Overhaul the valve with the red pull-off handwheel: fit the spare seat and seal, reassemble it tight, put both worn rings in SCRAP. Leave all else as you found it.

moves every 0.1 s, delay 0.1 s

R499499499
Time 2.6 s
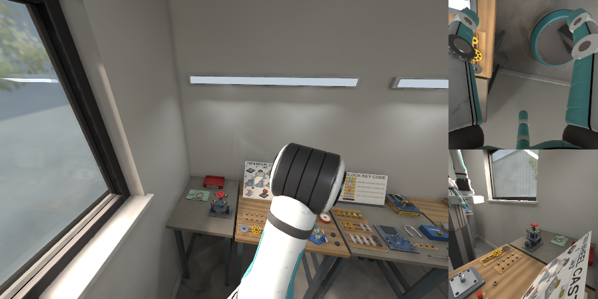C529 R583668368500600500424500435158t500410647i585472647m553573647r447573647l415472647e535542303 E459529

B502501497
B507502490
R499500500 B513504479
B520506468
B527508457
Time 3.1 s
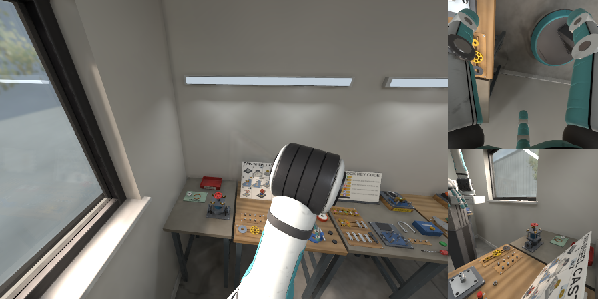C529 R582668368500600500424500435158t500410647i585472647m553573647r447573647l415472647e535542303 E459529

B533509448
B538510440
B543511434
B547512428
B549513423
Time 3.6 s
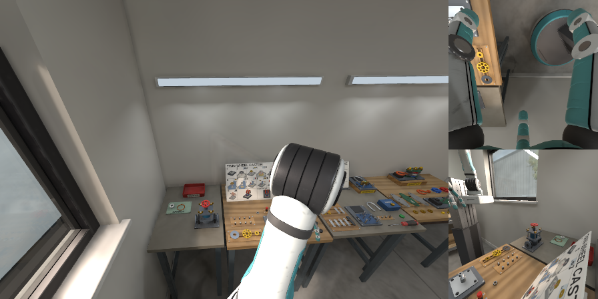C529 R582668368500600500424500435158t500410647i585472647m553573647r447573647l415472647e536542303 E459529

B550513420
B551513419
B552513419
B551513420
B549512423
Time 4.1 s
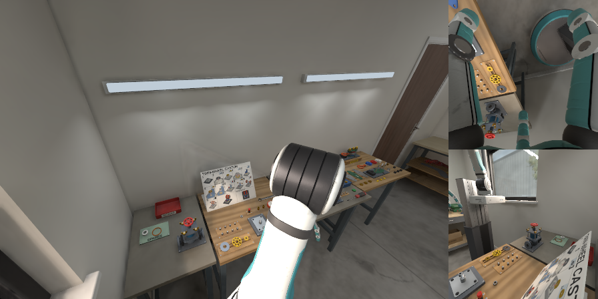C529 R583668368500600500424500435158t500410647i585472647m553573647r447573647l415472647e537542303 E459529

B546511428
B542511435
B537510442
B531509450
R501499499 B525507459
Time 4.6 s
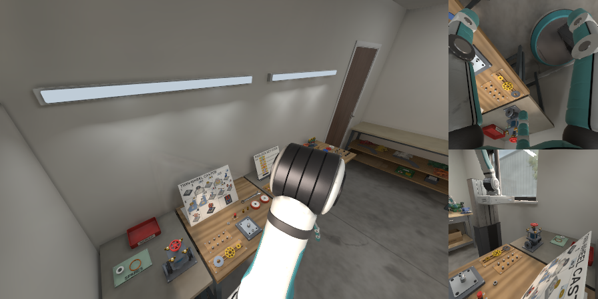C529 R583668368500600500424500435158t500410647i585472647m553573647r447573647l415472647e537542302 E459529

B519506469
B513504479
B506502490
hold
hold
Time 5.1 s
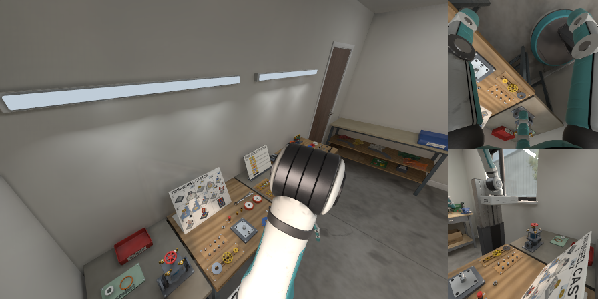C529 R583668368500600500424500435158t500410647i585472647m553573647r447573647l415472647e536542303 E459529

E505503
E526517
E558538
E592560
E615574
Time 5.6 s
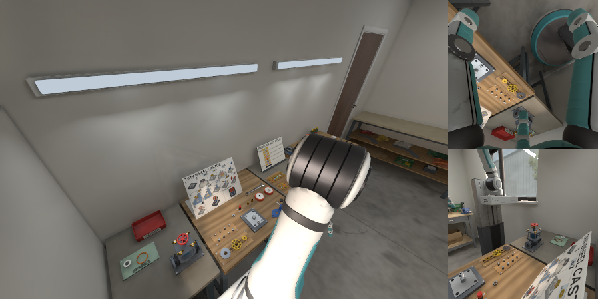C534 R601666356500600500416500446158t500410647i585472647m553573647r447573647l415472647e545540299 E467534

E620577
E605568
E574548
hold
hold
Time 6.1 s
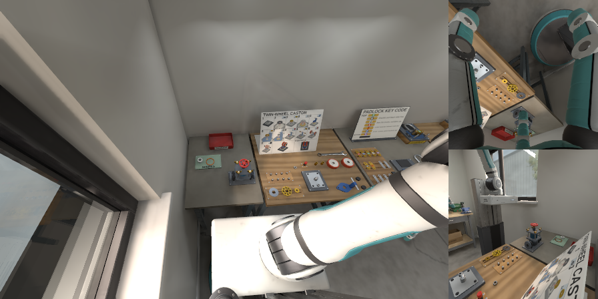C554 R654658291500600500400500496158t500410647i585472647m553573647r447573647l415472647e577533270 E498554

hold
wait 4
Ri502499499l498499499
Ri510497495l490497495
Ri519494489l481494489
Ri518494489l482494489
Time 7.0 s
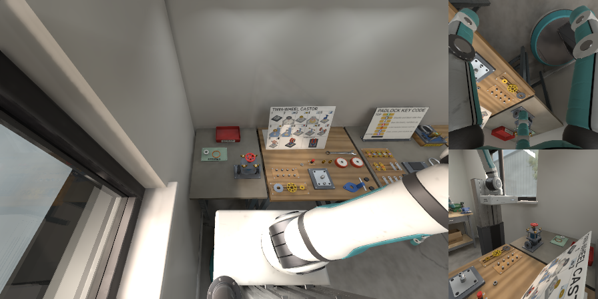C555 R656657285500600500400500500158t500410647i590471644m553573647r447573647l410471644e578532268 E500555

Ri516495489l484495489
Ri512496490l488496490
hold
Ri505499496l495499496
hold
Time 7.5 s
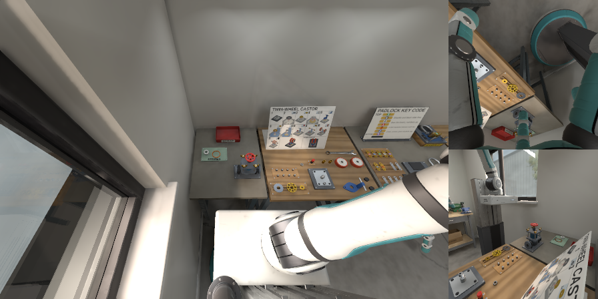C555 R656657285500600500400500500158t500410647i611464630m553573647r447573647l389464630e578532267 E500555

R495500503500501500500t500504500i501500500m498497500r502497500l499500500
R488501508500503500500t500507500m496494500r504494500
R478502516500506500500t500510500m494492500r506492500
R467504524500509500500t500511500m494491500r506491500
R460505529500512500500t500509500m494491500r506491500
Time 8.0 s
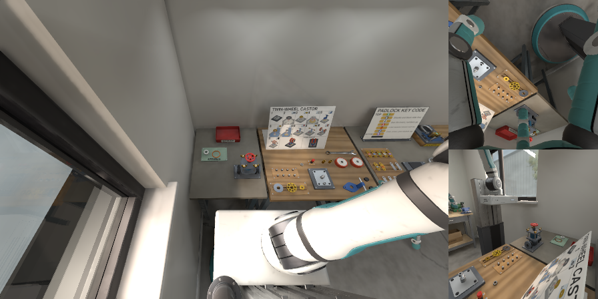C555 R650658290500600500400500506146t500419647i613464629m548566647r452566647l387464629e575531268 E500555

R457505531500515500500t500507500m494491500r506491500
R458505531500516500500t500505500m493491500r507491500
R458506530501517500500t500505500m493491500r507491500
R460506529501518500500t500506500m493491500r507491500
R461505528501519501500t500507500m493491500r507491500
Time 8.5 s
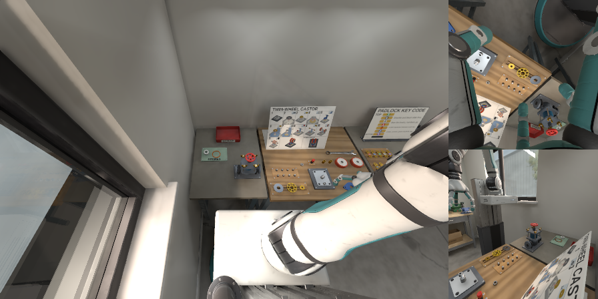C555 R628661306500600500406501534117t500430647i613464629m538552647r462552647l387464629e565528270 E500555

R463504527501519501500t500508500m493491500r507491500
R465504526501518500500t500508500m493491500r507491500
R465505525500518501500t500509500m497496500r503496500
R466505525500519501500t500509500m497496500r503496500
R467504525501519501500t500509500m498497500r502497500
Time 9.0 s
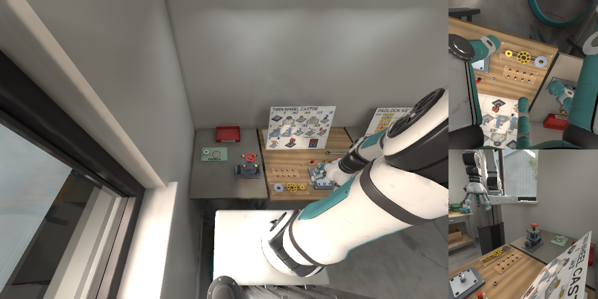C555 R609664320500600499423501564091t500442647i613464629m530541647r470541647l387464629e559528271 E500555

R468504524501518500500t500505500
R467504524501518500500t500505500
R467505524501519501500t500502499m499498499r501498499
R467505524501519501500t500510498i498500501m495493498r505493498l502500501
R467504524500518501500t500502500i500499500m500499500r500499500l500499500
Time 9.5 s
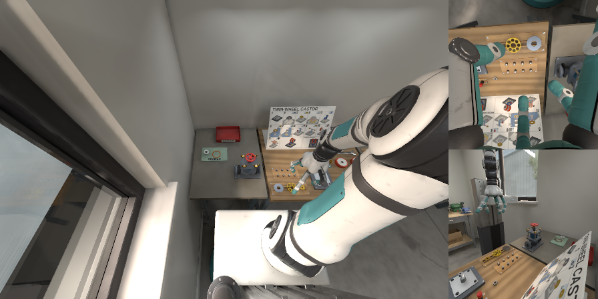C555 R591667334501600500449500586080t500450647i613464629m528538647r472538647l387464629e557528275 E500555

R467504524500518501500t500504500i500500499m498497500r502497500l500500499
R466504525501519501500t500498501m502503501r498503501
R465505526501519501500
R464505526501518501500i501500499l499500499
R463505527500518500500i500500501l500500501
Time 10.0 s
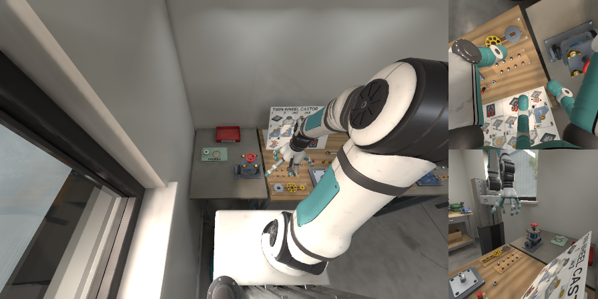C555 R573669347500600500481500598076t500453647i612464629m527537647r473537647l388464629e554529282 E500555

R461505529500519500500
R460505530501518501500i500500501l500500501
R459505530501517501500
R459505529501515501500
R460505529501513501500i501499499l499500499
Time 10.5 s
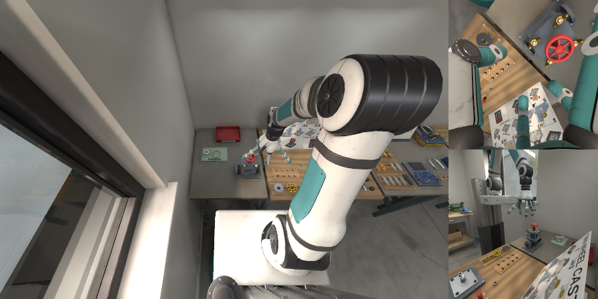C555 R551672363501600499513500599078t500453647i612464630m527538647r473538647l388464630e549533294 E500555

R468504524501510501500
R477502517500507501500l498499498
R488501508500504501500i501500499
R497500502
R501499499l499500499
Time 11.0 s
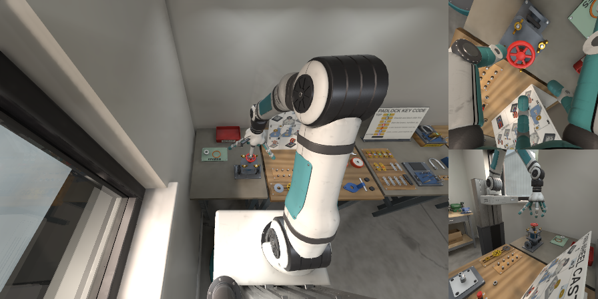C555 R538674372500600499527501596078t500453647i613463629m527538647r473538647l387463630e544537303 E500555

hold
R501499499
hold
hold
R503499499
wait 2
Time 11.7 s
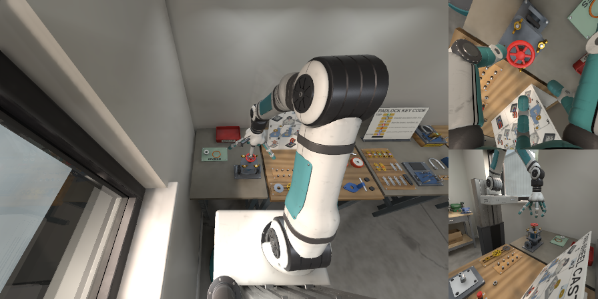C555 R538674373500600500527500596078t500453647i613463629m527538647r473538647l387464629e544537303 E500555

hold
R501504496
R500511493501500500500
R500521494
R501527497
R501530499
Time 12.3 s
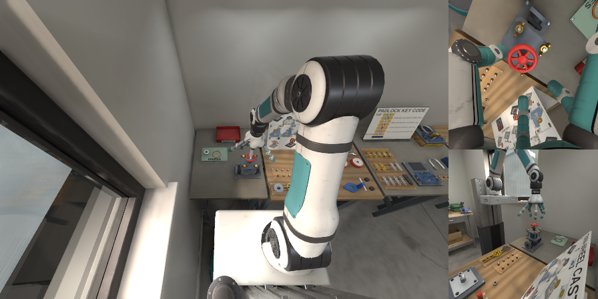C555 R538679371500600500527500596078t500453647i613463629m527538647r473538647l387464629e544539305 E500555

R501527499t500502500m499498500r501498500
R501521499t500506500m497495500r503495500
R501514499t500509500m495493500r505493500
R501507499t500511500m493491500r507491500
Rt500511500m493491500r507491500
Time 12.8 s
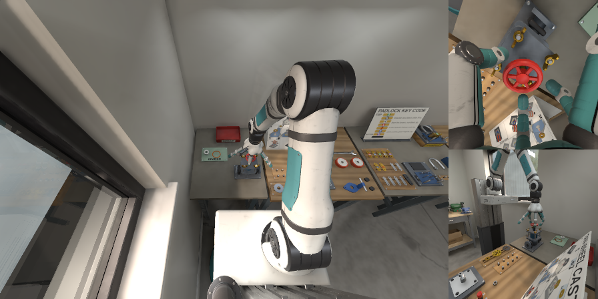C555 R538692371500600500527500596068t500458647i613463629m525534647r475534647l387464629e543545314 E500555

Rt500506498i499500501m496495498r504495498l501500501
Rt500520491i496501504m490485493r511485493l504501504
Rt500533480i494502505m483476484r518475484l506502505
Rt500540473i494502506m479470479r522469478l506502506
Rt500540471i494502505m478469477r522468476l506502505
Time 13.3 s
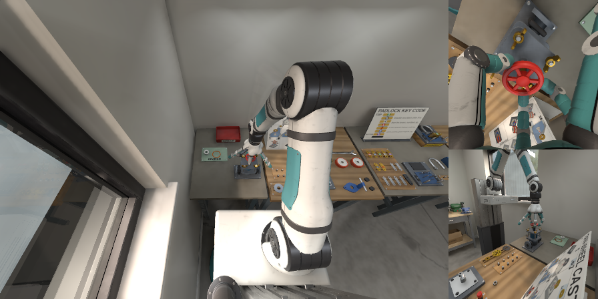C555 R538693371500600500527500596051t500468646i610464632m520527646r480528646l390464632e543545314 E500555

Ri494502505m478469477l506502505
Ri494502505r522467476l506502505
Ri494502504m478468477l506502504
hold
hold
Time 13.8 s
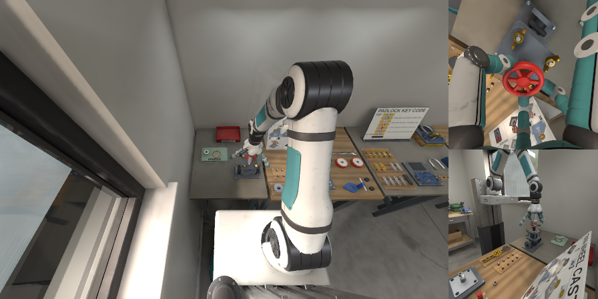C555 R538693371500600500527500596050t500469644i601467639m519527645r481528646l399467639e543545314 E500555

R501491499t500539473i496501502l504501502
R501484499i495502503l505502503
R501480499
R501481499i495502503l505501503
R501482499
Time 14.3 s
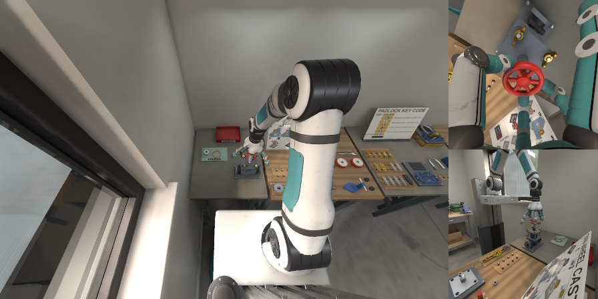C555 R538688371500600501527499596050t500469645i595469642m519527645r481528646l405469643e543542311 E500555

R500482498
R496482497500502500500t500523484m485473481r511486490
R490483496500505500500t500473518i517494488m512518513r489518514l483495488
R478495494500509500500t500472518r488519514
R481504494499508500500t500475513i514495490r488519511
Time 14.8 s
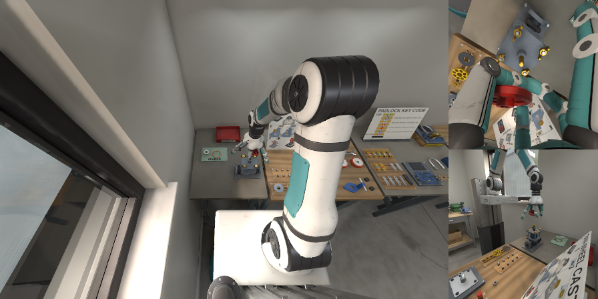C555 R536679371500600501530499595000t500495633i594469643m507507636r494506635l406469643e543538304 E500555

Rt500489504i510497492r493510505l490497492
Rl494498495
Rt500499500
R501499499
hold
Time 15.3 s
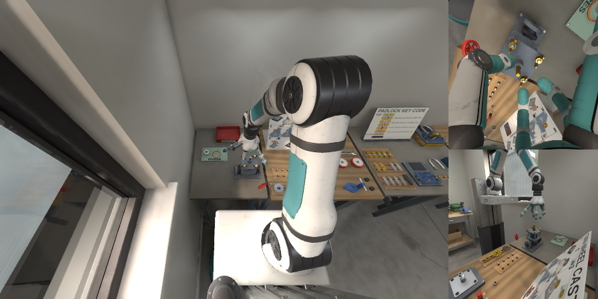C555 R531680369500600500537500593045t500469647i613463629m518524647r482524647l388464630e541539305 E500555

hold
hold
hold
hold
hold
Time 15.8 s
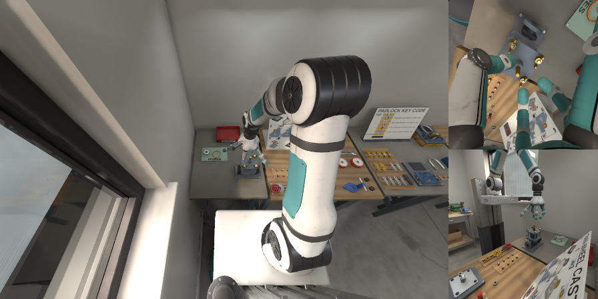C555 R531680370500600500537500593045t500469647i613463629m518524647r482525647l388464630e541539305 E500555

hold
hold
hold
hold
hold
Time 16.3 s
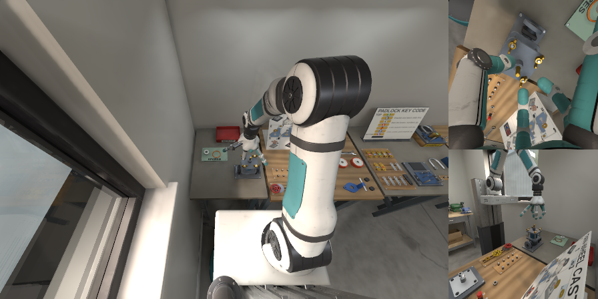C555 R531680370500600500537500593045t500469647i613463629m518524647r482525647l388464630e541539305 E500555

R508500495500499500500t500497500m502503500r498502500
R516502490500497500500t500494500m504506500r496505500
R527507484500494500500t500491500m506508500r495508500
R535512479500490500500t500489500m507509500r494509500
R540517476500487500500t500489500m507509500r493510500
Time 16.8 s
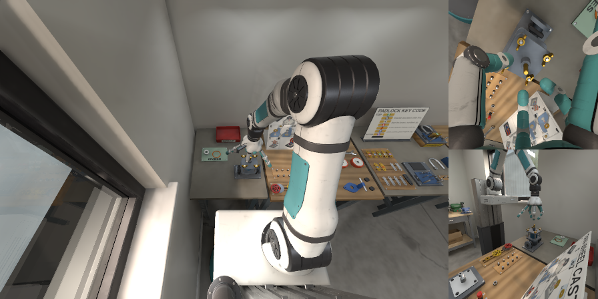C555 R537682366500600500532500595055t500464647i613463629m521529647r479528647l388464630e543538304 E500555

R541519476500485500500
R540521476500483500500
R539523477500482500500
R538525477500482499500
R538526477500483499500
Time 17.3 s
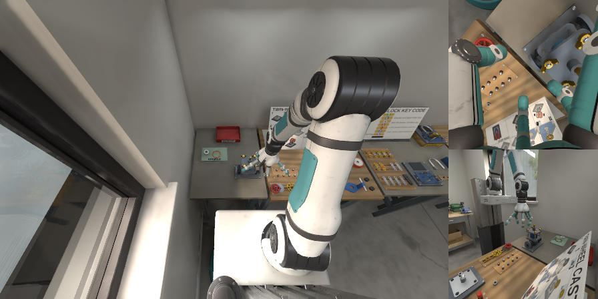C555 R557692354499600500504500600078t500453647i613463629m528538647r472538647l388464630e553540307 E500555

R537528478500483500500
R535530479500484500500
R530534482500486499500
R524535485501488499500
R515529490501492500500
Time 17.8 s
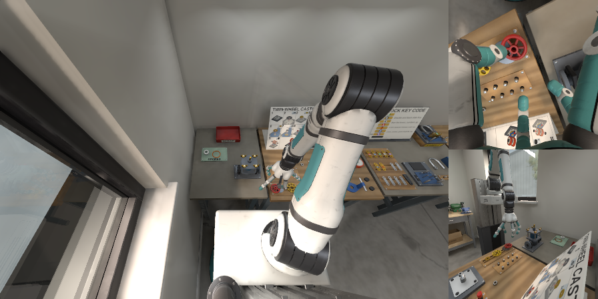C555 R575709344500600500475500597078t500453647i613463629m528538647r472538647l388464630e566548316 E500555

R507520495500495500500
R502510498
hold
hold
hold
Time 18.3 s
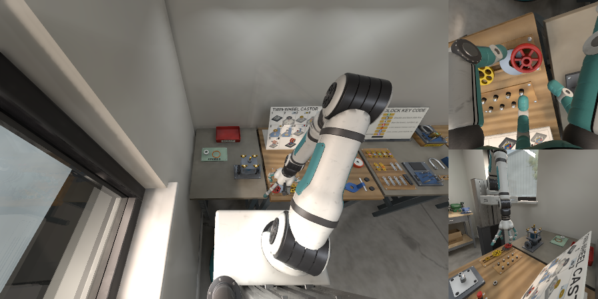C555 R579718341500600500466500594078t500453647i613463629m528538647r472538647l388464630e572556321 E500555

hold
hold
R499499499
hold
hold
hold
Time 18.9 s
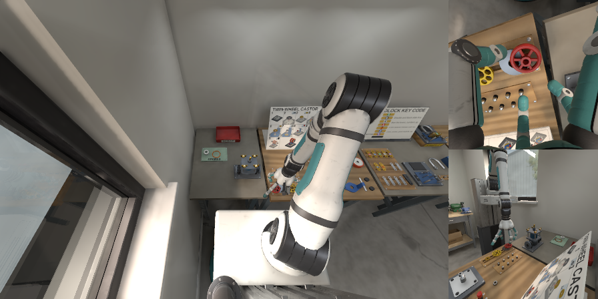C555 R579718341500600500467500594078t500453647i613463629m528538647r472538647l388464630e572556321 E500555

R497504498
R495510497
R496518498
R499523499
R500521499501500499500
R500515499t500502500m498498500r501498500
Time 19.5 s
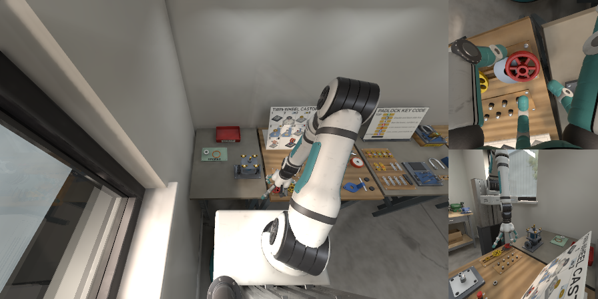C555 R578725341500600500467500594078t500453647i613463629m528538647r472538647l388464630e573562326 E500555

R500511499t500505500m496496500r503495500
R500508499500500500500t500509500m494493500r505493500
R501504499t500510500m494491500r507491500
Rt500511500m493490500r507490500
Rt500503499m498497499r502497499
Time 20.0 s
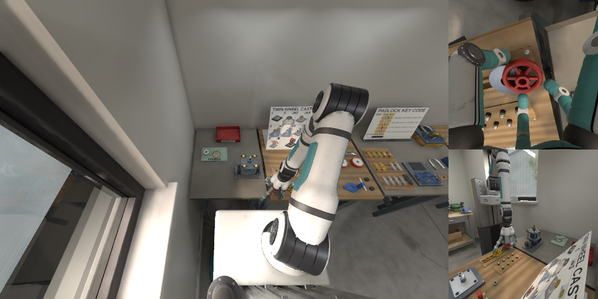C555 R578731340500600500467500594063t500461647i613463629m523532647r476532647l388464630e574567330 E500555

Rt500506498i498501502m496495498r504495498l503501503
Rt500511495i495502504m494492496r506492496l506502505
Rt500514495i493502506m493491496r507490496
Rt500512495i494502505l506502505
Rt500512496i494502505m494491496r507490496l506502505
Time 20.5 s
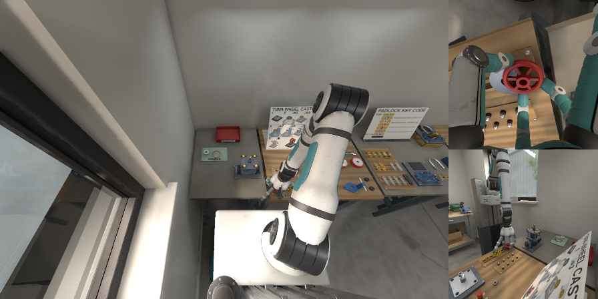C555 R578731340500600500467500594052t500466646i608465633m520527646r479528646l393465634e574567330 E500555

Ri494502505l506502505
Ri494502504l506502504
Ri494502504l505502503
hold
Ri495501503l505502503
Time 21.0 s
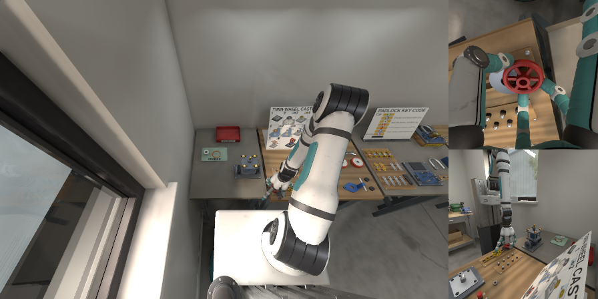C555 R578731340500600500467500594052t500466646i599468641m520527646r479528646l402468641e574567330 E500555

Ri495501503l506502503
R500498499
R500493499l505501502
R500487499l504501502
R500482500
R500480500
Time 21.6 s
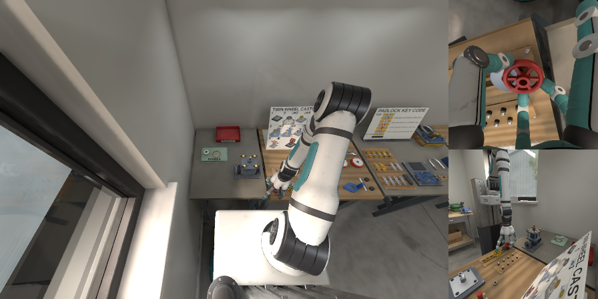C555 R578729340500600500467500594052t500466646i594469643m520527646r479528646l409470644e573565328 E500555

R500479499
R499477499
R494469502500501500500
R487462505500502500500
R478460509500502500500
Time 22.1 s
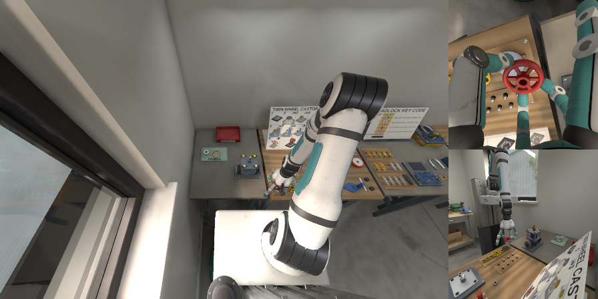C555 R576716341500600501467500594052t500466646i594469643m520527646r479528646l411471645e569554320 E500555

R470462512500502500500
R464465515500503500500
R461470516500503501500
R459474517500503501500
R458478517500504501500
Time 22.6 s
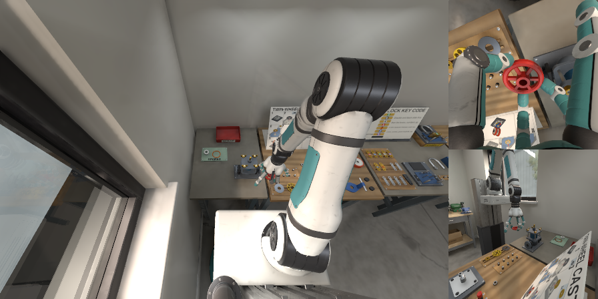C555 R561697348501600501472500596052t500466646i594469643m520527646r479528646l411471645e555541308 E500555

R456481518500504501500
R455484519500504501500
R454487519500504501500
R454490519500504501500
R454494519500504501500
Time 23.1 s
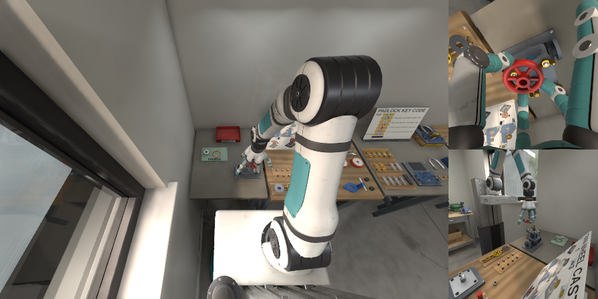C555 R537688358501600500479500598052t500466646i594469643m520527646r479528646l411471645e543538305 E500555

R454498519500504500500
R454502520500504500500
R454505520500504501500
R455510518501504501500
R456516518501503501500
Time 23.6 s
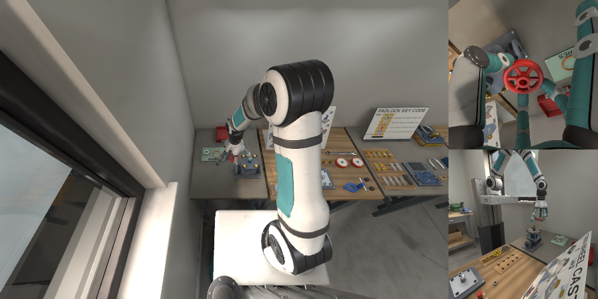C555 R512688369501600500486501599052t500466646i594469643m520527646r479528646l411471645e531544311 E500555

R459522517500503501500
R462528516500504501500
R467534514501504501500
R472539511501503501500
R479543508501502501500
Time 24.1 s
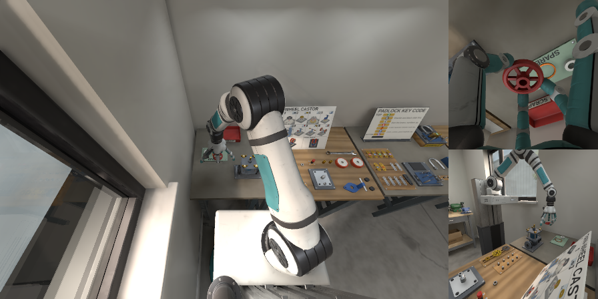C555 R490701378501600500493500600052t500466646i594469643m520527646r479528646l411471645e518559321 E500555

R485546506501502501500
R491548504501503501500
R495546502
R498536500500501500500
R500524499
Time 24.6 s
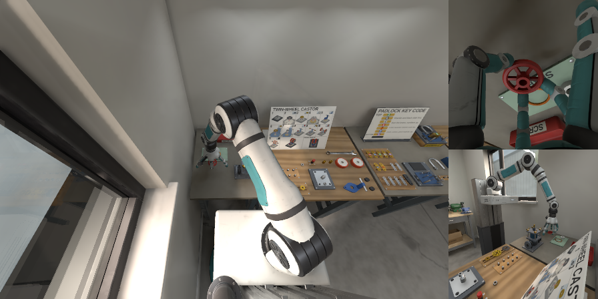C555 R482726382500600500498500600052t500466646i594469643m520527646r479528646l411471645e510579331 E500555

R501515499
R501510499
R501505499
hold
hold
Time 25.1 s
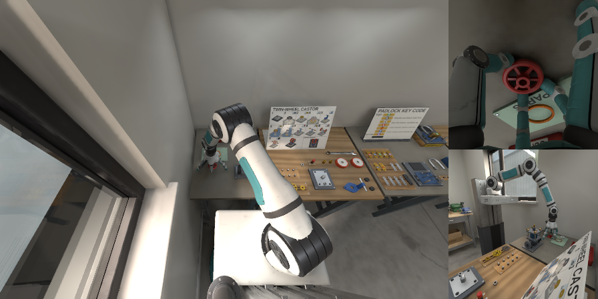C555 R482735382501600500498500600052t500466646i594469643m519527646r479528646l411471645e508586334 E500555

R501499499
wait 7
Rt500509496m497494498r505494497
Rt500503499m499498499r502498499
Rt500499500m500501500r500501500
Rm500501500r499500500
Rt500499500m500501500r499501500
Rt500499500m501501500
Rt500497500m502503500r498503500
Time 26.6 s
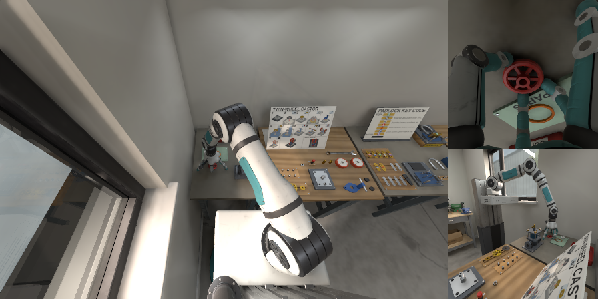C555 R482735382501600500498500600055t500464646i594469643m520528646r479529646l411471645e508586333 E500555

Rt500496500r498504500
Rm502504500r497504500
Rm502504500r497504500
R501497500m502504500r497504501
R501491500t500501500r498504501
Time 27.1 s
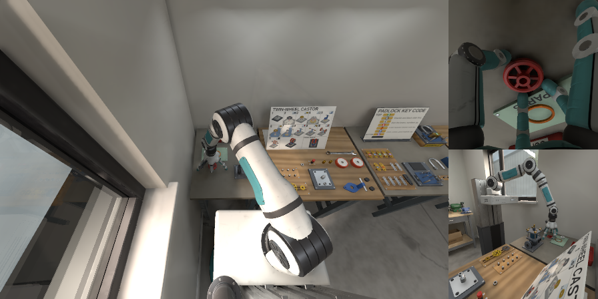C555 R482735382501600500498500600060t500460646i594469643m522530645r477530645l411471645e508586333 E500555

R502482500500501500500i519494486m501501501r500502501l477492484
R503468499500505500500t500505500m498497501r503497500
R506458497500509500500t500508500m495493501r506493500
R513452495500513500500t500510500m494491500r507491500
R520453493500517500500t500510500m493490500r507491500
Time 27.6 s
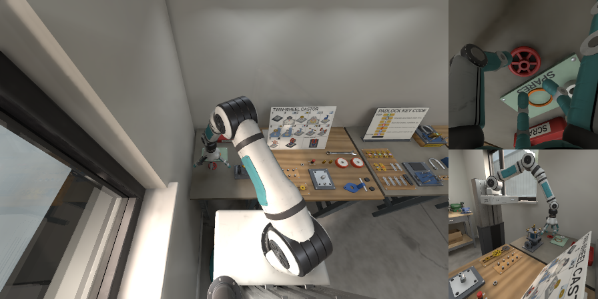C555 R483723381501600500505500600057t500465646i611464631m521530646r478530646l390464632e510576330 E500555

R525458492500518500500t500501500m499498500r501499500
R527464491500518500500t500506498i499501501m497495498r503496498l502501502
R528469491500519500500t500502500i500500499m499499500r501499500l499500500
R530473491500519500500t500501500m499499500r500499500
R531477490500519500500t500503499i499500501m497497499r502497499l501501501
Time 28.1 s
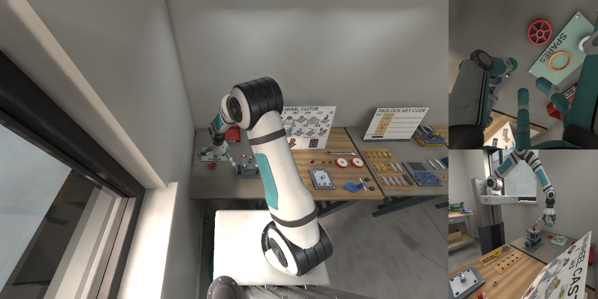C555 R495702378500600501537499593037t500475645i611464630m516521646r484522646l389464630e520557322 E500555

R531479490500518500500t500500501i501500499m500500501r500500501l499500500
R532481490499518500500t500499500m501500500r500501500
R533483490499519500500t500503499i499501501m498497499r502498499l501500501
R533486490500519500500t500500501i501500499m500499500r500499500l501500500
R534487489500518500500t500501500m499499500r500499500
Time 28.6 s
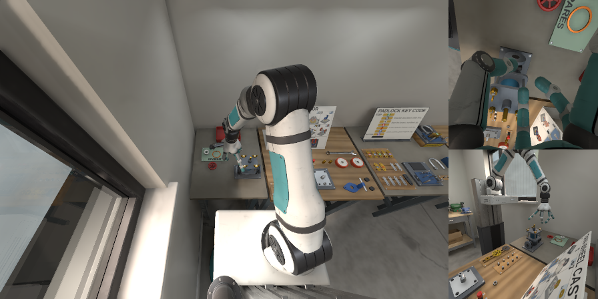C555 R511691373500600500566500575036t500475646i612464630m515521646r484522646l388464630e530547315 E500555

R535488489500518499500t500504498i497501503m497496498r503496498l501500500
R536490488500519499500t500499501i501499500m500501501r500500501l497499497
R538492488500519500500t500501500m499500500r501500500
R540493488500518500500t500504498i497501502m498497499r502498499l497499497
R543496487500518500500t500499501i500500499m501501501r500500501
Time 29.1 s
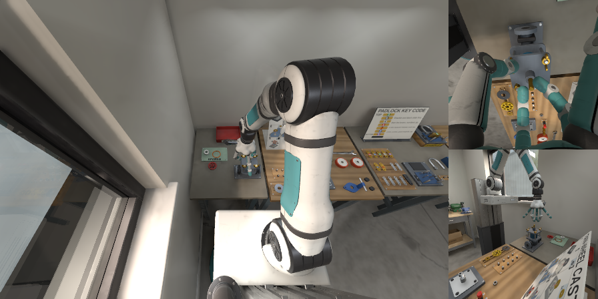C555 R530686368500600500588500548032t500476646i613463629m513519646r485520646l392465633e540541308 E500555

R545501486500518500500i502499498l498499498
R545509486500517500500t500496502i504499496l498499498
R541515487500515499500
R528518491500511499500i503499497m501501500l496499497
R514517495500506499500
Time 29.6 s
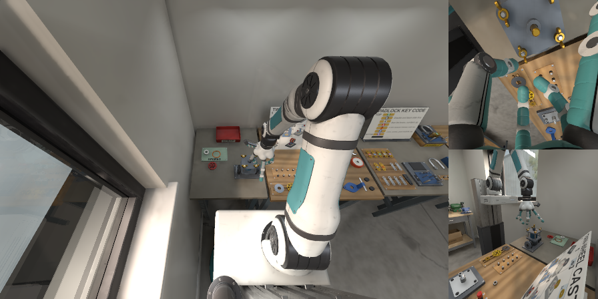C555 R552689361500600500598500518033t500475647i609464632m514519647r485520647l393465634e550540307 E500555

R504510497
R501502499500501500500l496499497
Ri503499497
R501499499
hold
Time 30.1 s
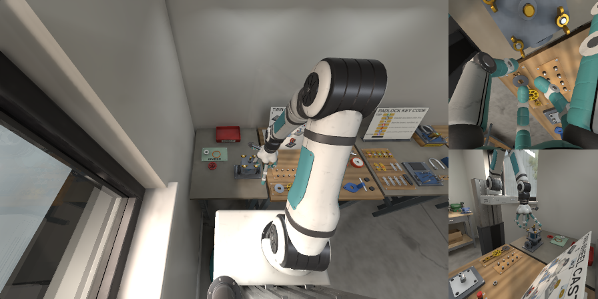C555 R555693360500600500599500512034t500475647i611464631m515520647r485520647l388464630e552542310 E500555

hold
R501503499
R501509499
R501514500
R501515500500499500500
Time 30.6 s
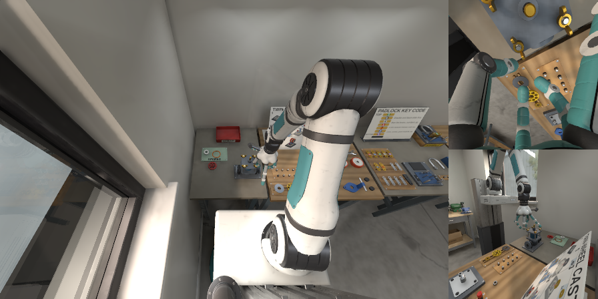C555 R555696360500600500599500512034t500475647i611464631m515520647r485520647l388464630e552543312 E500555

R503511501
R506505504
R506501507
R504499508
R501499510
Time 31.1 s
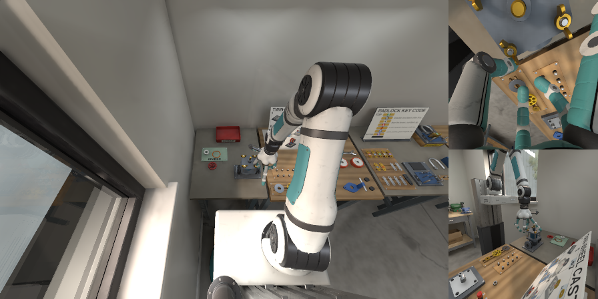C555 R557701362500600500599500513034t500475647i611464631m515520647r485520647l388464630e553547317 E500555

R498499511
R493499511
R487498511
R482499504t500497501
R480499494
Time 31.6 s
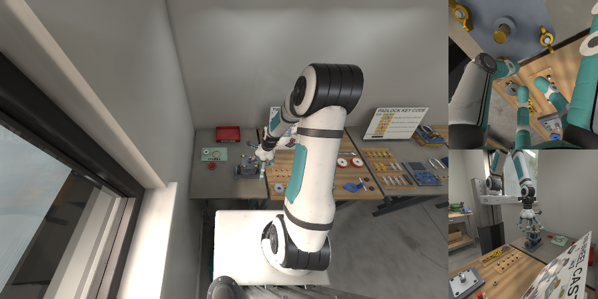C555 R554700368500600500599500513032t500478645i611464631m515520647r485520647l388464630e551548318 E500555

R485499484t500495502
R494499478t500495502
R506499478t500496502
R517499482t500497501
R522499493
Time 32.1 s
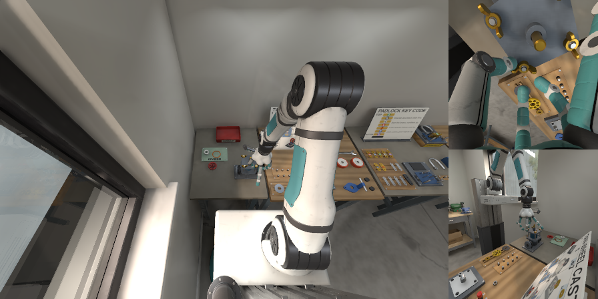C555 R551700360500600500599500513036t500472648i611464631m515520647r485520647l388464630e549546316 E500555

R522499505t500502499
R516499514t500505498
R508499520t500506498
R496499520t500506498
R485499517t500505498
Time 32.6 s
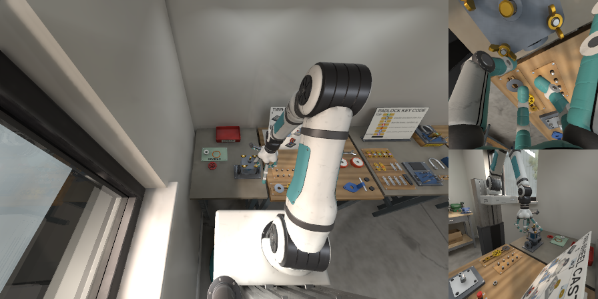C555 R558700365500600500599500513034t500474647i611464631m515520647r485520647l388464630e553547317 E500555

R479499507
R478499495t500499501
R484499484t500496502
R493499477t500494503
R505500477t500494502
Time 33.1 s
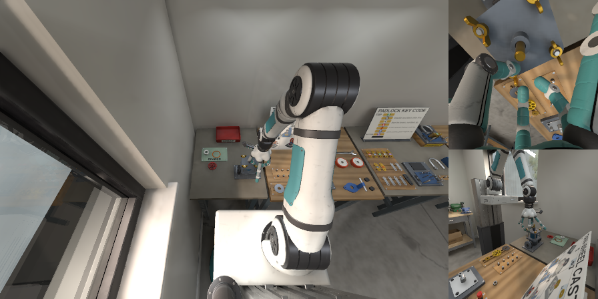C555 R549700365500600500599500513031t500479645i611464631m515520647r485520647l388464630e549547317 E500555

R515500481t500495502
R521499491
R523499502t500501500
R518499512t500503499
R509499520t500505498
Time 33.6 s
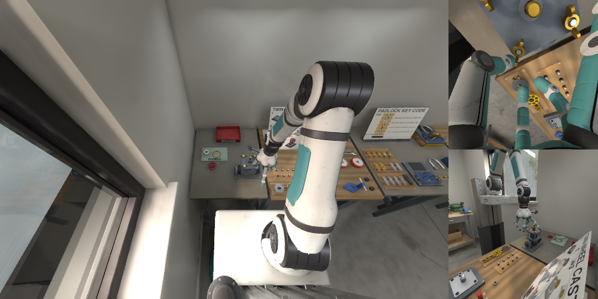C555 R557700361500600500599500513037t500470649i611464631m515520647r485520647l388464630e552546315 E500555

R498499521t500506498
R488499518t500505498
R480499508
R478499497
R482499486t500496501
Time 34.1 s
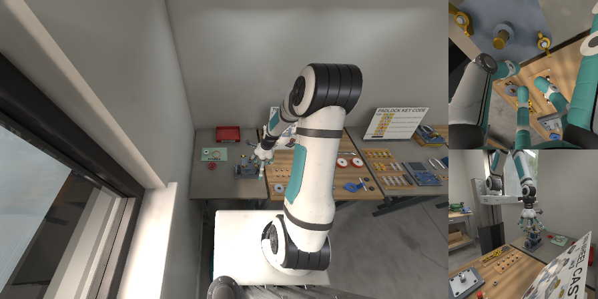C555 R552700368500600500599500513031t500480645i611464630m515520647r485520647l388464630e551548318 E500555

R490499479t500495502
R502499477t500495502
R513499479t500496502
R521499488t500498501
R524499500
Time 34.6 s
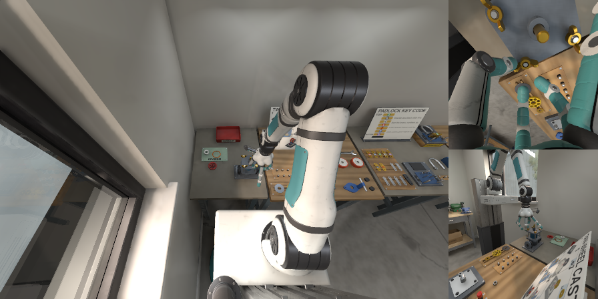C555 R552699359500600500599500513036t500472648i612464630m515520647r485520647l388464630e550545315 E500555

R519500511t500502499
R511500519t500504499
R500499521t500505498
R490498519t500505498
R482498511
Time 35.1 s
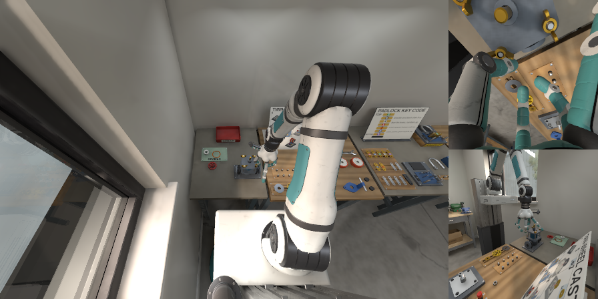C555 R557699367500600500599500513033t500476646i612464630m515520647r485520647l388464630e553547317 E500555

R478499500
R481500488t500497502
R488499479t500495502
R500499477
R511499479t500495502
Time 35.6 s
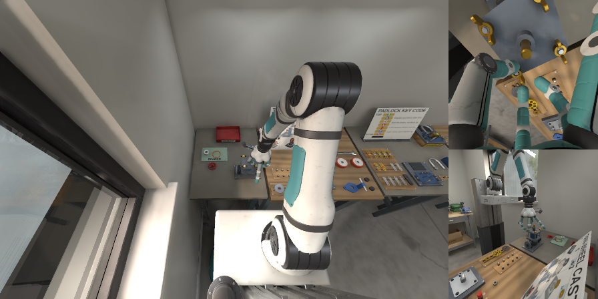C555 R549699363500600500599500513033t500477646i612464630m515520647r485520647l388464630e548546316 E500555

R519500487
R523500497
R520499508t500503499
R514499517
R503499521t500505498
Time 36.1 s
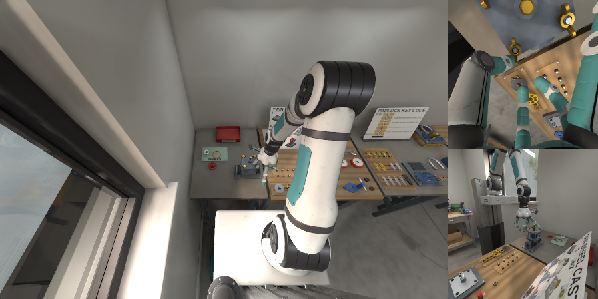C555 R557699362500600500599500513037t500470648i612464630m515520647r485520647l388464630e553545315 E500555

R492499521t500505498
R483499512t500502499
R479499501
R482499490
R489499482
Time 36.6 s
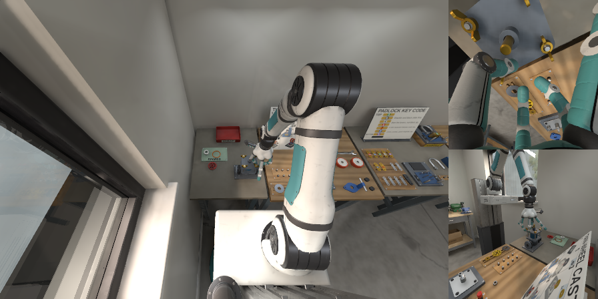C555 R551699367500600500599500513034t500476646i612464630m515520647r485520647l388464630e550548317 E500555

R500498480
R509499482
R509500489
R502502497
R495503503
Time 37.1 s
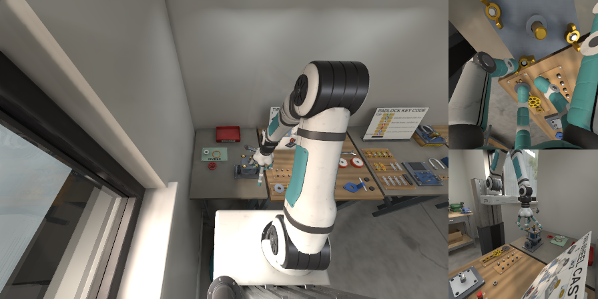C555 R551699360500600500599500513034t500475646i612464630m515520647r485520647l388464630e549545315 E500555

R491504505i501500499
R491503504t500503500m498497500r502497500
R493503503t500507500m496494500r505494500
R495502502t500510500m494491500r506491500
Rt500511501m493491500r507491500
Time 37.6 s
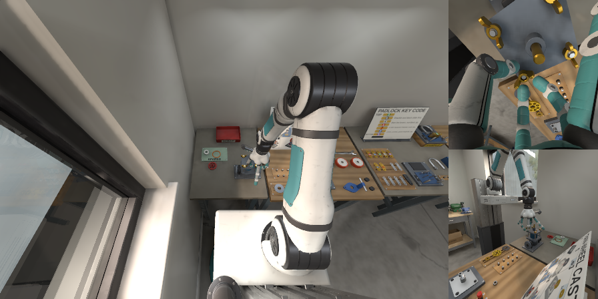C555 R547701363500600500599500513026t500480646i611464631m513517647r488517647l388464630e548547317 E500555

Rt500503499m498497498r502497498l499500499
Rt500507496i499500500m495494496r505494496l501500501
Rt500510493i497501503m493491494r507491494l504501504
Rt500512493i494502505m493491494r507490494l507502506
Rt500510494i494502504l508502506
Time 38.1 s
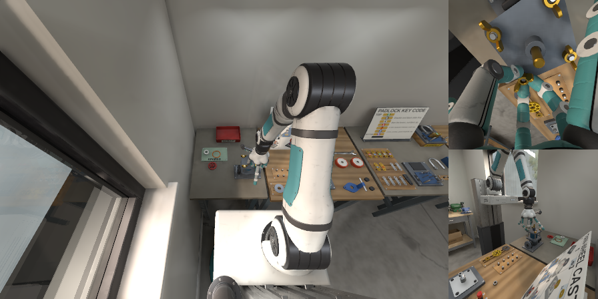C555 R547701363500600500599500513011t500487645i607465634m508511646r492511646l391464633e547547317 E500555

R501499499i495502504l507502505
Ri494502504l505502504
Ri494502504l506502504
Rm494493495l506502504
Ri495501503l503501502
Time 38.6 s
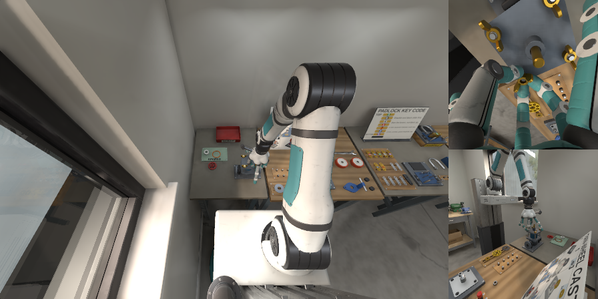C555 R547701363500600500599500513011t500487645i598468641m508511646r492511646l400467640e547547317 E500555

Ri496501502l503501502
R502499499
Ri497501501
Ri497501501
Ri496501502
hold
R501497499
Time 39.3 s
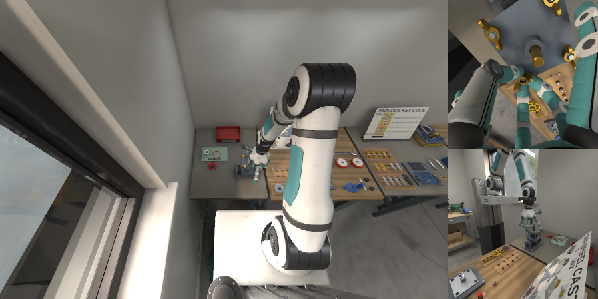C555 R547701363500600500599500513010t500487645i592470644m508511646r492511646l405469643e547547317 E500555

R501490499
R499481499
R494469499500496500500
R486464500500491500500
R471474500500486500500
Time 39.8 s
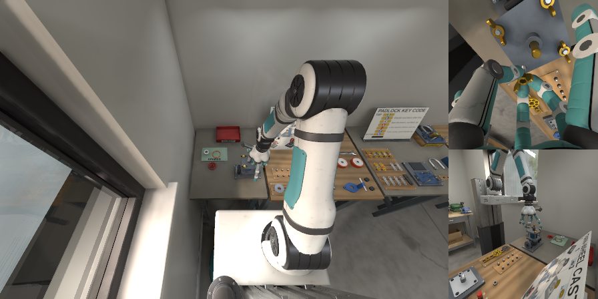C555 R546694363500600500599500515010t500487645i590471645m508511646r492511646l405469643e547543312 E500555

R458489500500483500500
R455503502499482500500
R458512502499482500500
R463519501500482501500
R467522500500482501500
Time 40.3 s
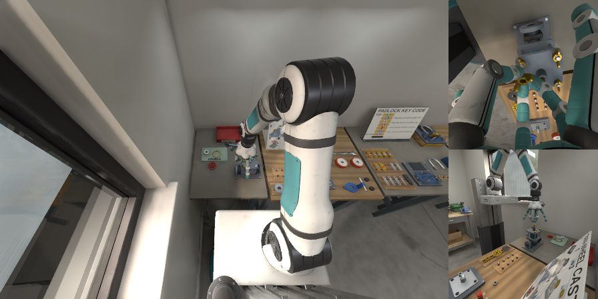C555 R526690364501600499590499544010t500487645i590471645m508511646r492511646l405469643e537542309 E500555

R470524500500482501500
R471526500501482501500
R473529500501482501500
R474532500500482500500
R476537500500482500500
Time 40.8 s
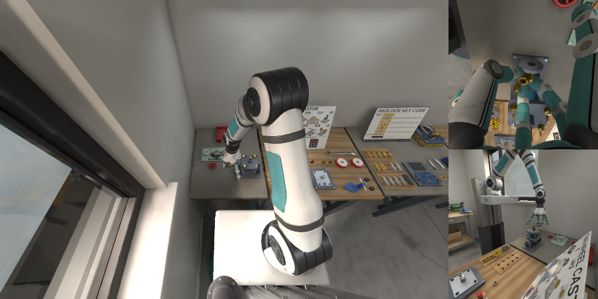C555 R509704365501600500571500571010t500487645i590471645m508511646r492511646l405469643e526552318 E500555

R479541500500482501500
R485545500500484501500
R490544500501487501500
R496535499501492501500
R500524498500496500500
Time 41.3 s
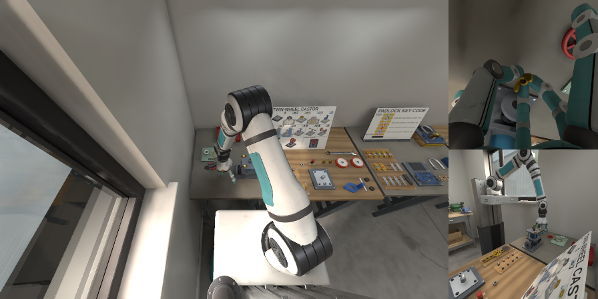C555 R499726365501600500546500589010t500487645i590471645m508511646r492511646l405469643e516569329 E500555

R501516499500499500500
R501511499
Rr507490493
R501500499
hold
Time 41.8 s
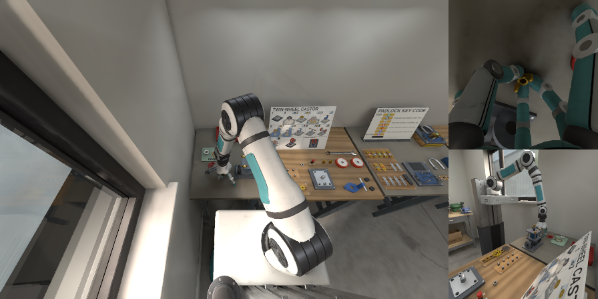C555 R499735365501600500543500590010t500487645i590471645m508510646r492510646l405469643e514577332 E500555

hold
Rt500507496m496495497r505493496
Rt500502499m499499499r501498499
Rt500499500m500501500r500501500
Rm500501500r499501500
R501500499t500499500m500501500
Rm501501500r499501500
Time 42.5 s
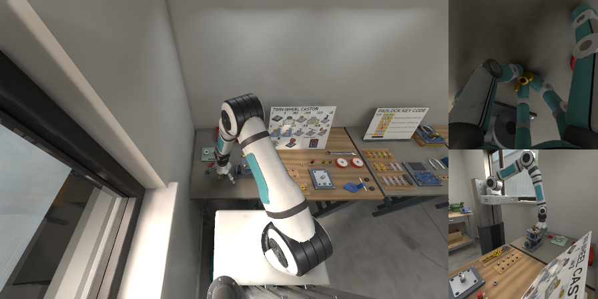C555 R499735365501600500543500590013t500485646i590471645m509511646r492511646l405469643e514577332 E500555

Rt500497500m502503500r498503500
Rt500496500m503504500r497504500
Rt500495500m503504500r497504500
Rt500496500m503504500r497504500
R501497499t500497500
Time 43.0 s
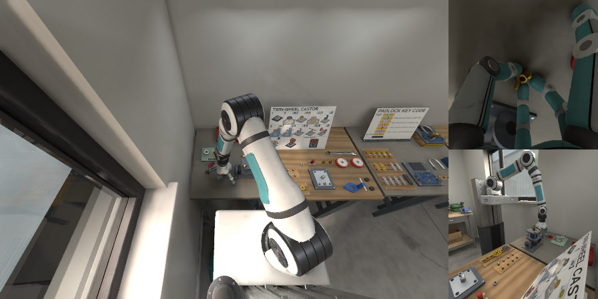C555 R499735365500600500543500590020t500482645i590471645m511514645r490514645l405469643e514577332 E500555

R501490499m500501500r499501500
R501480499t500497501i522493485m500502501r499502501l485495489
R501467500500498500500m501502501r499502501
R502458500500497500500t500497501m502503501r498503501l487496490
R505451501500495500500t500497501i509497493r498503501l494498494
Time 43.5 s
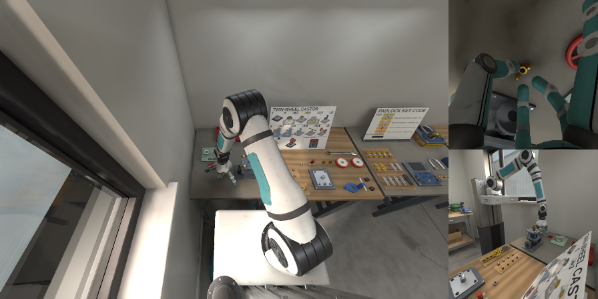C555 R499727365501600500542500591027t500478646i604466636m513517646r487517646l395466636e516570329 E500555

R508447502500493500500l496499496
R513446505500491500500m501501500
R518449508500490500500
R525454512500490500500
R532460515499490500500i502500498
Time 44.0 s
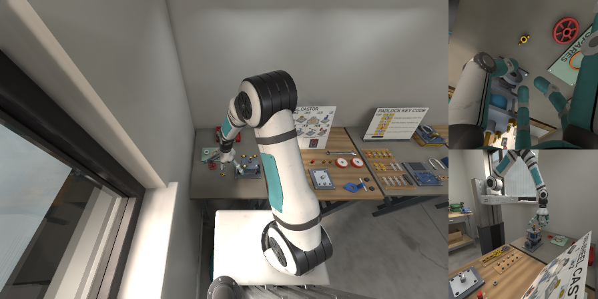C555 R504701368500600501529499596033t500475647i611463630m514520646r486520647l388464630e525551317 E500555

R540471519499490500500
R545482521500491499500
R546497522500492499500i503499497
R542507521500494500500
R530514514500496500500
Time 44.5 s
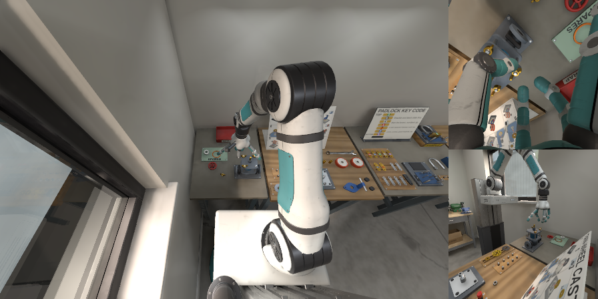C555 R524688378500600500512500599034t500475647i611464631m515520646r486520647l388464630e537546315 E500555

R518513507i502499498
R507508501501499499500
hold
hold
R501499499500500500500
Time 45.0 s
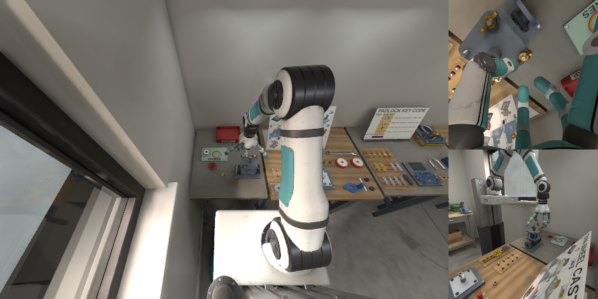C555 R533693382500600500508500600034t500475647i613463629m515520646r486520647l388464630e540550320 E500555

hold
R502501499
R501506500
R501512500
R501515500
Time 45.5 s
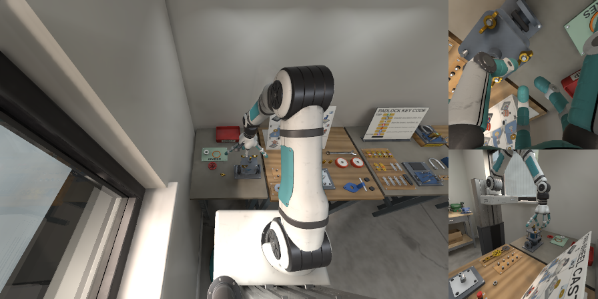C555 R533694382500600500508500600034t500475647i613463629m515520646r486520647l388464630e540551321 E500555

R502514500
R504509502
R506503505
R506499508
R504498510
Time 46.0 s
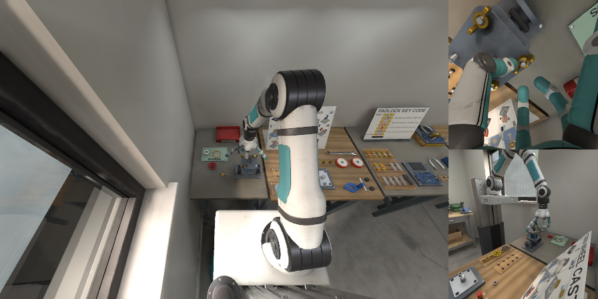C555 R534701384500600500508500600034t500474647i613463629m515520646r486520647l388464630e541555325 E500555

R501499511t500503499
R496499511t500504498
R490498510t500505498
R484498508
R481498499t500504498
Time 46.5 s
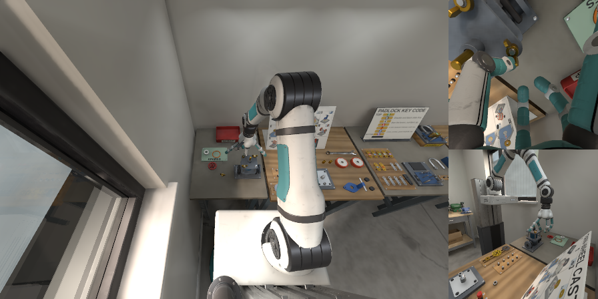C555 R533700389500600500508500600035t500473647i613463629m515520646r486520647l388464630e540557327 E500555

R482498489
R491499480
R501499477t500497502
R513500480t500495503
R521500487t500493503
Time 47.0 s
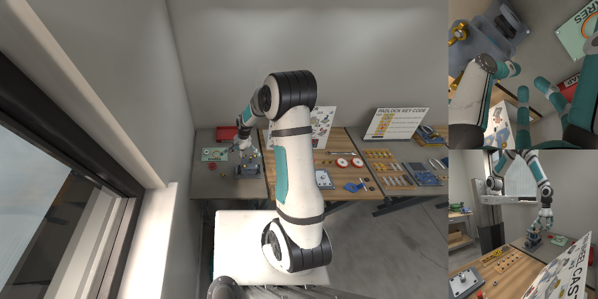C555 R527700384500600500508500600030t500481644i613463629m515520646r486520647l388464630e537555324 E500555

R524500499t500493503
R521499509t500494502
R512499519
R501499521t500501500
R490499518t500504499
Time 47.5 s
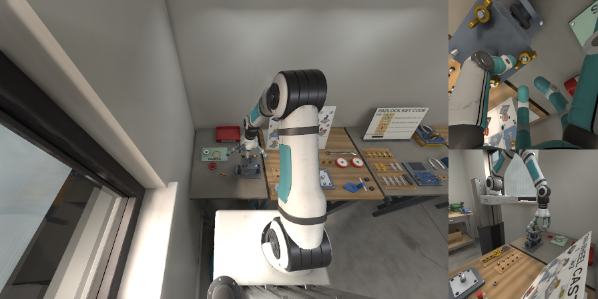C555 R535700386500600500508500600037t500470648i613463629m515520646r486520647l388464630e541555325 E500555

R482499510t500505498
R479498499t500506498
R481498488t500504499
R490499479
R501499476
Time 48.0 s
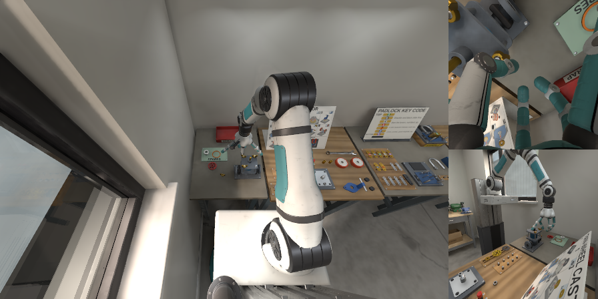C555 R527700389500600500508500600032t500478646i613463629m515520646r486520647l388464630e537557326 E500555

R513500479
R521500487t500495502
R523500498t500495502
R521499509t500496501
R513499519
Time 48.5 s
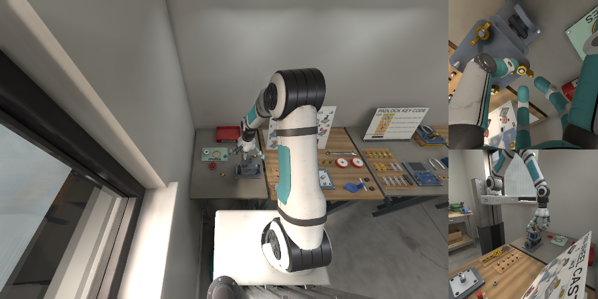C555 R532700382500600500508500600034t500474647i613463629m515520646r486520647l388464630e540553324 E500555

R502499522
R490499518t500503499
R482498510t500505498
R479498499t500505498
R481498489t500504498
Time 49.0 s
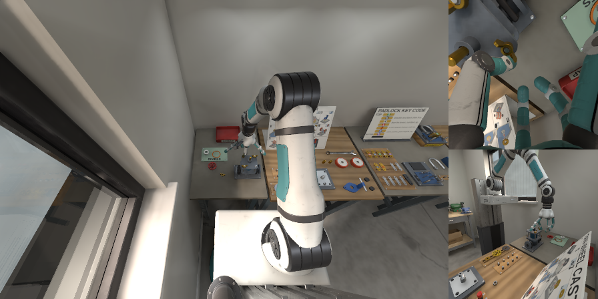C555 R531700390500600500508500600035t500473647i613463629m515520646r486520647l388464630e539557327 E500555

R490499479
R500499476t500498501
R512500479t500496502
R520500486t500494503
R524500497t500494503
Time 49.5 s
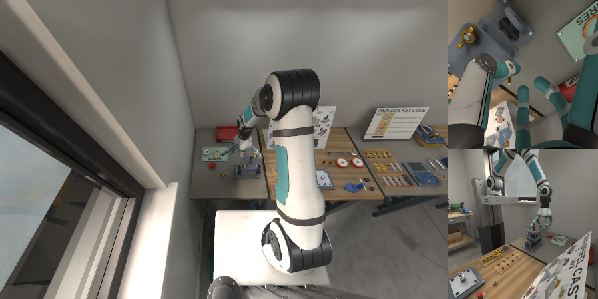C555 R528699383500600500508500600031t500480644i613463629m515520646r486520647l388464630e538554323 E500555

R522500508t500495502
R513499518
R503499521
R491499519t500503499
R483498512t500505499
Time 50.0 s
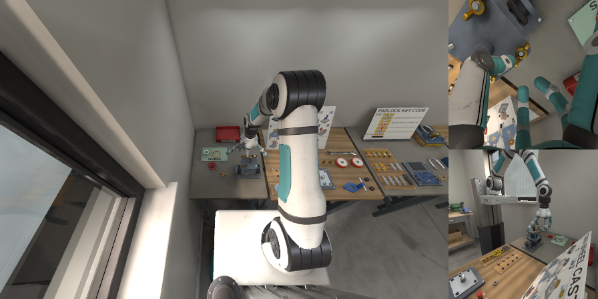C555 R535699388500600500508500600037t500470648i613463629m515520646r486520647l388464630e541556326 E500555

R479498500t500506498
R480498489t500505498
R489499479
R499499476
R511500479t500496502
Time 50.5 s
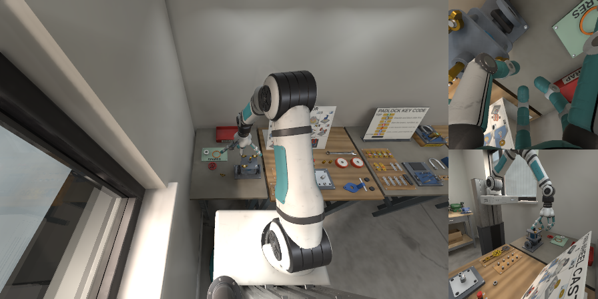C555 R526699387501600500508500600031t500479645i613463629m515520646r486520647l388464630e537555324 E500555

R519500486t500495502
R524500497t500494503
R522499507t500495502
R514499517t500498501
R504499521
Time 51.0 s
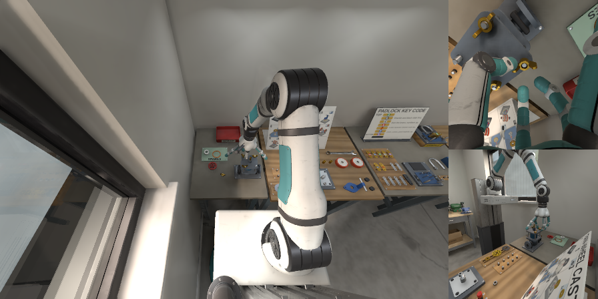C555 R534699383500600500508500600035t500472648i613463629m515520646r486520647l388464630e541553324 E500555

R492499519t500503499
R483499511t500503499
R480499500
R482499490t500502499
R490499481
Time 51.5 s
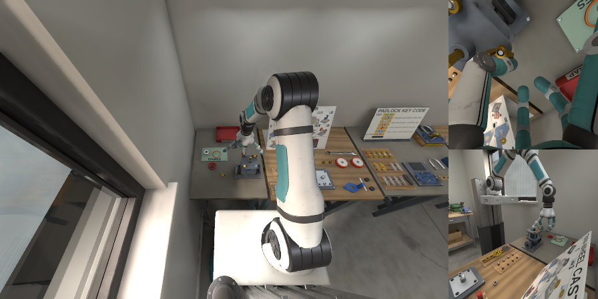C555 R529699390500600500508500600034t500474647i613463629m515520646r486520647l388464630e538557326 E500555

R499499478
R510499481
R518499488
R521499498
R517500505
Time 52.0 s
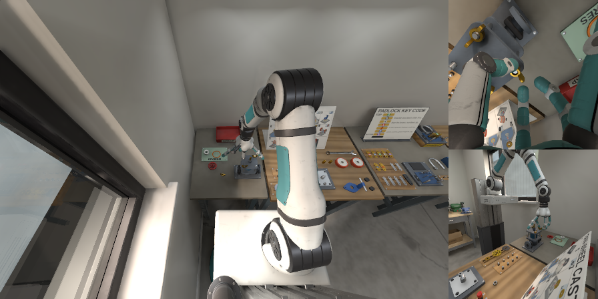C555 R530699382500600500508500600034t500475647i613463629m515520646r486520647l388464630e539553323 E500555

R507501503
R498502496
R494502492
R494503491t500502500m499499500r502498500
R494503492t500505500m497496500r504495500
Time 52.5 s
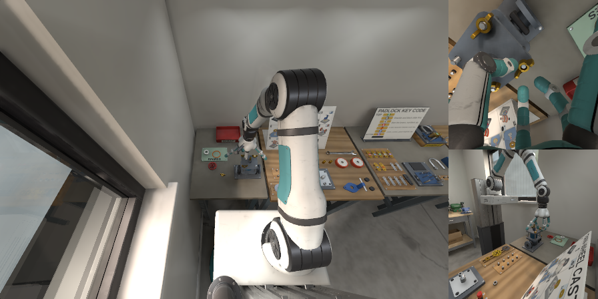C555 R532700382500600500508500600034t500475647i613463629m515520646r486520647l388464630e540554323 E500555

R496503493t500509500m495493500r506492500
R498501496t500511500m493491500r506491500
Rt500505500m494492500r504495499
Rt500505500m497496500r503495499
R501499499t500502499i499500500m499499499r501498499
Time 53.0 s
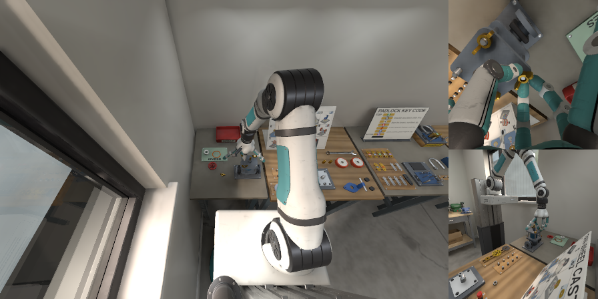C555 R530701379500600500508500600014t500485647i613463629m509512647r492512647l388464630e538554323 E500555

Rt500508496i498501502m497496497r504495497l502501502
Rt500512493i495502505m495492494r506492494l505502505
Ri494502505l506502505
Rt500509495i493502506m496494496r504493496l506502505
Ri493502505l506502505
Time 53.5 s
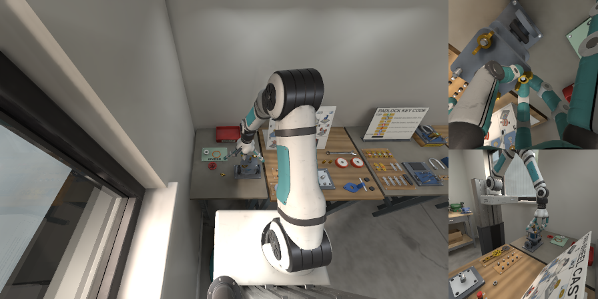C555 R530701379500600500508500600010t500487646i608465634m508511646r493510646l391465633e538554323 E500555

Ri496501503l506502505
R501497499l506502504
R501490499i496501502l506502504
R500481501i498501501l505501503
R496471509500497500500l506502504
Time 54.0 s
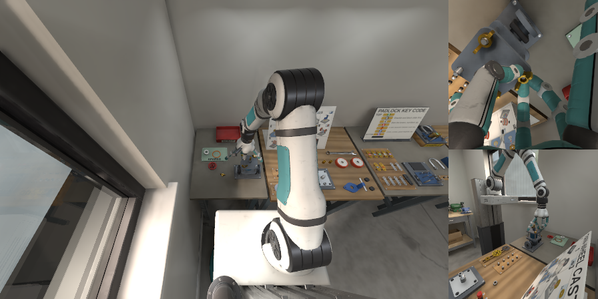C555 R530700379500600500508500600011t500487646i600467640m508511646r493511646l400468640e539553322 E500555

R490472518500494500500i496501502
R483491529500491500500
R480516535500488500500i495502503
R483535532500487501500i495502502
R487544524500486501500
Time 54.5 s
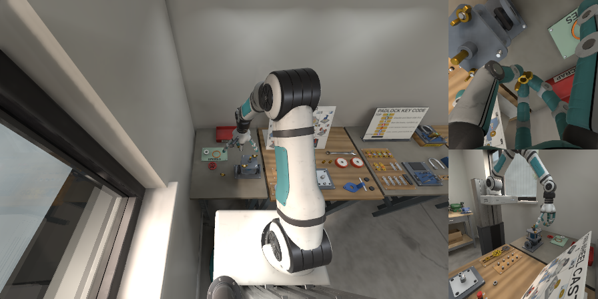C555 R523694391501600500495500600011t500487646i595469642m508511646r493511646l406470644e536555325 E500555

R491549516501486500500t500511494i497501502m495493496r505492495
R494551511501487500500t500512493i498501501m495492495r505491494
R497552506501489500500m494492494
R499549504501491501500r506490494
R500539501501495501500i499500500
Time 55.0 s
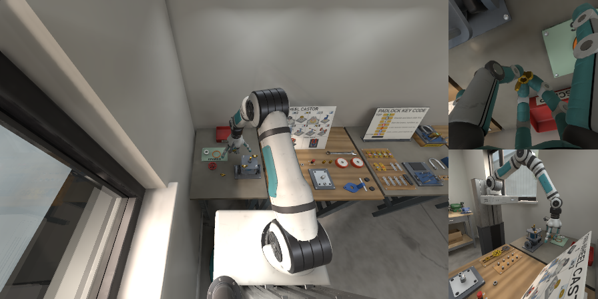C555 R518720400501600499472501596010t500487646i590471645m508511646r493510646l406470644e531577338 E500555

R501527499501498500500
R501517499
R501511499t500508495m497495497r503493496
R501505499
hold
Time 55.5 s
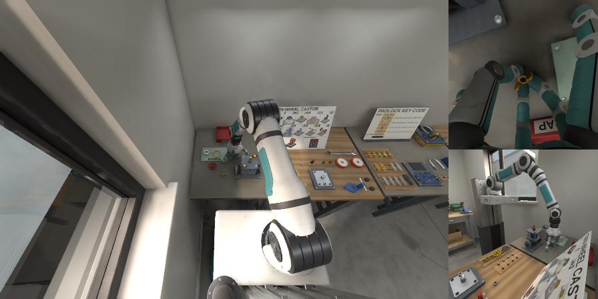C555 R518735401500600500467500594010t500487646i589471645m508511646r493510646l406470644e530589342 E500555

hold
Rt500507496m498496497r503495497
Rt500502499m499499499r501499499
Rt500499500m500501500r500501500
Rr499501500
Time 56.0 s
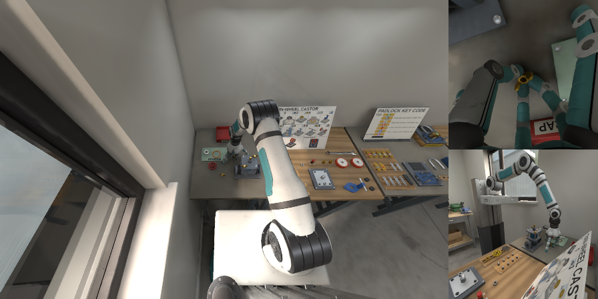C555 R518735401500600500467500594011t500486646i589471645m508511646r493510646l406470644e530589343 E500555

Rt500499500m500501500
Rt500498500m501501500r499501500
Rt500496500i502499499m502503500r497503500l499500499
Rt500495500m503504500r496504500
Rt500495500m503504500r496504500
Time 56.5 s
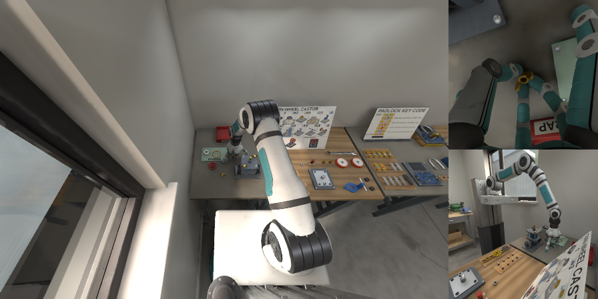C555 R518735401500600500467500594015t500484646i589471645m509513646r492512646l406470644e530589343 E500555

Rt500495501m503503500r497504501
R501498499
R501491499t500498501i522493485m501501501l481494486
R501483499500499500500i519494488m500501500r500501500l483494488
R500472500500496500500t500499500i517495488m501501501r499501500l485495488
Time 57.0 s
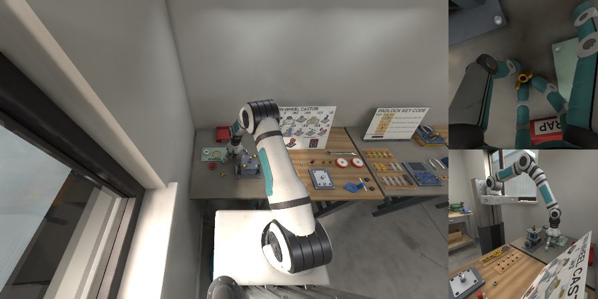C555 R518734400500600500467500594026t500479646i594469642m512517646r488516646l403469641e531588342 E500555

R501465499500492500500t500498500i508498494m502502500r498502500
R501457498500484500500t500497500m502503500r497504500
R502452495499477500500i503499498m502503500l496498496
R502451491499472500500t500498500l496498496
R502455485500470500500
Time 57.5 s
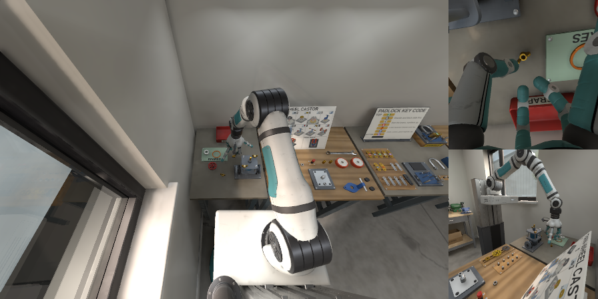C555 R518715400500600500447500585032t500476646i613464629m514519646r486519646l391465633e532573336 E500555

R503462475500469500500l497499497
R504470466499468500500
R505479459499468500500i502499498
R506485455500470500500
R506489454500473500500
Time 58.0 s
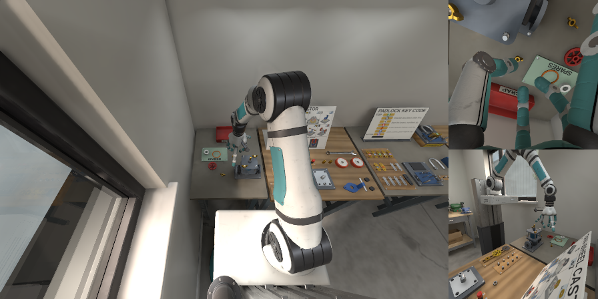C555 R520697386500600500409500542035t500475646i612464630m515520646r485520646l389464631e534554323 E500555

R505492457499478500500i500500499
R504496467499486500500
R504498479500492500500
R503499490
Ri500500501
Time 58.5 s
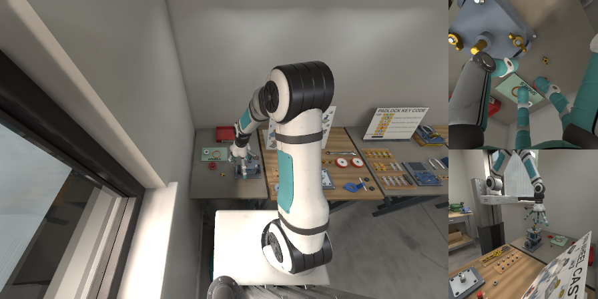C555 R522693368500600500400500509035t500475646i612464629m515520646r485520646l389464631e535545313 E500555

R501499499499500500500
Ri500500501
hold
R501501499
R500507498i501500499
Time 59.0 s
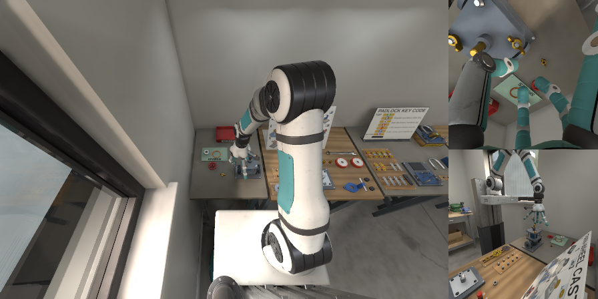C555 R522693367500600500400500508035t500475646i612463630m515520646r485520646l389464631e535545313 E500555

R500512498
R500515498
R500514498
R498508496
R496503492
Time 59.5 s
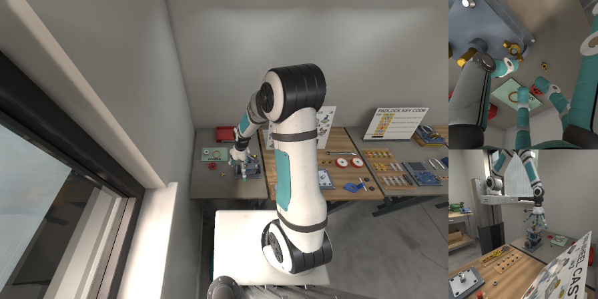C555 R521699366500600500400500508035t500475646i611464631m515520646r485520646l389464631e534548317 E500555

R496500489
R499499488
R502499487500501500500
R506499487
R512499487t500499501
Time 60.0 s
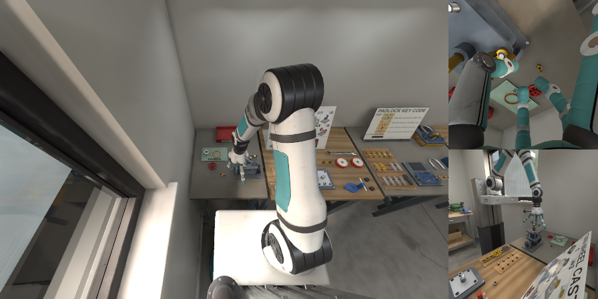C555 R520700362500600500400500508034t500476646i611464631m515520646r485520646l389464631e533547315 E500555

R518499491
R521500498t500496502
R520500508
R512499517t500494502
R501499521t500495502
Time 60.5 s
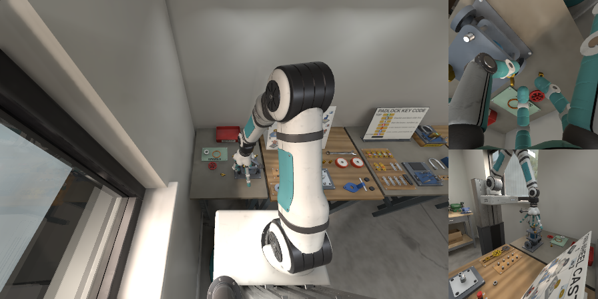C555 R527700361500600500400500509033t500477646i611464631m515520646r485520646l389464631e537547316 E500555

R490499518
R482499511
R480498499t500503499
R482498489
R490498481t500506498
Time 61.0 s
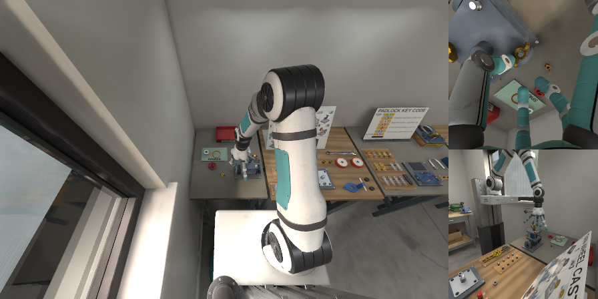C555 R522700367500600500400500509038t500469649i611464631m515520646r485520646l389464631e534549317 E500555

R499499477t500506497
R511500478t500505498
R519500484
R523500496
R522499507t500496502
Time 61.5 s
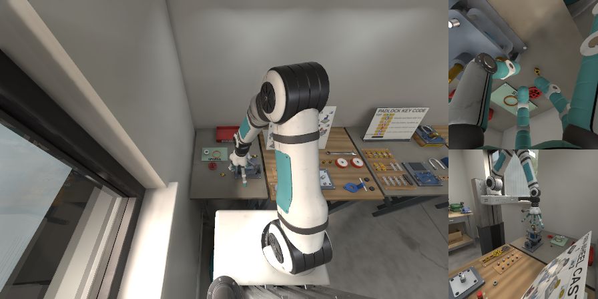C555 R523700359500600500400500509031t500480645i611464631m515520646r485520646l389464631e534546314 E500555

R514499516t500495502
R504499521t500494502
R493499520t500495502
R484499514
R479499503
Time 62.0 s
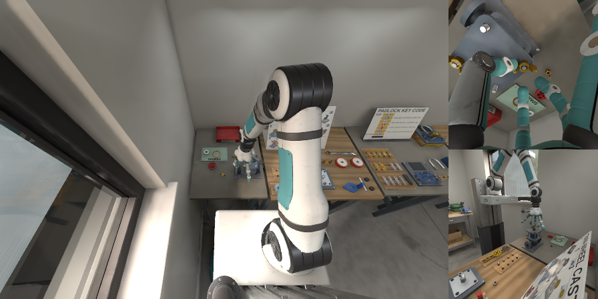C555 R527700366500600500400500509036t500473647i611464631m515520646r485520646l389464631e536548317 E500555

R480499492t500503499
R487498483t500505498
R496499478
R508499478t500505498
R517499482
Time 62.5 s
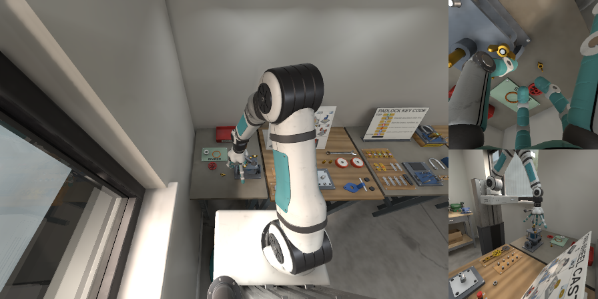C555 R519700363500600500400500509034t500475646i611464631m515520646r485520646l389464631e533547315 E500555

R523500492
R523500503t500497501
R516500514t500495502
R507499520t500494502
R496499521t500495502
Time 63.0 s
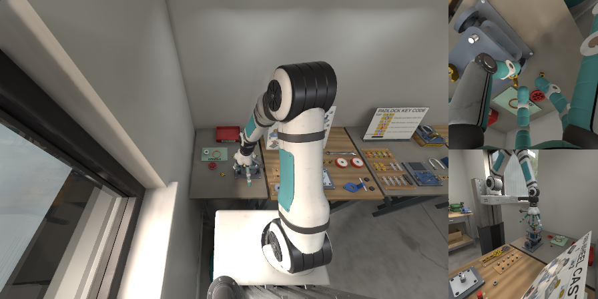C555 R528700361500600500400500509032t500478645i611464631m515520646r485520646l389464631e537546315 E500555

R486499517t500497501
R480498506t500500501
R479498495t500502500
R484498485t500504499
R493499479t500506498
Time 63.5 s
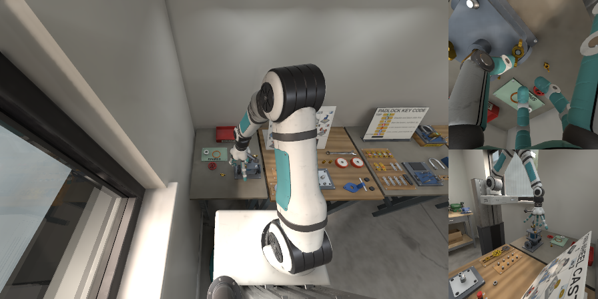C555 R521699367500600500400500509038t500470649i611464631m515520646r485520646l389464631e533548317 E500555

R505500477t500505498
R515500480t500503499
R522499490
R523499500t500497501
R518500512
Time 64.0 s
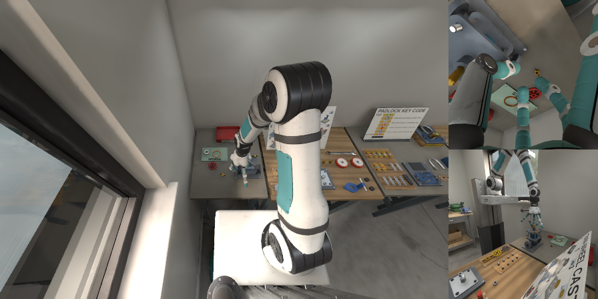C555 R524699359500600500400500509032t500480645i611464631m515520646r485520646l389464630e535545314 E500555

R511500519t500495502
R499499521t500495502
R489499518
R481498509
R479498499
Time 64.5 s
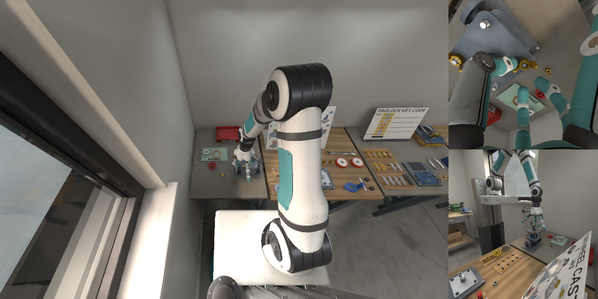C555 R526699367500600500400500509037t500472648i611464631m515520646r485520646l389464630e536548317 E500555

R483499488t500503499
R490499480t500505498
R501499477t500505498
R511499479t500504498
R519499488t500501499
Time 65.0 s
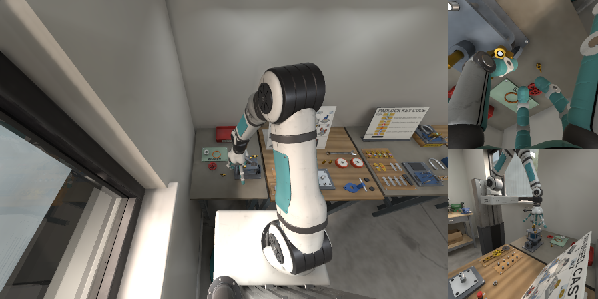C555 R520699361500600500400500509035t500475647i611464631m515520646r485520646l389464630e533546314 E500555

R523500498t500500501
R519500509t500499501
R511499516
R501499518
R495499514
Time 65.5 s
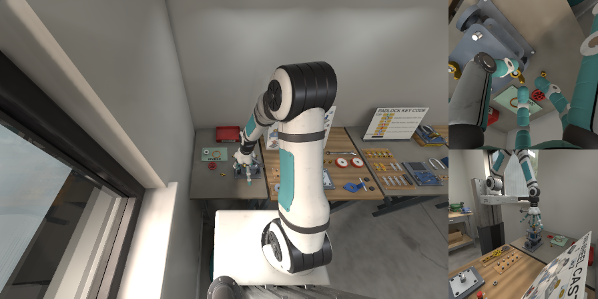C555 R528699362500600500400500509034t500475647i611464631m515520646r485520646l389464630e537546315 E500555

R497501505
R503502497
R508503492
R509503492t500503500m499499500r501499500
R509503492t500506500m497496500r503496500
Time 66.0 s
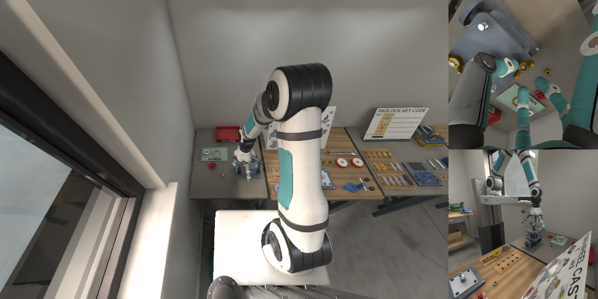C555 R528700365500600500400500509034t500475647i611464631m515520646r485520646l389464630e537548317 E500555

R507502493t500509500m495493500r505493500
R504501496t500511500m494491500r506491500
Rt500506500m494491500r506491500
Rt500505500m497496500r503496500
Rt500502499m499500499r501499499l499500499
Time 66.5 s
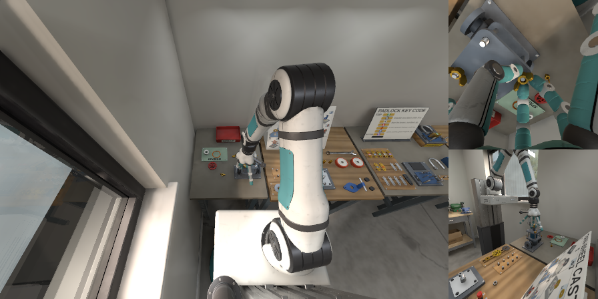C555 R530701363500600500400500509015t500486647i611464631m509513647r490513647l389464630e538548317 E500555

Rt500507496i500500499m497497497r503497497
Rt500512493i497501502m495493495r505493495l503501502
R501499499t500514492i494502505m493491494r507491494l506502505
Ri494502505m494491494r506491494l507502506
Ri496501503l505502504
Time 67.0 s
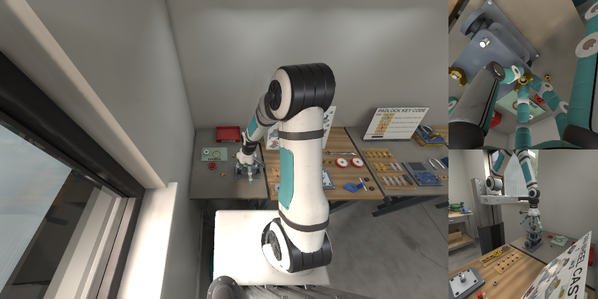C555 R530702363500600500400500509011t500488646i606466635m508511646r492511646l393465635e538548317 E500555

Ri498501502r506491494l503501502
R501497499i499500501
R501490499l502501501
R501481501i499500500l504501502
R499471508500499500500l504501503
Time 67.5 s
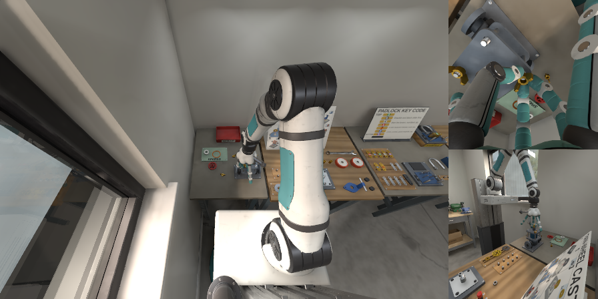C555 R530700362500600500400500509011t500488646i600467640m508511646r492511646l400468640e538547316 E500555

R497468519500498500500l505502503
R495476535500497500500
R493488547500496500500l500500499
R491497552500495500500l501500500
R491501552500495500500l503501501
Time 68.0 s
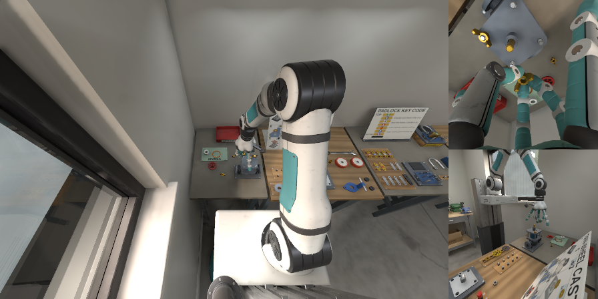C555 R528688377500600500400500505011t500488646i595469643m508511646r492511646l406470643e538545315 E500555

R491505551500495500500
R491509550501495501500l505501502
R492515549501495501500
R493522545501495500500
R494533537501495500500
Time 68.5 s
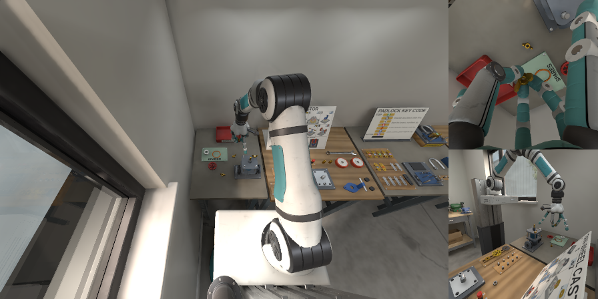C555 R523692404500600499400500495011t500488646i595469643m508511646r492511646l410470644e536561329 E500555

R495542527501495500500
R498548516501495500500
R499551508501495500500
R500552503501496501500
R501549500501497501500
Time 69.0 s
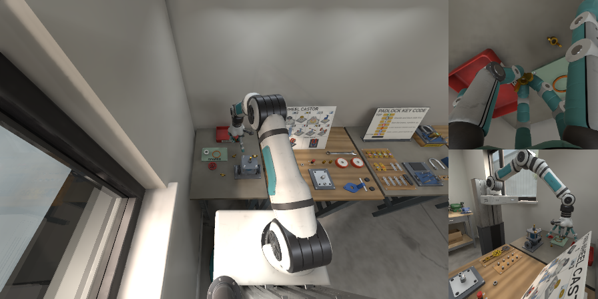C555 R520715417500600499401500486011t500488646i595469643m508511646r492511646l410470645e533585342 E500555

R501538499
R501526499
R501516499501500500500
R501511498
R501505499
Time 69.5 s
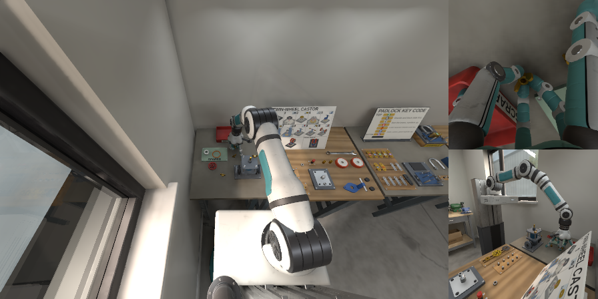C555 R520734418500600499401500483011t500488646i595469643m508511646r492511646l411471645e533600345 E500555

hold
hold
Rt500509495i503499498m495494496r504493496
Rt500503499i501500499m499498499r501498499
Rt500499500i501500500m501500500r500501500
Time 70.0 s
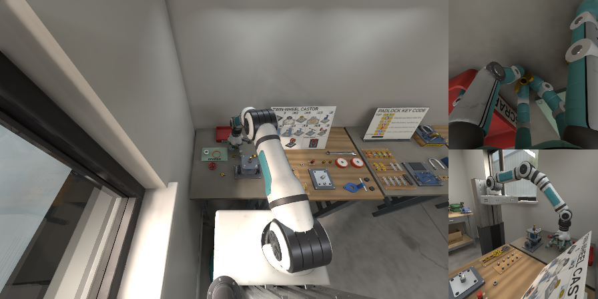C555 R520735418500600500401500483011t500488646i595469643m508511646r492512646l411470645e533601346 E500555

hold
Rt500499500i502499499m500500499r499501500
Rt500498500m500501500
Rt500495500i503499498m502503500r497503500l495499498
Rt500493500i503499498m503504500r496504500
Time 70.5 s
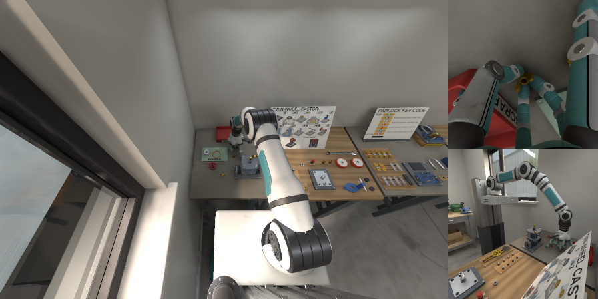C555 R520735418500600500401500483014t500487646i595469643m510513646r491513646l411470645e533601346 E500555

Rt500493500l494498497
Rm503504500r497504500l498499499
R501498498t500496501r498503501
R501491498t500499500i516495487m500501500r500501500l482494487
R501481499500501500500t500503499m498498499r502498499l485495490
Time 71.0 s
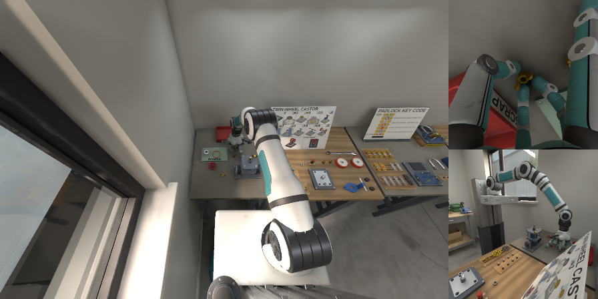C555 R520735418500600500401500483026t500479646i597468642m513517646r487517646l405469642e533601346 E500555

R501468500500506500500t500502499m499499500r501499499
R501459498500512500500t500497501m501502501r499502501l494498495
R502452497500521500500t500494501m503504501r497504501l496499496
R504449494500529500500i504499496m503504501
R509452490500533500500
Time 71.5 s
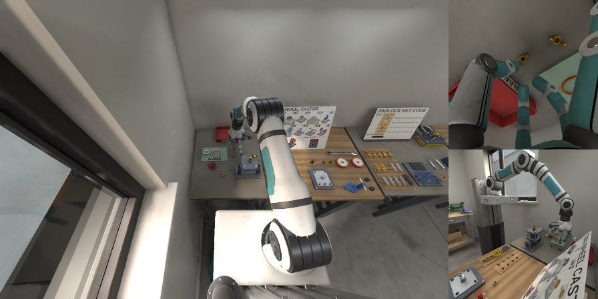C555 R520716417500600500400500506030t500477646i610464632m513518646r487519646l389464631e533587342 E500555

R514459484500534500500
R518467478499534501500l497499498
R521474474499535501500
R524481470499535500500l497499497
R526485468500534500500
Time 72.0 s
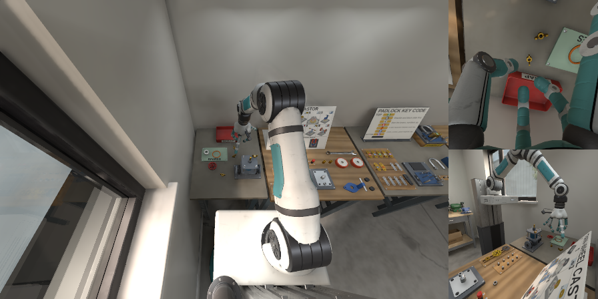C555 R529697407500600500424499564033t500476646i611464631m514520646r486520646l389464631e538567333 E500555

R528488465500534500500
R530489463499534500500
R531492462499532500500
R529495464500527500500
R522500472500519500500
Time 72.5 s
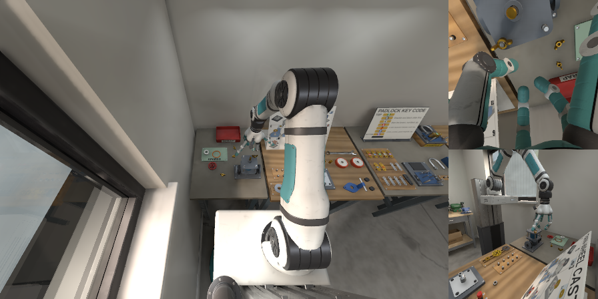C555 R543692389500600500474500597033t500476646i611464631m514520646r486520646l387463629e545553323 E500555

R513504483499511500500
R506504493
R502501498
hold
hold
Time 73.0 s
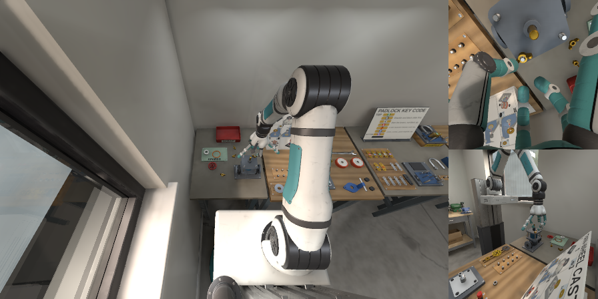C555 R548693383500600500488500599033t500475646i611464631m514520646r486520646l387463629e548550320 E500555

R501506498
R500513499501500500500
R500516499
R501513500
R504508502
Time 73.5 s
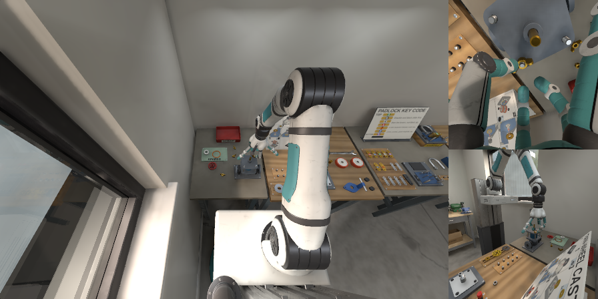C555 R548699383500600500488500599033t500475646i611464631m514520646r486520646l387463629e548552323 E500555

R506503506
R506500508
R504499509
R500499511t500502500
R497499510t500503499
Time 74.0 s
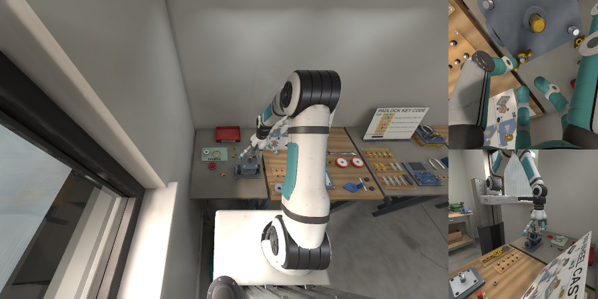C555 R550700386500600500488500599035t500473647i611464631m514520646r486520646l387463629e549555326 E500555

R491498510t500504499
R485498508t500505498
R480498501t500505498
R481498491
R488499481500500500500
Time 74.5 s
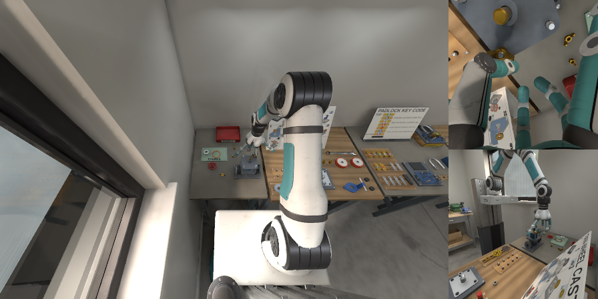C555 R543700390500600500488500599032t500478645i611464631m514520646r486520646l387463629e546557327 E500555

R499499477t500498501
R511500479t500496502
R519500485t500494503
R522500496t500493503
R521499507t500494503
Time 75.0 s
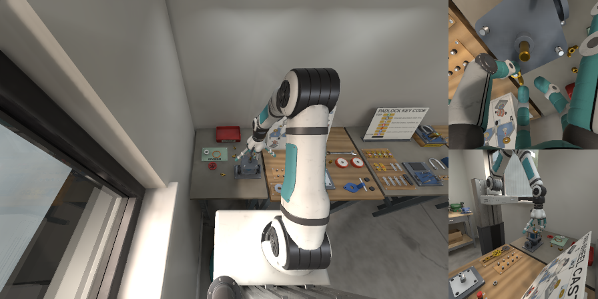C555 R546700381500600500488500599032t500477646i611464631m514520646r486520646l387463629e546553324 E500555

R515499516
R506499521
R494499520t500502499
R485498514t500503498
R479498503t500505498
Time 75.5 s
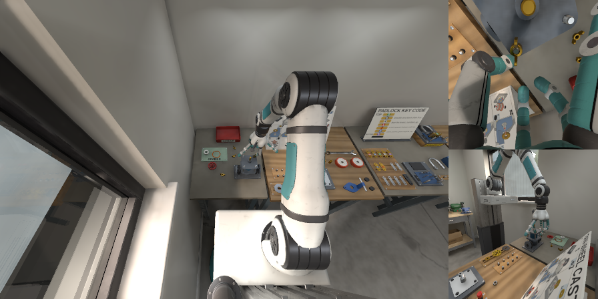C555 R548700390500600500488500599037t500470649i611464631m514520646r486520646l387463629e548557326 E500555

R479498493t500505498
R485499483t500503499
R494500477
R506500477
R515499482t500496501
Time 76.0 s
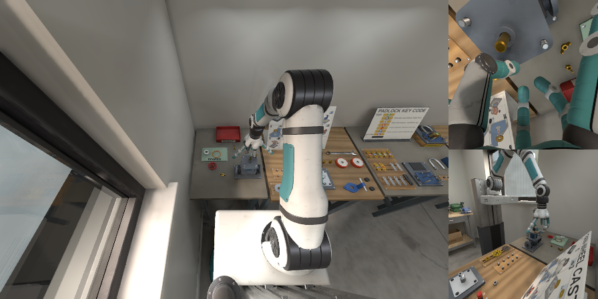C555 R541700385500600501488500599031t500479645i611464631m514520646r486520646l387463629e545555325 E500555

R522500492t500496502
R523499502t500495502
R518499512
R509499520
R498499521
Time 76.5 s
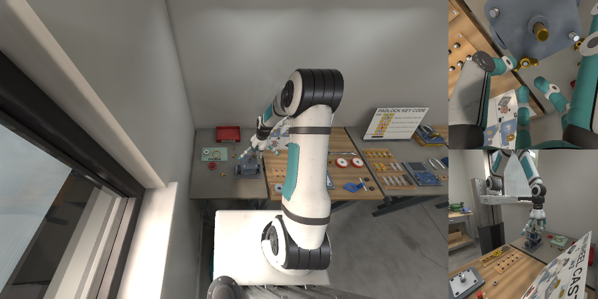C555 R550700385500600500488500599036t500472648i611464631m514520646r486520646l387463629e549554324 E500555

R488499517t500503499
R481498507t500505498
R478499497
R482498487t500504498
R490499479t500501500
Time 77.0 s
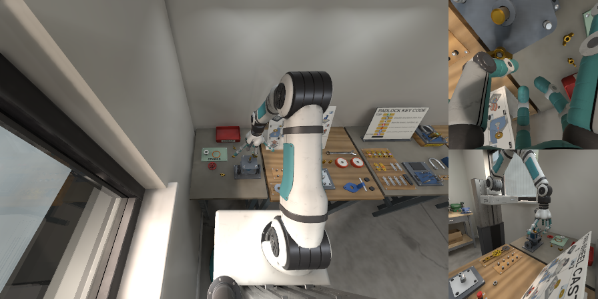C555 R543699390500600500487500599032t500477646i611464631m514520646r486520646l387463629e545557326 E500555

R502500476
R512500479t500497502
R520500488t500495502
R523499498t500494503
R520499509t500494502
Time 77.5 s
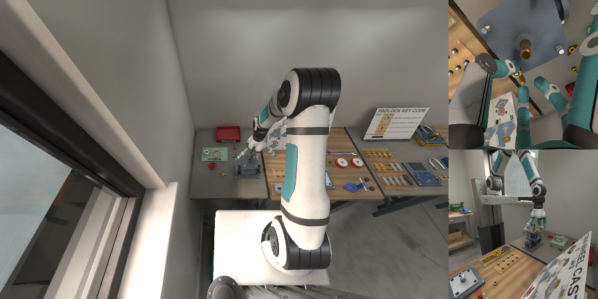C555 R546699382500600500488500599032t500477646i611464631m514520646r486520646l387463629e547553323 E500555

R514499517
R502499521
R492499519t500503499
R483498512
R479499502t500506498
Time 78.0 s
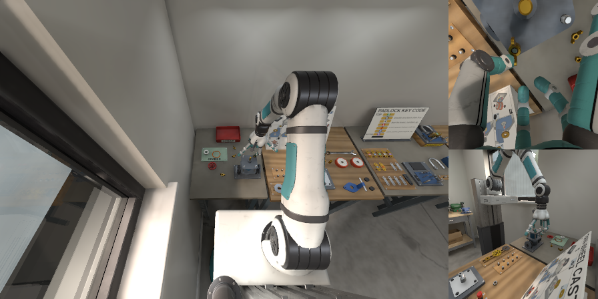C555 R548699390500600500488500599037t500470648i611464631m514520646r486520646l387463629e548556326 E500555

R480499491t500506498
R486499482
R497499476
R507499477i503499497
R517500484t500496502
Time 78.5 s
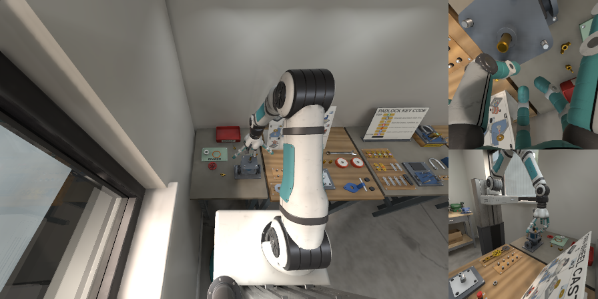C555 R542699384500600501488500599031t500480645i611464631m514520646r486520646l387463629e545554324 E500555

R523500493t500495502
R522499505t500495502i502499498
R517499514t500496501
R506499521
R496499521t500501500i500500499
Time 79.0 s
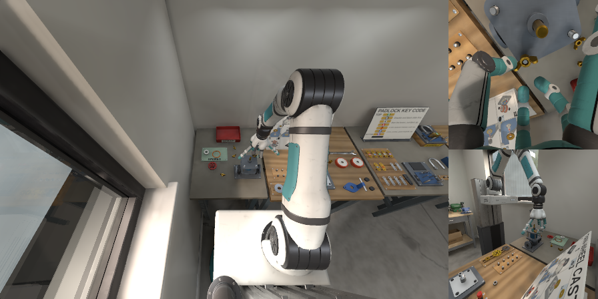C555 R550699385500600500488500599036t500471648i613463629m514520646r486520646l387463629e549554324 E500555

R486499515t500503499
R481499505t500503499
R481499494i503499497
R485498485i504499496
R493499479i504499496
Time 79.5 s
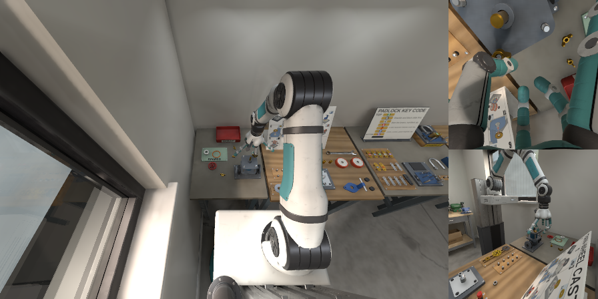C555 R542699389500600500488500599034t500475647i610464632m514520646r486520646l387463629e546556326 E500555

R503499478i504499496
R514499484
R520499492
R520499503
R516500509
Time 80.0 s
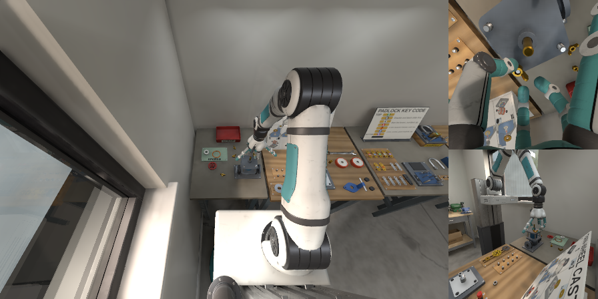C555 R547699382500600500488500599034t500475647i611464631m514520646r486520646l387463629e547552323 E500555

R507501505
R500502496
R496503490
R495503489t500502500i502499498m499499500r500499500
R495503491t500505500m497496500r502496500
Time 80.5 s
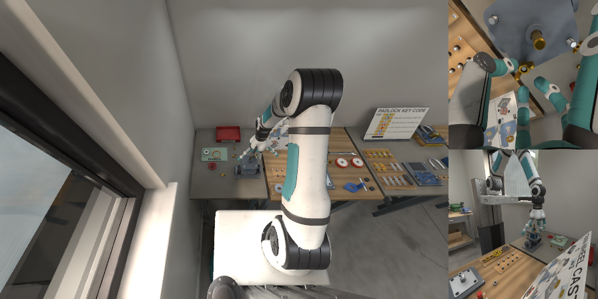C555 R548700382500600500488500599034t500475647i611464631m514520646r486520646l387463629e548553324 E500555

R496502492t500508500m495493500r505493500
R498501495t500510500m494491500r506491500
Rt500505500m498497500r503497500
R501499499t500505498i500500499m497496498r503497498l502501502
Rt500501500i501500499m499499500r501499500l499500500
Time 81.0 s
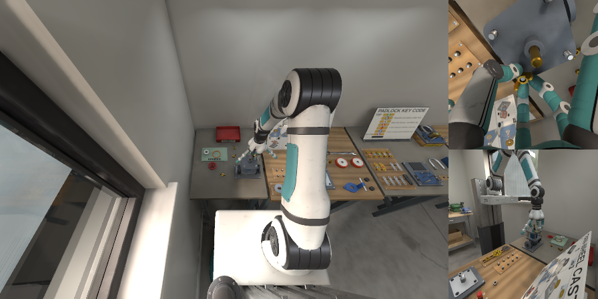C555 R546701380500600500488500599015t500485647i612464630m509513647r491513647l387463629e547553323 E500555

Rt500504500m497496500r502496500
Rt500500499m499500500r499500500
Rt500505497i501499499m497496497r503496497l502501502
Rt500510493i498500502m495493494r505493494l504501504
Rt500512493i495502504m494492494r507492494l507502506
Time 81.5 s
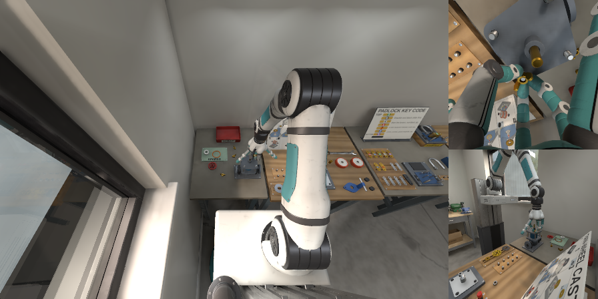C555 R547701379500600500488500599012t500486646i610464632m508511646r491512646l389464631e547553323 E500555

Rt500511494i493503506l508502507
Ri494502505
Ri494502505m495492495l506502504
Ri495501504l504502503
hold
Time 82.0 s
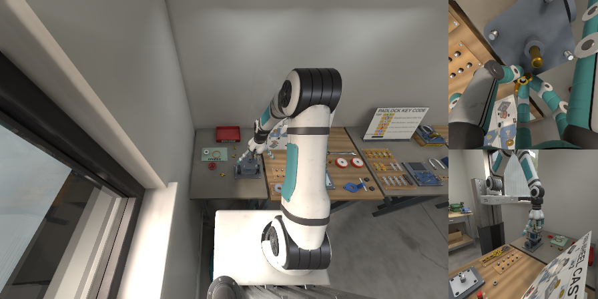C555 R547701379500600500488500599011t500488645i602467638m508511645r492512645l400467640e547553323 E500555

hold
R501491499
R500480498
R497468494500502500500
R492462487500505500500
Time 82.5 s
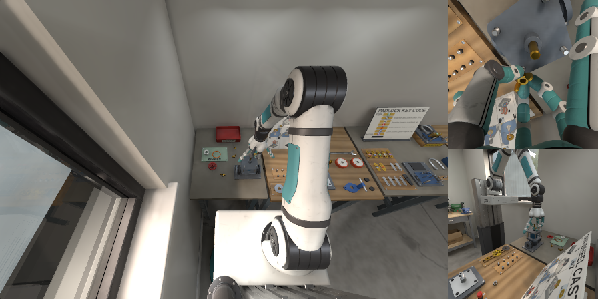C555 R546696379500600500488500599011t500488645i598468641m508510645r492512645l402469641e547551321 E500555

R482468475500508500500
R472481464500510500500
R468499460500512500500
R468513460500513501500
R470525463499513501500m493493495r505492495l498499499
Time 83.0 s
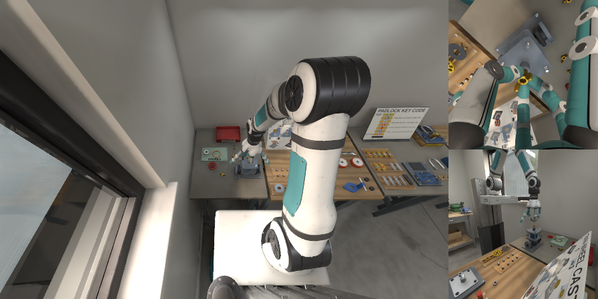C555 R534687364501600501506499600011t500488645i598468641m508510646r492512645l402469642e542540307 E500555

R473531465499513501500
R477538469500513501500
R480542473500513501500
R484546478500513501500
R487548482500512500500
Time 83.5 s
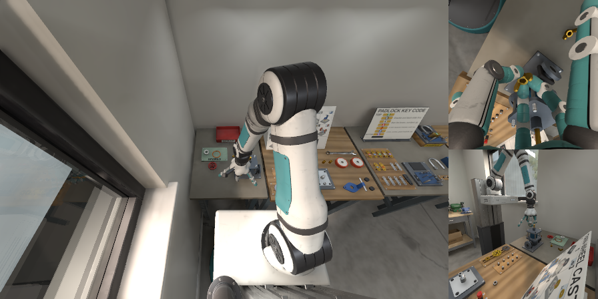C555 R520706348500600500529500596011t500488645i598468641m507511646r492511645l401468640e532546314 E500555

R491550487500510500500
R495549491500508501500
R498540495501505501500
R500528498
R501518499501501500500
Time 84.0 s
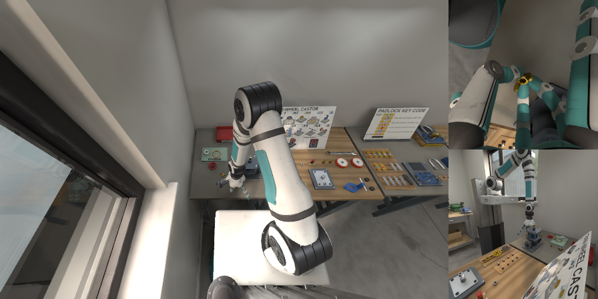C555 R517730343500600500543500590011t500488645i598468641m507511646r492511645l400468640e522565329 E500555

R501512499
R501506499500500500500
hold
Rm495492495l501500500
hold
Rt500508496m496494496r505494496
Rt500503499i501500500m499498499r502498499l499500500
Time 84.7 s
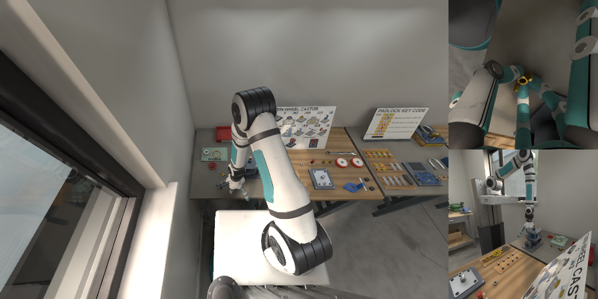C555 R517735343500600500544500590011t500488645i598468641m507511645r492511645l402468641e521571332 E500555

Rt500499500m500501500r500501500l500500501
Rm500501500l499500500
Rt500499500m500501500r499501500
Rt500499500i499500501m501501500
Rt500496500m502503500r498503500
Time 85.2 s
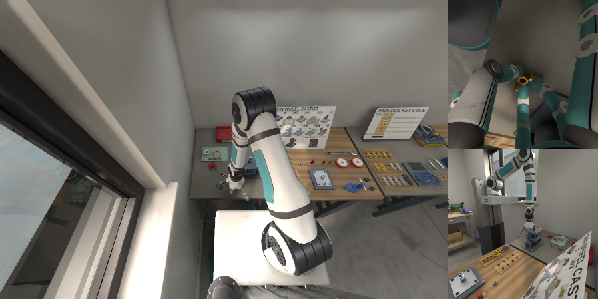C555 R517735343500600500544500590013t500486645i598468641m508512646r491513646l400468640e521571332 E500555

Rt500495500i499500501m503504500r497504500
Rt500494500m503504500r497504500
Rm503504500r497504500
R501498499
R501492499i501500500m500501501r499501501
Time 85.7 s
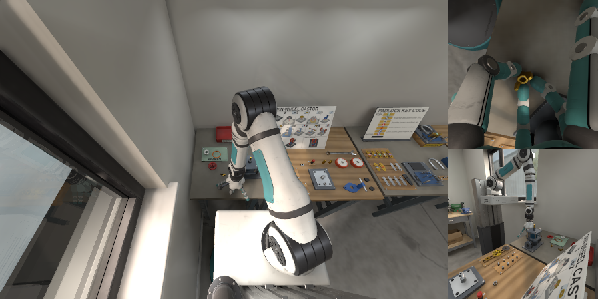C555 R517735343500600500544500590022t500481645i597468642m511516645r488516645l400468640e521571332 E500555

R501483500t500498501i515495487m501501501r499501501l487496489
R501473500t500504499i514496489m498497499r502497499l489496491
R502465500t500498501i514496489m501501500r499501500l489496490
R505457504m501501501r500500501l496499497
R508453508l496499496
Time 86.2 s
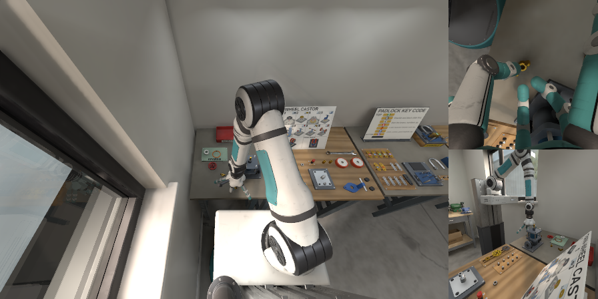C555 R517725343500600501544499590023t500481645i611464631m511516645r488517645l391465633e523562326 E500555

R512453513
R515455517
R518458520
R520461524
R522464527
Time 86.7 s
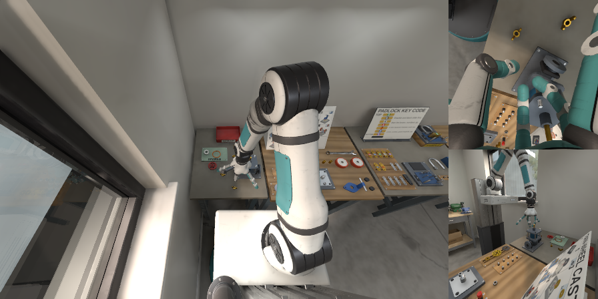C555 R523701351500600500543500590028t500478646i612464630m513518647r487518647l388464629e534544312 E500555

R524467529
R525472530
R525477529
R520486523
R514494515
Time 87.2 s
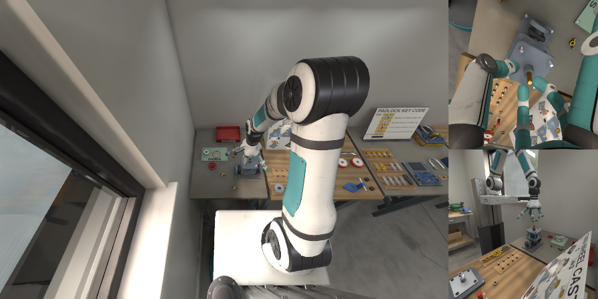C555 R535685367500600500544500590028t500478646i612464630m513518647r487518647l387464629e542540307 E500555

R507498507
hold
R501499499
hold
R501500499
R501506499
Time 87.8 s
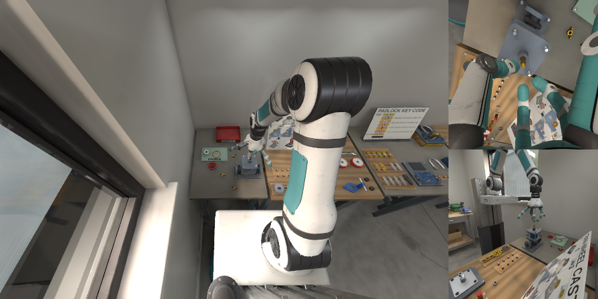C555 R538683371500600500543500590028t500478646i612464630m513518647r487518647l387464629e544540308 E500555

R501513499
R501521499
R501525499t500501501m499498500r501498500
R501522499t500504500m497495500r503496500
R501515499t500505500r503496500
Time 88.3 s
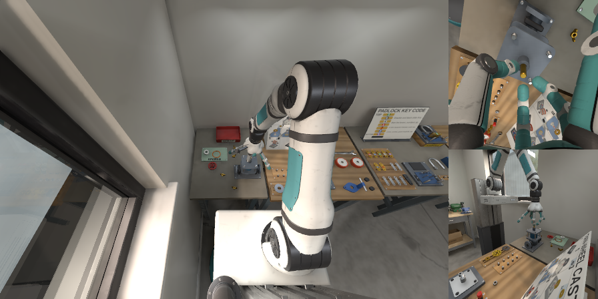C555 R538692371500600500544500590028t500478646i612464630m513518647r487517647l387464629e543545314 E500555

R501507499t500505500m497495500r503496500
Rt500505500m497495500r504495500
Rt500505500m497495500
Rt500505500m496495500r504495500
Rt500505500m496495499r504495499
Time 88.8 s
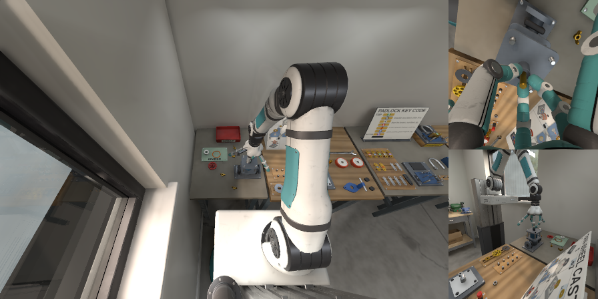C555 R538696371500600500544500590013t500485647i612464630m508511647r492511647l387464629e543547317 E500555

Rt500505500m496495500r504495499
Rt500505497m496495497r504495497
Rt500516489i498500501m490487489r510487489l504501504
Rt500525480i495501504m485480481r515480482l506502505
Rt500527478i493502506m484478479r516478480l506502505
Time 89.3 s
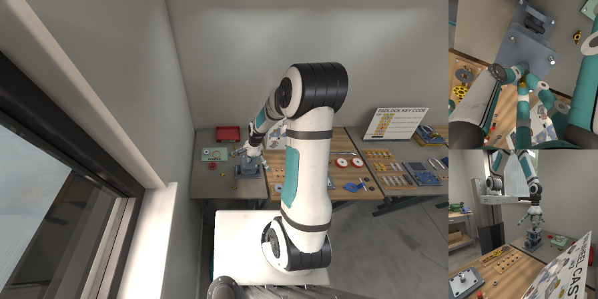C555 R538696371500600500544500590005t500489647i611464631m506508648r494508647l388464629e543547317 E500555

Rt500526479i494502505m484479481r515479481l506502505
Rt500525480i496501503l506502505
Ri497501502l506502505
Rl506502504
Ri498501501l506502504
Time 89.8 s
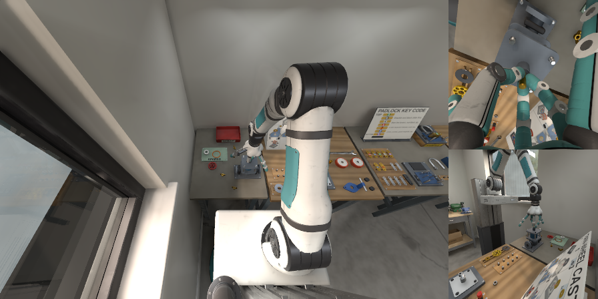C555 R538696371500600500544500590003t500490645i601467639m505507647r494508646l397467637e543547317 E500555

Ri497501502l506502504
R501497499i496501503l506502504
R501491499i496502503
R501483499i498501501
R501474498i502500499l501500500
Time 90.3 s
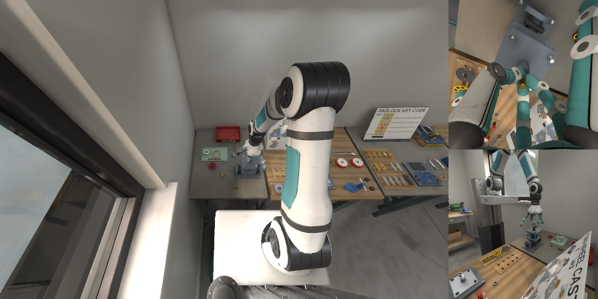C555 R538694371500600500544500590003t500490645i597469642m505507647r494508646l406469643e543546316 E500555

R501468499i501499499
R501465499i499500500
R502464501i500500499l502501501
R503462510i499500501l503501501
R504466523t500525481i497501502m485479481
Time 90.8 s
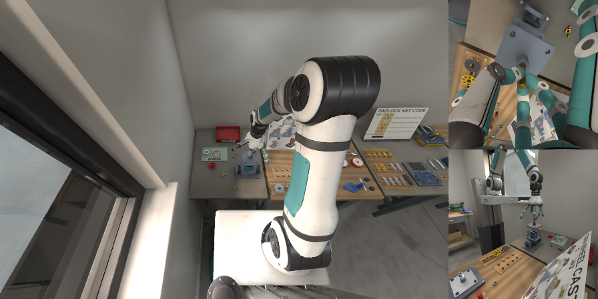C555 R539678372500600500543500590003t500490645i596469642m506507647r494508647l407470644e544539305 E500555

R505481537l503501501
R507499545i500500499
R507515545i501500499
R506525541i500500499
R505534533i496501502
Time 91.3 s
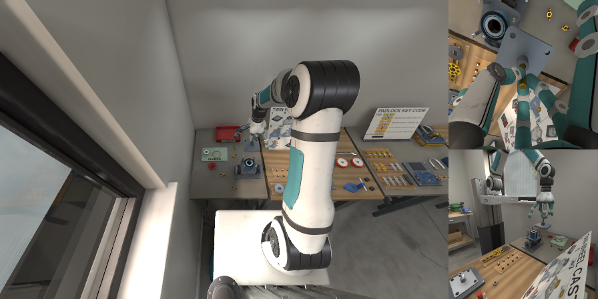C555 R541676392500600500544500590003t500490645i595469642m506507647r494508646l411471645e545544313 E500555

R504540527
R504544520i496502502
R503546515
R502546509
R501544505
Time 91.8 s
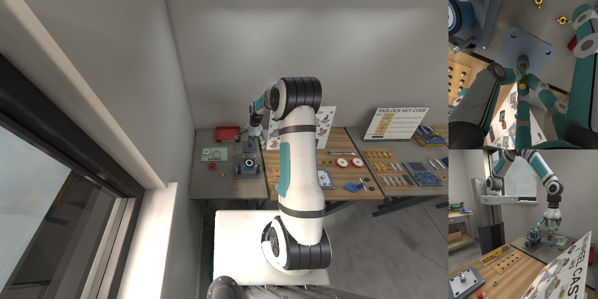C555 R543700405500600500544500590003t500490645i590471645m506507647r494508646l411471645e545563331 E500555

R501534501
R501523499
R501513499
R501508499
R501503499
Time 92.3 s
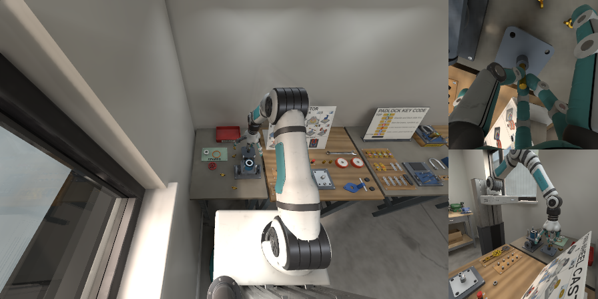C555 R543715406500600500544500590003t500490645i589471645m506507647r494508646l411471645e545575338 E500555

hold
hold
R500499499t500519486m488484486r511483486
Rt500507496m496494496r504494496
Rt500499500m500501500r500501500
Rr500501500
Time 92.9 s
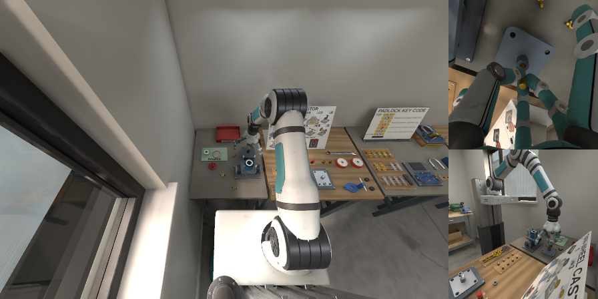C555 R542716406500600500544500590004t500489646i589471645m506507647r494508647l411471645e545576339 E500555

Rm500501500r500501500
Rt500500499m500500499r500501499
Rt500498499m502502499r499502499
Rt500496499m502503499r498503499
hold
hold
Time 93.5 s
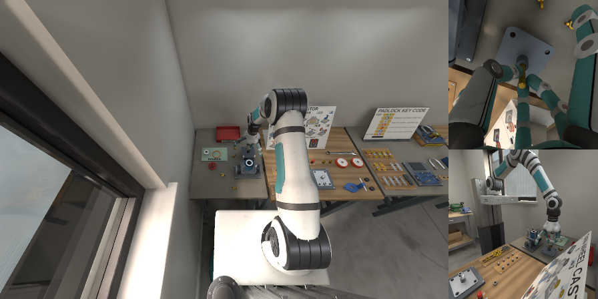C555 R542716406500600500544500590011t500485645i589471645m508510646r492511646l411471645e545576339 E500555

Rt500500501i510497495m501502501r499502501l490497495
R501496498i513495492l487496492
R501492499i513495492l487496492
R501487499i512496491l487496491
R501483499t500498501i511496492m501502500r499501500l491497493
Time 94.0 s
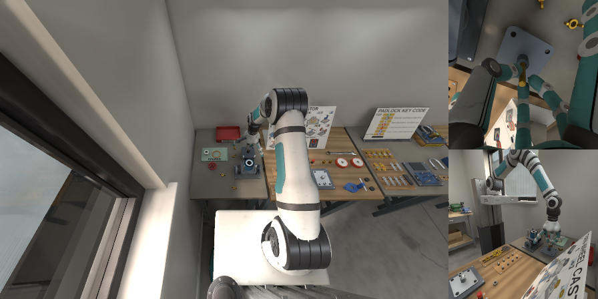C555 R543715406500600500544500590016t500484646i600468639m509512647r491513647l400468639e545575339 E500555

R501480498t500494501i509497493m503505500r497504500l492497494
R501479496t500491501i506498495m505508500r495507500l494498495
R500479489t500489500m507509500r493509500
R499480482t500489500m507510500r492510500
R498482475t500489499m507510500r492510500
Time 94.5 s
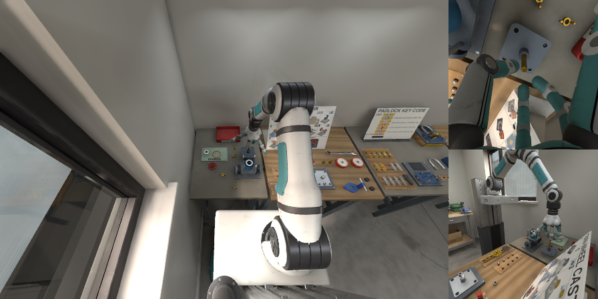C555 R542705404500600500544500590031t500476647i612464630m513519647r487519647l388464630e545567334 E500555

R498485472t500489500m507510500r493510500
R498488471t500488500i502499498m508510500r493510500
R497490470t500490500m507509500r494509500
R497492469
R497492470i501500499
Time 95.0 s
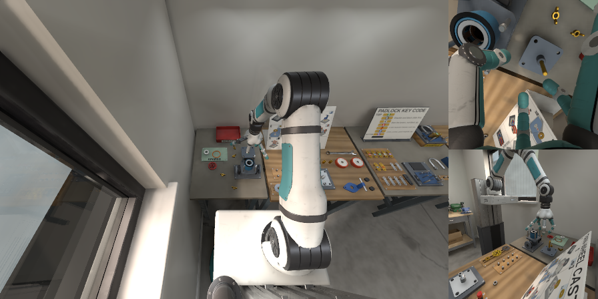C555 R541698390500600501544499590066t500459647i612463630m524533647r476533647l388464630e544556326 E500555

R498493470r499501500
R498494471
R498495474
R498496479
R499497485
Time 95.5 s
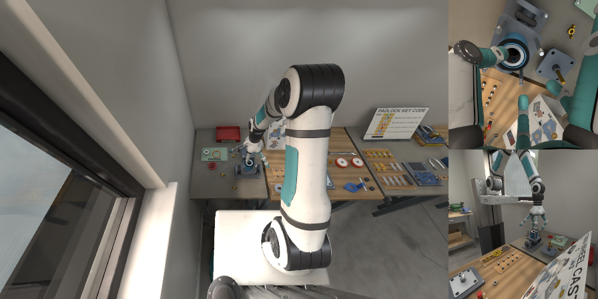C555 R539695375500600501543499590073t500456647i612464630m526536647r474536647l388464630e543548318 E500555

R500498490
hold
hold
R501499499
hold
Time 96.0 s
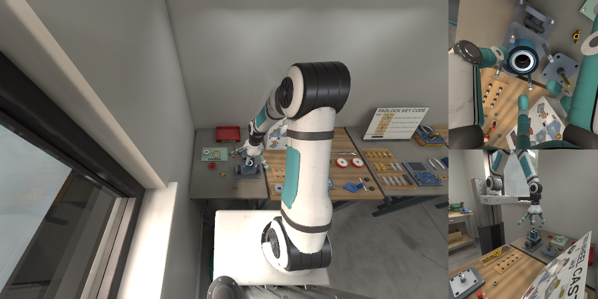C555 R538695371500600500544500590073t500456647i612464630m526536647r474536647l388464630e543546316 E500555

R501500499
R501506499
R501513499
R501520499
R501524499t500502500m499499500r501499500
R501522498t500505500m497496500r503496500
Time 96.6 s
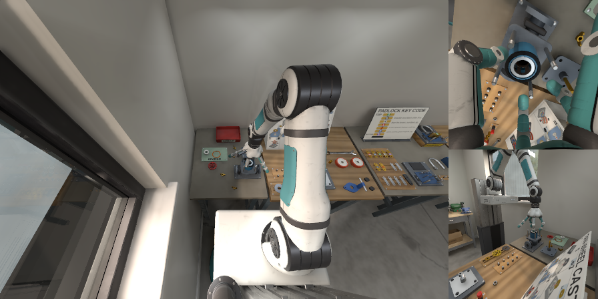C555 R538701371500600500544500590073t500456647i612464630m526536647r474536647l388464630e543549319 E500555

R501515499500500500500t500508500m495493500r505493500
R501507499t500510500m493491500r506491500
Rt500501500m499499500r501499500
Rt500507498i499500500m496495498r503495498l501500500
Rt500512495i497501503m494492496r506491496l503501503
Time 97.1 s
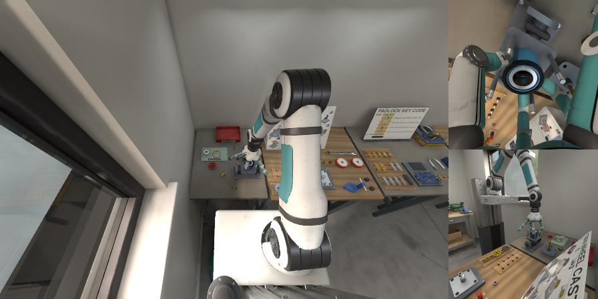C555 R538707371500600500544500590058t500463647i612464630m522530647r478530647l388464630e542554324 E500555

Rt500517494i494502505m491488495r509488495l506502505
Rt500515494i494502505l506502505
Rt500515494i494502505m492489495r508488495l506502505
Ri494502505l506502505
hold
hold
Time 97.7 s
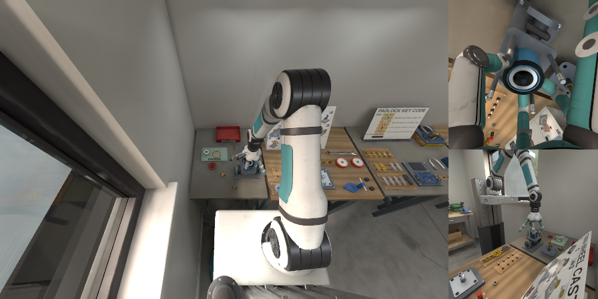C555 R538707371500600500544500590053t500466646i603467638m520528646r479528646l397467638e542554324 E500555

R501490499
R501480499500501500500
R499470498500503500500
R493467494500505500500
R476476488500511500500
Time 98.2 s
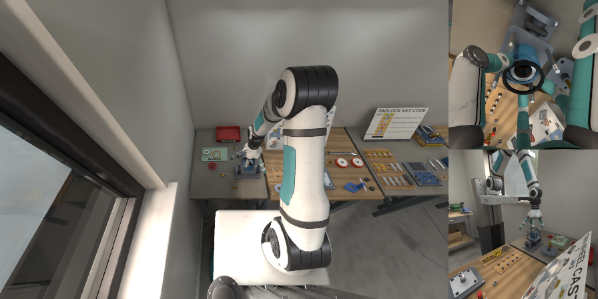C555 R538700371500600500545500589053t500466646i600467640m520528646r479528646l400468640e543549319 E500555

R460489482500517500500
R452503479500523500500
R452511478500526500500
R454516478500528501500
R455518478500530501500r509489495
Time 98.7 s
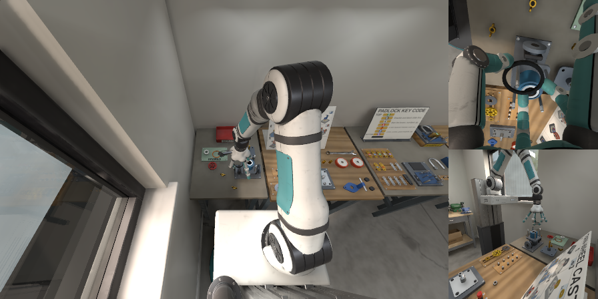C555 R518696362501600500572499570053t500466646i600467640m520528646r479528646l400468640e532545313 E500555

R455521479500531501500
R455523479500532501500
R457525480500532501500
R458526480500531501500
R459528481500528501500
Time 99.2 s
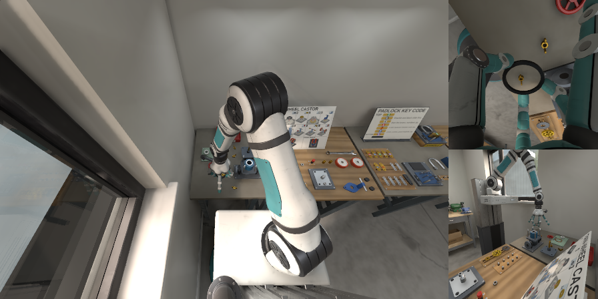C555 R494708352501600500598499520053t500466646i600467640m521528646r480529646l400468640e516553315 E500555

R460530481500526501500
R464534483500523501500
R470536485501519501500
R482532491501512501500
R493525495500506501500
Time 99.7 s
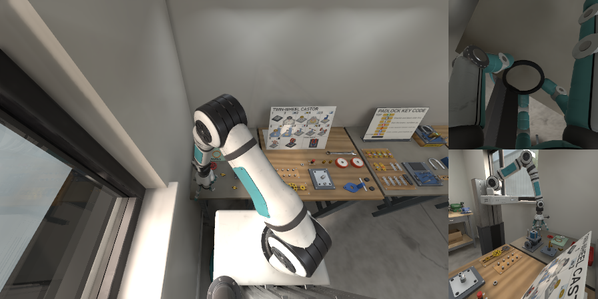C555 R474726343501600500597499475053t500466646i600467640m521528646r480529646l400468640e498568316 E500555

R500517498
R501511499
R501505500
hold
hold
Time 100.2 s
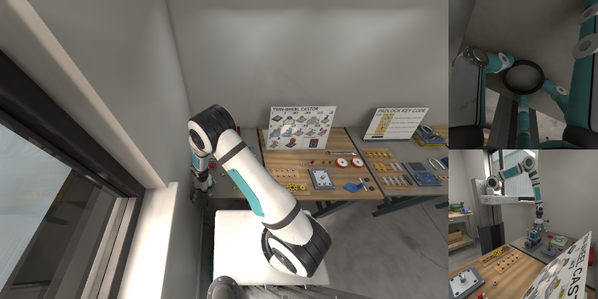C555 R472735342500600500595500470053t500466646i600467640m521528646r480528646l400468640e494575318 E500555

R501500499t500511496m494492497r506492497
Rt500504499m498497499r502497499
Rt500499500m500501500r500501500
hold
Rt500499500m500501500r499501500
Rt500499500m501501500
Rt500497500m502503500r498503500
Rt500496500m503504500r497504500
Rt500495500m503504500r497504500
Rr497504501
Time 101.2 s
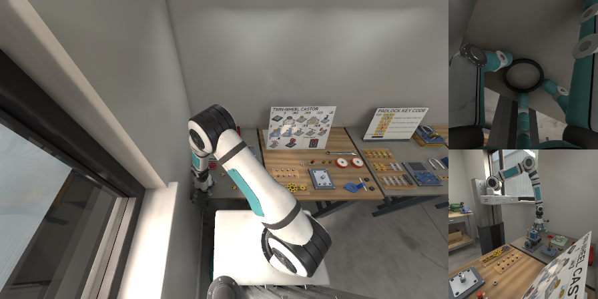C555 R472735342500600500596500470059t500463646i600467640m522531645r478531645l400468640e494575318 E500555

R502498499t500496500i501500499m503504501r497504501l499500499
R502492499t500493500i507498495m504506501r495506501l493498495
R503483500t500496501m503503501
R510472503500501500500i509497493m501501501r499501501l491497493
R518464507i507498494r501499500l493498494
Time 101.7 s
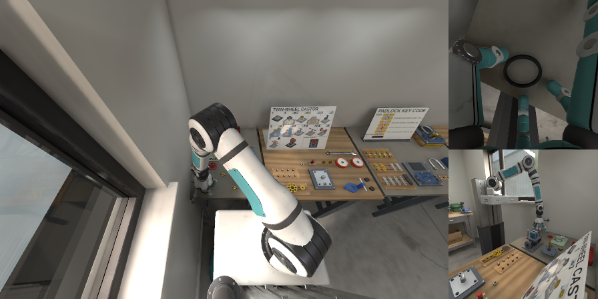C555 R473732342500600500596500470074t500455646i604466637m526536646r473537646l396466637e496573317 E500555

R527462510500502500500t500501500i506498495l494498495
R533464513500502500500i504499496l496499496
R537467515500503499500i503499497l497499497
R538470515500503499500
R539472516500503500500
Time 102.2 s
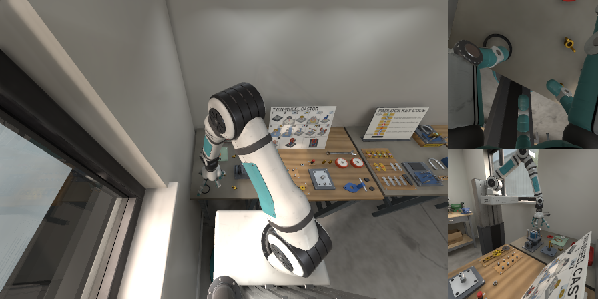C555 R486714348500600500594500467073t500456647i612464630m526536647r474536646l388464630e510557315 E500555

R541474516500503500500
R542476517500503499500
R542477517500503499500
R543478517500503499500
R544480517500503500500
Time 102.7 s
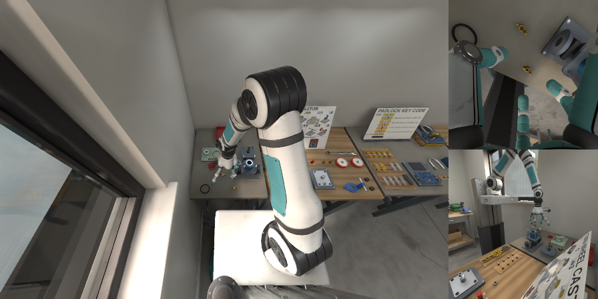C555 R507700357500600500592500462073t500456647i613464629m526536647r474536646l388464629e526547313 E500555

R544482518500503500500
R544484519500503499500
R544490518500502499500
R541496516
R530503512501501499500
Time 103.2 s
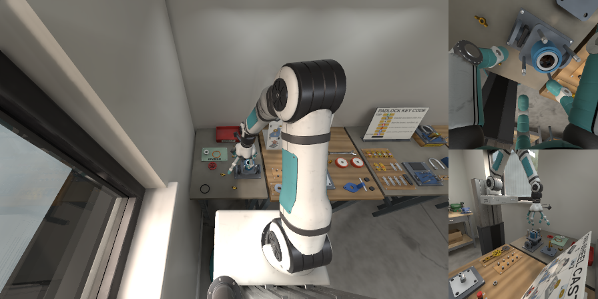C555 R530692367500600499590500457073t500456647i613464629m526536647r474536646l388464629e539544313 E500555

R517508506
R506507501500501500500
hold
hold
R501499499
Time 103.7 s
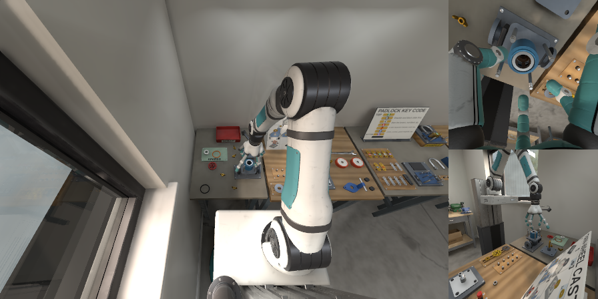C555 R538694371500600500590500456073t500456647i613464629m526536647r474536646l388464629e543546316 E500555

R501501499
R501508500
R501516500501500499500
R501525499
R501530499t500502500m498498500r501499500
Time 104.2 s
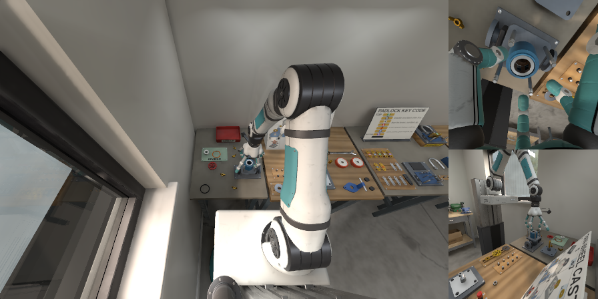C555 R538699371501600500590499456073t500456647i613464629m526536647r474536646l388464629e543548318 E500555

R501527499t500505500m496495500r503496500
R501518499t500508500m494493500r505493500
R501508498t500510500m494491500r506491500
R501502498t500505500m497495500r506492500
Rt500505500m497495500r503496500
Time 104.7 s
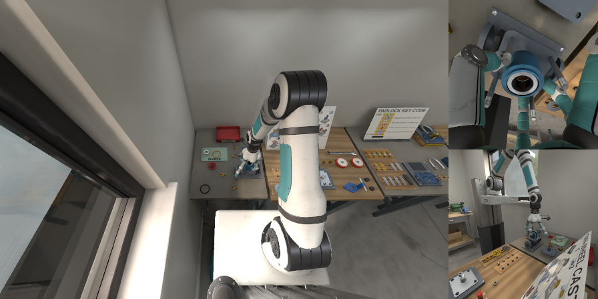C555 R539710371501600500590499456056t500464647i613464629m521529647r479529647l388464629e542556325 E500555

Rt500505498m497496498r502497499
Rt500516493i495501504m491488494r507490495l505501504
Rt500525487i494502505m486482489r512482490l506502505
Rt500526486i494502505m485480488r514481489l506502505
Ri494502505m486481489l506502505
Rt500525488i494502505l506502505
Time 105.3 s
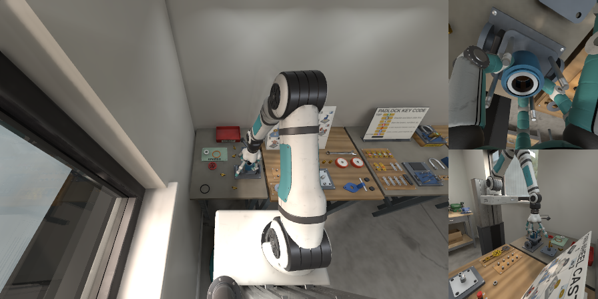C555 R539710371501600500590499456051t500467646i608465633m519527646r480528646l392465634e542556326 E500555

Ri494502504l506502504
R501497499i494502504l506502504
R501491499i494502504l506502504
R501482499i493502504l507502504
R501472499i493502504l507502504
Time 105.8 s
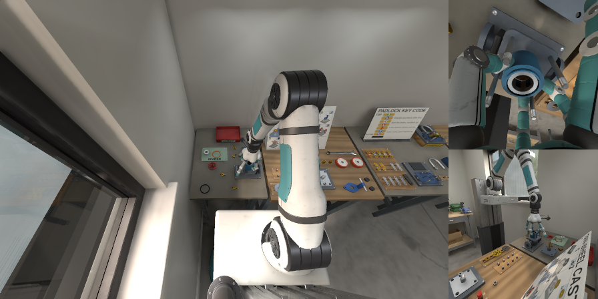C555 R539709371501600500590499456051t500467646i599468640m519527646r480528646l401468640e542555325 E500555

R501466499i494502504l506502503
R501463500i494502503l506502503
R499464500
R490467503i498501500
R479471506i499500500
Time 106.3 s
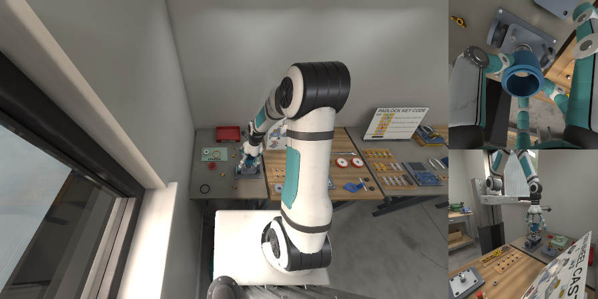C555 R538693371501600501590500456051t500467646i590471645m519527646r480528646l410471645e543545314 E500555

R466483511
R457498513
R455513514
R458522514
R465531511500500501500
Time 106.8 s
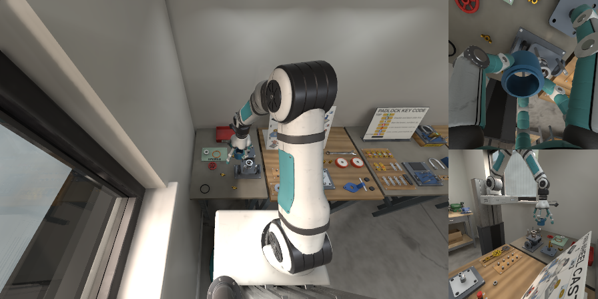C555 R520688377501600500590499456051t500467646i589471645m519527646r480528646l411471645e535546314 E500555

R471538509
R478543506
R484546504
R490547503
R495545501
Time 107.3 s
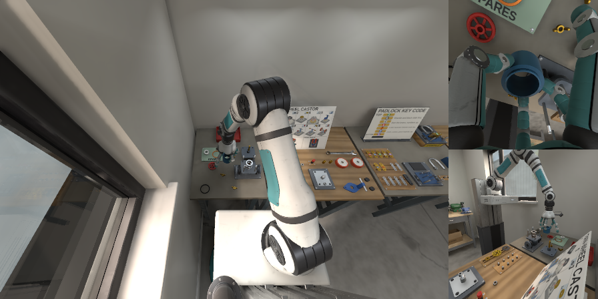C555 R505709382501600500590499456051t500467646i589471645m519527646r480528646l411471645e524563327 E500555

R499535500
R501524499
R501514499
R501509499
R501504499
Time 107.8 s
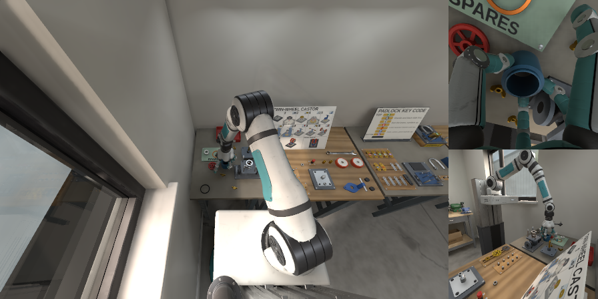C555 R504727382501600500590499456051t500467646i589471645m519527646r480528646l411471645e521576334 E500555

hold
hold
R501500499500499500500t500513495m492490496r507490496
Rt500501500m499500500r500499500
Rt500499500m500501500r500501500
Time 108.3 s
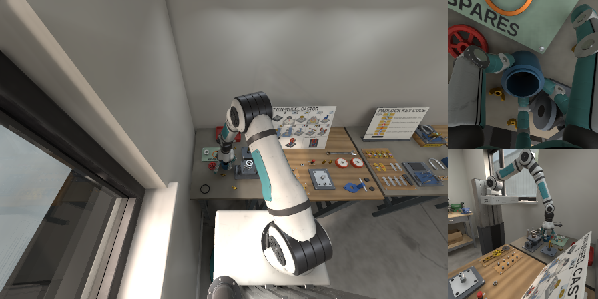C555 R503729383501600500590499456051t500467646i589471645m519527646r480528646l411471645e521577335 E500555

Rm501500500r500501500
Rt500500499m501500500
Rt500499500m501500500r500501500
Rt500496500m502503500r498503500
Rt500496500r497503500
Rt500497500i503499499m502503500r498502500l497499499
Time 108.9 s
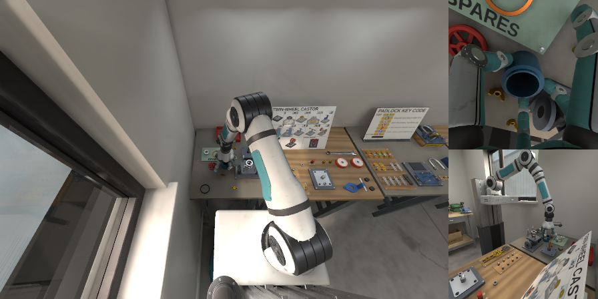C555 R503729383501600500590499457057t500463646i589471645m521529647r479530647l411471645e520577335 E500555

Ri512496494l488496493
R501494499i513496492m501502500l487496492
R501486499i516495489l484495489
R502475499t500502501i515495488m498497500r502497500l485495488
R502465499t500504501r503496500l489496491
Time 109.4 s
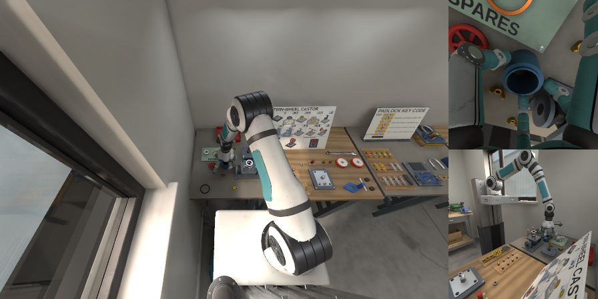C555 R504727383501600500590499457064t500460646i601467638m523532647r477532647l398467638e521575334 E500555

R506457497t500501500m499499500r500499500
R513452495t500508497i501500500m495493498r504494498l499500500
R522452492t500501500i501500499m499499500r501499500l499500499
R530456490
R538464487
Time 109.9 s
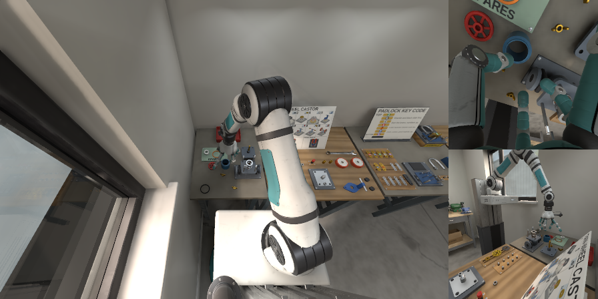C555 R509705381500600501590500457051t500467645i612463630m520527646r480527646l387463629e527558325 E500555

R544472485
R547481483l498499498
R549490483l498499498
R542500486
R528507490l496499496
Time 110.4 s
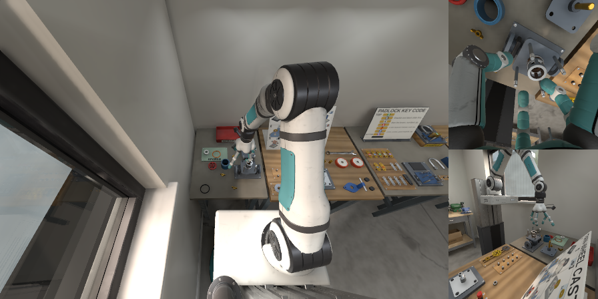C555 R531692374500600501590500457055t500464647i613463629m521528647r480528646l391465633e540546315 E500555

R514508495
R506504497
Rl498499498
hold
hold
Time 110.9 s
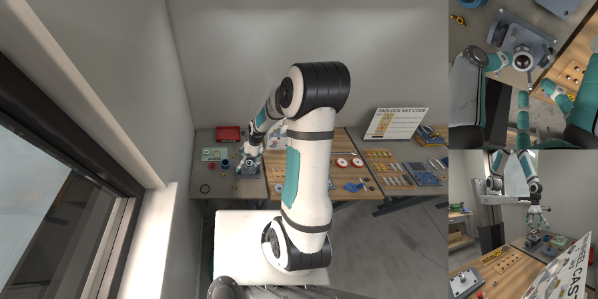C555 R539695371500600500590500457055t500464647i613463629m521529647r480528646l391465633e543546316 E500555

R500506500l496499496
R500514500
R500523499
R501526499t500502500m499498500r501499500
R501523499t500506500m497495500r503496500
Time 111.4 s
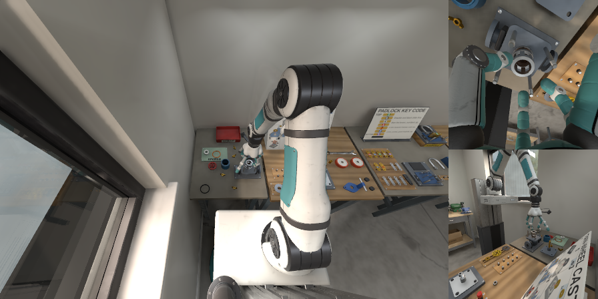C555 R538700371501600500590499457055t500464647i613463629m521529647r480528646l391465633e543550320 E500555

R501516499t500509500m495493500r505493500
R501508499t500511500m493491500r506491500
Rt500506500m497496500r503495500
Rt500505498i499500502m497496498r502497498l497499497
R501499498500500501500t500510494i497501503m495493495r505493495l499500499
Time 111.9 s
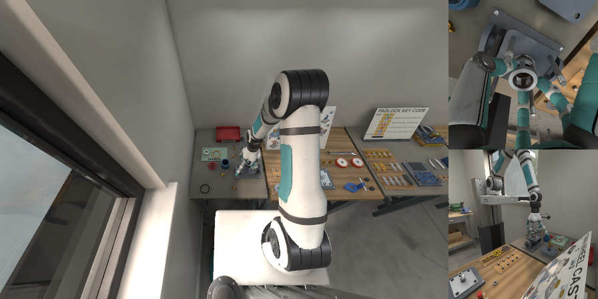C555 R538708371501600500590499457038t500474648i613463629m516521647r484522647l391465633e542554324 E500555

Rt500516491i494502505m492489493r508489493l502501502
Rt500510495i494502505m495493496r506492496l505502504
Ri494502505l505502504
Ri494502505l505501504
R501497499i494502505r506493496l505501504
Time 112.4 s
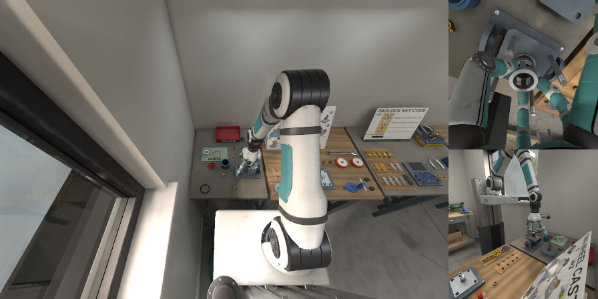C555 R538708371500600500590500457036t500475646i607465634m515521646r484522646l396467637e542554324 E500555

R501490499i494502504
R501481499i494502504l502501501
R501472499i494502504m494493496
R500466499i493502504m494492495r506492496l501500500
R497465499500499500500t500511495i493502504m493491495r507491496l504501502
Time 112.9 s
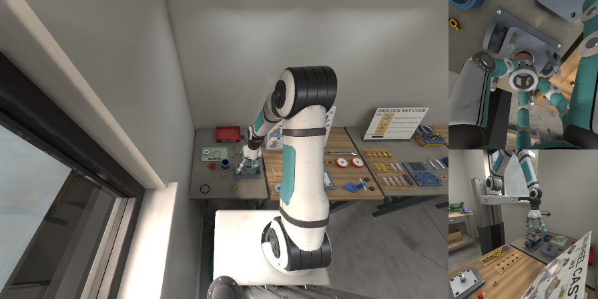C555 R538701371500600500590500457036t500475646i598468641m515521646r484522646l401468640e543550320 E500555

R490468497500497500500t500513493m492490494r508490494l505502503
R473483494500492500500i496501502l505502503
R458500491500488500500i497501501l505502502
R451513489500485500500r508490494
R451519489500483500500
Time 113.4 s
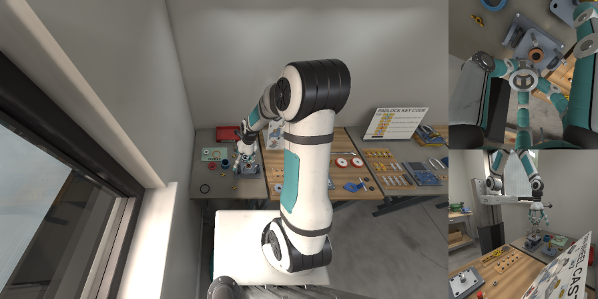C555 R527690369500600501594500466036t500475646i590470645m515521646r484522646l407470643e538544312 E500555

R454522489500481500500l502501501
R457523490500481501500
R459524491500481501500
R460526491500481501500
R460529491500482500500
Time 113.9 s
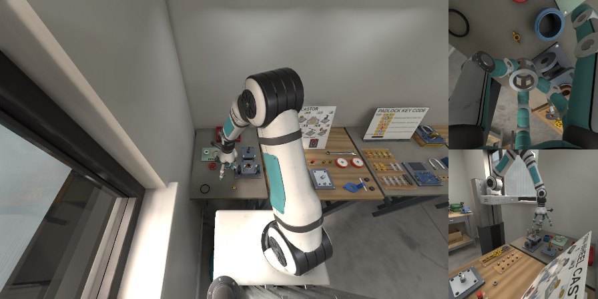C555 R503702364500600500600500499035t500475645i589471645m515521646r484522646l410471645e523551317 E500555

R461532491500483500500
R465536491500484501500
R471538493500487501500
R483533496500492501500
R493525498
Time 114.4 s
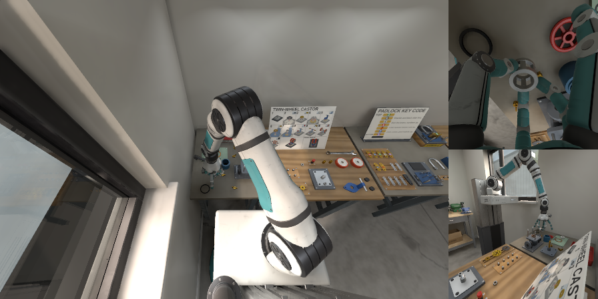C555 R484721360501600500596499529035t500475645i589471645m515521646r484522646l411471645e508566322 E500555

R500517499501499501500
R501511498
R501505499
hold
hold
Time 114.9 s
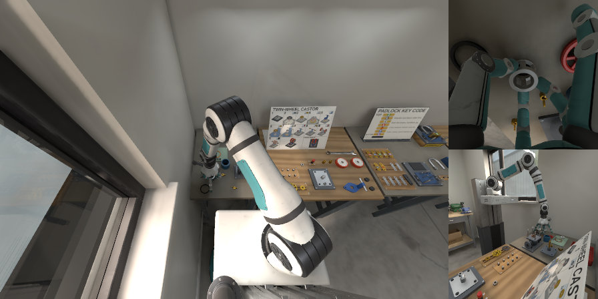C555 R482730360500600500595500532035t500475645i589471645m515521646r484522646l411471645e504574325 E500555

hold
Rt500507497m496495497r505495497
Rt500499500m500499500r500499500
Rm500501500r500501500
Rm500501500r499501500
Rt500500499m500501500
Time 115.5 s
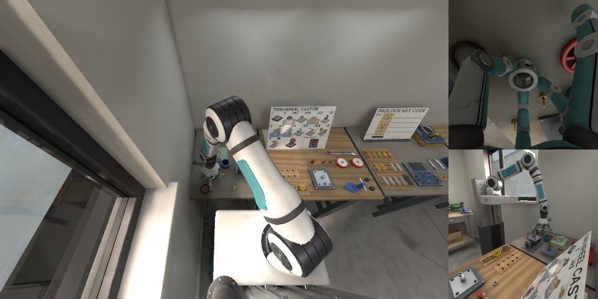C555 R482730360500600500595500532039t500473646i589471645m516522646r484523646l411471645e504574325 E500555

Rm501501500r499501500
Rt500496500m502503500r498503500
Rt500496500
Ri503499499r499502500l497499499
Rt500498500i512496493m501502500r499501500l488496493
R501495499t500498501i516495491m501502500l484495491
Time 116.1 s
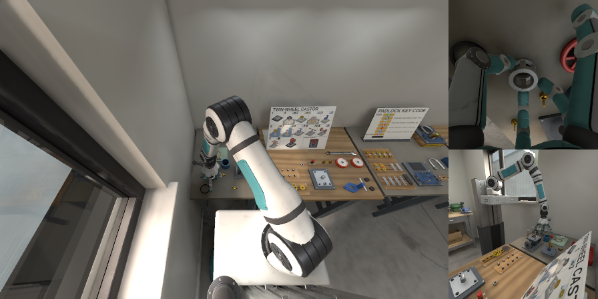C555 R482730360500600500595500532046t500469646i590471645m518525646r481526646l410471645e505574325 E500555

R501488499i515495490r499501500l483494488
R504479500500498500500i512496491m501501500l488496491
R510470501500495500500
R520465503500492500500i503499497l498499498
R531466505500488500500i504499497l496499497
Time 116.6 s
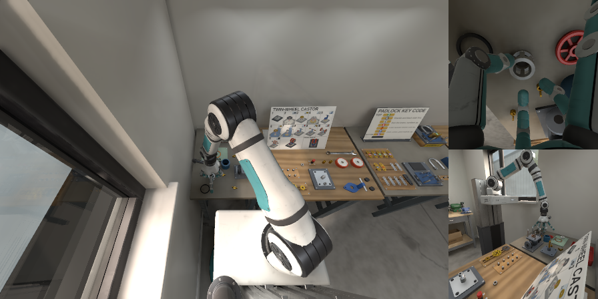C555 R483722360500600501594500535050t500467647i607465634m519527646r481527646l392465634e508567323 E500555

R537469506500485500500
R539473507500484500500
R539476507500483499500i504499497l497499497
R538478506500483499500i504499496
R538480506500483500500
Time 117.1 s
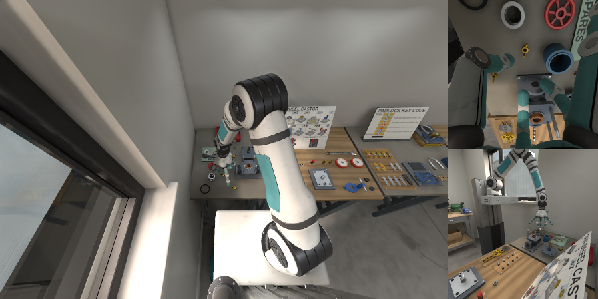C555 R501707364500600501581500559050t500467647i609464633m519527646r481527646l389464631e521554319 E500555

R539481506500483500500
R541482507500483499500
R543482508500483499500
R544484508500484499500
R544486508500486499500
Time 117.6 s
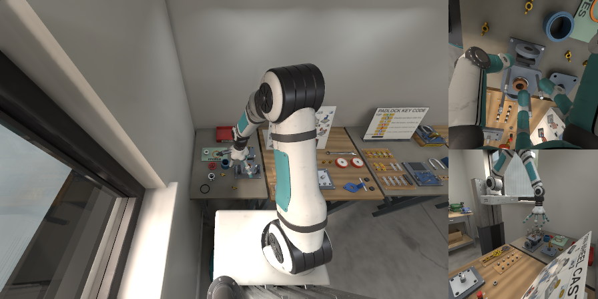C555 R522697368500600501559500581050t500467647i612464629m519527646r481527646l388464630e535547316 E500555

R537492506500490499500
R526498504500494500500
R515501502500497500500
hold
R502500499
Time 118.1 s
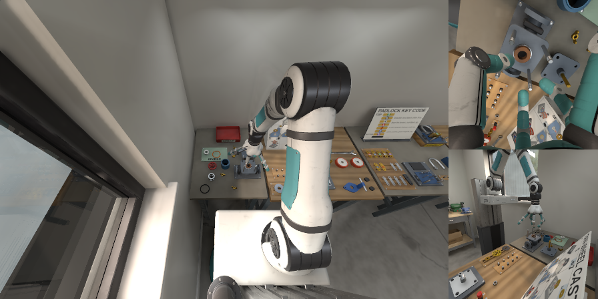C555 R538694371499600500544500590050t500467647i612464629m519527646r481527646l388464629e543546315 E500555

hold
hold
R501506499
R501515499
R501525499499500500500
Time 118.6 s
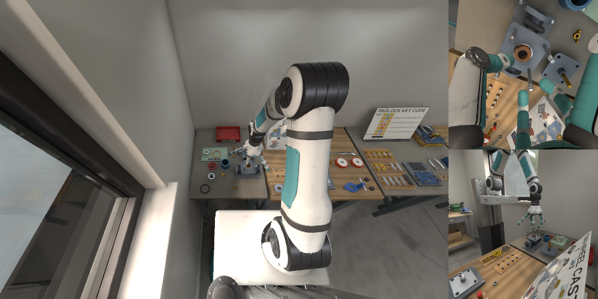C555 R538696371500600500544500590050t500467647i612464629m519527646r481527646l388464629e543547316 E500555

R501531499
R501533498
R501530499t500502500m499499500r500499500
R501523499t500505500m497496500r503497500
R501515499t500508500m495493500r505494500
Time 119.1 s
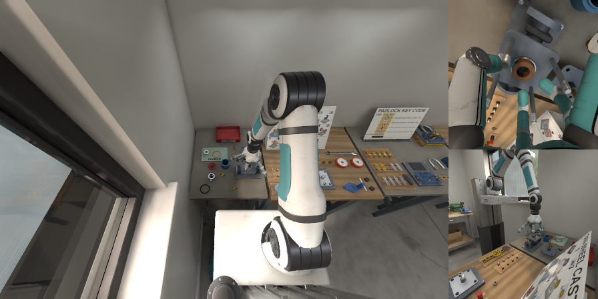C555 R538712371500600499544501590049t500468647i612464629m519526646r481526646l388464629e542557326 E500555

R500507499t500510500m494491500r506492500
Rt500510500m493491500r506491500
Rt500505500m497496500r502496500
Rt500502498m499498498r501499498
Rt500506496i497501503m497496497r503496497l503501503
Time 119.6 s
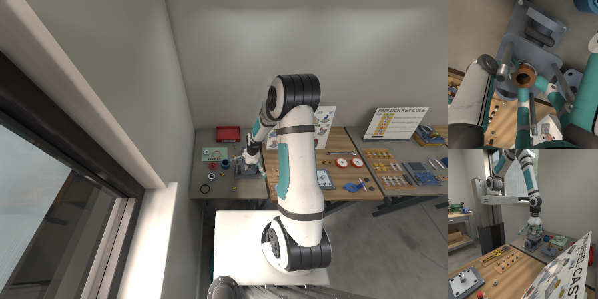C555 R538715371500600500544500590033t500477648i612464629m514520648r485520648l388464629e542560329 E500555

Rt500510494i494502505m495493495r505494495l506502505
hold
Ri494502505m495492496r506493497l506502505
Ri494502505l506502505
Ri494502505l506502505
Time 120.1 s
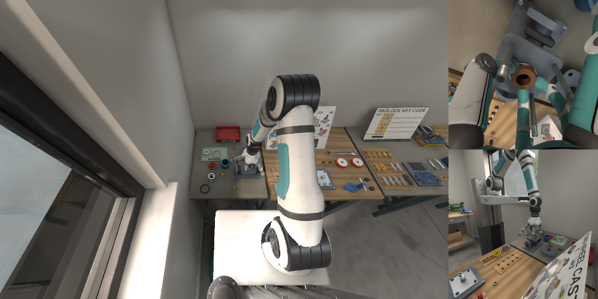C555 R538715371500600500544500590031t500477646i606466635m514519646r485520646l394466635e542560329 E500555

R501498499i494502504l506502504
R501492499i494502504l506502504
R501484499i493502504l505501503
R501475499i493502504m494493496l506501503
R501469499i493502504
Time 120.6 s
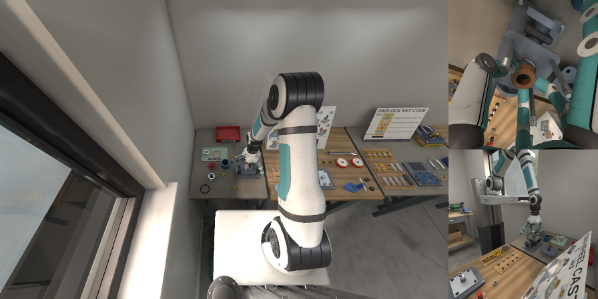C555 R538711371500600500544500590031t500477646i597469641m514519646r486520647l402468641e542557327 E500555

R501467499
R500467498500499500500i496501502r505493496l504502502
R495467495500497500500
R487470490500494500500t500509496i498501501l504502502
R474483483500489500500t500508497m495494497r505495497
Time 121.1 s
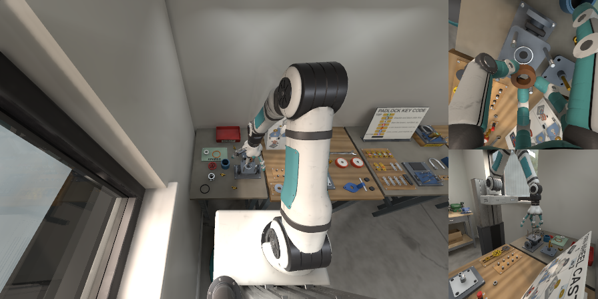C555 R536694370500600500542500591031t500477646i590470645m514519646r486520646l409471644e542547316 E500555

R465499478500485500500t500506497m496495497r504496497
R463511477500483500500i499500500
R467517478500483500500t500506497
R471522481500482500500t500507497
R474524483500482501500
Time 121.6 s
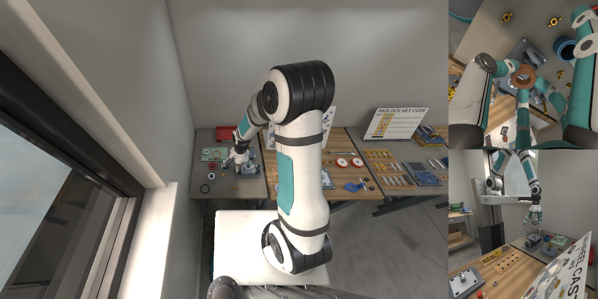C555 R519697359501600500515500599032t500477646i589471645m514519646r486520646l411471645e534544312 E500555

R476528484499483501500
R479531485500483500500t500508497m495494497r505495497
R481536487500482500500r505494497
R484540489500483501500t500509496m495493496r506494497
R489543491500485501500
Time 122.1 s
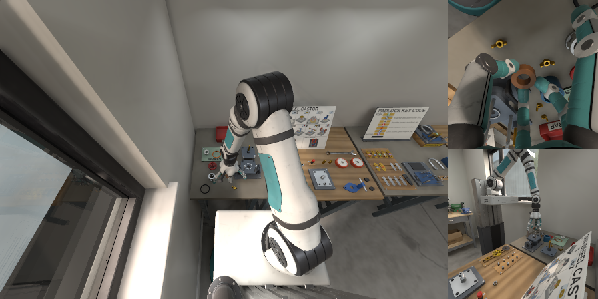C555 R507714352501600500482501598032t500477646i589471645m514519646r486520646l411471645e522554319 E500555

R493542494500488501500
R497533496500493500500m494493496
R500523498500497500500
R501515499
R501510499
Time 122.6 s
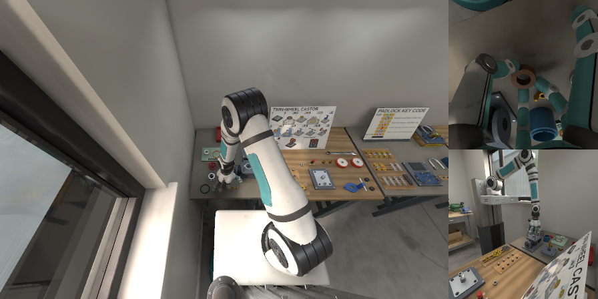C555 R504732350501600499467501594031t500477646i589471645m514519646r486520646l411471645e515570328 E500555

R501504500
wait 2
Rt500507497m496495497r504495497
Rt500502499m499498499r501498499
Rt500499500m500501500r500501500
Rr500501500
R501500499t500499500m500501500r500501500
Rt500499500m501501500r499501500
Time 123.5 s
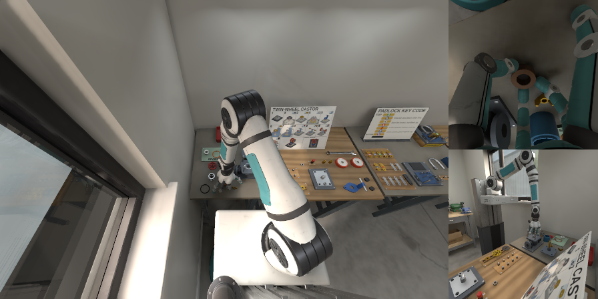C555 R504734350501600499467501594034t500476647i589471645m515521647r485521646l411471645e514572330 E500555

Rt500497500m502502500r498503500
Rt500496500m502503500
Rt500496500i506498497l494498497
Ri513496493r499500500l487496492
R501497499i513496492l487496492
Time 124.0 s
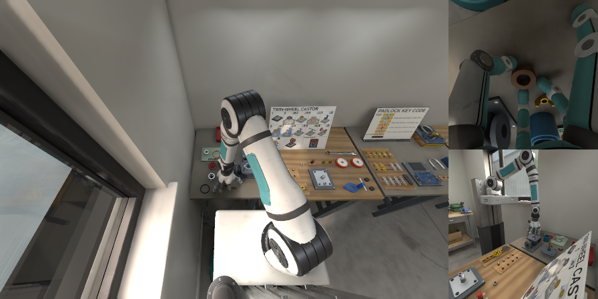C555 R504735350501600499467501594042t500471647i591470644m517523647r483524646l408470644e514572330 E500555

R501490499i513496492l487496492
R501480499t500498500i512496491m501501500r499501500l490496493
R500466501t500496500i509497493m503503500r498503500l491497493
R499454502i507498494l494498495
R497448506m502502500l496499496
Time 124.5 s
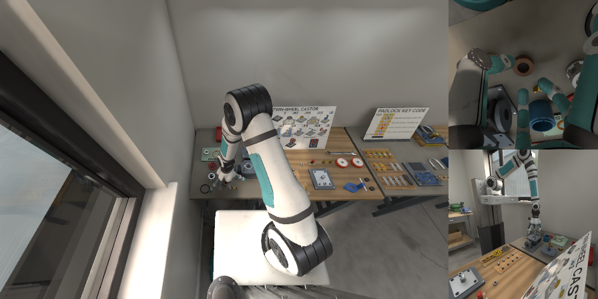C555 R504724351500600500467500594047t500468647i609464632m518525647r482525646l392465634e516565326 E500555

R494448510l496499496
R490451518500500500500
R485457526
R480470535500498500500
R475484542500496500500
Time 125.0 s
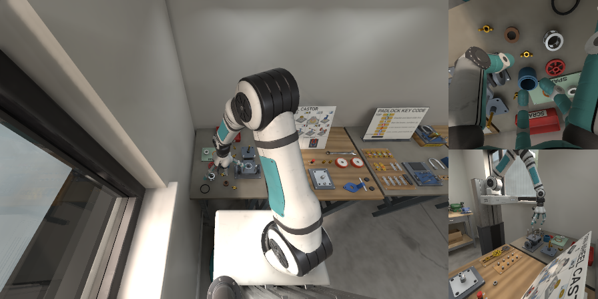C555 R498699361500600500467500594050t500467647i613463629m519527647r481526646l387464629e521549314 E500555

R473498545500493500500
R474508544500490500500
R475516543500487500500
R475521542501486501500
R476525540501486501500
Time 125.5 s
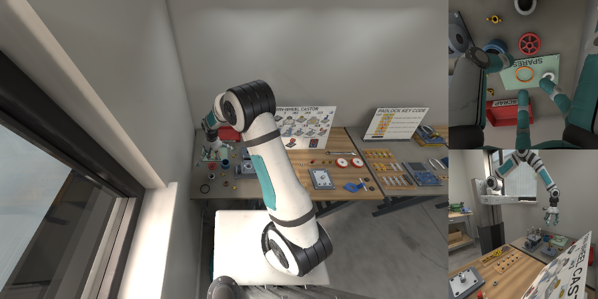C555 R484702384501600499451501587050t500467647i613463629m519527647r481526646l387464629e516561322 E500555

R478528538501487500500
R479530537501488500500
R480529534501490501500
R485523526501493501500
R491515517501496501500
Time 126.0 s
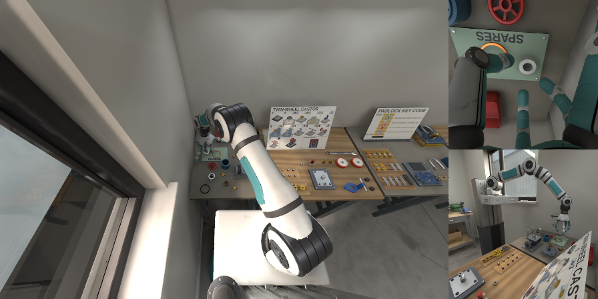C555 R472717404501600499433501575050t500467647i613463629m519527647r481526646l387464629e509586334 E500555

R496507508
hold
hold
hold
R501505499
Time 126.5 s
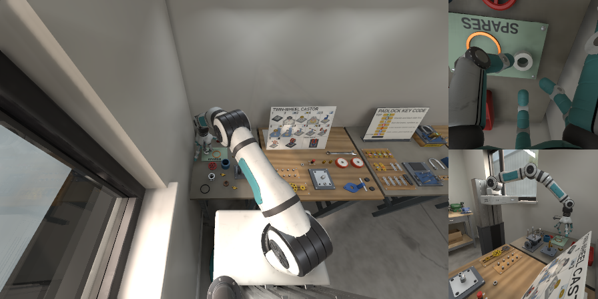C555 R470720407500600500432500573050t500467647i613463629m519527647r481526646l387464629e508594336 E500555

R502512498
R502519498
R501522499t500502500m499499500r501499500
R501520499t500506500m497496500r503496500
R501514499t500509500m495493500r505493500
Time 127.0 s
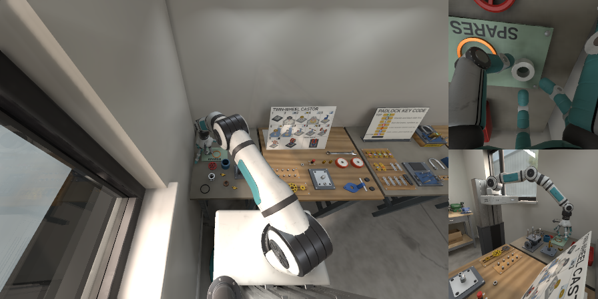C555 R471729407500600500432500573049t500468647i613463629m519526647r481526646l387464629e507600337 E500555

R501506499t500511500m493491500r506491500
Rt500506500r505493500
Rt500504498i499500501m498497498r502497498l501500501
Rt500507496i496501503m497495497r504496497l505501504
Rt500511494i494502505m495494495r505494495l506502505
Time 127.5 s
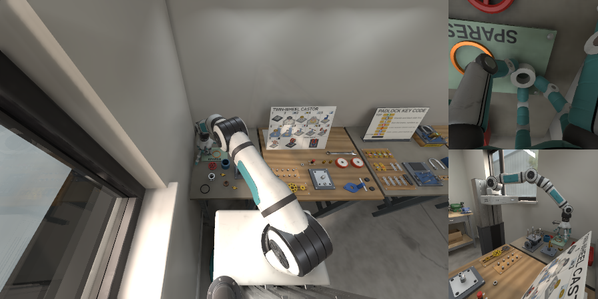C555 R471732407500600500432500573032t500476647i613463629m514519647r485519647l388464629e507603337 E500555

Rt500510495i494502505l506502505
Ri494502505r505493497l506502505
Ri494502505m495493497l506502505
Rt500509496i494502505l506502504
Ri494502504l506502504
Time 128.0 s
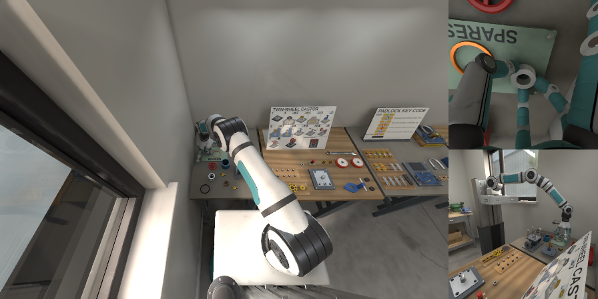C555 R471732407500600500432500573031t500478646i604466637m514519646r486519646l396466637e507603337 E500555

R501498499i494502504l506502504
R501491499l507502504
R501483499i495502503l507502504
R503474498500502500500l507502504
R506468496500505500500i496501502l506502503
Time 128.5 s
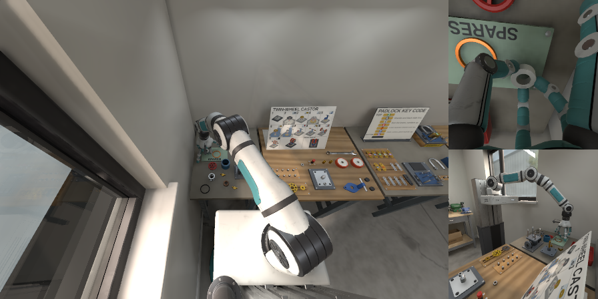C555 R471728407500600500432500573031t500478646i596469642m514519646r486519647l406469642e507601337 E500555

R515462492500510500500
R524460487500513500500i497501501
R531463483500516500500
R534469481500518500500i497501501r505493496
R535475482500518500500
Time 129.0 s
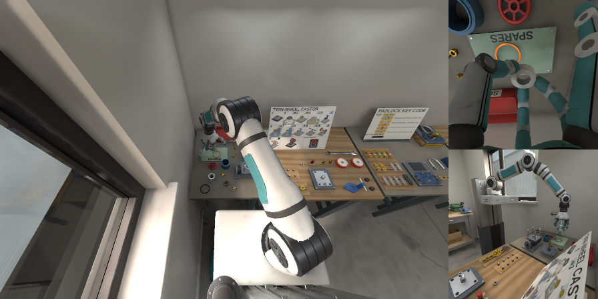C555 R481709401500600501450499587031t500478646i591470644m514519646r486519647l411471645e513580333 E500555

R533479482499518500500
R533482482499518500500
R533483482500518500500
R534484482500518500500
R533486482499518500500
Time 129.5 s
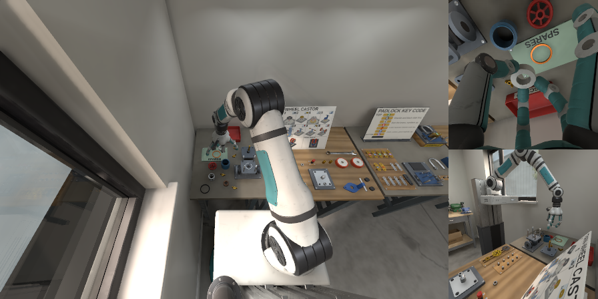C555 R499699392500600501481499598031t500478646i590471644m514519646r486519646l411471645e522563327 E500555

R534488482499518500500
R535489482500518499500
R536489481500518499500
R538490480500518500500
R541493478500518500500
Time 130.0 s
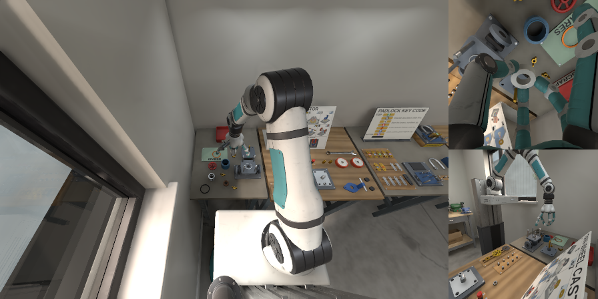C555 R517693383500600500515500599031t500478646i590471644m514519646r486519646l411471645e532552321 E500555

R543496477500517500500
R543502477500516500500
R540510478499514500500
R526521486499509500500
R511529494
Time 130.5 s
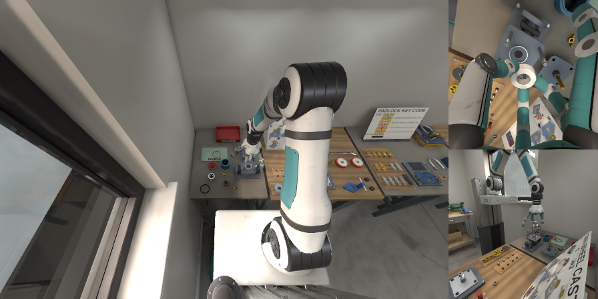C555 R537695372499600500543500590031t500478646i590471644m514519646r486519646l411471645e542547316 E500555

R503532498500501499500
R501530499
R500524499
R501517499
R501508498
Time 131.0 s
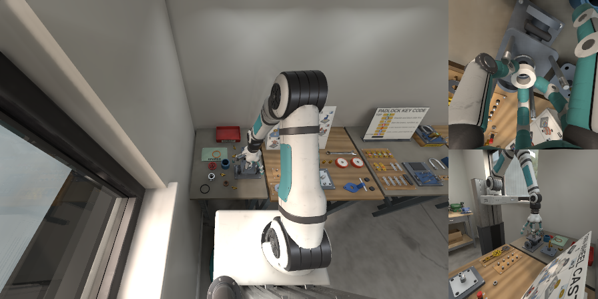C555 R539711371500600500544500590031t500478646i590471644m514519646r486519646l411471645e542556326 E500555

R501502499
Ri499500501m496493496r504492496
hold
hold
R500501499
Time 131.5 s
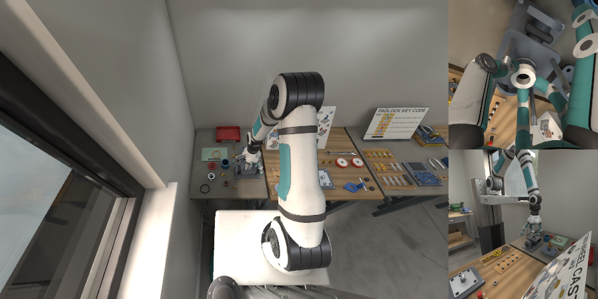C555 R539712371500600500544500590030t500477646i590471645m514519646r486519646l411471645e542557327 E500555

R499503498
R500505498
R501505498
R501505499
R501503499
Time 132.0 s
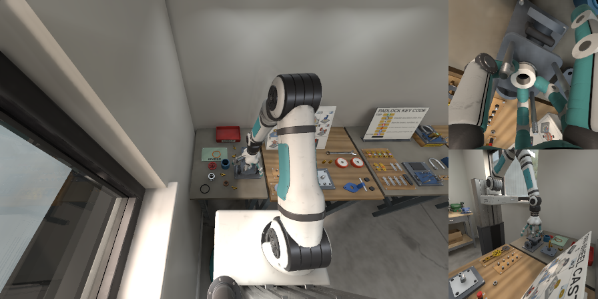C555 R538715371500600500544500590030t500477646i589471645m514519646r486519646l411471645e542559328 E500555

hold
hold
Rt500508496m496494497r504494496
Rt500504499m498497499r502497499
Rt500499500m501500500r500500501
Rr499500500
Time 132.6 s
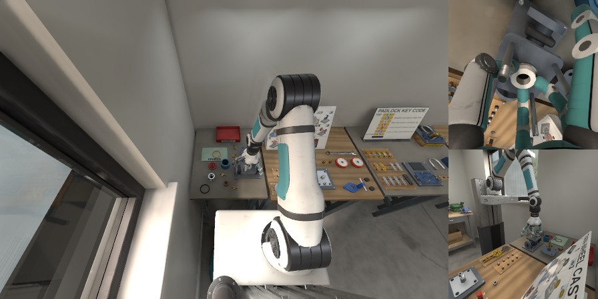C555 R538715371500600500544500590031t500477646i589471645m514519646r486519646l411471645e542560329 E500555

Rm501501500r500500499
Rt500499499r499501499
Rt500498500m501502500
Rt500496500m502503500r497503500
Rr498503500
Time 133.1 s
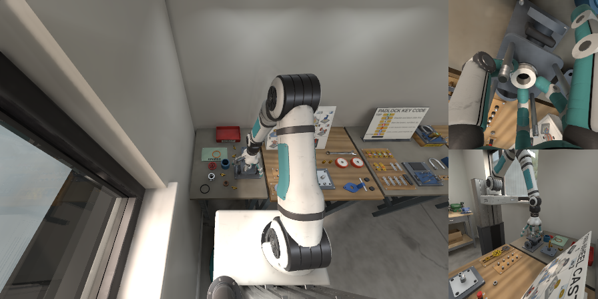C555 R538715371500600500544500590035t500475646i589471645m515521647r484521646l411471645e542560329 E500555

Ri506498497r499502500l494498497
Rt500498500i513496492l487496493
R501494500i513496492r500501500l487496492
R501485499i513496491l487496491
R501476499i512496491l488496491
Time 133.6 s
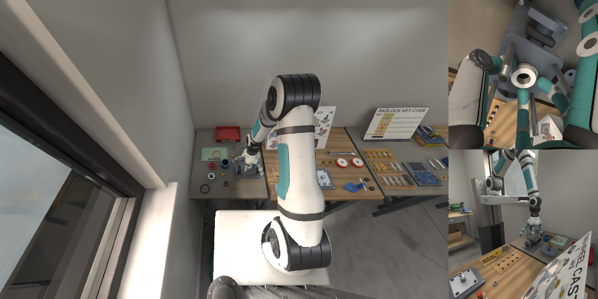C555 R538715371500600500544500590042t500471646i599468640m517523647r483523646l401468640e542559328 E500555

R501469498t500499500i510497492m501501500l490497492
R501466499t500496500i507498494m503504500r497504500
R500465499t500494500m504505500r496505500l497499497
R488473497500504500500
R471484493500509500500
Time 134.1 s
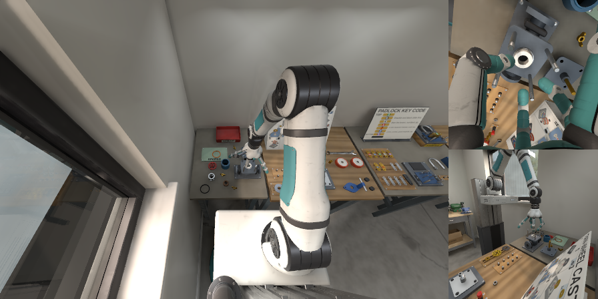C555 R538699371500600500544500590049t500467646i612464630m519526647r481526646l389464630e543549319 E500555

R458498491500513500500
R454508490500516501500
R456515490500518501500l499500500
R460516491500519501500
R462517491500519501500
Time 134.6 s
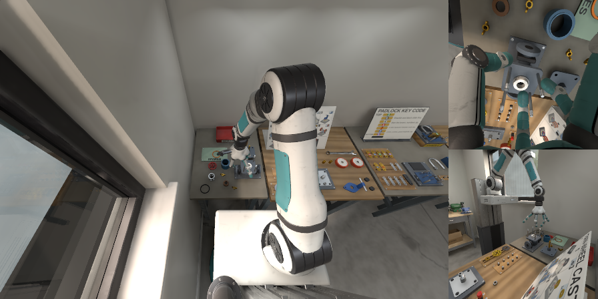C555 R518699367500600500565500576055t500464646i612464629m521528647r479529646l387464629e532548316 E500555

R463518491500518501500
R462519491500518501500
R461520491500518501500
R460521491500518501500
R459522491500516500500
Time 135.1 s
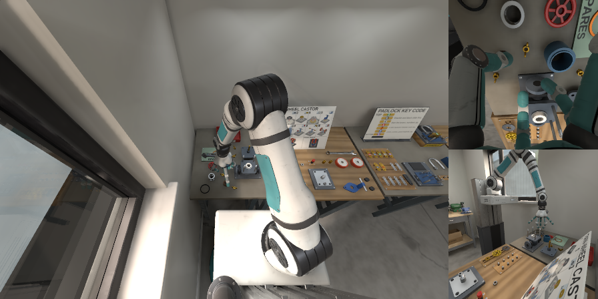C555 R497709363500600500586500550055t500464646i612464629m521528647r479529646l387464629e518556320 E500555

R466518492501512500500
R476513494501507501500
R488506497500503501500
R497502498500501501500
hold
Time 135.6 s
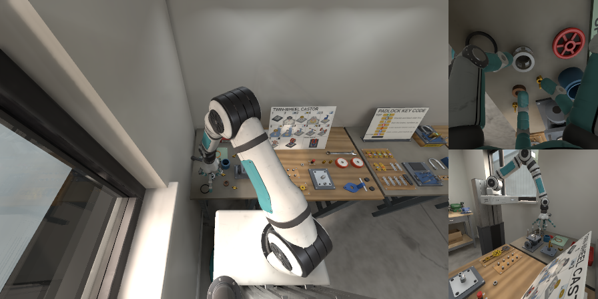C555 R482718360500600500594499533055t500464646i612464629m521528647r479529646l387464629e508564321 E500555

hold
R502505500500500500500
R502512500
R502520500
R501523500500500500500t500501500m499499500r501499500
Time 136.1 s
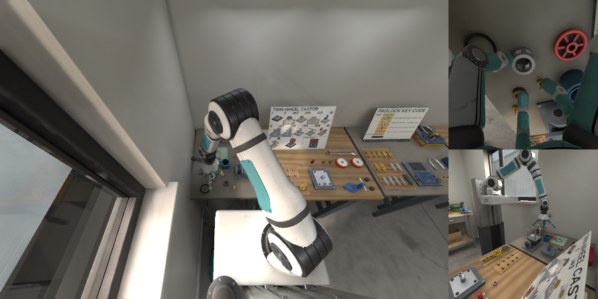C555 R482721360500600500594500533055t500464646i612464629m521528647r479529646l387464629e507567322 E500555

R501521499t500505500m497496500r503497500
R501514499t500508500m495493500r505494500
R501507499t500511500m493491500r506492500
R501501499t500511500m493491500r507491500
Rt500502499m498498499r501499499
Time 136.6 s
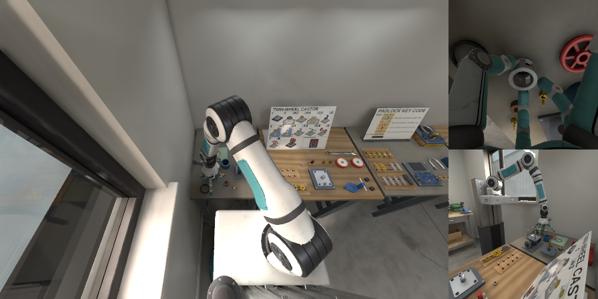C555 R482730360500600500594500533042t500472647i612464629m517523647r483524646l387464629e505574325 E500555

Rt500505496i497501503m497496496r503496497l502500502
Rt500512492i495502504m493491493r506492494l505501505
Rt500515492i494502505m492489493r507489494l506502505
Ri494502505l507502506
Ri494502505r507490495l506502505
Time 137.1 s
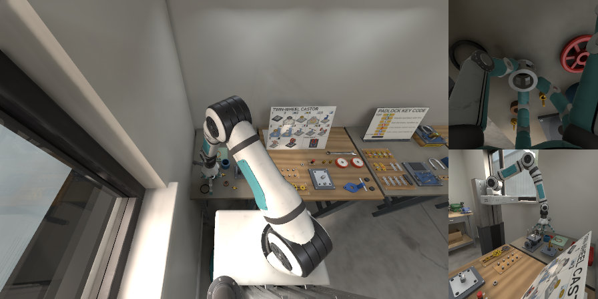C555 R482730360500600500594500533036t500475645i608465633m515521646r484522646l391465633e505574325 E500555

R501497499t500513494i494502504l506502505
R501491499i494502504l506502505
R501484500i494502504
R503475500500502500500i493502504
R507469500500504500500
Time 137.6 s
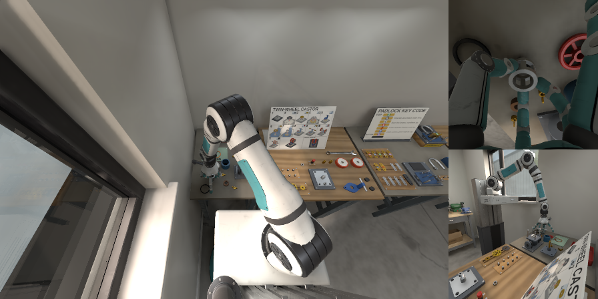C555 R482727360500600500594500533035t500475645i600468639m515521646r484522646l399467639e506571324 E500555

R516463502500508500500i493502504r508490495
R527460504500512500500
R535461506500515500500i495501503
R538465507500516500500
R540470507500517500500
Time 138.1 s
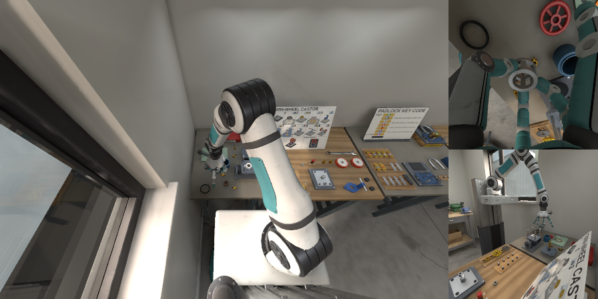C555 R492709362500600500599500516035t500475645i591470644m515521646r485522646l400468640e516556318 E500555

R541473507500518500500
R542476507500518500500
R542478507499518499500
R545480508500517499500
R547482508500517499500
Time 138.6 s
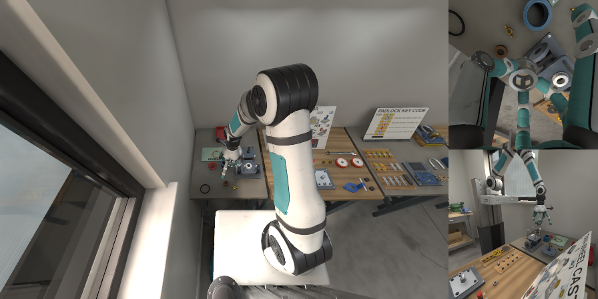C555 R513695366500600500599500484035t500475645i589470645m515521646r485522646l400468640e530546314 E500555

R549486508500516500500
R548493508500514500500
R537508507500510500500
R522522504500506499500
R509530501
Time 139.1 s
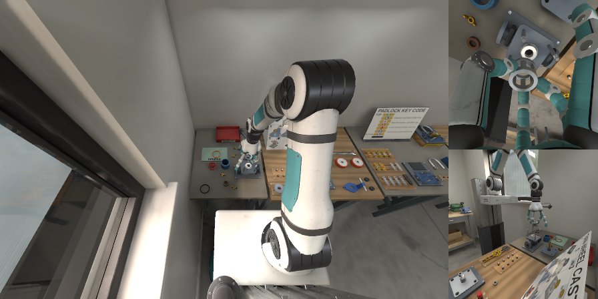C555 R536691371499600500591501458035t500475645i589470645m515521646r485522646l400468640e542544314 E500555

R503529499
R501523498
R501516499
R501508500
R501502499
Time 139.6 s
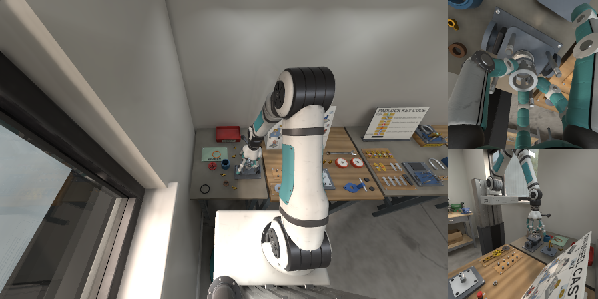C555 R539705371500600500590500456035t500475645i589470645m515521646r485522646l400468640e543552323 E500555

Ri500501500m494489495r508489494
hold
R500499499
R500501499
R500503499
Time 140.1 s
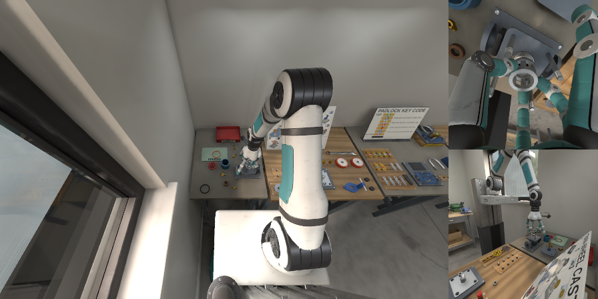C555 R538706371500600500590500456035t500475645i589471645m516520646r485522646l400468640e542553323 E500555

R500504499500501501500
R500504499
R501504498
hold
hold
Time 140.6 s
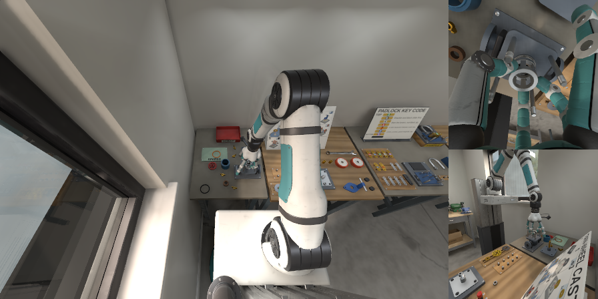C555 R538708371500600500590500456035t500475645i589471645m516520646r485522646l400468640e542555325 E500555

Rt500511495m493492495r506491495
Rt500505498m497497498r502496498
Rt500499500m501500500r500501500
Rm501500500
Rm501500500r500501500
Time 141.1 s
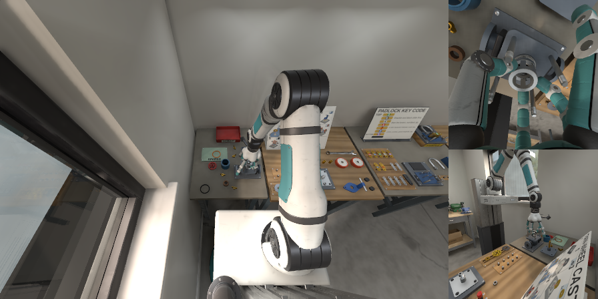C555 R538708371500600500590500456038t500473646i589471645m516521646r484522646l400468640e542555325 E500555

Rt500500499m500501500
Rt500498500m501502500r498502500
Rt500496500m502504500r497503500
Rm502503500
Rt500497500i510497495m502503500l495498496
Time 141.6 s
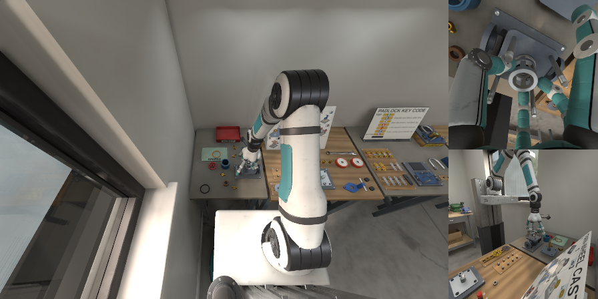C555 R538708371500600500590500456044t500470646i589471645m518523646r483525646l400468640e542555325 E500555

Ri515495491m501502500l493498495
R501494499t500498501i515495491r499501501
R501486499i512496491m500502501l493498494
R501477499i510496492l494498494
R500472500t500499500i507497493m501502500r499501500l494498494
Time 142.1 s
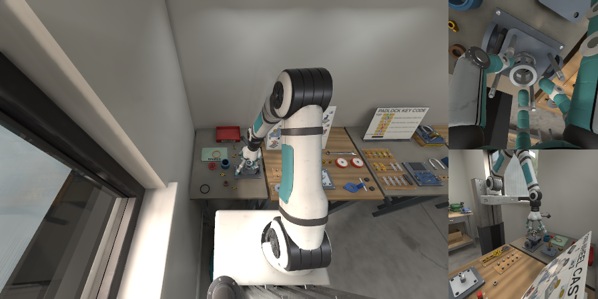C555 R538705371500600500590500456050t500467647i606466635m519526647r481527647l393465634e543553323 E500555

R492471502t500495500m503504500r497504500
R482473505t500492500m505506500r495506500
R469483510t500490500m506508500r494508500
R460494513i502499498
R456506514500500500500i502499498
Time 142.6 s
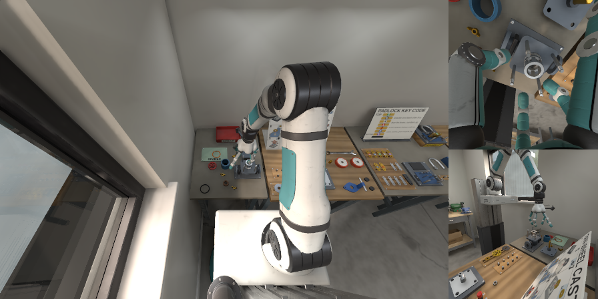C555 R528693375500600500590500456067t500458647i608465633m524533647r476533647l388464629e539547316 E500555

R457514514
R461522511
R466528510
R474534508
R481537506
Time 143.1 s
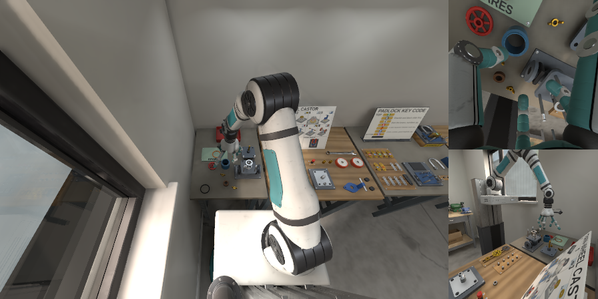C555 R507704381500600500590500456072t500456647i608465634m526536647r474536647l388464629e527557324 E500555

R490531502
R496522500
R500511499
hold
hold
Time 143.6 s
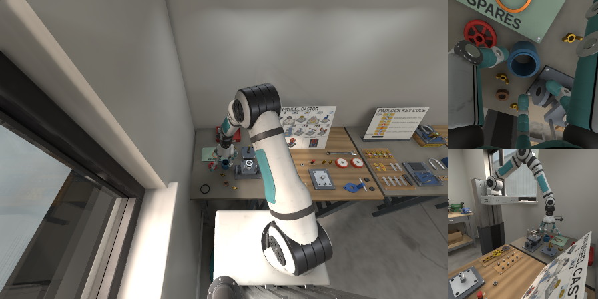C555 R503716383500600500590500456072t500456647i608465634m526536647r474536647l388464629e522568330 E500555

R502505499
R502512499500499500500
R501520499
R501523499t500502500i505499495m499499500r501498500
R501520499501500500500t500505500m497496500r503496500
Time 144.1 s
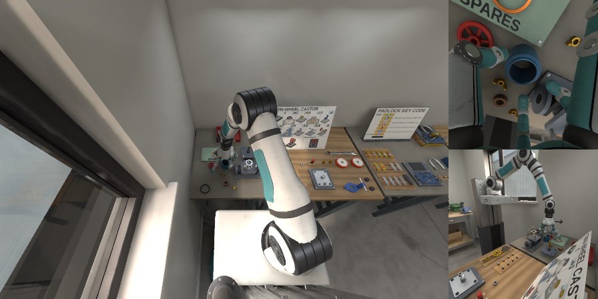C555 R503723383500600500590500456072t500456647i608465634m526536647r474536647l388464629e522572333 E500555

R501514499t500509500m495493500r505493500
R501507499t500510500m494491500r507491500
Rt500503499m498498499r502498499
Rt500511496i503499498m494492497r506491497l502500502
Rt500520491i500500499m490486493r511485492l504501503
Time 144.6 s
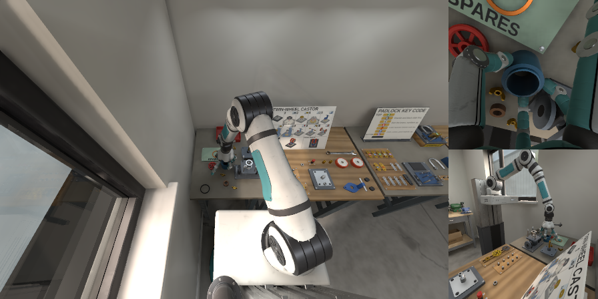C555 R503728383500600501590500456056t500464646i608465633m521529646r479529647l388464629e521577335 E500555

Rt500526487i497501503m486481490r514480490l506502505
Ri494502505l506502505
Rt500525488i494502505r514481490l506502505
Ri494502505m487482490l506502505
Ri494502504l506502504
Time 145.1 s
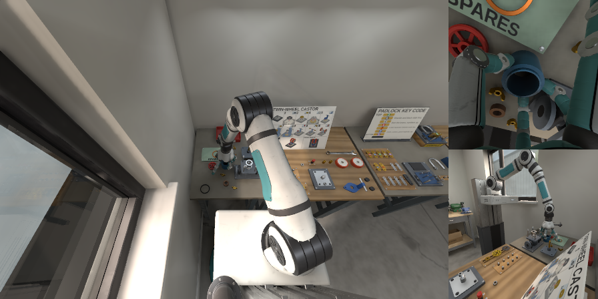C555 R504728383500600500590500456051t500467645i604466637m520527646r480528646l395466635e521577335 E500555

Rl506502504
Rl506502504
Ri496501502l507502504
Ri496501503m487481490l507502504
R501497499i495502503l507502504
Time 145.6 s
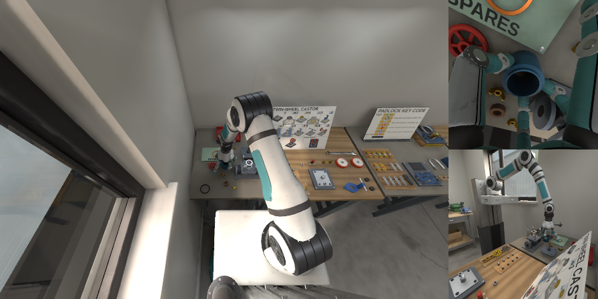C555 R504728383500600500590500456051t500467645i597468641m520527646r480528646l404469641e521577335 E500555

hold
Ri501500499l504502502
Ri500500499
Ri499500500
R501494499
R501487499i496501502
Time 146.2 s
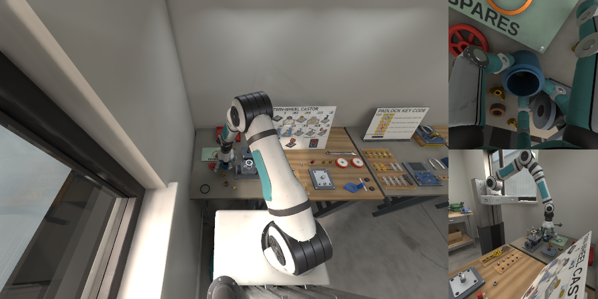C555 R504728382500600500590500456051t500467645i593470643m520527646r480528646l411471645e521577335 E500555

R501479499
R501471500
R503463498
R505455497
R510451496
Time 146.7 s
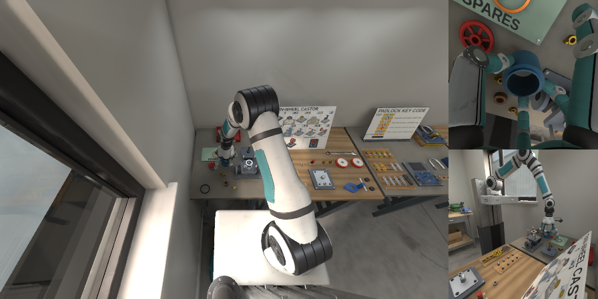C555 R504717382500600501590500456051t500467645i590471645m520527646r480528646l411471645e523568330 E500555

R516450495
R522453492
R528458490
R534465488
R541472487
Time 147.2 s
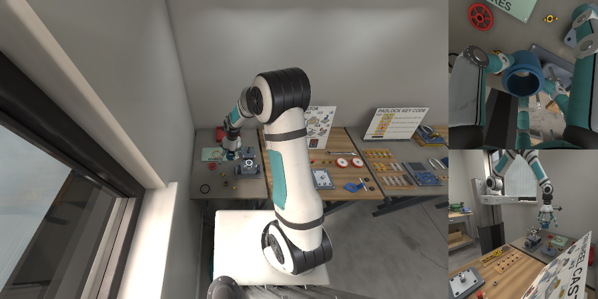C555 R513693379500600501590501457051t500467645i590471645m520527646r480528646l411471645e531550318 E500555

R545482485
R547493484
R541505486
R529517490
R516522494
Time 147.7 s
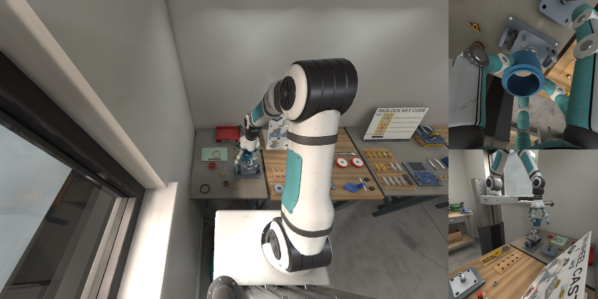C555 R535687373499600501590501456051t500467645i590471645m520527646r480528646l411472645e542543311 E500555

R506519497
R502510499
R501503499
hold
hold
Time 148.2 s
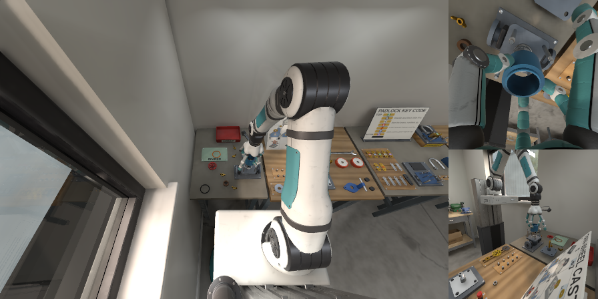C555 R539695371500600501590500456051t500467645i590471645m520527646r480528646l411472645e543546316 E500555

hold
R500499499
R500501499
R500503500499501500500t500524489m486482490r513480490
R501504500
R501504499500500500500
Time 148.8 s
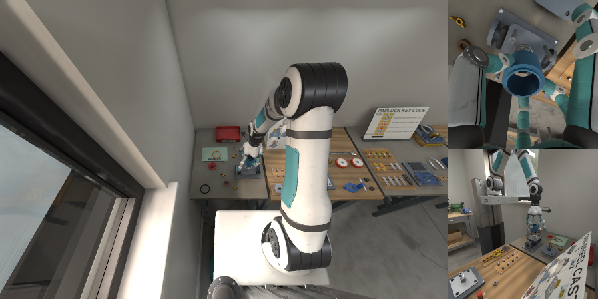C555 R538697371500600500590500456051t500467645i590471645m520527646r480528646l411472645e543547317 E500555

R501504498
R501504498
R501503499
R501503499
R501503499
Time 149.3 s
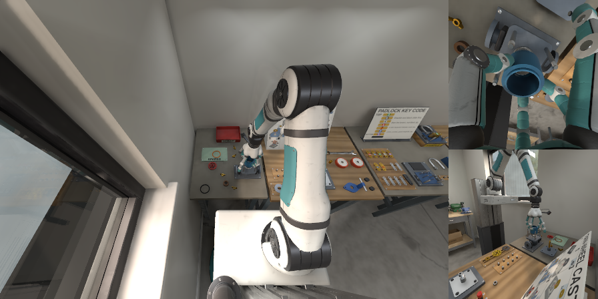C555 R538700371500600500590500456051t500467646i590471645m519528646r480527646l411472645e543549319 E500555

R501504499
R501504499
R501504499
R501503499
R501503499
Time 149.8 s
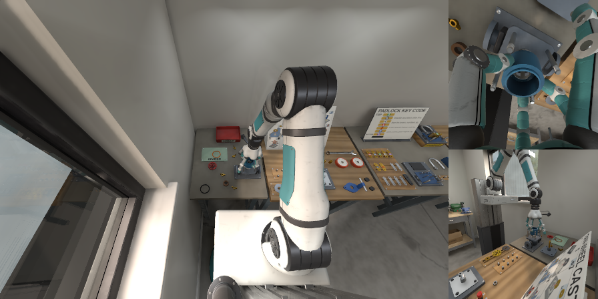C555 R538703371500600500590500456051t500467646i590471645m519528646r480527646l411472645e543551321 E500555

R501504499
R501504499
R501504499
R501503499
R501503499t500524488m488481490
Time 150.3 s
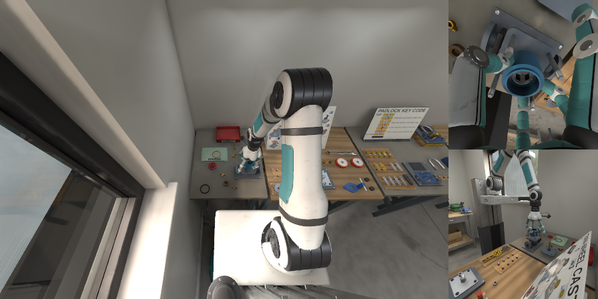C555 R538706371500600500590500456051t500467646i590471645m519528646r480527646l411472645e542553323 E500555

R501504499
R501504499
R501504499
R501503499
hold
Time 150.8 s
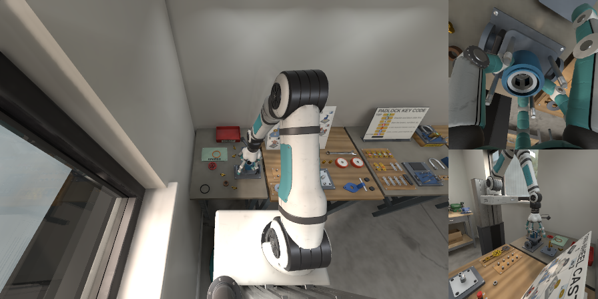C555 R538709371500600500590500456051t500467646i590471645m520527646r480527646l411472645e542555325 E500555

R501499499
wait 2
R501500499t500518492m490485493r511485493
Rt500506498m496495498r504495498
Rt500499500m500501500r499500500
hold
Rm501501500r500501500
Rt500499500r500501500
Rt500497500m502502500r499502500
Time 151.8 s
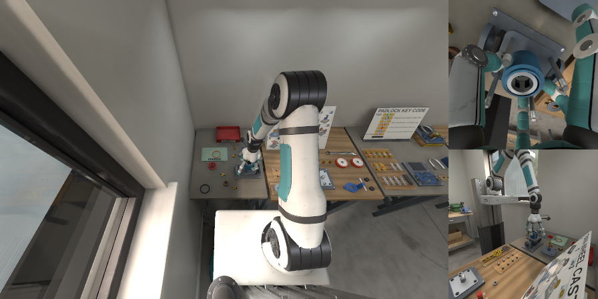C555 R538710371500600500590500456056t500465646i590471645m521529646r479529646l411472645e542556326 E500555

Rt500496500m502503500r498503500
hold
Ri510497494l489496494
R501498499t500499500i513496492m501501500r499501500l484495491
R501491499t500499500i513496492l486495492
R501482499i512496491l488496491
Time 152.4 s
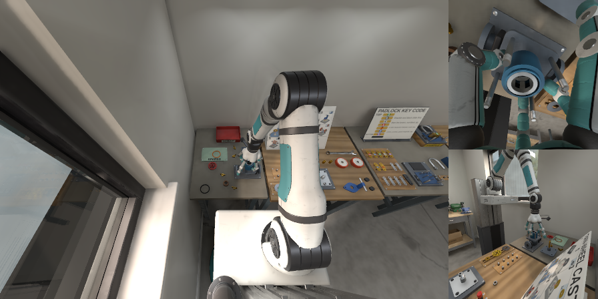C555 R538710371500600500590500456063t500461646i596469641m523532646r477532647l403469641e542556326 E500555

R501471498i510497493l490497492
R501466498t500499501i508497494m501501501l492497493
R501469499i506498495
R501477499
R501487500
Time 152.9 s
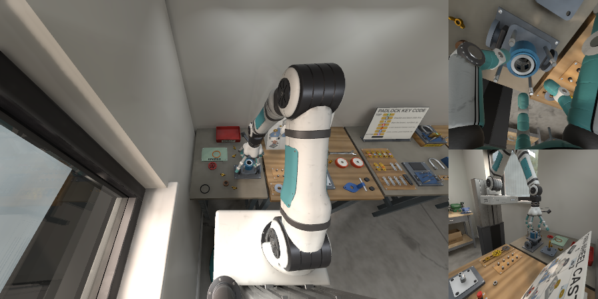C555 R538696371500600500590500456066t500459647i611464630m524533647r476533647l389464630e543547317 E500555

Ri503499497l499500499
hold
hold
Ri502499498
hold
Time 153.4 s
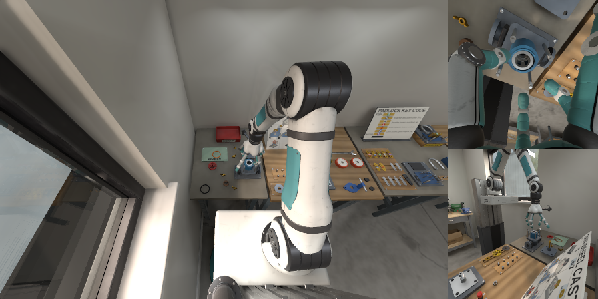C555 R538693371500600500590500456066t500459647i612463630m524534647r476533647l387464629e543546315 E500555

hold
R501500499
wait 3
Rt500498501m501502501r498503501
Rt500486503m508511503r491512503
Rt500468503m518525503r481526503
Rt500460500m524533500r475534500
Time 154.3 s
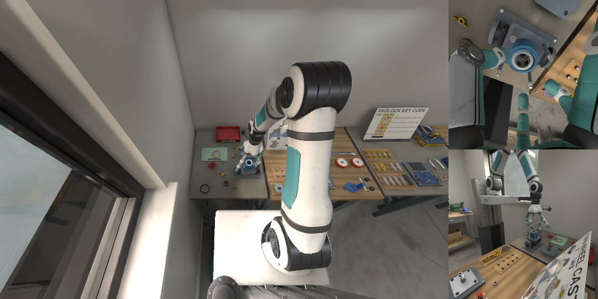C555 R538694371500600500590500456073t500456648i613463629m526536648r474536648l387463629e543546315 E500555

Rt500465497m522530497r479530497
Rt500479496r487518496
Rm506508497
hold
hold
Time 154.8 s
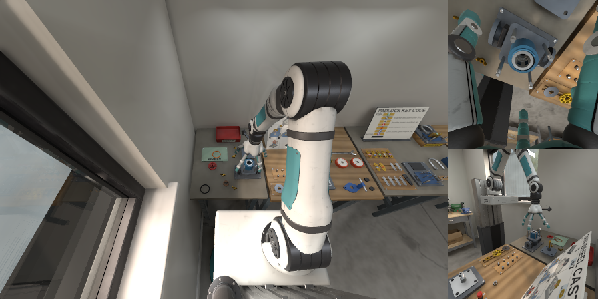C555 R538694371500600500590500456158t500411647i613463629m552572647r448572647l387463629e543546315 E500555

hold
R500497499t500507500m498497500r502497500
R499495500500499500500t500510500m496495500r504494500
R496494503500498500500t500512500m494492500r506492500
R492494506500497500500t500510500m494492500r506492500
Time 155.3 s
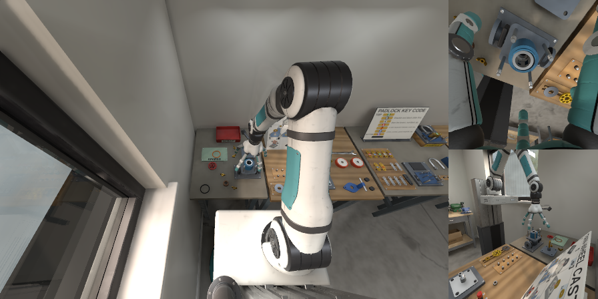C555 R538693371500600500590500456155t500416647i613463629m551570647r450569647l387463629e543545315 E500555

R488495509500495500500t500507500m494491500r506492500
R485496512500494501500t500505500m494491500r506491500
R483497514500493501500t500504500m494492500r506491500
R481499515500492500500t500505500m494492500r506491500
R482500514500492500500t500506500m494492500r507491500
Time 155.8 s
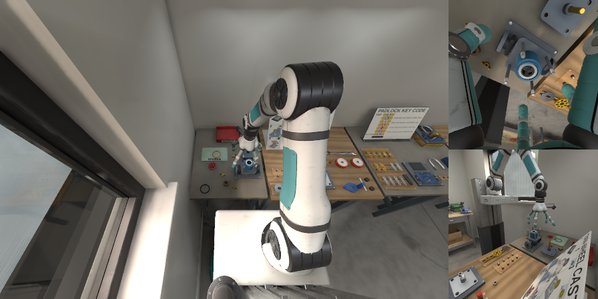C555 R531691377500600500594500465126t500427647i613463629m541557647r459557647l387463629e540547316 E500555

R482501514500491500500t500507500m494491500r507491500
R484501513501491500500t500508500m494491500r507491500
R484502513501491501500t500508500m493491500r507491500
R485503512500491501500t500508500m493491500r507491500
R485503512500491500500t500508499m493491499r507490497
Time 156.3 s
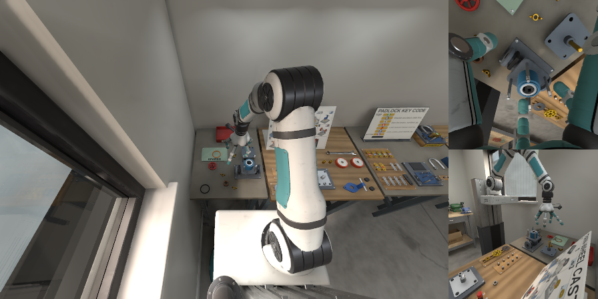C555 R521692385500600500598500481098t500438647i613463629m533545647r468544647l387463629e535551320 E500555

R486503511500491500500t500508499m493490495r507490493
R486504511501491500500t500509500m493490491r507490490
R487505510501491501500t500510500m493491489r506491489
R486505511500491501500t500511497m494492490r506492492
R487506511500491500500t500511493m494492494r506492496
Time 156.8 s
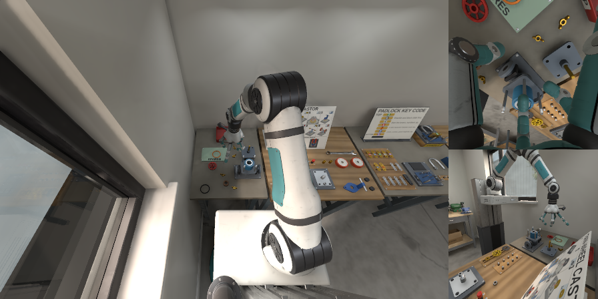C555 R513694392500600500600500497065t500451647i613463629m522530639r479529637l387463629e531556324 E500555

R487506510500491500500t500511490m494491497r506491498
R487507509501491500500t500511489m494492499r506492499
R487508510501491500500t500511492m494492499r504495499
R488509510500491501500t500509496m497495500r503496500
R488510510500491501500t500507499m497495500r503496500
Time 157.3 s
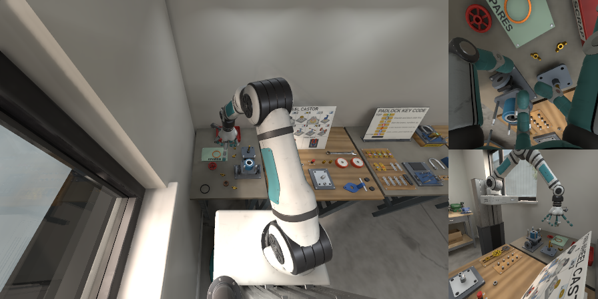C555 R506698398500600500599500514034t500469634i613463629m513518633r487518633l387464629e527563329 E500555

R488511510500491500500t500506500m498497500
R488512509501491500500t500505500
R489515508501492500500t500506500
R489517508500492500500t500505500
R490519508500491501500t500501499m499499499r501499499
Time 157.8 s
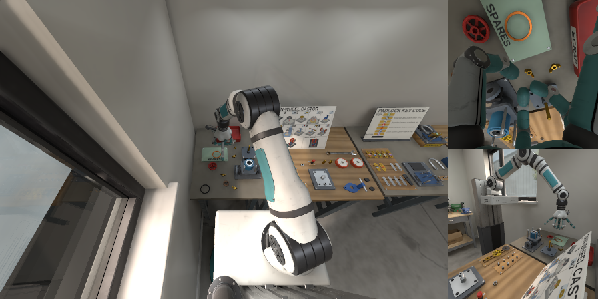C555 R499705403500600500595500530021t500479633i613463629m510514633r490514633l387464629e523572333 E500555

R492520507501491501500t500505496i498501502m497496496r503496496l503501503
R494521505501492500500t500502500i500501500m500501500r499500500l500499500
R496520503500494500500m501501501r499501501l499500500
R498517501500496500500i501500499
R499513500501497500500
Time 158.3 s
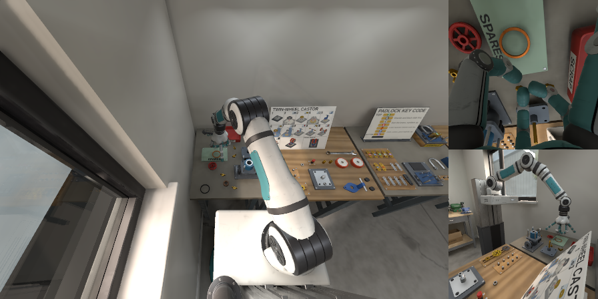C555 R494717407500600500590500544016t500483632i612464630m509513632r491512632l387463629e520583337 E500555

R500509499501497501500
R501505499
R501502500
R501500499500500500500
R501499499
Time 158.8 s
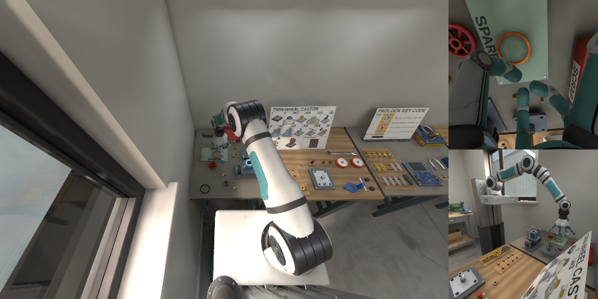C555 R494722407499600500588500547018t500483633i613464629m510513633r490513633l388464630e519587339 E500555

hold
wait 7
R501505498
R501513498
R501523498500500499500
R501527499
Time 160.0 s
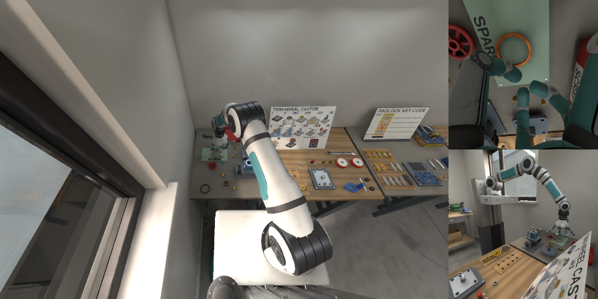C555 R494725407500600500588500547018t500483633i613464629m510513633r490513633l388464630e519589339 E500555

R501524499
R501516499t500502500m499499500r501499500
R501510499t500505500m497496500r503496500
R501506499t500505500
R501503499t500505500m497496500r503496500
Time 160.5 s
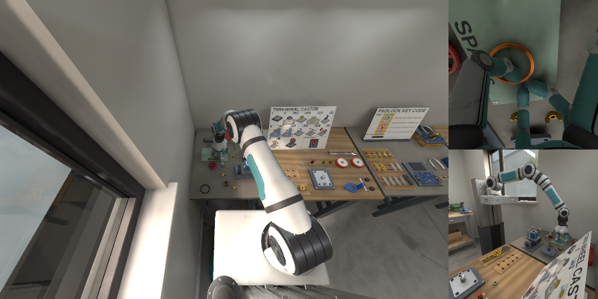C555 R494736407501600500588500547015t500485633i613464629m509513633r491513633l388464630e518598341 E500555

Rt500505500m497496500r503496500
Rt500505500m497496500r503496500
Rt500505500m496496500r503496500
Rt500500499m498499500r505495501
Rt500504496i498500502m497497496r503497496l500499500
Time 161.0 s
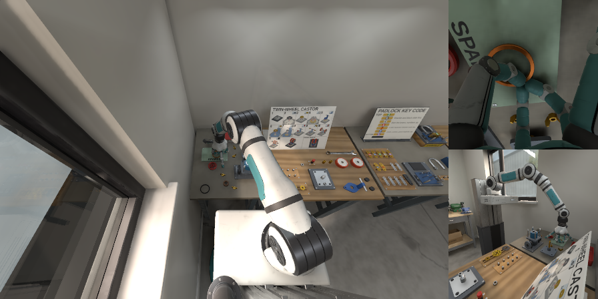C555 R494736407500600500588499547003t500492633i613464629m507508634r493508634l388464630e518599341 E500555

Ri496501504l501500501
Rt500507496i495501504m495496496r504496495l502500502
Rm495495496l503501503
Ri498501502l503501503
Rt500507495i495502504m494493494r505494494l503501503
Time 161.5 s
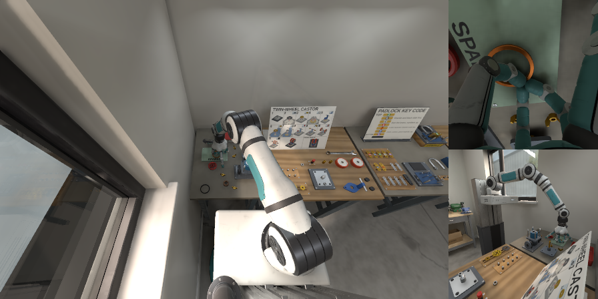C555 R494736407501600500588499547003t500492633i608465633m507508634r494508634l390464632e518599341 E500555

hold
R502500499t500508494i497501502r506493493l502501502
R502497499i497501502m493492493r506492493l502501501
R501493499i496501502m493492492
R501489499t500509493i495501503m493491491r506491492l501500501
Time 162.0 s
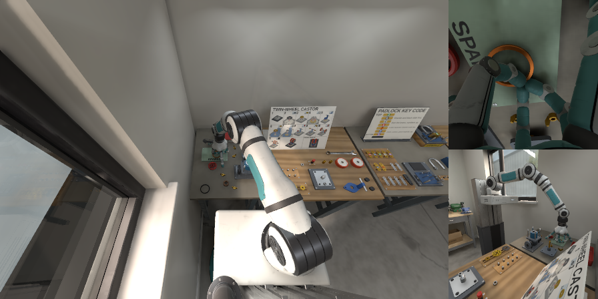C555 R494736407501600500588499547003t500492633i604466637m507508634r494508634l394466636e518598341 E500555

R501488499i495502503m492491491r507491492l505502503
R501488499t500510492i496501503m492490490r507491491l506502504
R502487498r507491491l504501503
R505481496500502500500t500511491i497501502l505502503
R510473493500503501500i497501502m491489489l505502503
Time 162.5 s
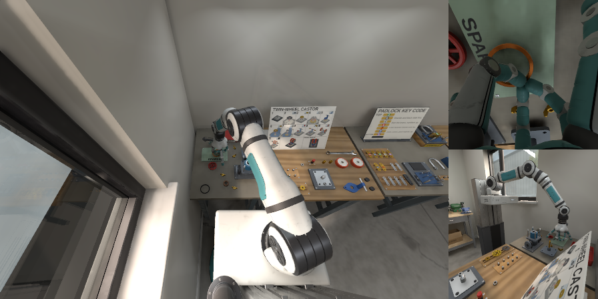C555 R494731407501600500588499547002t500492633i597468641m507508634r494507634l400468639e518594340 E500555

R519466486500505501500t500512490r508490490l504501502
R527463481500507500500i497501502m491488488l504501502
R532463478499508500500t500513489m490488487r508490489l504501502
R534465476499509500500t500513488m490487487r508489489l505501502
R536468475500510500500
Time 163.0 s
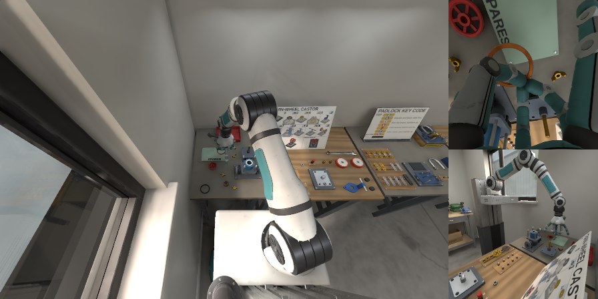C555 R505714400500600500593500538002t500492633i594469643m506508634r494507634l406469643e525574335 E500555

R537470475500511499500i499501500m490487486l503501502
R538472474499511499500
R538474473499511500500t500514488i498501501
R540477472499510500500i497501501
R541481471500510500500
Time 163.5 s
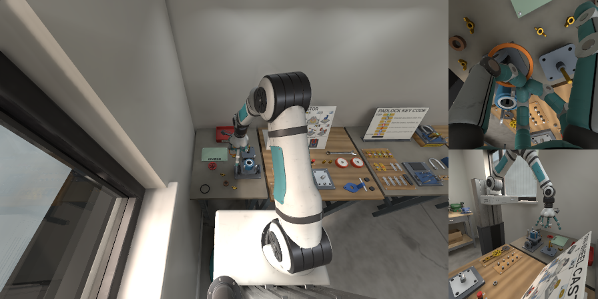C555 R524699386500600500598500519002t500492633i592470644m506508634r494507634l410471645e536555324 E500555

R542489471500509500500
R541499472499508500500
R531515479499506499500
R518526488500504499500
R507526495
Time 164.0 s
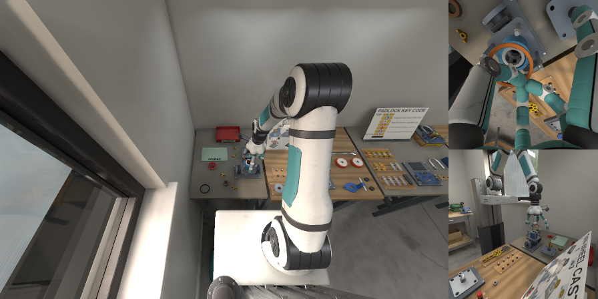C555 R543696373500600500600500504002t500493633i589471645m506508634r494507634l410471645e545548318 E500555

R502518498500501500500r509490490l501500500
R501509498
hold
hold
hold
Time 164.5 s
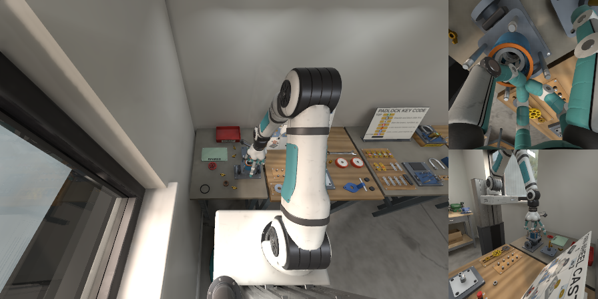C555 R545705371500600500600500502002t500493633i589471645m506508634r494507634l411471645e546553323 E500555

hold
R500501500
R499504500
R499505500m491486486r508491490
R500505499
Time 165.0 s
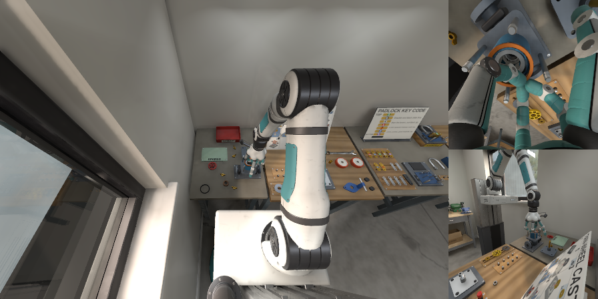C555 R545706372500600500600500502002t500493633i589471645m506508634r494507634l411471645e546553324 E500555

R501505499
R501505499
hold
hold
R501499499
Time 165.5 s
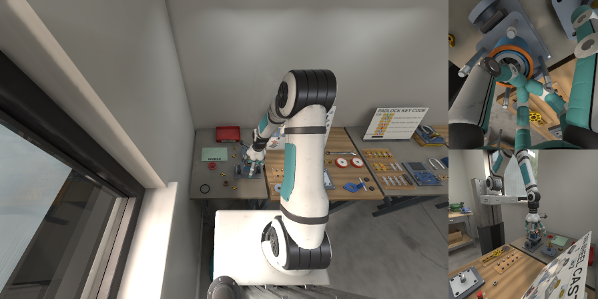C555 R545708372500600500600500502002t500493633i589471645m506508634r494508635l411471645e546555325 E500555

hold
Rm490485485
hold
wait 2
Rt500507494m495492493r504495495
Rt500500499m500499500r500499500
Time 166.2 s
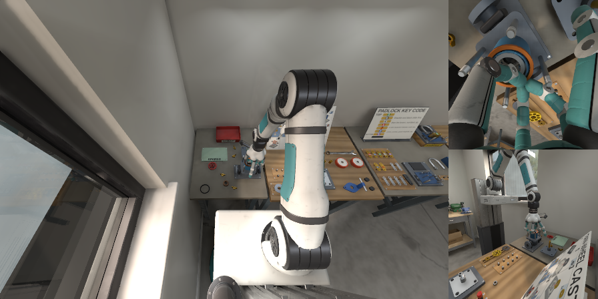C555 R545708372500600500600500502002t500493633i589471645m507508634r494508635l411471645e546555325 E500555

Rt500499500m500501500r500501500
Rt500499500m500501500r500501500
Rt500499500m500502500r499501500
Rt500498500m500502500r499501500
Rt500494500i502499499m502504499r497504499l498500499
Rt500494500i511496494l488496493
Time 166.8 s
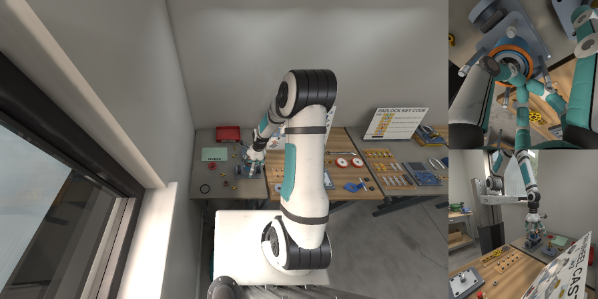C555 R545708372500600500600500502006t500491633i589471645m508510634r493509635l411471645e546555325 E500555

Rt500495500i516495491m501502499r498503498l484495491
Rl484495490
Ri512496491r500500499l487496490
Ri510497492l491497493
R501496499
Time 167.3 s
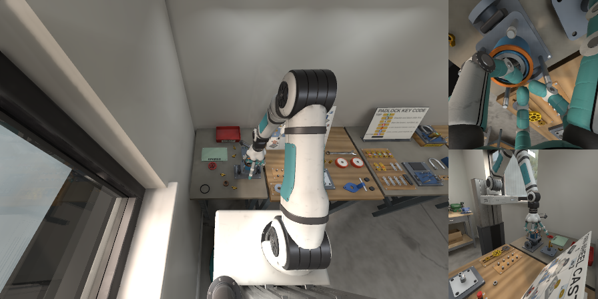C555 R545708372500600500600500502015t500485633i605466636m509512633r491512633l394466635e546555325 E500555

R501489499i505498496l496499497
R500483498500498500500t500497500m502502500r499503500
R499481498500494500500t500493500m504505500r497506500
R497484499500490500500t500490500m506508500r495508500
R495490499500486500500t500491500m506508500r494508500
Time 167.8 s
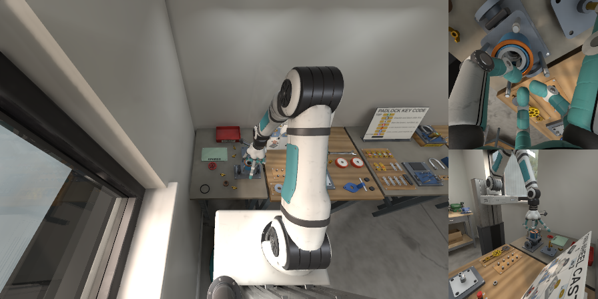C555 R545702371500600500600500506019t500482633i612464630m510514633r490514633l387463629e546551321 E500555

R494496498500484500500t500494500
R493498498500483500500
R493499498500484500500
R493500498500484500500
R494500498500486500500
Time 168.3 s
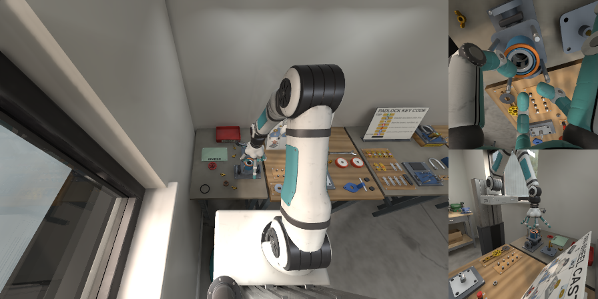C555 R541700371500600500594500533038t500473633i612464630m516522633r484522633l387463629e544549319 E500555

R495500499500490501500
R497500499500495501500
hold
hold
hold
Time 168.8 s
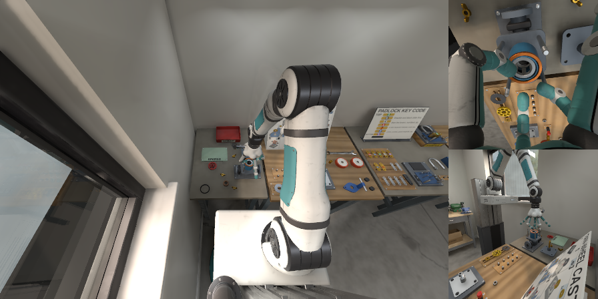C555 R538700371500600500588500547038t500473633i612464630m516522633r484522633l387463629e543549319 E500555

R501506499
R502512499
R502515499
R501514500
R501511499
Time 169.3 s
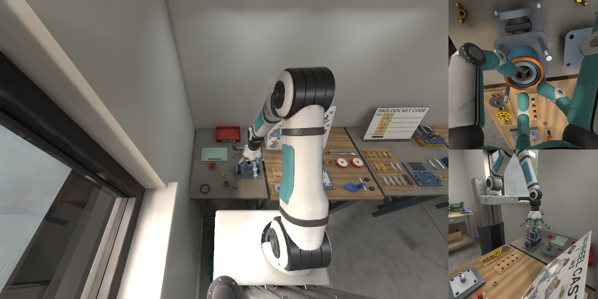C555 R538705371500600500588500547038t500473633i612464630m516522633r484522633l387463629e543552322 E500555

R501508499
R501507499
R501508499
hold
R501507498
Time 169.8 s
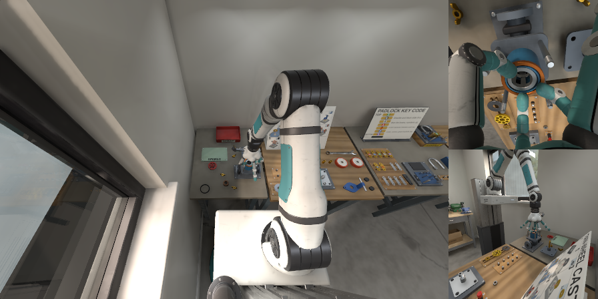C555 R538708372500600500588500547037t500474631i612464630m516521631r484521631l387463629e542555326 E500555

Rt500499502
Rr500502502
R501505498t500496503m502504502r499504503
R501498498t500495503m503505502r498505503
R501489498t500494503r498506503
R501476498500501500500t500495502
R501466498t500499500m501500500r499500500
R501468498t500501499m499499500r500499499
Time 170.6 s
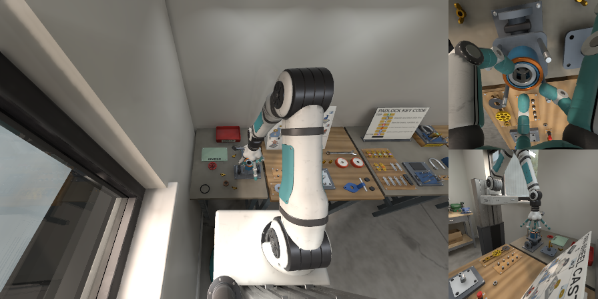C555 R539703371500600500588500547047t500468634i612464630m518525633r482526634l387463629e543551321 E500555

R501476498t500502499r500498499
R501487499
hold
hold
hold
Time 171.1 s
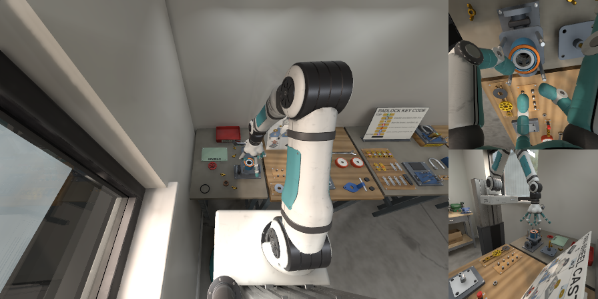C555 R538693371500600500589500546045t500470633i612464630m517525633r482525633l387463629e543545315 E500555

hold
Rt500498502m502502502r499502502
Rt500486510m509512510r492512510
Rt500466516m522530516r479530516
Rt500449512m530542512r470542512
Rt500454504m527537504r473537504
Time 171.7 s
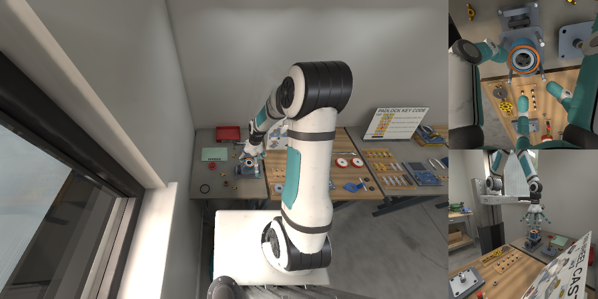C555 R538693371500600500589500546089t500448647i612464630m531542647r469542647l387463629e543545315 E500555

hold
Rt500489497
hold
hold
R501498501500499500500t500506500m499498500r501498500
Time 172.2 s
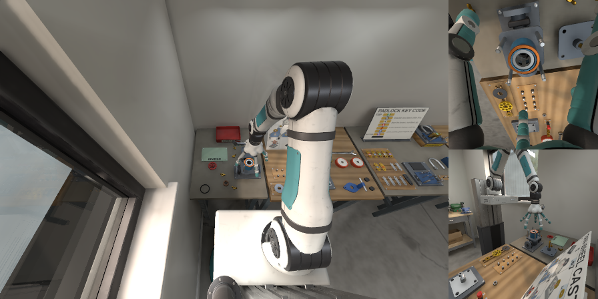C555 R538693371500600500589500546158t500411647i612464630m552572647r448572647l387463629e543545315 E500555

R501496504500498500500t500510500m497495500r503495500
R502494508500497500500t500512500m495492500r505492500
R503494511500496500500t500510499m494492499r506492499
R503495515500494500500t500507500m494492499r506492499
R503496519500493500500t500505500m494492499r506492499
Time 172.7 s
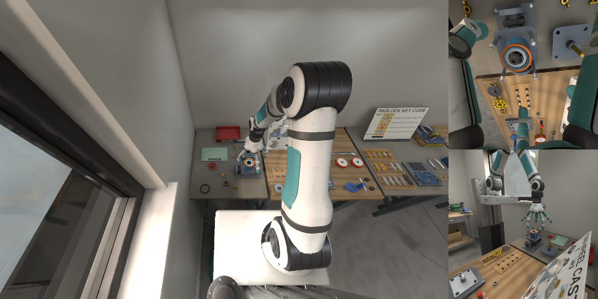C555 R539691375500600500586500551139t500424647i612464630m546563647r454563647l387463629e543546315 E500555

R503497520500491500500t500504500m494492500r506492500
R504498520501491500500t500505500m494491500r506491500
R504498518501491500500t500506500m493491500r507491500
R503499517500490500500t500507500m493491500r507491500
R502500517500490500500t500508500m493491500r507491500
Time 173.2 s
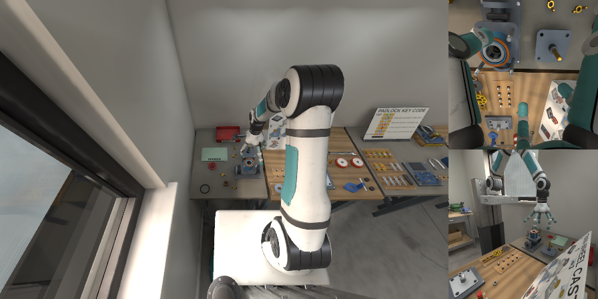C555 R540690386500600500576500564113t500432647i612464630m537551647r463551647l387463629e544549319 E500555

R503501517500491500500t500508500m493490500r507490500
R503502516500491500500t500508500m493490500r507490500
R503503516500491500500t500508500m493490500r507490500
R503504517501491500500t500508500m493490500r507490500
R503505516501490500500t500509500m493490500r507490500
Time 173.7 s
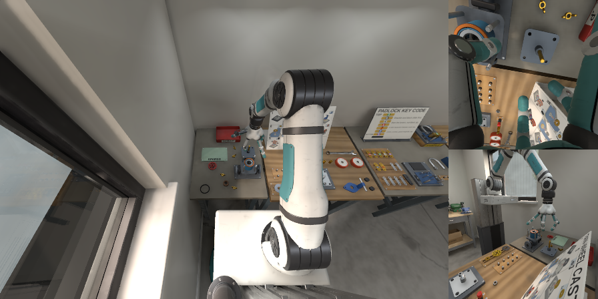C555 R541692395500600500564500577082t500444647i612464630m527537647r473537647l387463629e544555325 E500555

R503507516500490500500t500510500m493490500r507490500
R503510515500491500500t500511500m493490500r507490500
R503514514500491500500t500511500m493490500r507490500
R502516511501492500500t500512500m493491500r507491500
R502516507501493500500t500512500m497496500r503496500
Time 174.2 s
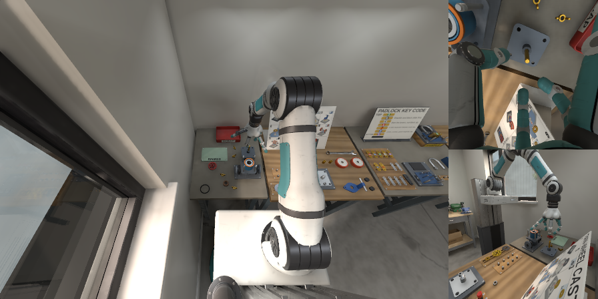C555 R542698404500600500550500587049t500460647i612464630m517523647r483523647l387463629e545562331 E500555

R501513503500495500500t500512500m497496500r503496500
R501510501500497500500t500511500
R501506500t500502499m497497499r503497499
R501503499t500508496i499500501m494492496r506492496l502501502
Rt500503500i501500499m499500500r500500499l500500499
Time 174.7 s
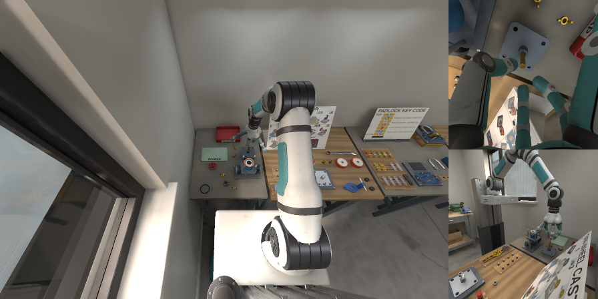C555 R542704406500600500544500590031t500474646i612464630m513518647r487518647l387464629e545568334 E500555

Rt500504499i500500499m499498499r501498499l501500500
Rt500508496i498501501m496494496r504494496l502500502
Rt500499501i502499498m502502501r498502501l498499499
Rt500500501i503499497m501500500r500500501l499500500
Rt500504499i502499498m498498499r502498499l503501502
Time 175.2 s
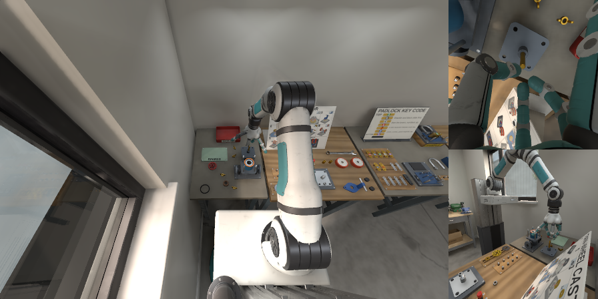C555 R542704406500600500544500590019t500480644i609465633m510513644r490513644l388464630e545568335 E500555

Rt500499502i504499497m502503502r498503502l499500499
Rt500498502
hold
hold
Rt500499500l497499497
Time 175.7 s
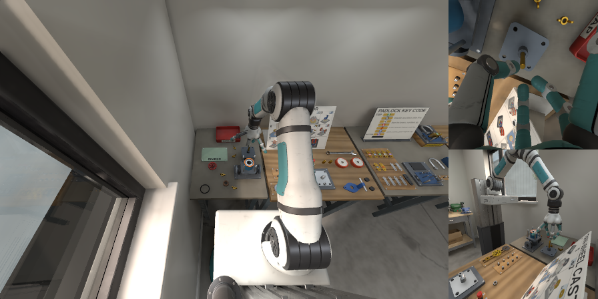C555 R542704406500600500544500590026t500479647i613463629m512517647r488517647l389464631e545568335 E500555

Rl497499497
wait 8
R501505499500499501500
R502512499
R502520499
R501523499t500502500m499498500r501498500l499499499
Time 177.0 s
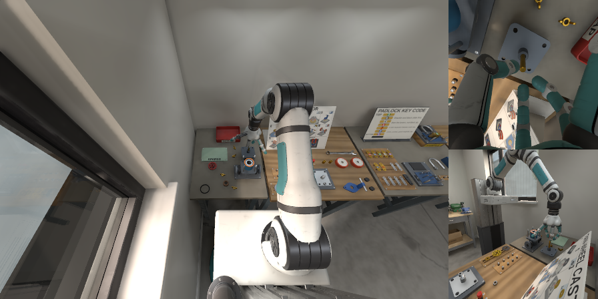C555 R542708406500600500543500590027t500478647i613463629m512517647r488517647l388464630e545569336 E500555

R501521498t500505500m497496500r503496500
R501514498t500505500
R501506499t500505500m497495500r503496500l499500499
Rt500505500m496495500r503495500
Rt500505500m496495500r503496500
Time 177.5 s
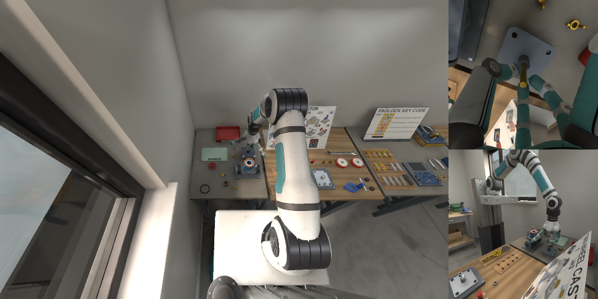C555 R543716406500600500543500590017t500484647i613463629m510513647r490513647l388463630e545575339 E500555

Rt500505500m496495500r503495500
Rt500505500m496495500r504495500
Rt500501500m496495501r504495500
R501500499t500500499m499499498r505494501
Rt500513493i497501503m492489492r507491493l499500499
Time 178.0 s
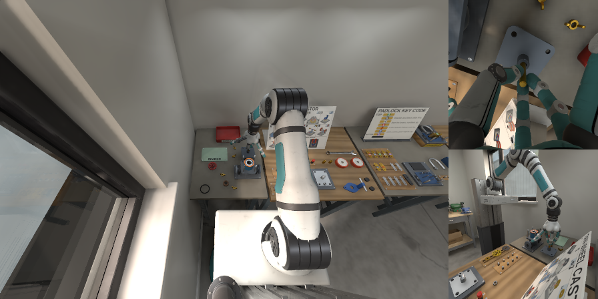C555 R542716406500600500543500590007t500487648i613463629m506508650r493508649l389464631e545575339 E500555

Rt500524484i495502505m487482483r512484484l502501502
Rt500527481i494502505m484480482r515481480l505502504
Rt500521486i494502505m487483486r512483485l507502506
Ri494502505l507502505
Rt500521486i494502505m488482486r512483485l506502505
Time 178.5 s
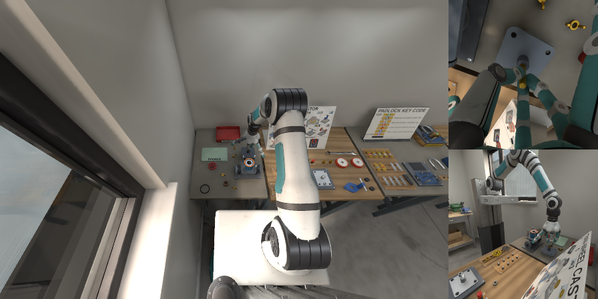C555 R542716405500600500543500590004t500490646i607466634m505508647r494508647l394466636e545576339 E500555

Ri494502504r512482485l505502504
Rt500522485i494502504m488481485r513482484l506502504
Ri493502504r513481484l502501501
Rt500523484i493502504m487481484
Ri493502504l501500501
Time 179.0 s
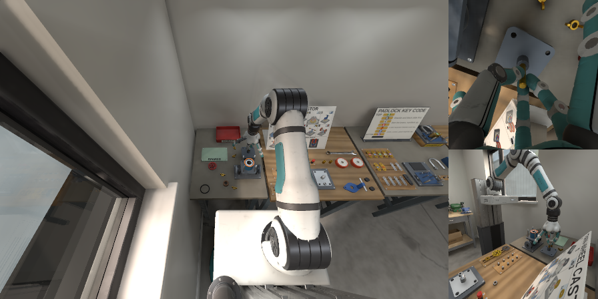C555 R543716405500600500543500590004t500490646i598468641m505507647r494508647l402468641e545576339 E500555

R501497499t500524483i494502503m486480483r514480483l504501502
Ri495501502r514480482l504501502
R501497500t500525482i496501502m486479482l501500500
Rt500527479m485477480r516477479l502501501
Rl503501502
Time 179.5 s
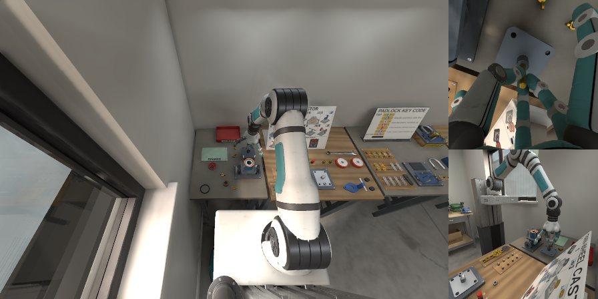C555 R543716406500600500543500590003t500490646i590471645m505508647r494508647l405469642e545576339 E500555

hold
R501493499
R501485499
R501474499
R500464498
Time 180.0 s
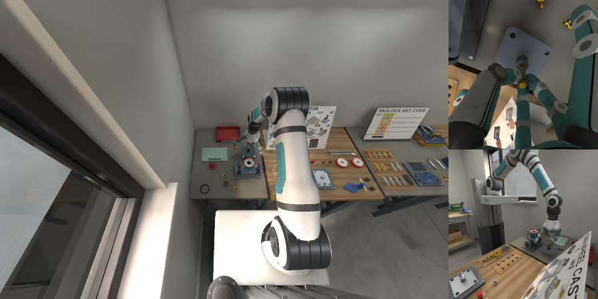C555 R543713406500600500543500590003t500490646i589471645m505507647r494508647l408470644e545574338 E500555

R500455495t500527480l499500499
R500448491
R500446485
R499447479l502500500
R498452471
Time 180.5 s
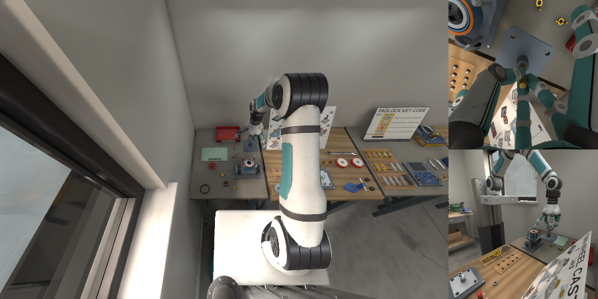C555 R542689401500600500543500590003t500490646i589471645m505507647r494508647l407470644e545558328 E500555

R497458463l503501501
R496468455500501500500
R495480450
R496496452
R497512460
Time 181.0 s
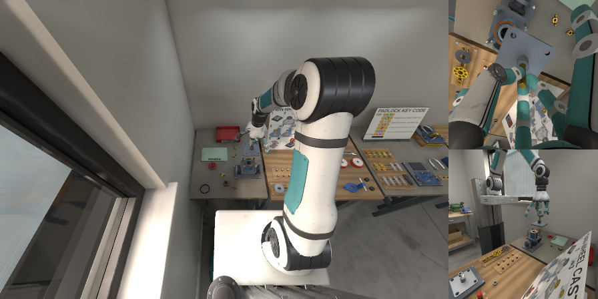C555 R539673380500600501544499590003t500490646i589471645m505507647r494508647l410471645e545540308 E500555

R498520474
R500519489r515476478
R501512498
R501504499
hold
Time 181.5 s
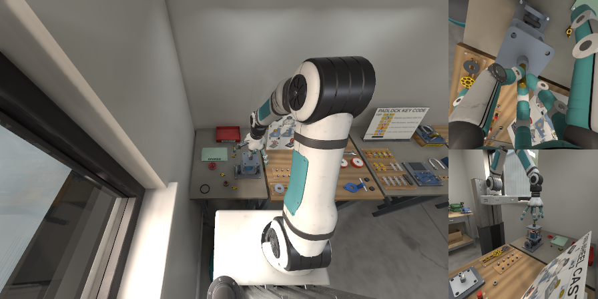C555 R539682371500600500544500590003t500490646i589471645m505507647r494508647l410471645e544540307 E500555

hold
hold
hold
hold
R502498499
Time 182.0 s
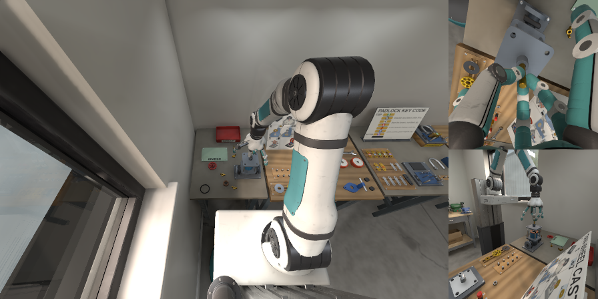C555 R538682371500600500544500590003t500490646i589471645m505507647r494508647l410471645e544540307 E500555

hold
hold
hold
hold
hold
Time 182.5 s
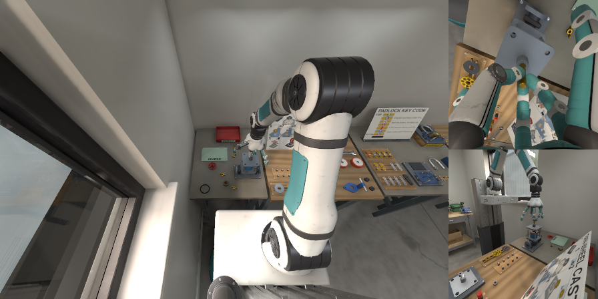C555 R539683371500600500544500590003t500490646i589471645m505507647r494508647l410471645e544540307 E500555

R500498499
R498500500500499500500
R498502500
R500503500
R501502500
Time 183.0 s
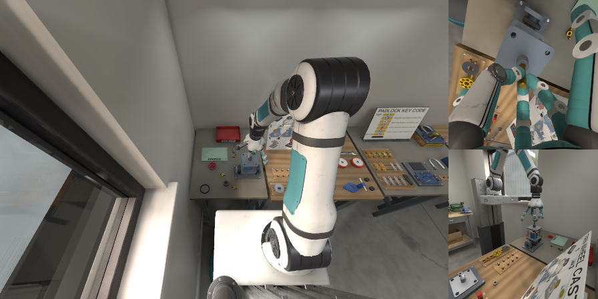C555 R538684371500600500543500590003t500490646i589471645m505507647r494508647l410471645e544541308 E500555

R501502499
R501503499
R501504499
R501503499
R501502499t500526481m486476480
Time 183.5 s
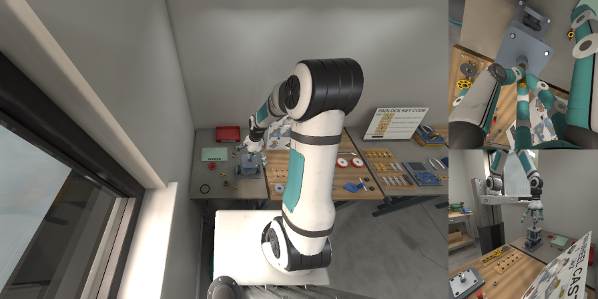C555 R538687372500600500543500590003t500490646i589471645m505507647r494508647l410471645e543542311 E500555

R501502498
R501503499
R501503499
R501503499
R501503499
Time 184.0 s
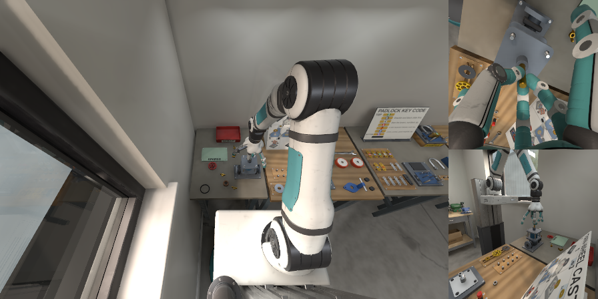C555 R538690371500600500543500590003t500490646i589471645m505507647r494507647l410471645e543544313 E500555

R501504499
R501505499
R501505499
R501505499
R500505499
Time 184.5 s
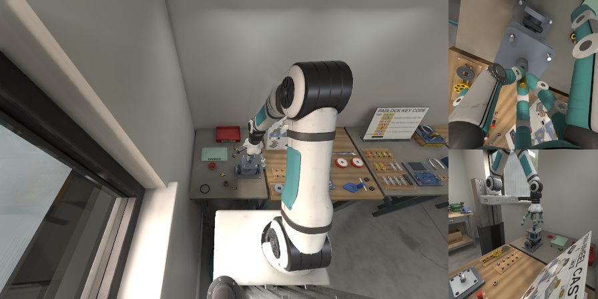C555 R538693372500600500543500590003t500490646i589471645m505507647r494507647l410471645e543545315 E500555

R500505499
R501505499
R501505499
R500503499
hold
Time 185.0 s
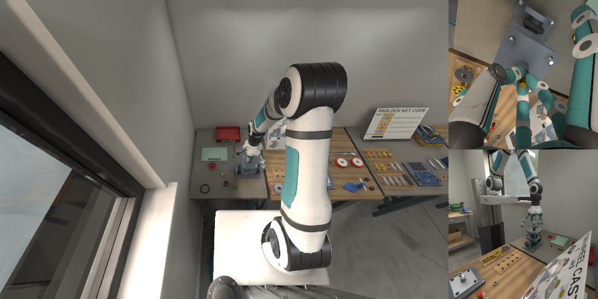C555 R538696372500600500543500590003t500490646i589471645m505507647r494507647l410471645e543547317 E500555

hold
R501497499
Rm486477481r516476478
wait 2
R501497499
hold
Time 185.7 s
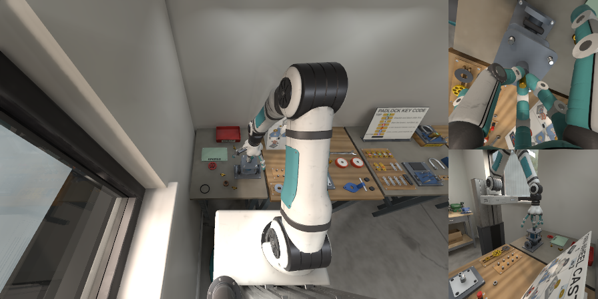C555 R538696372500600500543500590003t500490646i589471645m505507647r494507647l410471645e543547317 E500555

hold
Rm487477481r515476478
R501501499t500523484m489480484r512479481
Rt500510494m496491494r505490493
Rt500499500m502500500r498500500
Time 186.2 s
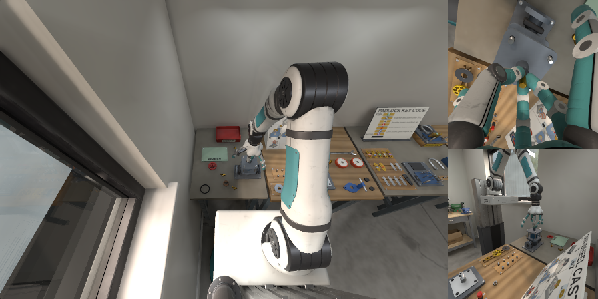C555 R538696372500600500543500590003t500490646i589471645m505507647r494507647l410471645e543547317 E500555

Rm502500500r498500500
Rm502501500r498501500
Rt500500499
Rt500499499m501502499r499502499
Rt500494499i506498497m504505499r497505499l495498497
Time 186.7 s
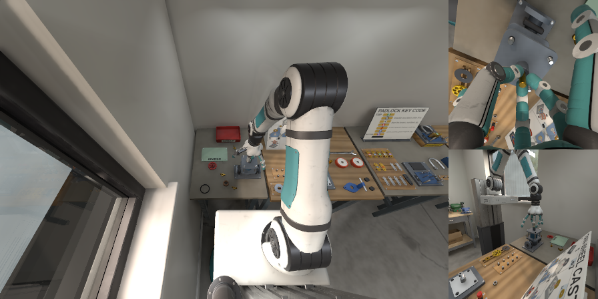C555 R538696372500600500543500590009t500487647i589471645m508509647r491509647l410471645e543547317 E500555

Rt500491500i513496492m505508500r496508500l488496493
Rt500493500i515495491m504507500r497506500l487496492
Rt500497500i515495490l484495490
Ri513496491m500502500r500501500l488496491
Rl491497493
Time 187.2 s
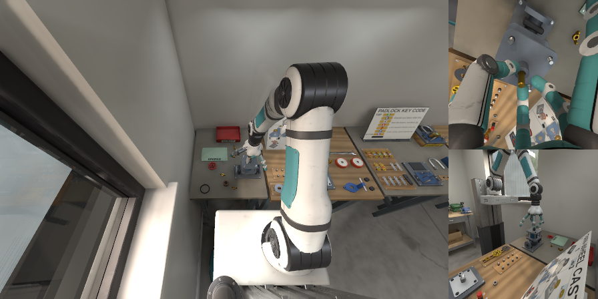C555 R538696372500600500543500590024t500479646i604466637m512516647r488516646l397467637e543547317 E500555

R501494499i505499495l496499496
R500488499t500499501i503499497m501501500r499502500
R499479498
R498472496m501501500
R491481485
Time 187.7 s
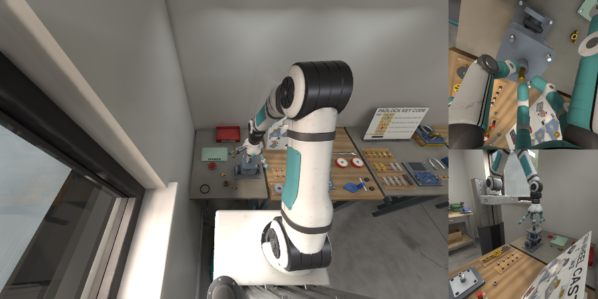C555 R538691371500600500543500590026t500479647i610464632m512517647r487517646l391465633e543544313 E500555

R482498472i503499497
R477515466
R476524467
R478532469
R480535471
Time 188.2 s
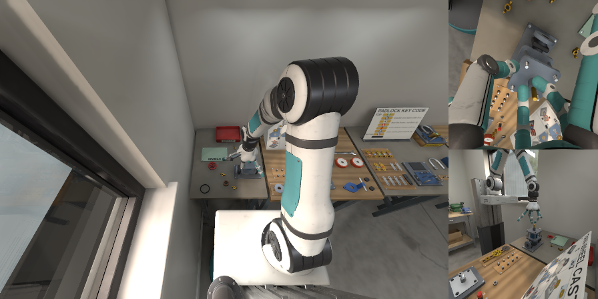C555 R528692359500600500543500590028t500478647i612464630m513517647r487518647l391465633e538541309 E500555

R482537473
R484539475
R487540479
R490540483
R494533489
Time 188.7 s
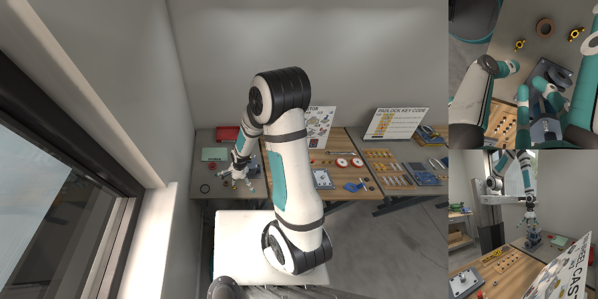C555 R519713346500600500543500590028t500478647i612464630m513517647r487518647l391465633e528552319 E500555

R497523495500501501500
R500511498
R501503498500500500500
hold
hold
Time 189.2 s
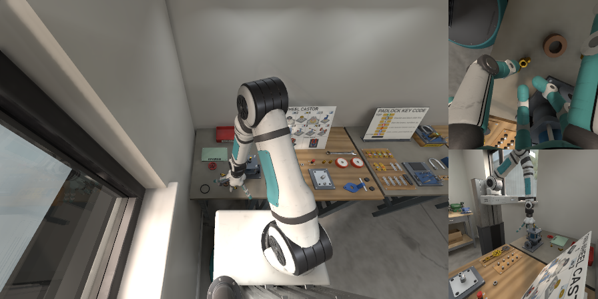C555 R517724343500600500544500590028t500478647i612464630m513517647r487518647l391465633e523561326 E500555

R501501500500498500500
R502503500500495500500
R502509500500493500500
R502514500500493501500
R501519500
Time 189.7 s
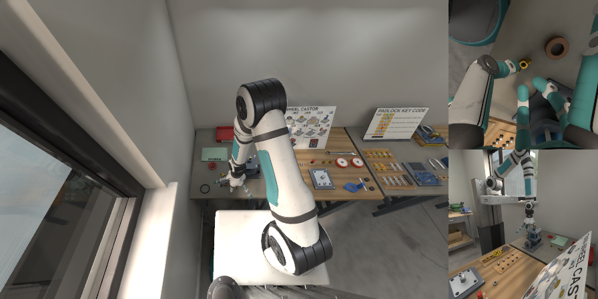C555 R517726343500600500538500593028t500478647i612464630m513517647r487518647l391465633e523563327 E500555

R501520499t500503500i501500499m499499500r501499500l496498496
R501517499501499500500t500506500m497496500r503496500
R501512499m495493500r505493500
R501506499500500500500t500506500m497496500
Rt500505500m497496500
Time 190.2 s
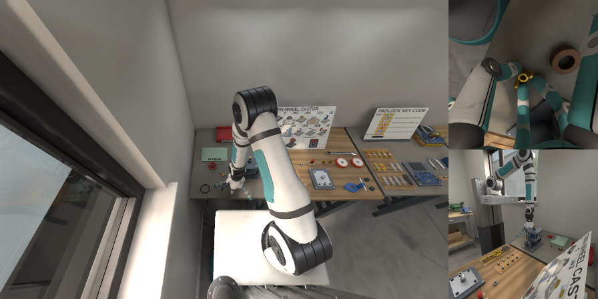C555 R517735343500600500534500594020t500483647i611464631m511515647r489515647l390464632e521571332 E500555

Rt500502500m499499500r501499500
Rt500506496i501499499m496494497r504495497l498500499
Rt500512492i498500502m493490493r507491493l501501501
Rt500516489i495501504m491487491r509488491l505502504
Ri493503506m491489492l506502505
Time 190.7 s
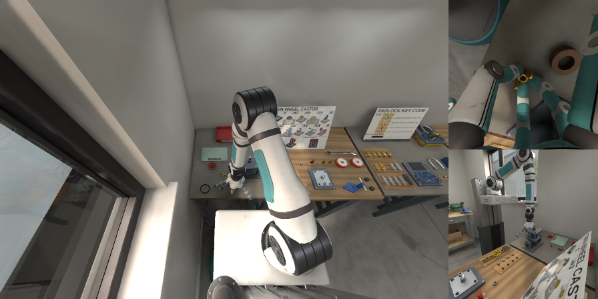C555 R517735344500600500534500594011t500487646i610464631m508511646r492511646l390464632e521571332 E500555

Rt500515491i494502505l506502505
Ri494502505l506502505
Ri494502504l506502504
Ri496501503l506502504
hold
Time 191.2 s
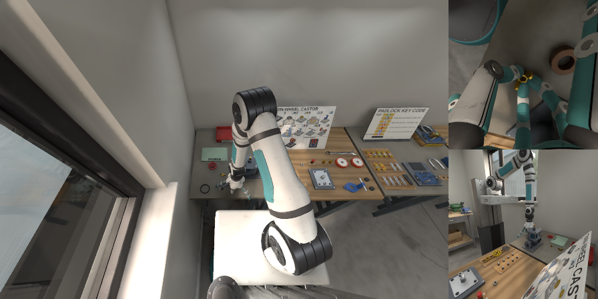C555 R517735344500600500534500594010t500487645i602467639m508510646r492510645l398467638e521571332 E500555

R501500498i497501502l505501503
R501494498i499500500
R501486498
R501476499500499500500i499500500l503501501
R502469500500498500500i496502502
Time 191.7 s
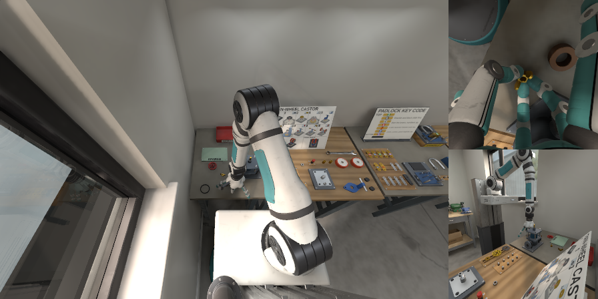C555 R517731343500600500534500594010t500487645i598468641m507511646r493511645l405469643e522569331 E500555

R504460502500496500500i495502503l502501501
R507454505500494500500i495502503l504501502
R510452510500492500500i495501502
R513453514500491500500
R516456519500490500500
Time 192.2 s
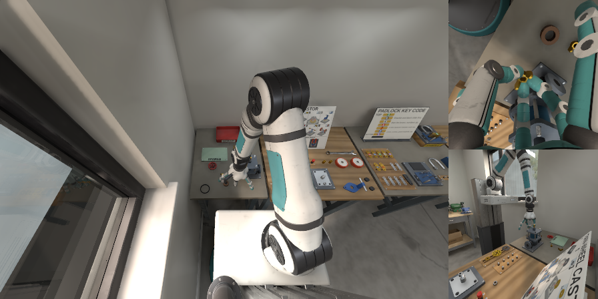C555 R520709347500600500524500597010t500487645i591470644m507511646r493511645l410470645e529551319 E500555

R520459522500490500500i498501501r507489492
R523463527500490500500
R525468530500489499500
R528474533500489499500
R530480535500490500500
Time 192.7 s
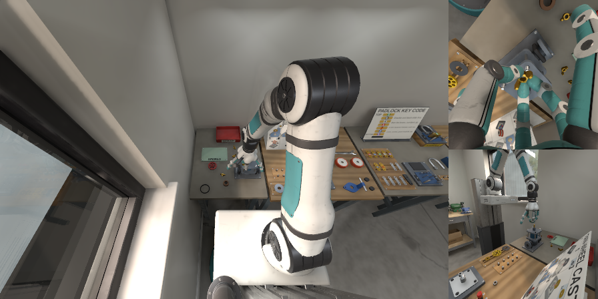C555 R531690361500600500505500600010t500487645i589471645m507511646r493510645l410471645e539541308 E500555

R531490537500491500500
R531500536500492499500
R525514529500493499500
R517524519500495500500
R509524509501497500500
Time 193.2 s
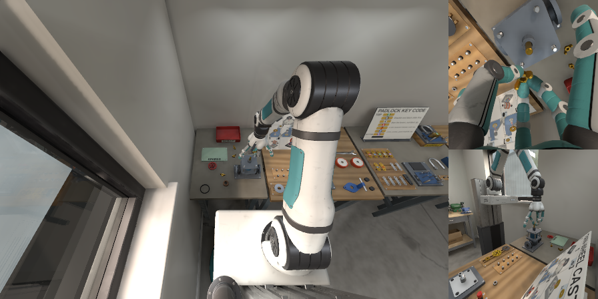C555 R545690378500600499490501599010t500487645i589471645m507511646r493510645l410471645e546545315 E500555

R504517502
R501508499
hold
hold
hold
R501500498
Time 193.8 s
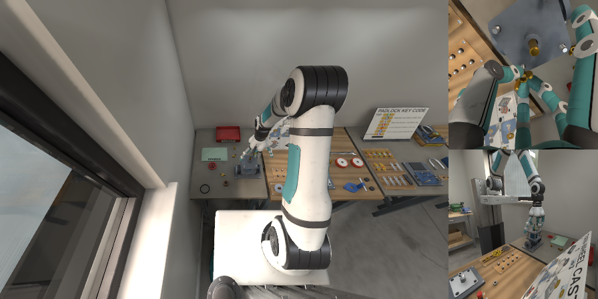C555 R547696380500600500488500599010t500487645i589471645m507511646r493510645l410471645e547550321 E500555

R501502498
R501504498
R501505498
R501504499m492488492r506488493
R501504499
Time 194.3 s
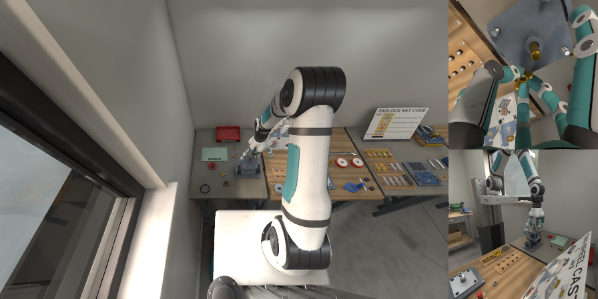C555 R547698379500600500488500599010t500487645i589471645m507511646r493510645l410471645e547551322 E500555

R501505499
R500505499
R500504499
R501501499r509489492
hold
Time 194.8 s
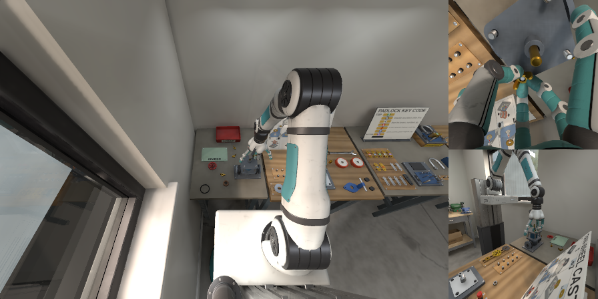C555 R546701380500600500488500599010t500487646i589471645m507510645r491510646l410471645e547553323 E500555

hold
Rt500510494m494492494r506492494
Rt500503499m498498499r502498499
Rt500499500m500501500r499500500
Rr499501500
Rm501500500
Rt500499500m501500500r499501500
Rt500498500m502502500r499502500
Rt500497499m501502499
Rt500498499
Rt500499500i510497495m501502500r499502500l490497495
Rt500497501i516495491m502503501r499503500l487496492
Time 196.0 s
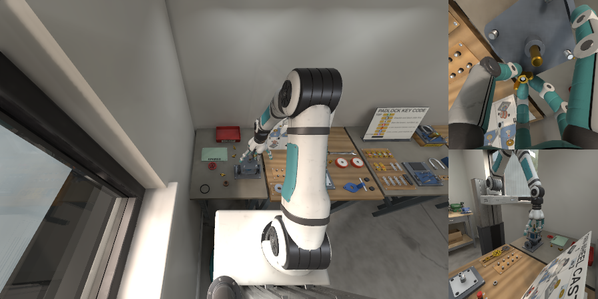C555 R546701380500600500488500599018t500483645i589471645m509513645r489513646l410471645e547553323 E500555

R500498500t500494501i518494488m504505501r497506500l487496492
R499497501t500493501i513496491m505506501r496506501l489497492
R498496501i510497492l489497491
R498496501l491497492
R498496501i503499497m501501500
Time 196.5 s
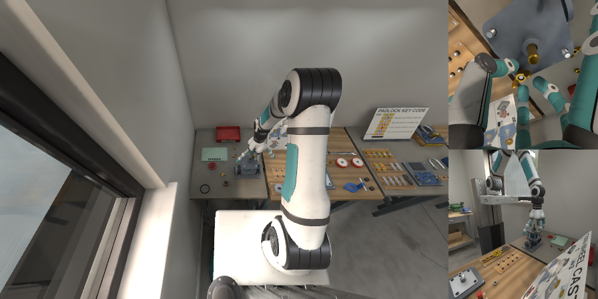C555 R546700380500600500488500599032t500476647i609465633m514519646r486519647l394466635e547553323 E500555

R497496502
R492498507i502499498
R488499512i503499497
R492500518l499500500
R500499520
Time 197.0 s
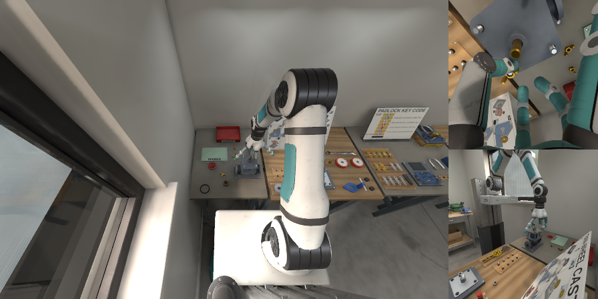C555 R542699384500600500488500599035t500474647i611464631m515520646r485520647l388463629e545554324 E500555

R511499517t500503499
R519499510
R523499499t500504498
R521499489
R513500480
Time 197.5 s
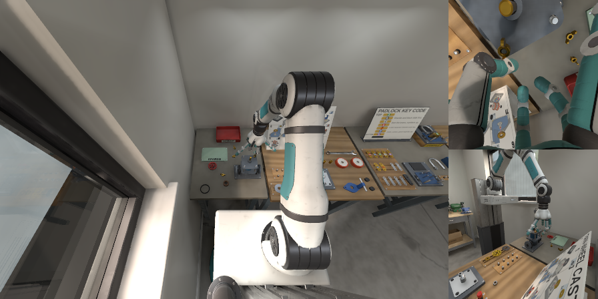C555 R547699390500600500488500599033t500477646i611464631m515520647r485520647l387463629e548556326 E500555

R502501476t500497501
R491500479t500496502
R483500485t500494503
R479500497
R479499507t500496502
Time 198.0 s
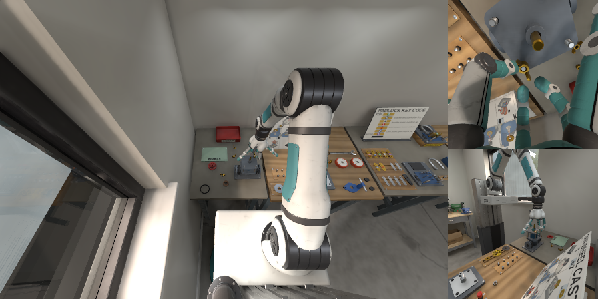C555 R547699382500600500488500599033t500477646i611464631m515520646r485520647l387463629e547553323 E500555

R487499516
R497499521
R509500519t500503499
R518499513t500504498
R523499502t500505498
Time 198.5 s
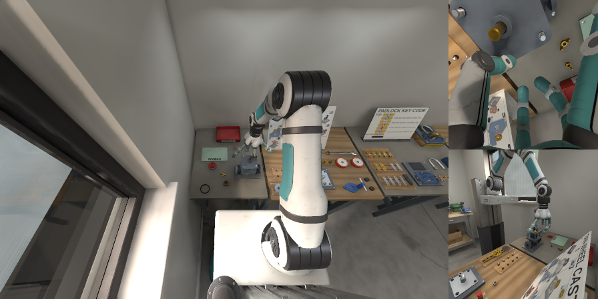C555 R542699389500600500488500599037t500470648i611464631m515520647r485520647l387463629e545556326 E500555

R522499492t500505498
R516500482
R506500477
R494500478t500497502
R485500483t500495502
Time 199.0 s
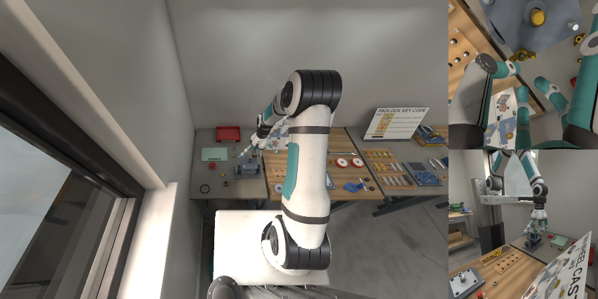C555 R550699385500600500488500599031t500480645i611464631m515520647r485520647l387463629e549554324 E500555

R480500493t500494502
R479500504t500495502
R484499514
R493499520
R506499520t500503499
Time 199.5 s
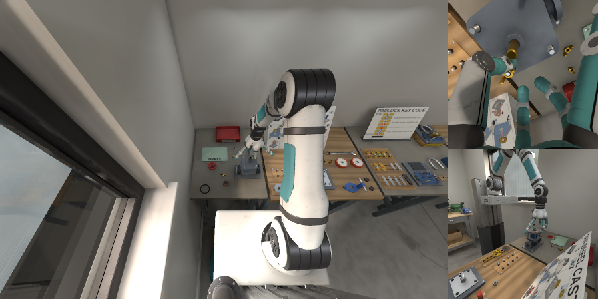C555 R542700384500600500488500599037t500471648i611464631m515520647r485520647l387463629e545554325 E500555

R516499515t500504498
R522499505t500505498
R522499495t500505498
R518499485
R509500477
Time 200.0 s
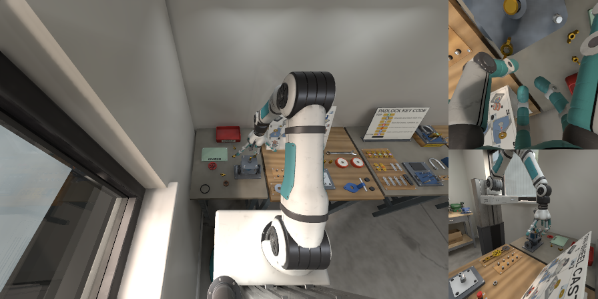C555 R548700390500600500488500599033t500477646i611464631m515520647r485520647l387463629e548557326 E500555

R497501476t500497501
R488500481t500495502
R481500490t500494502
R478500501t500495502
R482500512t500497501
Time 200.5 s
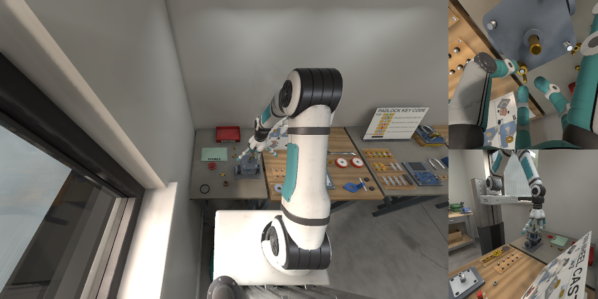C555 R546700382500600500488500599033t500476646i611464631m515520646r485520647l387463629e547553323 E500555

R490499519
R503499520t500502500
R513499517t500504499
R521499508t500505499
R523499498t500506498
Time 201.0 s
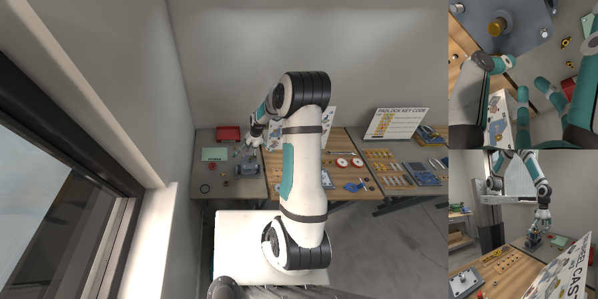C555 R543700390500600500488500599037t500471648i611464631m515520647r485520647l387463629e546557327 E500555

R519499487
R512500479
R501500476
R491500479t500496502
R483500488t500495502
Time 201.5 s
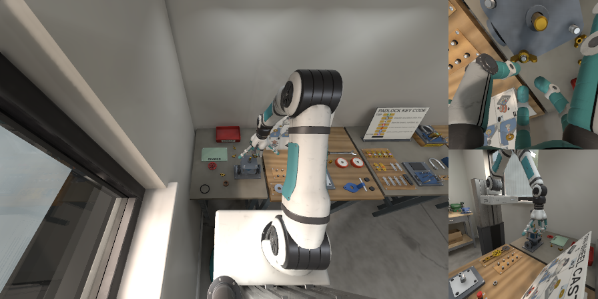C555 R550700384500600500488500599031t500480645i611464630m515520646r485520647l387463629e549554324 E500555

R479501498t500494502
R483500509t500495501
R489499514
R495499510t500501500
R499499504t500504499
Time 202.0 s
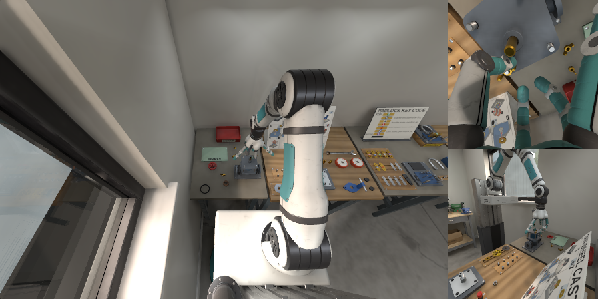C555 R542700385500600500488500599037t500470648i612464630m515520647r485520647l387463629e545555325 E500555

Rt500505498
Rt500506498
Rt500507498
Rt500507498
Rt500507497
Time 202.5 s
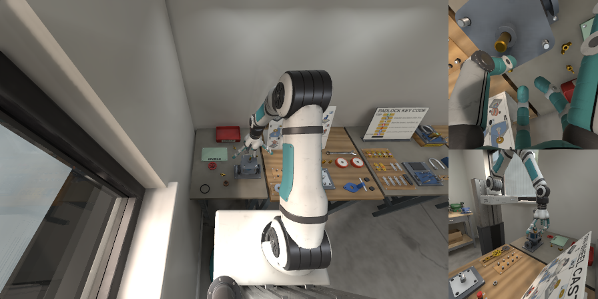C555 R541700386500600500488500599036t500472648i612464630m515520647r485520647l387463629e545555326 E500555

Rt500506497
R502495497t500506497
R502490494t500504498i501500499r501499500
R501481496500497500500t500501500
R498473502500493500500t500507497i500500499m495493497r506492496l501500501
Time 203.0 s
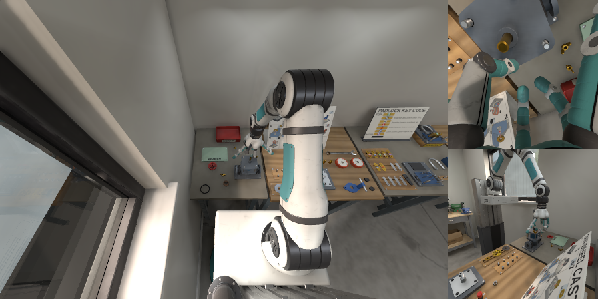C555 R542699385500600500488500599033t500477645i612464630m515520646r485520647l387463629e545554324 E500555

R490478515500484500500t500518490i498500502m488484490r512484489l504501504
R481493529500474500500t500498501i502499497m500500501r501500500l500500499
R476506536499468500500t500498502i503499497m500500501r500501501l500500499
R477510535500467500500t500503499i501500499m498497498r502497499l501501501
R480511530501466500500t500498502i502499498m500501501r498502502l498500499
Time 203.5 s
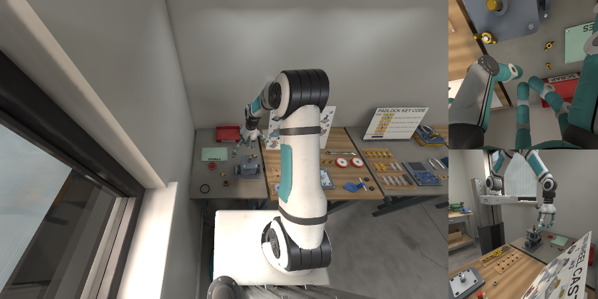C555 R534692396500600500455500589019t500482644i610464631m510514644r491513644l389464631e541556326 E500555

R482512527501466500500t500495503m503504502r496505503
R483515526500466500500i502499498l499499499
R484518525500466500500
R485523523501466500500
R487529519501466501500l499500499
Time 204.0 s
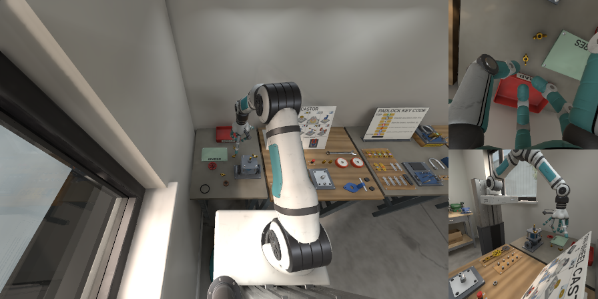C555 R524700411500600499411501545026t500479646i613463629m512517646r487517646l388464630e536570335 E500555

R492536513501467501500
R496541507501469500500
R499538502501475500500l498499498
R500528500500484500500
R501515499500492500500
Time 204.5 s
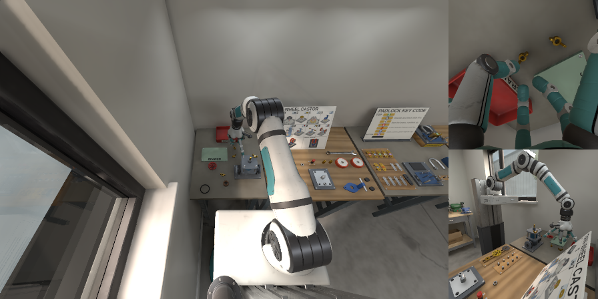C555 R520720417500600500401500490028t500478647i613463629m513518646r487518647l389464631e533588343 E500555

R501505499501497500500l499500499
hold
hold
hold
R501500499500498501500l498499498
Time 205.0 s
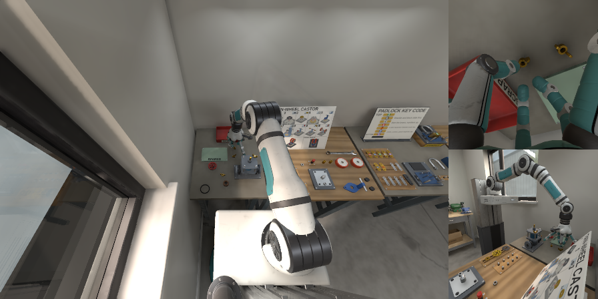C555 R520724418500600500402500483028t500478647i613463629m513518646r487518647l389464631e533591344 E500555

R501501499500495501500
R501502500500493500500
R501504500500491500500l500500499
R501510499500492500500
R501516499500494500500
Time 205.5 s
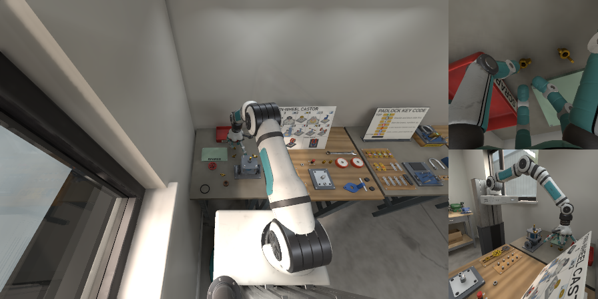C555 R520726418500600500404500471028t500478647i613463629m513518646r487518647l388463630e533593344 E500555

R501518499
R501517499t500502500m500500501r501499500l499500500
R501513499t500505500m498497501r503496500
R501510499t500508500m495494500r505493500
Rt500505500m494491500r503496500
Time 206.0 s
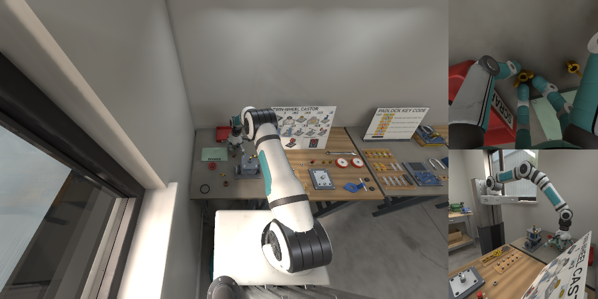C555 R520734418500600500405500468024t500481647i613463629m512517647r488516647l386463628e533600345 E500555

R501502498t500505500m497496500r503496500
Rt500504500m497496500r503496500
Rt500507496i498501502m498497497r504495497l501500501
Rt500512492i494502505m494491493r506491493l504501503
Rt500516489m491487490r509488490l507502506
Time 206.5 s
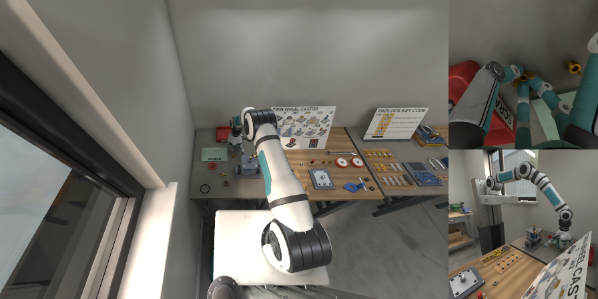C555 R520735418500600500405500468012t500487647i612463629m508512647r492511647l388464630e533601346 E500555

Ri494502505m491488491r508489492
Ri494502505l506502505
Ri494502505l506502505
Ri494502504l506502505
Ri494502504m492488492l506502504
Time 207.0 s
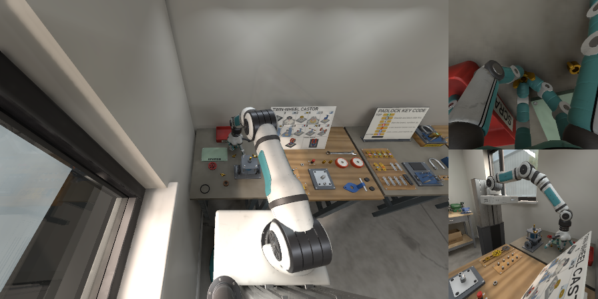C555 R520735418500600500405500468010t500488645i603466637m508511646r492510645l396466637e533601346 E500555

Ri494502504r509490493l504501503
R501500499i493502504
R501494499i493502504l502501501
R501486499i494502504l500500499
R501476498i494502503l499500499
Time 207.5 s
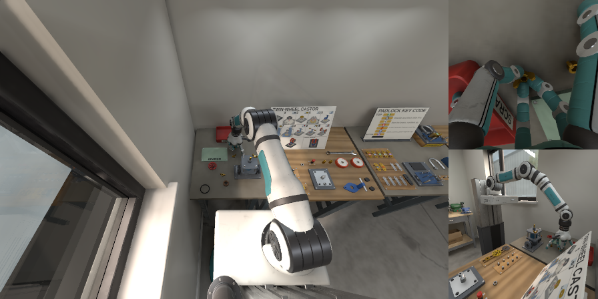C555 R520734418500600500405500468010t500488645i594469643m508511646r492510646l402468641e533601346 E500555

R501468497500501500500l503501501
R502459496500503500500i499501500l506502503
R502453493500505500500i500501500
R503451488500506500500l506502503
R504452483500507500500
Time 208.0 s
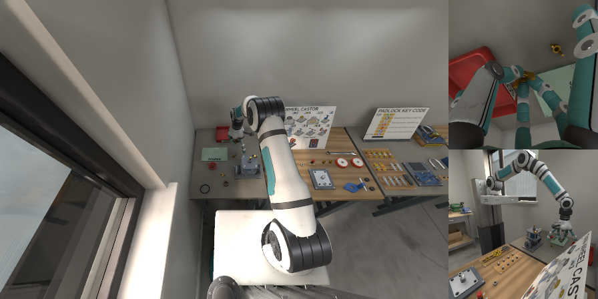C555 R520714416500600500404500473010t500488645i590471645m508511646r492510646l407470643e533585342 E500555

R505454478499508501500
R507457472499508501500
R508462466499508500500
R509467462500508500500
R509474457500508500500
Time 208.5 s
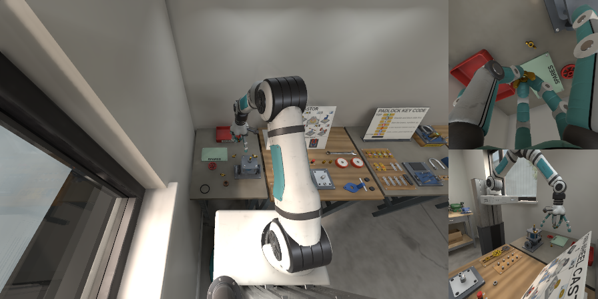C555 R523692402499600500401499487010t500488645i589471645m508511646r492510646l410471645e536562330 E500555

R510480454499508500500
R510487451499508500500
R511494451499508500500
R511502451499507500500
R510509453499506500500r509491492l501500500
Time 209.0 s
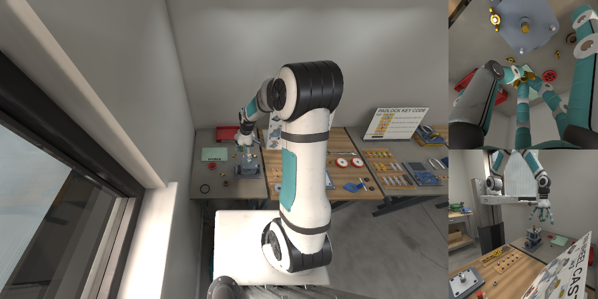C555 R528685378499600500400499502010t500488645i589471645m508511646r492510646l410471645e539545314 E500555

R508517460500505500500
R506523470500504500500
R504522484
R502517494
R502509498
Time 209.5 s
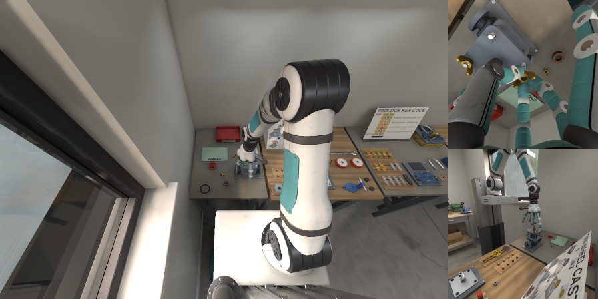C555 R530695363499600500400499509010t500488645i589471645m509511646r493511645l411471645e539543312 E500555

R501502499
hold
hold
hold
R501501500
R501504500500500499500
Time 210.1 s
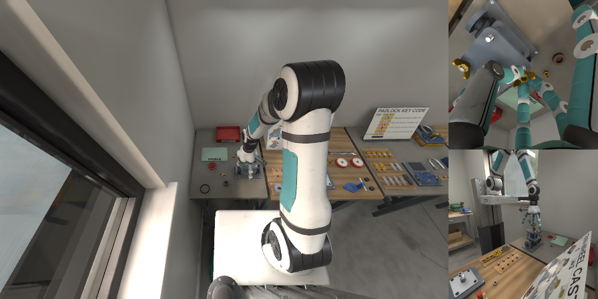C555 R530697363499600500400499509010t500488645i589471645m509511646r493511645l411471645e539545313 E500555

R501505500
R500505499
R501505499t501515491m490488491r508491493
R501505499
R501504499
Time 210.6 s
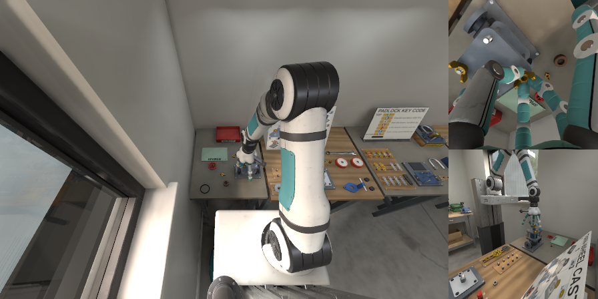C555 R530699363500600500400500509010t500488645i589471645m509511646r493511645l411471645e538546316 E500555

R501502499
hold
R501499499
Rt501515491
Rt501513493m492490493r507492495
Rt500505497m496496497r503497498
Rt500499500m500501500r500500499
Rr500500499
R501500499m501500500r500501500
Rt500500499m501500500r500501500
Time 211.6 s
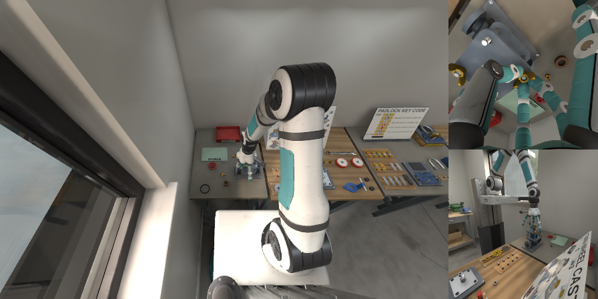C555 R530701363500600500400500509014t500486646i589471645m509512646r492512646l411471645e538547317 E500555

Rt500498500i502499499m501502500r499502500l498500499
Rt500497500m501502500r498502500
Rt500497500
Ri509497495l491497496
Ri514495491m501501500l485495492
R500498498t500495501i515495490m503504500r497504501
R499497497t500493501i514495490m504506500r495506501l489496492
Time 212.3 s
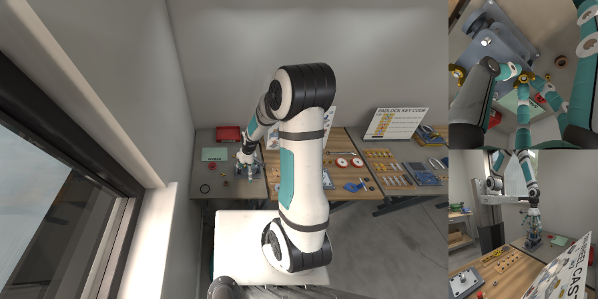C555 R530701363500600500400500509019t500482646i597469641m511514646r490514646l402468641e538547317 E500555

R498496497l494498495
R498496497i506498495
R499496496l496499496
R498496496
R493497493i502499498l496499496
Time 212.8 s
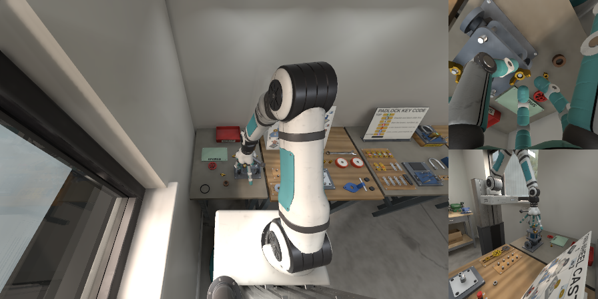C555 R529699362500600500400500509033t500475647i611464631m515520646r486520647l391465633e538546315 E500555

R486499489
R482500492l496498496
R480499499i501500499
R484499510t500502499
R490499518
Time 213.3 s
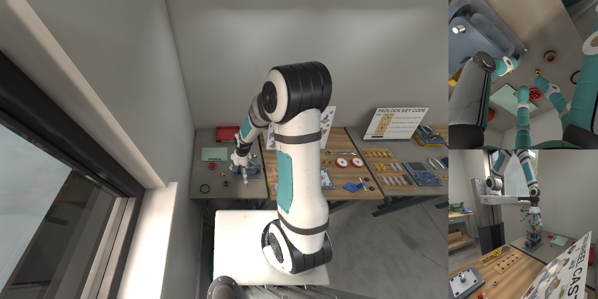C555 R522699359501600500400501509036t500473648i613463629m515520646r485520647l391465633e533546314 E500555

R501500520t500504498l496499496
R512499519i502499498
R520499511
R524500500t500498501
R521500488t500496502i501500499
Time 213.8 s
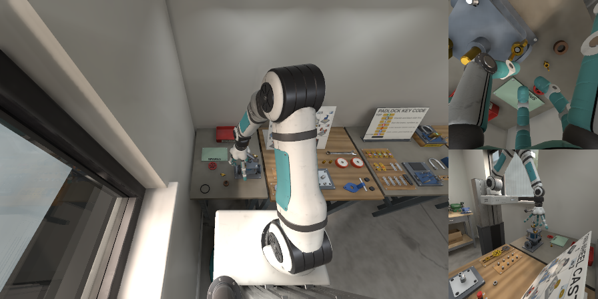C555 R523699368500600500400500509031t500479645i612463630m515520646r485520647l391464632e535548317 E500555

R514500480t500495502
R503500477t500494502
R492499478t500495502
R483499485
R479499495
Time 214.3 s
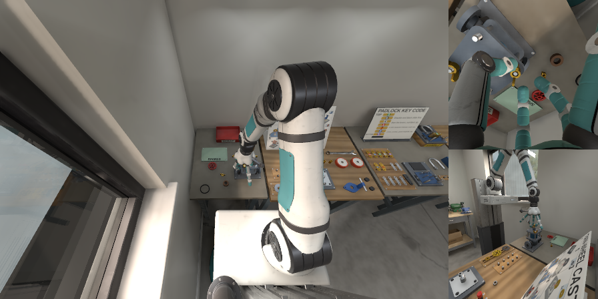C555 R527699360500600500400500509036t500472647i613463629m515520646r485520647l391464632e536546314 E500555

R481500507t500503499
R487500516t500504498
R498499521t500505498
R508499521t500506498
R517499515
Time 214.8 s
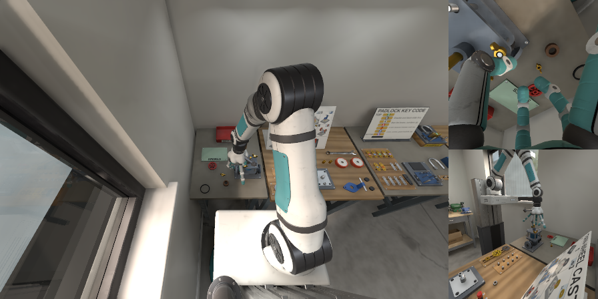C555 R519699364501600500400501509035t500473647i613463629m515520646r485520647l391464632e533548316 E500555

R523500505
R522499493
R517499483t500496502
R507500478t500495502
R496500477t500495502
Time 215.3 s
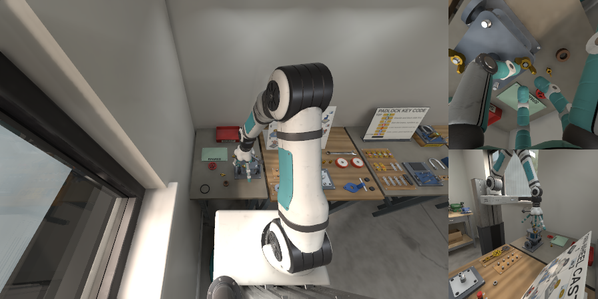C555 R528699365500600500400500509031t500479645i613463629m515520646r485520647l391464632e537547316 E500555

R486500482t500496501
R480499490
R480499503t500501500
R484499513t500503499
R493500519t500505499
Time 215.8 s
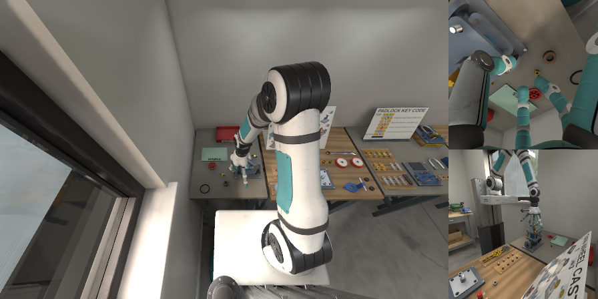C555 R521699359501600500400501509037t500470648i613463629m515520646r485520647l391464632e533546314 E500555

R503500521
R514499517t500504499
R521499510
R522499498
R520499487t500497501
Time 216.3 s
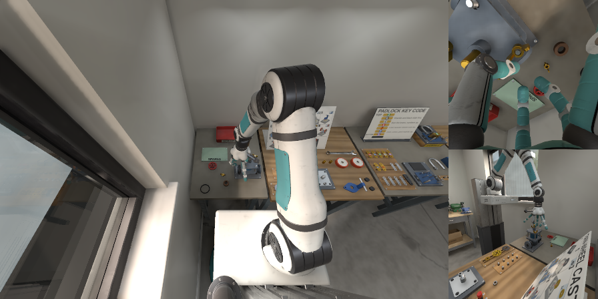C555 R524700368500600500400500509031t500479646i613463629m515520646r485520647l391464632e535549317 E500555

R511500479t500496501
R501500476t500495501
R490500480t500496501
R482500486
R480499498
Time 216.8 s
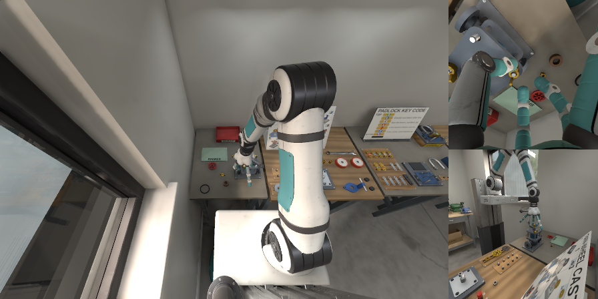C555 R526700360500600500400500509035t500473647i613463629m515520646r485520647l391464632e536546314 E500555

R481499509
R489499517t500504499
R499499521
R510499519t500505499
R519499513t500502499
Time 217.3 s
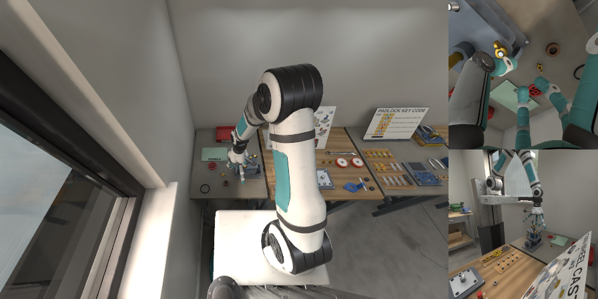C555 R520700364501600500400501509034t500475647i613463629m515520646r485520647l391464632e533548316 E500555

R523500502
R522500492t500497501
R513500483t500495502
R504500477t500494503
R494499479t500495502
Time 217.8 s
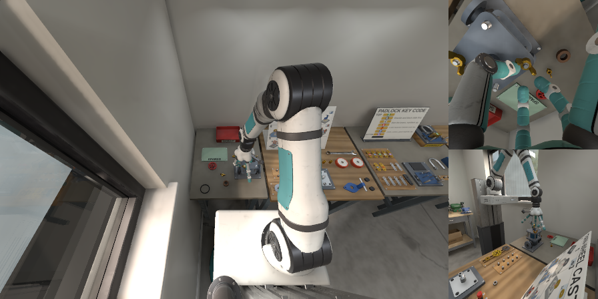C555 R528700365500600500400500509032t500479645i613463629m515520646r485520647l391464632e537548316 E500555

R486499484t500496501
R485500493
R488500500t500502499
R491500505t500505499
R492499506t500507498
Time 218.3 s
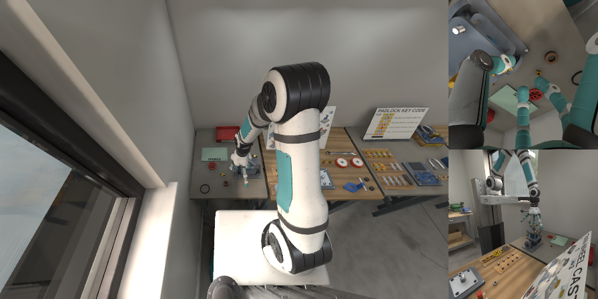C555 R523700359501600500400501509038t500469648i613463629m515520646r485520647l391464632e534546315 E500555

R495499505t500508498
Rt500509497
R499499503t500510496
Rt500511496
Rt500512496
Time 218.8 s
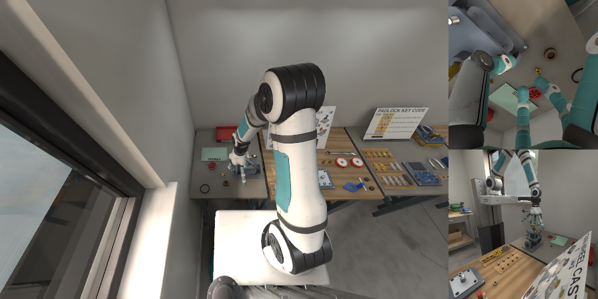C555 R521700361501600499400501509038t500470648i613463629m515520646r485520647l391464632e532547316 E500555

Rt500512496
R498498505t500511496
R498498507t500510496
R498498509t500509496
R499498509
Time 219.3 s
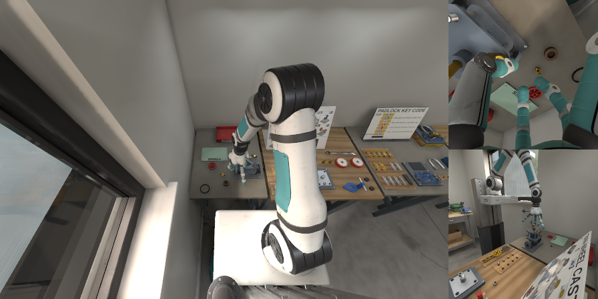C555 R520700361501600499400501509034t500476647i613463629m515520646r485520647l391464632e532548316 E500555

hold
R500498506t500505497
hold
Rt500504498
Rt500503498
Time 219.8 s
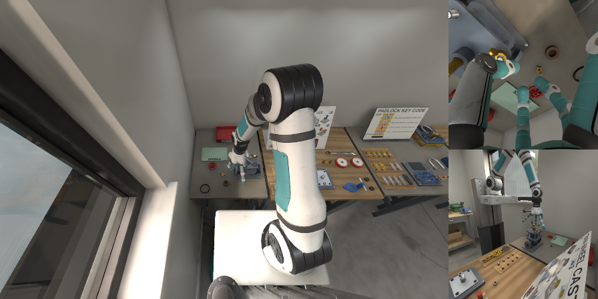C555 R520700362501600499400501510032t500478645i613463629m515520646r485520647l391464632e532548317 E500555

R501498508
R501498510t500502499
Rt500501499
Rt500499500
Rt500497502
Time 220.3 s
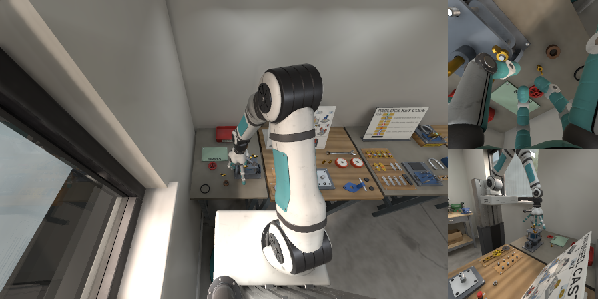C555 R520700363501600499400501510030t500481644i613463629m515520646r485520647l391464632e533548317 E500555

Rt500496502
R502498506t500495503
R501495501t500493503
R500490497t500496503m499499500r501498500
R500479498500501500500t500499501m499499499r502498499
R501472503500505500500t500510495i496501503m494492495r507491495l498500499
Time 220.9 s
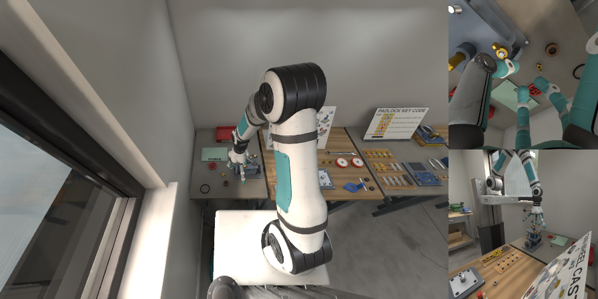C555 R520698362500600500400500510032t500477646i613463629m515520646r486519647l391464632e533547315 E500555

R500480521500512500500t500521488i494502505m489484490r512484490l501500501
R499495539500520500500t500499501i501500499m501501501r499501501l497499497
R499508550500527500500t500493504i503499498m503505503r497504503
R499514550500530500500t500487508m505508506r494509506l497499497
R499518547501532500500t500494503l497499497
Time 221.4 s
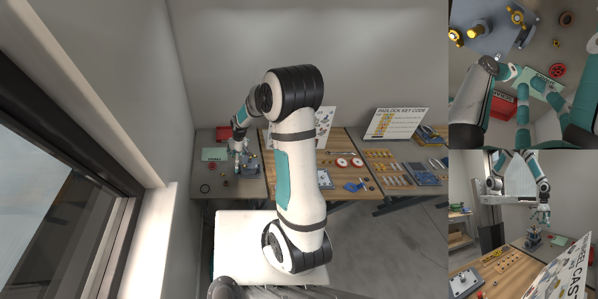C555 R519694379501600499409501542022t500482645i612464630m512516645r489515645l390464632e534549317 E500555

R499522543501533500500
R499529536501533500500l497499497
R500537529501532501500
R500543518501528501500
R501544508501524500500
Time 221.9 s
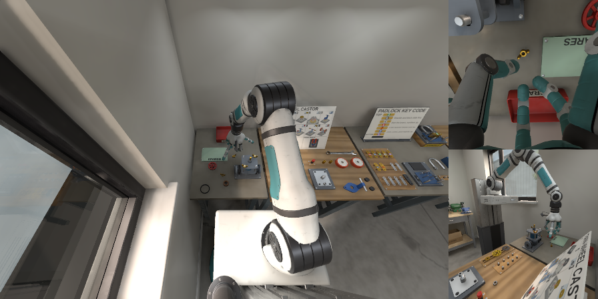C555 R518710399500600499448501585028t500478647i613464629m513518647r487518647l389464631e532567333 E500555

R501535502501516500500
R500523500501509500500
R501510499501504500500
R501503498
hold
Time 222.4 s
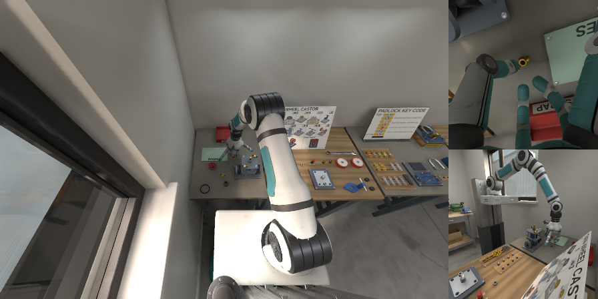C555 R518723401500600499468501595028t500478647i613464629m513518647r487518647l389464631e531580339 E500555

hold
R501499499500498500500
R501501499500495500500
R501502499500492501500
R501504499501491501500
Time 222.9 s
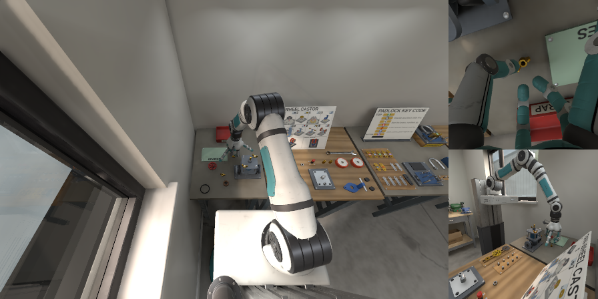C555 R518724401500600499463501593028t500478647i613464629m513518647r487518647l389464631e531580340 E500555

R502510499501492500500
R502516499500494500500
R501518499
R501517499t500502500m499499500r501498500
R501515498t500506500m497496500r503495500
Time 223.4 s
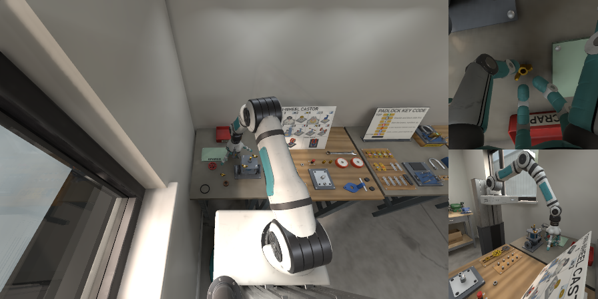C555 R518731401500600500453500589028t500478647i613464629m513518647r487518647l389464631e531585341 E500555

R501510499t500509500m495493500
R501505499t500506500m497496500r504495500
Rt500505500m497496500r504496500
R501502499500499500500r502497500
Rt500507497i499500501m496495497r503496497l499500499
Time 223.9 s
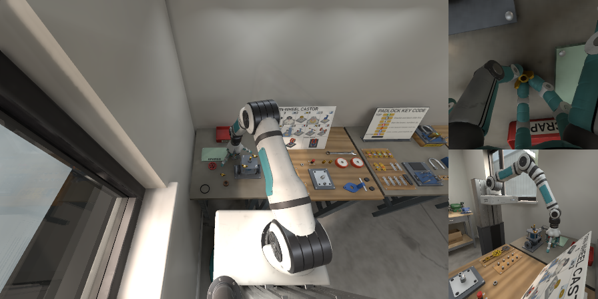C555 R518735401500600500453500589014t500486647i613464629m509513647r491512647l389464631e531589343 E500555

Rt500513492i496501504m493490493r506492493l502501502
Rt500517488i494502505m490487490r509488490l506502505
Rt500516489i493502506m491488491l507502506
Rt500515490i494502505r508489492l507502506
R501501498t500515491i494502505m491490492l506502505
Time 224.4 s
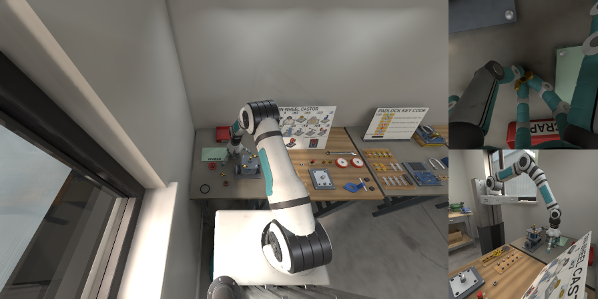C555 R518735401500600500453500588010t500488645i607465635m508511646r492511646l395466636e531589343 E500555

Ri494502505
Ri494502504
Ri497501502
R501500498
R501493498i497501502
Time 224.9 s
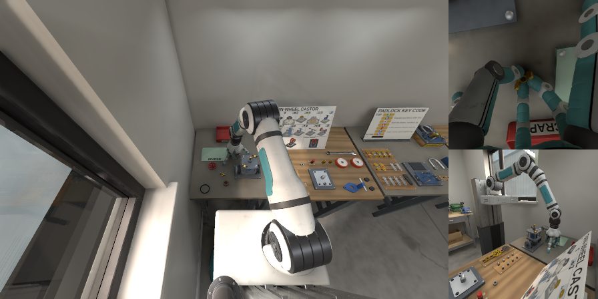C555 R518735401500600500453500588010t500488645i599468640m508511646r492511646l401468640e531589343 E500555

R501484498500501500500
R501472499500504500500
R501464499500509500500
R501455499500517500500
R501449498500524500500
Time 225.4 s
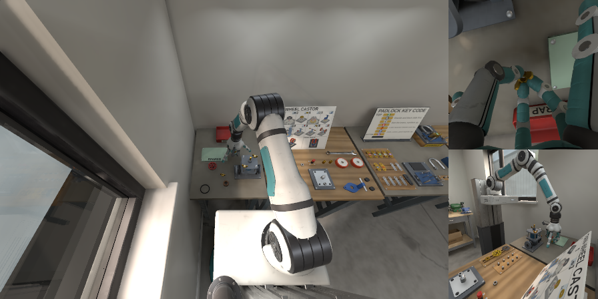C555 R518723400500600500461500592010t500488646i596469642m507511646r492511646l401468641e531581340 E500555

R502445497500529501500
R504445496500532501500
R506448493500534500500
R509452489499535500500
R513458483499535500500
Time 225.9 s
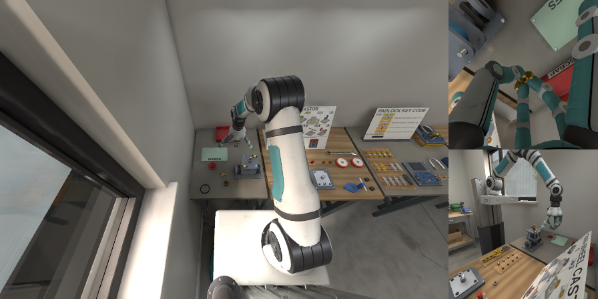C555 R520695398500600501517499599010t500488646i596469642m507511646r492511646l401468641e534561329 E500555

R519464477499535500500
R524475469500535500500m493488493
R528485464500536500500
R530494461499536500500
R531501460499535500500
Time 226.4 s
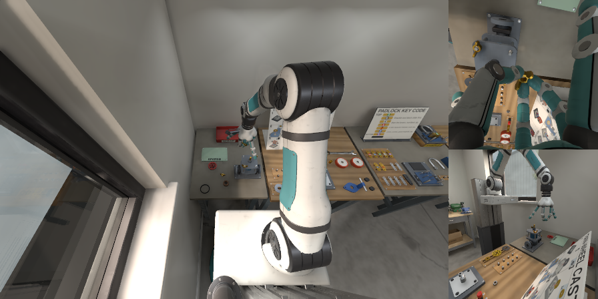C555 R531681384500600501574500568010t500488646i596469642m508511646r492511646l401468641e540546315 E500555

R533508458500533500500m491489492r507489493
R532514459500530500500
R526522467500525500500
R518529477500520500500
R509527488499512500500
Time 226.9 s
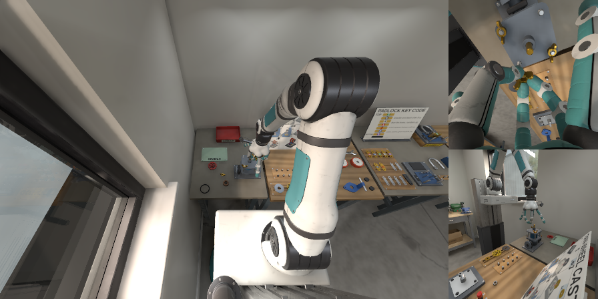C555 R546689365500600501598500520010t500488646i596469642m508511646r492511646l401468641e546540309 E500555

R503519495500505500500
R501509499
hold
R501499499
hold
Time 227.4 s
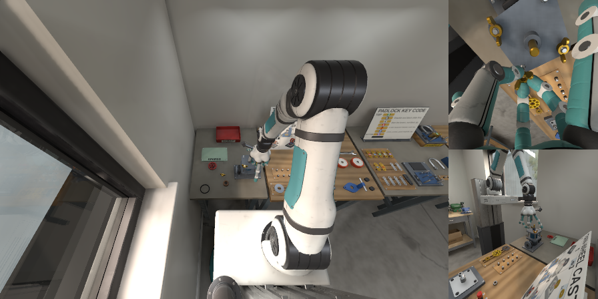C555 R547696363500600500599500512010t500488646i596469642m508511646r492511646l401468641e548544313 E500555

hold
R500502499499500500500
R500504499
R501505499m491488491r508489492
R501504499
R501504499
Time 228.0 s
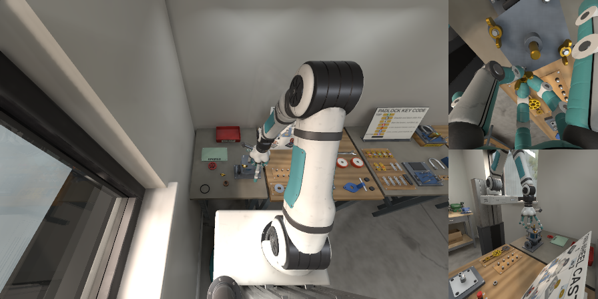C555 R547698363500600499599500512010t500488646i596469642m508511646r492511646l401468641e547545315 E500555

R501505499
R501505499
R501505499
hold
hold
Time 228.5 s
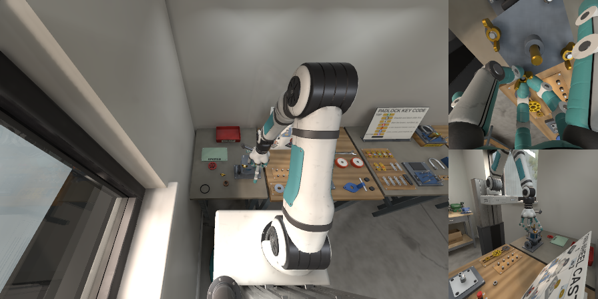C555 R547701363500600499599500512010t500488646i596469642m507511646r492511646l401468641e548547317 E500555

hold
Rt500511494m494492495r506493496
Rt500503499m498498499r502498499l499500500
Rt500499500m500501500r500501500
hold
Rt500500499m501501499r499501499
Rt500500499l501500501
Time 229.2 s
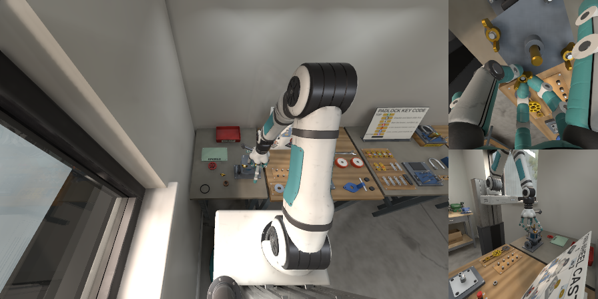C555 R547701363500600500599500512013t500486647i596469642m508512646r491512646l401468640e547547317 E500555

Rt500498500m502502500r498502500
Rt500497499l501500501
hold
Rt500498500i505498496l495498496
Rt500497501i509497494m502502501r499502501l494498495
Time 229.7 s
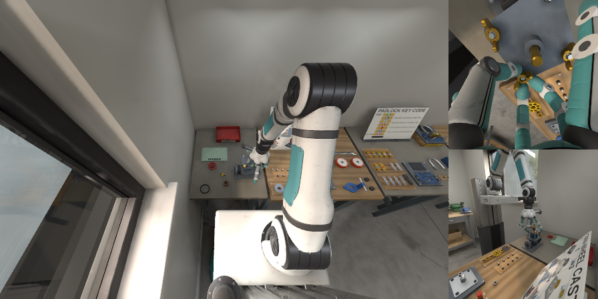C555 R547701363500600499599500512019t500483645i596469642m510514646r489514646l401468641e547547317 E500555

R502497501t500494501i513496490m504505501r497505501l489497491
R503495502t500493501m504506501r496506501l490497492
R504495502i508498493l492497494
R505496503i505498495m502503500l495498496
R510497509i504499497m501501500l496499496
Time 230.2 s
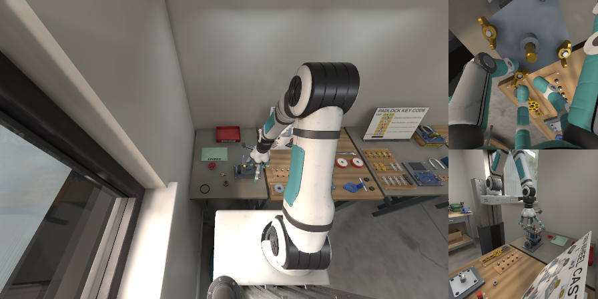C555 R548700364500600499599500512032t500475647i610465632m514519647r486519647l392465634e548547317 E500555

R515498513l495499496
R520499508
R522500500t500502499
R519500489l496498496
R512500480t500504498
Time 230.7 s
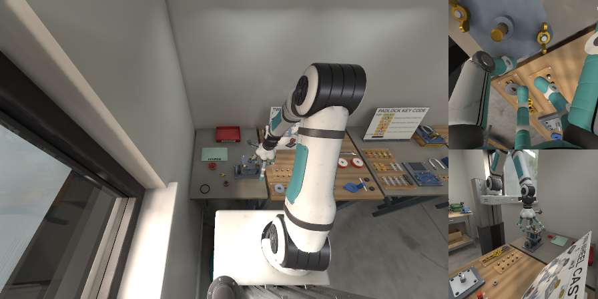C555 R556699367499600500599501512036t500472648i613464629m514520647r485520647l389464631e552548318 E500555

R501499477t500504498l498499498
R490499479t500503499
R481500487
R478500497t500497502
R481500510t500495502
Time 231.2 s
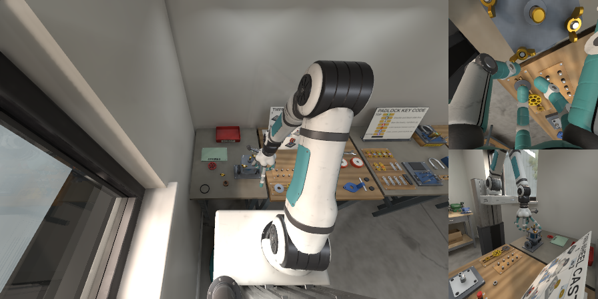C555 R553699359500600500599500512030t500480644i613464629m514520647r485520647l387463629e551545315 E500555

R488500518t500494503
R500500521t500494502
R511499520
R520499512
R523499501
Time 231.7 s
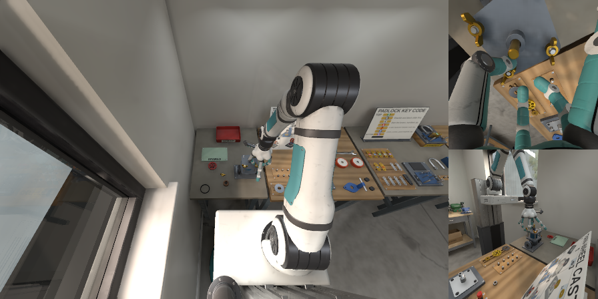C555 R552699368500600499599500512036t500471648i613464629m514520647r485520647l387463629e550548318 E500555

R520500489t500503499
R513499481t500505499
R503499477t500506498
R492500477
R483500485500499499500
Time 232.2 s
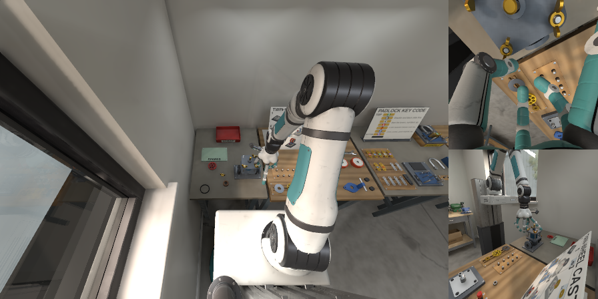C555 R557699361499600500599501512032t500477646i613464629m514520647r485520647l387463629e553546316 E500555

R478500495
R480500508
R487500517t500496502
R498500521t500495502
R509499520t500496502
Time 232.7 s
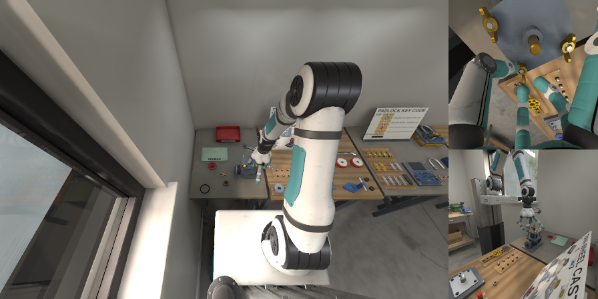C555 R549700364501600500599499513033t500476646i613464629m514520647r485520647l387463629e549546316 E500555

R518499513
R523499503
R521500491t500503499
R515500482t500504498
R505499477t500505498
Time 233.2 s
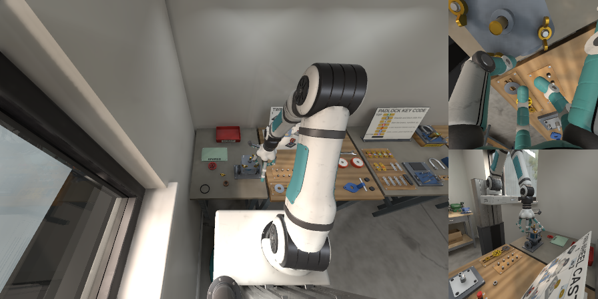C555 R557700366500600500599500513036t500472648i613464629m514520647r485520647l387463629e552548318 E500555

R494499477t500504498
R484500484
R478500494
R480500506t500496502
R485500515t500495502
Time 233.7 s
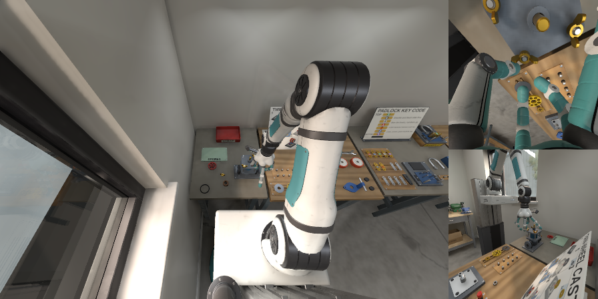C555 R551700360500600500599500513031t500479645i613464629m514520647r485520647l387463629e550545315 E500555

R496500521t500494503
R507499521
R517499514
R522499504
R522500492t500503499
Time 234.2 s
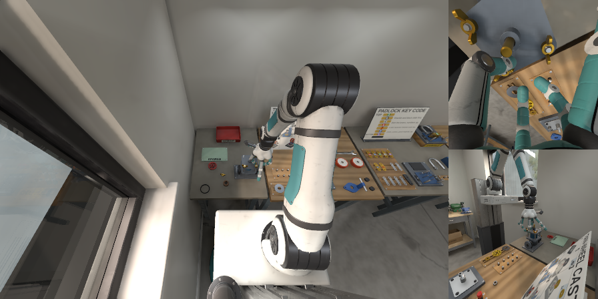C555 R553700368500600500599500513037t500471648i613464629m514520647r485520647l387463629e550548318 E500555

R517500484t500504498
R506499478t500505498
R496499477t500505498
R485500482t500502499
R479501491
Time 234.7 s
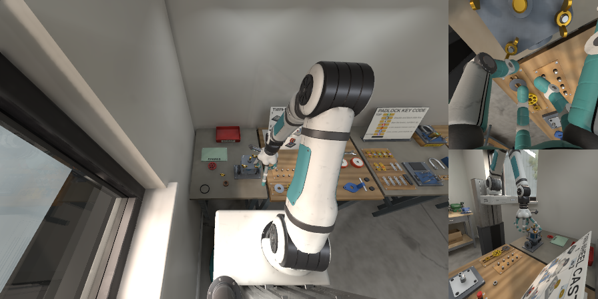C555 R556700360500600500599500512032t500478645i613464629m514520647r485520647l387463629e553546316 E500555

R479500504t500497501
R484500513t500495502
R494500519t500494502
R505499520t500495502
R515499514t500497501
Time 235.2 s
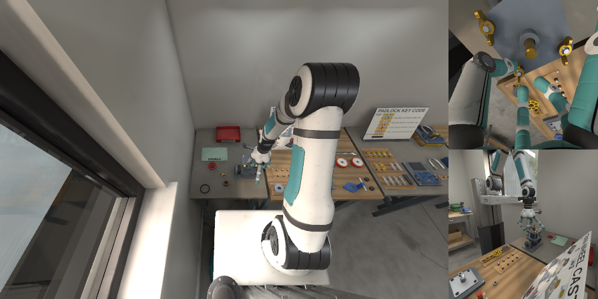C555 R549700365501600499599500513034t500474646i613464629m514520647r485520647l387463629e549547317 E500555

R519499507
R514499501t500502500
Rt500504499
Rt500506499
Rt500507498
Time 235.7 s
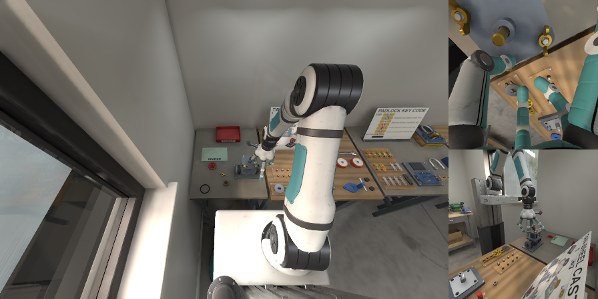C555 R555700368500600500599500513037t500470648i613464629m514520647r485520647l387463629e551548318 E500555

R500498499t500508498
R498493499t500507497
R495485499t500505498m499498500r502498500
R491475498500497500500t500506497m498497498r503497498l501500500
R485468498500494500500t500511495i497501502m494492495r507492495l503501502
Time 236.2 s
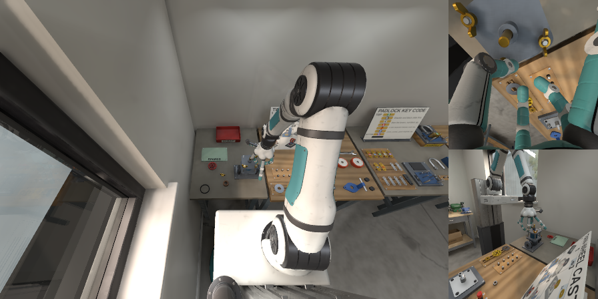C555 R553696368500600500599500513031t500477646i613464629m514519647r486519647l387463629e550547316 E500555

R470473497500489500500t500518490i495501505m490486491r510486491l505502505
R457483496500485500500t500497502i501499499m501501501r499501501l497499497
R452493496499483500500t500497502i501499499m501502501r499501501l496499496
R453500497499482501500t500488506i503499497m505508505r494508505l495498496
R456506497500482501500t500495503m503504503
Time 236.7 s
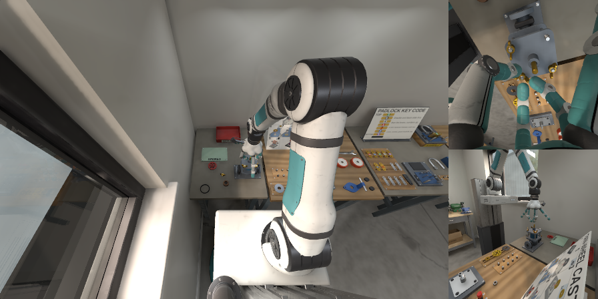C555 R534687367501600500593499536019t500483644i611464631m510514644r490514644l389464631e542541309 E500555

R460511496500482501500
R463515497500481501500
R465518498500481501500l499500499
R467523497500482501500
R470528497500482501500
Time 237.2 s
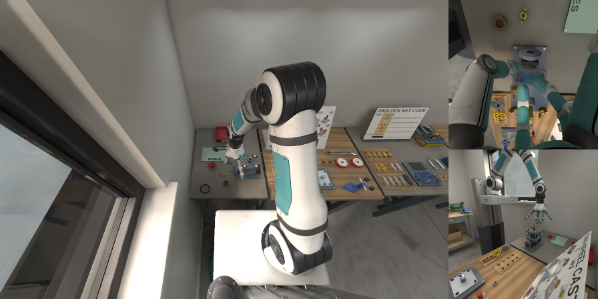C555 R513695366501600499575500566028t500478647i613463629m513518646r487518646l388464630e531545313 E500555

R473534497500481501500
R477539498501482501500
R483544498501484500500
R489543498500486500500
R495534499500490501500
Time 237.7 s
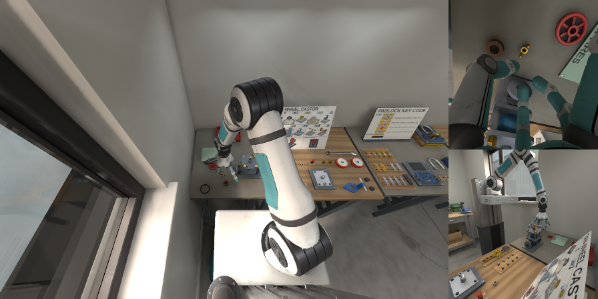C555 R500715365501600499551500586028t500478647i613463629m513518646r487518646l389464631e520559323 E500555

R498522499501494501500
R500510498
hold
R501499499
hold
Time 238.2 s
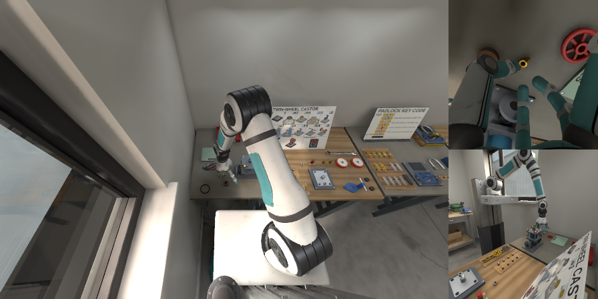C555 R499724365500600500544500590028t500478647i613463629m513518646r487518646l389464631e516567328 E500555

R502500499500499500500
R502501499500497500500
R502503499500495500500
R501509500500493501500
R502514499500493501500
R502519499
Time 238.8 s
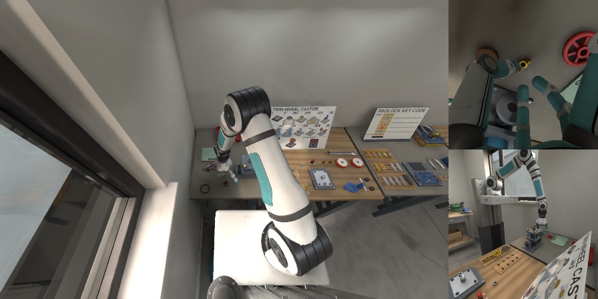C555 R499726365500600500537500593028t500478647i613463629m513518646r487518646l389464631e516569329 E500555

R501520500t500503500m499499500r501499500
R501517499t500506500m497496500r503496500
R501511499m495493500r505494500
Rt500506500m497496500r506492500
Rt500505500m497496500r503496500
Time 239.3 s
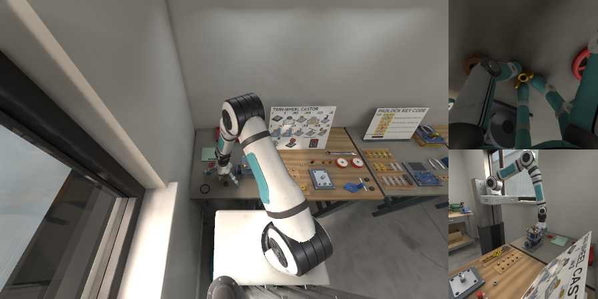C555 R499735365500600500534500594020t500483647i613463629m511515647r489515646l389464631e515576332 E500555

R501503499t500505500m497496500r503496500
R501503499t500504498i499500501m497496498r502498498l499500499
Rt500510493i495502504m494492494r505492494l502500501
Rt500516489i494502505m491488491r509488491l505501504
Ri494502505r508489491l506502505
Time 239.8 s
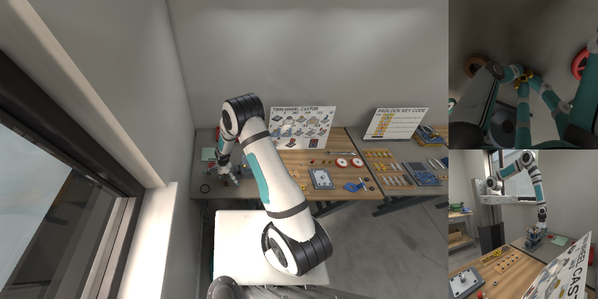C555 R499735365499600500534501594011t500486647i612464630m508511646r492511646l390464632e515577333 E500555

Ri494502505r508489492l505502504
Ri494502505l503501503
Ri494502504l502501501
Ri494502504l501500500
Ri494502504l502501501
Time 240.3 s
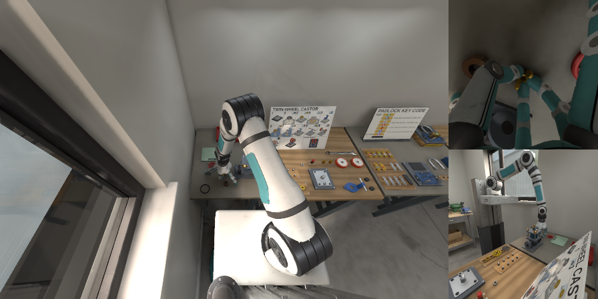C555 R499735365499600500534500594010t500487646i603467637m507511646r493510645l400467640e515577333 E500555

R501500499i493502504m492489492r507489493l505502503
R501493499i493502504l506502504
R502484499i493502504
R502473498500499500500i494502503l504501502
R502465499500498500500
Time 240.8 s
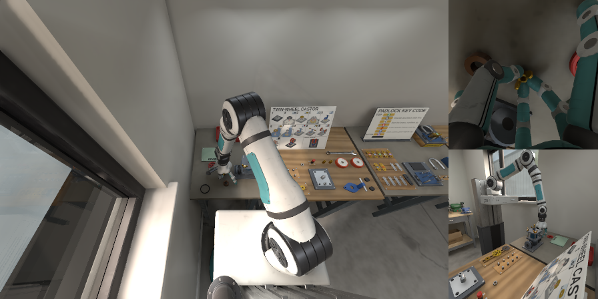C555 R499732365500600500534500594010t500487646i593469643m507511646r493510646l405469643e515574331 E500555

R503457500500497500500
R505450501500496500500r507488492l501500500
R509447503500494500500l502501501
R513448505500494500500
R518451507500494500500
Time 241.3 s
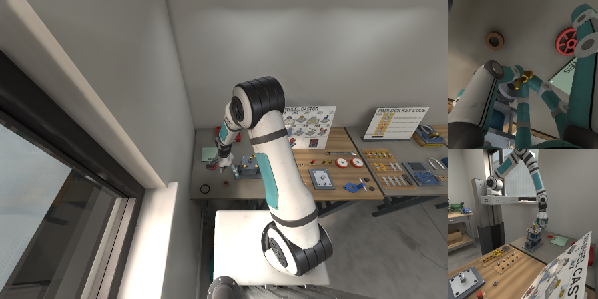C555 R501709366499600500528500596010t500487646i589471645m507511646r493510646l409470644e521557321 E500555

R522454509500493499500
R529460513499493499500
R536468516499494500500
R543482519500494500500
R544497519500494500500
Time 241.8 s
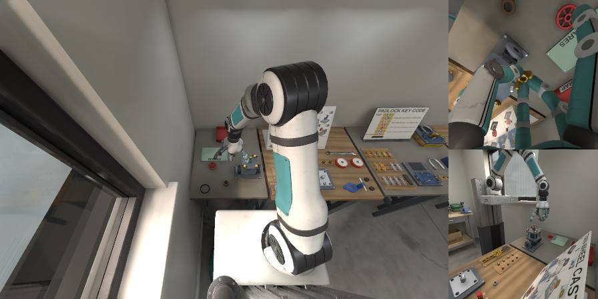C555 R514687372499600500516501599010t500487646i589471645m507511646r492510646l410471645e533544312 E500555

R536515516500495500500
R526526511500497499500
R513525505
R505517501
R501508498501500500500
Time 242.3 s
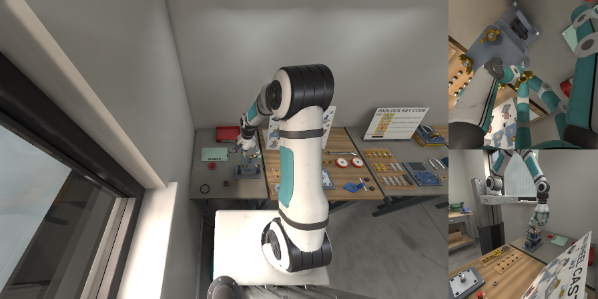C555 R530694379500600499509501600010t500487646i589471645m507511646r492510646l410471645e539550319 E500555

hold
hold
hold
hold
R501501499
R501504499
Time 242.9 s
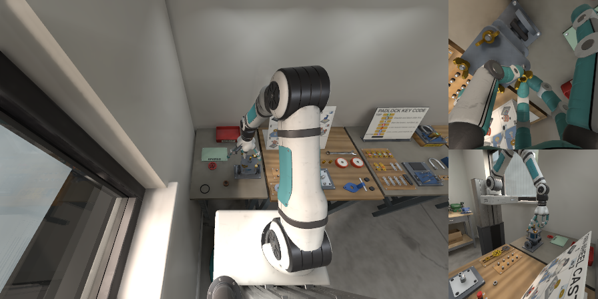C555 R530696380500600500509500600010t500487646i589471645m507511646r492510646l410471645e539551321 E500555

R501505499
R501505499
R501505499
R501505499
R501505499
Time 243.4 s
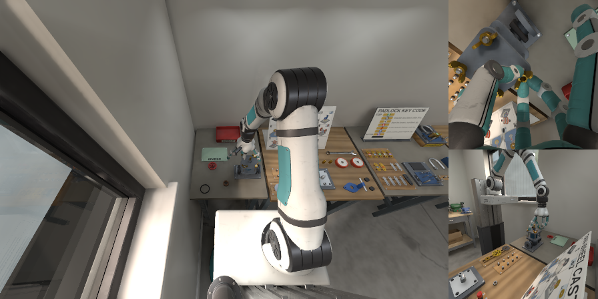C555 R530699380500600500509500600010t500487646i589471645m507511646r492510646l410471645e539552322 E500555

R501503499
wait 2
Rt500509495m496493496r504493496l501500500
Rt500502499m499499499r501499499l501500500
Rt500499500m500501500r500501500l499500500
Rm500501500l499500500
Rt500500499m501501500r499501500
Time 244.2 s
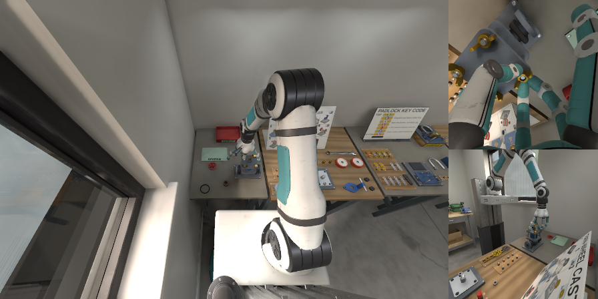C555 R530701380500600500509500600013t500485646i589471645m508512646r492511646l409471645e539553323 E500555

Rt500500499
Rt500498500m502502500r498502500
Rt500498500
hold
Ri507498497m501501500r499502500l494498496
R500499499t500498500i515495491m502503500r498503500l488496492
R499497500t500494501i516495491m504506501r496506501l487496492
R498495502t500493501i514496490m505506501r496506501l487496491
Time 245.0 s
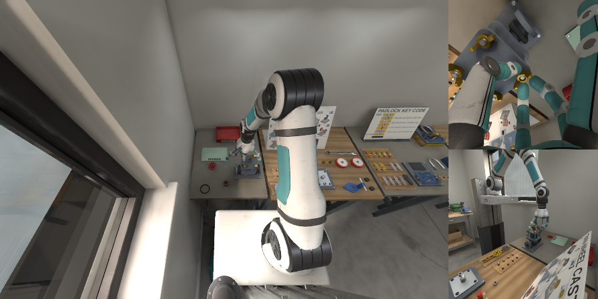C555 R530701380500600500509500600020t500481646i598468640m510515646r489514646l403469641e538553323 E500555

R498494503i510497492l490496492
R497495505l491497493
R493497511i507498493l494498495
R491499516l496499497
R497500519
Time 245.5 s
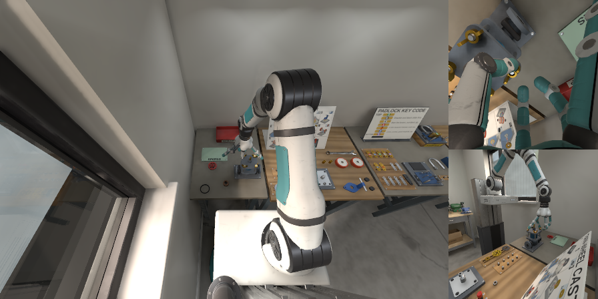C555 R527699384500600500509500600034t500474647i608465634m515520647r486520647l388464630e537554323 E500555

R506499520t500502499i506498494l498499498
R516499514t500503498i504498496l499499499
R522499504t500504498
R522499493i504499496
R517499484t500502499
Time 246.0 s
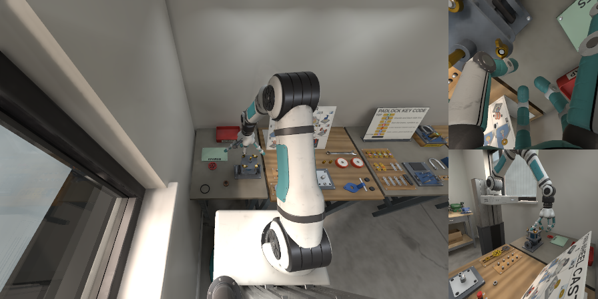C555 R532699390500600500509500600033t500476646i610464632m515520647r486520647l387463629e540557326 E500555

R507500478t500499500
R496500477t500497501i502499498
R486500482t500495502
R481500490t500494503
R479500502t500494503i503499497
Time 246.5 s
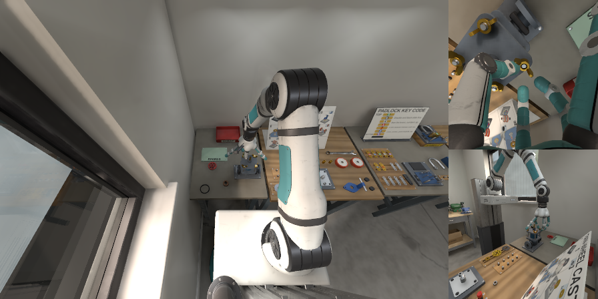C555 R531699381500600500509500600032t500478645i611464631m515520647r486520647l387463629e540553323 E500555

R483500513t500496502
R492500519
R503499520
R513499517t500503499
R520499509t500505498
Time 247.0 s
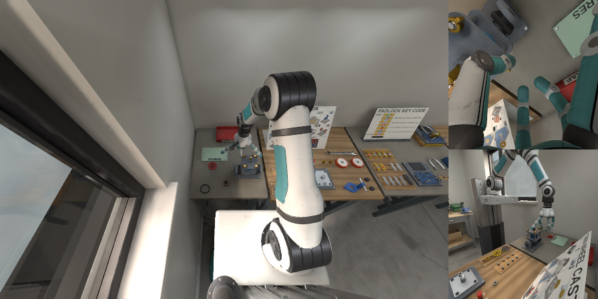C555 R527699389500600499509501600037t500470649i611464631m515520647r486520647l387463629e537557326 E500555

R522499498t500506498
R520499487t500505498
R512499478
R501500476
R490500479
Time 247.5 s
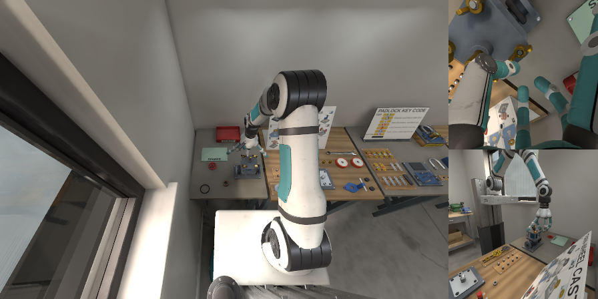C555 R535699385500600500509500600031t500480645i611464631m515520647r486520647l387463629e541555325 E500555

R482500487t500496502
R479500498t500495503
R481500509t500495502
R488499518t500497501
R498499521
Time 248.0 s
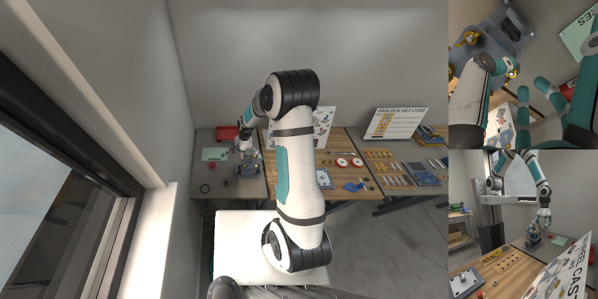C555 R526700384500600500509500600035t500472648i611464631m515520647r486520647l387463629e537554324 E500555

R510499519t500502499
R519499511t500504499
R522499502t500505498
R521499491t500505498
R515500481t500503499
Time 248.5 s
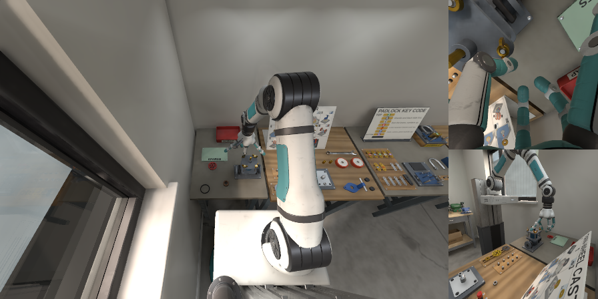C555 R533700390500600500509500600033t500476646i611464630m515520647r486520647l387463629e540557327 E500555

R505500477
R494500477t500497501
R485500484t500495502
R479500493t500494502
R479500504t500494502
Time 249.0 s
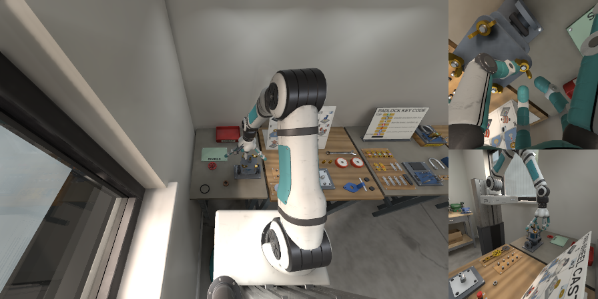C555 R531700381500600500509500600032t500478645i612464630m515520647r486520647l387463629e540554323 E500555

R485499514
R494500520
R506499520t500502500
R516499515t500504499
R522499506t500505499
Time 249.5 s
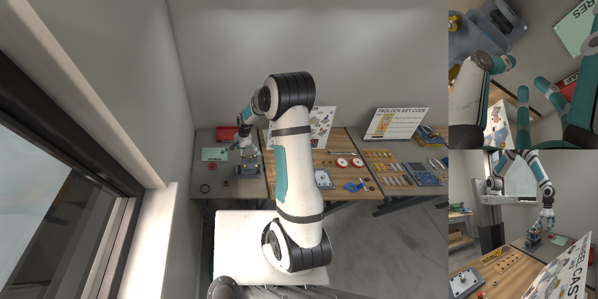C555 R528700389500600499509501600037t500470648i612464630m515520647r486520647l387463629e537557326 E500555

R522499495t500505498
R518499484t500504499
R509500478
R498500477t500498501
R488500481
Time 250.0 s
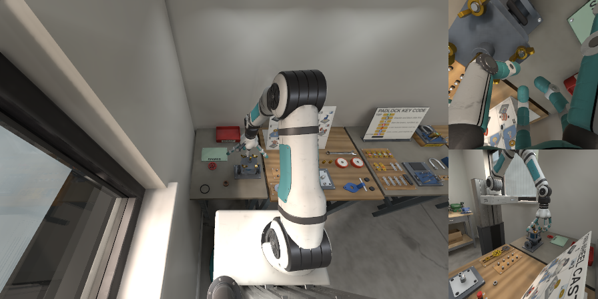C555 R535700385500600500509500600030t500480645i612464630m515520647r486520647l387463629e541555325 E500555

R481500491t500494502
R480500501t500494502
R484500511t500495502
R491500516
R499499515
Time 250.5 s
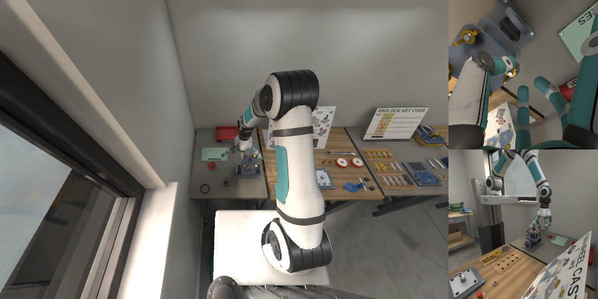C555 R527700384500600500509500600036t500471648i612464630m515520647r486520647l387463629e537555325 E500555

R505499511t500503499
R508499508t500505498
R507499505t500506498
R506499503501499500500t500508497
Rt500508497
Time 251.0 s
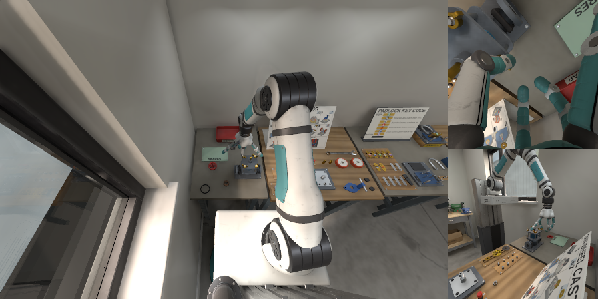C555 R528700389500600499509501600037t500470649i612464630m515520647r486520647l387463629e538557327 E500555

R504499501t500509496
Rt500510496
Rt500511496
R505498502t500511496
R507498502t500512495
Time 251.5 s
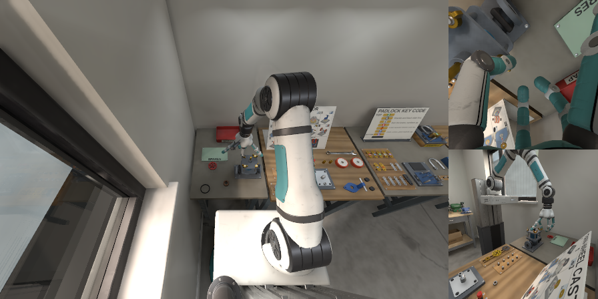C555 R529700389500600500509501600036t500471648i612464630m515520647r486520647l387463629e539557327 E500555

R508498503t500512495
Rt500512495
R507498502t500512495
Rt500512495
Rt500512495
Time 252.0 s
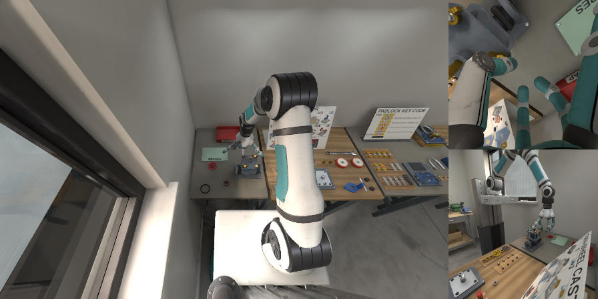C555 R530700389499600500510500600035t500473647i612464630m515520647r486520647l387463629e539557327 E500555

Rt500512495
R504497501
R499493500t500512495
R497486498500500500500
R499476496500504500500t500501499
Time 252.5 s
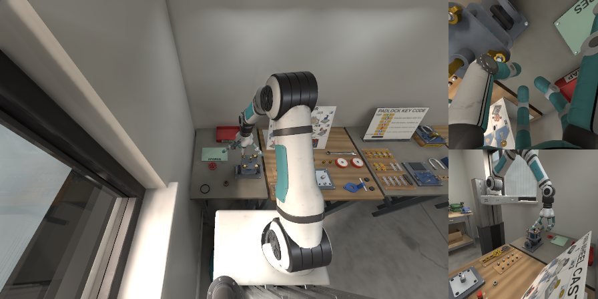C555 R529699389500600500509500600028t500484643i612464630m515520647r486520647l387463629e538557326 E500555

R503470493500511500500t500492503
R512470487500521500500t500490504
R520477483500529500500
R524486481500533500500
R523492481500533500500
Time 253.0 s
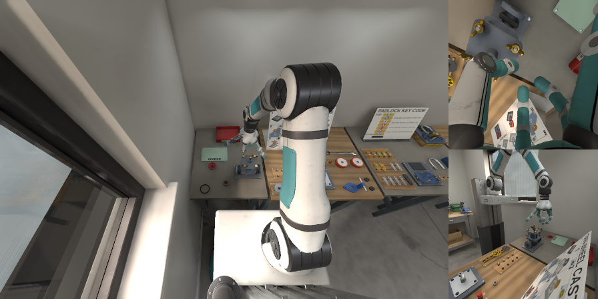C555 R534686384500600500543500590033t500476646i612464630m515520647r486520647l387463629e541548317 E500555

R523497481500533500500
R522500481500533500500
R523503480499534500500
R523506480499533500500
R524511480500532500500
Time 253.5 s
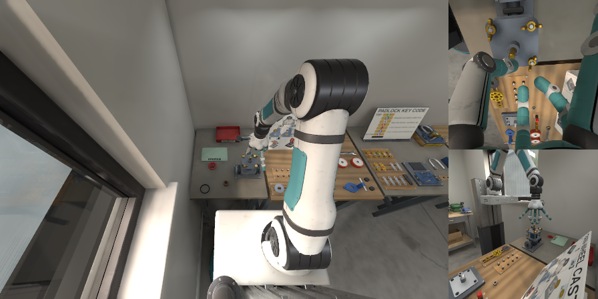C555 R545686374500600500587500549033t500476646i612464630m515520647r486520647l387463629e546543312 E500555

R521514482500528500500
R514515488500520500500
R507513493500512500500
R503507497
hold
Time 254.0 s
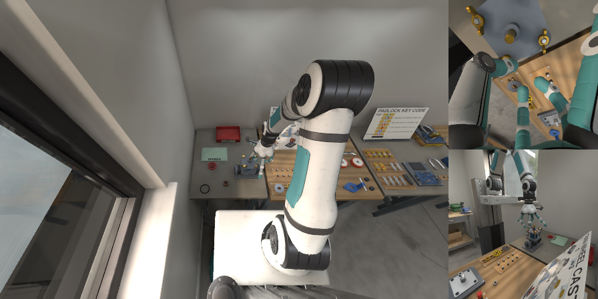C555 R552693368500600500599500512033t500476646i612464630m515520647r486520647l387463629e550544313 E500555

hold
R501506498
R501513498500500499500
R501516499
R501514500
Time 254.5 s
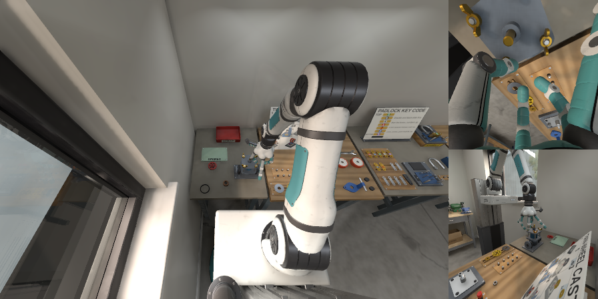C555 R553697368501600500599500512033t500476646i612464630m515520647r486520647l387463629e550546316 E500555

R504509498
R507503498
R509499496
R509499495t500501500
R508500493
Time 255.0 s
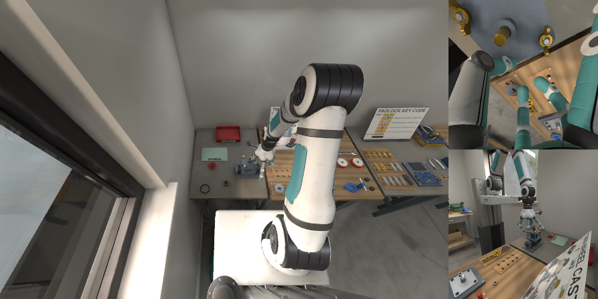C555 R555700367501600500599499512037t500471648i612464630m515520647r486520647l387463629e552548318 E500555

R508500492t500507498
R506501492t500508497
Rt500510497
Rt500512496
Rt500513496
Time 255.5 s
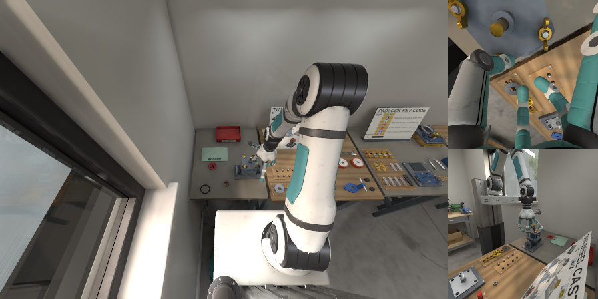C555 R557700366500600501599500512038t500469649i612464630m515520647r486520647l387463629e553547317 E500555

Rt500514495
Rt500514495
R503500494t500515494
R499499498t500516494
R495496502t500516493
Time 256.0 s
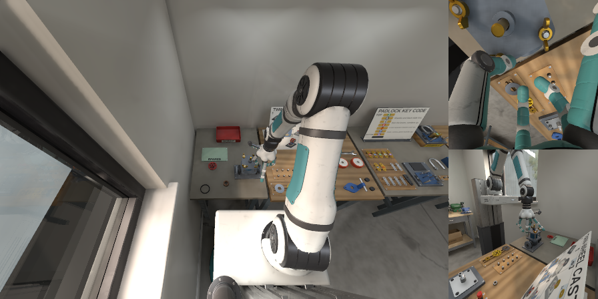C555 R556700366500600501599500511036t500471648i612464630m515520647r486520647l387463629e553547317 E500555

R496485502500497500500t500514493
R498474501500493500500
R497474504500483500500t500495502
R494480507499473500500t500490505
R492487511499468500500t500490505
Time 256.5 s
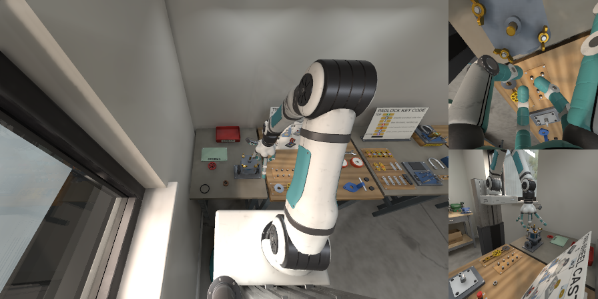C555 R553691369500600500596500529028t500483643i612464630m515520647r486520647l387463629e550544313 E500555

R491491513500467500500
R491495512500467500500
R491497511500467500500
R492499511500467500500
R492500512500467500500
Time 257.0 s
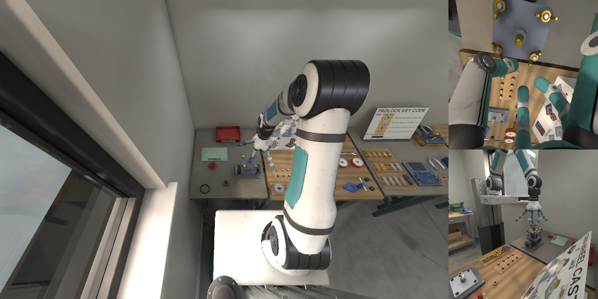C555 R548688376501600500562500578033t500476646i612464630m515520647r486520647l387463629e548544313 E500555

R491502512500467500500
R491504512500467500500
R492506512500468500500
R492508511500471500500
R494509508500477500500
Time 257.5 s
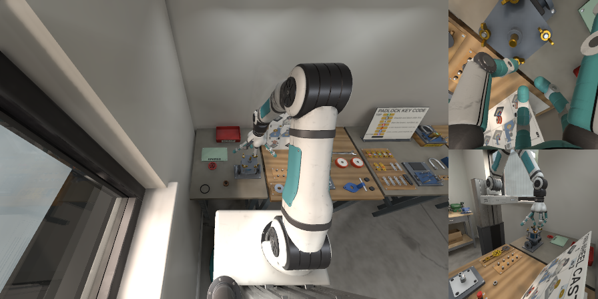C555 R544690382501600500507500600033t500476646i612464630m515520647r486520647l387463629e546548318 E500555

R497509504500485501500
R500505501501493501500
R501501499501498500500
hold
hold
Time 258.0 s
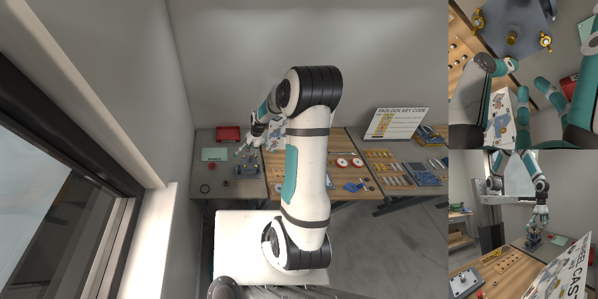C555 R542693384500600500488500599033t500476646i612464630m515520647r486520647l387463629e545551321 E500555

R501506499
R501513500500500501500
R501516499
R501514500
R501508502500500500500
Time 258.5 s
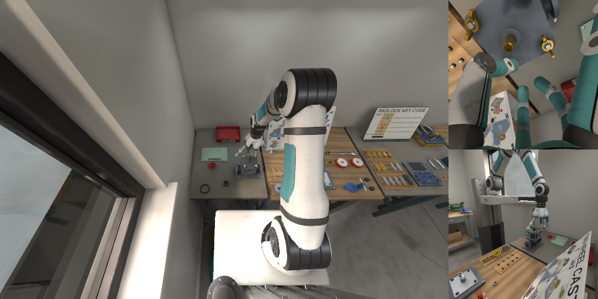C555 R542699384500600500488500599033t500476646i612464630m515520647r486520647l387463629e545553323 E500555

R501503505
R502500507
R503499508
R505499508
R506499507
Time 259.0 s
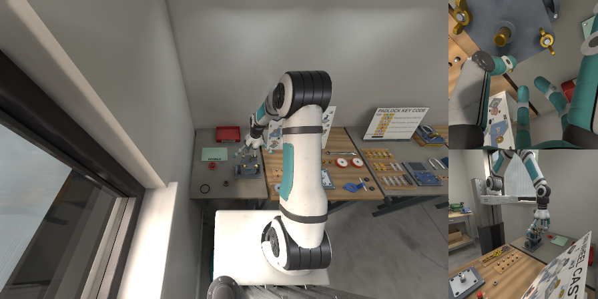C555 R542700388500600499488501599036t500471648i612464630m515520647r486520647l387463629e545556326 E500555

R505499505t500506498
Rt500508497
Rt500509497
Rt500510496
Rt500511496
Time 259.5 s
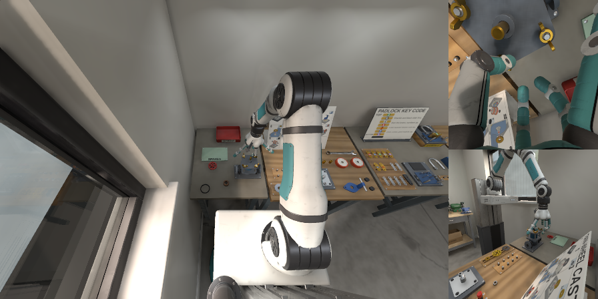C555 R543700389500600499489501599037t500470648i612464630m515520647r486520647l387463629e546557327 E500555

R505499503t500512496
R507499504t500512496
R508499505t500512495
R508499506t500512495
Rt500513495
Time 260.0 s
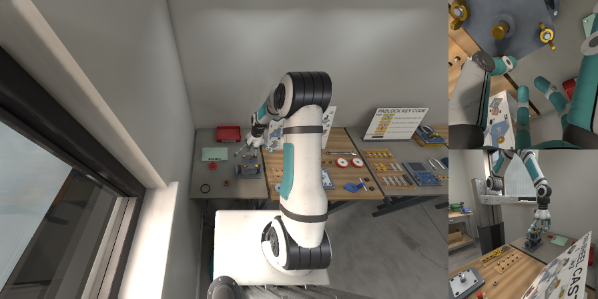C555 R544700389499600499489501599036t500472648i612464630m515520647r486520647l387463629e547557328 E500555

Rt500513495
hold
Rt500512495
hold
R504497503
R499494500
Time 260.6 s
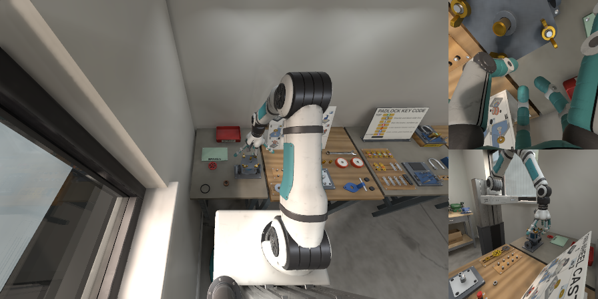C555 R544700389499600499489501599034t500475647i612464630m515520647r486520647l387463629e547557328 E500555

R496486498501497500500t500509495m501502500r498502500
R496473497501494500500t500501497m503505500r496505500
R491468494500488500500t500486502m505507500r494508500
R477473489500477499500t500482504m506508500r495508500
R466485485500468500500t500485503
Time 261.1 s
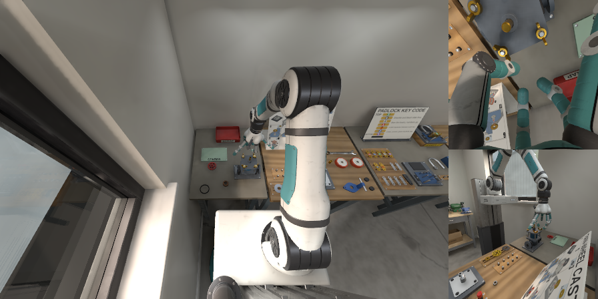C555 R540690387500600500476500597041t500475644i612464630m518525647r482525647l387463629e544551321 E500555

R463498484500465500500t500492502r498503500
R466507485500465500500m501501500
R469512486500465500500
R472513487500465501500
R474513488500465501500
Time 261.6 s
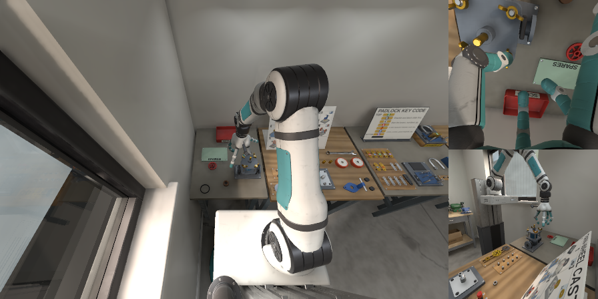C555 R521692380500600500423500563056t500464647i612464630m521529647r479529647l387463629e536549318 E500555

R475513488500465500500
R475515488500465500500
R476515489500465500500
R477515489500465501500
R477516489500465501500
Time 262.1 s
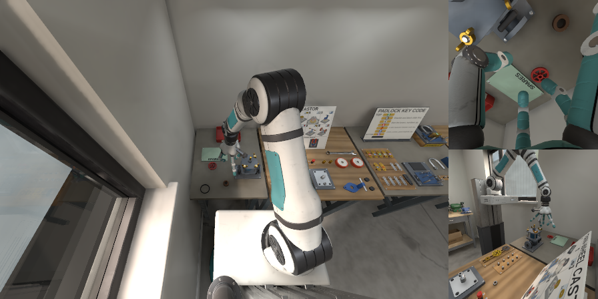C555 R508700374500600500400500503056t500464647i612464630m521529647r479529647l387463629e528552319 E500555

R477517489500465500500
R477518490500465500500
R476518490500466501500
R476520488500466501500
R475522488501465500500
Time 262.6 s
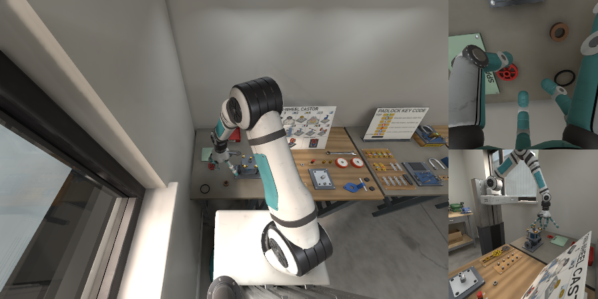C555 R495710369500600499418500443056t500464647i612464630m521529647r479529647l387463629e519559322 E500555

R473524488501465500500
R472528488500466501500
R476529489500470501500
R484524492500479501500
R491516495500488501500
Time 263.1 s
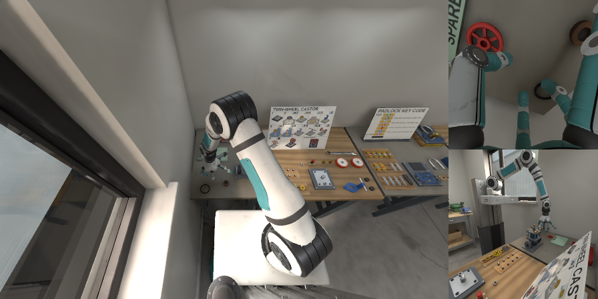C555 R481724364500600500464500407056t500464647i612464630m521529647r479529647l387463629e508569324 E500555

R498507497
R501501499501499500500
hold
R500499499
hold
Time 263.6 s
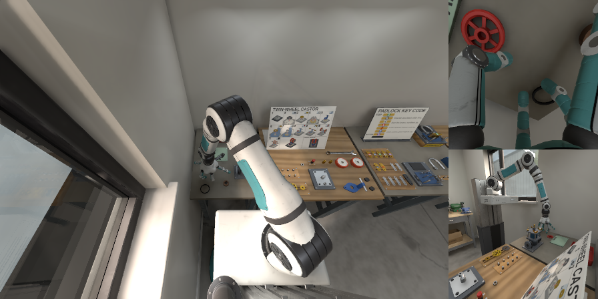C555 R480727363500600500471500404056t500464647i612464630m521529647r479529647l387463629e505573325 E500555

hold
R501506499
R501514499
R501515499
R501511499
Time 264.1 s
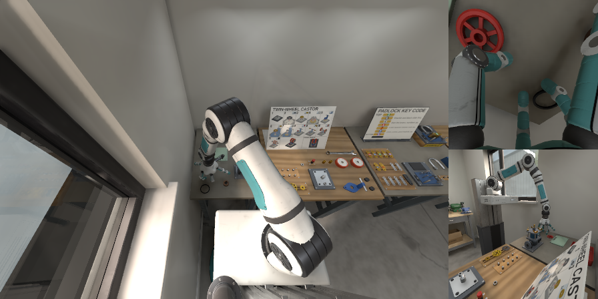C555 R479731363500600500471500404056t500464647i612464630m521529647r479529647l387463629e504576326 E500555

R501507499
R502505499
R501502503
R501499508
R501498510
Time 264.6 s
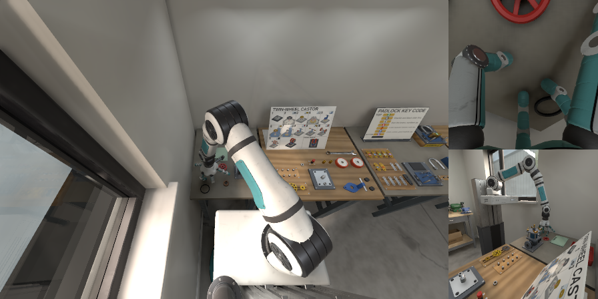C555 R479735364500600500471500404056t500464647i612464630m521529647r479529647l387463629e503579328 E500555

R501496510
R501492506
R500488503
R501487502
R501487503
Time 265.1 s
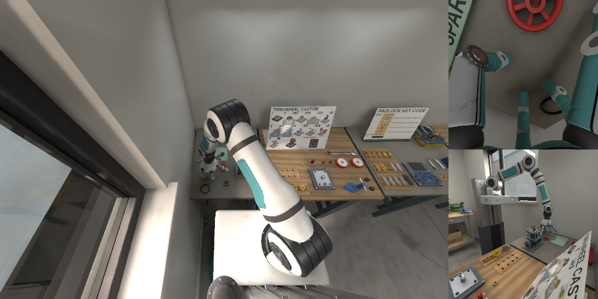C555 R479731368500600500471500404056t500464647i612464630m521529647r479529647l387463629e505578328 E500555

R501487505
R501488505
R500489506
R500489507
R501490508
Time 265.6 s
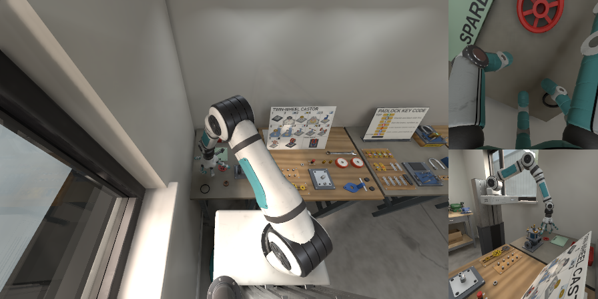C555 R479725371500600500471500404056t500464647i612464630m521529647r479529647l387463629e506575327 E500555

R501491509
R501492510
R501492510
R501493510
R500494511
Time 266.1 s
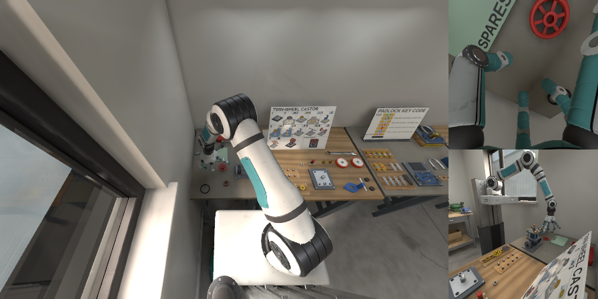C555 R479721377500600500471500404056t500464647i612464630m521529647r479529647l387463629e508574327 E500555

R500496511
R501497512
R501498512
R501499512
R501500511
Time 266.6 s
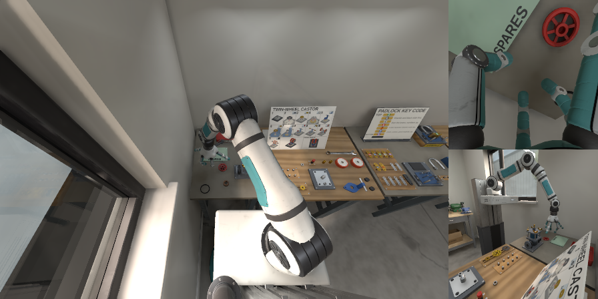C555 R479720383500600500471500404056t500464647i612464630m521529647r479529647l387463629e509576329 E500555

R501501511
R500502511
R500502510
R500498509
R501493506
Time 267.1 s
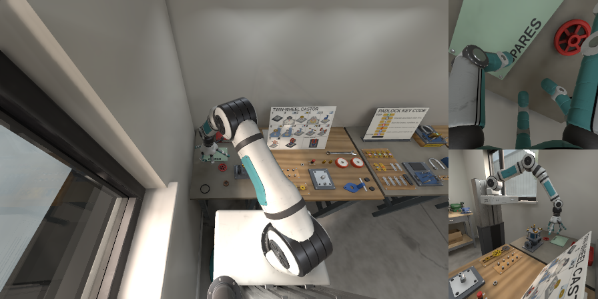C555 R479721389500600500471500404056t500464647i612464630m521529647r479529647l387463629e510580331 E500555

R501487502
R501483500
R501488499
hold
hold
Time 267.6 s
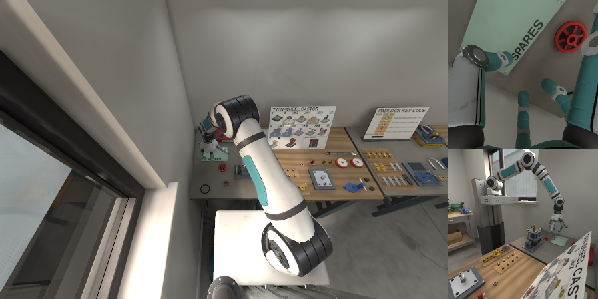C555 R479716391500600500471500404056t500464647i612464630m521529647r479529647l387463629e511577331 E500555

R501499499
R502498498500501500500t500502500i501500499m499498500r501498500
R505495495500504500500t500505500m497496500r503496500
R509493490500508500500t500509500m495493500r505493500
R515496483500516500500t500511500m494491500r506491500
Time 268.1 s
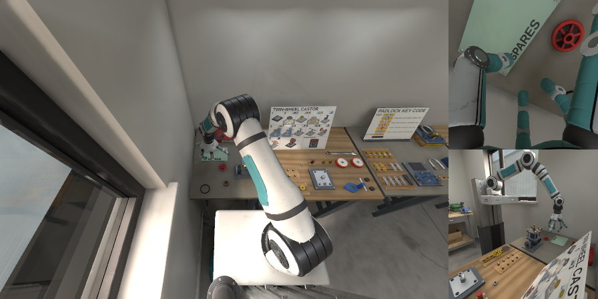C555 R480715390500600500467500406051t500467647i611464631m520527647r480527647l387463629e511576330 E500555

R520502477500524500500t500511500i502499498m493490500r507490500
R522507475500529500500t500511500m493490500r507490500
R522509476500531500500t500505498m497496498r503496498
R521511477500531500500t500519490i499500501m489486491r511486491l502501502
R520513477500531500500t500502500i501500499m498498500r502498500l500501500
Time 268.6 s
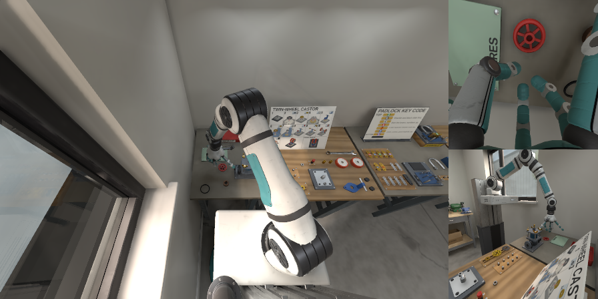C555 R490718378500600500427500431022t500482646i612464630m511515646r489515646l387463629e514570328 E500555

R520516478500530500500t500500502m499499502r501499502
R519517479500528500500t500494505m502502504r498502504l499500499
R514516484499520500500t500513492i499500500m493490493r507490493l502500502
R509513490500512500500t500500501i502499498m500499500r500499500l499499499
R504508495500506500500i503499497r499501501
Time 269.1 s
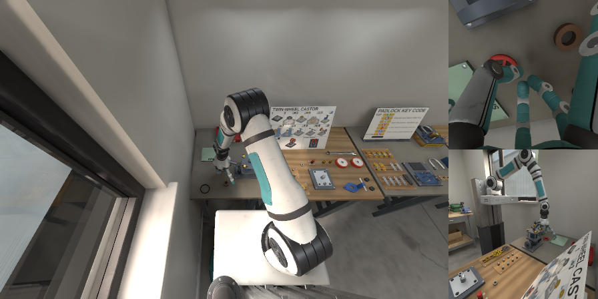C555 R498727369500600500404500471004t500492642i610464632m507508644r493508644l388464630e516571330 E500555

Ri503499497l499500499
R501499499i503499497m501503502
Rl499500499
R501500499
R501505499500499500500
R500511499
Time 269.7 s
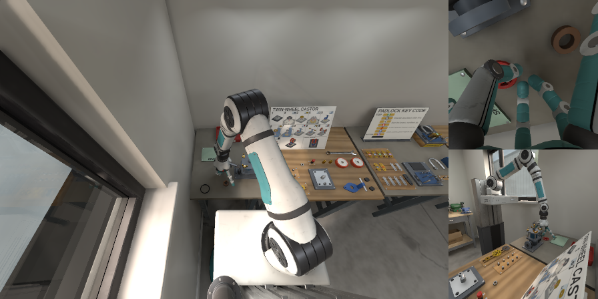C555 R499728368500600500403500474014t500485647i611464631m509512647r491511646l389464631e516572331 E500555

R500512499501499500500
R501509499
R501506499
R501505500
R500502503
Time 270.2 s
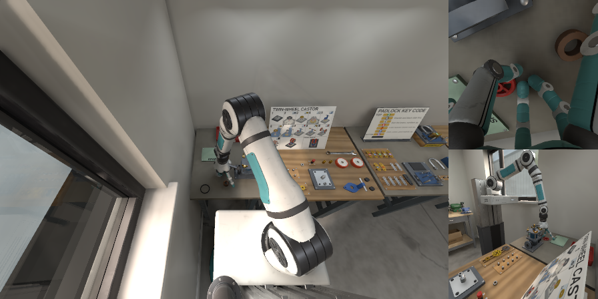C555 R499734368500600500404500473014t500485647i612464630m509512647r491512646l389464631e515576333 E500555

R500500506
R499499508
R499499509
R499499509
R499499509
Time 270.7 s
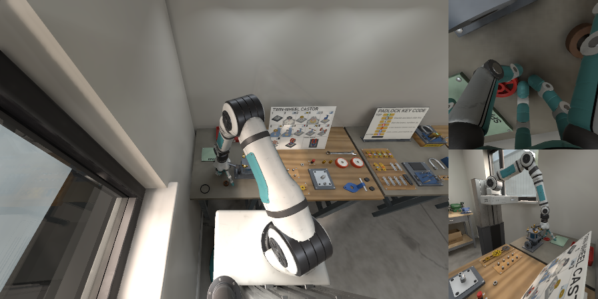C555 R498735371500600500404500473014t500485647i612464630m509512647r491512646l389464631e515578334 E500555

R499499509
R499498507
R499495505
R500490504
R500487506
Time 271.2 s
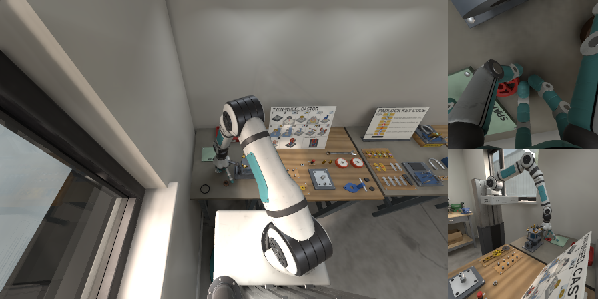C555 R497734375500600500404500473014t500485647i612464630m509512647r492512646l389464631e515580334 E500555

R501487507t500499500
R500488509
R500489511
R500490513r498497500
R500491514t500496502r497496500
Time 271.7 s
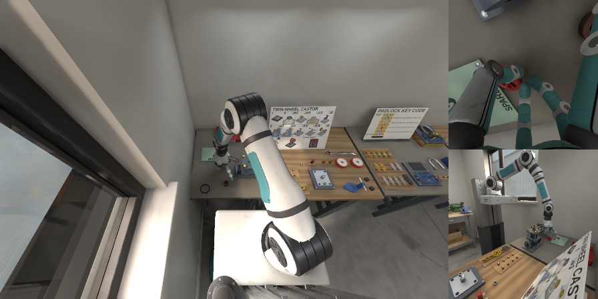C555 R497728378501600500404500473013t500488645i612464630m509512647r493515647l389464631e516576334 E500555

R499492516501500501500t500495503
R499494517t500494503
R499497518
R500500517t500495503r494495500
R501498512t500501500r499499500
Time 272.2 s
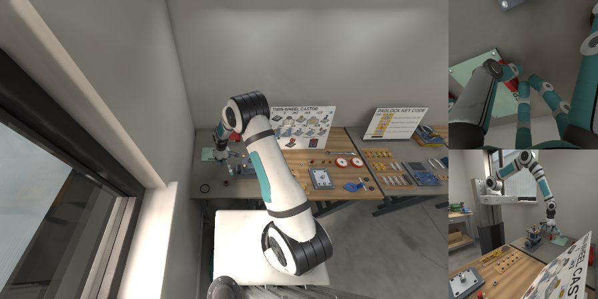C555 R497724385500600500404500473015t500483647i612464630m509512647r491512647l389464631e518576334 E500555

R501496510r501501500
R500497510
R500498511t500502499
R500496509
R501492506
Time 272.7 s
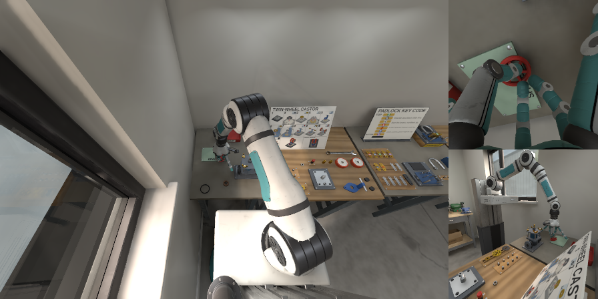C555 R497724391500600500404500473015t500484647i612464630m509512647r491512647l389464631e519578335 E500555

R501487503
R501485501
R501489499
hold
hold
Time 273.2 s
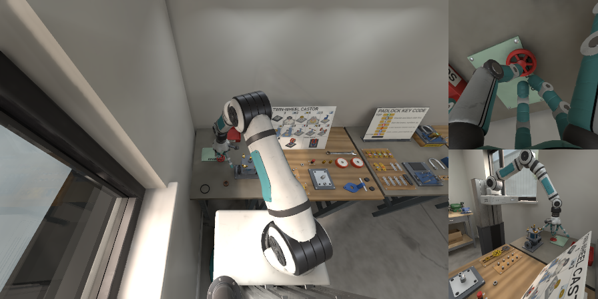C555 R497719393500600500404500473014t500485647i612464630m509512647r491512647l389464631e520576334 E500555

hold
R501499499500501500500t500497500m501502500r498503500
R500499499500502500500t500493500m504505500r496506500
R500500500500504500500t500490500m506508500r494508500
R500500500500506500500t500489500m507509500r493509500
R501500500500507500500t500489500m507510500r493510500
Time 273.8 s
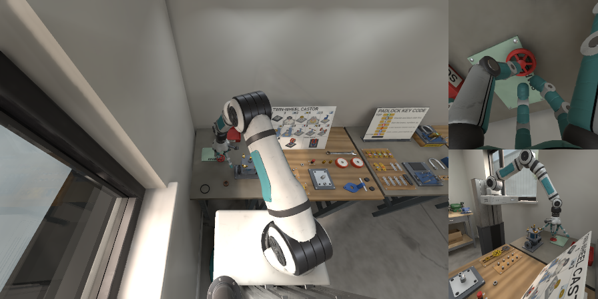C555 R496719393500600500403500476024t500479647i612464630m512516647r488516647l389464631e519576334 E500555

R500499500500508500500t500489500m507510500r493510500
R500499500500510500500t500488500m507510500r493510500
R500500500500510500500t500488500m507510500r493510500
R501500499501510500500t500488500m507510500r493510500
R501500499501510500500t500491500m506508500r494508500
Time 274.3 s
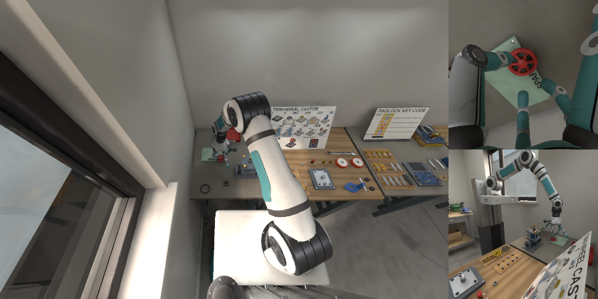C555 R496719394500600500400500492059t500462647i612464630m522530647r478530647l389464631e519577334 E500555

R500500500500510500500t500495500
R500500500500510501500
R500500500500510501500
R500499500500510500500
R500499500500510500500
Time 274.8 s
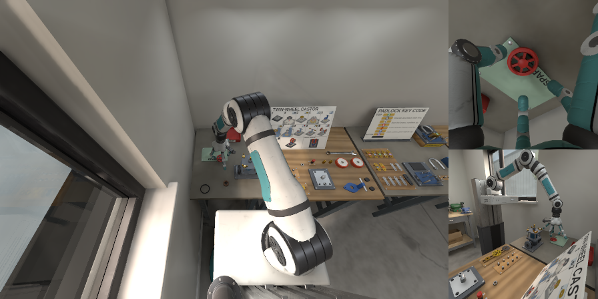C555 R496720394500600500401500511078t500453647i612464630m528538647r472538647l389464631e519577334 E500555

R500500500500509500500
R501500500500508500500
R500499500500507500500
R500499500500505500500
hold
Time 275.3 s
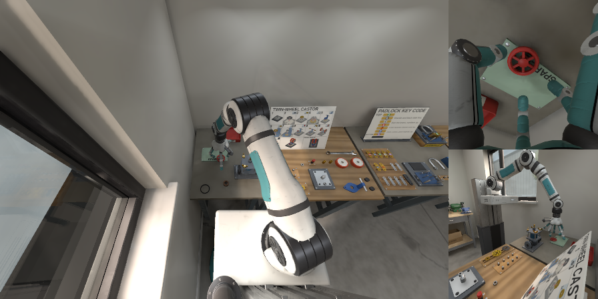C555 R495720395500600500404500527078t500453647i612464630m528538647r472538647l389464631e519578335 E500555

R501499499500501500500
hold
hold
R501505499
R501512499501500501500
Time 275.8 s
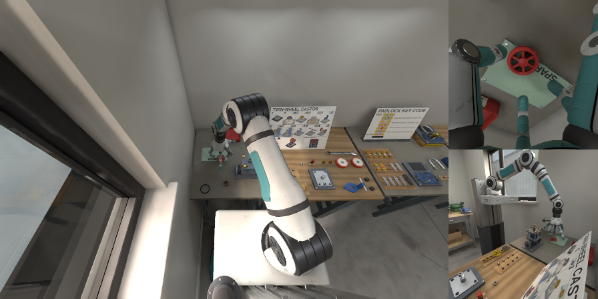C555 R495720395500600500404500529078t500453647i612464630m528538647r472538647l389464631e519578335 E500555

R501520499
R502523499t500502500i501500499m499499500r501499500
R502520499t500506500m497496500r503496500
R501514499t500509500m495493500r505493500
R501507498t500511500m493491500r507491500
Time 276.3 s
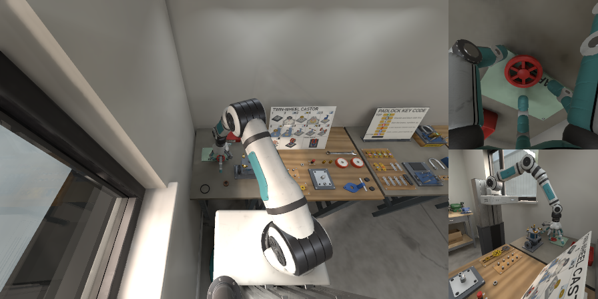C555 R496730395500600500404500529075t500455647i611464631m527537647r473537647l389464631e518585337 E500555

Rt500511500i502499498m493490500r507490500
Rt500503499m498498499r502498499
Rt500506497i500500499m497496498r503496498l501500500
Rt500511495i497501503m495493496r506492496l503501503
Rt500513495i493502506m493491496r507490496l506502505
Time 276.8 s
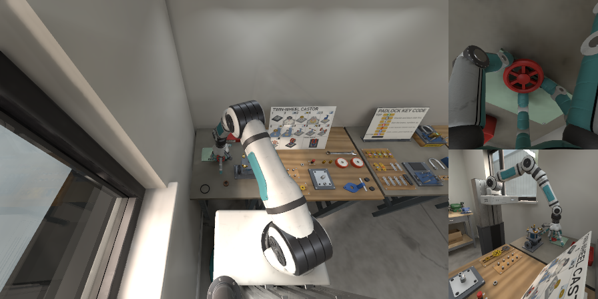C555 R496732395500600500404500529055t500465646i611464631m521529646r479529646l389464631e518587338 E500555

Ri493502505l506502505
Ri494502505l506502505
Ri495502504l506502504
Ri494502504l504501503
Ri497501502
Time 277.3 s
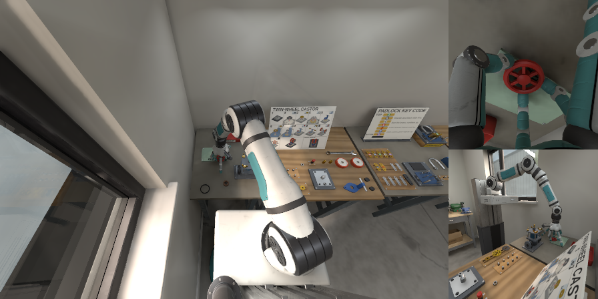C555 R496732395500600500404500529053t500467646i603467638m520528646r479528646l398467639e518587338 E500555

Rl503501502
R501497499i498501501l501500501
R501491499
R501483499i497501502l501500500
R502474499i497501502l500501500
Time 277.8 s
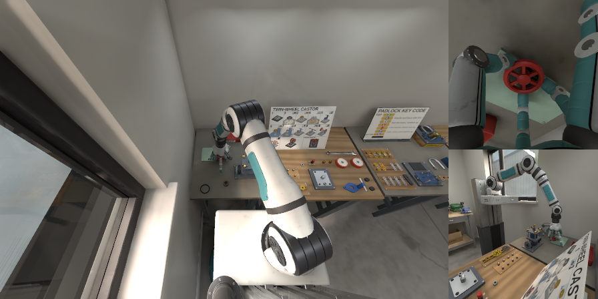C555 R496731395500600500404500529053t500467646i597469641m520528646r479528646l401468641e518586338 E500555

R504467497
R510459494t500511496r507492496l503501502
R518454490
R525454486
R529457484
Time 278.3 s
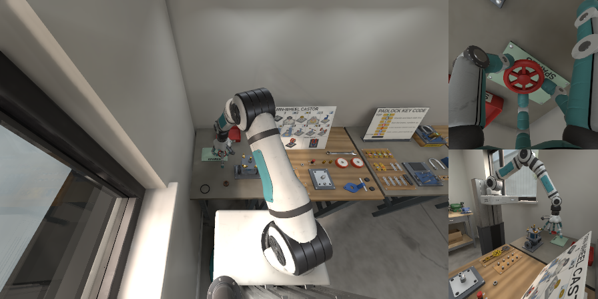C555 R499713392499600501404499529052t500467646i595469643m520528646r480528646l404469642e522570332 E500555

R532461482
R535464481
R538467479
R539469479
R541472478
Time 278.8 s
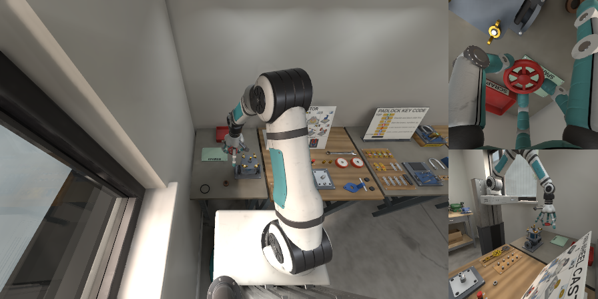C555 R516693383499600501404499529052t500467646i594469643m521528646r480528646l405469643e533551320 E500555

R542476477
R540485478
R535495480
R522506488
R509511495
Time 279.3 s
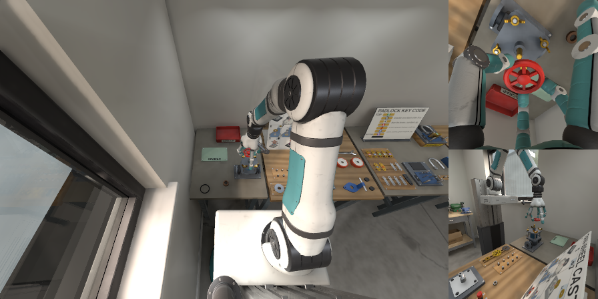C555 R536683373499600501404499529052t500467646i594469643m521528646r480528646l405469643e543541309 E500555

R502509499
hold
hold
hold
hold
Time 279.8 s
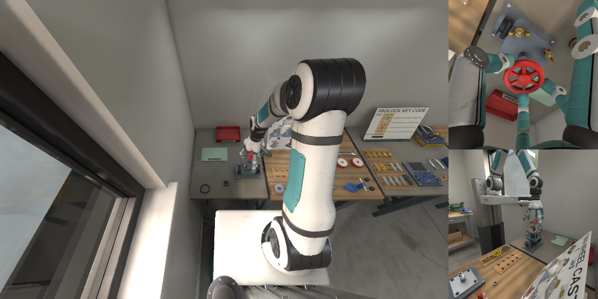C555 R539687371500600501404499529052t500467646i594470643m521528646r480528646l405469643e544542310 E500555

hold
R501501499
R502503498499500500500
R502505498
R501505499
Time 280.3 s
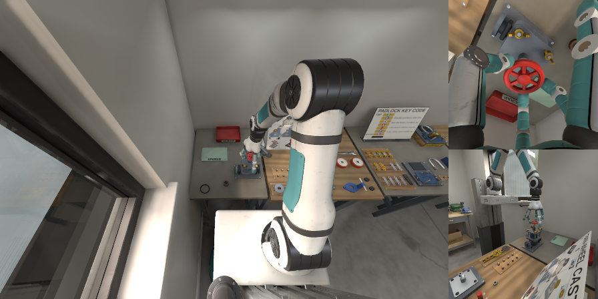C555 R539688371500600500404500529052t500467646i594469643m521528646r480528646l405469643e544542311 E500555

R501505499
R501505499
R501505499
R501504499
R501503499m492492497l499500499
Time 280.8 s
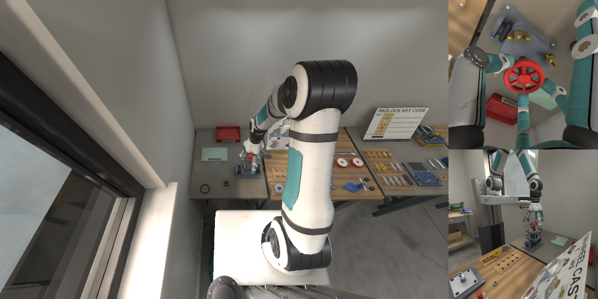C555 R539691371500600499404500529052t500467646i594469643m521528646r480528646l405469643e544544313 E500555

hold
hold
Rl502501501
R501501498t500522489i502499498m487484491r513483491l501500500
R501503498t500535478m479473482r521473482
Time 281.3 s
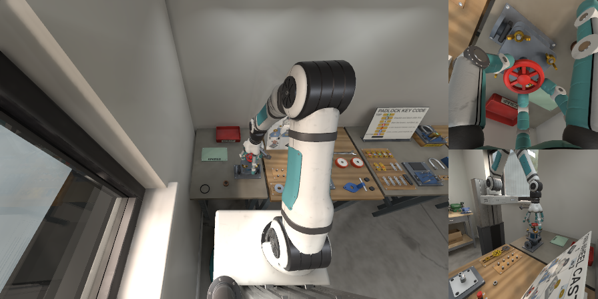C555 R539692371500600500404500529052t500467646i594470643m520528646r479528646l405469643e544545314 E500555

R501504499t500541471i501500499m476468476r524468476l502500501
R501506499i497501501l503501501
R501507498i495501502r524469477l504501502
R501509498t500539473i495501502
R501511498i496501502l502501501
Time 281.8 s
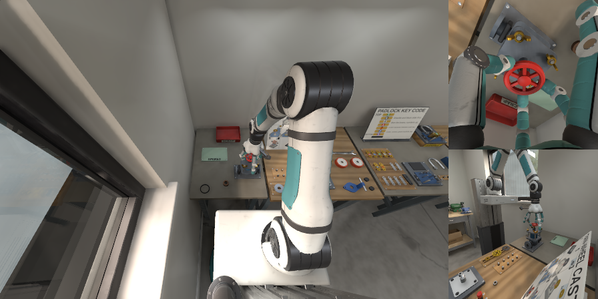C555 R539693372499600500404499529050t500469644i592470643m520528645r479527645l409470644e543545315 E500555

R501512498
R501512498
hold
Rm479470478r523472479
Rt500507500i497501501m492488494r509489495l503501501
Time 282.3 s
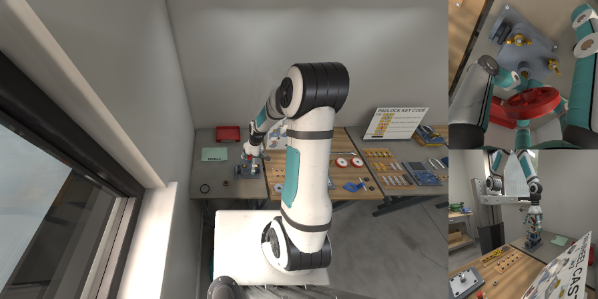C555 R539695371500600500404500529003t500495629i589471645m507510635r493509635l411471645e543547317 E500555

Rt500503503i493503503m494492497r506492498l507502503
R501500499t500499505m496495499r504495500
Rt500497504i493502503m498498499r502498499l507502503
Rt500494505i493502502m500502501r500502501l507502502
Rt500490507i493502502m503506504r496506504l507502502
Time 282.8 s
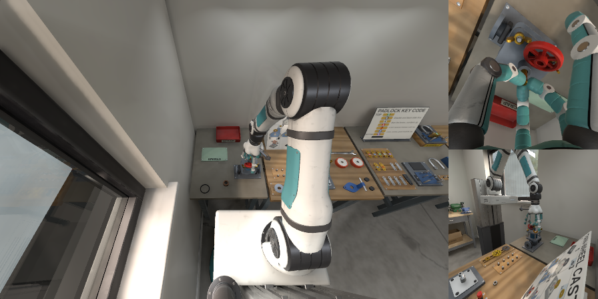C555 R539694372500600500404500529006t500491636i582473648m507510638r493509638l418473648e543546316 E500555

Rt500496506i494502502m502504506r497504506l506502502
Rt500485507i505499499m509512507r491512507l496499499
R501498498i516495494l485495494
Rt500489502i521493491m506507502l479493491
Ri517494491m503504501r497504501l482494491
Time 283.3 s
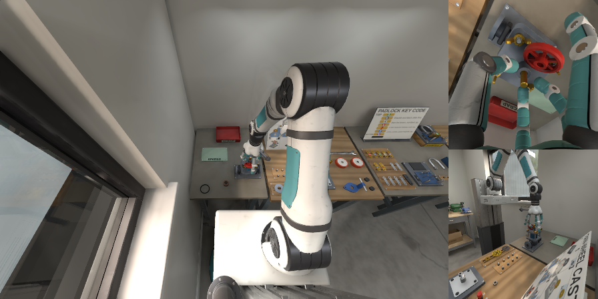C555 R539695371500600500404500529036t500474646i586472647m515521646r485521646l415472647e543547316 E500555

Rt500494500i513496492m504505500r496506500l485495492
Rt500489501i513496491m507509501r494509501l487496491
Rt500487500i515495489m508510500r493511500l488496491
Rt500491500l491497492
Rl492498493
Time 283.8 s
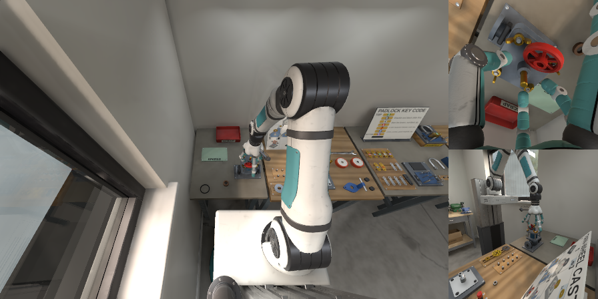C555 R539695371500600500404500529061t500461646i609465633m523531647r478531647l393465635e543547316 E500555

Rr498502500l496499496
Rl498499498
R501496499
R501490499
R500483498
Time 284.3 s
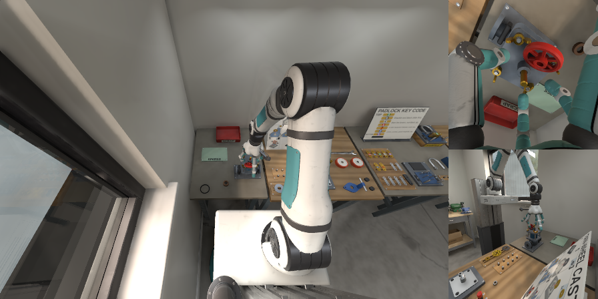C555 R539694371500600499404500529068t500458646i612463629m525534646r475534646l387463629e543546316 E500555

R500479498
R501481499
R501489500
hold
hold
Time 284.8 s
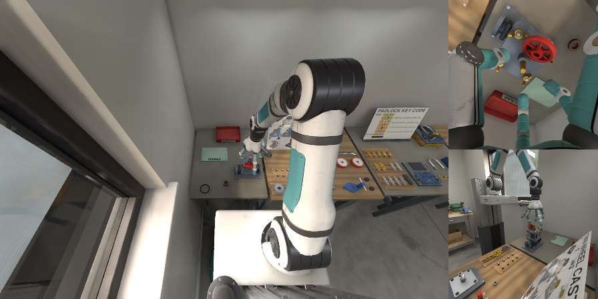C555 R539687371500600500404500529068t500458646i613463629m525534646r475534646l387463629e544542311 E500555

hold
Rt500502500m499498500r501498500
Rt500506500m497495500r503495500
Rt500509500m495493500r505493500
Rt500511500m493491500r507491500
Rt500506500m496495500r504495500
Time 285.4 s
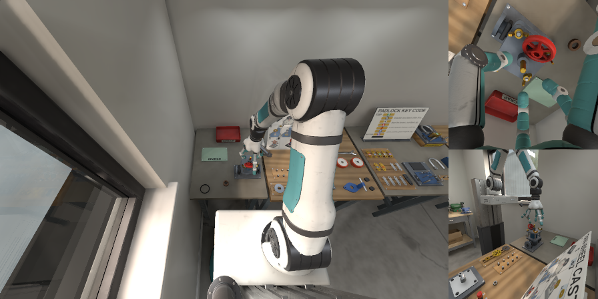C555 R539687371500600500404500529055t500465646i613463629m522529646r478529646l387463629e544542311 E500555

Rt500515494i498501501m491489495r508489495l502501502
Rt500501500i500500499m499500500r500499500l500501500
Rt500501501i501500499m499498501r501498501
Rt500505498i501500500m497495498r504495498l500500499
Rt500497501i501500499m501501501r499502501l499499499
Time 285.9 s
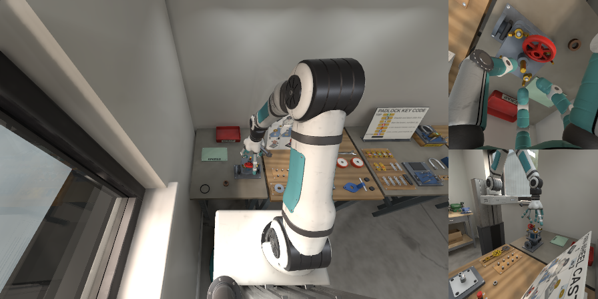C555 R539687371500600500404500529040t500473646i612463629m516523646r483523646l388464630e544542311 E500555

Rt500499501m500500501r500500501
Rt500510496i497501502m494492496r506492496l502501502
Rt500498501i501500499m501501501r499501501l500501500
Rt500497502i501499500m501502501r499501501l500500499
R501501499l498499498
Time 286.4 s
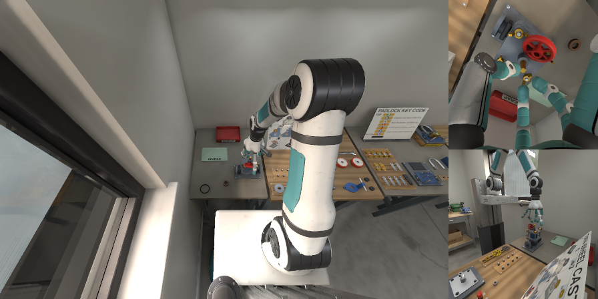C555 R539687371500600500404500529029t500478644i612464630m513518644r487518644l389464630e544542311 E500555

R501504499m502502501
R501507499501500499500
R501507499
R501507499
R501506499
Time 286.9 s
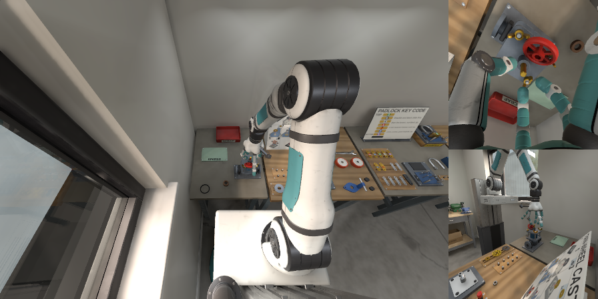C555 R539690371501600500404501529038t500473647i613463629m516522646r484521646l387463629e543543312 E500555

R501506499
R501505499
R501504499
R501502499
hold
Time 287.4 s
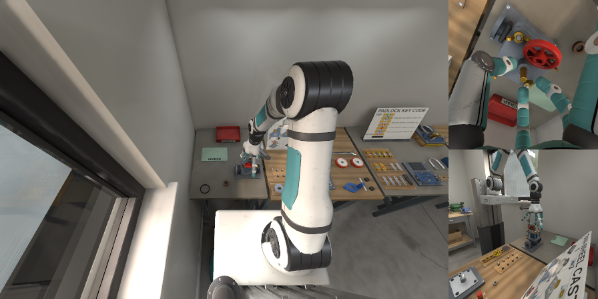C555 R539693371501600500404501529038t500473647i613463629m516522646r484521646l387463629e543545315 E500555

hold
R501501499
R501502499
R501502499
hold
hold
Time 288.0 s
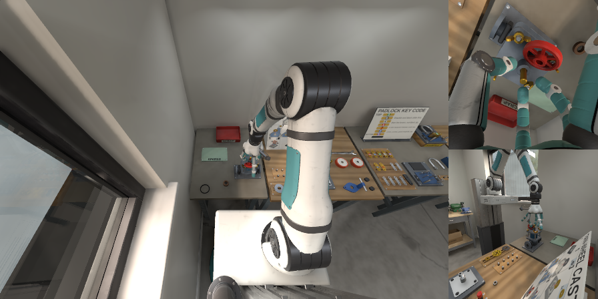C555 R539694371501600500404501529038t500473647i613463629m516522646r484521646l387463629e543546315 E500555

hold
R501501499
R501503499
hold
hold
hold
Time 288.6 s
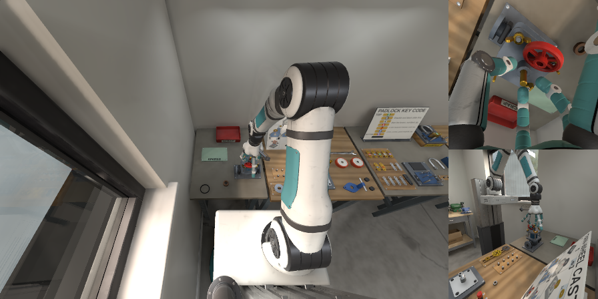C555 R539695371501600500404501529038t500473647i613463629m516522646r484521646l387463629e543546316 E500555

R501497499
R501492499e500493500
R501484499e500485501
R501477499e500479500
R501473499e501476497
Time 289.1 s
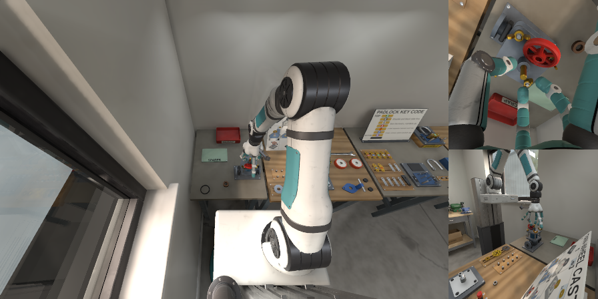C555 R539694371501600500404501529038t500473647i613463629m516522646r484521647l387463629e543547316 E500555

R501474499e501477497
R501477499e501479499
R501479499e500480501
R501479499e500479501
R501479499e500480501
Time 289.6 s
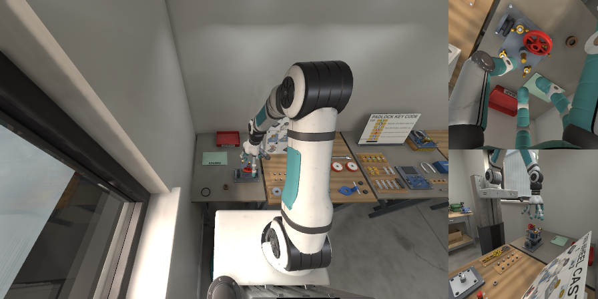C555 R539693371501600500404501529038t500473647i613463629m516522646r484521646l387463629e543546315 E500555

R501479499e500480501
R501480499e500480502
R501483499e500482505
R501490499e500489505
hold
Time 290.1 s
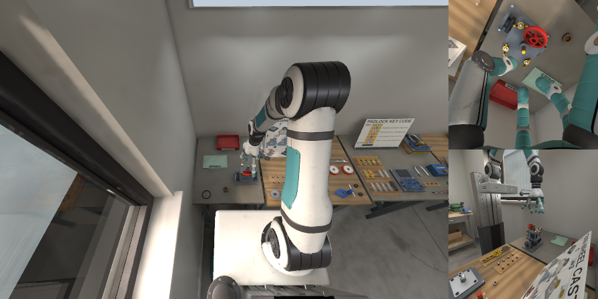C555 R539695371501600500404500529038t500473647i613463629m516522646r484521647l387463629e543547316 E500555

hold
hold
hold
hold
hold
R501502498501502501500
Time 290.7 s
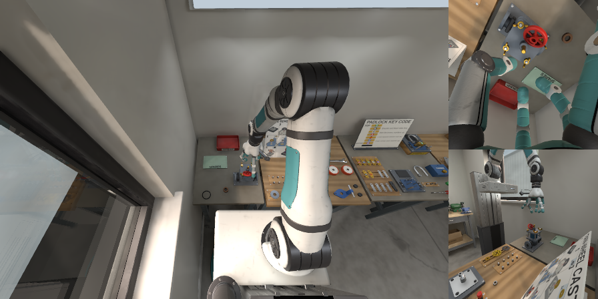C555 R539695371501600500404501529038t500473647i613463629m516522646r484521647l387463629e543546316 E500555

R501505497502505501500
R501508496504509501500
R501511496506513501500
R500514494507516502500
R500515493508519503500
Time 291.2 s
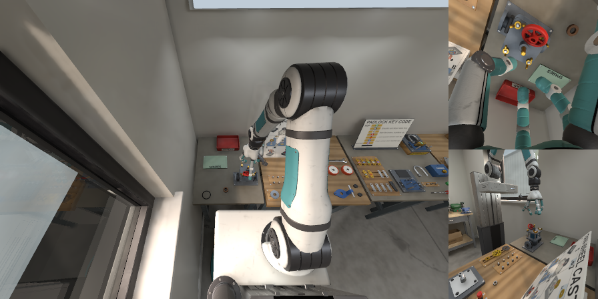C555 R538700370500600507410497544038t500473647i613463629m516522646r484521647l387463629e543547317 E500555

R500516491509522504500
R500516490510523505500
R500514489511524506500
R500511487511525507500
R500509486511525509500
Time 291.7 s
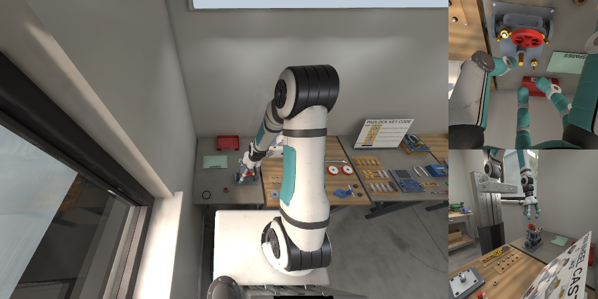C555 R538708366498597525436480574038t500473647i613463629m516522646r484521647l387463629e542550320 E500555

R500507486510524510500
R501505486510524510500
R501502486509522511500
R501500486508519511500
R501498487507517510500
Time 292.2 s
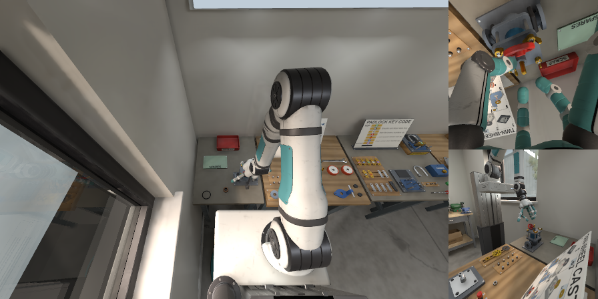C555 R538711360496590543478457588038t500473647i613463629m516522646r484521647l387463629e542553323 E500555

R501497489506514508500
R501497491505511507500
R501497493504508505500
R502498495502505503500
hold
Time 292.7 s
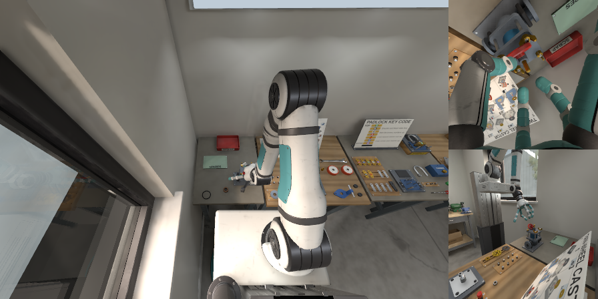C555 R537710356495585552502448585038t500473647i613463629m516522646r484521647l387463629e541554324 E500555

hold
hold
R501502498503500500500t500501499
R501505496505500501500t500507497i499501501m497497498r503496498l502501502
R501507495506499501500t500502500i500501500m499500500r501499500l500500501
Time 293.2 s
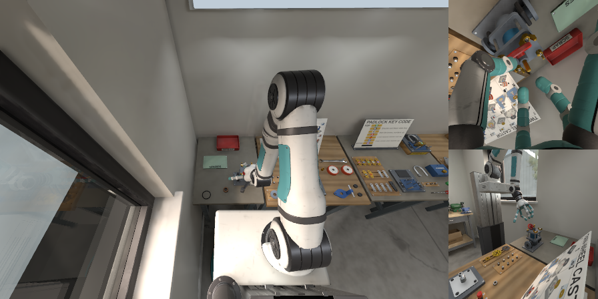C555 R538710356495584554504446584038t500473647i613463629m516521646r484521647l387463629e541555326 E500555

R501508495507499501500t500504499m498497499r502497499l501500501
R501509494507500501500t500510495i496501503m494492496r506492496l504501504
R501509494507500501500t500499501i501499499m500500501r500501501l501500500
R501509494508500501500t500496502l498500498
R502509494508500501500
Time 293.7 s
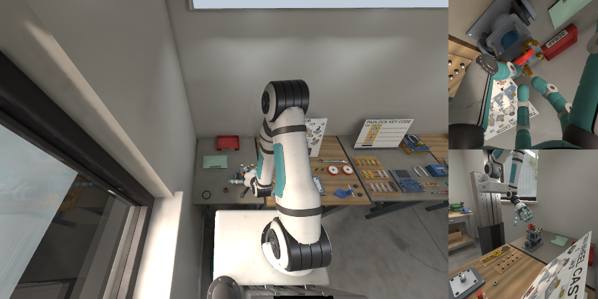C555 R538715354493576564504436577025t500480644i611464630m512517645r488517645l391464632e540566334 E500555

R502508495506500501500
R501506496505499500500
Rl496498496
hold
hold
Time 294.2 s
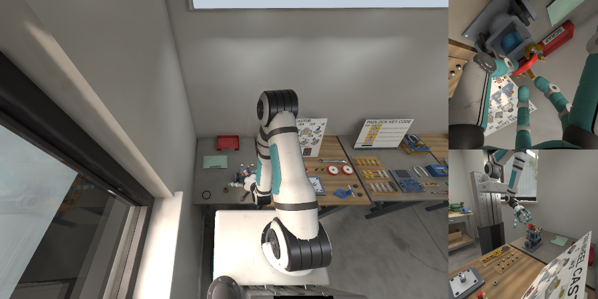C555 R538718352492571570504430571034t500475647i613463629m515520647r486520647l389464631e539577340 E500555

R501503502l498500498
R501506505501500500500
R501507507
R501506507501499499500t500502500m499499500r501498500l499499499
R500506507501499499500t500505500m497496500r503495500
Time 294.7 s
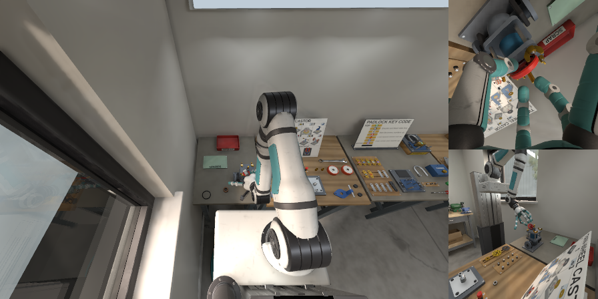C555 R538721355492570571503429570034t500475647i613463629m515520647r486520647l389464631e540580341 E500555

R500506506t500505500l498499498
R500504503501500500500t500505500m497496500r503495500
R501501500t500505500m497496500r504495500
Rt500505500m497496500r504495500
Rt500505500m497496500r504495500
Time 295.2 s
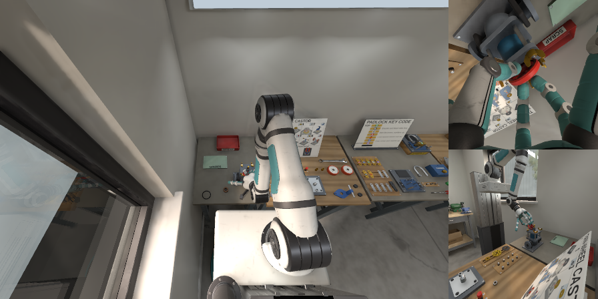C555 R537723357492569572502428569020t500482647i613463629m511515647r490514647l387463629e539583342 E500555

Rt500505500m497495500r504495500
Rt500505500m497495500r504495500
Rt500506500m496495500r501498499
Rt500502499m498498499r502497498
Rt500507495i497501502m496494495r505493495l501500501
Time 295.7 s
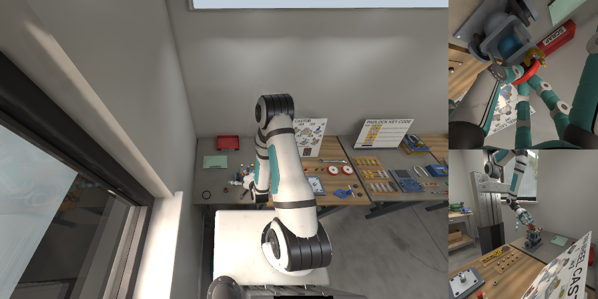C555 R537723357492569572502428569009t500488648i613463629m508511648r493510648l387463629e539582342 E500555

Rt500512491i494502505m494490492r508488492l504501504
Rt500516490i494502505m492488491r509486491l508503507
Rt500514491i494502505m492490492
Ri494502505l506502505
Rt500513492i494502505r508488491l506502505
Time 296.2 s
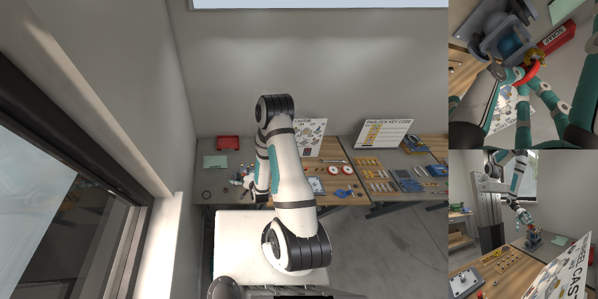C555 R537723357492569572502428569005t500490646i606465634m507509646r494508647l394466635e539582342 E500555

R501499498i494502504m493490493l506502505
R501496497i494502504
R501493497i494502504
R501490497i493502504r508489492
R501489497i493502504
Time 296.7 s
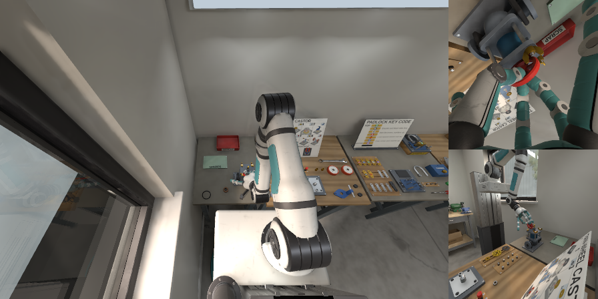C555 R537721357492569572502428569002t500491645i598468641m506508645r494507646l400468640e539581341 E500555

R501486496t500511493i494502503
R500484495500499500500i495502502
R491486496500496500500
R480490499500493499500i498501501
R472492502501488495500
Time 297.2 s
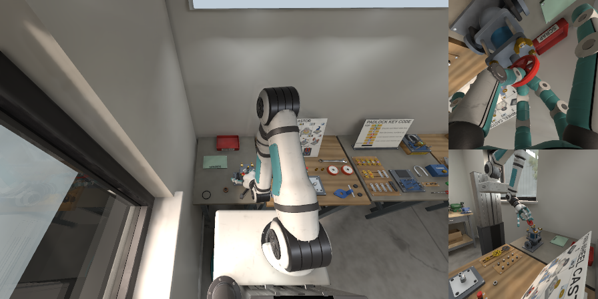C555 R534715356490569571500428570001t500491645i589471645m506507645r495506645l400468640e538574338 E500555

R470493504502483491500
R473495505503479488500
R477495506504478486500
R480495506505479484500
R480496506505479484500
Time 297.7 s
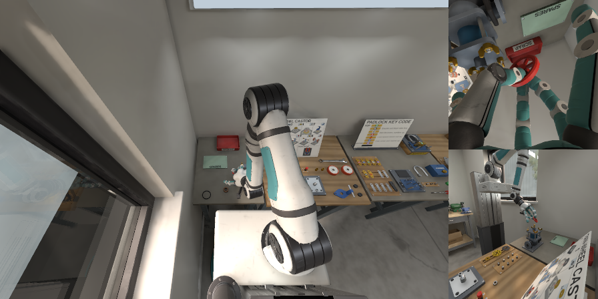C555 R520712358480569570463429560001t500491645i589471645m506507645r495506645l400468640e528569333 E500555

R481496507505479484500
R482496508505479483500
R484497508506479483500
R484497509507479483500
R485497510507479483500
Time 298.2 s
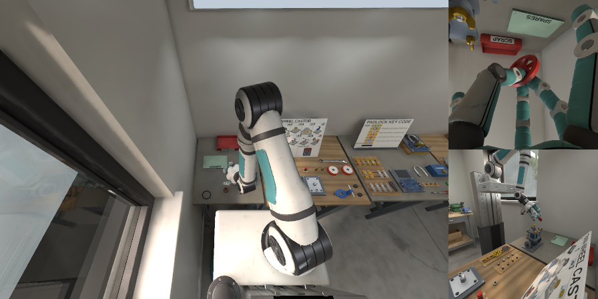C555 R510711363475569568424443531001t500491645i589471645m507507645r495506645l400468640e523566330 E500555

R486497510507479483500
R486498509507479483500
R487498509507480482500
R487498510508480482500
R488499511508479482500
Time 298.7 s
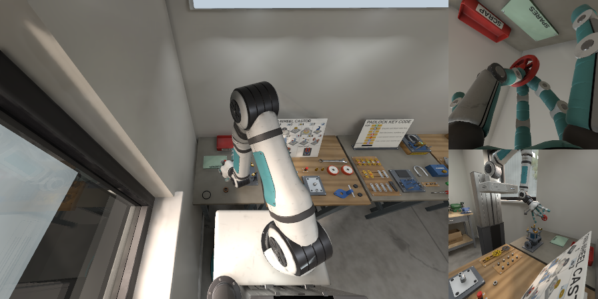C555 R501710369472569566405470492001t500492645i589471645m507507645r495506645l400468640e520565327 E500555

R488499511508479482500
R489499511508480482500
R489500512509480482500
R490501512509480482500
R491501513509480482500
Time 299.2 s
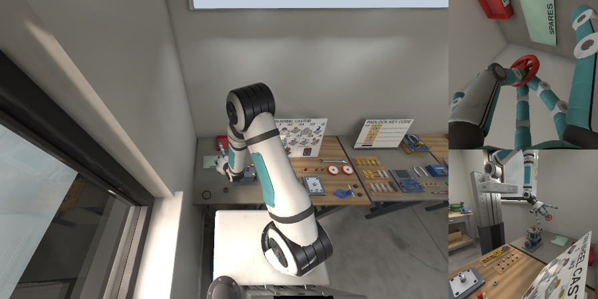C555 R495710375470569566411506454001t500492645i589471645m507507645r495506645l401468640e517565327 E500555

R492501514508480482500
R492502514508480481500
R492503514509480481500
R493504515510480481500
R495505516509480481500
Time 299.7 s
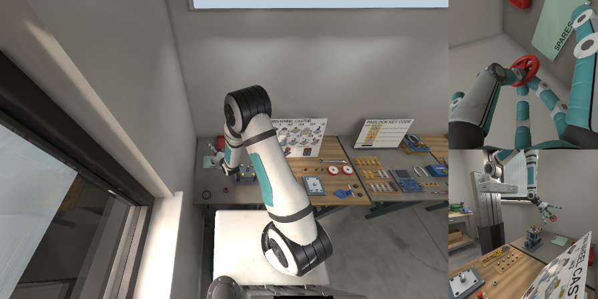C555 R490712383470569565442541430001t500492645i589471645m507507645r495506645l401468640e516567328 E500555

R496506518509480481500
R497508519509480481500
R499512521509481481500
R501514523509482481500
R504513520507486485500
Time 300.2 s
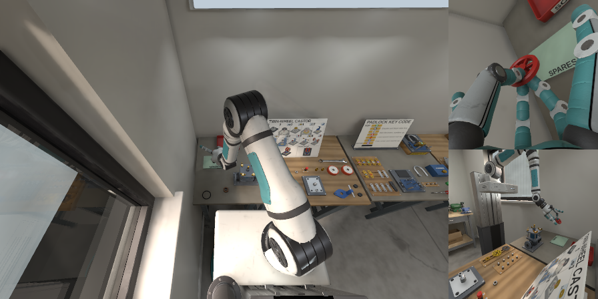C555 R488718394470570566488565425001t500492645i589471645m507507645r495506645l401468640e516574331 E500555

R505510514505491489500
R504506506503496494500
R502501501
hold
hold
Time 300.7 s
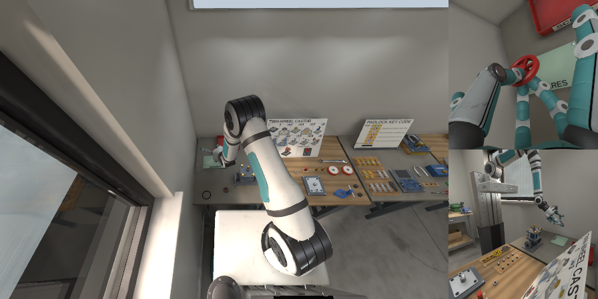C555 R489722400473569567506570429001t500492645i589471645m507507645r495506645l401468640e516579334 E500555

R501499499
R501503499e500505500
R501510499e500512500
R501517499e500519500
R501523499e500524501
R501527499e499529503
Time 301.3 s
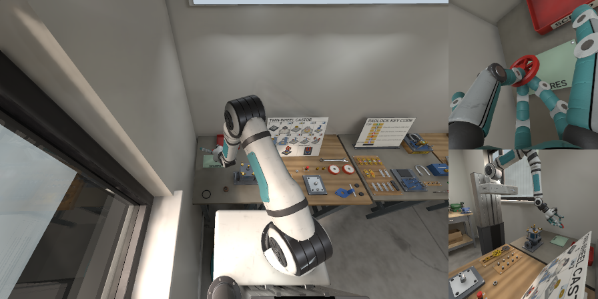C555 R489722400473569567506570429001t500492645i589471645m507507645r495506645l401468640e516579335 E500555

R501523499e500524502
R501518499e500520500
R501518498e500520500
R501518498500499500500e500520500
R501518499e500520500
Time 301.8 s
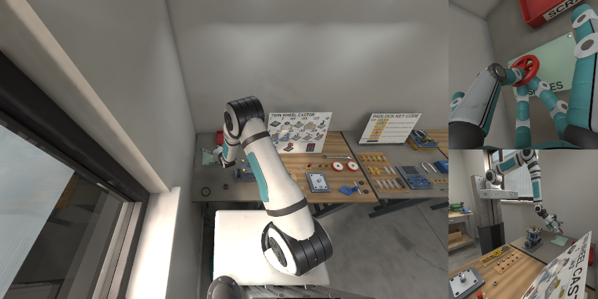C555 R489723400473569567506570429001t500492645i589471645m507507645r495506645l401468640e516581335 E500555

R501518500e500520500
R501517499e500519499
R501512499e500515498
R501505499e500508498
hold
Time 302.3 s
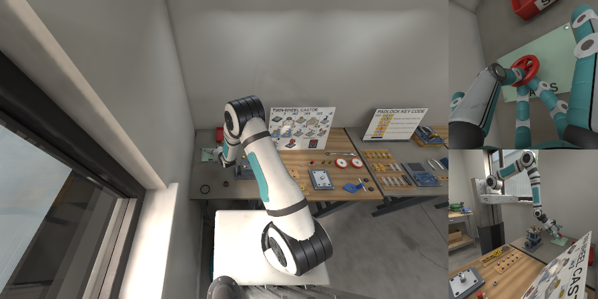C555 R489722400472569566507570429001t500492645i589471645m507507645r495506645l401468640e516580335 E500555

hold
hold
hold
R501505499
R501510499
R501512499
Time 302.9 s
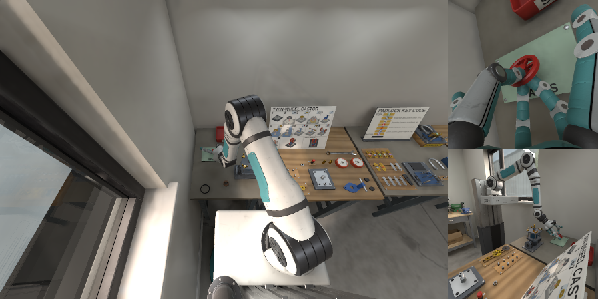C555 R489722400472569566507570429001t500492645i589471645m507507645r495506645l401468640e516580335 E500555

R501510499
R501508498
R501505499t500508495m495494495r506493495
Rt500503498m498498498r502498498
R501500499t500499500m500501500r500501500
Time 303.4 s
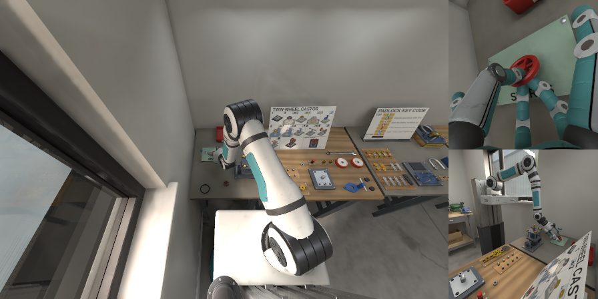C555 R489728400472569566507570429001t500491645i589471645m507507645r495506645l401468640e516585337 E500555

hold
Rt500499500m500501500r500500499
Rt500499500r500500499
Rt500497500m501502500r498502500
Rt500492500i508497496m504506500r496507500l496499497
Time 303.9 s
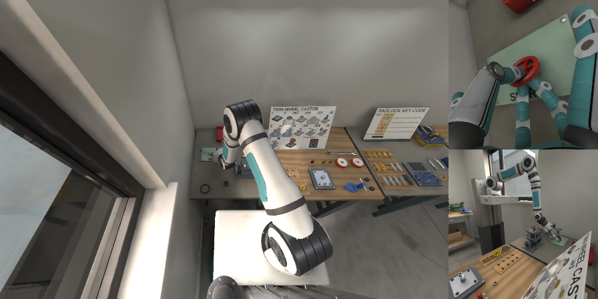C555 R489728400472569566507570429006t500489645i589471645m508509645r494508645l401468640e516585337 E500555

Rt500488501i515495491m506509501r494510501l493498495
Rt500491501i516495490m505508501l490497492
Ri514496490r496506501l491497492
Ri510497492
Rt500498500i507498494m501502500r498502500l495498496
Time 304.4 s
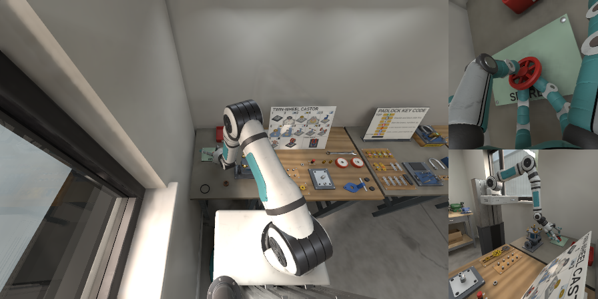C555 R489728400472569566507570429027t500478646i605466636m513517646r488517646l392465634e516585337 E500555

R501498498t500495500i505498496m503505500r497504500
R502497497t500492500m505507500r495506500l498499498
R502495496t500490500m506509500r494508500
R503495495t500489500m507510500r493509500
R502495495t500490500m506509500r494509500
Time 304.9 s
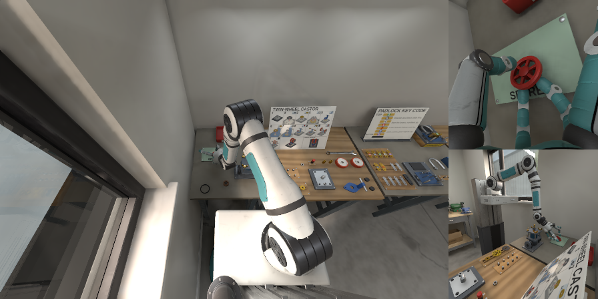C555 R489727399472569566507570429043t500470646i613463629m517524646r483524646l388464629e516584336 E500555

R502495496
R503493495
R504492493
R504490492
R504489492
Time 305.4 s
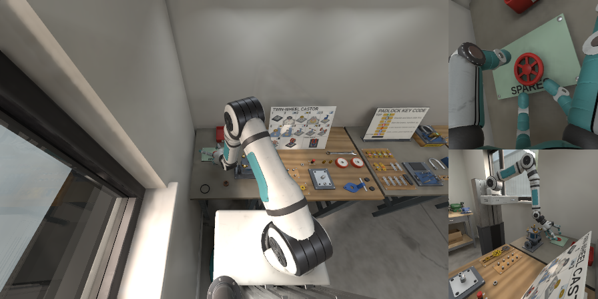C555 R490724397472569566507570429064t500460646i613463629m523532646r477532646l387463629e516581335 E500555

R503484493
R503480494
R503479495
R503483495
R502490497
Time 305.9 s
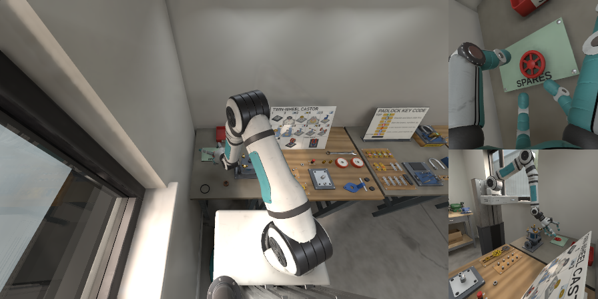C555 R491716394472569566507571429064t500460646i613463629m524533646r477532646l387463629e518573332 E500555

hold
hold
R501499499
R501499499
R500500500498501501500
R499502503496503501500
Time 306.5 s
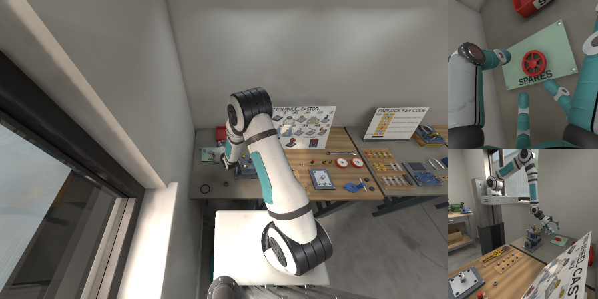C555 R492714393472569566507570429064t500460646i613463629m524533646r477532646l387463629e518571331 E500555

R499504505495504501500
R498506506493504502500
R498507507491505502500
R497507508489507502500
R497506508488508501500
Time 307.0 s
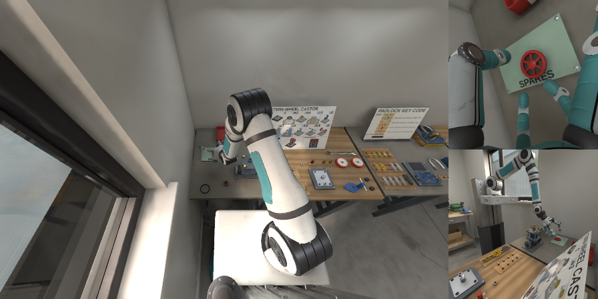C555 R490717396474576560500562422064t500460646i613463629m524533646r477532646l387463629e518572331 E500555

R497505508487509501500
R497504509486510501500
R497503508486511501500
R497500508486512501500
R498498506485512500500
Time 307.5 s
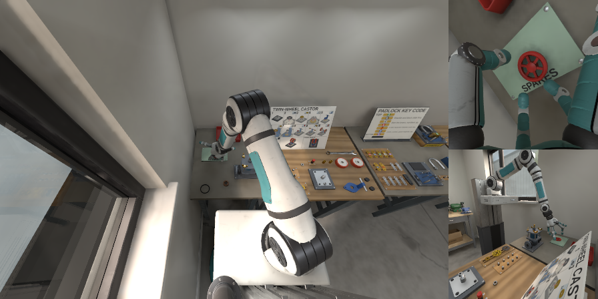C555 R489721400482588544484541410064t500460646i613463629m524533646r477532646l387463629e517574332 E500555

R499495505485512499500
R500493504486512499500
R500491503487512498500
R500489502487512498500
R500488501488511497500
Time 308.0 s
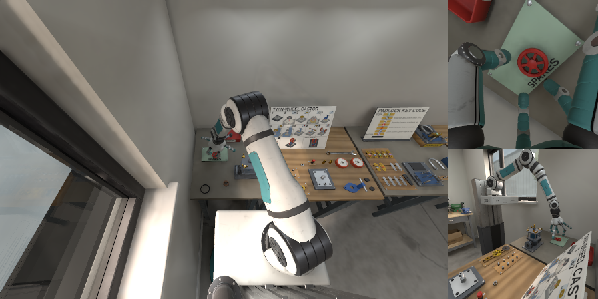C555 R488719402491597523463518409064t500460646i613463629m524533646r477532646l387463629e517575333 E500555

R500488500490510497500
R501488499491509497500
R501488499492508498500
R501489499494507498500
R501492498495505498500
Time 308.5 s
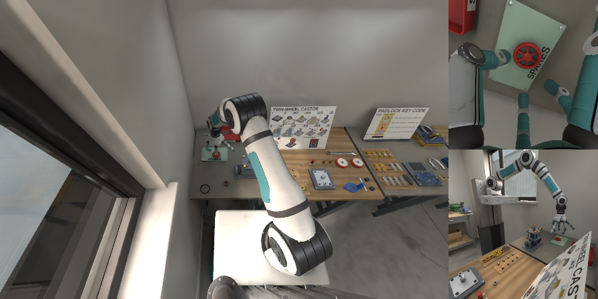C555 R488713402498600505447503415064t500460646i613463629m524533646r477532646l387463629e517577334 E500555

R501494498497503499500
R501496498498502500500
hold
R501499500500500500500
hold
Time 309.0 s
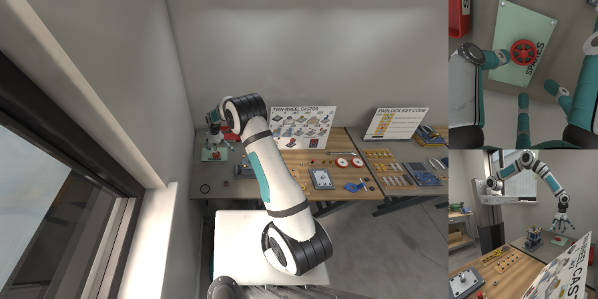C555 R488711402500600500443500418064t500460646i613463629m524533646r477532646l387463629e517577334 E500555

R501499499
R501501498t500497500m502502500r498502500
R501507498t500493500m504505500r496505500
R501516498r496505500
R501525498r497504500
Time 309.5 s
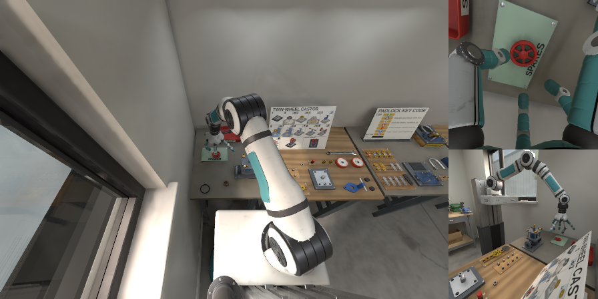C555 R488712402500600500443500418069t500458646i613463629m525534646r476534646l387463629e517578334 E500555

R501532498
R501532499
R501529499t500502500m499498500r501498500
R501522499t500505500m496495500r504495500
R501514499t500509500m494493500r506492500
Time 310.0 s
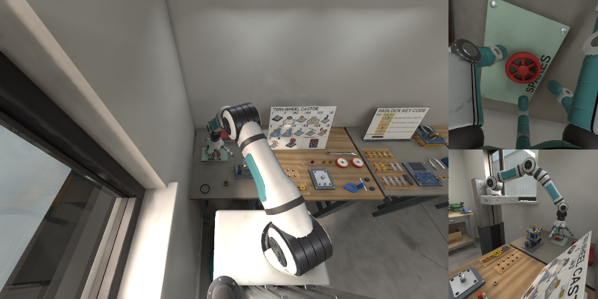C555 R488728402500600500443500418077t500454646i613463629m527537646r473538647l387463629e515590338 E500555

R501505499t500511500m493491500r507491500
Rt500511500m493491500r506491500
R501499499t500502499m499498499r502497499l501500501
Rt500506498i498501502m497496498r503495498l504501504
Rt500511495i494502505m495493496r506491495l506502505
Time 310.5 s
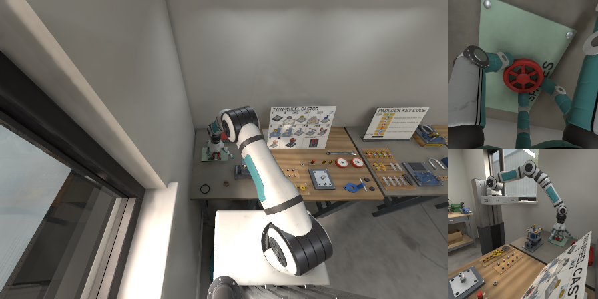C555 R488732402500600500443500418054t500465647i613463629m520528647r479529647l388463629e515593339 E500555

Rt500512496i493502506m494492497l506502505
Rt500512496i494502505m494492497r507490496l506502505
Ri494502505m494492497l506502505
Ri494502505l506502505
Ri494502504l506502504
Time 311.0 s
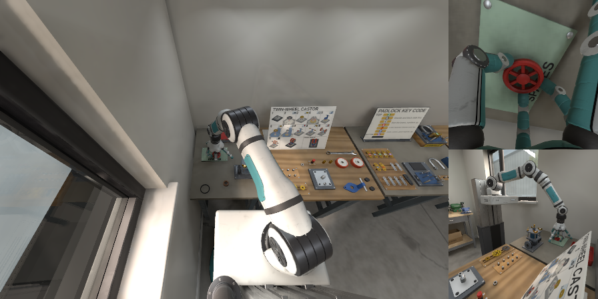C555 R488732402500600500443500418052t500466646i605466636m520527646r480528646l395466636e515593339 E500555

Ri495502503l506502504
hold
R501496499i495502503l505502503
R501489499i494502503
R501480499
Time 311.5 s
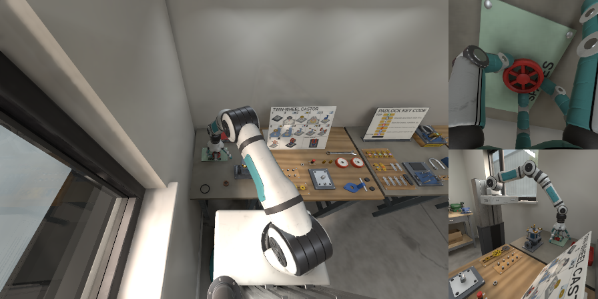C555 R488731402500600500443500418052t500466646i597469641m520527646r480528646l404469642e515593339 E500555

R502470498i495501502l503501502
R505462497i496501502l503501501
R511455493
R518451489
R524452485t500512495l503501501
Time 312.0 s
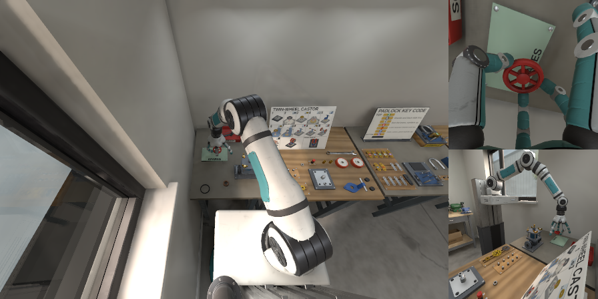C555 R491713400500600500443500418052t500466646i590471645m520527646r480528646l409470644e517579334 E500555

R529455483
R532459481
R535462479
R537465477
R540468476
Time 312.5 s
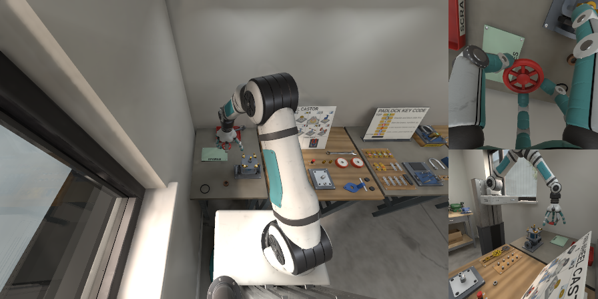C555 R506691390500600500443500418052t500466646i589471645m520527646r480528646l411471645e527557323 E500555

R542472475
R543476474
R545482472
R544490473
R539504476
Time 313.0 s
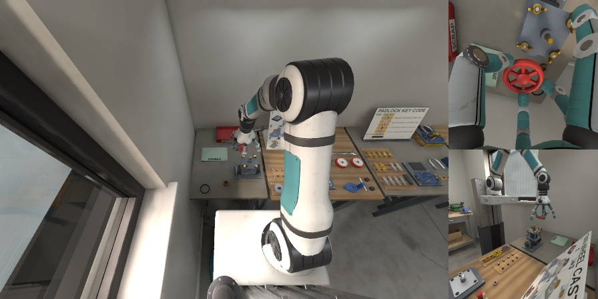C555 R529679377499600500443500418052t500466646i589471645m520528646r480528646l411471645e539542310 E500555

R530516482
R516520490
R506516496
R501507499
hold
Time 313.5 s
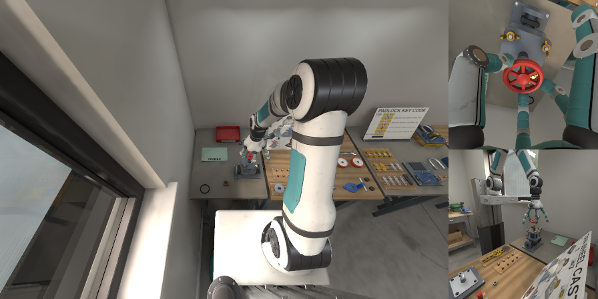C555 R539686371500600500443500418052t500466646i589471645m520528646r480528646l411471645e544542310 E500555

hold
R501499499
R501500499
R501502499
R501504499
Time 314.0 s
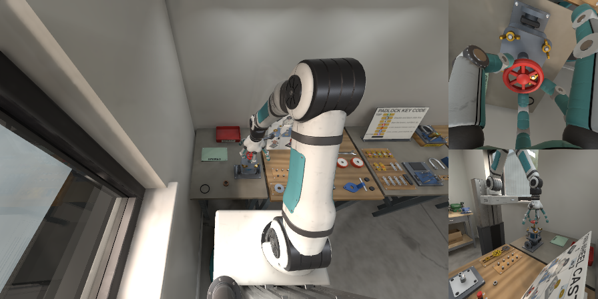C555 R539687371500600500443500418052t500466646i589471645m520528646r480528646l411471645e544542310 E500555

R501505500
R501505499
R501505499
R501505499
R501505499
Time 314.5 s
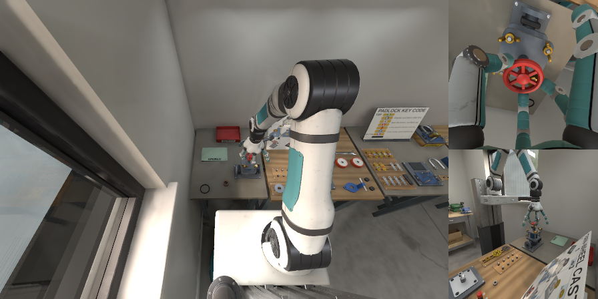C555 R539690371500600500443500418052t500466646i589471645m520528646r480528646l411471645e543543312 E500555

R501505499
R501503499
R501501499
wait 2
Rt500506498m497496499r504495499
Rt500500501m500499500r500499500
Rt500499500m500501500r500501500
Rm500501500r500501500
Rt500500499m501501500r499501500
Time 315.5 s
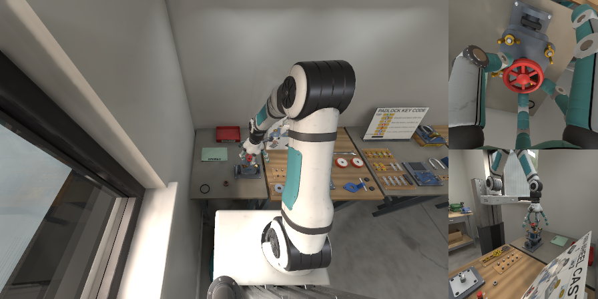C555 R539692371500600500443500418054t500465647i589471645m520528646r479529646l411471645e543545314 E500555

Rt500499500m501501500
Rt500496500m502503500r498503500
hold
Ri505498497l494498497
Ri513496492m501501500r499501500l487496493
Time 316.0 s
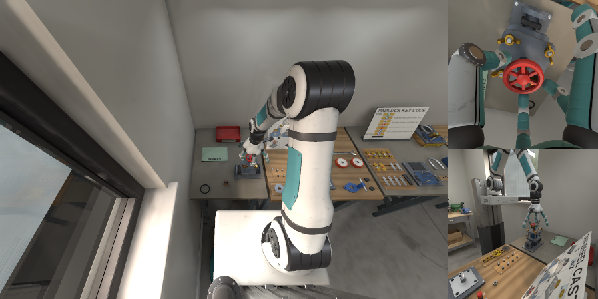C555 R539692371500600500443500418062t500461646i590471645m522531646r477532646l411471645e543545314 E500555

R501496499t500499500i513496492m501501500r499501500l487496492
R501492499i513496492m501501500l487496492
R501488499i510497493l489496492
R501487499i509497493l491497493
R501489499i507498494l493498494
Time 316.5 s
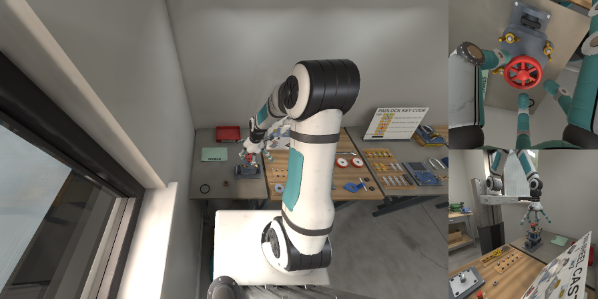C555 R539688371500600500443500418065t500460646i607465635m523533646r476533647l393465634e543543312 E500555

hold
R501498499
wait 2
Rt500502500m499498500r502497500
Rt500504500m498496500r503496500
hold
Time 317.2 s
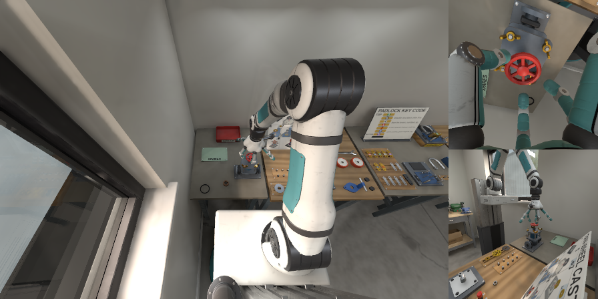C555 R538687371500600500443500418064t500460646i612464630m523533646r477533647l388464630e544542310 E500555

Rt500504500m498497500r503496500
Rt500504500m497497500r503496500
Rm497497500r503496500
Rt500504500m498497500r503496500
Rm498497500r503496500
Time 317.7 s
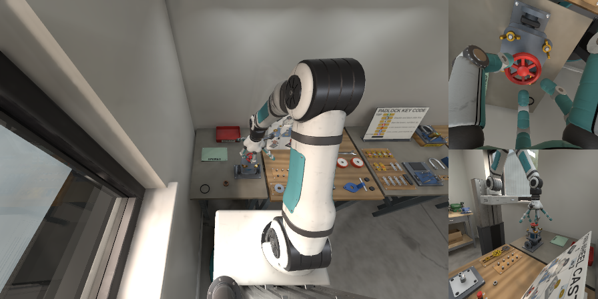C555 R538687371500600500443500418051t500466646i612464630m520528646r481527647l388464630e544542310 E500555

Rt500504500m498497500r503496500
Rt500504501m498497501r503496500
Rm498497501r503496500
Rt500504500m497496500r503496500
Rt500505500m497495500r503496500
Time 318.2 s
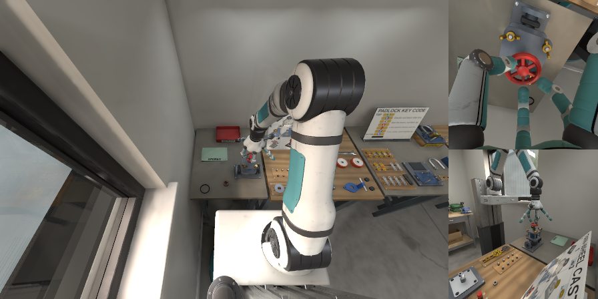C555 R538687371500600500443500418040t500472647i612464630m517524647r485521647l388464630e544542310 E500555

Rt500505500m496495500r503495500
Rt500505500m497495500r503495500
Rt500505500m496495500r503495500
Rt500505500m496495500r503495500
Rt500505500m496495500r503495500
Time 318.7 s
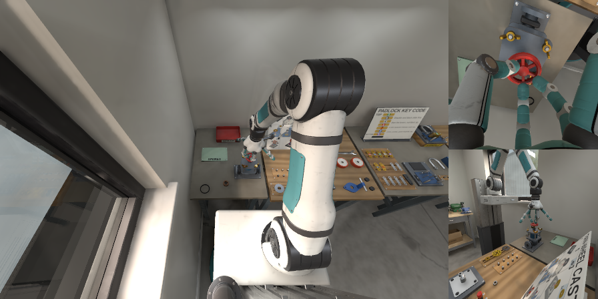C555 R538687371500600500443500418025t500479647i612464630m513517647r489515647l388464630e544542310 E500555

Rt500505500m496495500r504495500
Rt500505500m496495499r504495499
Rt500505500m496495499r504495499
Rt500505500m496495500r504495500
Rt500505500m497495500r504495502
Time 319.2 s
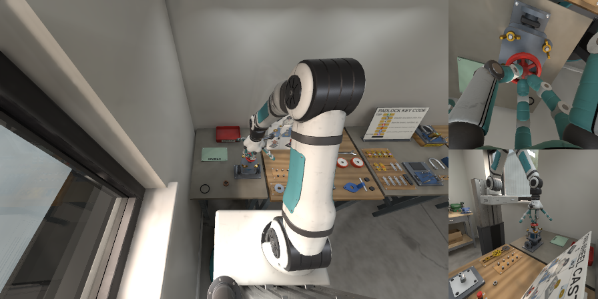C555 R538687371500600500443500418009t500486647i612464630m508510647r493508647l388464630e544542310 E500555

Rt500505500m495494501r504495502
Rt500505500m495494501
Rm494495500r504496499
Rt500512493i498500502m489487492r512487492l502500502
Rt500526479i495502505m479474479r521475479l506502505
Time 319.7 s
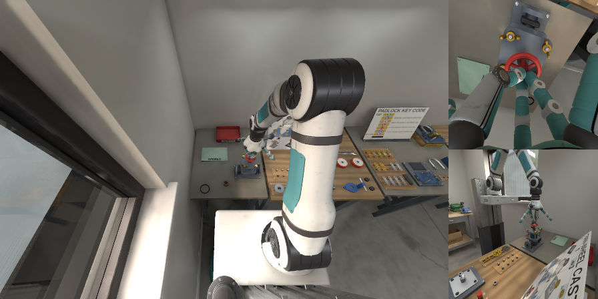C555 R538687371500600500443500418000t500493647i612464630m506506651r494505651l388464630e544542310 E500555

Rt500532472i494502505m475470473r525471473
Rt500525479i494502505m479476480r521477480l506502505
R501501499t500519485i494502505m483482485r516484485l506502505
R501505499t500513491i494502505m487488491r513490491l506502505
R501507499t500507495i494502505m492495496r509496496l506502504
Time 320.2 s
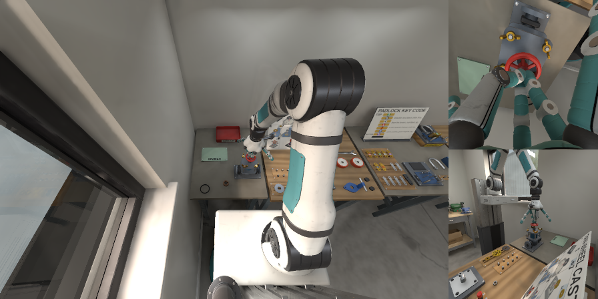C555 R538687371500600500443500418000t500494646i606466635m505501649r494501649l395466635e544542311 E500555

R501507499t500501499i493502505m495500499r505501499l506502504
R501509499t500500499i498501501m495500499l505502503
R501512498500500499500t500501498i502499498l503501502
R502514498i505498496m495500498l501500500
R502515499i502499498l498499499
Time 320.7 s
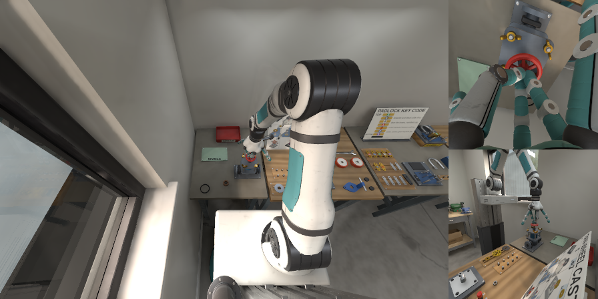C555 R538688372500600500443500418000t500491646i599468640m506502650r494502650l403469641e543543313 E500555

R502516499l497499498
R503516499m495501499l497499498
Rr503502499l498499498
Rt500503498
Rm496502499r503502500
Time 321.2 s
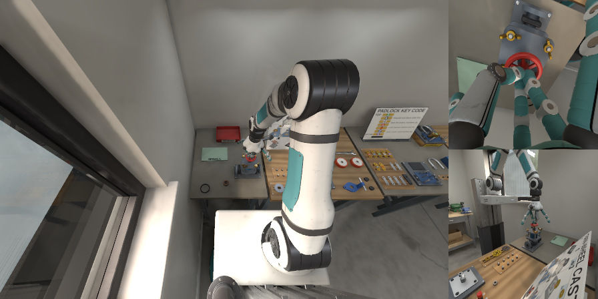C555 R538688373500600501443500418000t500490646i601467639m507500649r495501649l400468639e544543314 E500555

R503512499
R503504500
R501494498500501499500t500500499i502500499m499503500r501504500l498500499
R497482496500502500500t500489501i506498496m506513502r494513502l494498496
R486479489500506500500t500477501i510497492m513522500r486524501l491497493
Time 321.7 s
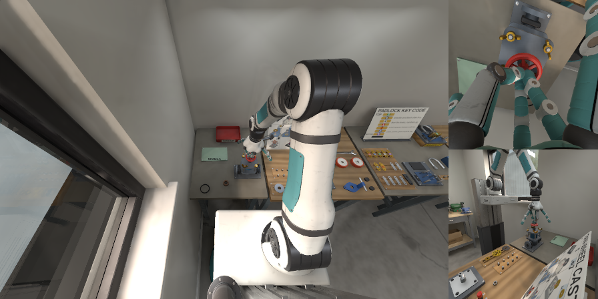C555 R538687371500600500442500418000t500490645i601467638m506501649r493503650l399467638e543542311 E500555

R472490480500511500500t500475501i510497492m514523497r488521497l490497492
R464505475500514500500t500484500m514523498r488519497
R463515477500516500500m508513498r494510497
R467521479500517500500t500499500m503507499
R472524481500518501500t500501500r499501500
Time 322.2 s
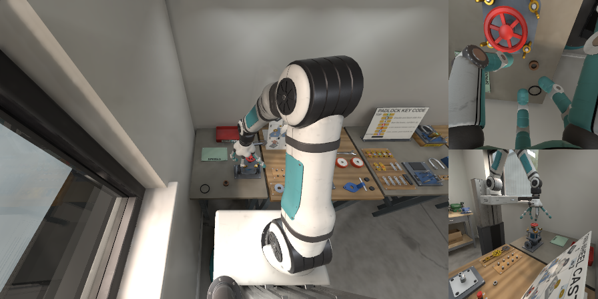C555 R524686363501600500427501432052t500465646i613464629m520526648r480527647l387464629e537539306 E500555

R475526483500518501500m499500500
R477528484500517501500r501499500
R479531485501517500500t500501500
R481535487501518500500
R484539489500517501500t500501501m499499500
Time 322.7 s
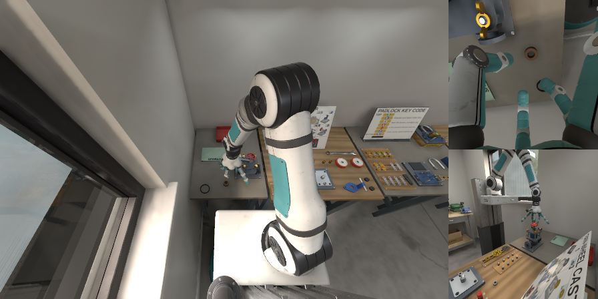C555 R510701354501600500409501458053t500466646i613464629m520528647r480528647l387463629e527546312 E500555

R489543492500515501500
R494538495500512501500t500501500
R497527496500507501500r501499500
R499515498501504501500
R501506498
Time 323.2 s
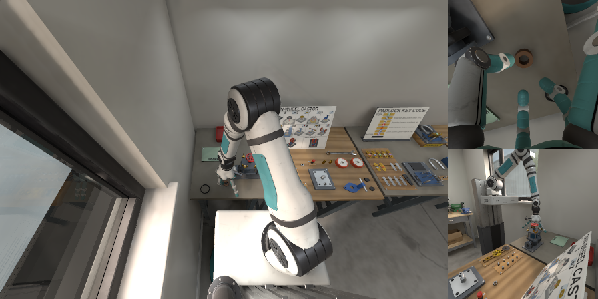C555 R504720350500600500402500481051t500467647i613464629m520527647r480527647l387463629e518560323 E500555

hold
hold
R501505500
R501512501499499500500
R501520500
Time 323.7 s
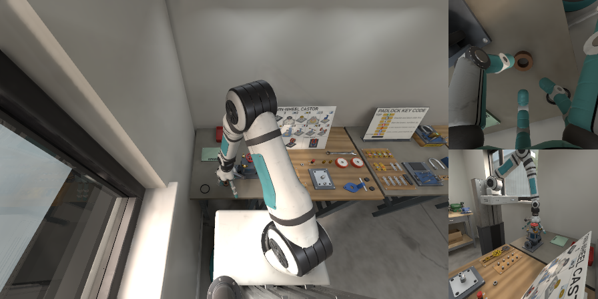C555 R504723350500600501401500483050t500467646i613464629m520527647r481526647l387463629e517562324 E500555

R501523499t500501500m498498500r502498500
R501521499t500505500m496495500r504495500
R501514499t500508500m494493500r505493500
R501507499t500511500m493491499r506491499
Rt500511500m496495499r504495499
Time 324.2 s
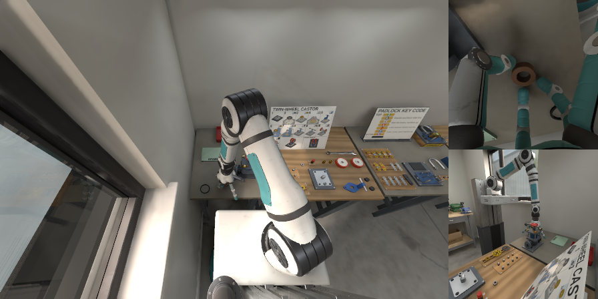C555 R504733350500600499402500482041t500471647i613464629m517523647r484523647l387463629e515571329 E500555

Rt500502500m497495500r504495500
Rt500502498i499500500m498497498r502497498
Rt500506496i497501502m496493496r504494496l503501502
Rt500511494i494502505m494492495r505493495l506502505
Ri494502505m494493496l506502505
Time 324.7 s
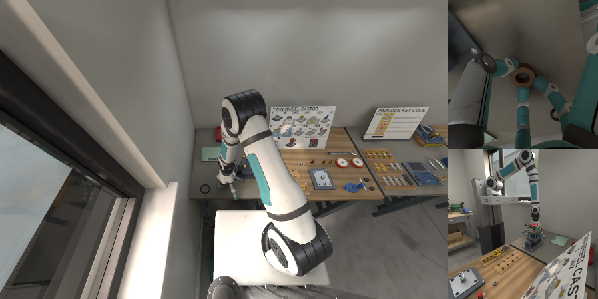C555 R504734351500600500402500482032t500475647i611464630m514519647r486519647l388464630e514572330 E500555

Ri494502505l506502505
Ri494502505l506502505
Ri494502504l506502505
R501498499i494502504l506502504
R501491499i493502504l506502504
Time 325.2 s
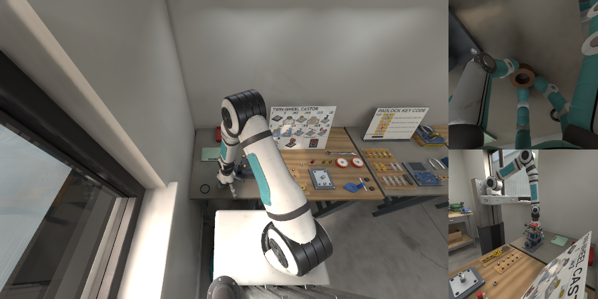C555 R504734351500600500402500482031t500476646i603467637m513519647r486519646l397467637e514572330 E500555

R501482499i493502504l506502504
R501472501501503500500i493502504l507502504
R502466503501507500500
R503460513501512500500i495501503
R505458524502516501500i495501503l503501501
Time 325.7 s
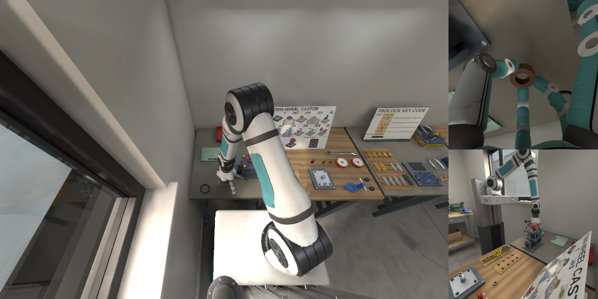C555 R504723351500600501401500487031t500476646i594470642m513519647r486519646l406470643e517563325 E500555

R507463537503520501500i496501502l503501501
R509472544503522501500
R509481549503524501500l502501501
R509487551504526501500
R509492552504528502500
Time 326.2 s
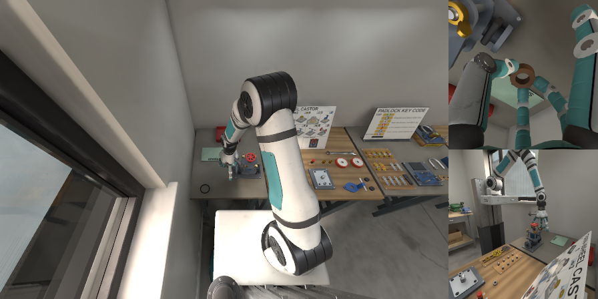C555 R507707371500600505403498523031t500476646i589471645m513519647r486519646l410471644e525555321 E500555

R509496552504528503500
R510499553505529503500
R510501553505529503500
R510503552505529504500
R510505552505528505500
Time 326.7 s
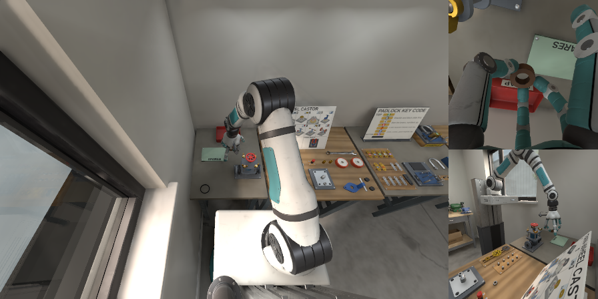C555 R512705400500599513428491569031t500476646i589471645m513519647r486519646l411471645e529564330 E500555

R509506551504527505500
R509507552504526505500
R509508552504524505500
R510509551504522505500
R510510550504520504500
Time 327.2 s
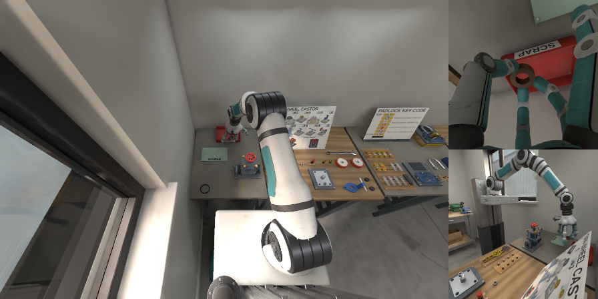C555 R516709428499598519470482594031t500476646i589471645m513519647r486519646l411471645e532581340 E500555

R509510547504517503500
R507508536503511503500
R505505524502506502500
R502501511501503501500
R501499503501501500500
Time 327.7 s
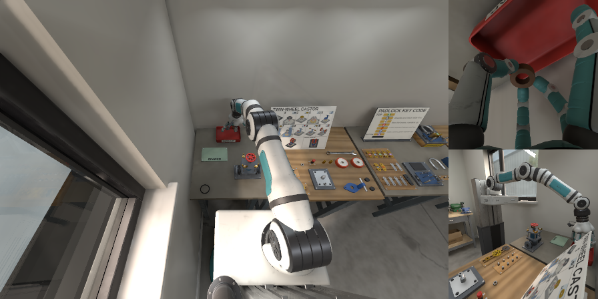C555 R520714450499597523497477597031t500476646i589471645m513519647r486519646l411471645e534604346 E500555

hold
hold
R501506500501500500500
R501514501
R501525500
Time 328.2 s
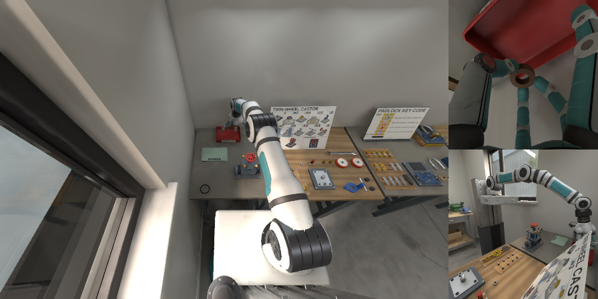C555 R520715451500597524498476597031t500476646i589471645m513519647r486519646l411471645e534607347 E500555

R501529500
R501527498
R501520499
R501514499
R501510498
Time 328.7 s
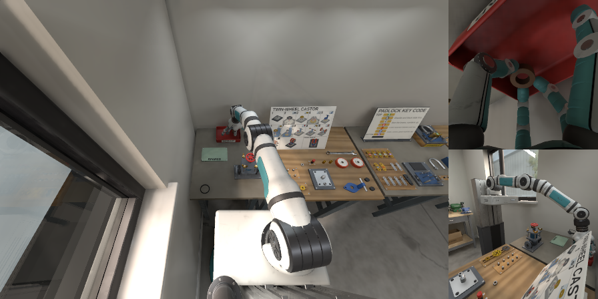C555 R520729452500597524498476597031t500476646i589471645m513519647r486519646l411471645e534621347 E500555

R501504498
hold
hold
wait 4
R501498498
hold
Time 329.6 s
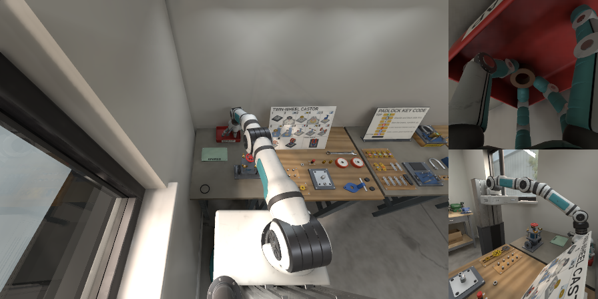C555 R520732452500597524498476597031t500476646i589471645m513519647r486519646l411471645e534624346 E500555

hold
hold
Rt500505498m497497498r502497499
Rt500501500m500499500r500499500
Rt500499500m500501500r500501500
Rm501501500r500501500
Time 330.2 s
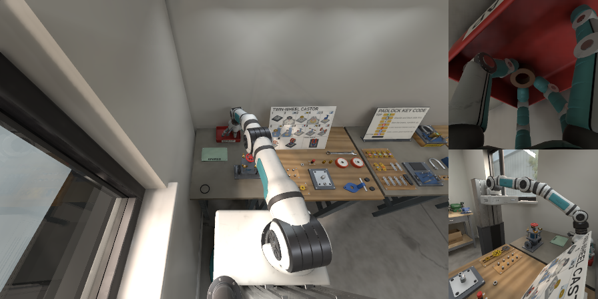C555 R520732452500597524498476597032t500475647i589471645m514519647r486519647l411471645e534624346 E500555

Rt500499499r500501499
Rr499501499
Rt500495500i502500499m503504500r497504500l498499499
Ri512496494l488496493
Rt500497500i516495491l487495492
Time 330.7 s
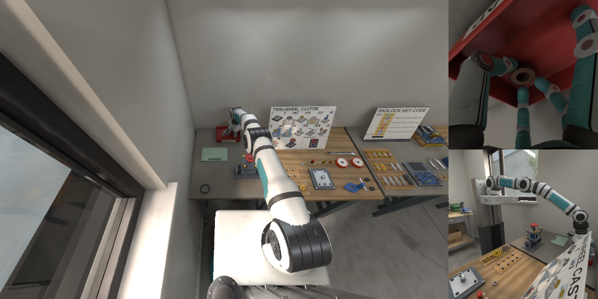C555 R520732452500597524498476597039t500472646i590471645m516522647r484522646l410471645e534624347 E500555

Rt500499500i515495490l487496492
R501494499i511497492l489496492
R501488498i509497492l491497493
R501479498i507498494l492497494
R501472498l494498495
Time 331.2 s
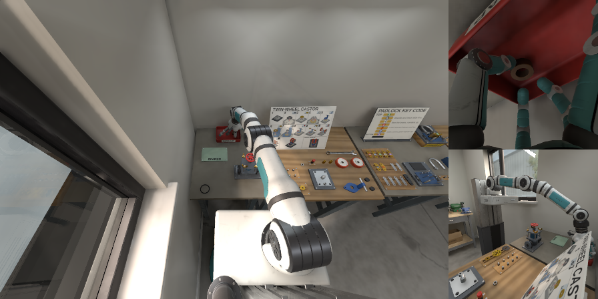C555 R520729451500597524498476597044t500470646i609465632m518524647r483524647l392465633e534621347 E500555

R500468498i503499498
R500469496500501501500
R497476488499505501500l498499498
R493488477498510502500
R491498473498510503500
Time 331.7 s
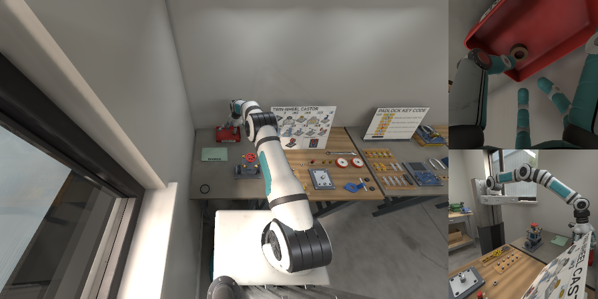C555 R519715448500597524503476597044t500470646i613463629m518524647r482524647l389464631e534604346 E500555

R493502477499508502500l499500499
R496502486499505501500
hold
R501499498l499500499
R501499498l498499498
hold
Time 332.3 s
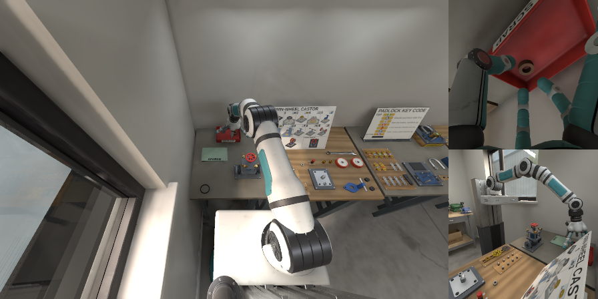C555 R516716441500598522513478597044t500470646i613463629m518524647r482524647l389464631e532596344 E500555

Rt500497502m502502501r498503501
Rt500483505m510514504r490514504
Rt500462505m523531504r477531504
Rt500450500m530542500r470541500
Rt500460496m527537496r473537496
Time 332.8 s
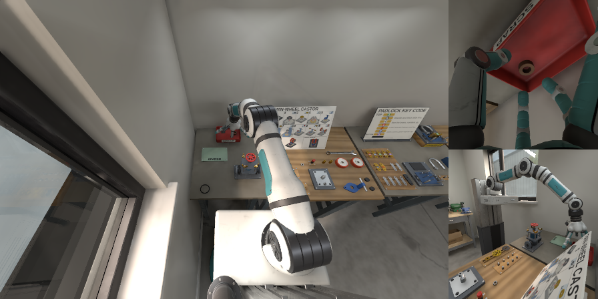C555 R516716441500598522513478597074t500454651i613463629m526536651r474536651l387463629e532596344 E500555

Rt500474494
hold
hold
hold
hold
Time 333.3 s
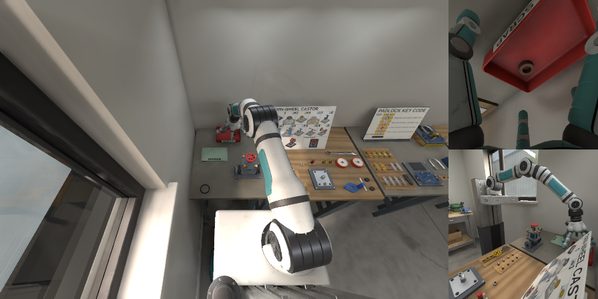C555 R516716441500598522513478597158t500410647i613463629m553572647r447573647l387463629e532596344 E500555

hold
R501496499500501501500t500507501m498497500r502497500
R501493498t500511501m496494500r504494500
R499489494500502501500t500513500m494492499r506492499
R497487489500504501500t500509499m494492499r506492499
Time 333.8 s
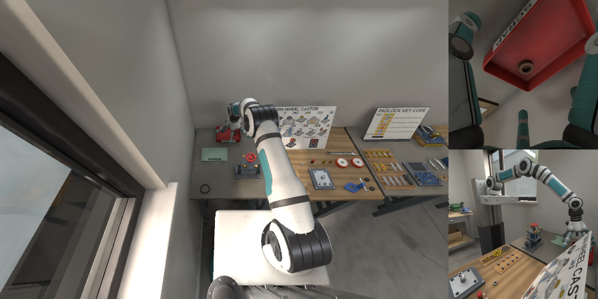C555 R516715440499598522514478597155t500416647i613463629m551570647r449570647l387463629e532595344 E500555

R495486483499505501500t500506499m494492499r506492499
R493489478499506501500t500505500m494492500r506492500
R492492475499507501500t500504500m494492500r507491500
R491494473498508502500t500505500m493491500r507491500
R491496472498509502500t500506500m493491500r507490500
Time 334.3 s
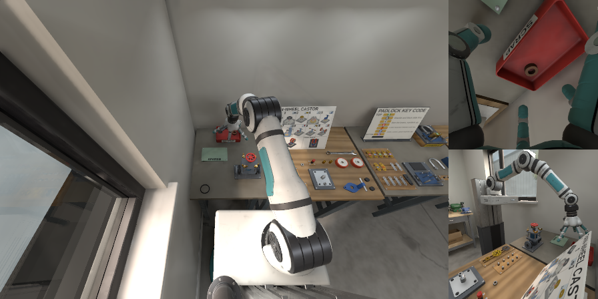C555 R513710432500598521524479595126t500428647i613463629m542557647r458557646l387463629e530584341 E500555

R491497473498510502500t500507500m493490500r507490500
R492498473498510502500t500508500m493490500r507490500
R491499474498510502500t500508500m493490500r507490500
R492500475498510502500t500508500m493490500r507490500
R492500477498510502500t500508500m493490497r507490497
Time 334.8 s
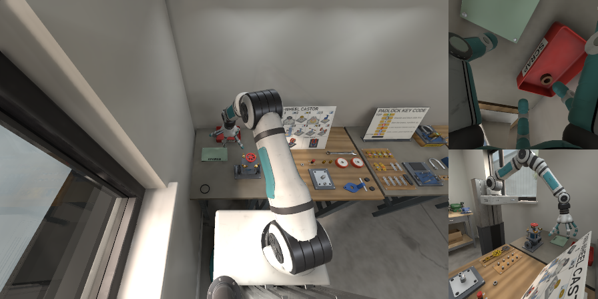C555 R508709418500598518541484590096t500438647i613463629m531543647r469543646l387463629e527575336 E500555

R493501477498509502500t500509500m493490493r507491493
R493500478498509502500t500510500m493491490r507491490
R493501478498510502500t500511500m494492489r506492489
R493501478499510501500t500511496m494492492r506492492
R493501478499510501500t500511492m494492496r506492496
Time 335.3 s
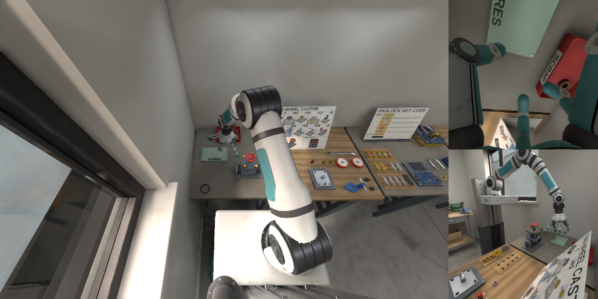C555 R503710406499599515557488581063t500452647i613463629m521529637r480528637l387463629e524571333 E500555

R493501479498510502500t500511488m494491498r506491498
R493502479498509502500t500511489m494492499r506491499
R493502479498509501500t500511494m497495500r503496500
R494502479498510501500t500509497m497496500r503496500
R494502479498510501500t500507499m497496500r503497500
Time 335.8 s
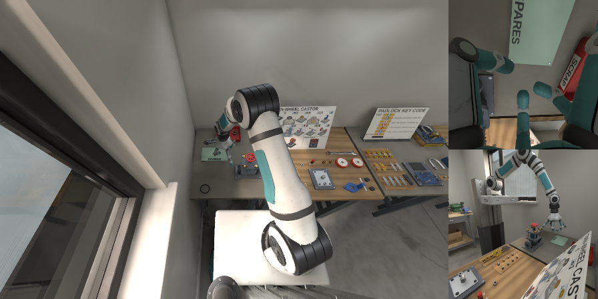C555 R499711395500599512571492570033t500470633i613463629m513517633r487517632l387463629e521567330 E500555

R493502479498510501500t500505500
R493502479499510501500t500505500
R494502479499510502500t500505500
R494502479498510502500t500505500
R493502479498510501500t500501499i499500501m499499499r501498499l501500500
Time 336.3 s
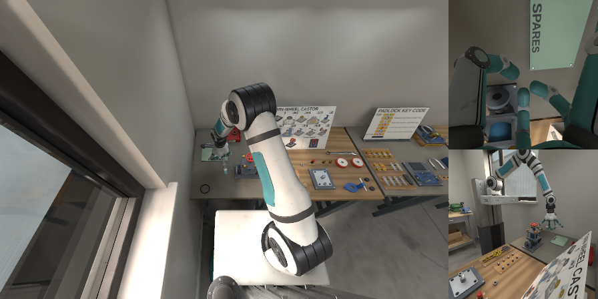C555 R495713384500600510583495555021t500479633i613463629m510514633r490514632l387463629e518565327 E500555

R493503479498509501500t500502498i497501502m498497498r502497498l502501502
R493503478498509501500t500501500i500500499m500500499r499500500l500501500
R493503478498510501500t500502501i501500499m501501501r499501501l497499497
R492503478499510500500
R492504477499510500500
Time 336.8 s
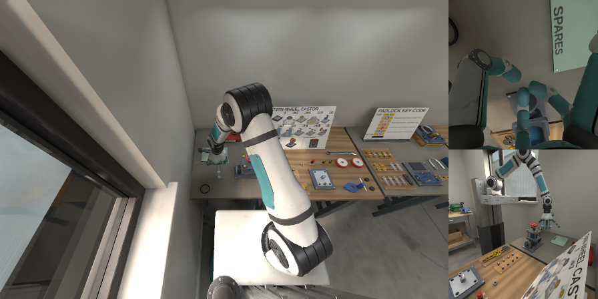C555 R491715373500600506592498540017t500482632i612464630m509513632r490513632l390464632e515564324 E500555

R492504476498510501500l497499497
R493504475498510501500
R492504475498510501500
R491505474498510501500
R491506473499509500500
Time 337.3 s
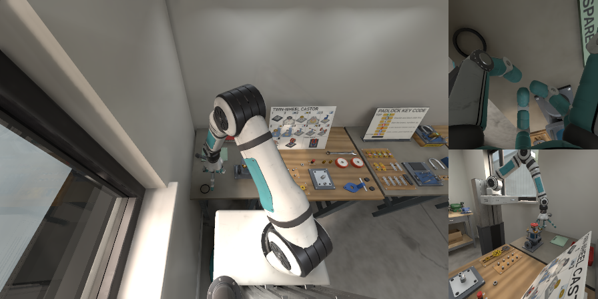C555 R486718361500600503598499522018t500483633i613463629m510514633r490514633l389464630e510563321 E500555

R492506472499508500500
R491506473499508501500
R492506476498507501500
R493506479498506500500
R495505483499504500500
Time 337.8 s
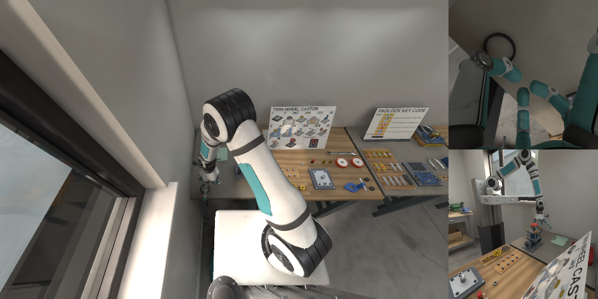C555 R481721347500600501600500506018t500483633i613464629m510514633r490514633l389464630e504563317 E500555

R497503488500503500500
R498502492
hold
R501500498
hold
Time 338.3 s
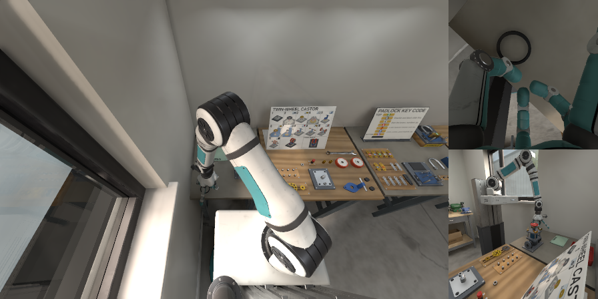C555 R479723342500600500600500502018t500483633i613464629m510514633r490514633l389464630e501564316 E500555

hold
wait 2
R500506500
R500514500
R500523500
R500527500500500501500
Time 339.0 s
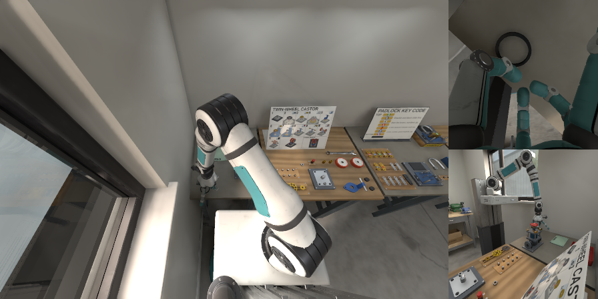C555 R479726342500600500600500502018t500483633i613464629m510514633r490514633l389464630e500567317 E500555

R501524499
R502516499t500502500m499498500r501499500l499500499
R501510499t500505500m497496500r503496500
R501506499t500505500
R501503499t500505500m497496500r503496500
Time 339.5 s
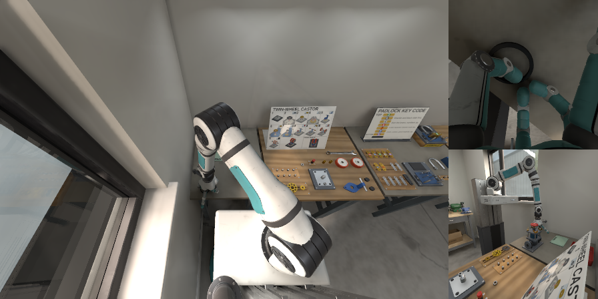C555 R479737342500600500600500502015t500485633i613464629m509512633r491513633l389464631e497576321 E500555

Rt500505500m497496500r503496500
Rt500505500m497496500r503496500
Rt500505500m496496500r503496500
Rt500500499m499500499r503497500
Rt500504496i498500502m497497496r503497496l498500498
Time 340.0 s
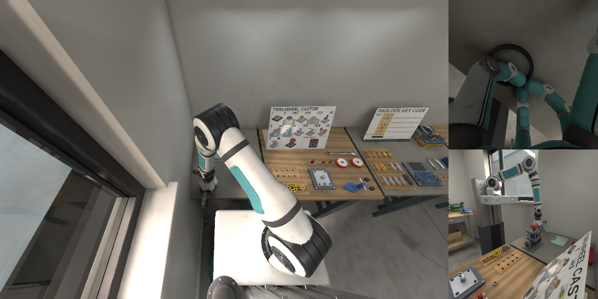C555 R479738342499600500600501502003t500492634i613464629m507508634r493508634l390464632e497577322 E500555

Ri496501504r503497496l500500499
Rt500505497i495501504m496497497l501500500
Rt500505497i497501503m495496497r504496497
Rt500506497m495495496r504495496l499500499
Ri497501503l498500499
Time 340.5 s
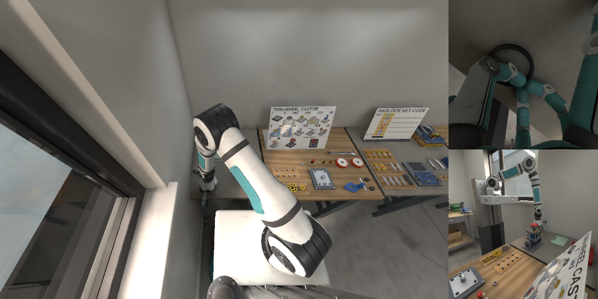C555 R479738342499600500600501502003t500492633i609465633m507508633r494508633l394465635e497577322 E500555

Rt500506496i498501502m495494495r505494495l498500499
R501500499
R501497499t500507495i499501501m494493494r505493494l501500500
R501493499
R501489498t500508494i498501501m493492493r506493493l501500500
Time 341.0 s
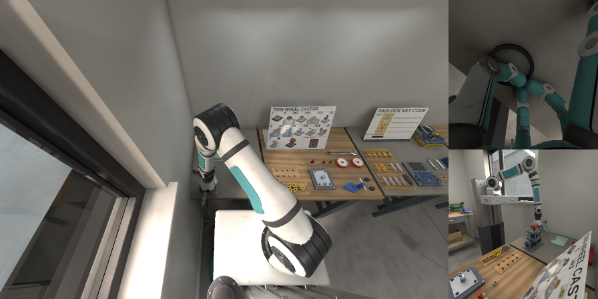C555 R479738342499600500600501502003t500492633i607465634m507508634r494508634l394466636e497577321 E500555

R501488498t500509493i498500501m493492492r506492493
R501488500
R501487502t500510492i495501504m492491491r507492492l497499498
R502484510501497499500t500510491i494502504r507491491l497499498
R505481519502494499500t500511491m492490490l498499498
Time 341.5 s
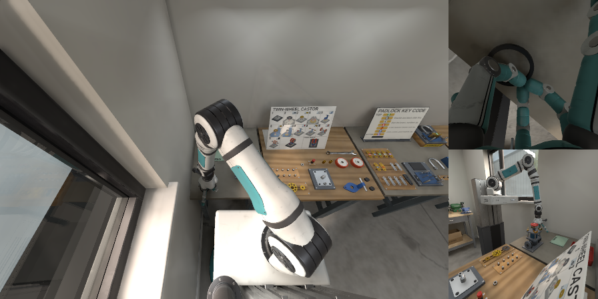C555 R479732343499600500600501502003t500492633i604466636m507508634r494508634l399468639e499572320 E500555

R507480533503491499500t500511490i498501501r508490490
R509482543504489499500t500512490i497501502m491489489
R509485549505486498500i495502503l504501503
R509488550505484497500t500513489m491488488r509489489l506502504
R509490549506483496500
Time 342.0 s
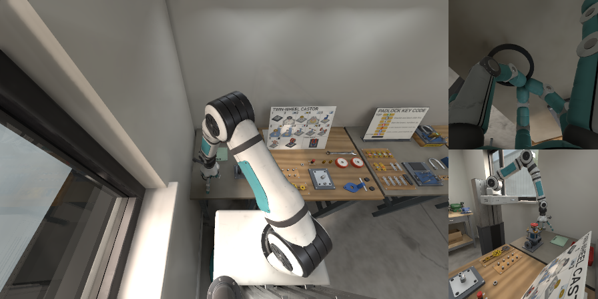C555 R482723361501600506598498519003t500492633i597468641m507508634r494508634l398467638e506568322 E500555

R509491548506483496500t500513488i496501502m490488487r509489488l502501501
R509492546506483496500l503501501
R509492545506483496500i496501502l503501502
R508493544506483495500l504501502
R509494543506483495500l504501502
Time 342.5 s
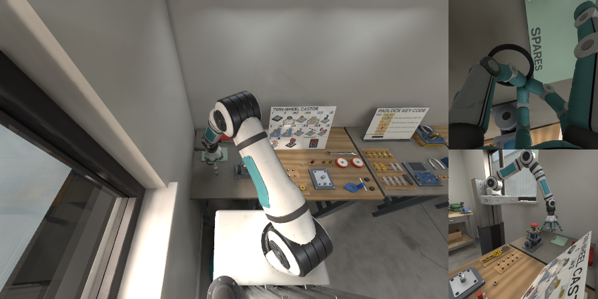C555 R487719387505599516587488548003t500492633i592470644m507508634r494508634l405469642e511572328 E500555

R509494543506483495500
R509494543505484494500
R508494544505484493500i499500500l502501501
R508495545505483493500
R509495546505483493500
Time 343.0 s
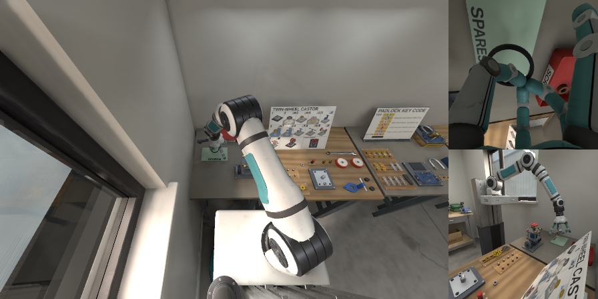C555 R491717411508596527566474570003t500492633i590471645m507508634r494508634l409470644e514579333 E500555

R510495548505484493500
R510495550505485493500
R509495550505486493500
R510495549504488494500
R509496546503490495500
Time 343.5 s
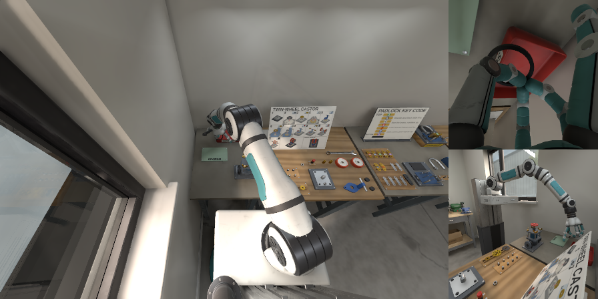C555 R495715438512592537539461584003t500492633i589471645m507508634r494508634l410471645e517593340 E500555

R508497536503493496500
R505497523502495498500
R502497510
R501498502
R501498499501500500500m490487486l501500500
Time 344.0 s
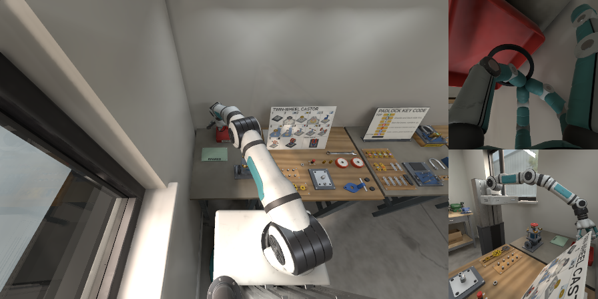C555 R498714454512590541526457586003t500492633i589471645m507508634r494508634l410471645e520608343 E500555

hold
hold
R502506499
R503514499500500499500
R503524499
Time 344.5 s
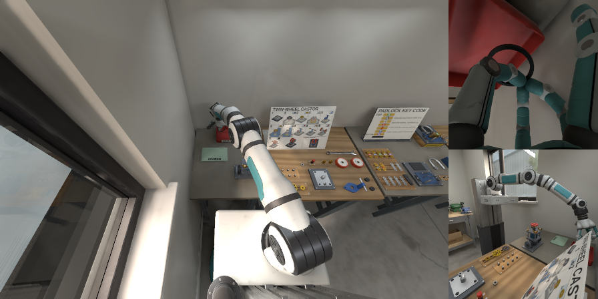C555 R498715455512590542526456586003t500492633i589471645m507508634r494508634l411471645e520609343 E500555

R501528499
R501527498
R501519498
R501513498
R501509499
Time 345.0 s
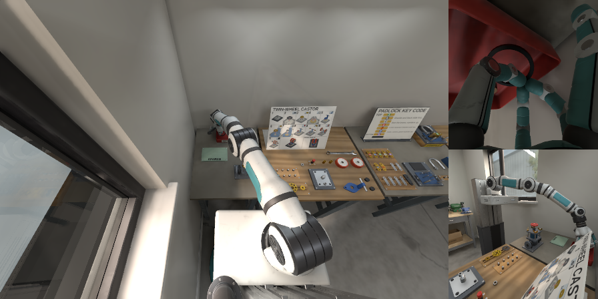C555 R499728455513590542526456586003t500492633i589471645m507508634r494508634l411471645e520623343 E500555

R501505499
hold
hold
hold
Rt500507495m495493494r505494495
R501498498t500500501m500499500r500499500
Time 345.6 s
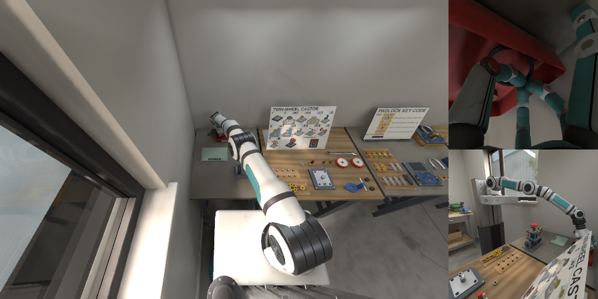C555 R499731455513590542526456586003t500492633i589471645m507508634r494508634l411471645e520627342 E500555

Rt500499500m500501500r500501500
Rm501501500r499501500
Rt500498500m501502500r499502500
Rt500495499i511497494m501503499r498503499l489497494
Rt500495500i513496492m501503499l484495491
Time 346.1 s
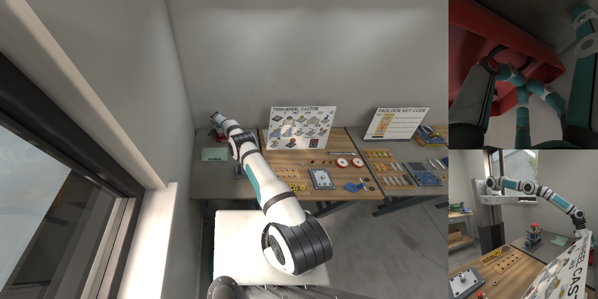C555 R499731455513590542526456586005t500491633i589471645m508508634r493509634l411471645e520627343 E500555

Rt500496499i513496492r499502499l484495490
Ri512496492m500501499l486495490
Ri509497494l490497492
R501494498i508498494
R501487498i506498495l497499497
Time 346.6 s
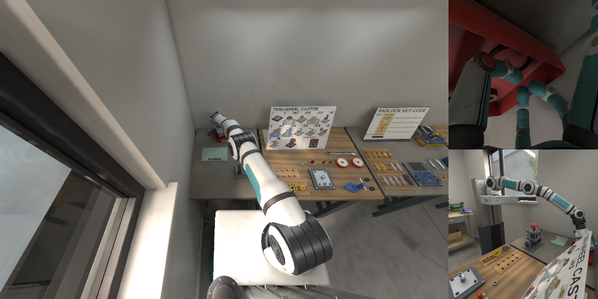C555 R499731455513590542526456586012t500486633i607465634m509511633r491511633l390464632e520627343 E500555

R501478499
R502471498
R502466498t500497500m502503500r498503500l497499497
R501465497t500493500m504506500r496506500
R501463492497500501500t500490500m506509500r495508500
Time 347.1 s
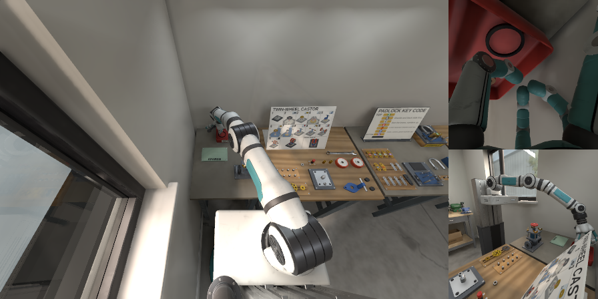C555 R499720455513590542526456586013t500486633i613463629m509511632r491512633l389464631e520614343 E500555

R501458485494500502500t500489500m507510500r494509500
R502455479491501503500t500489500m507510500r493510500
R503455474488501503500t500491501m506508501r494509501
R503456472487500504500m504505502r496506501
R502457471486500504500t500497501
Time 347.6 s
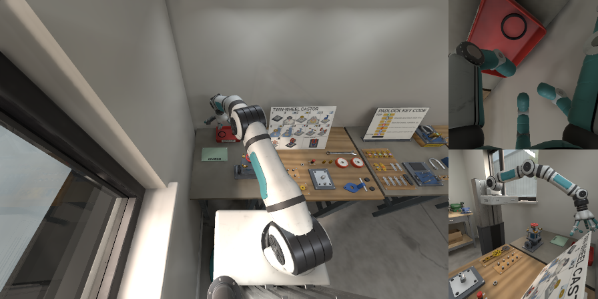C555 R499699447510594531528467590043t500470633i613463629m517524632r483524633l388464630e521591341 E500555

R502458470486500504500
R501458469486500504500m500501500
R502459469488500504500
R502461470489500503500
R502467474491500502500
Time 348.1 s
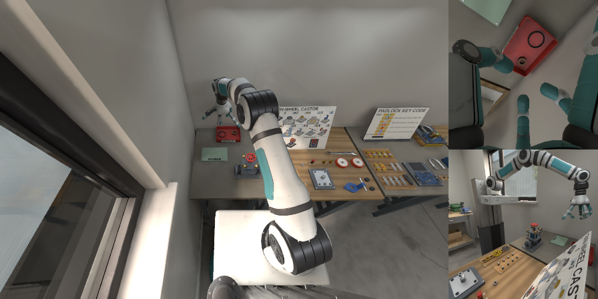C555 R499677431503600509529490595050t500467634i613463629m519526634r481527634l388464630e525574335 E500555

R502476481494500501500
R501486488497500501500
R501494494
hold
hold
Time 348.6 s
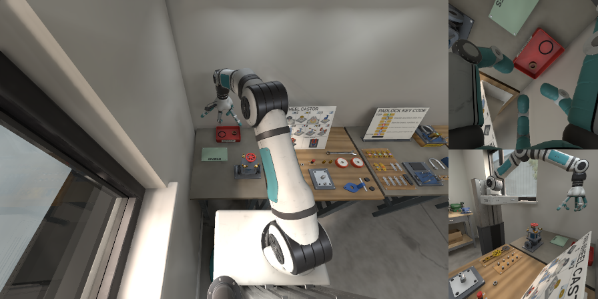C555 R499666422500600501529499596050t500467634i613463629m519527634r481527634l388464630e527566331 E500555

hold
hold
hold
hold
hold
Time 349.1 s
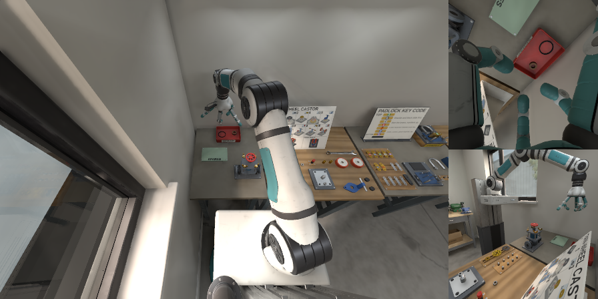C555 R499666422500600500529500596050t500467634i613463629m519527634r481527634l388464630e527566331 E500555

hold
hold
hold
hold
hold
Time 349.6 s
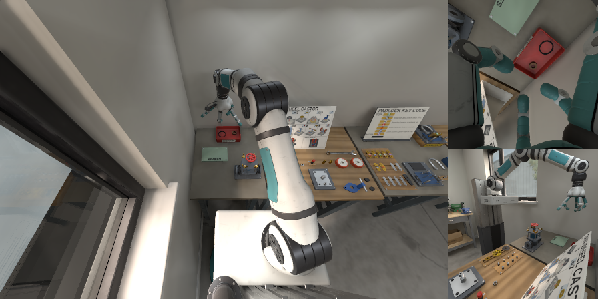C555 R499666422500600500529500596050t500467634i613463629m519527634r481527634l388464630e527566331 E500555

done
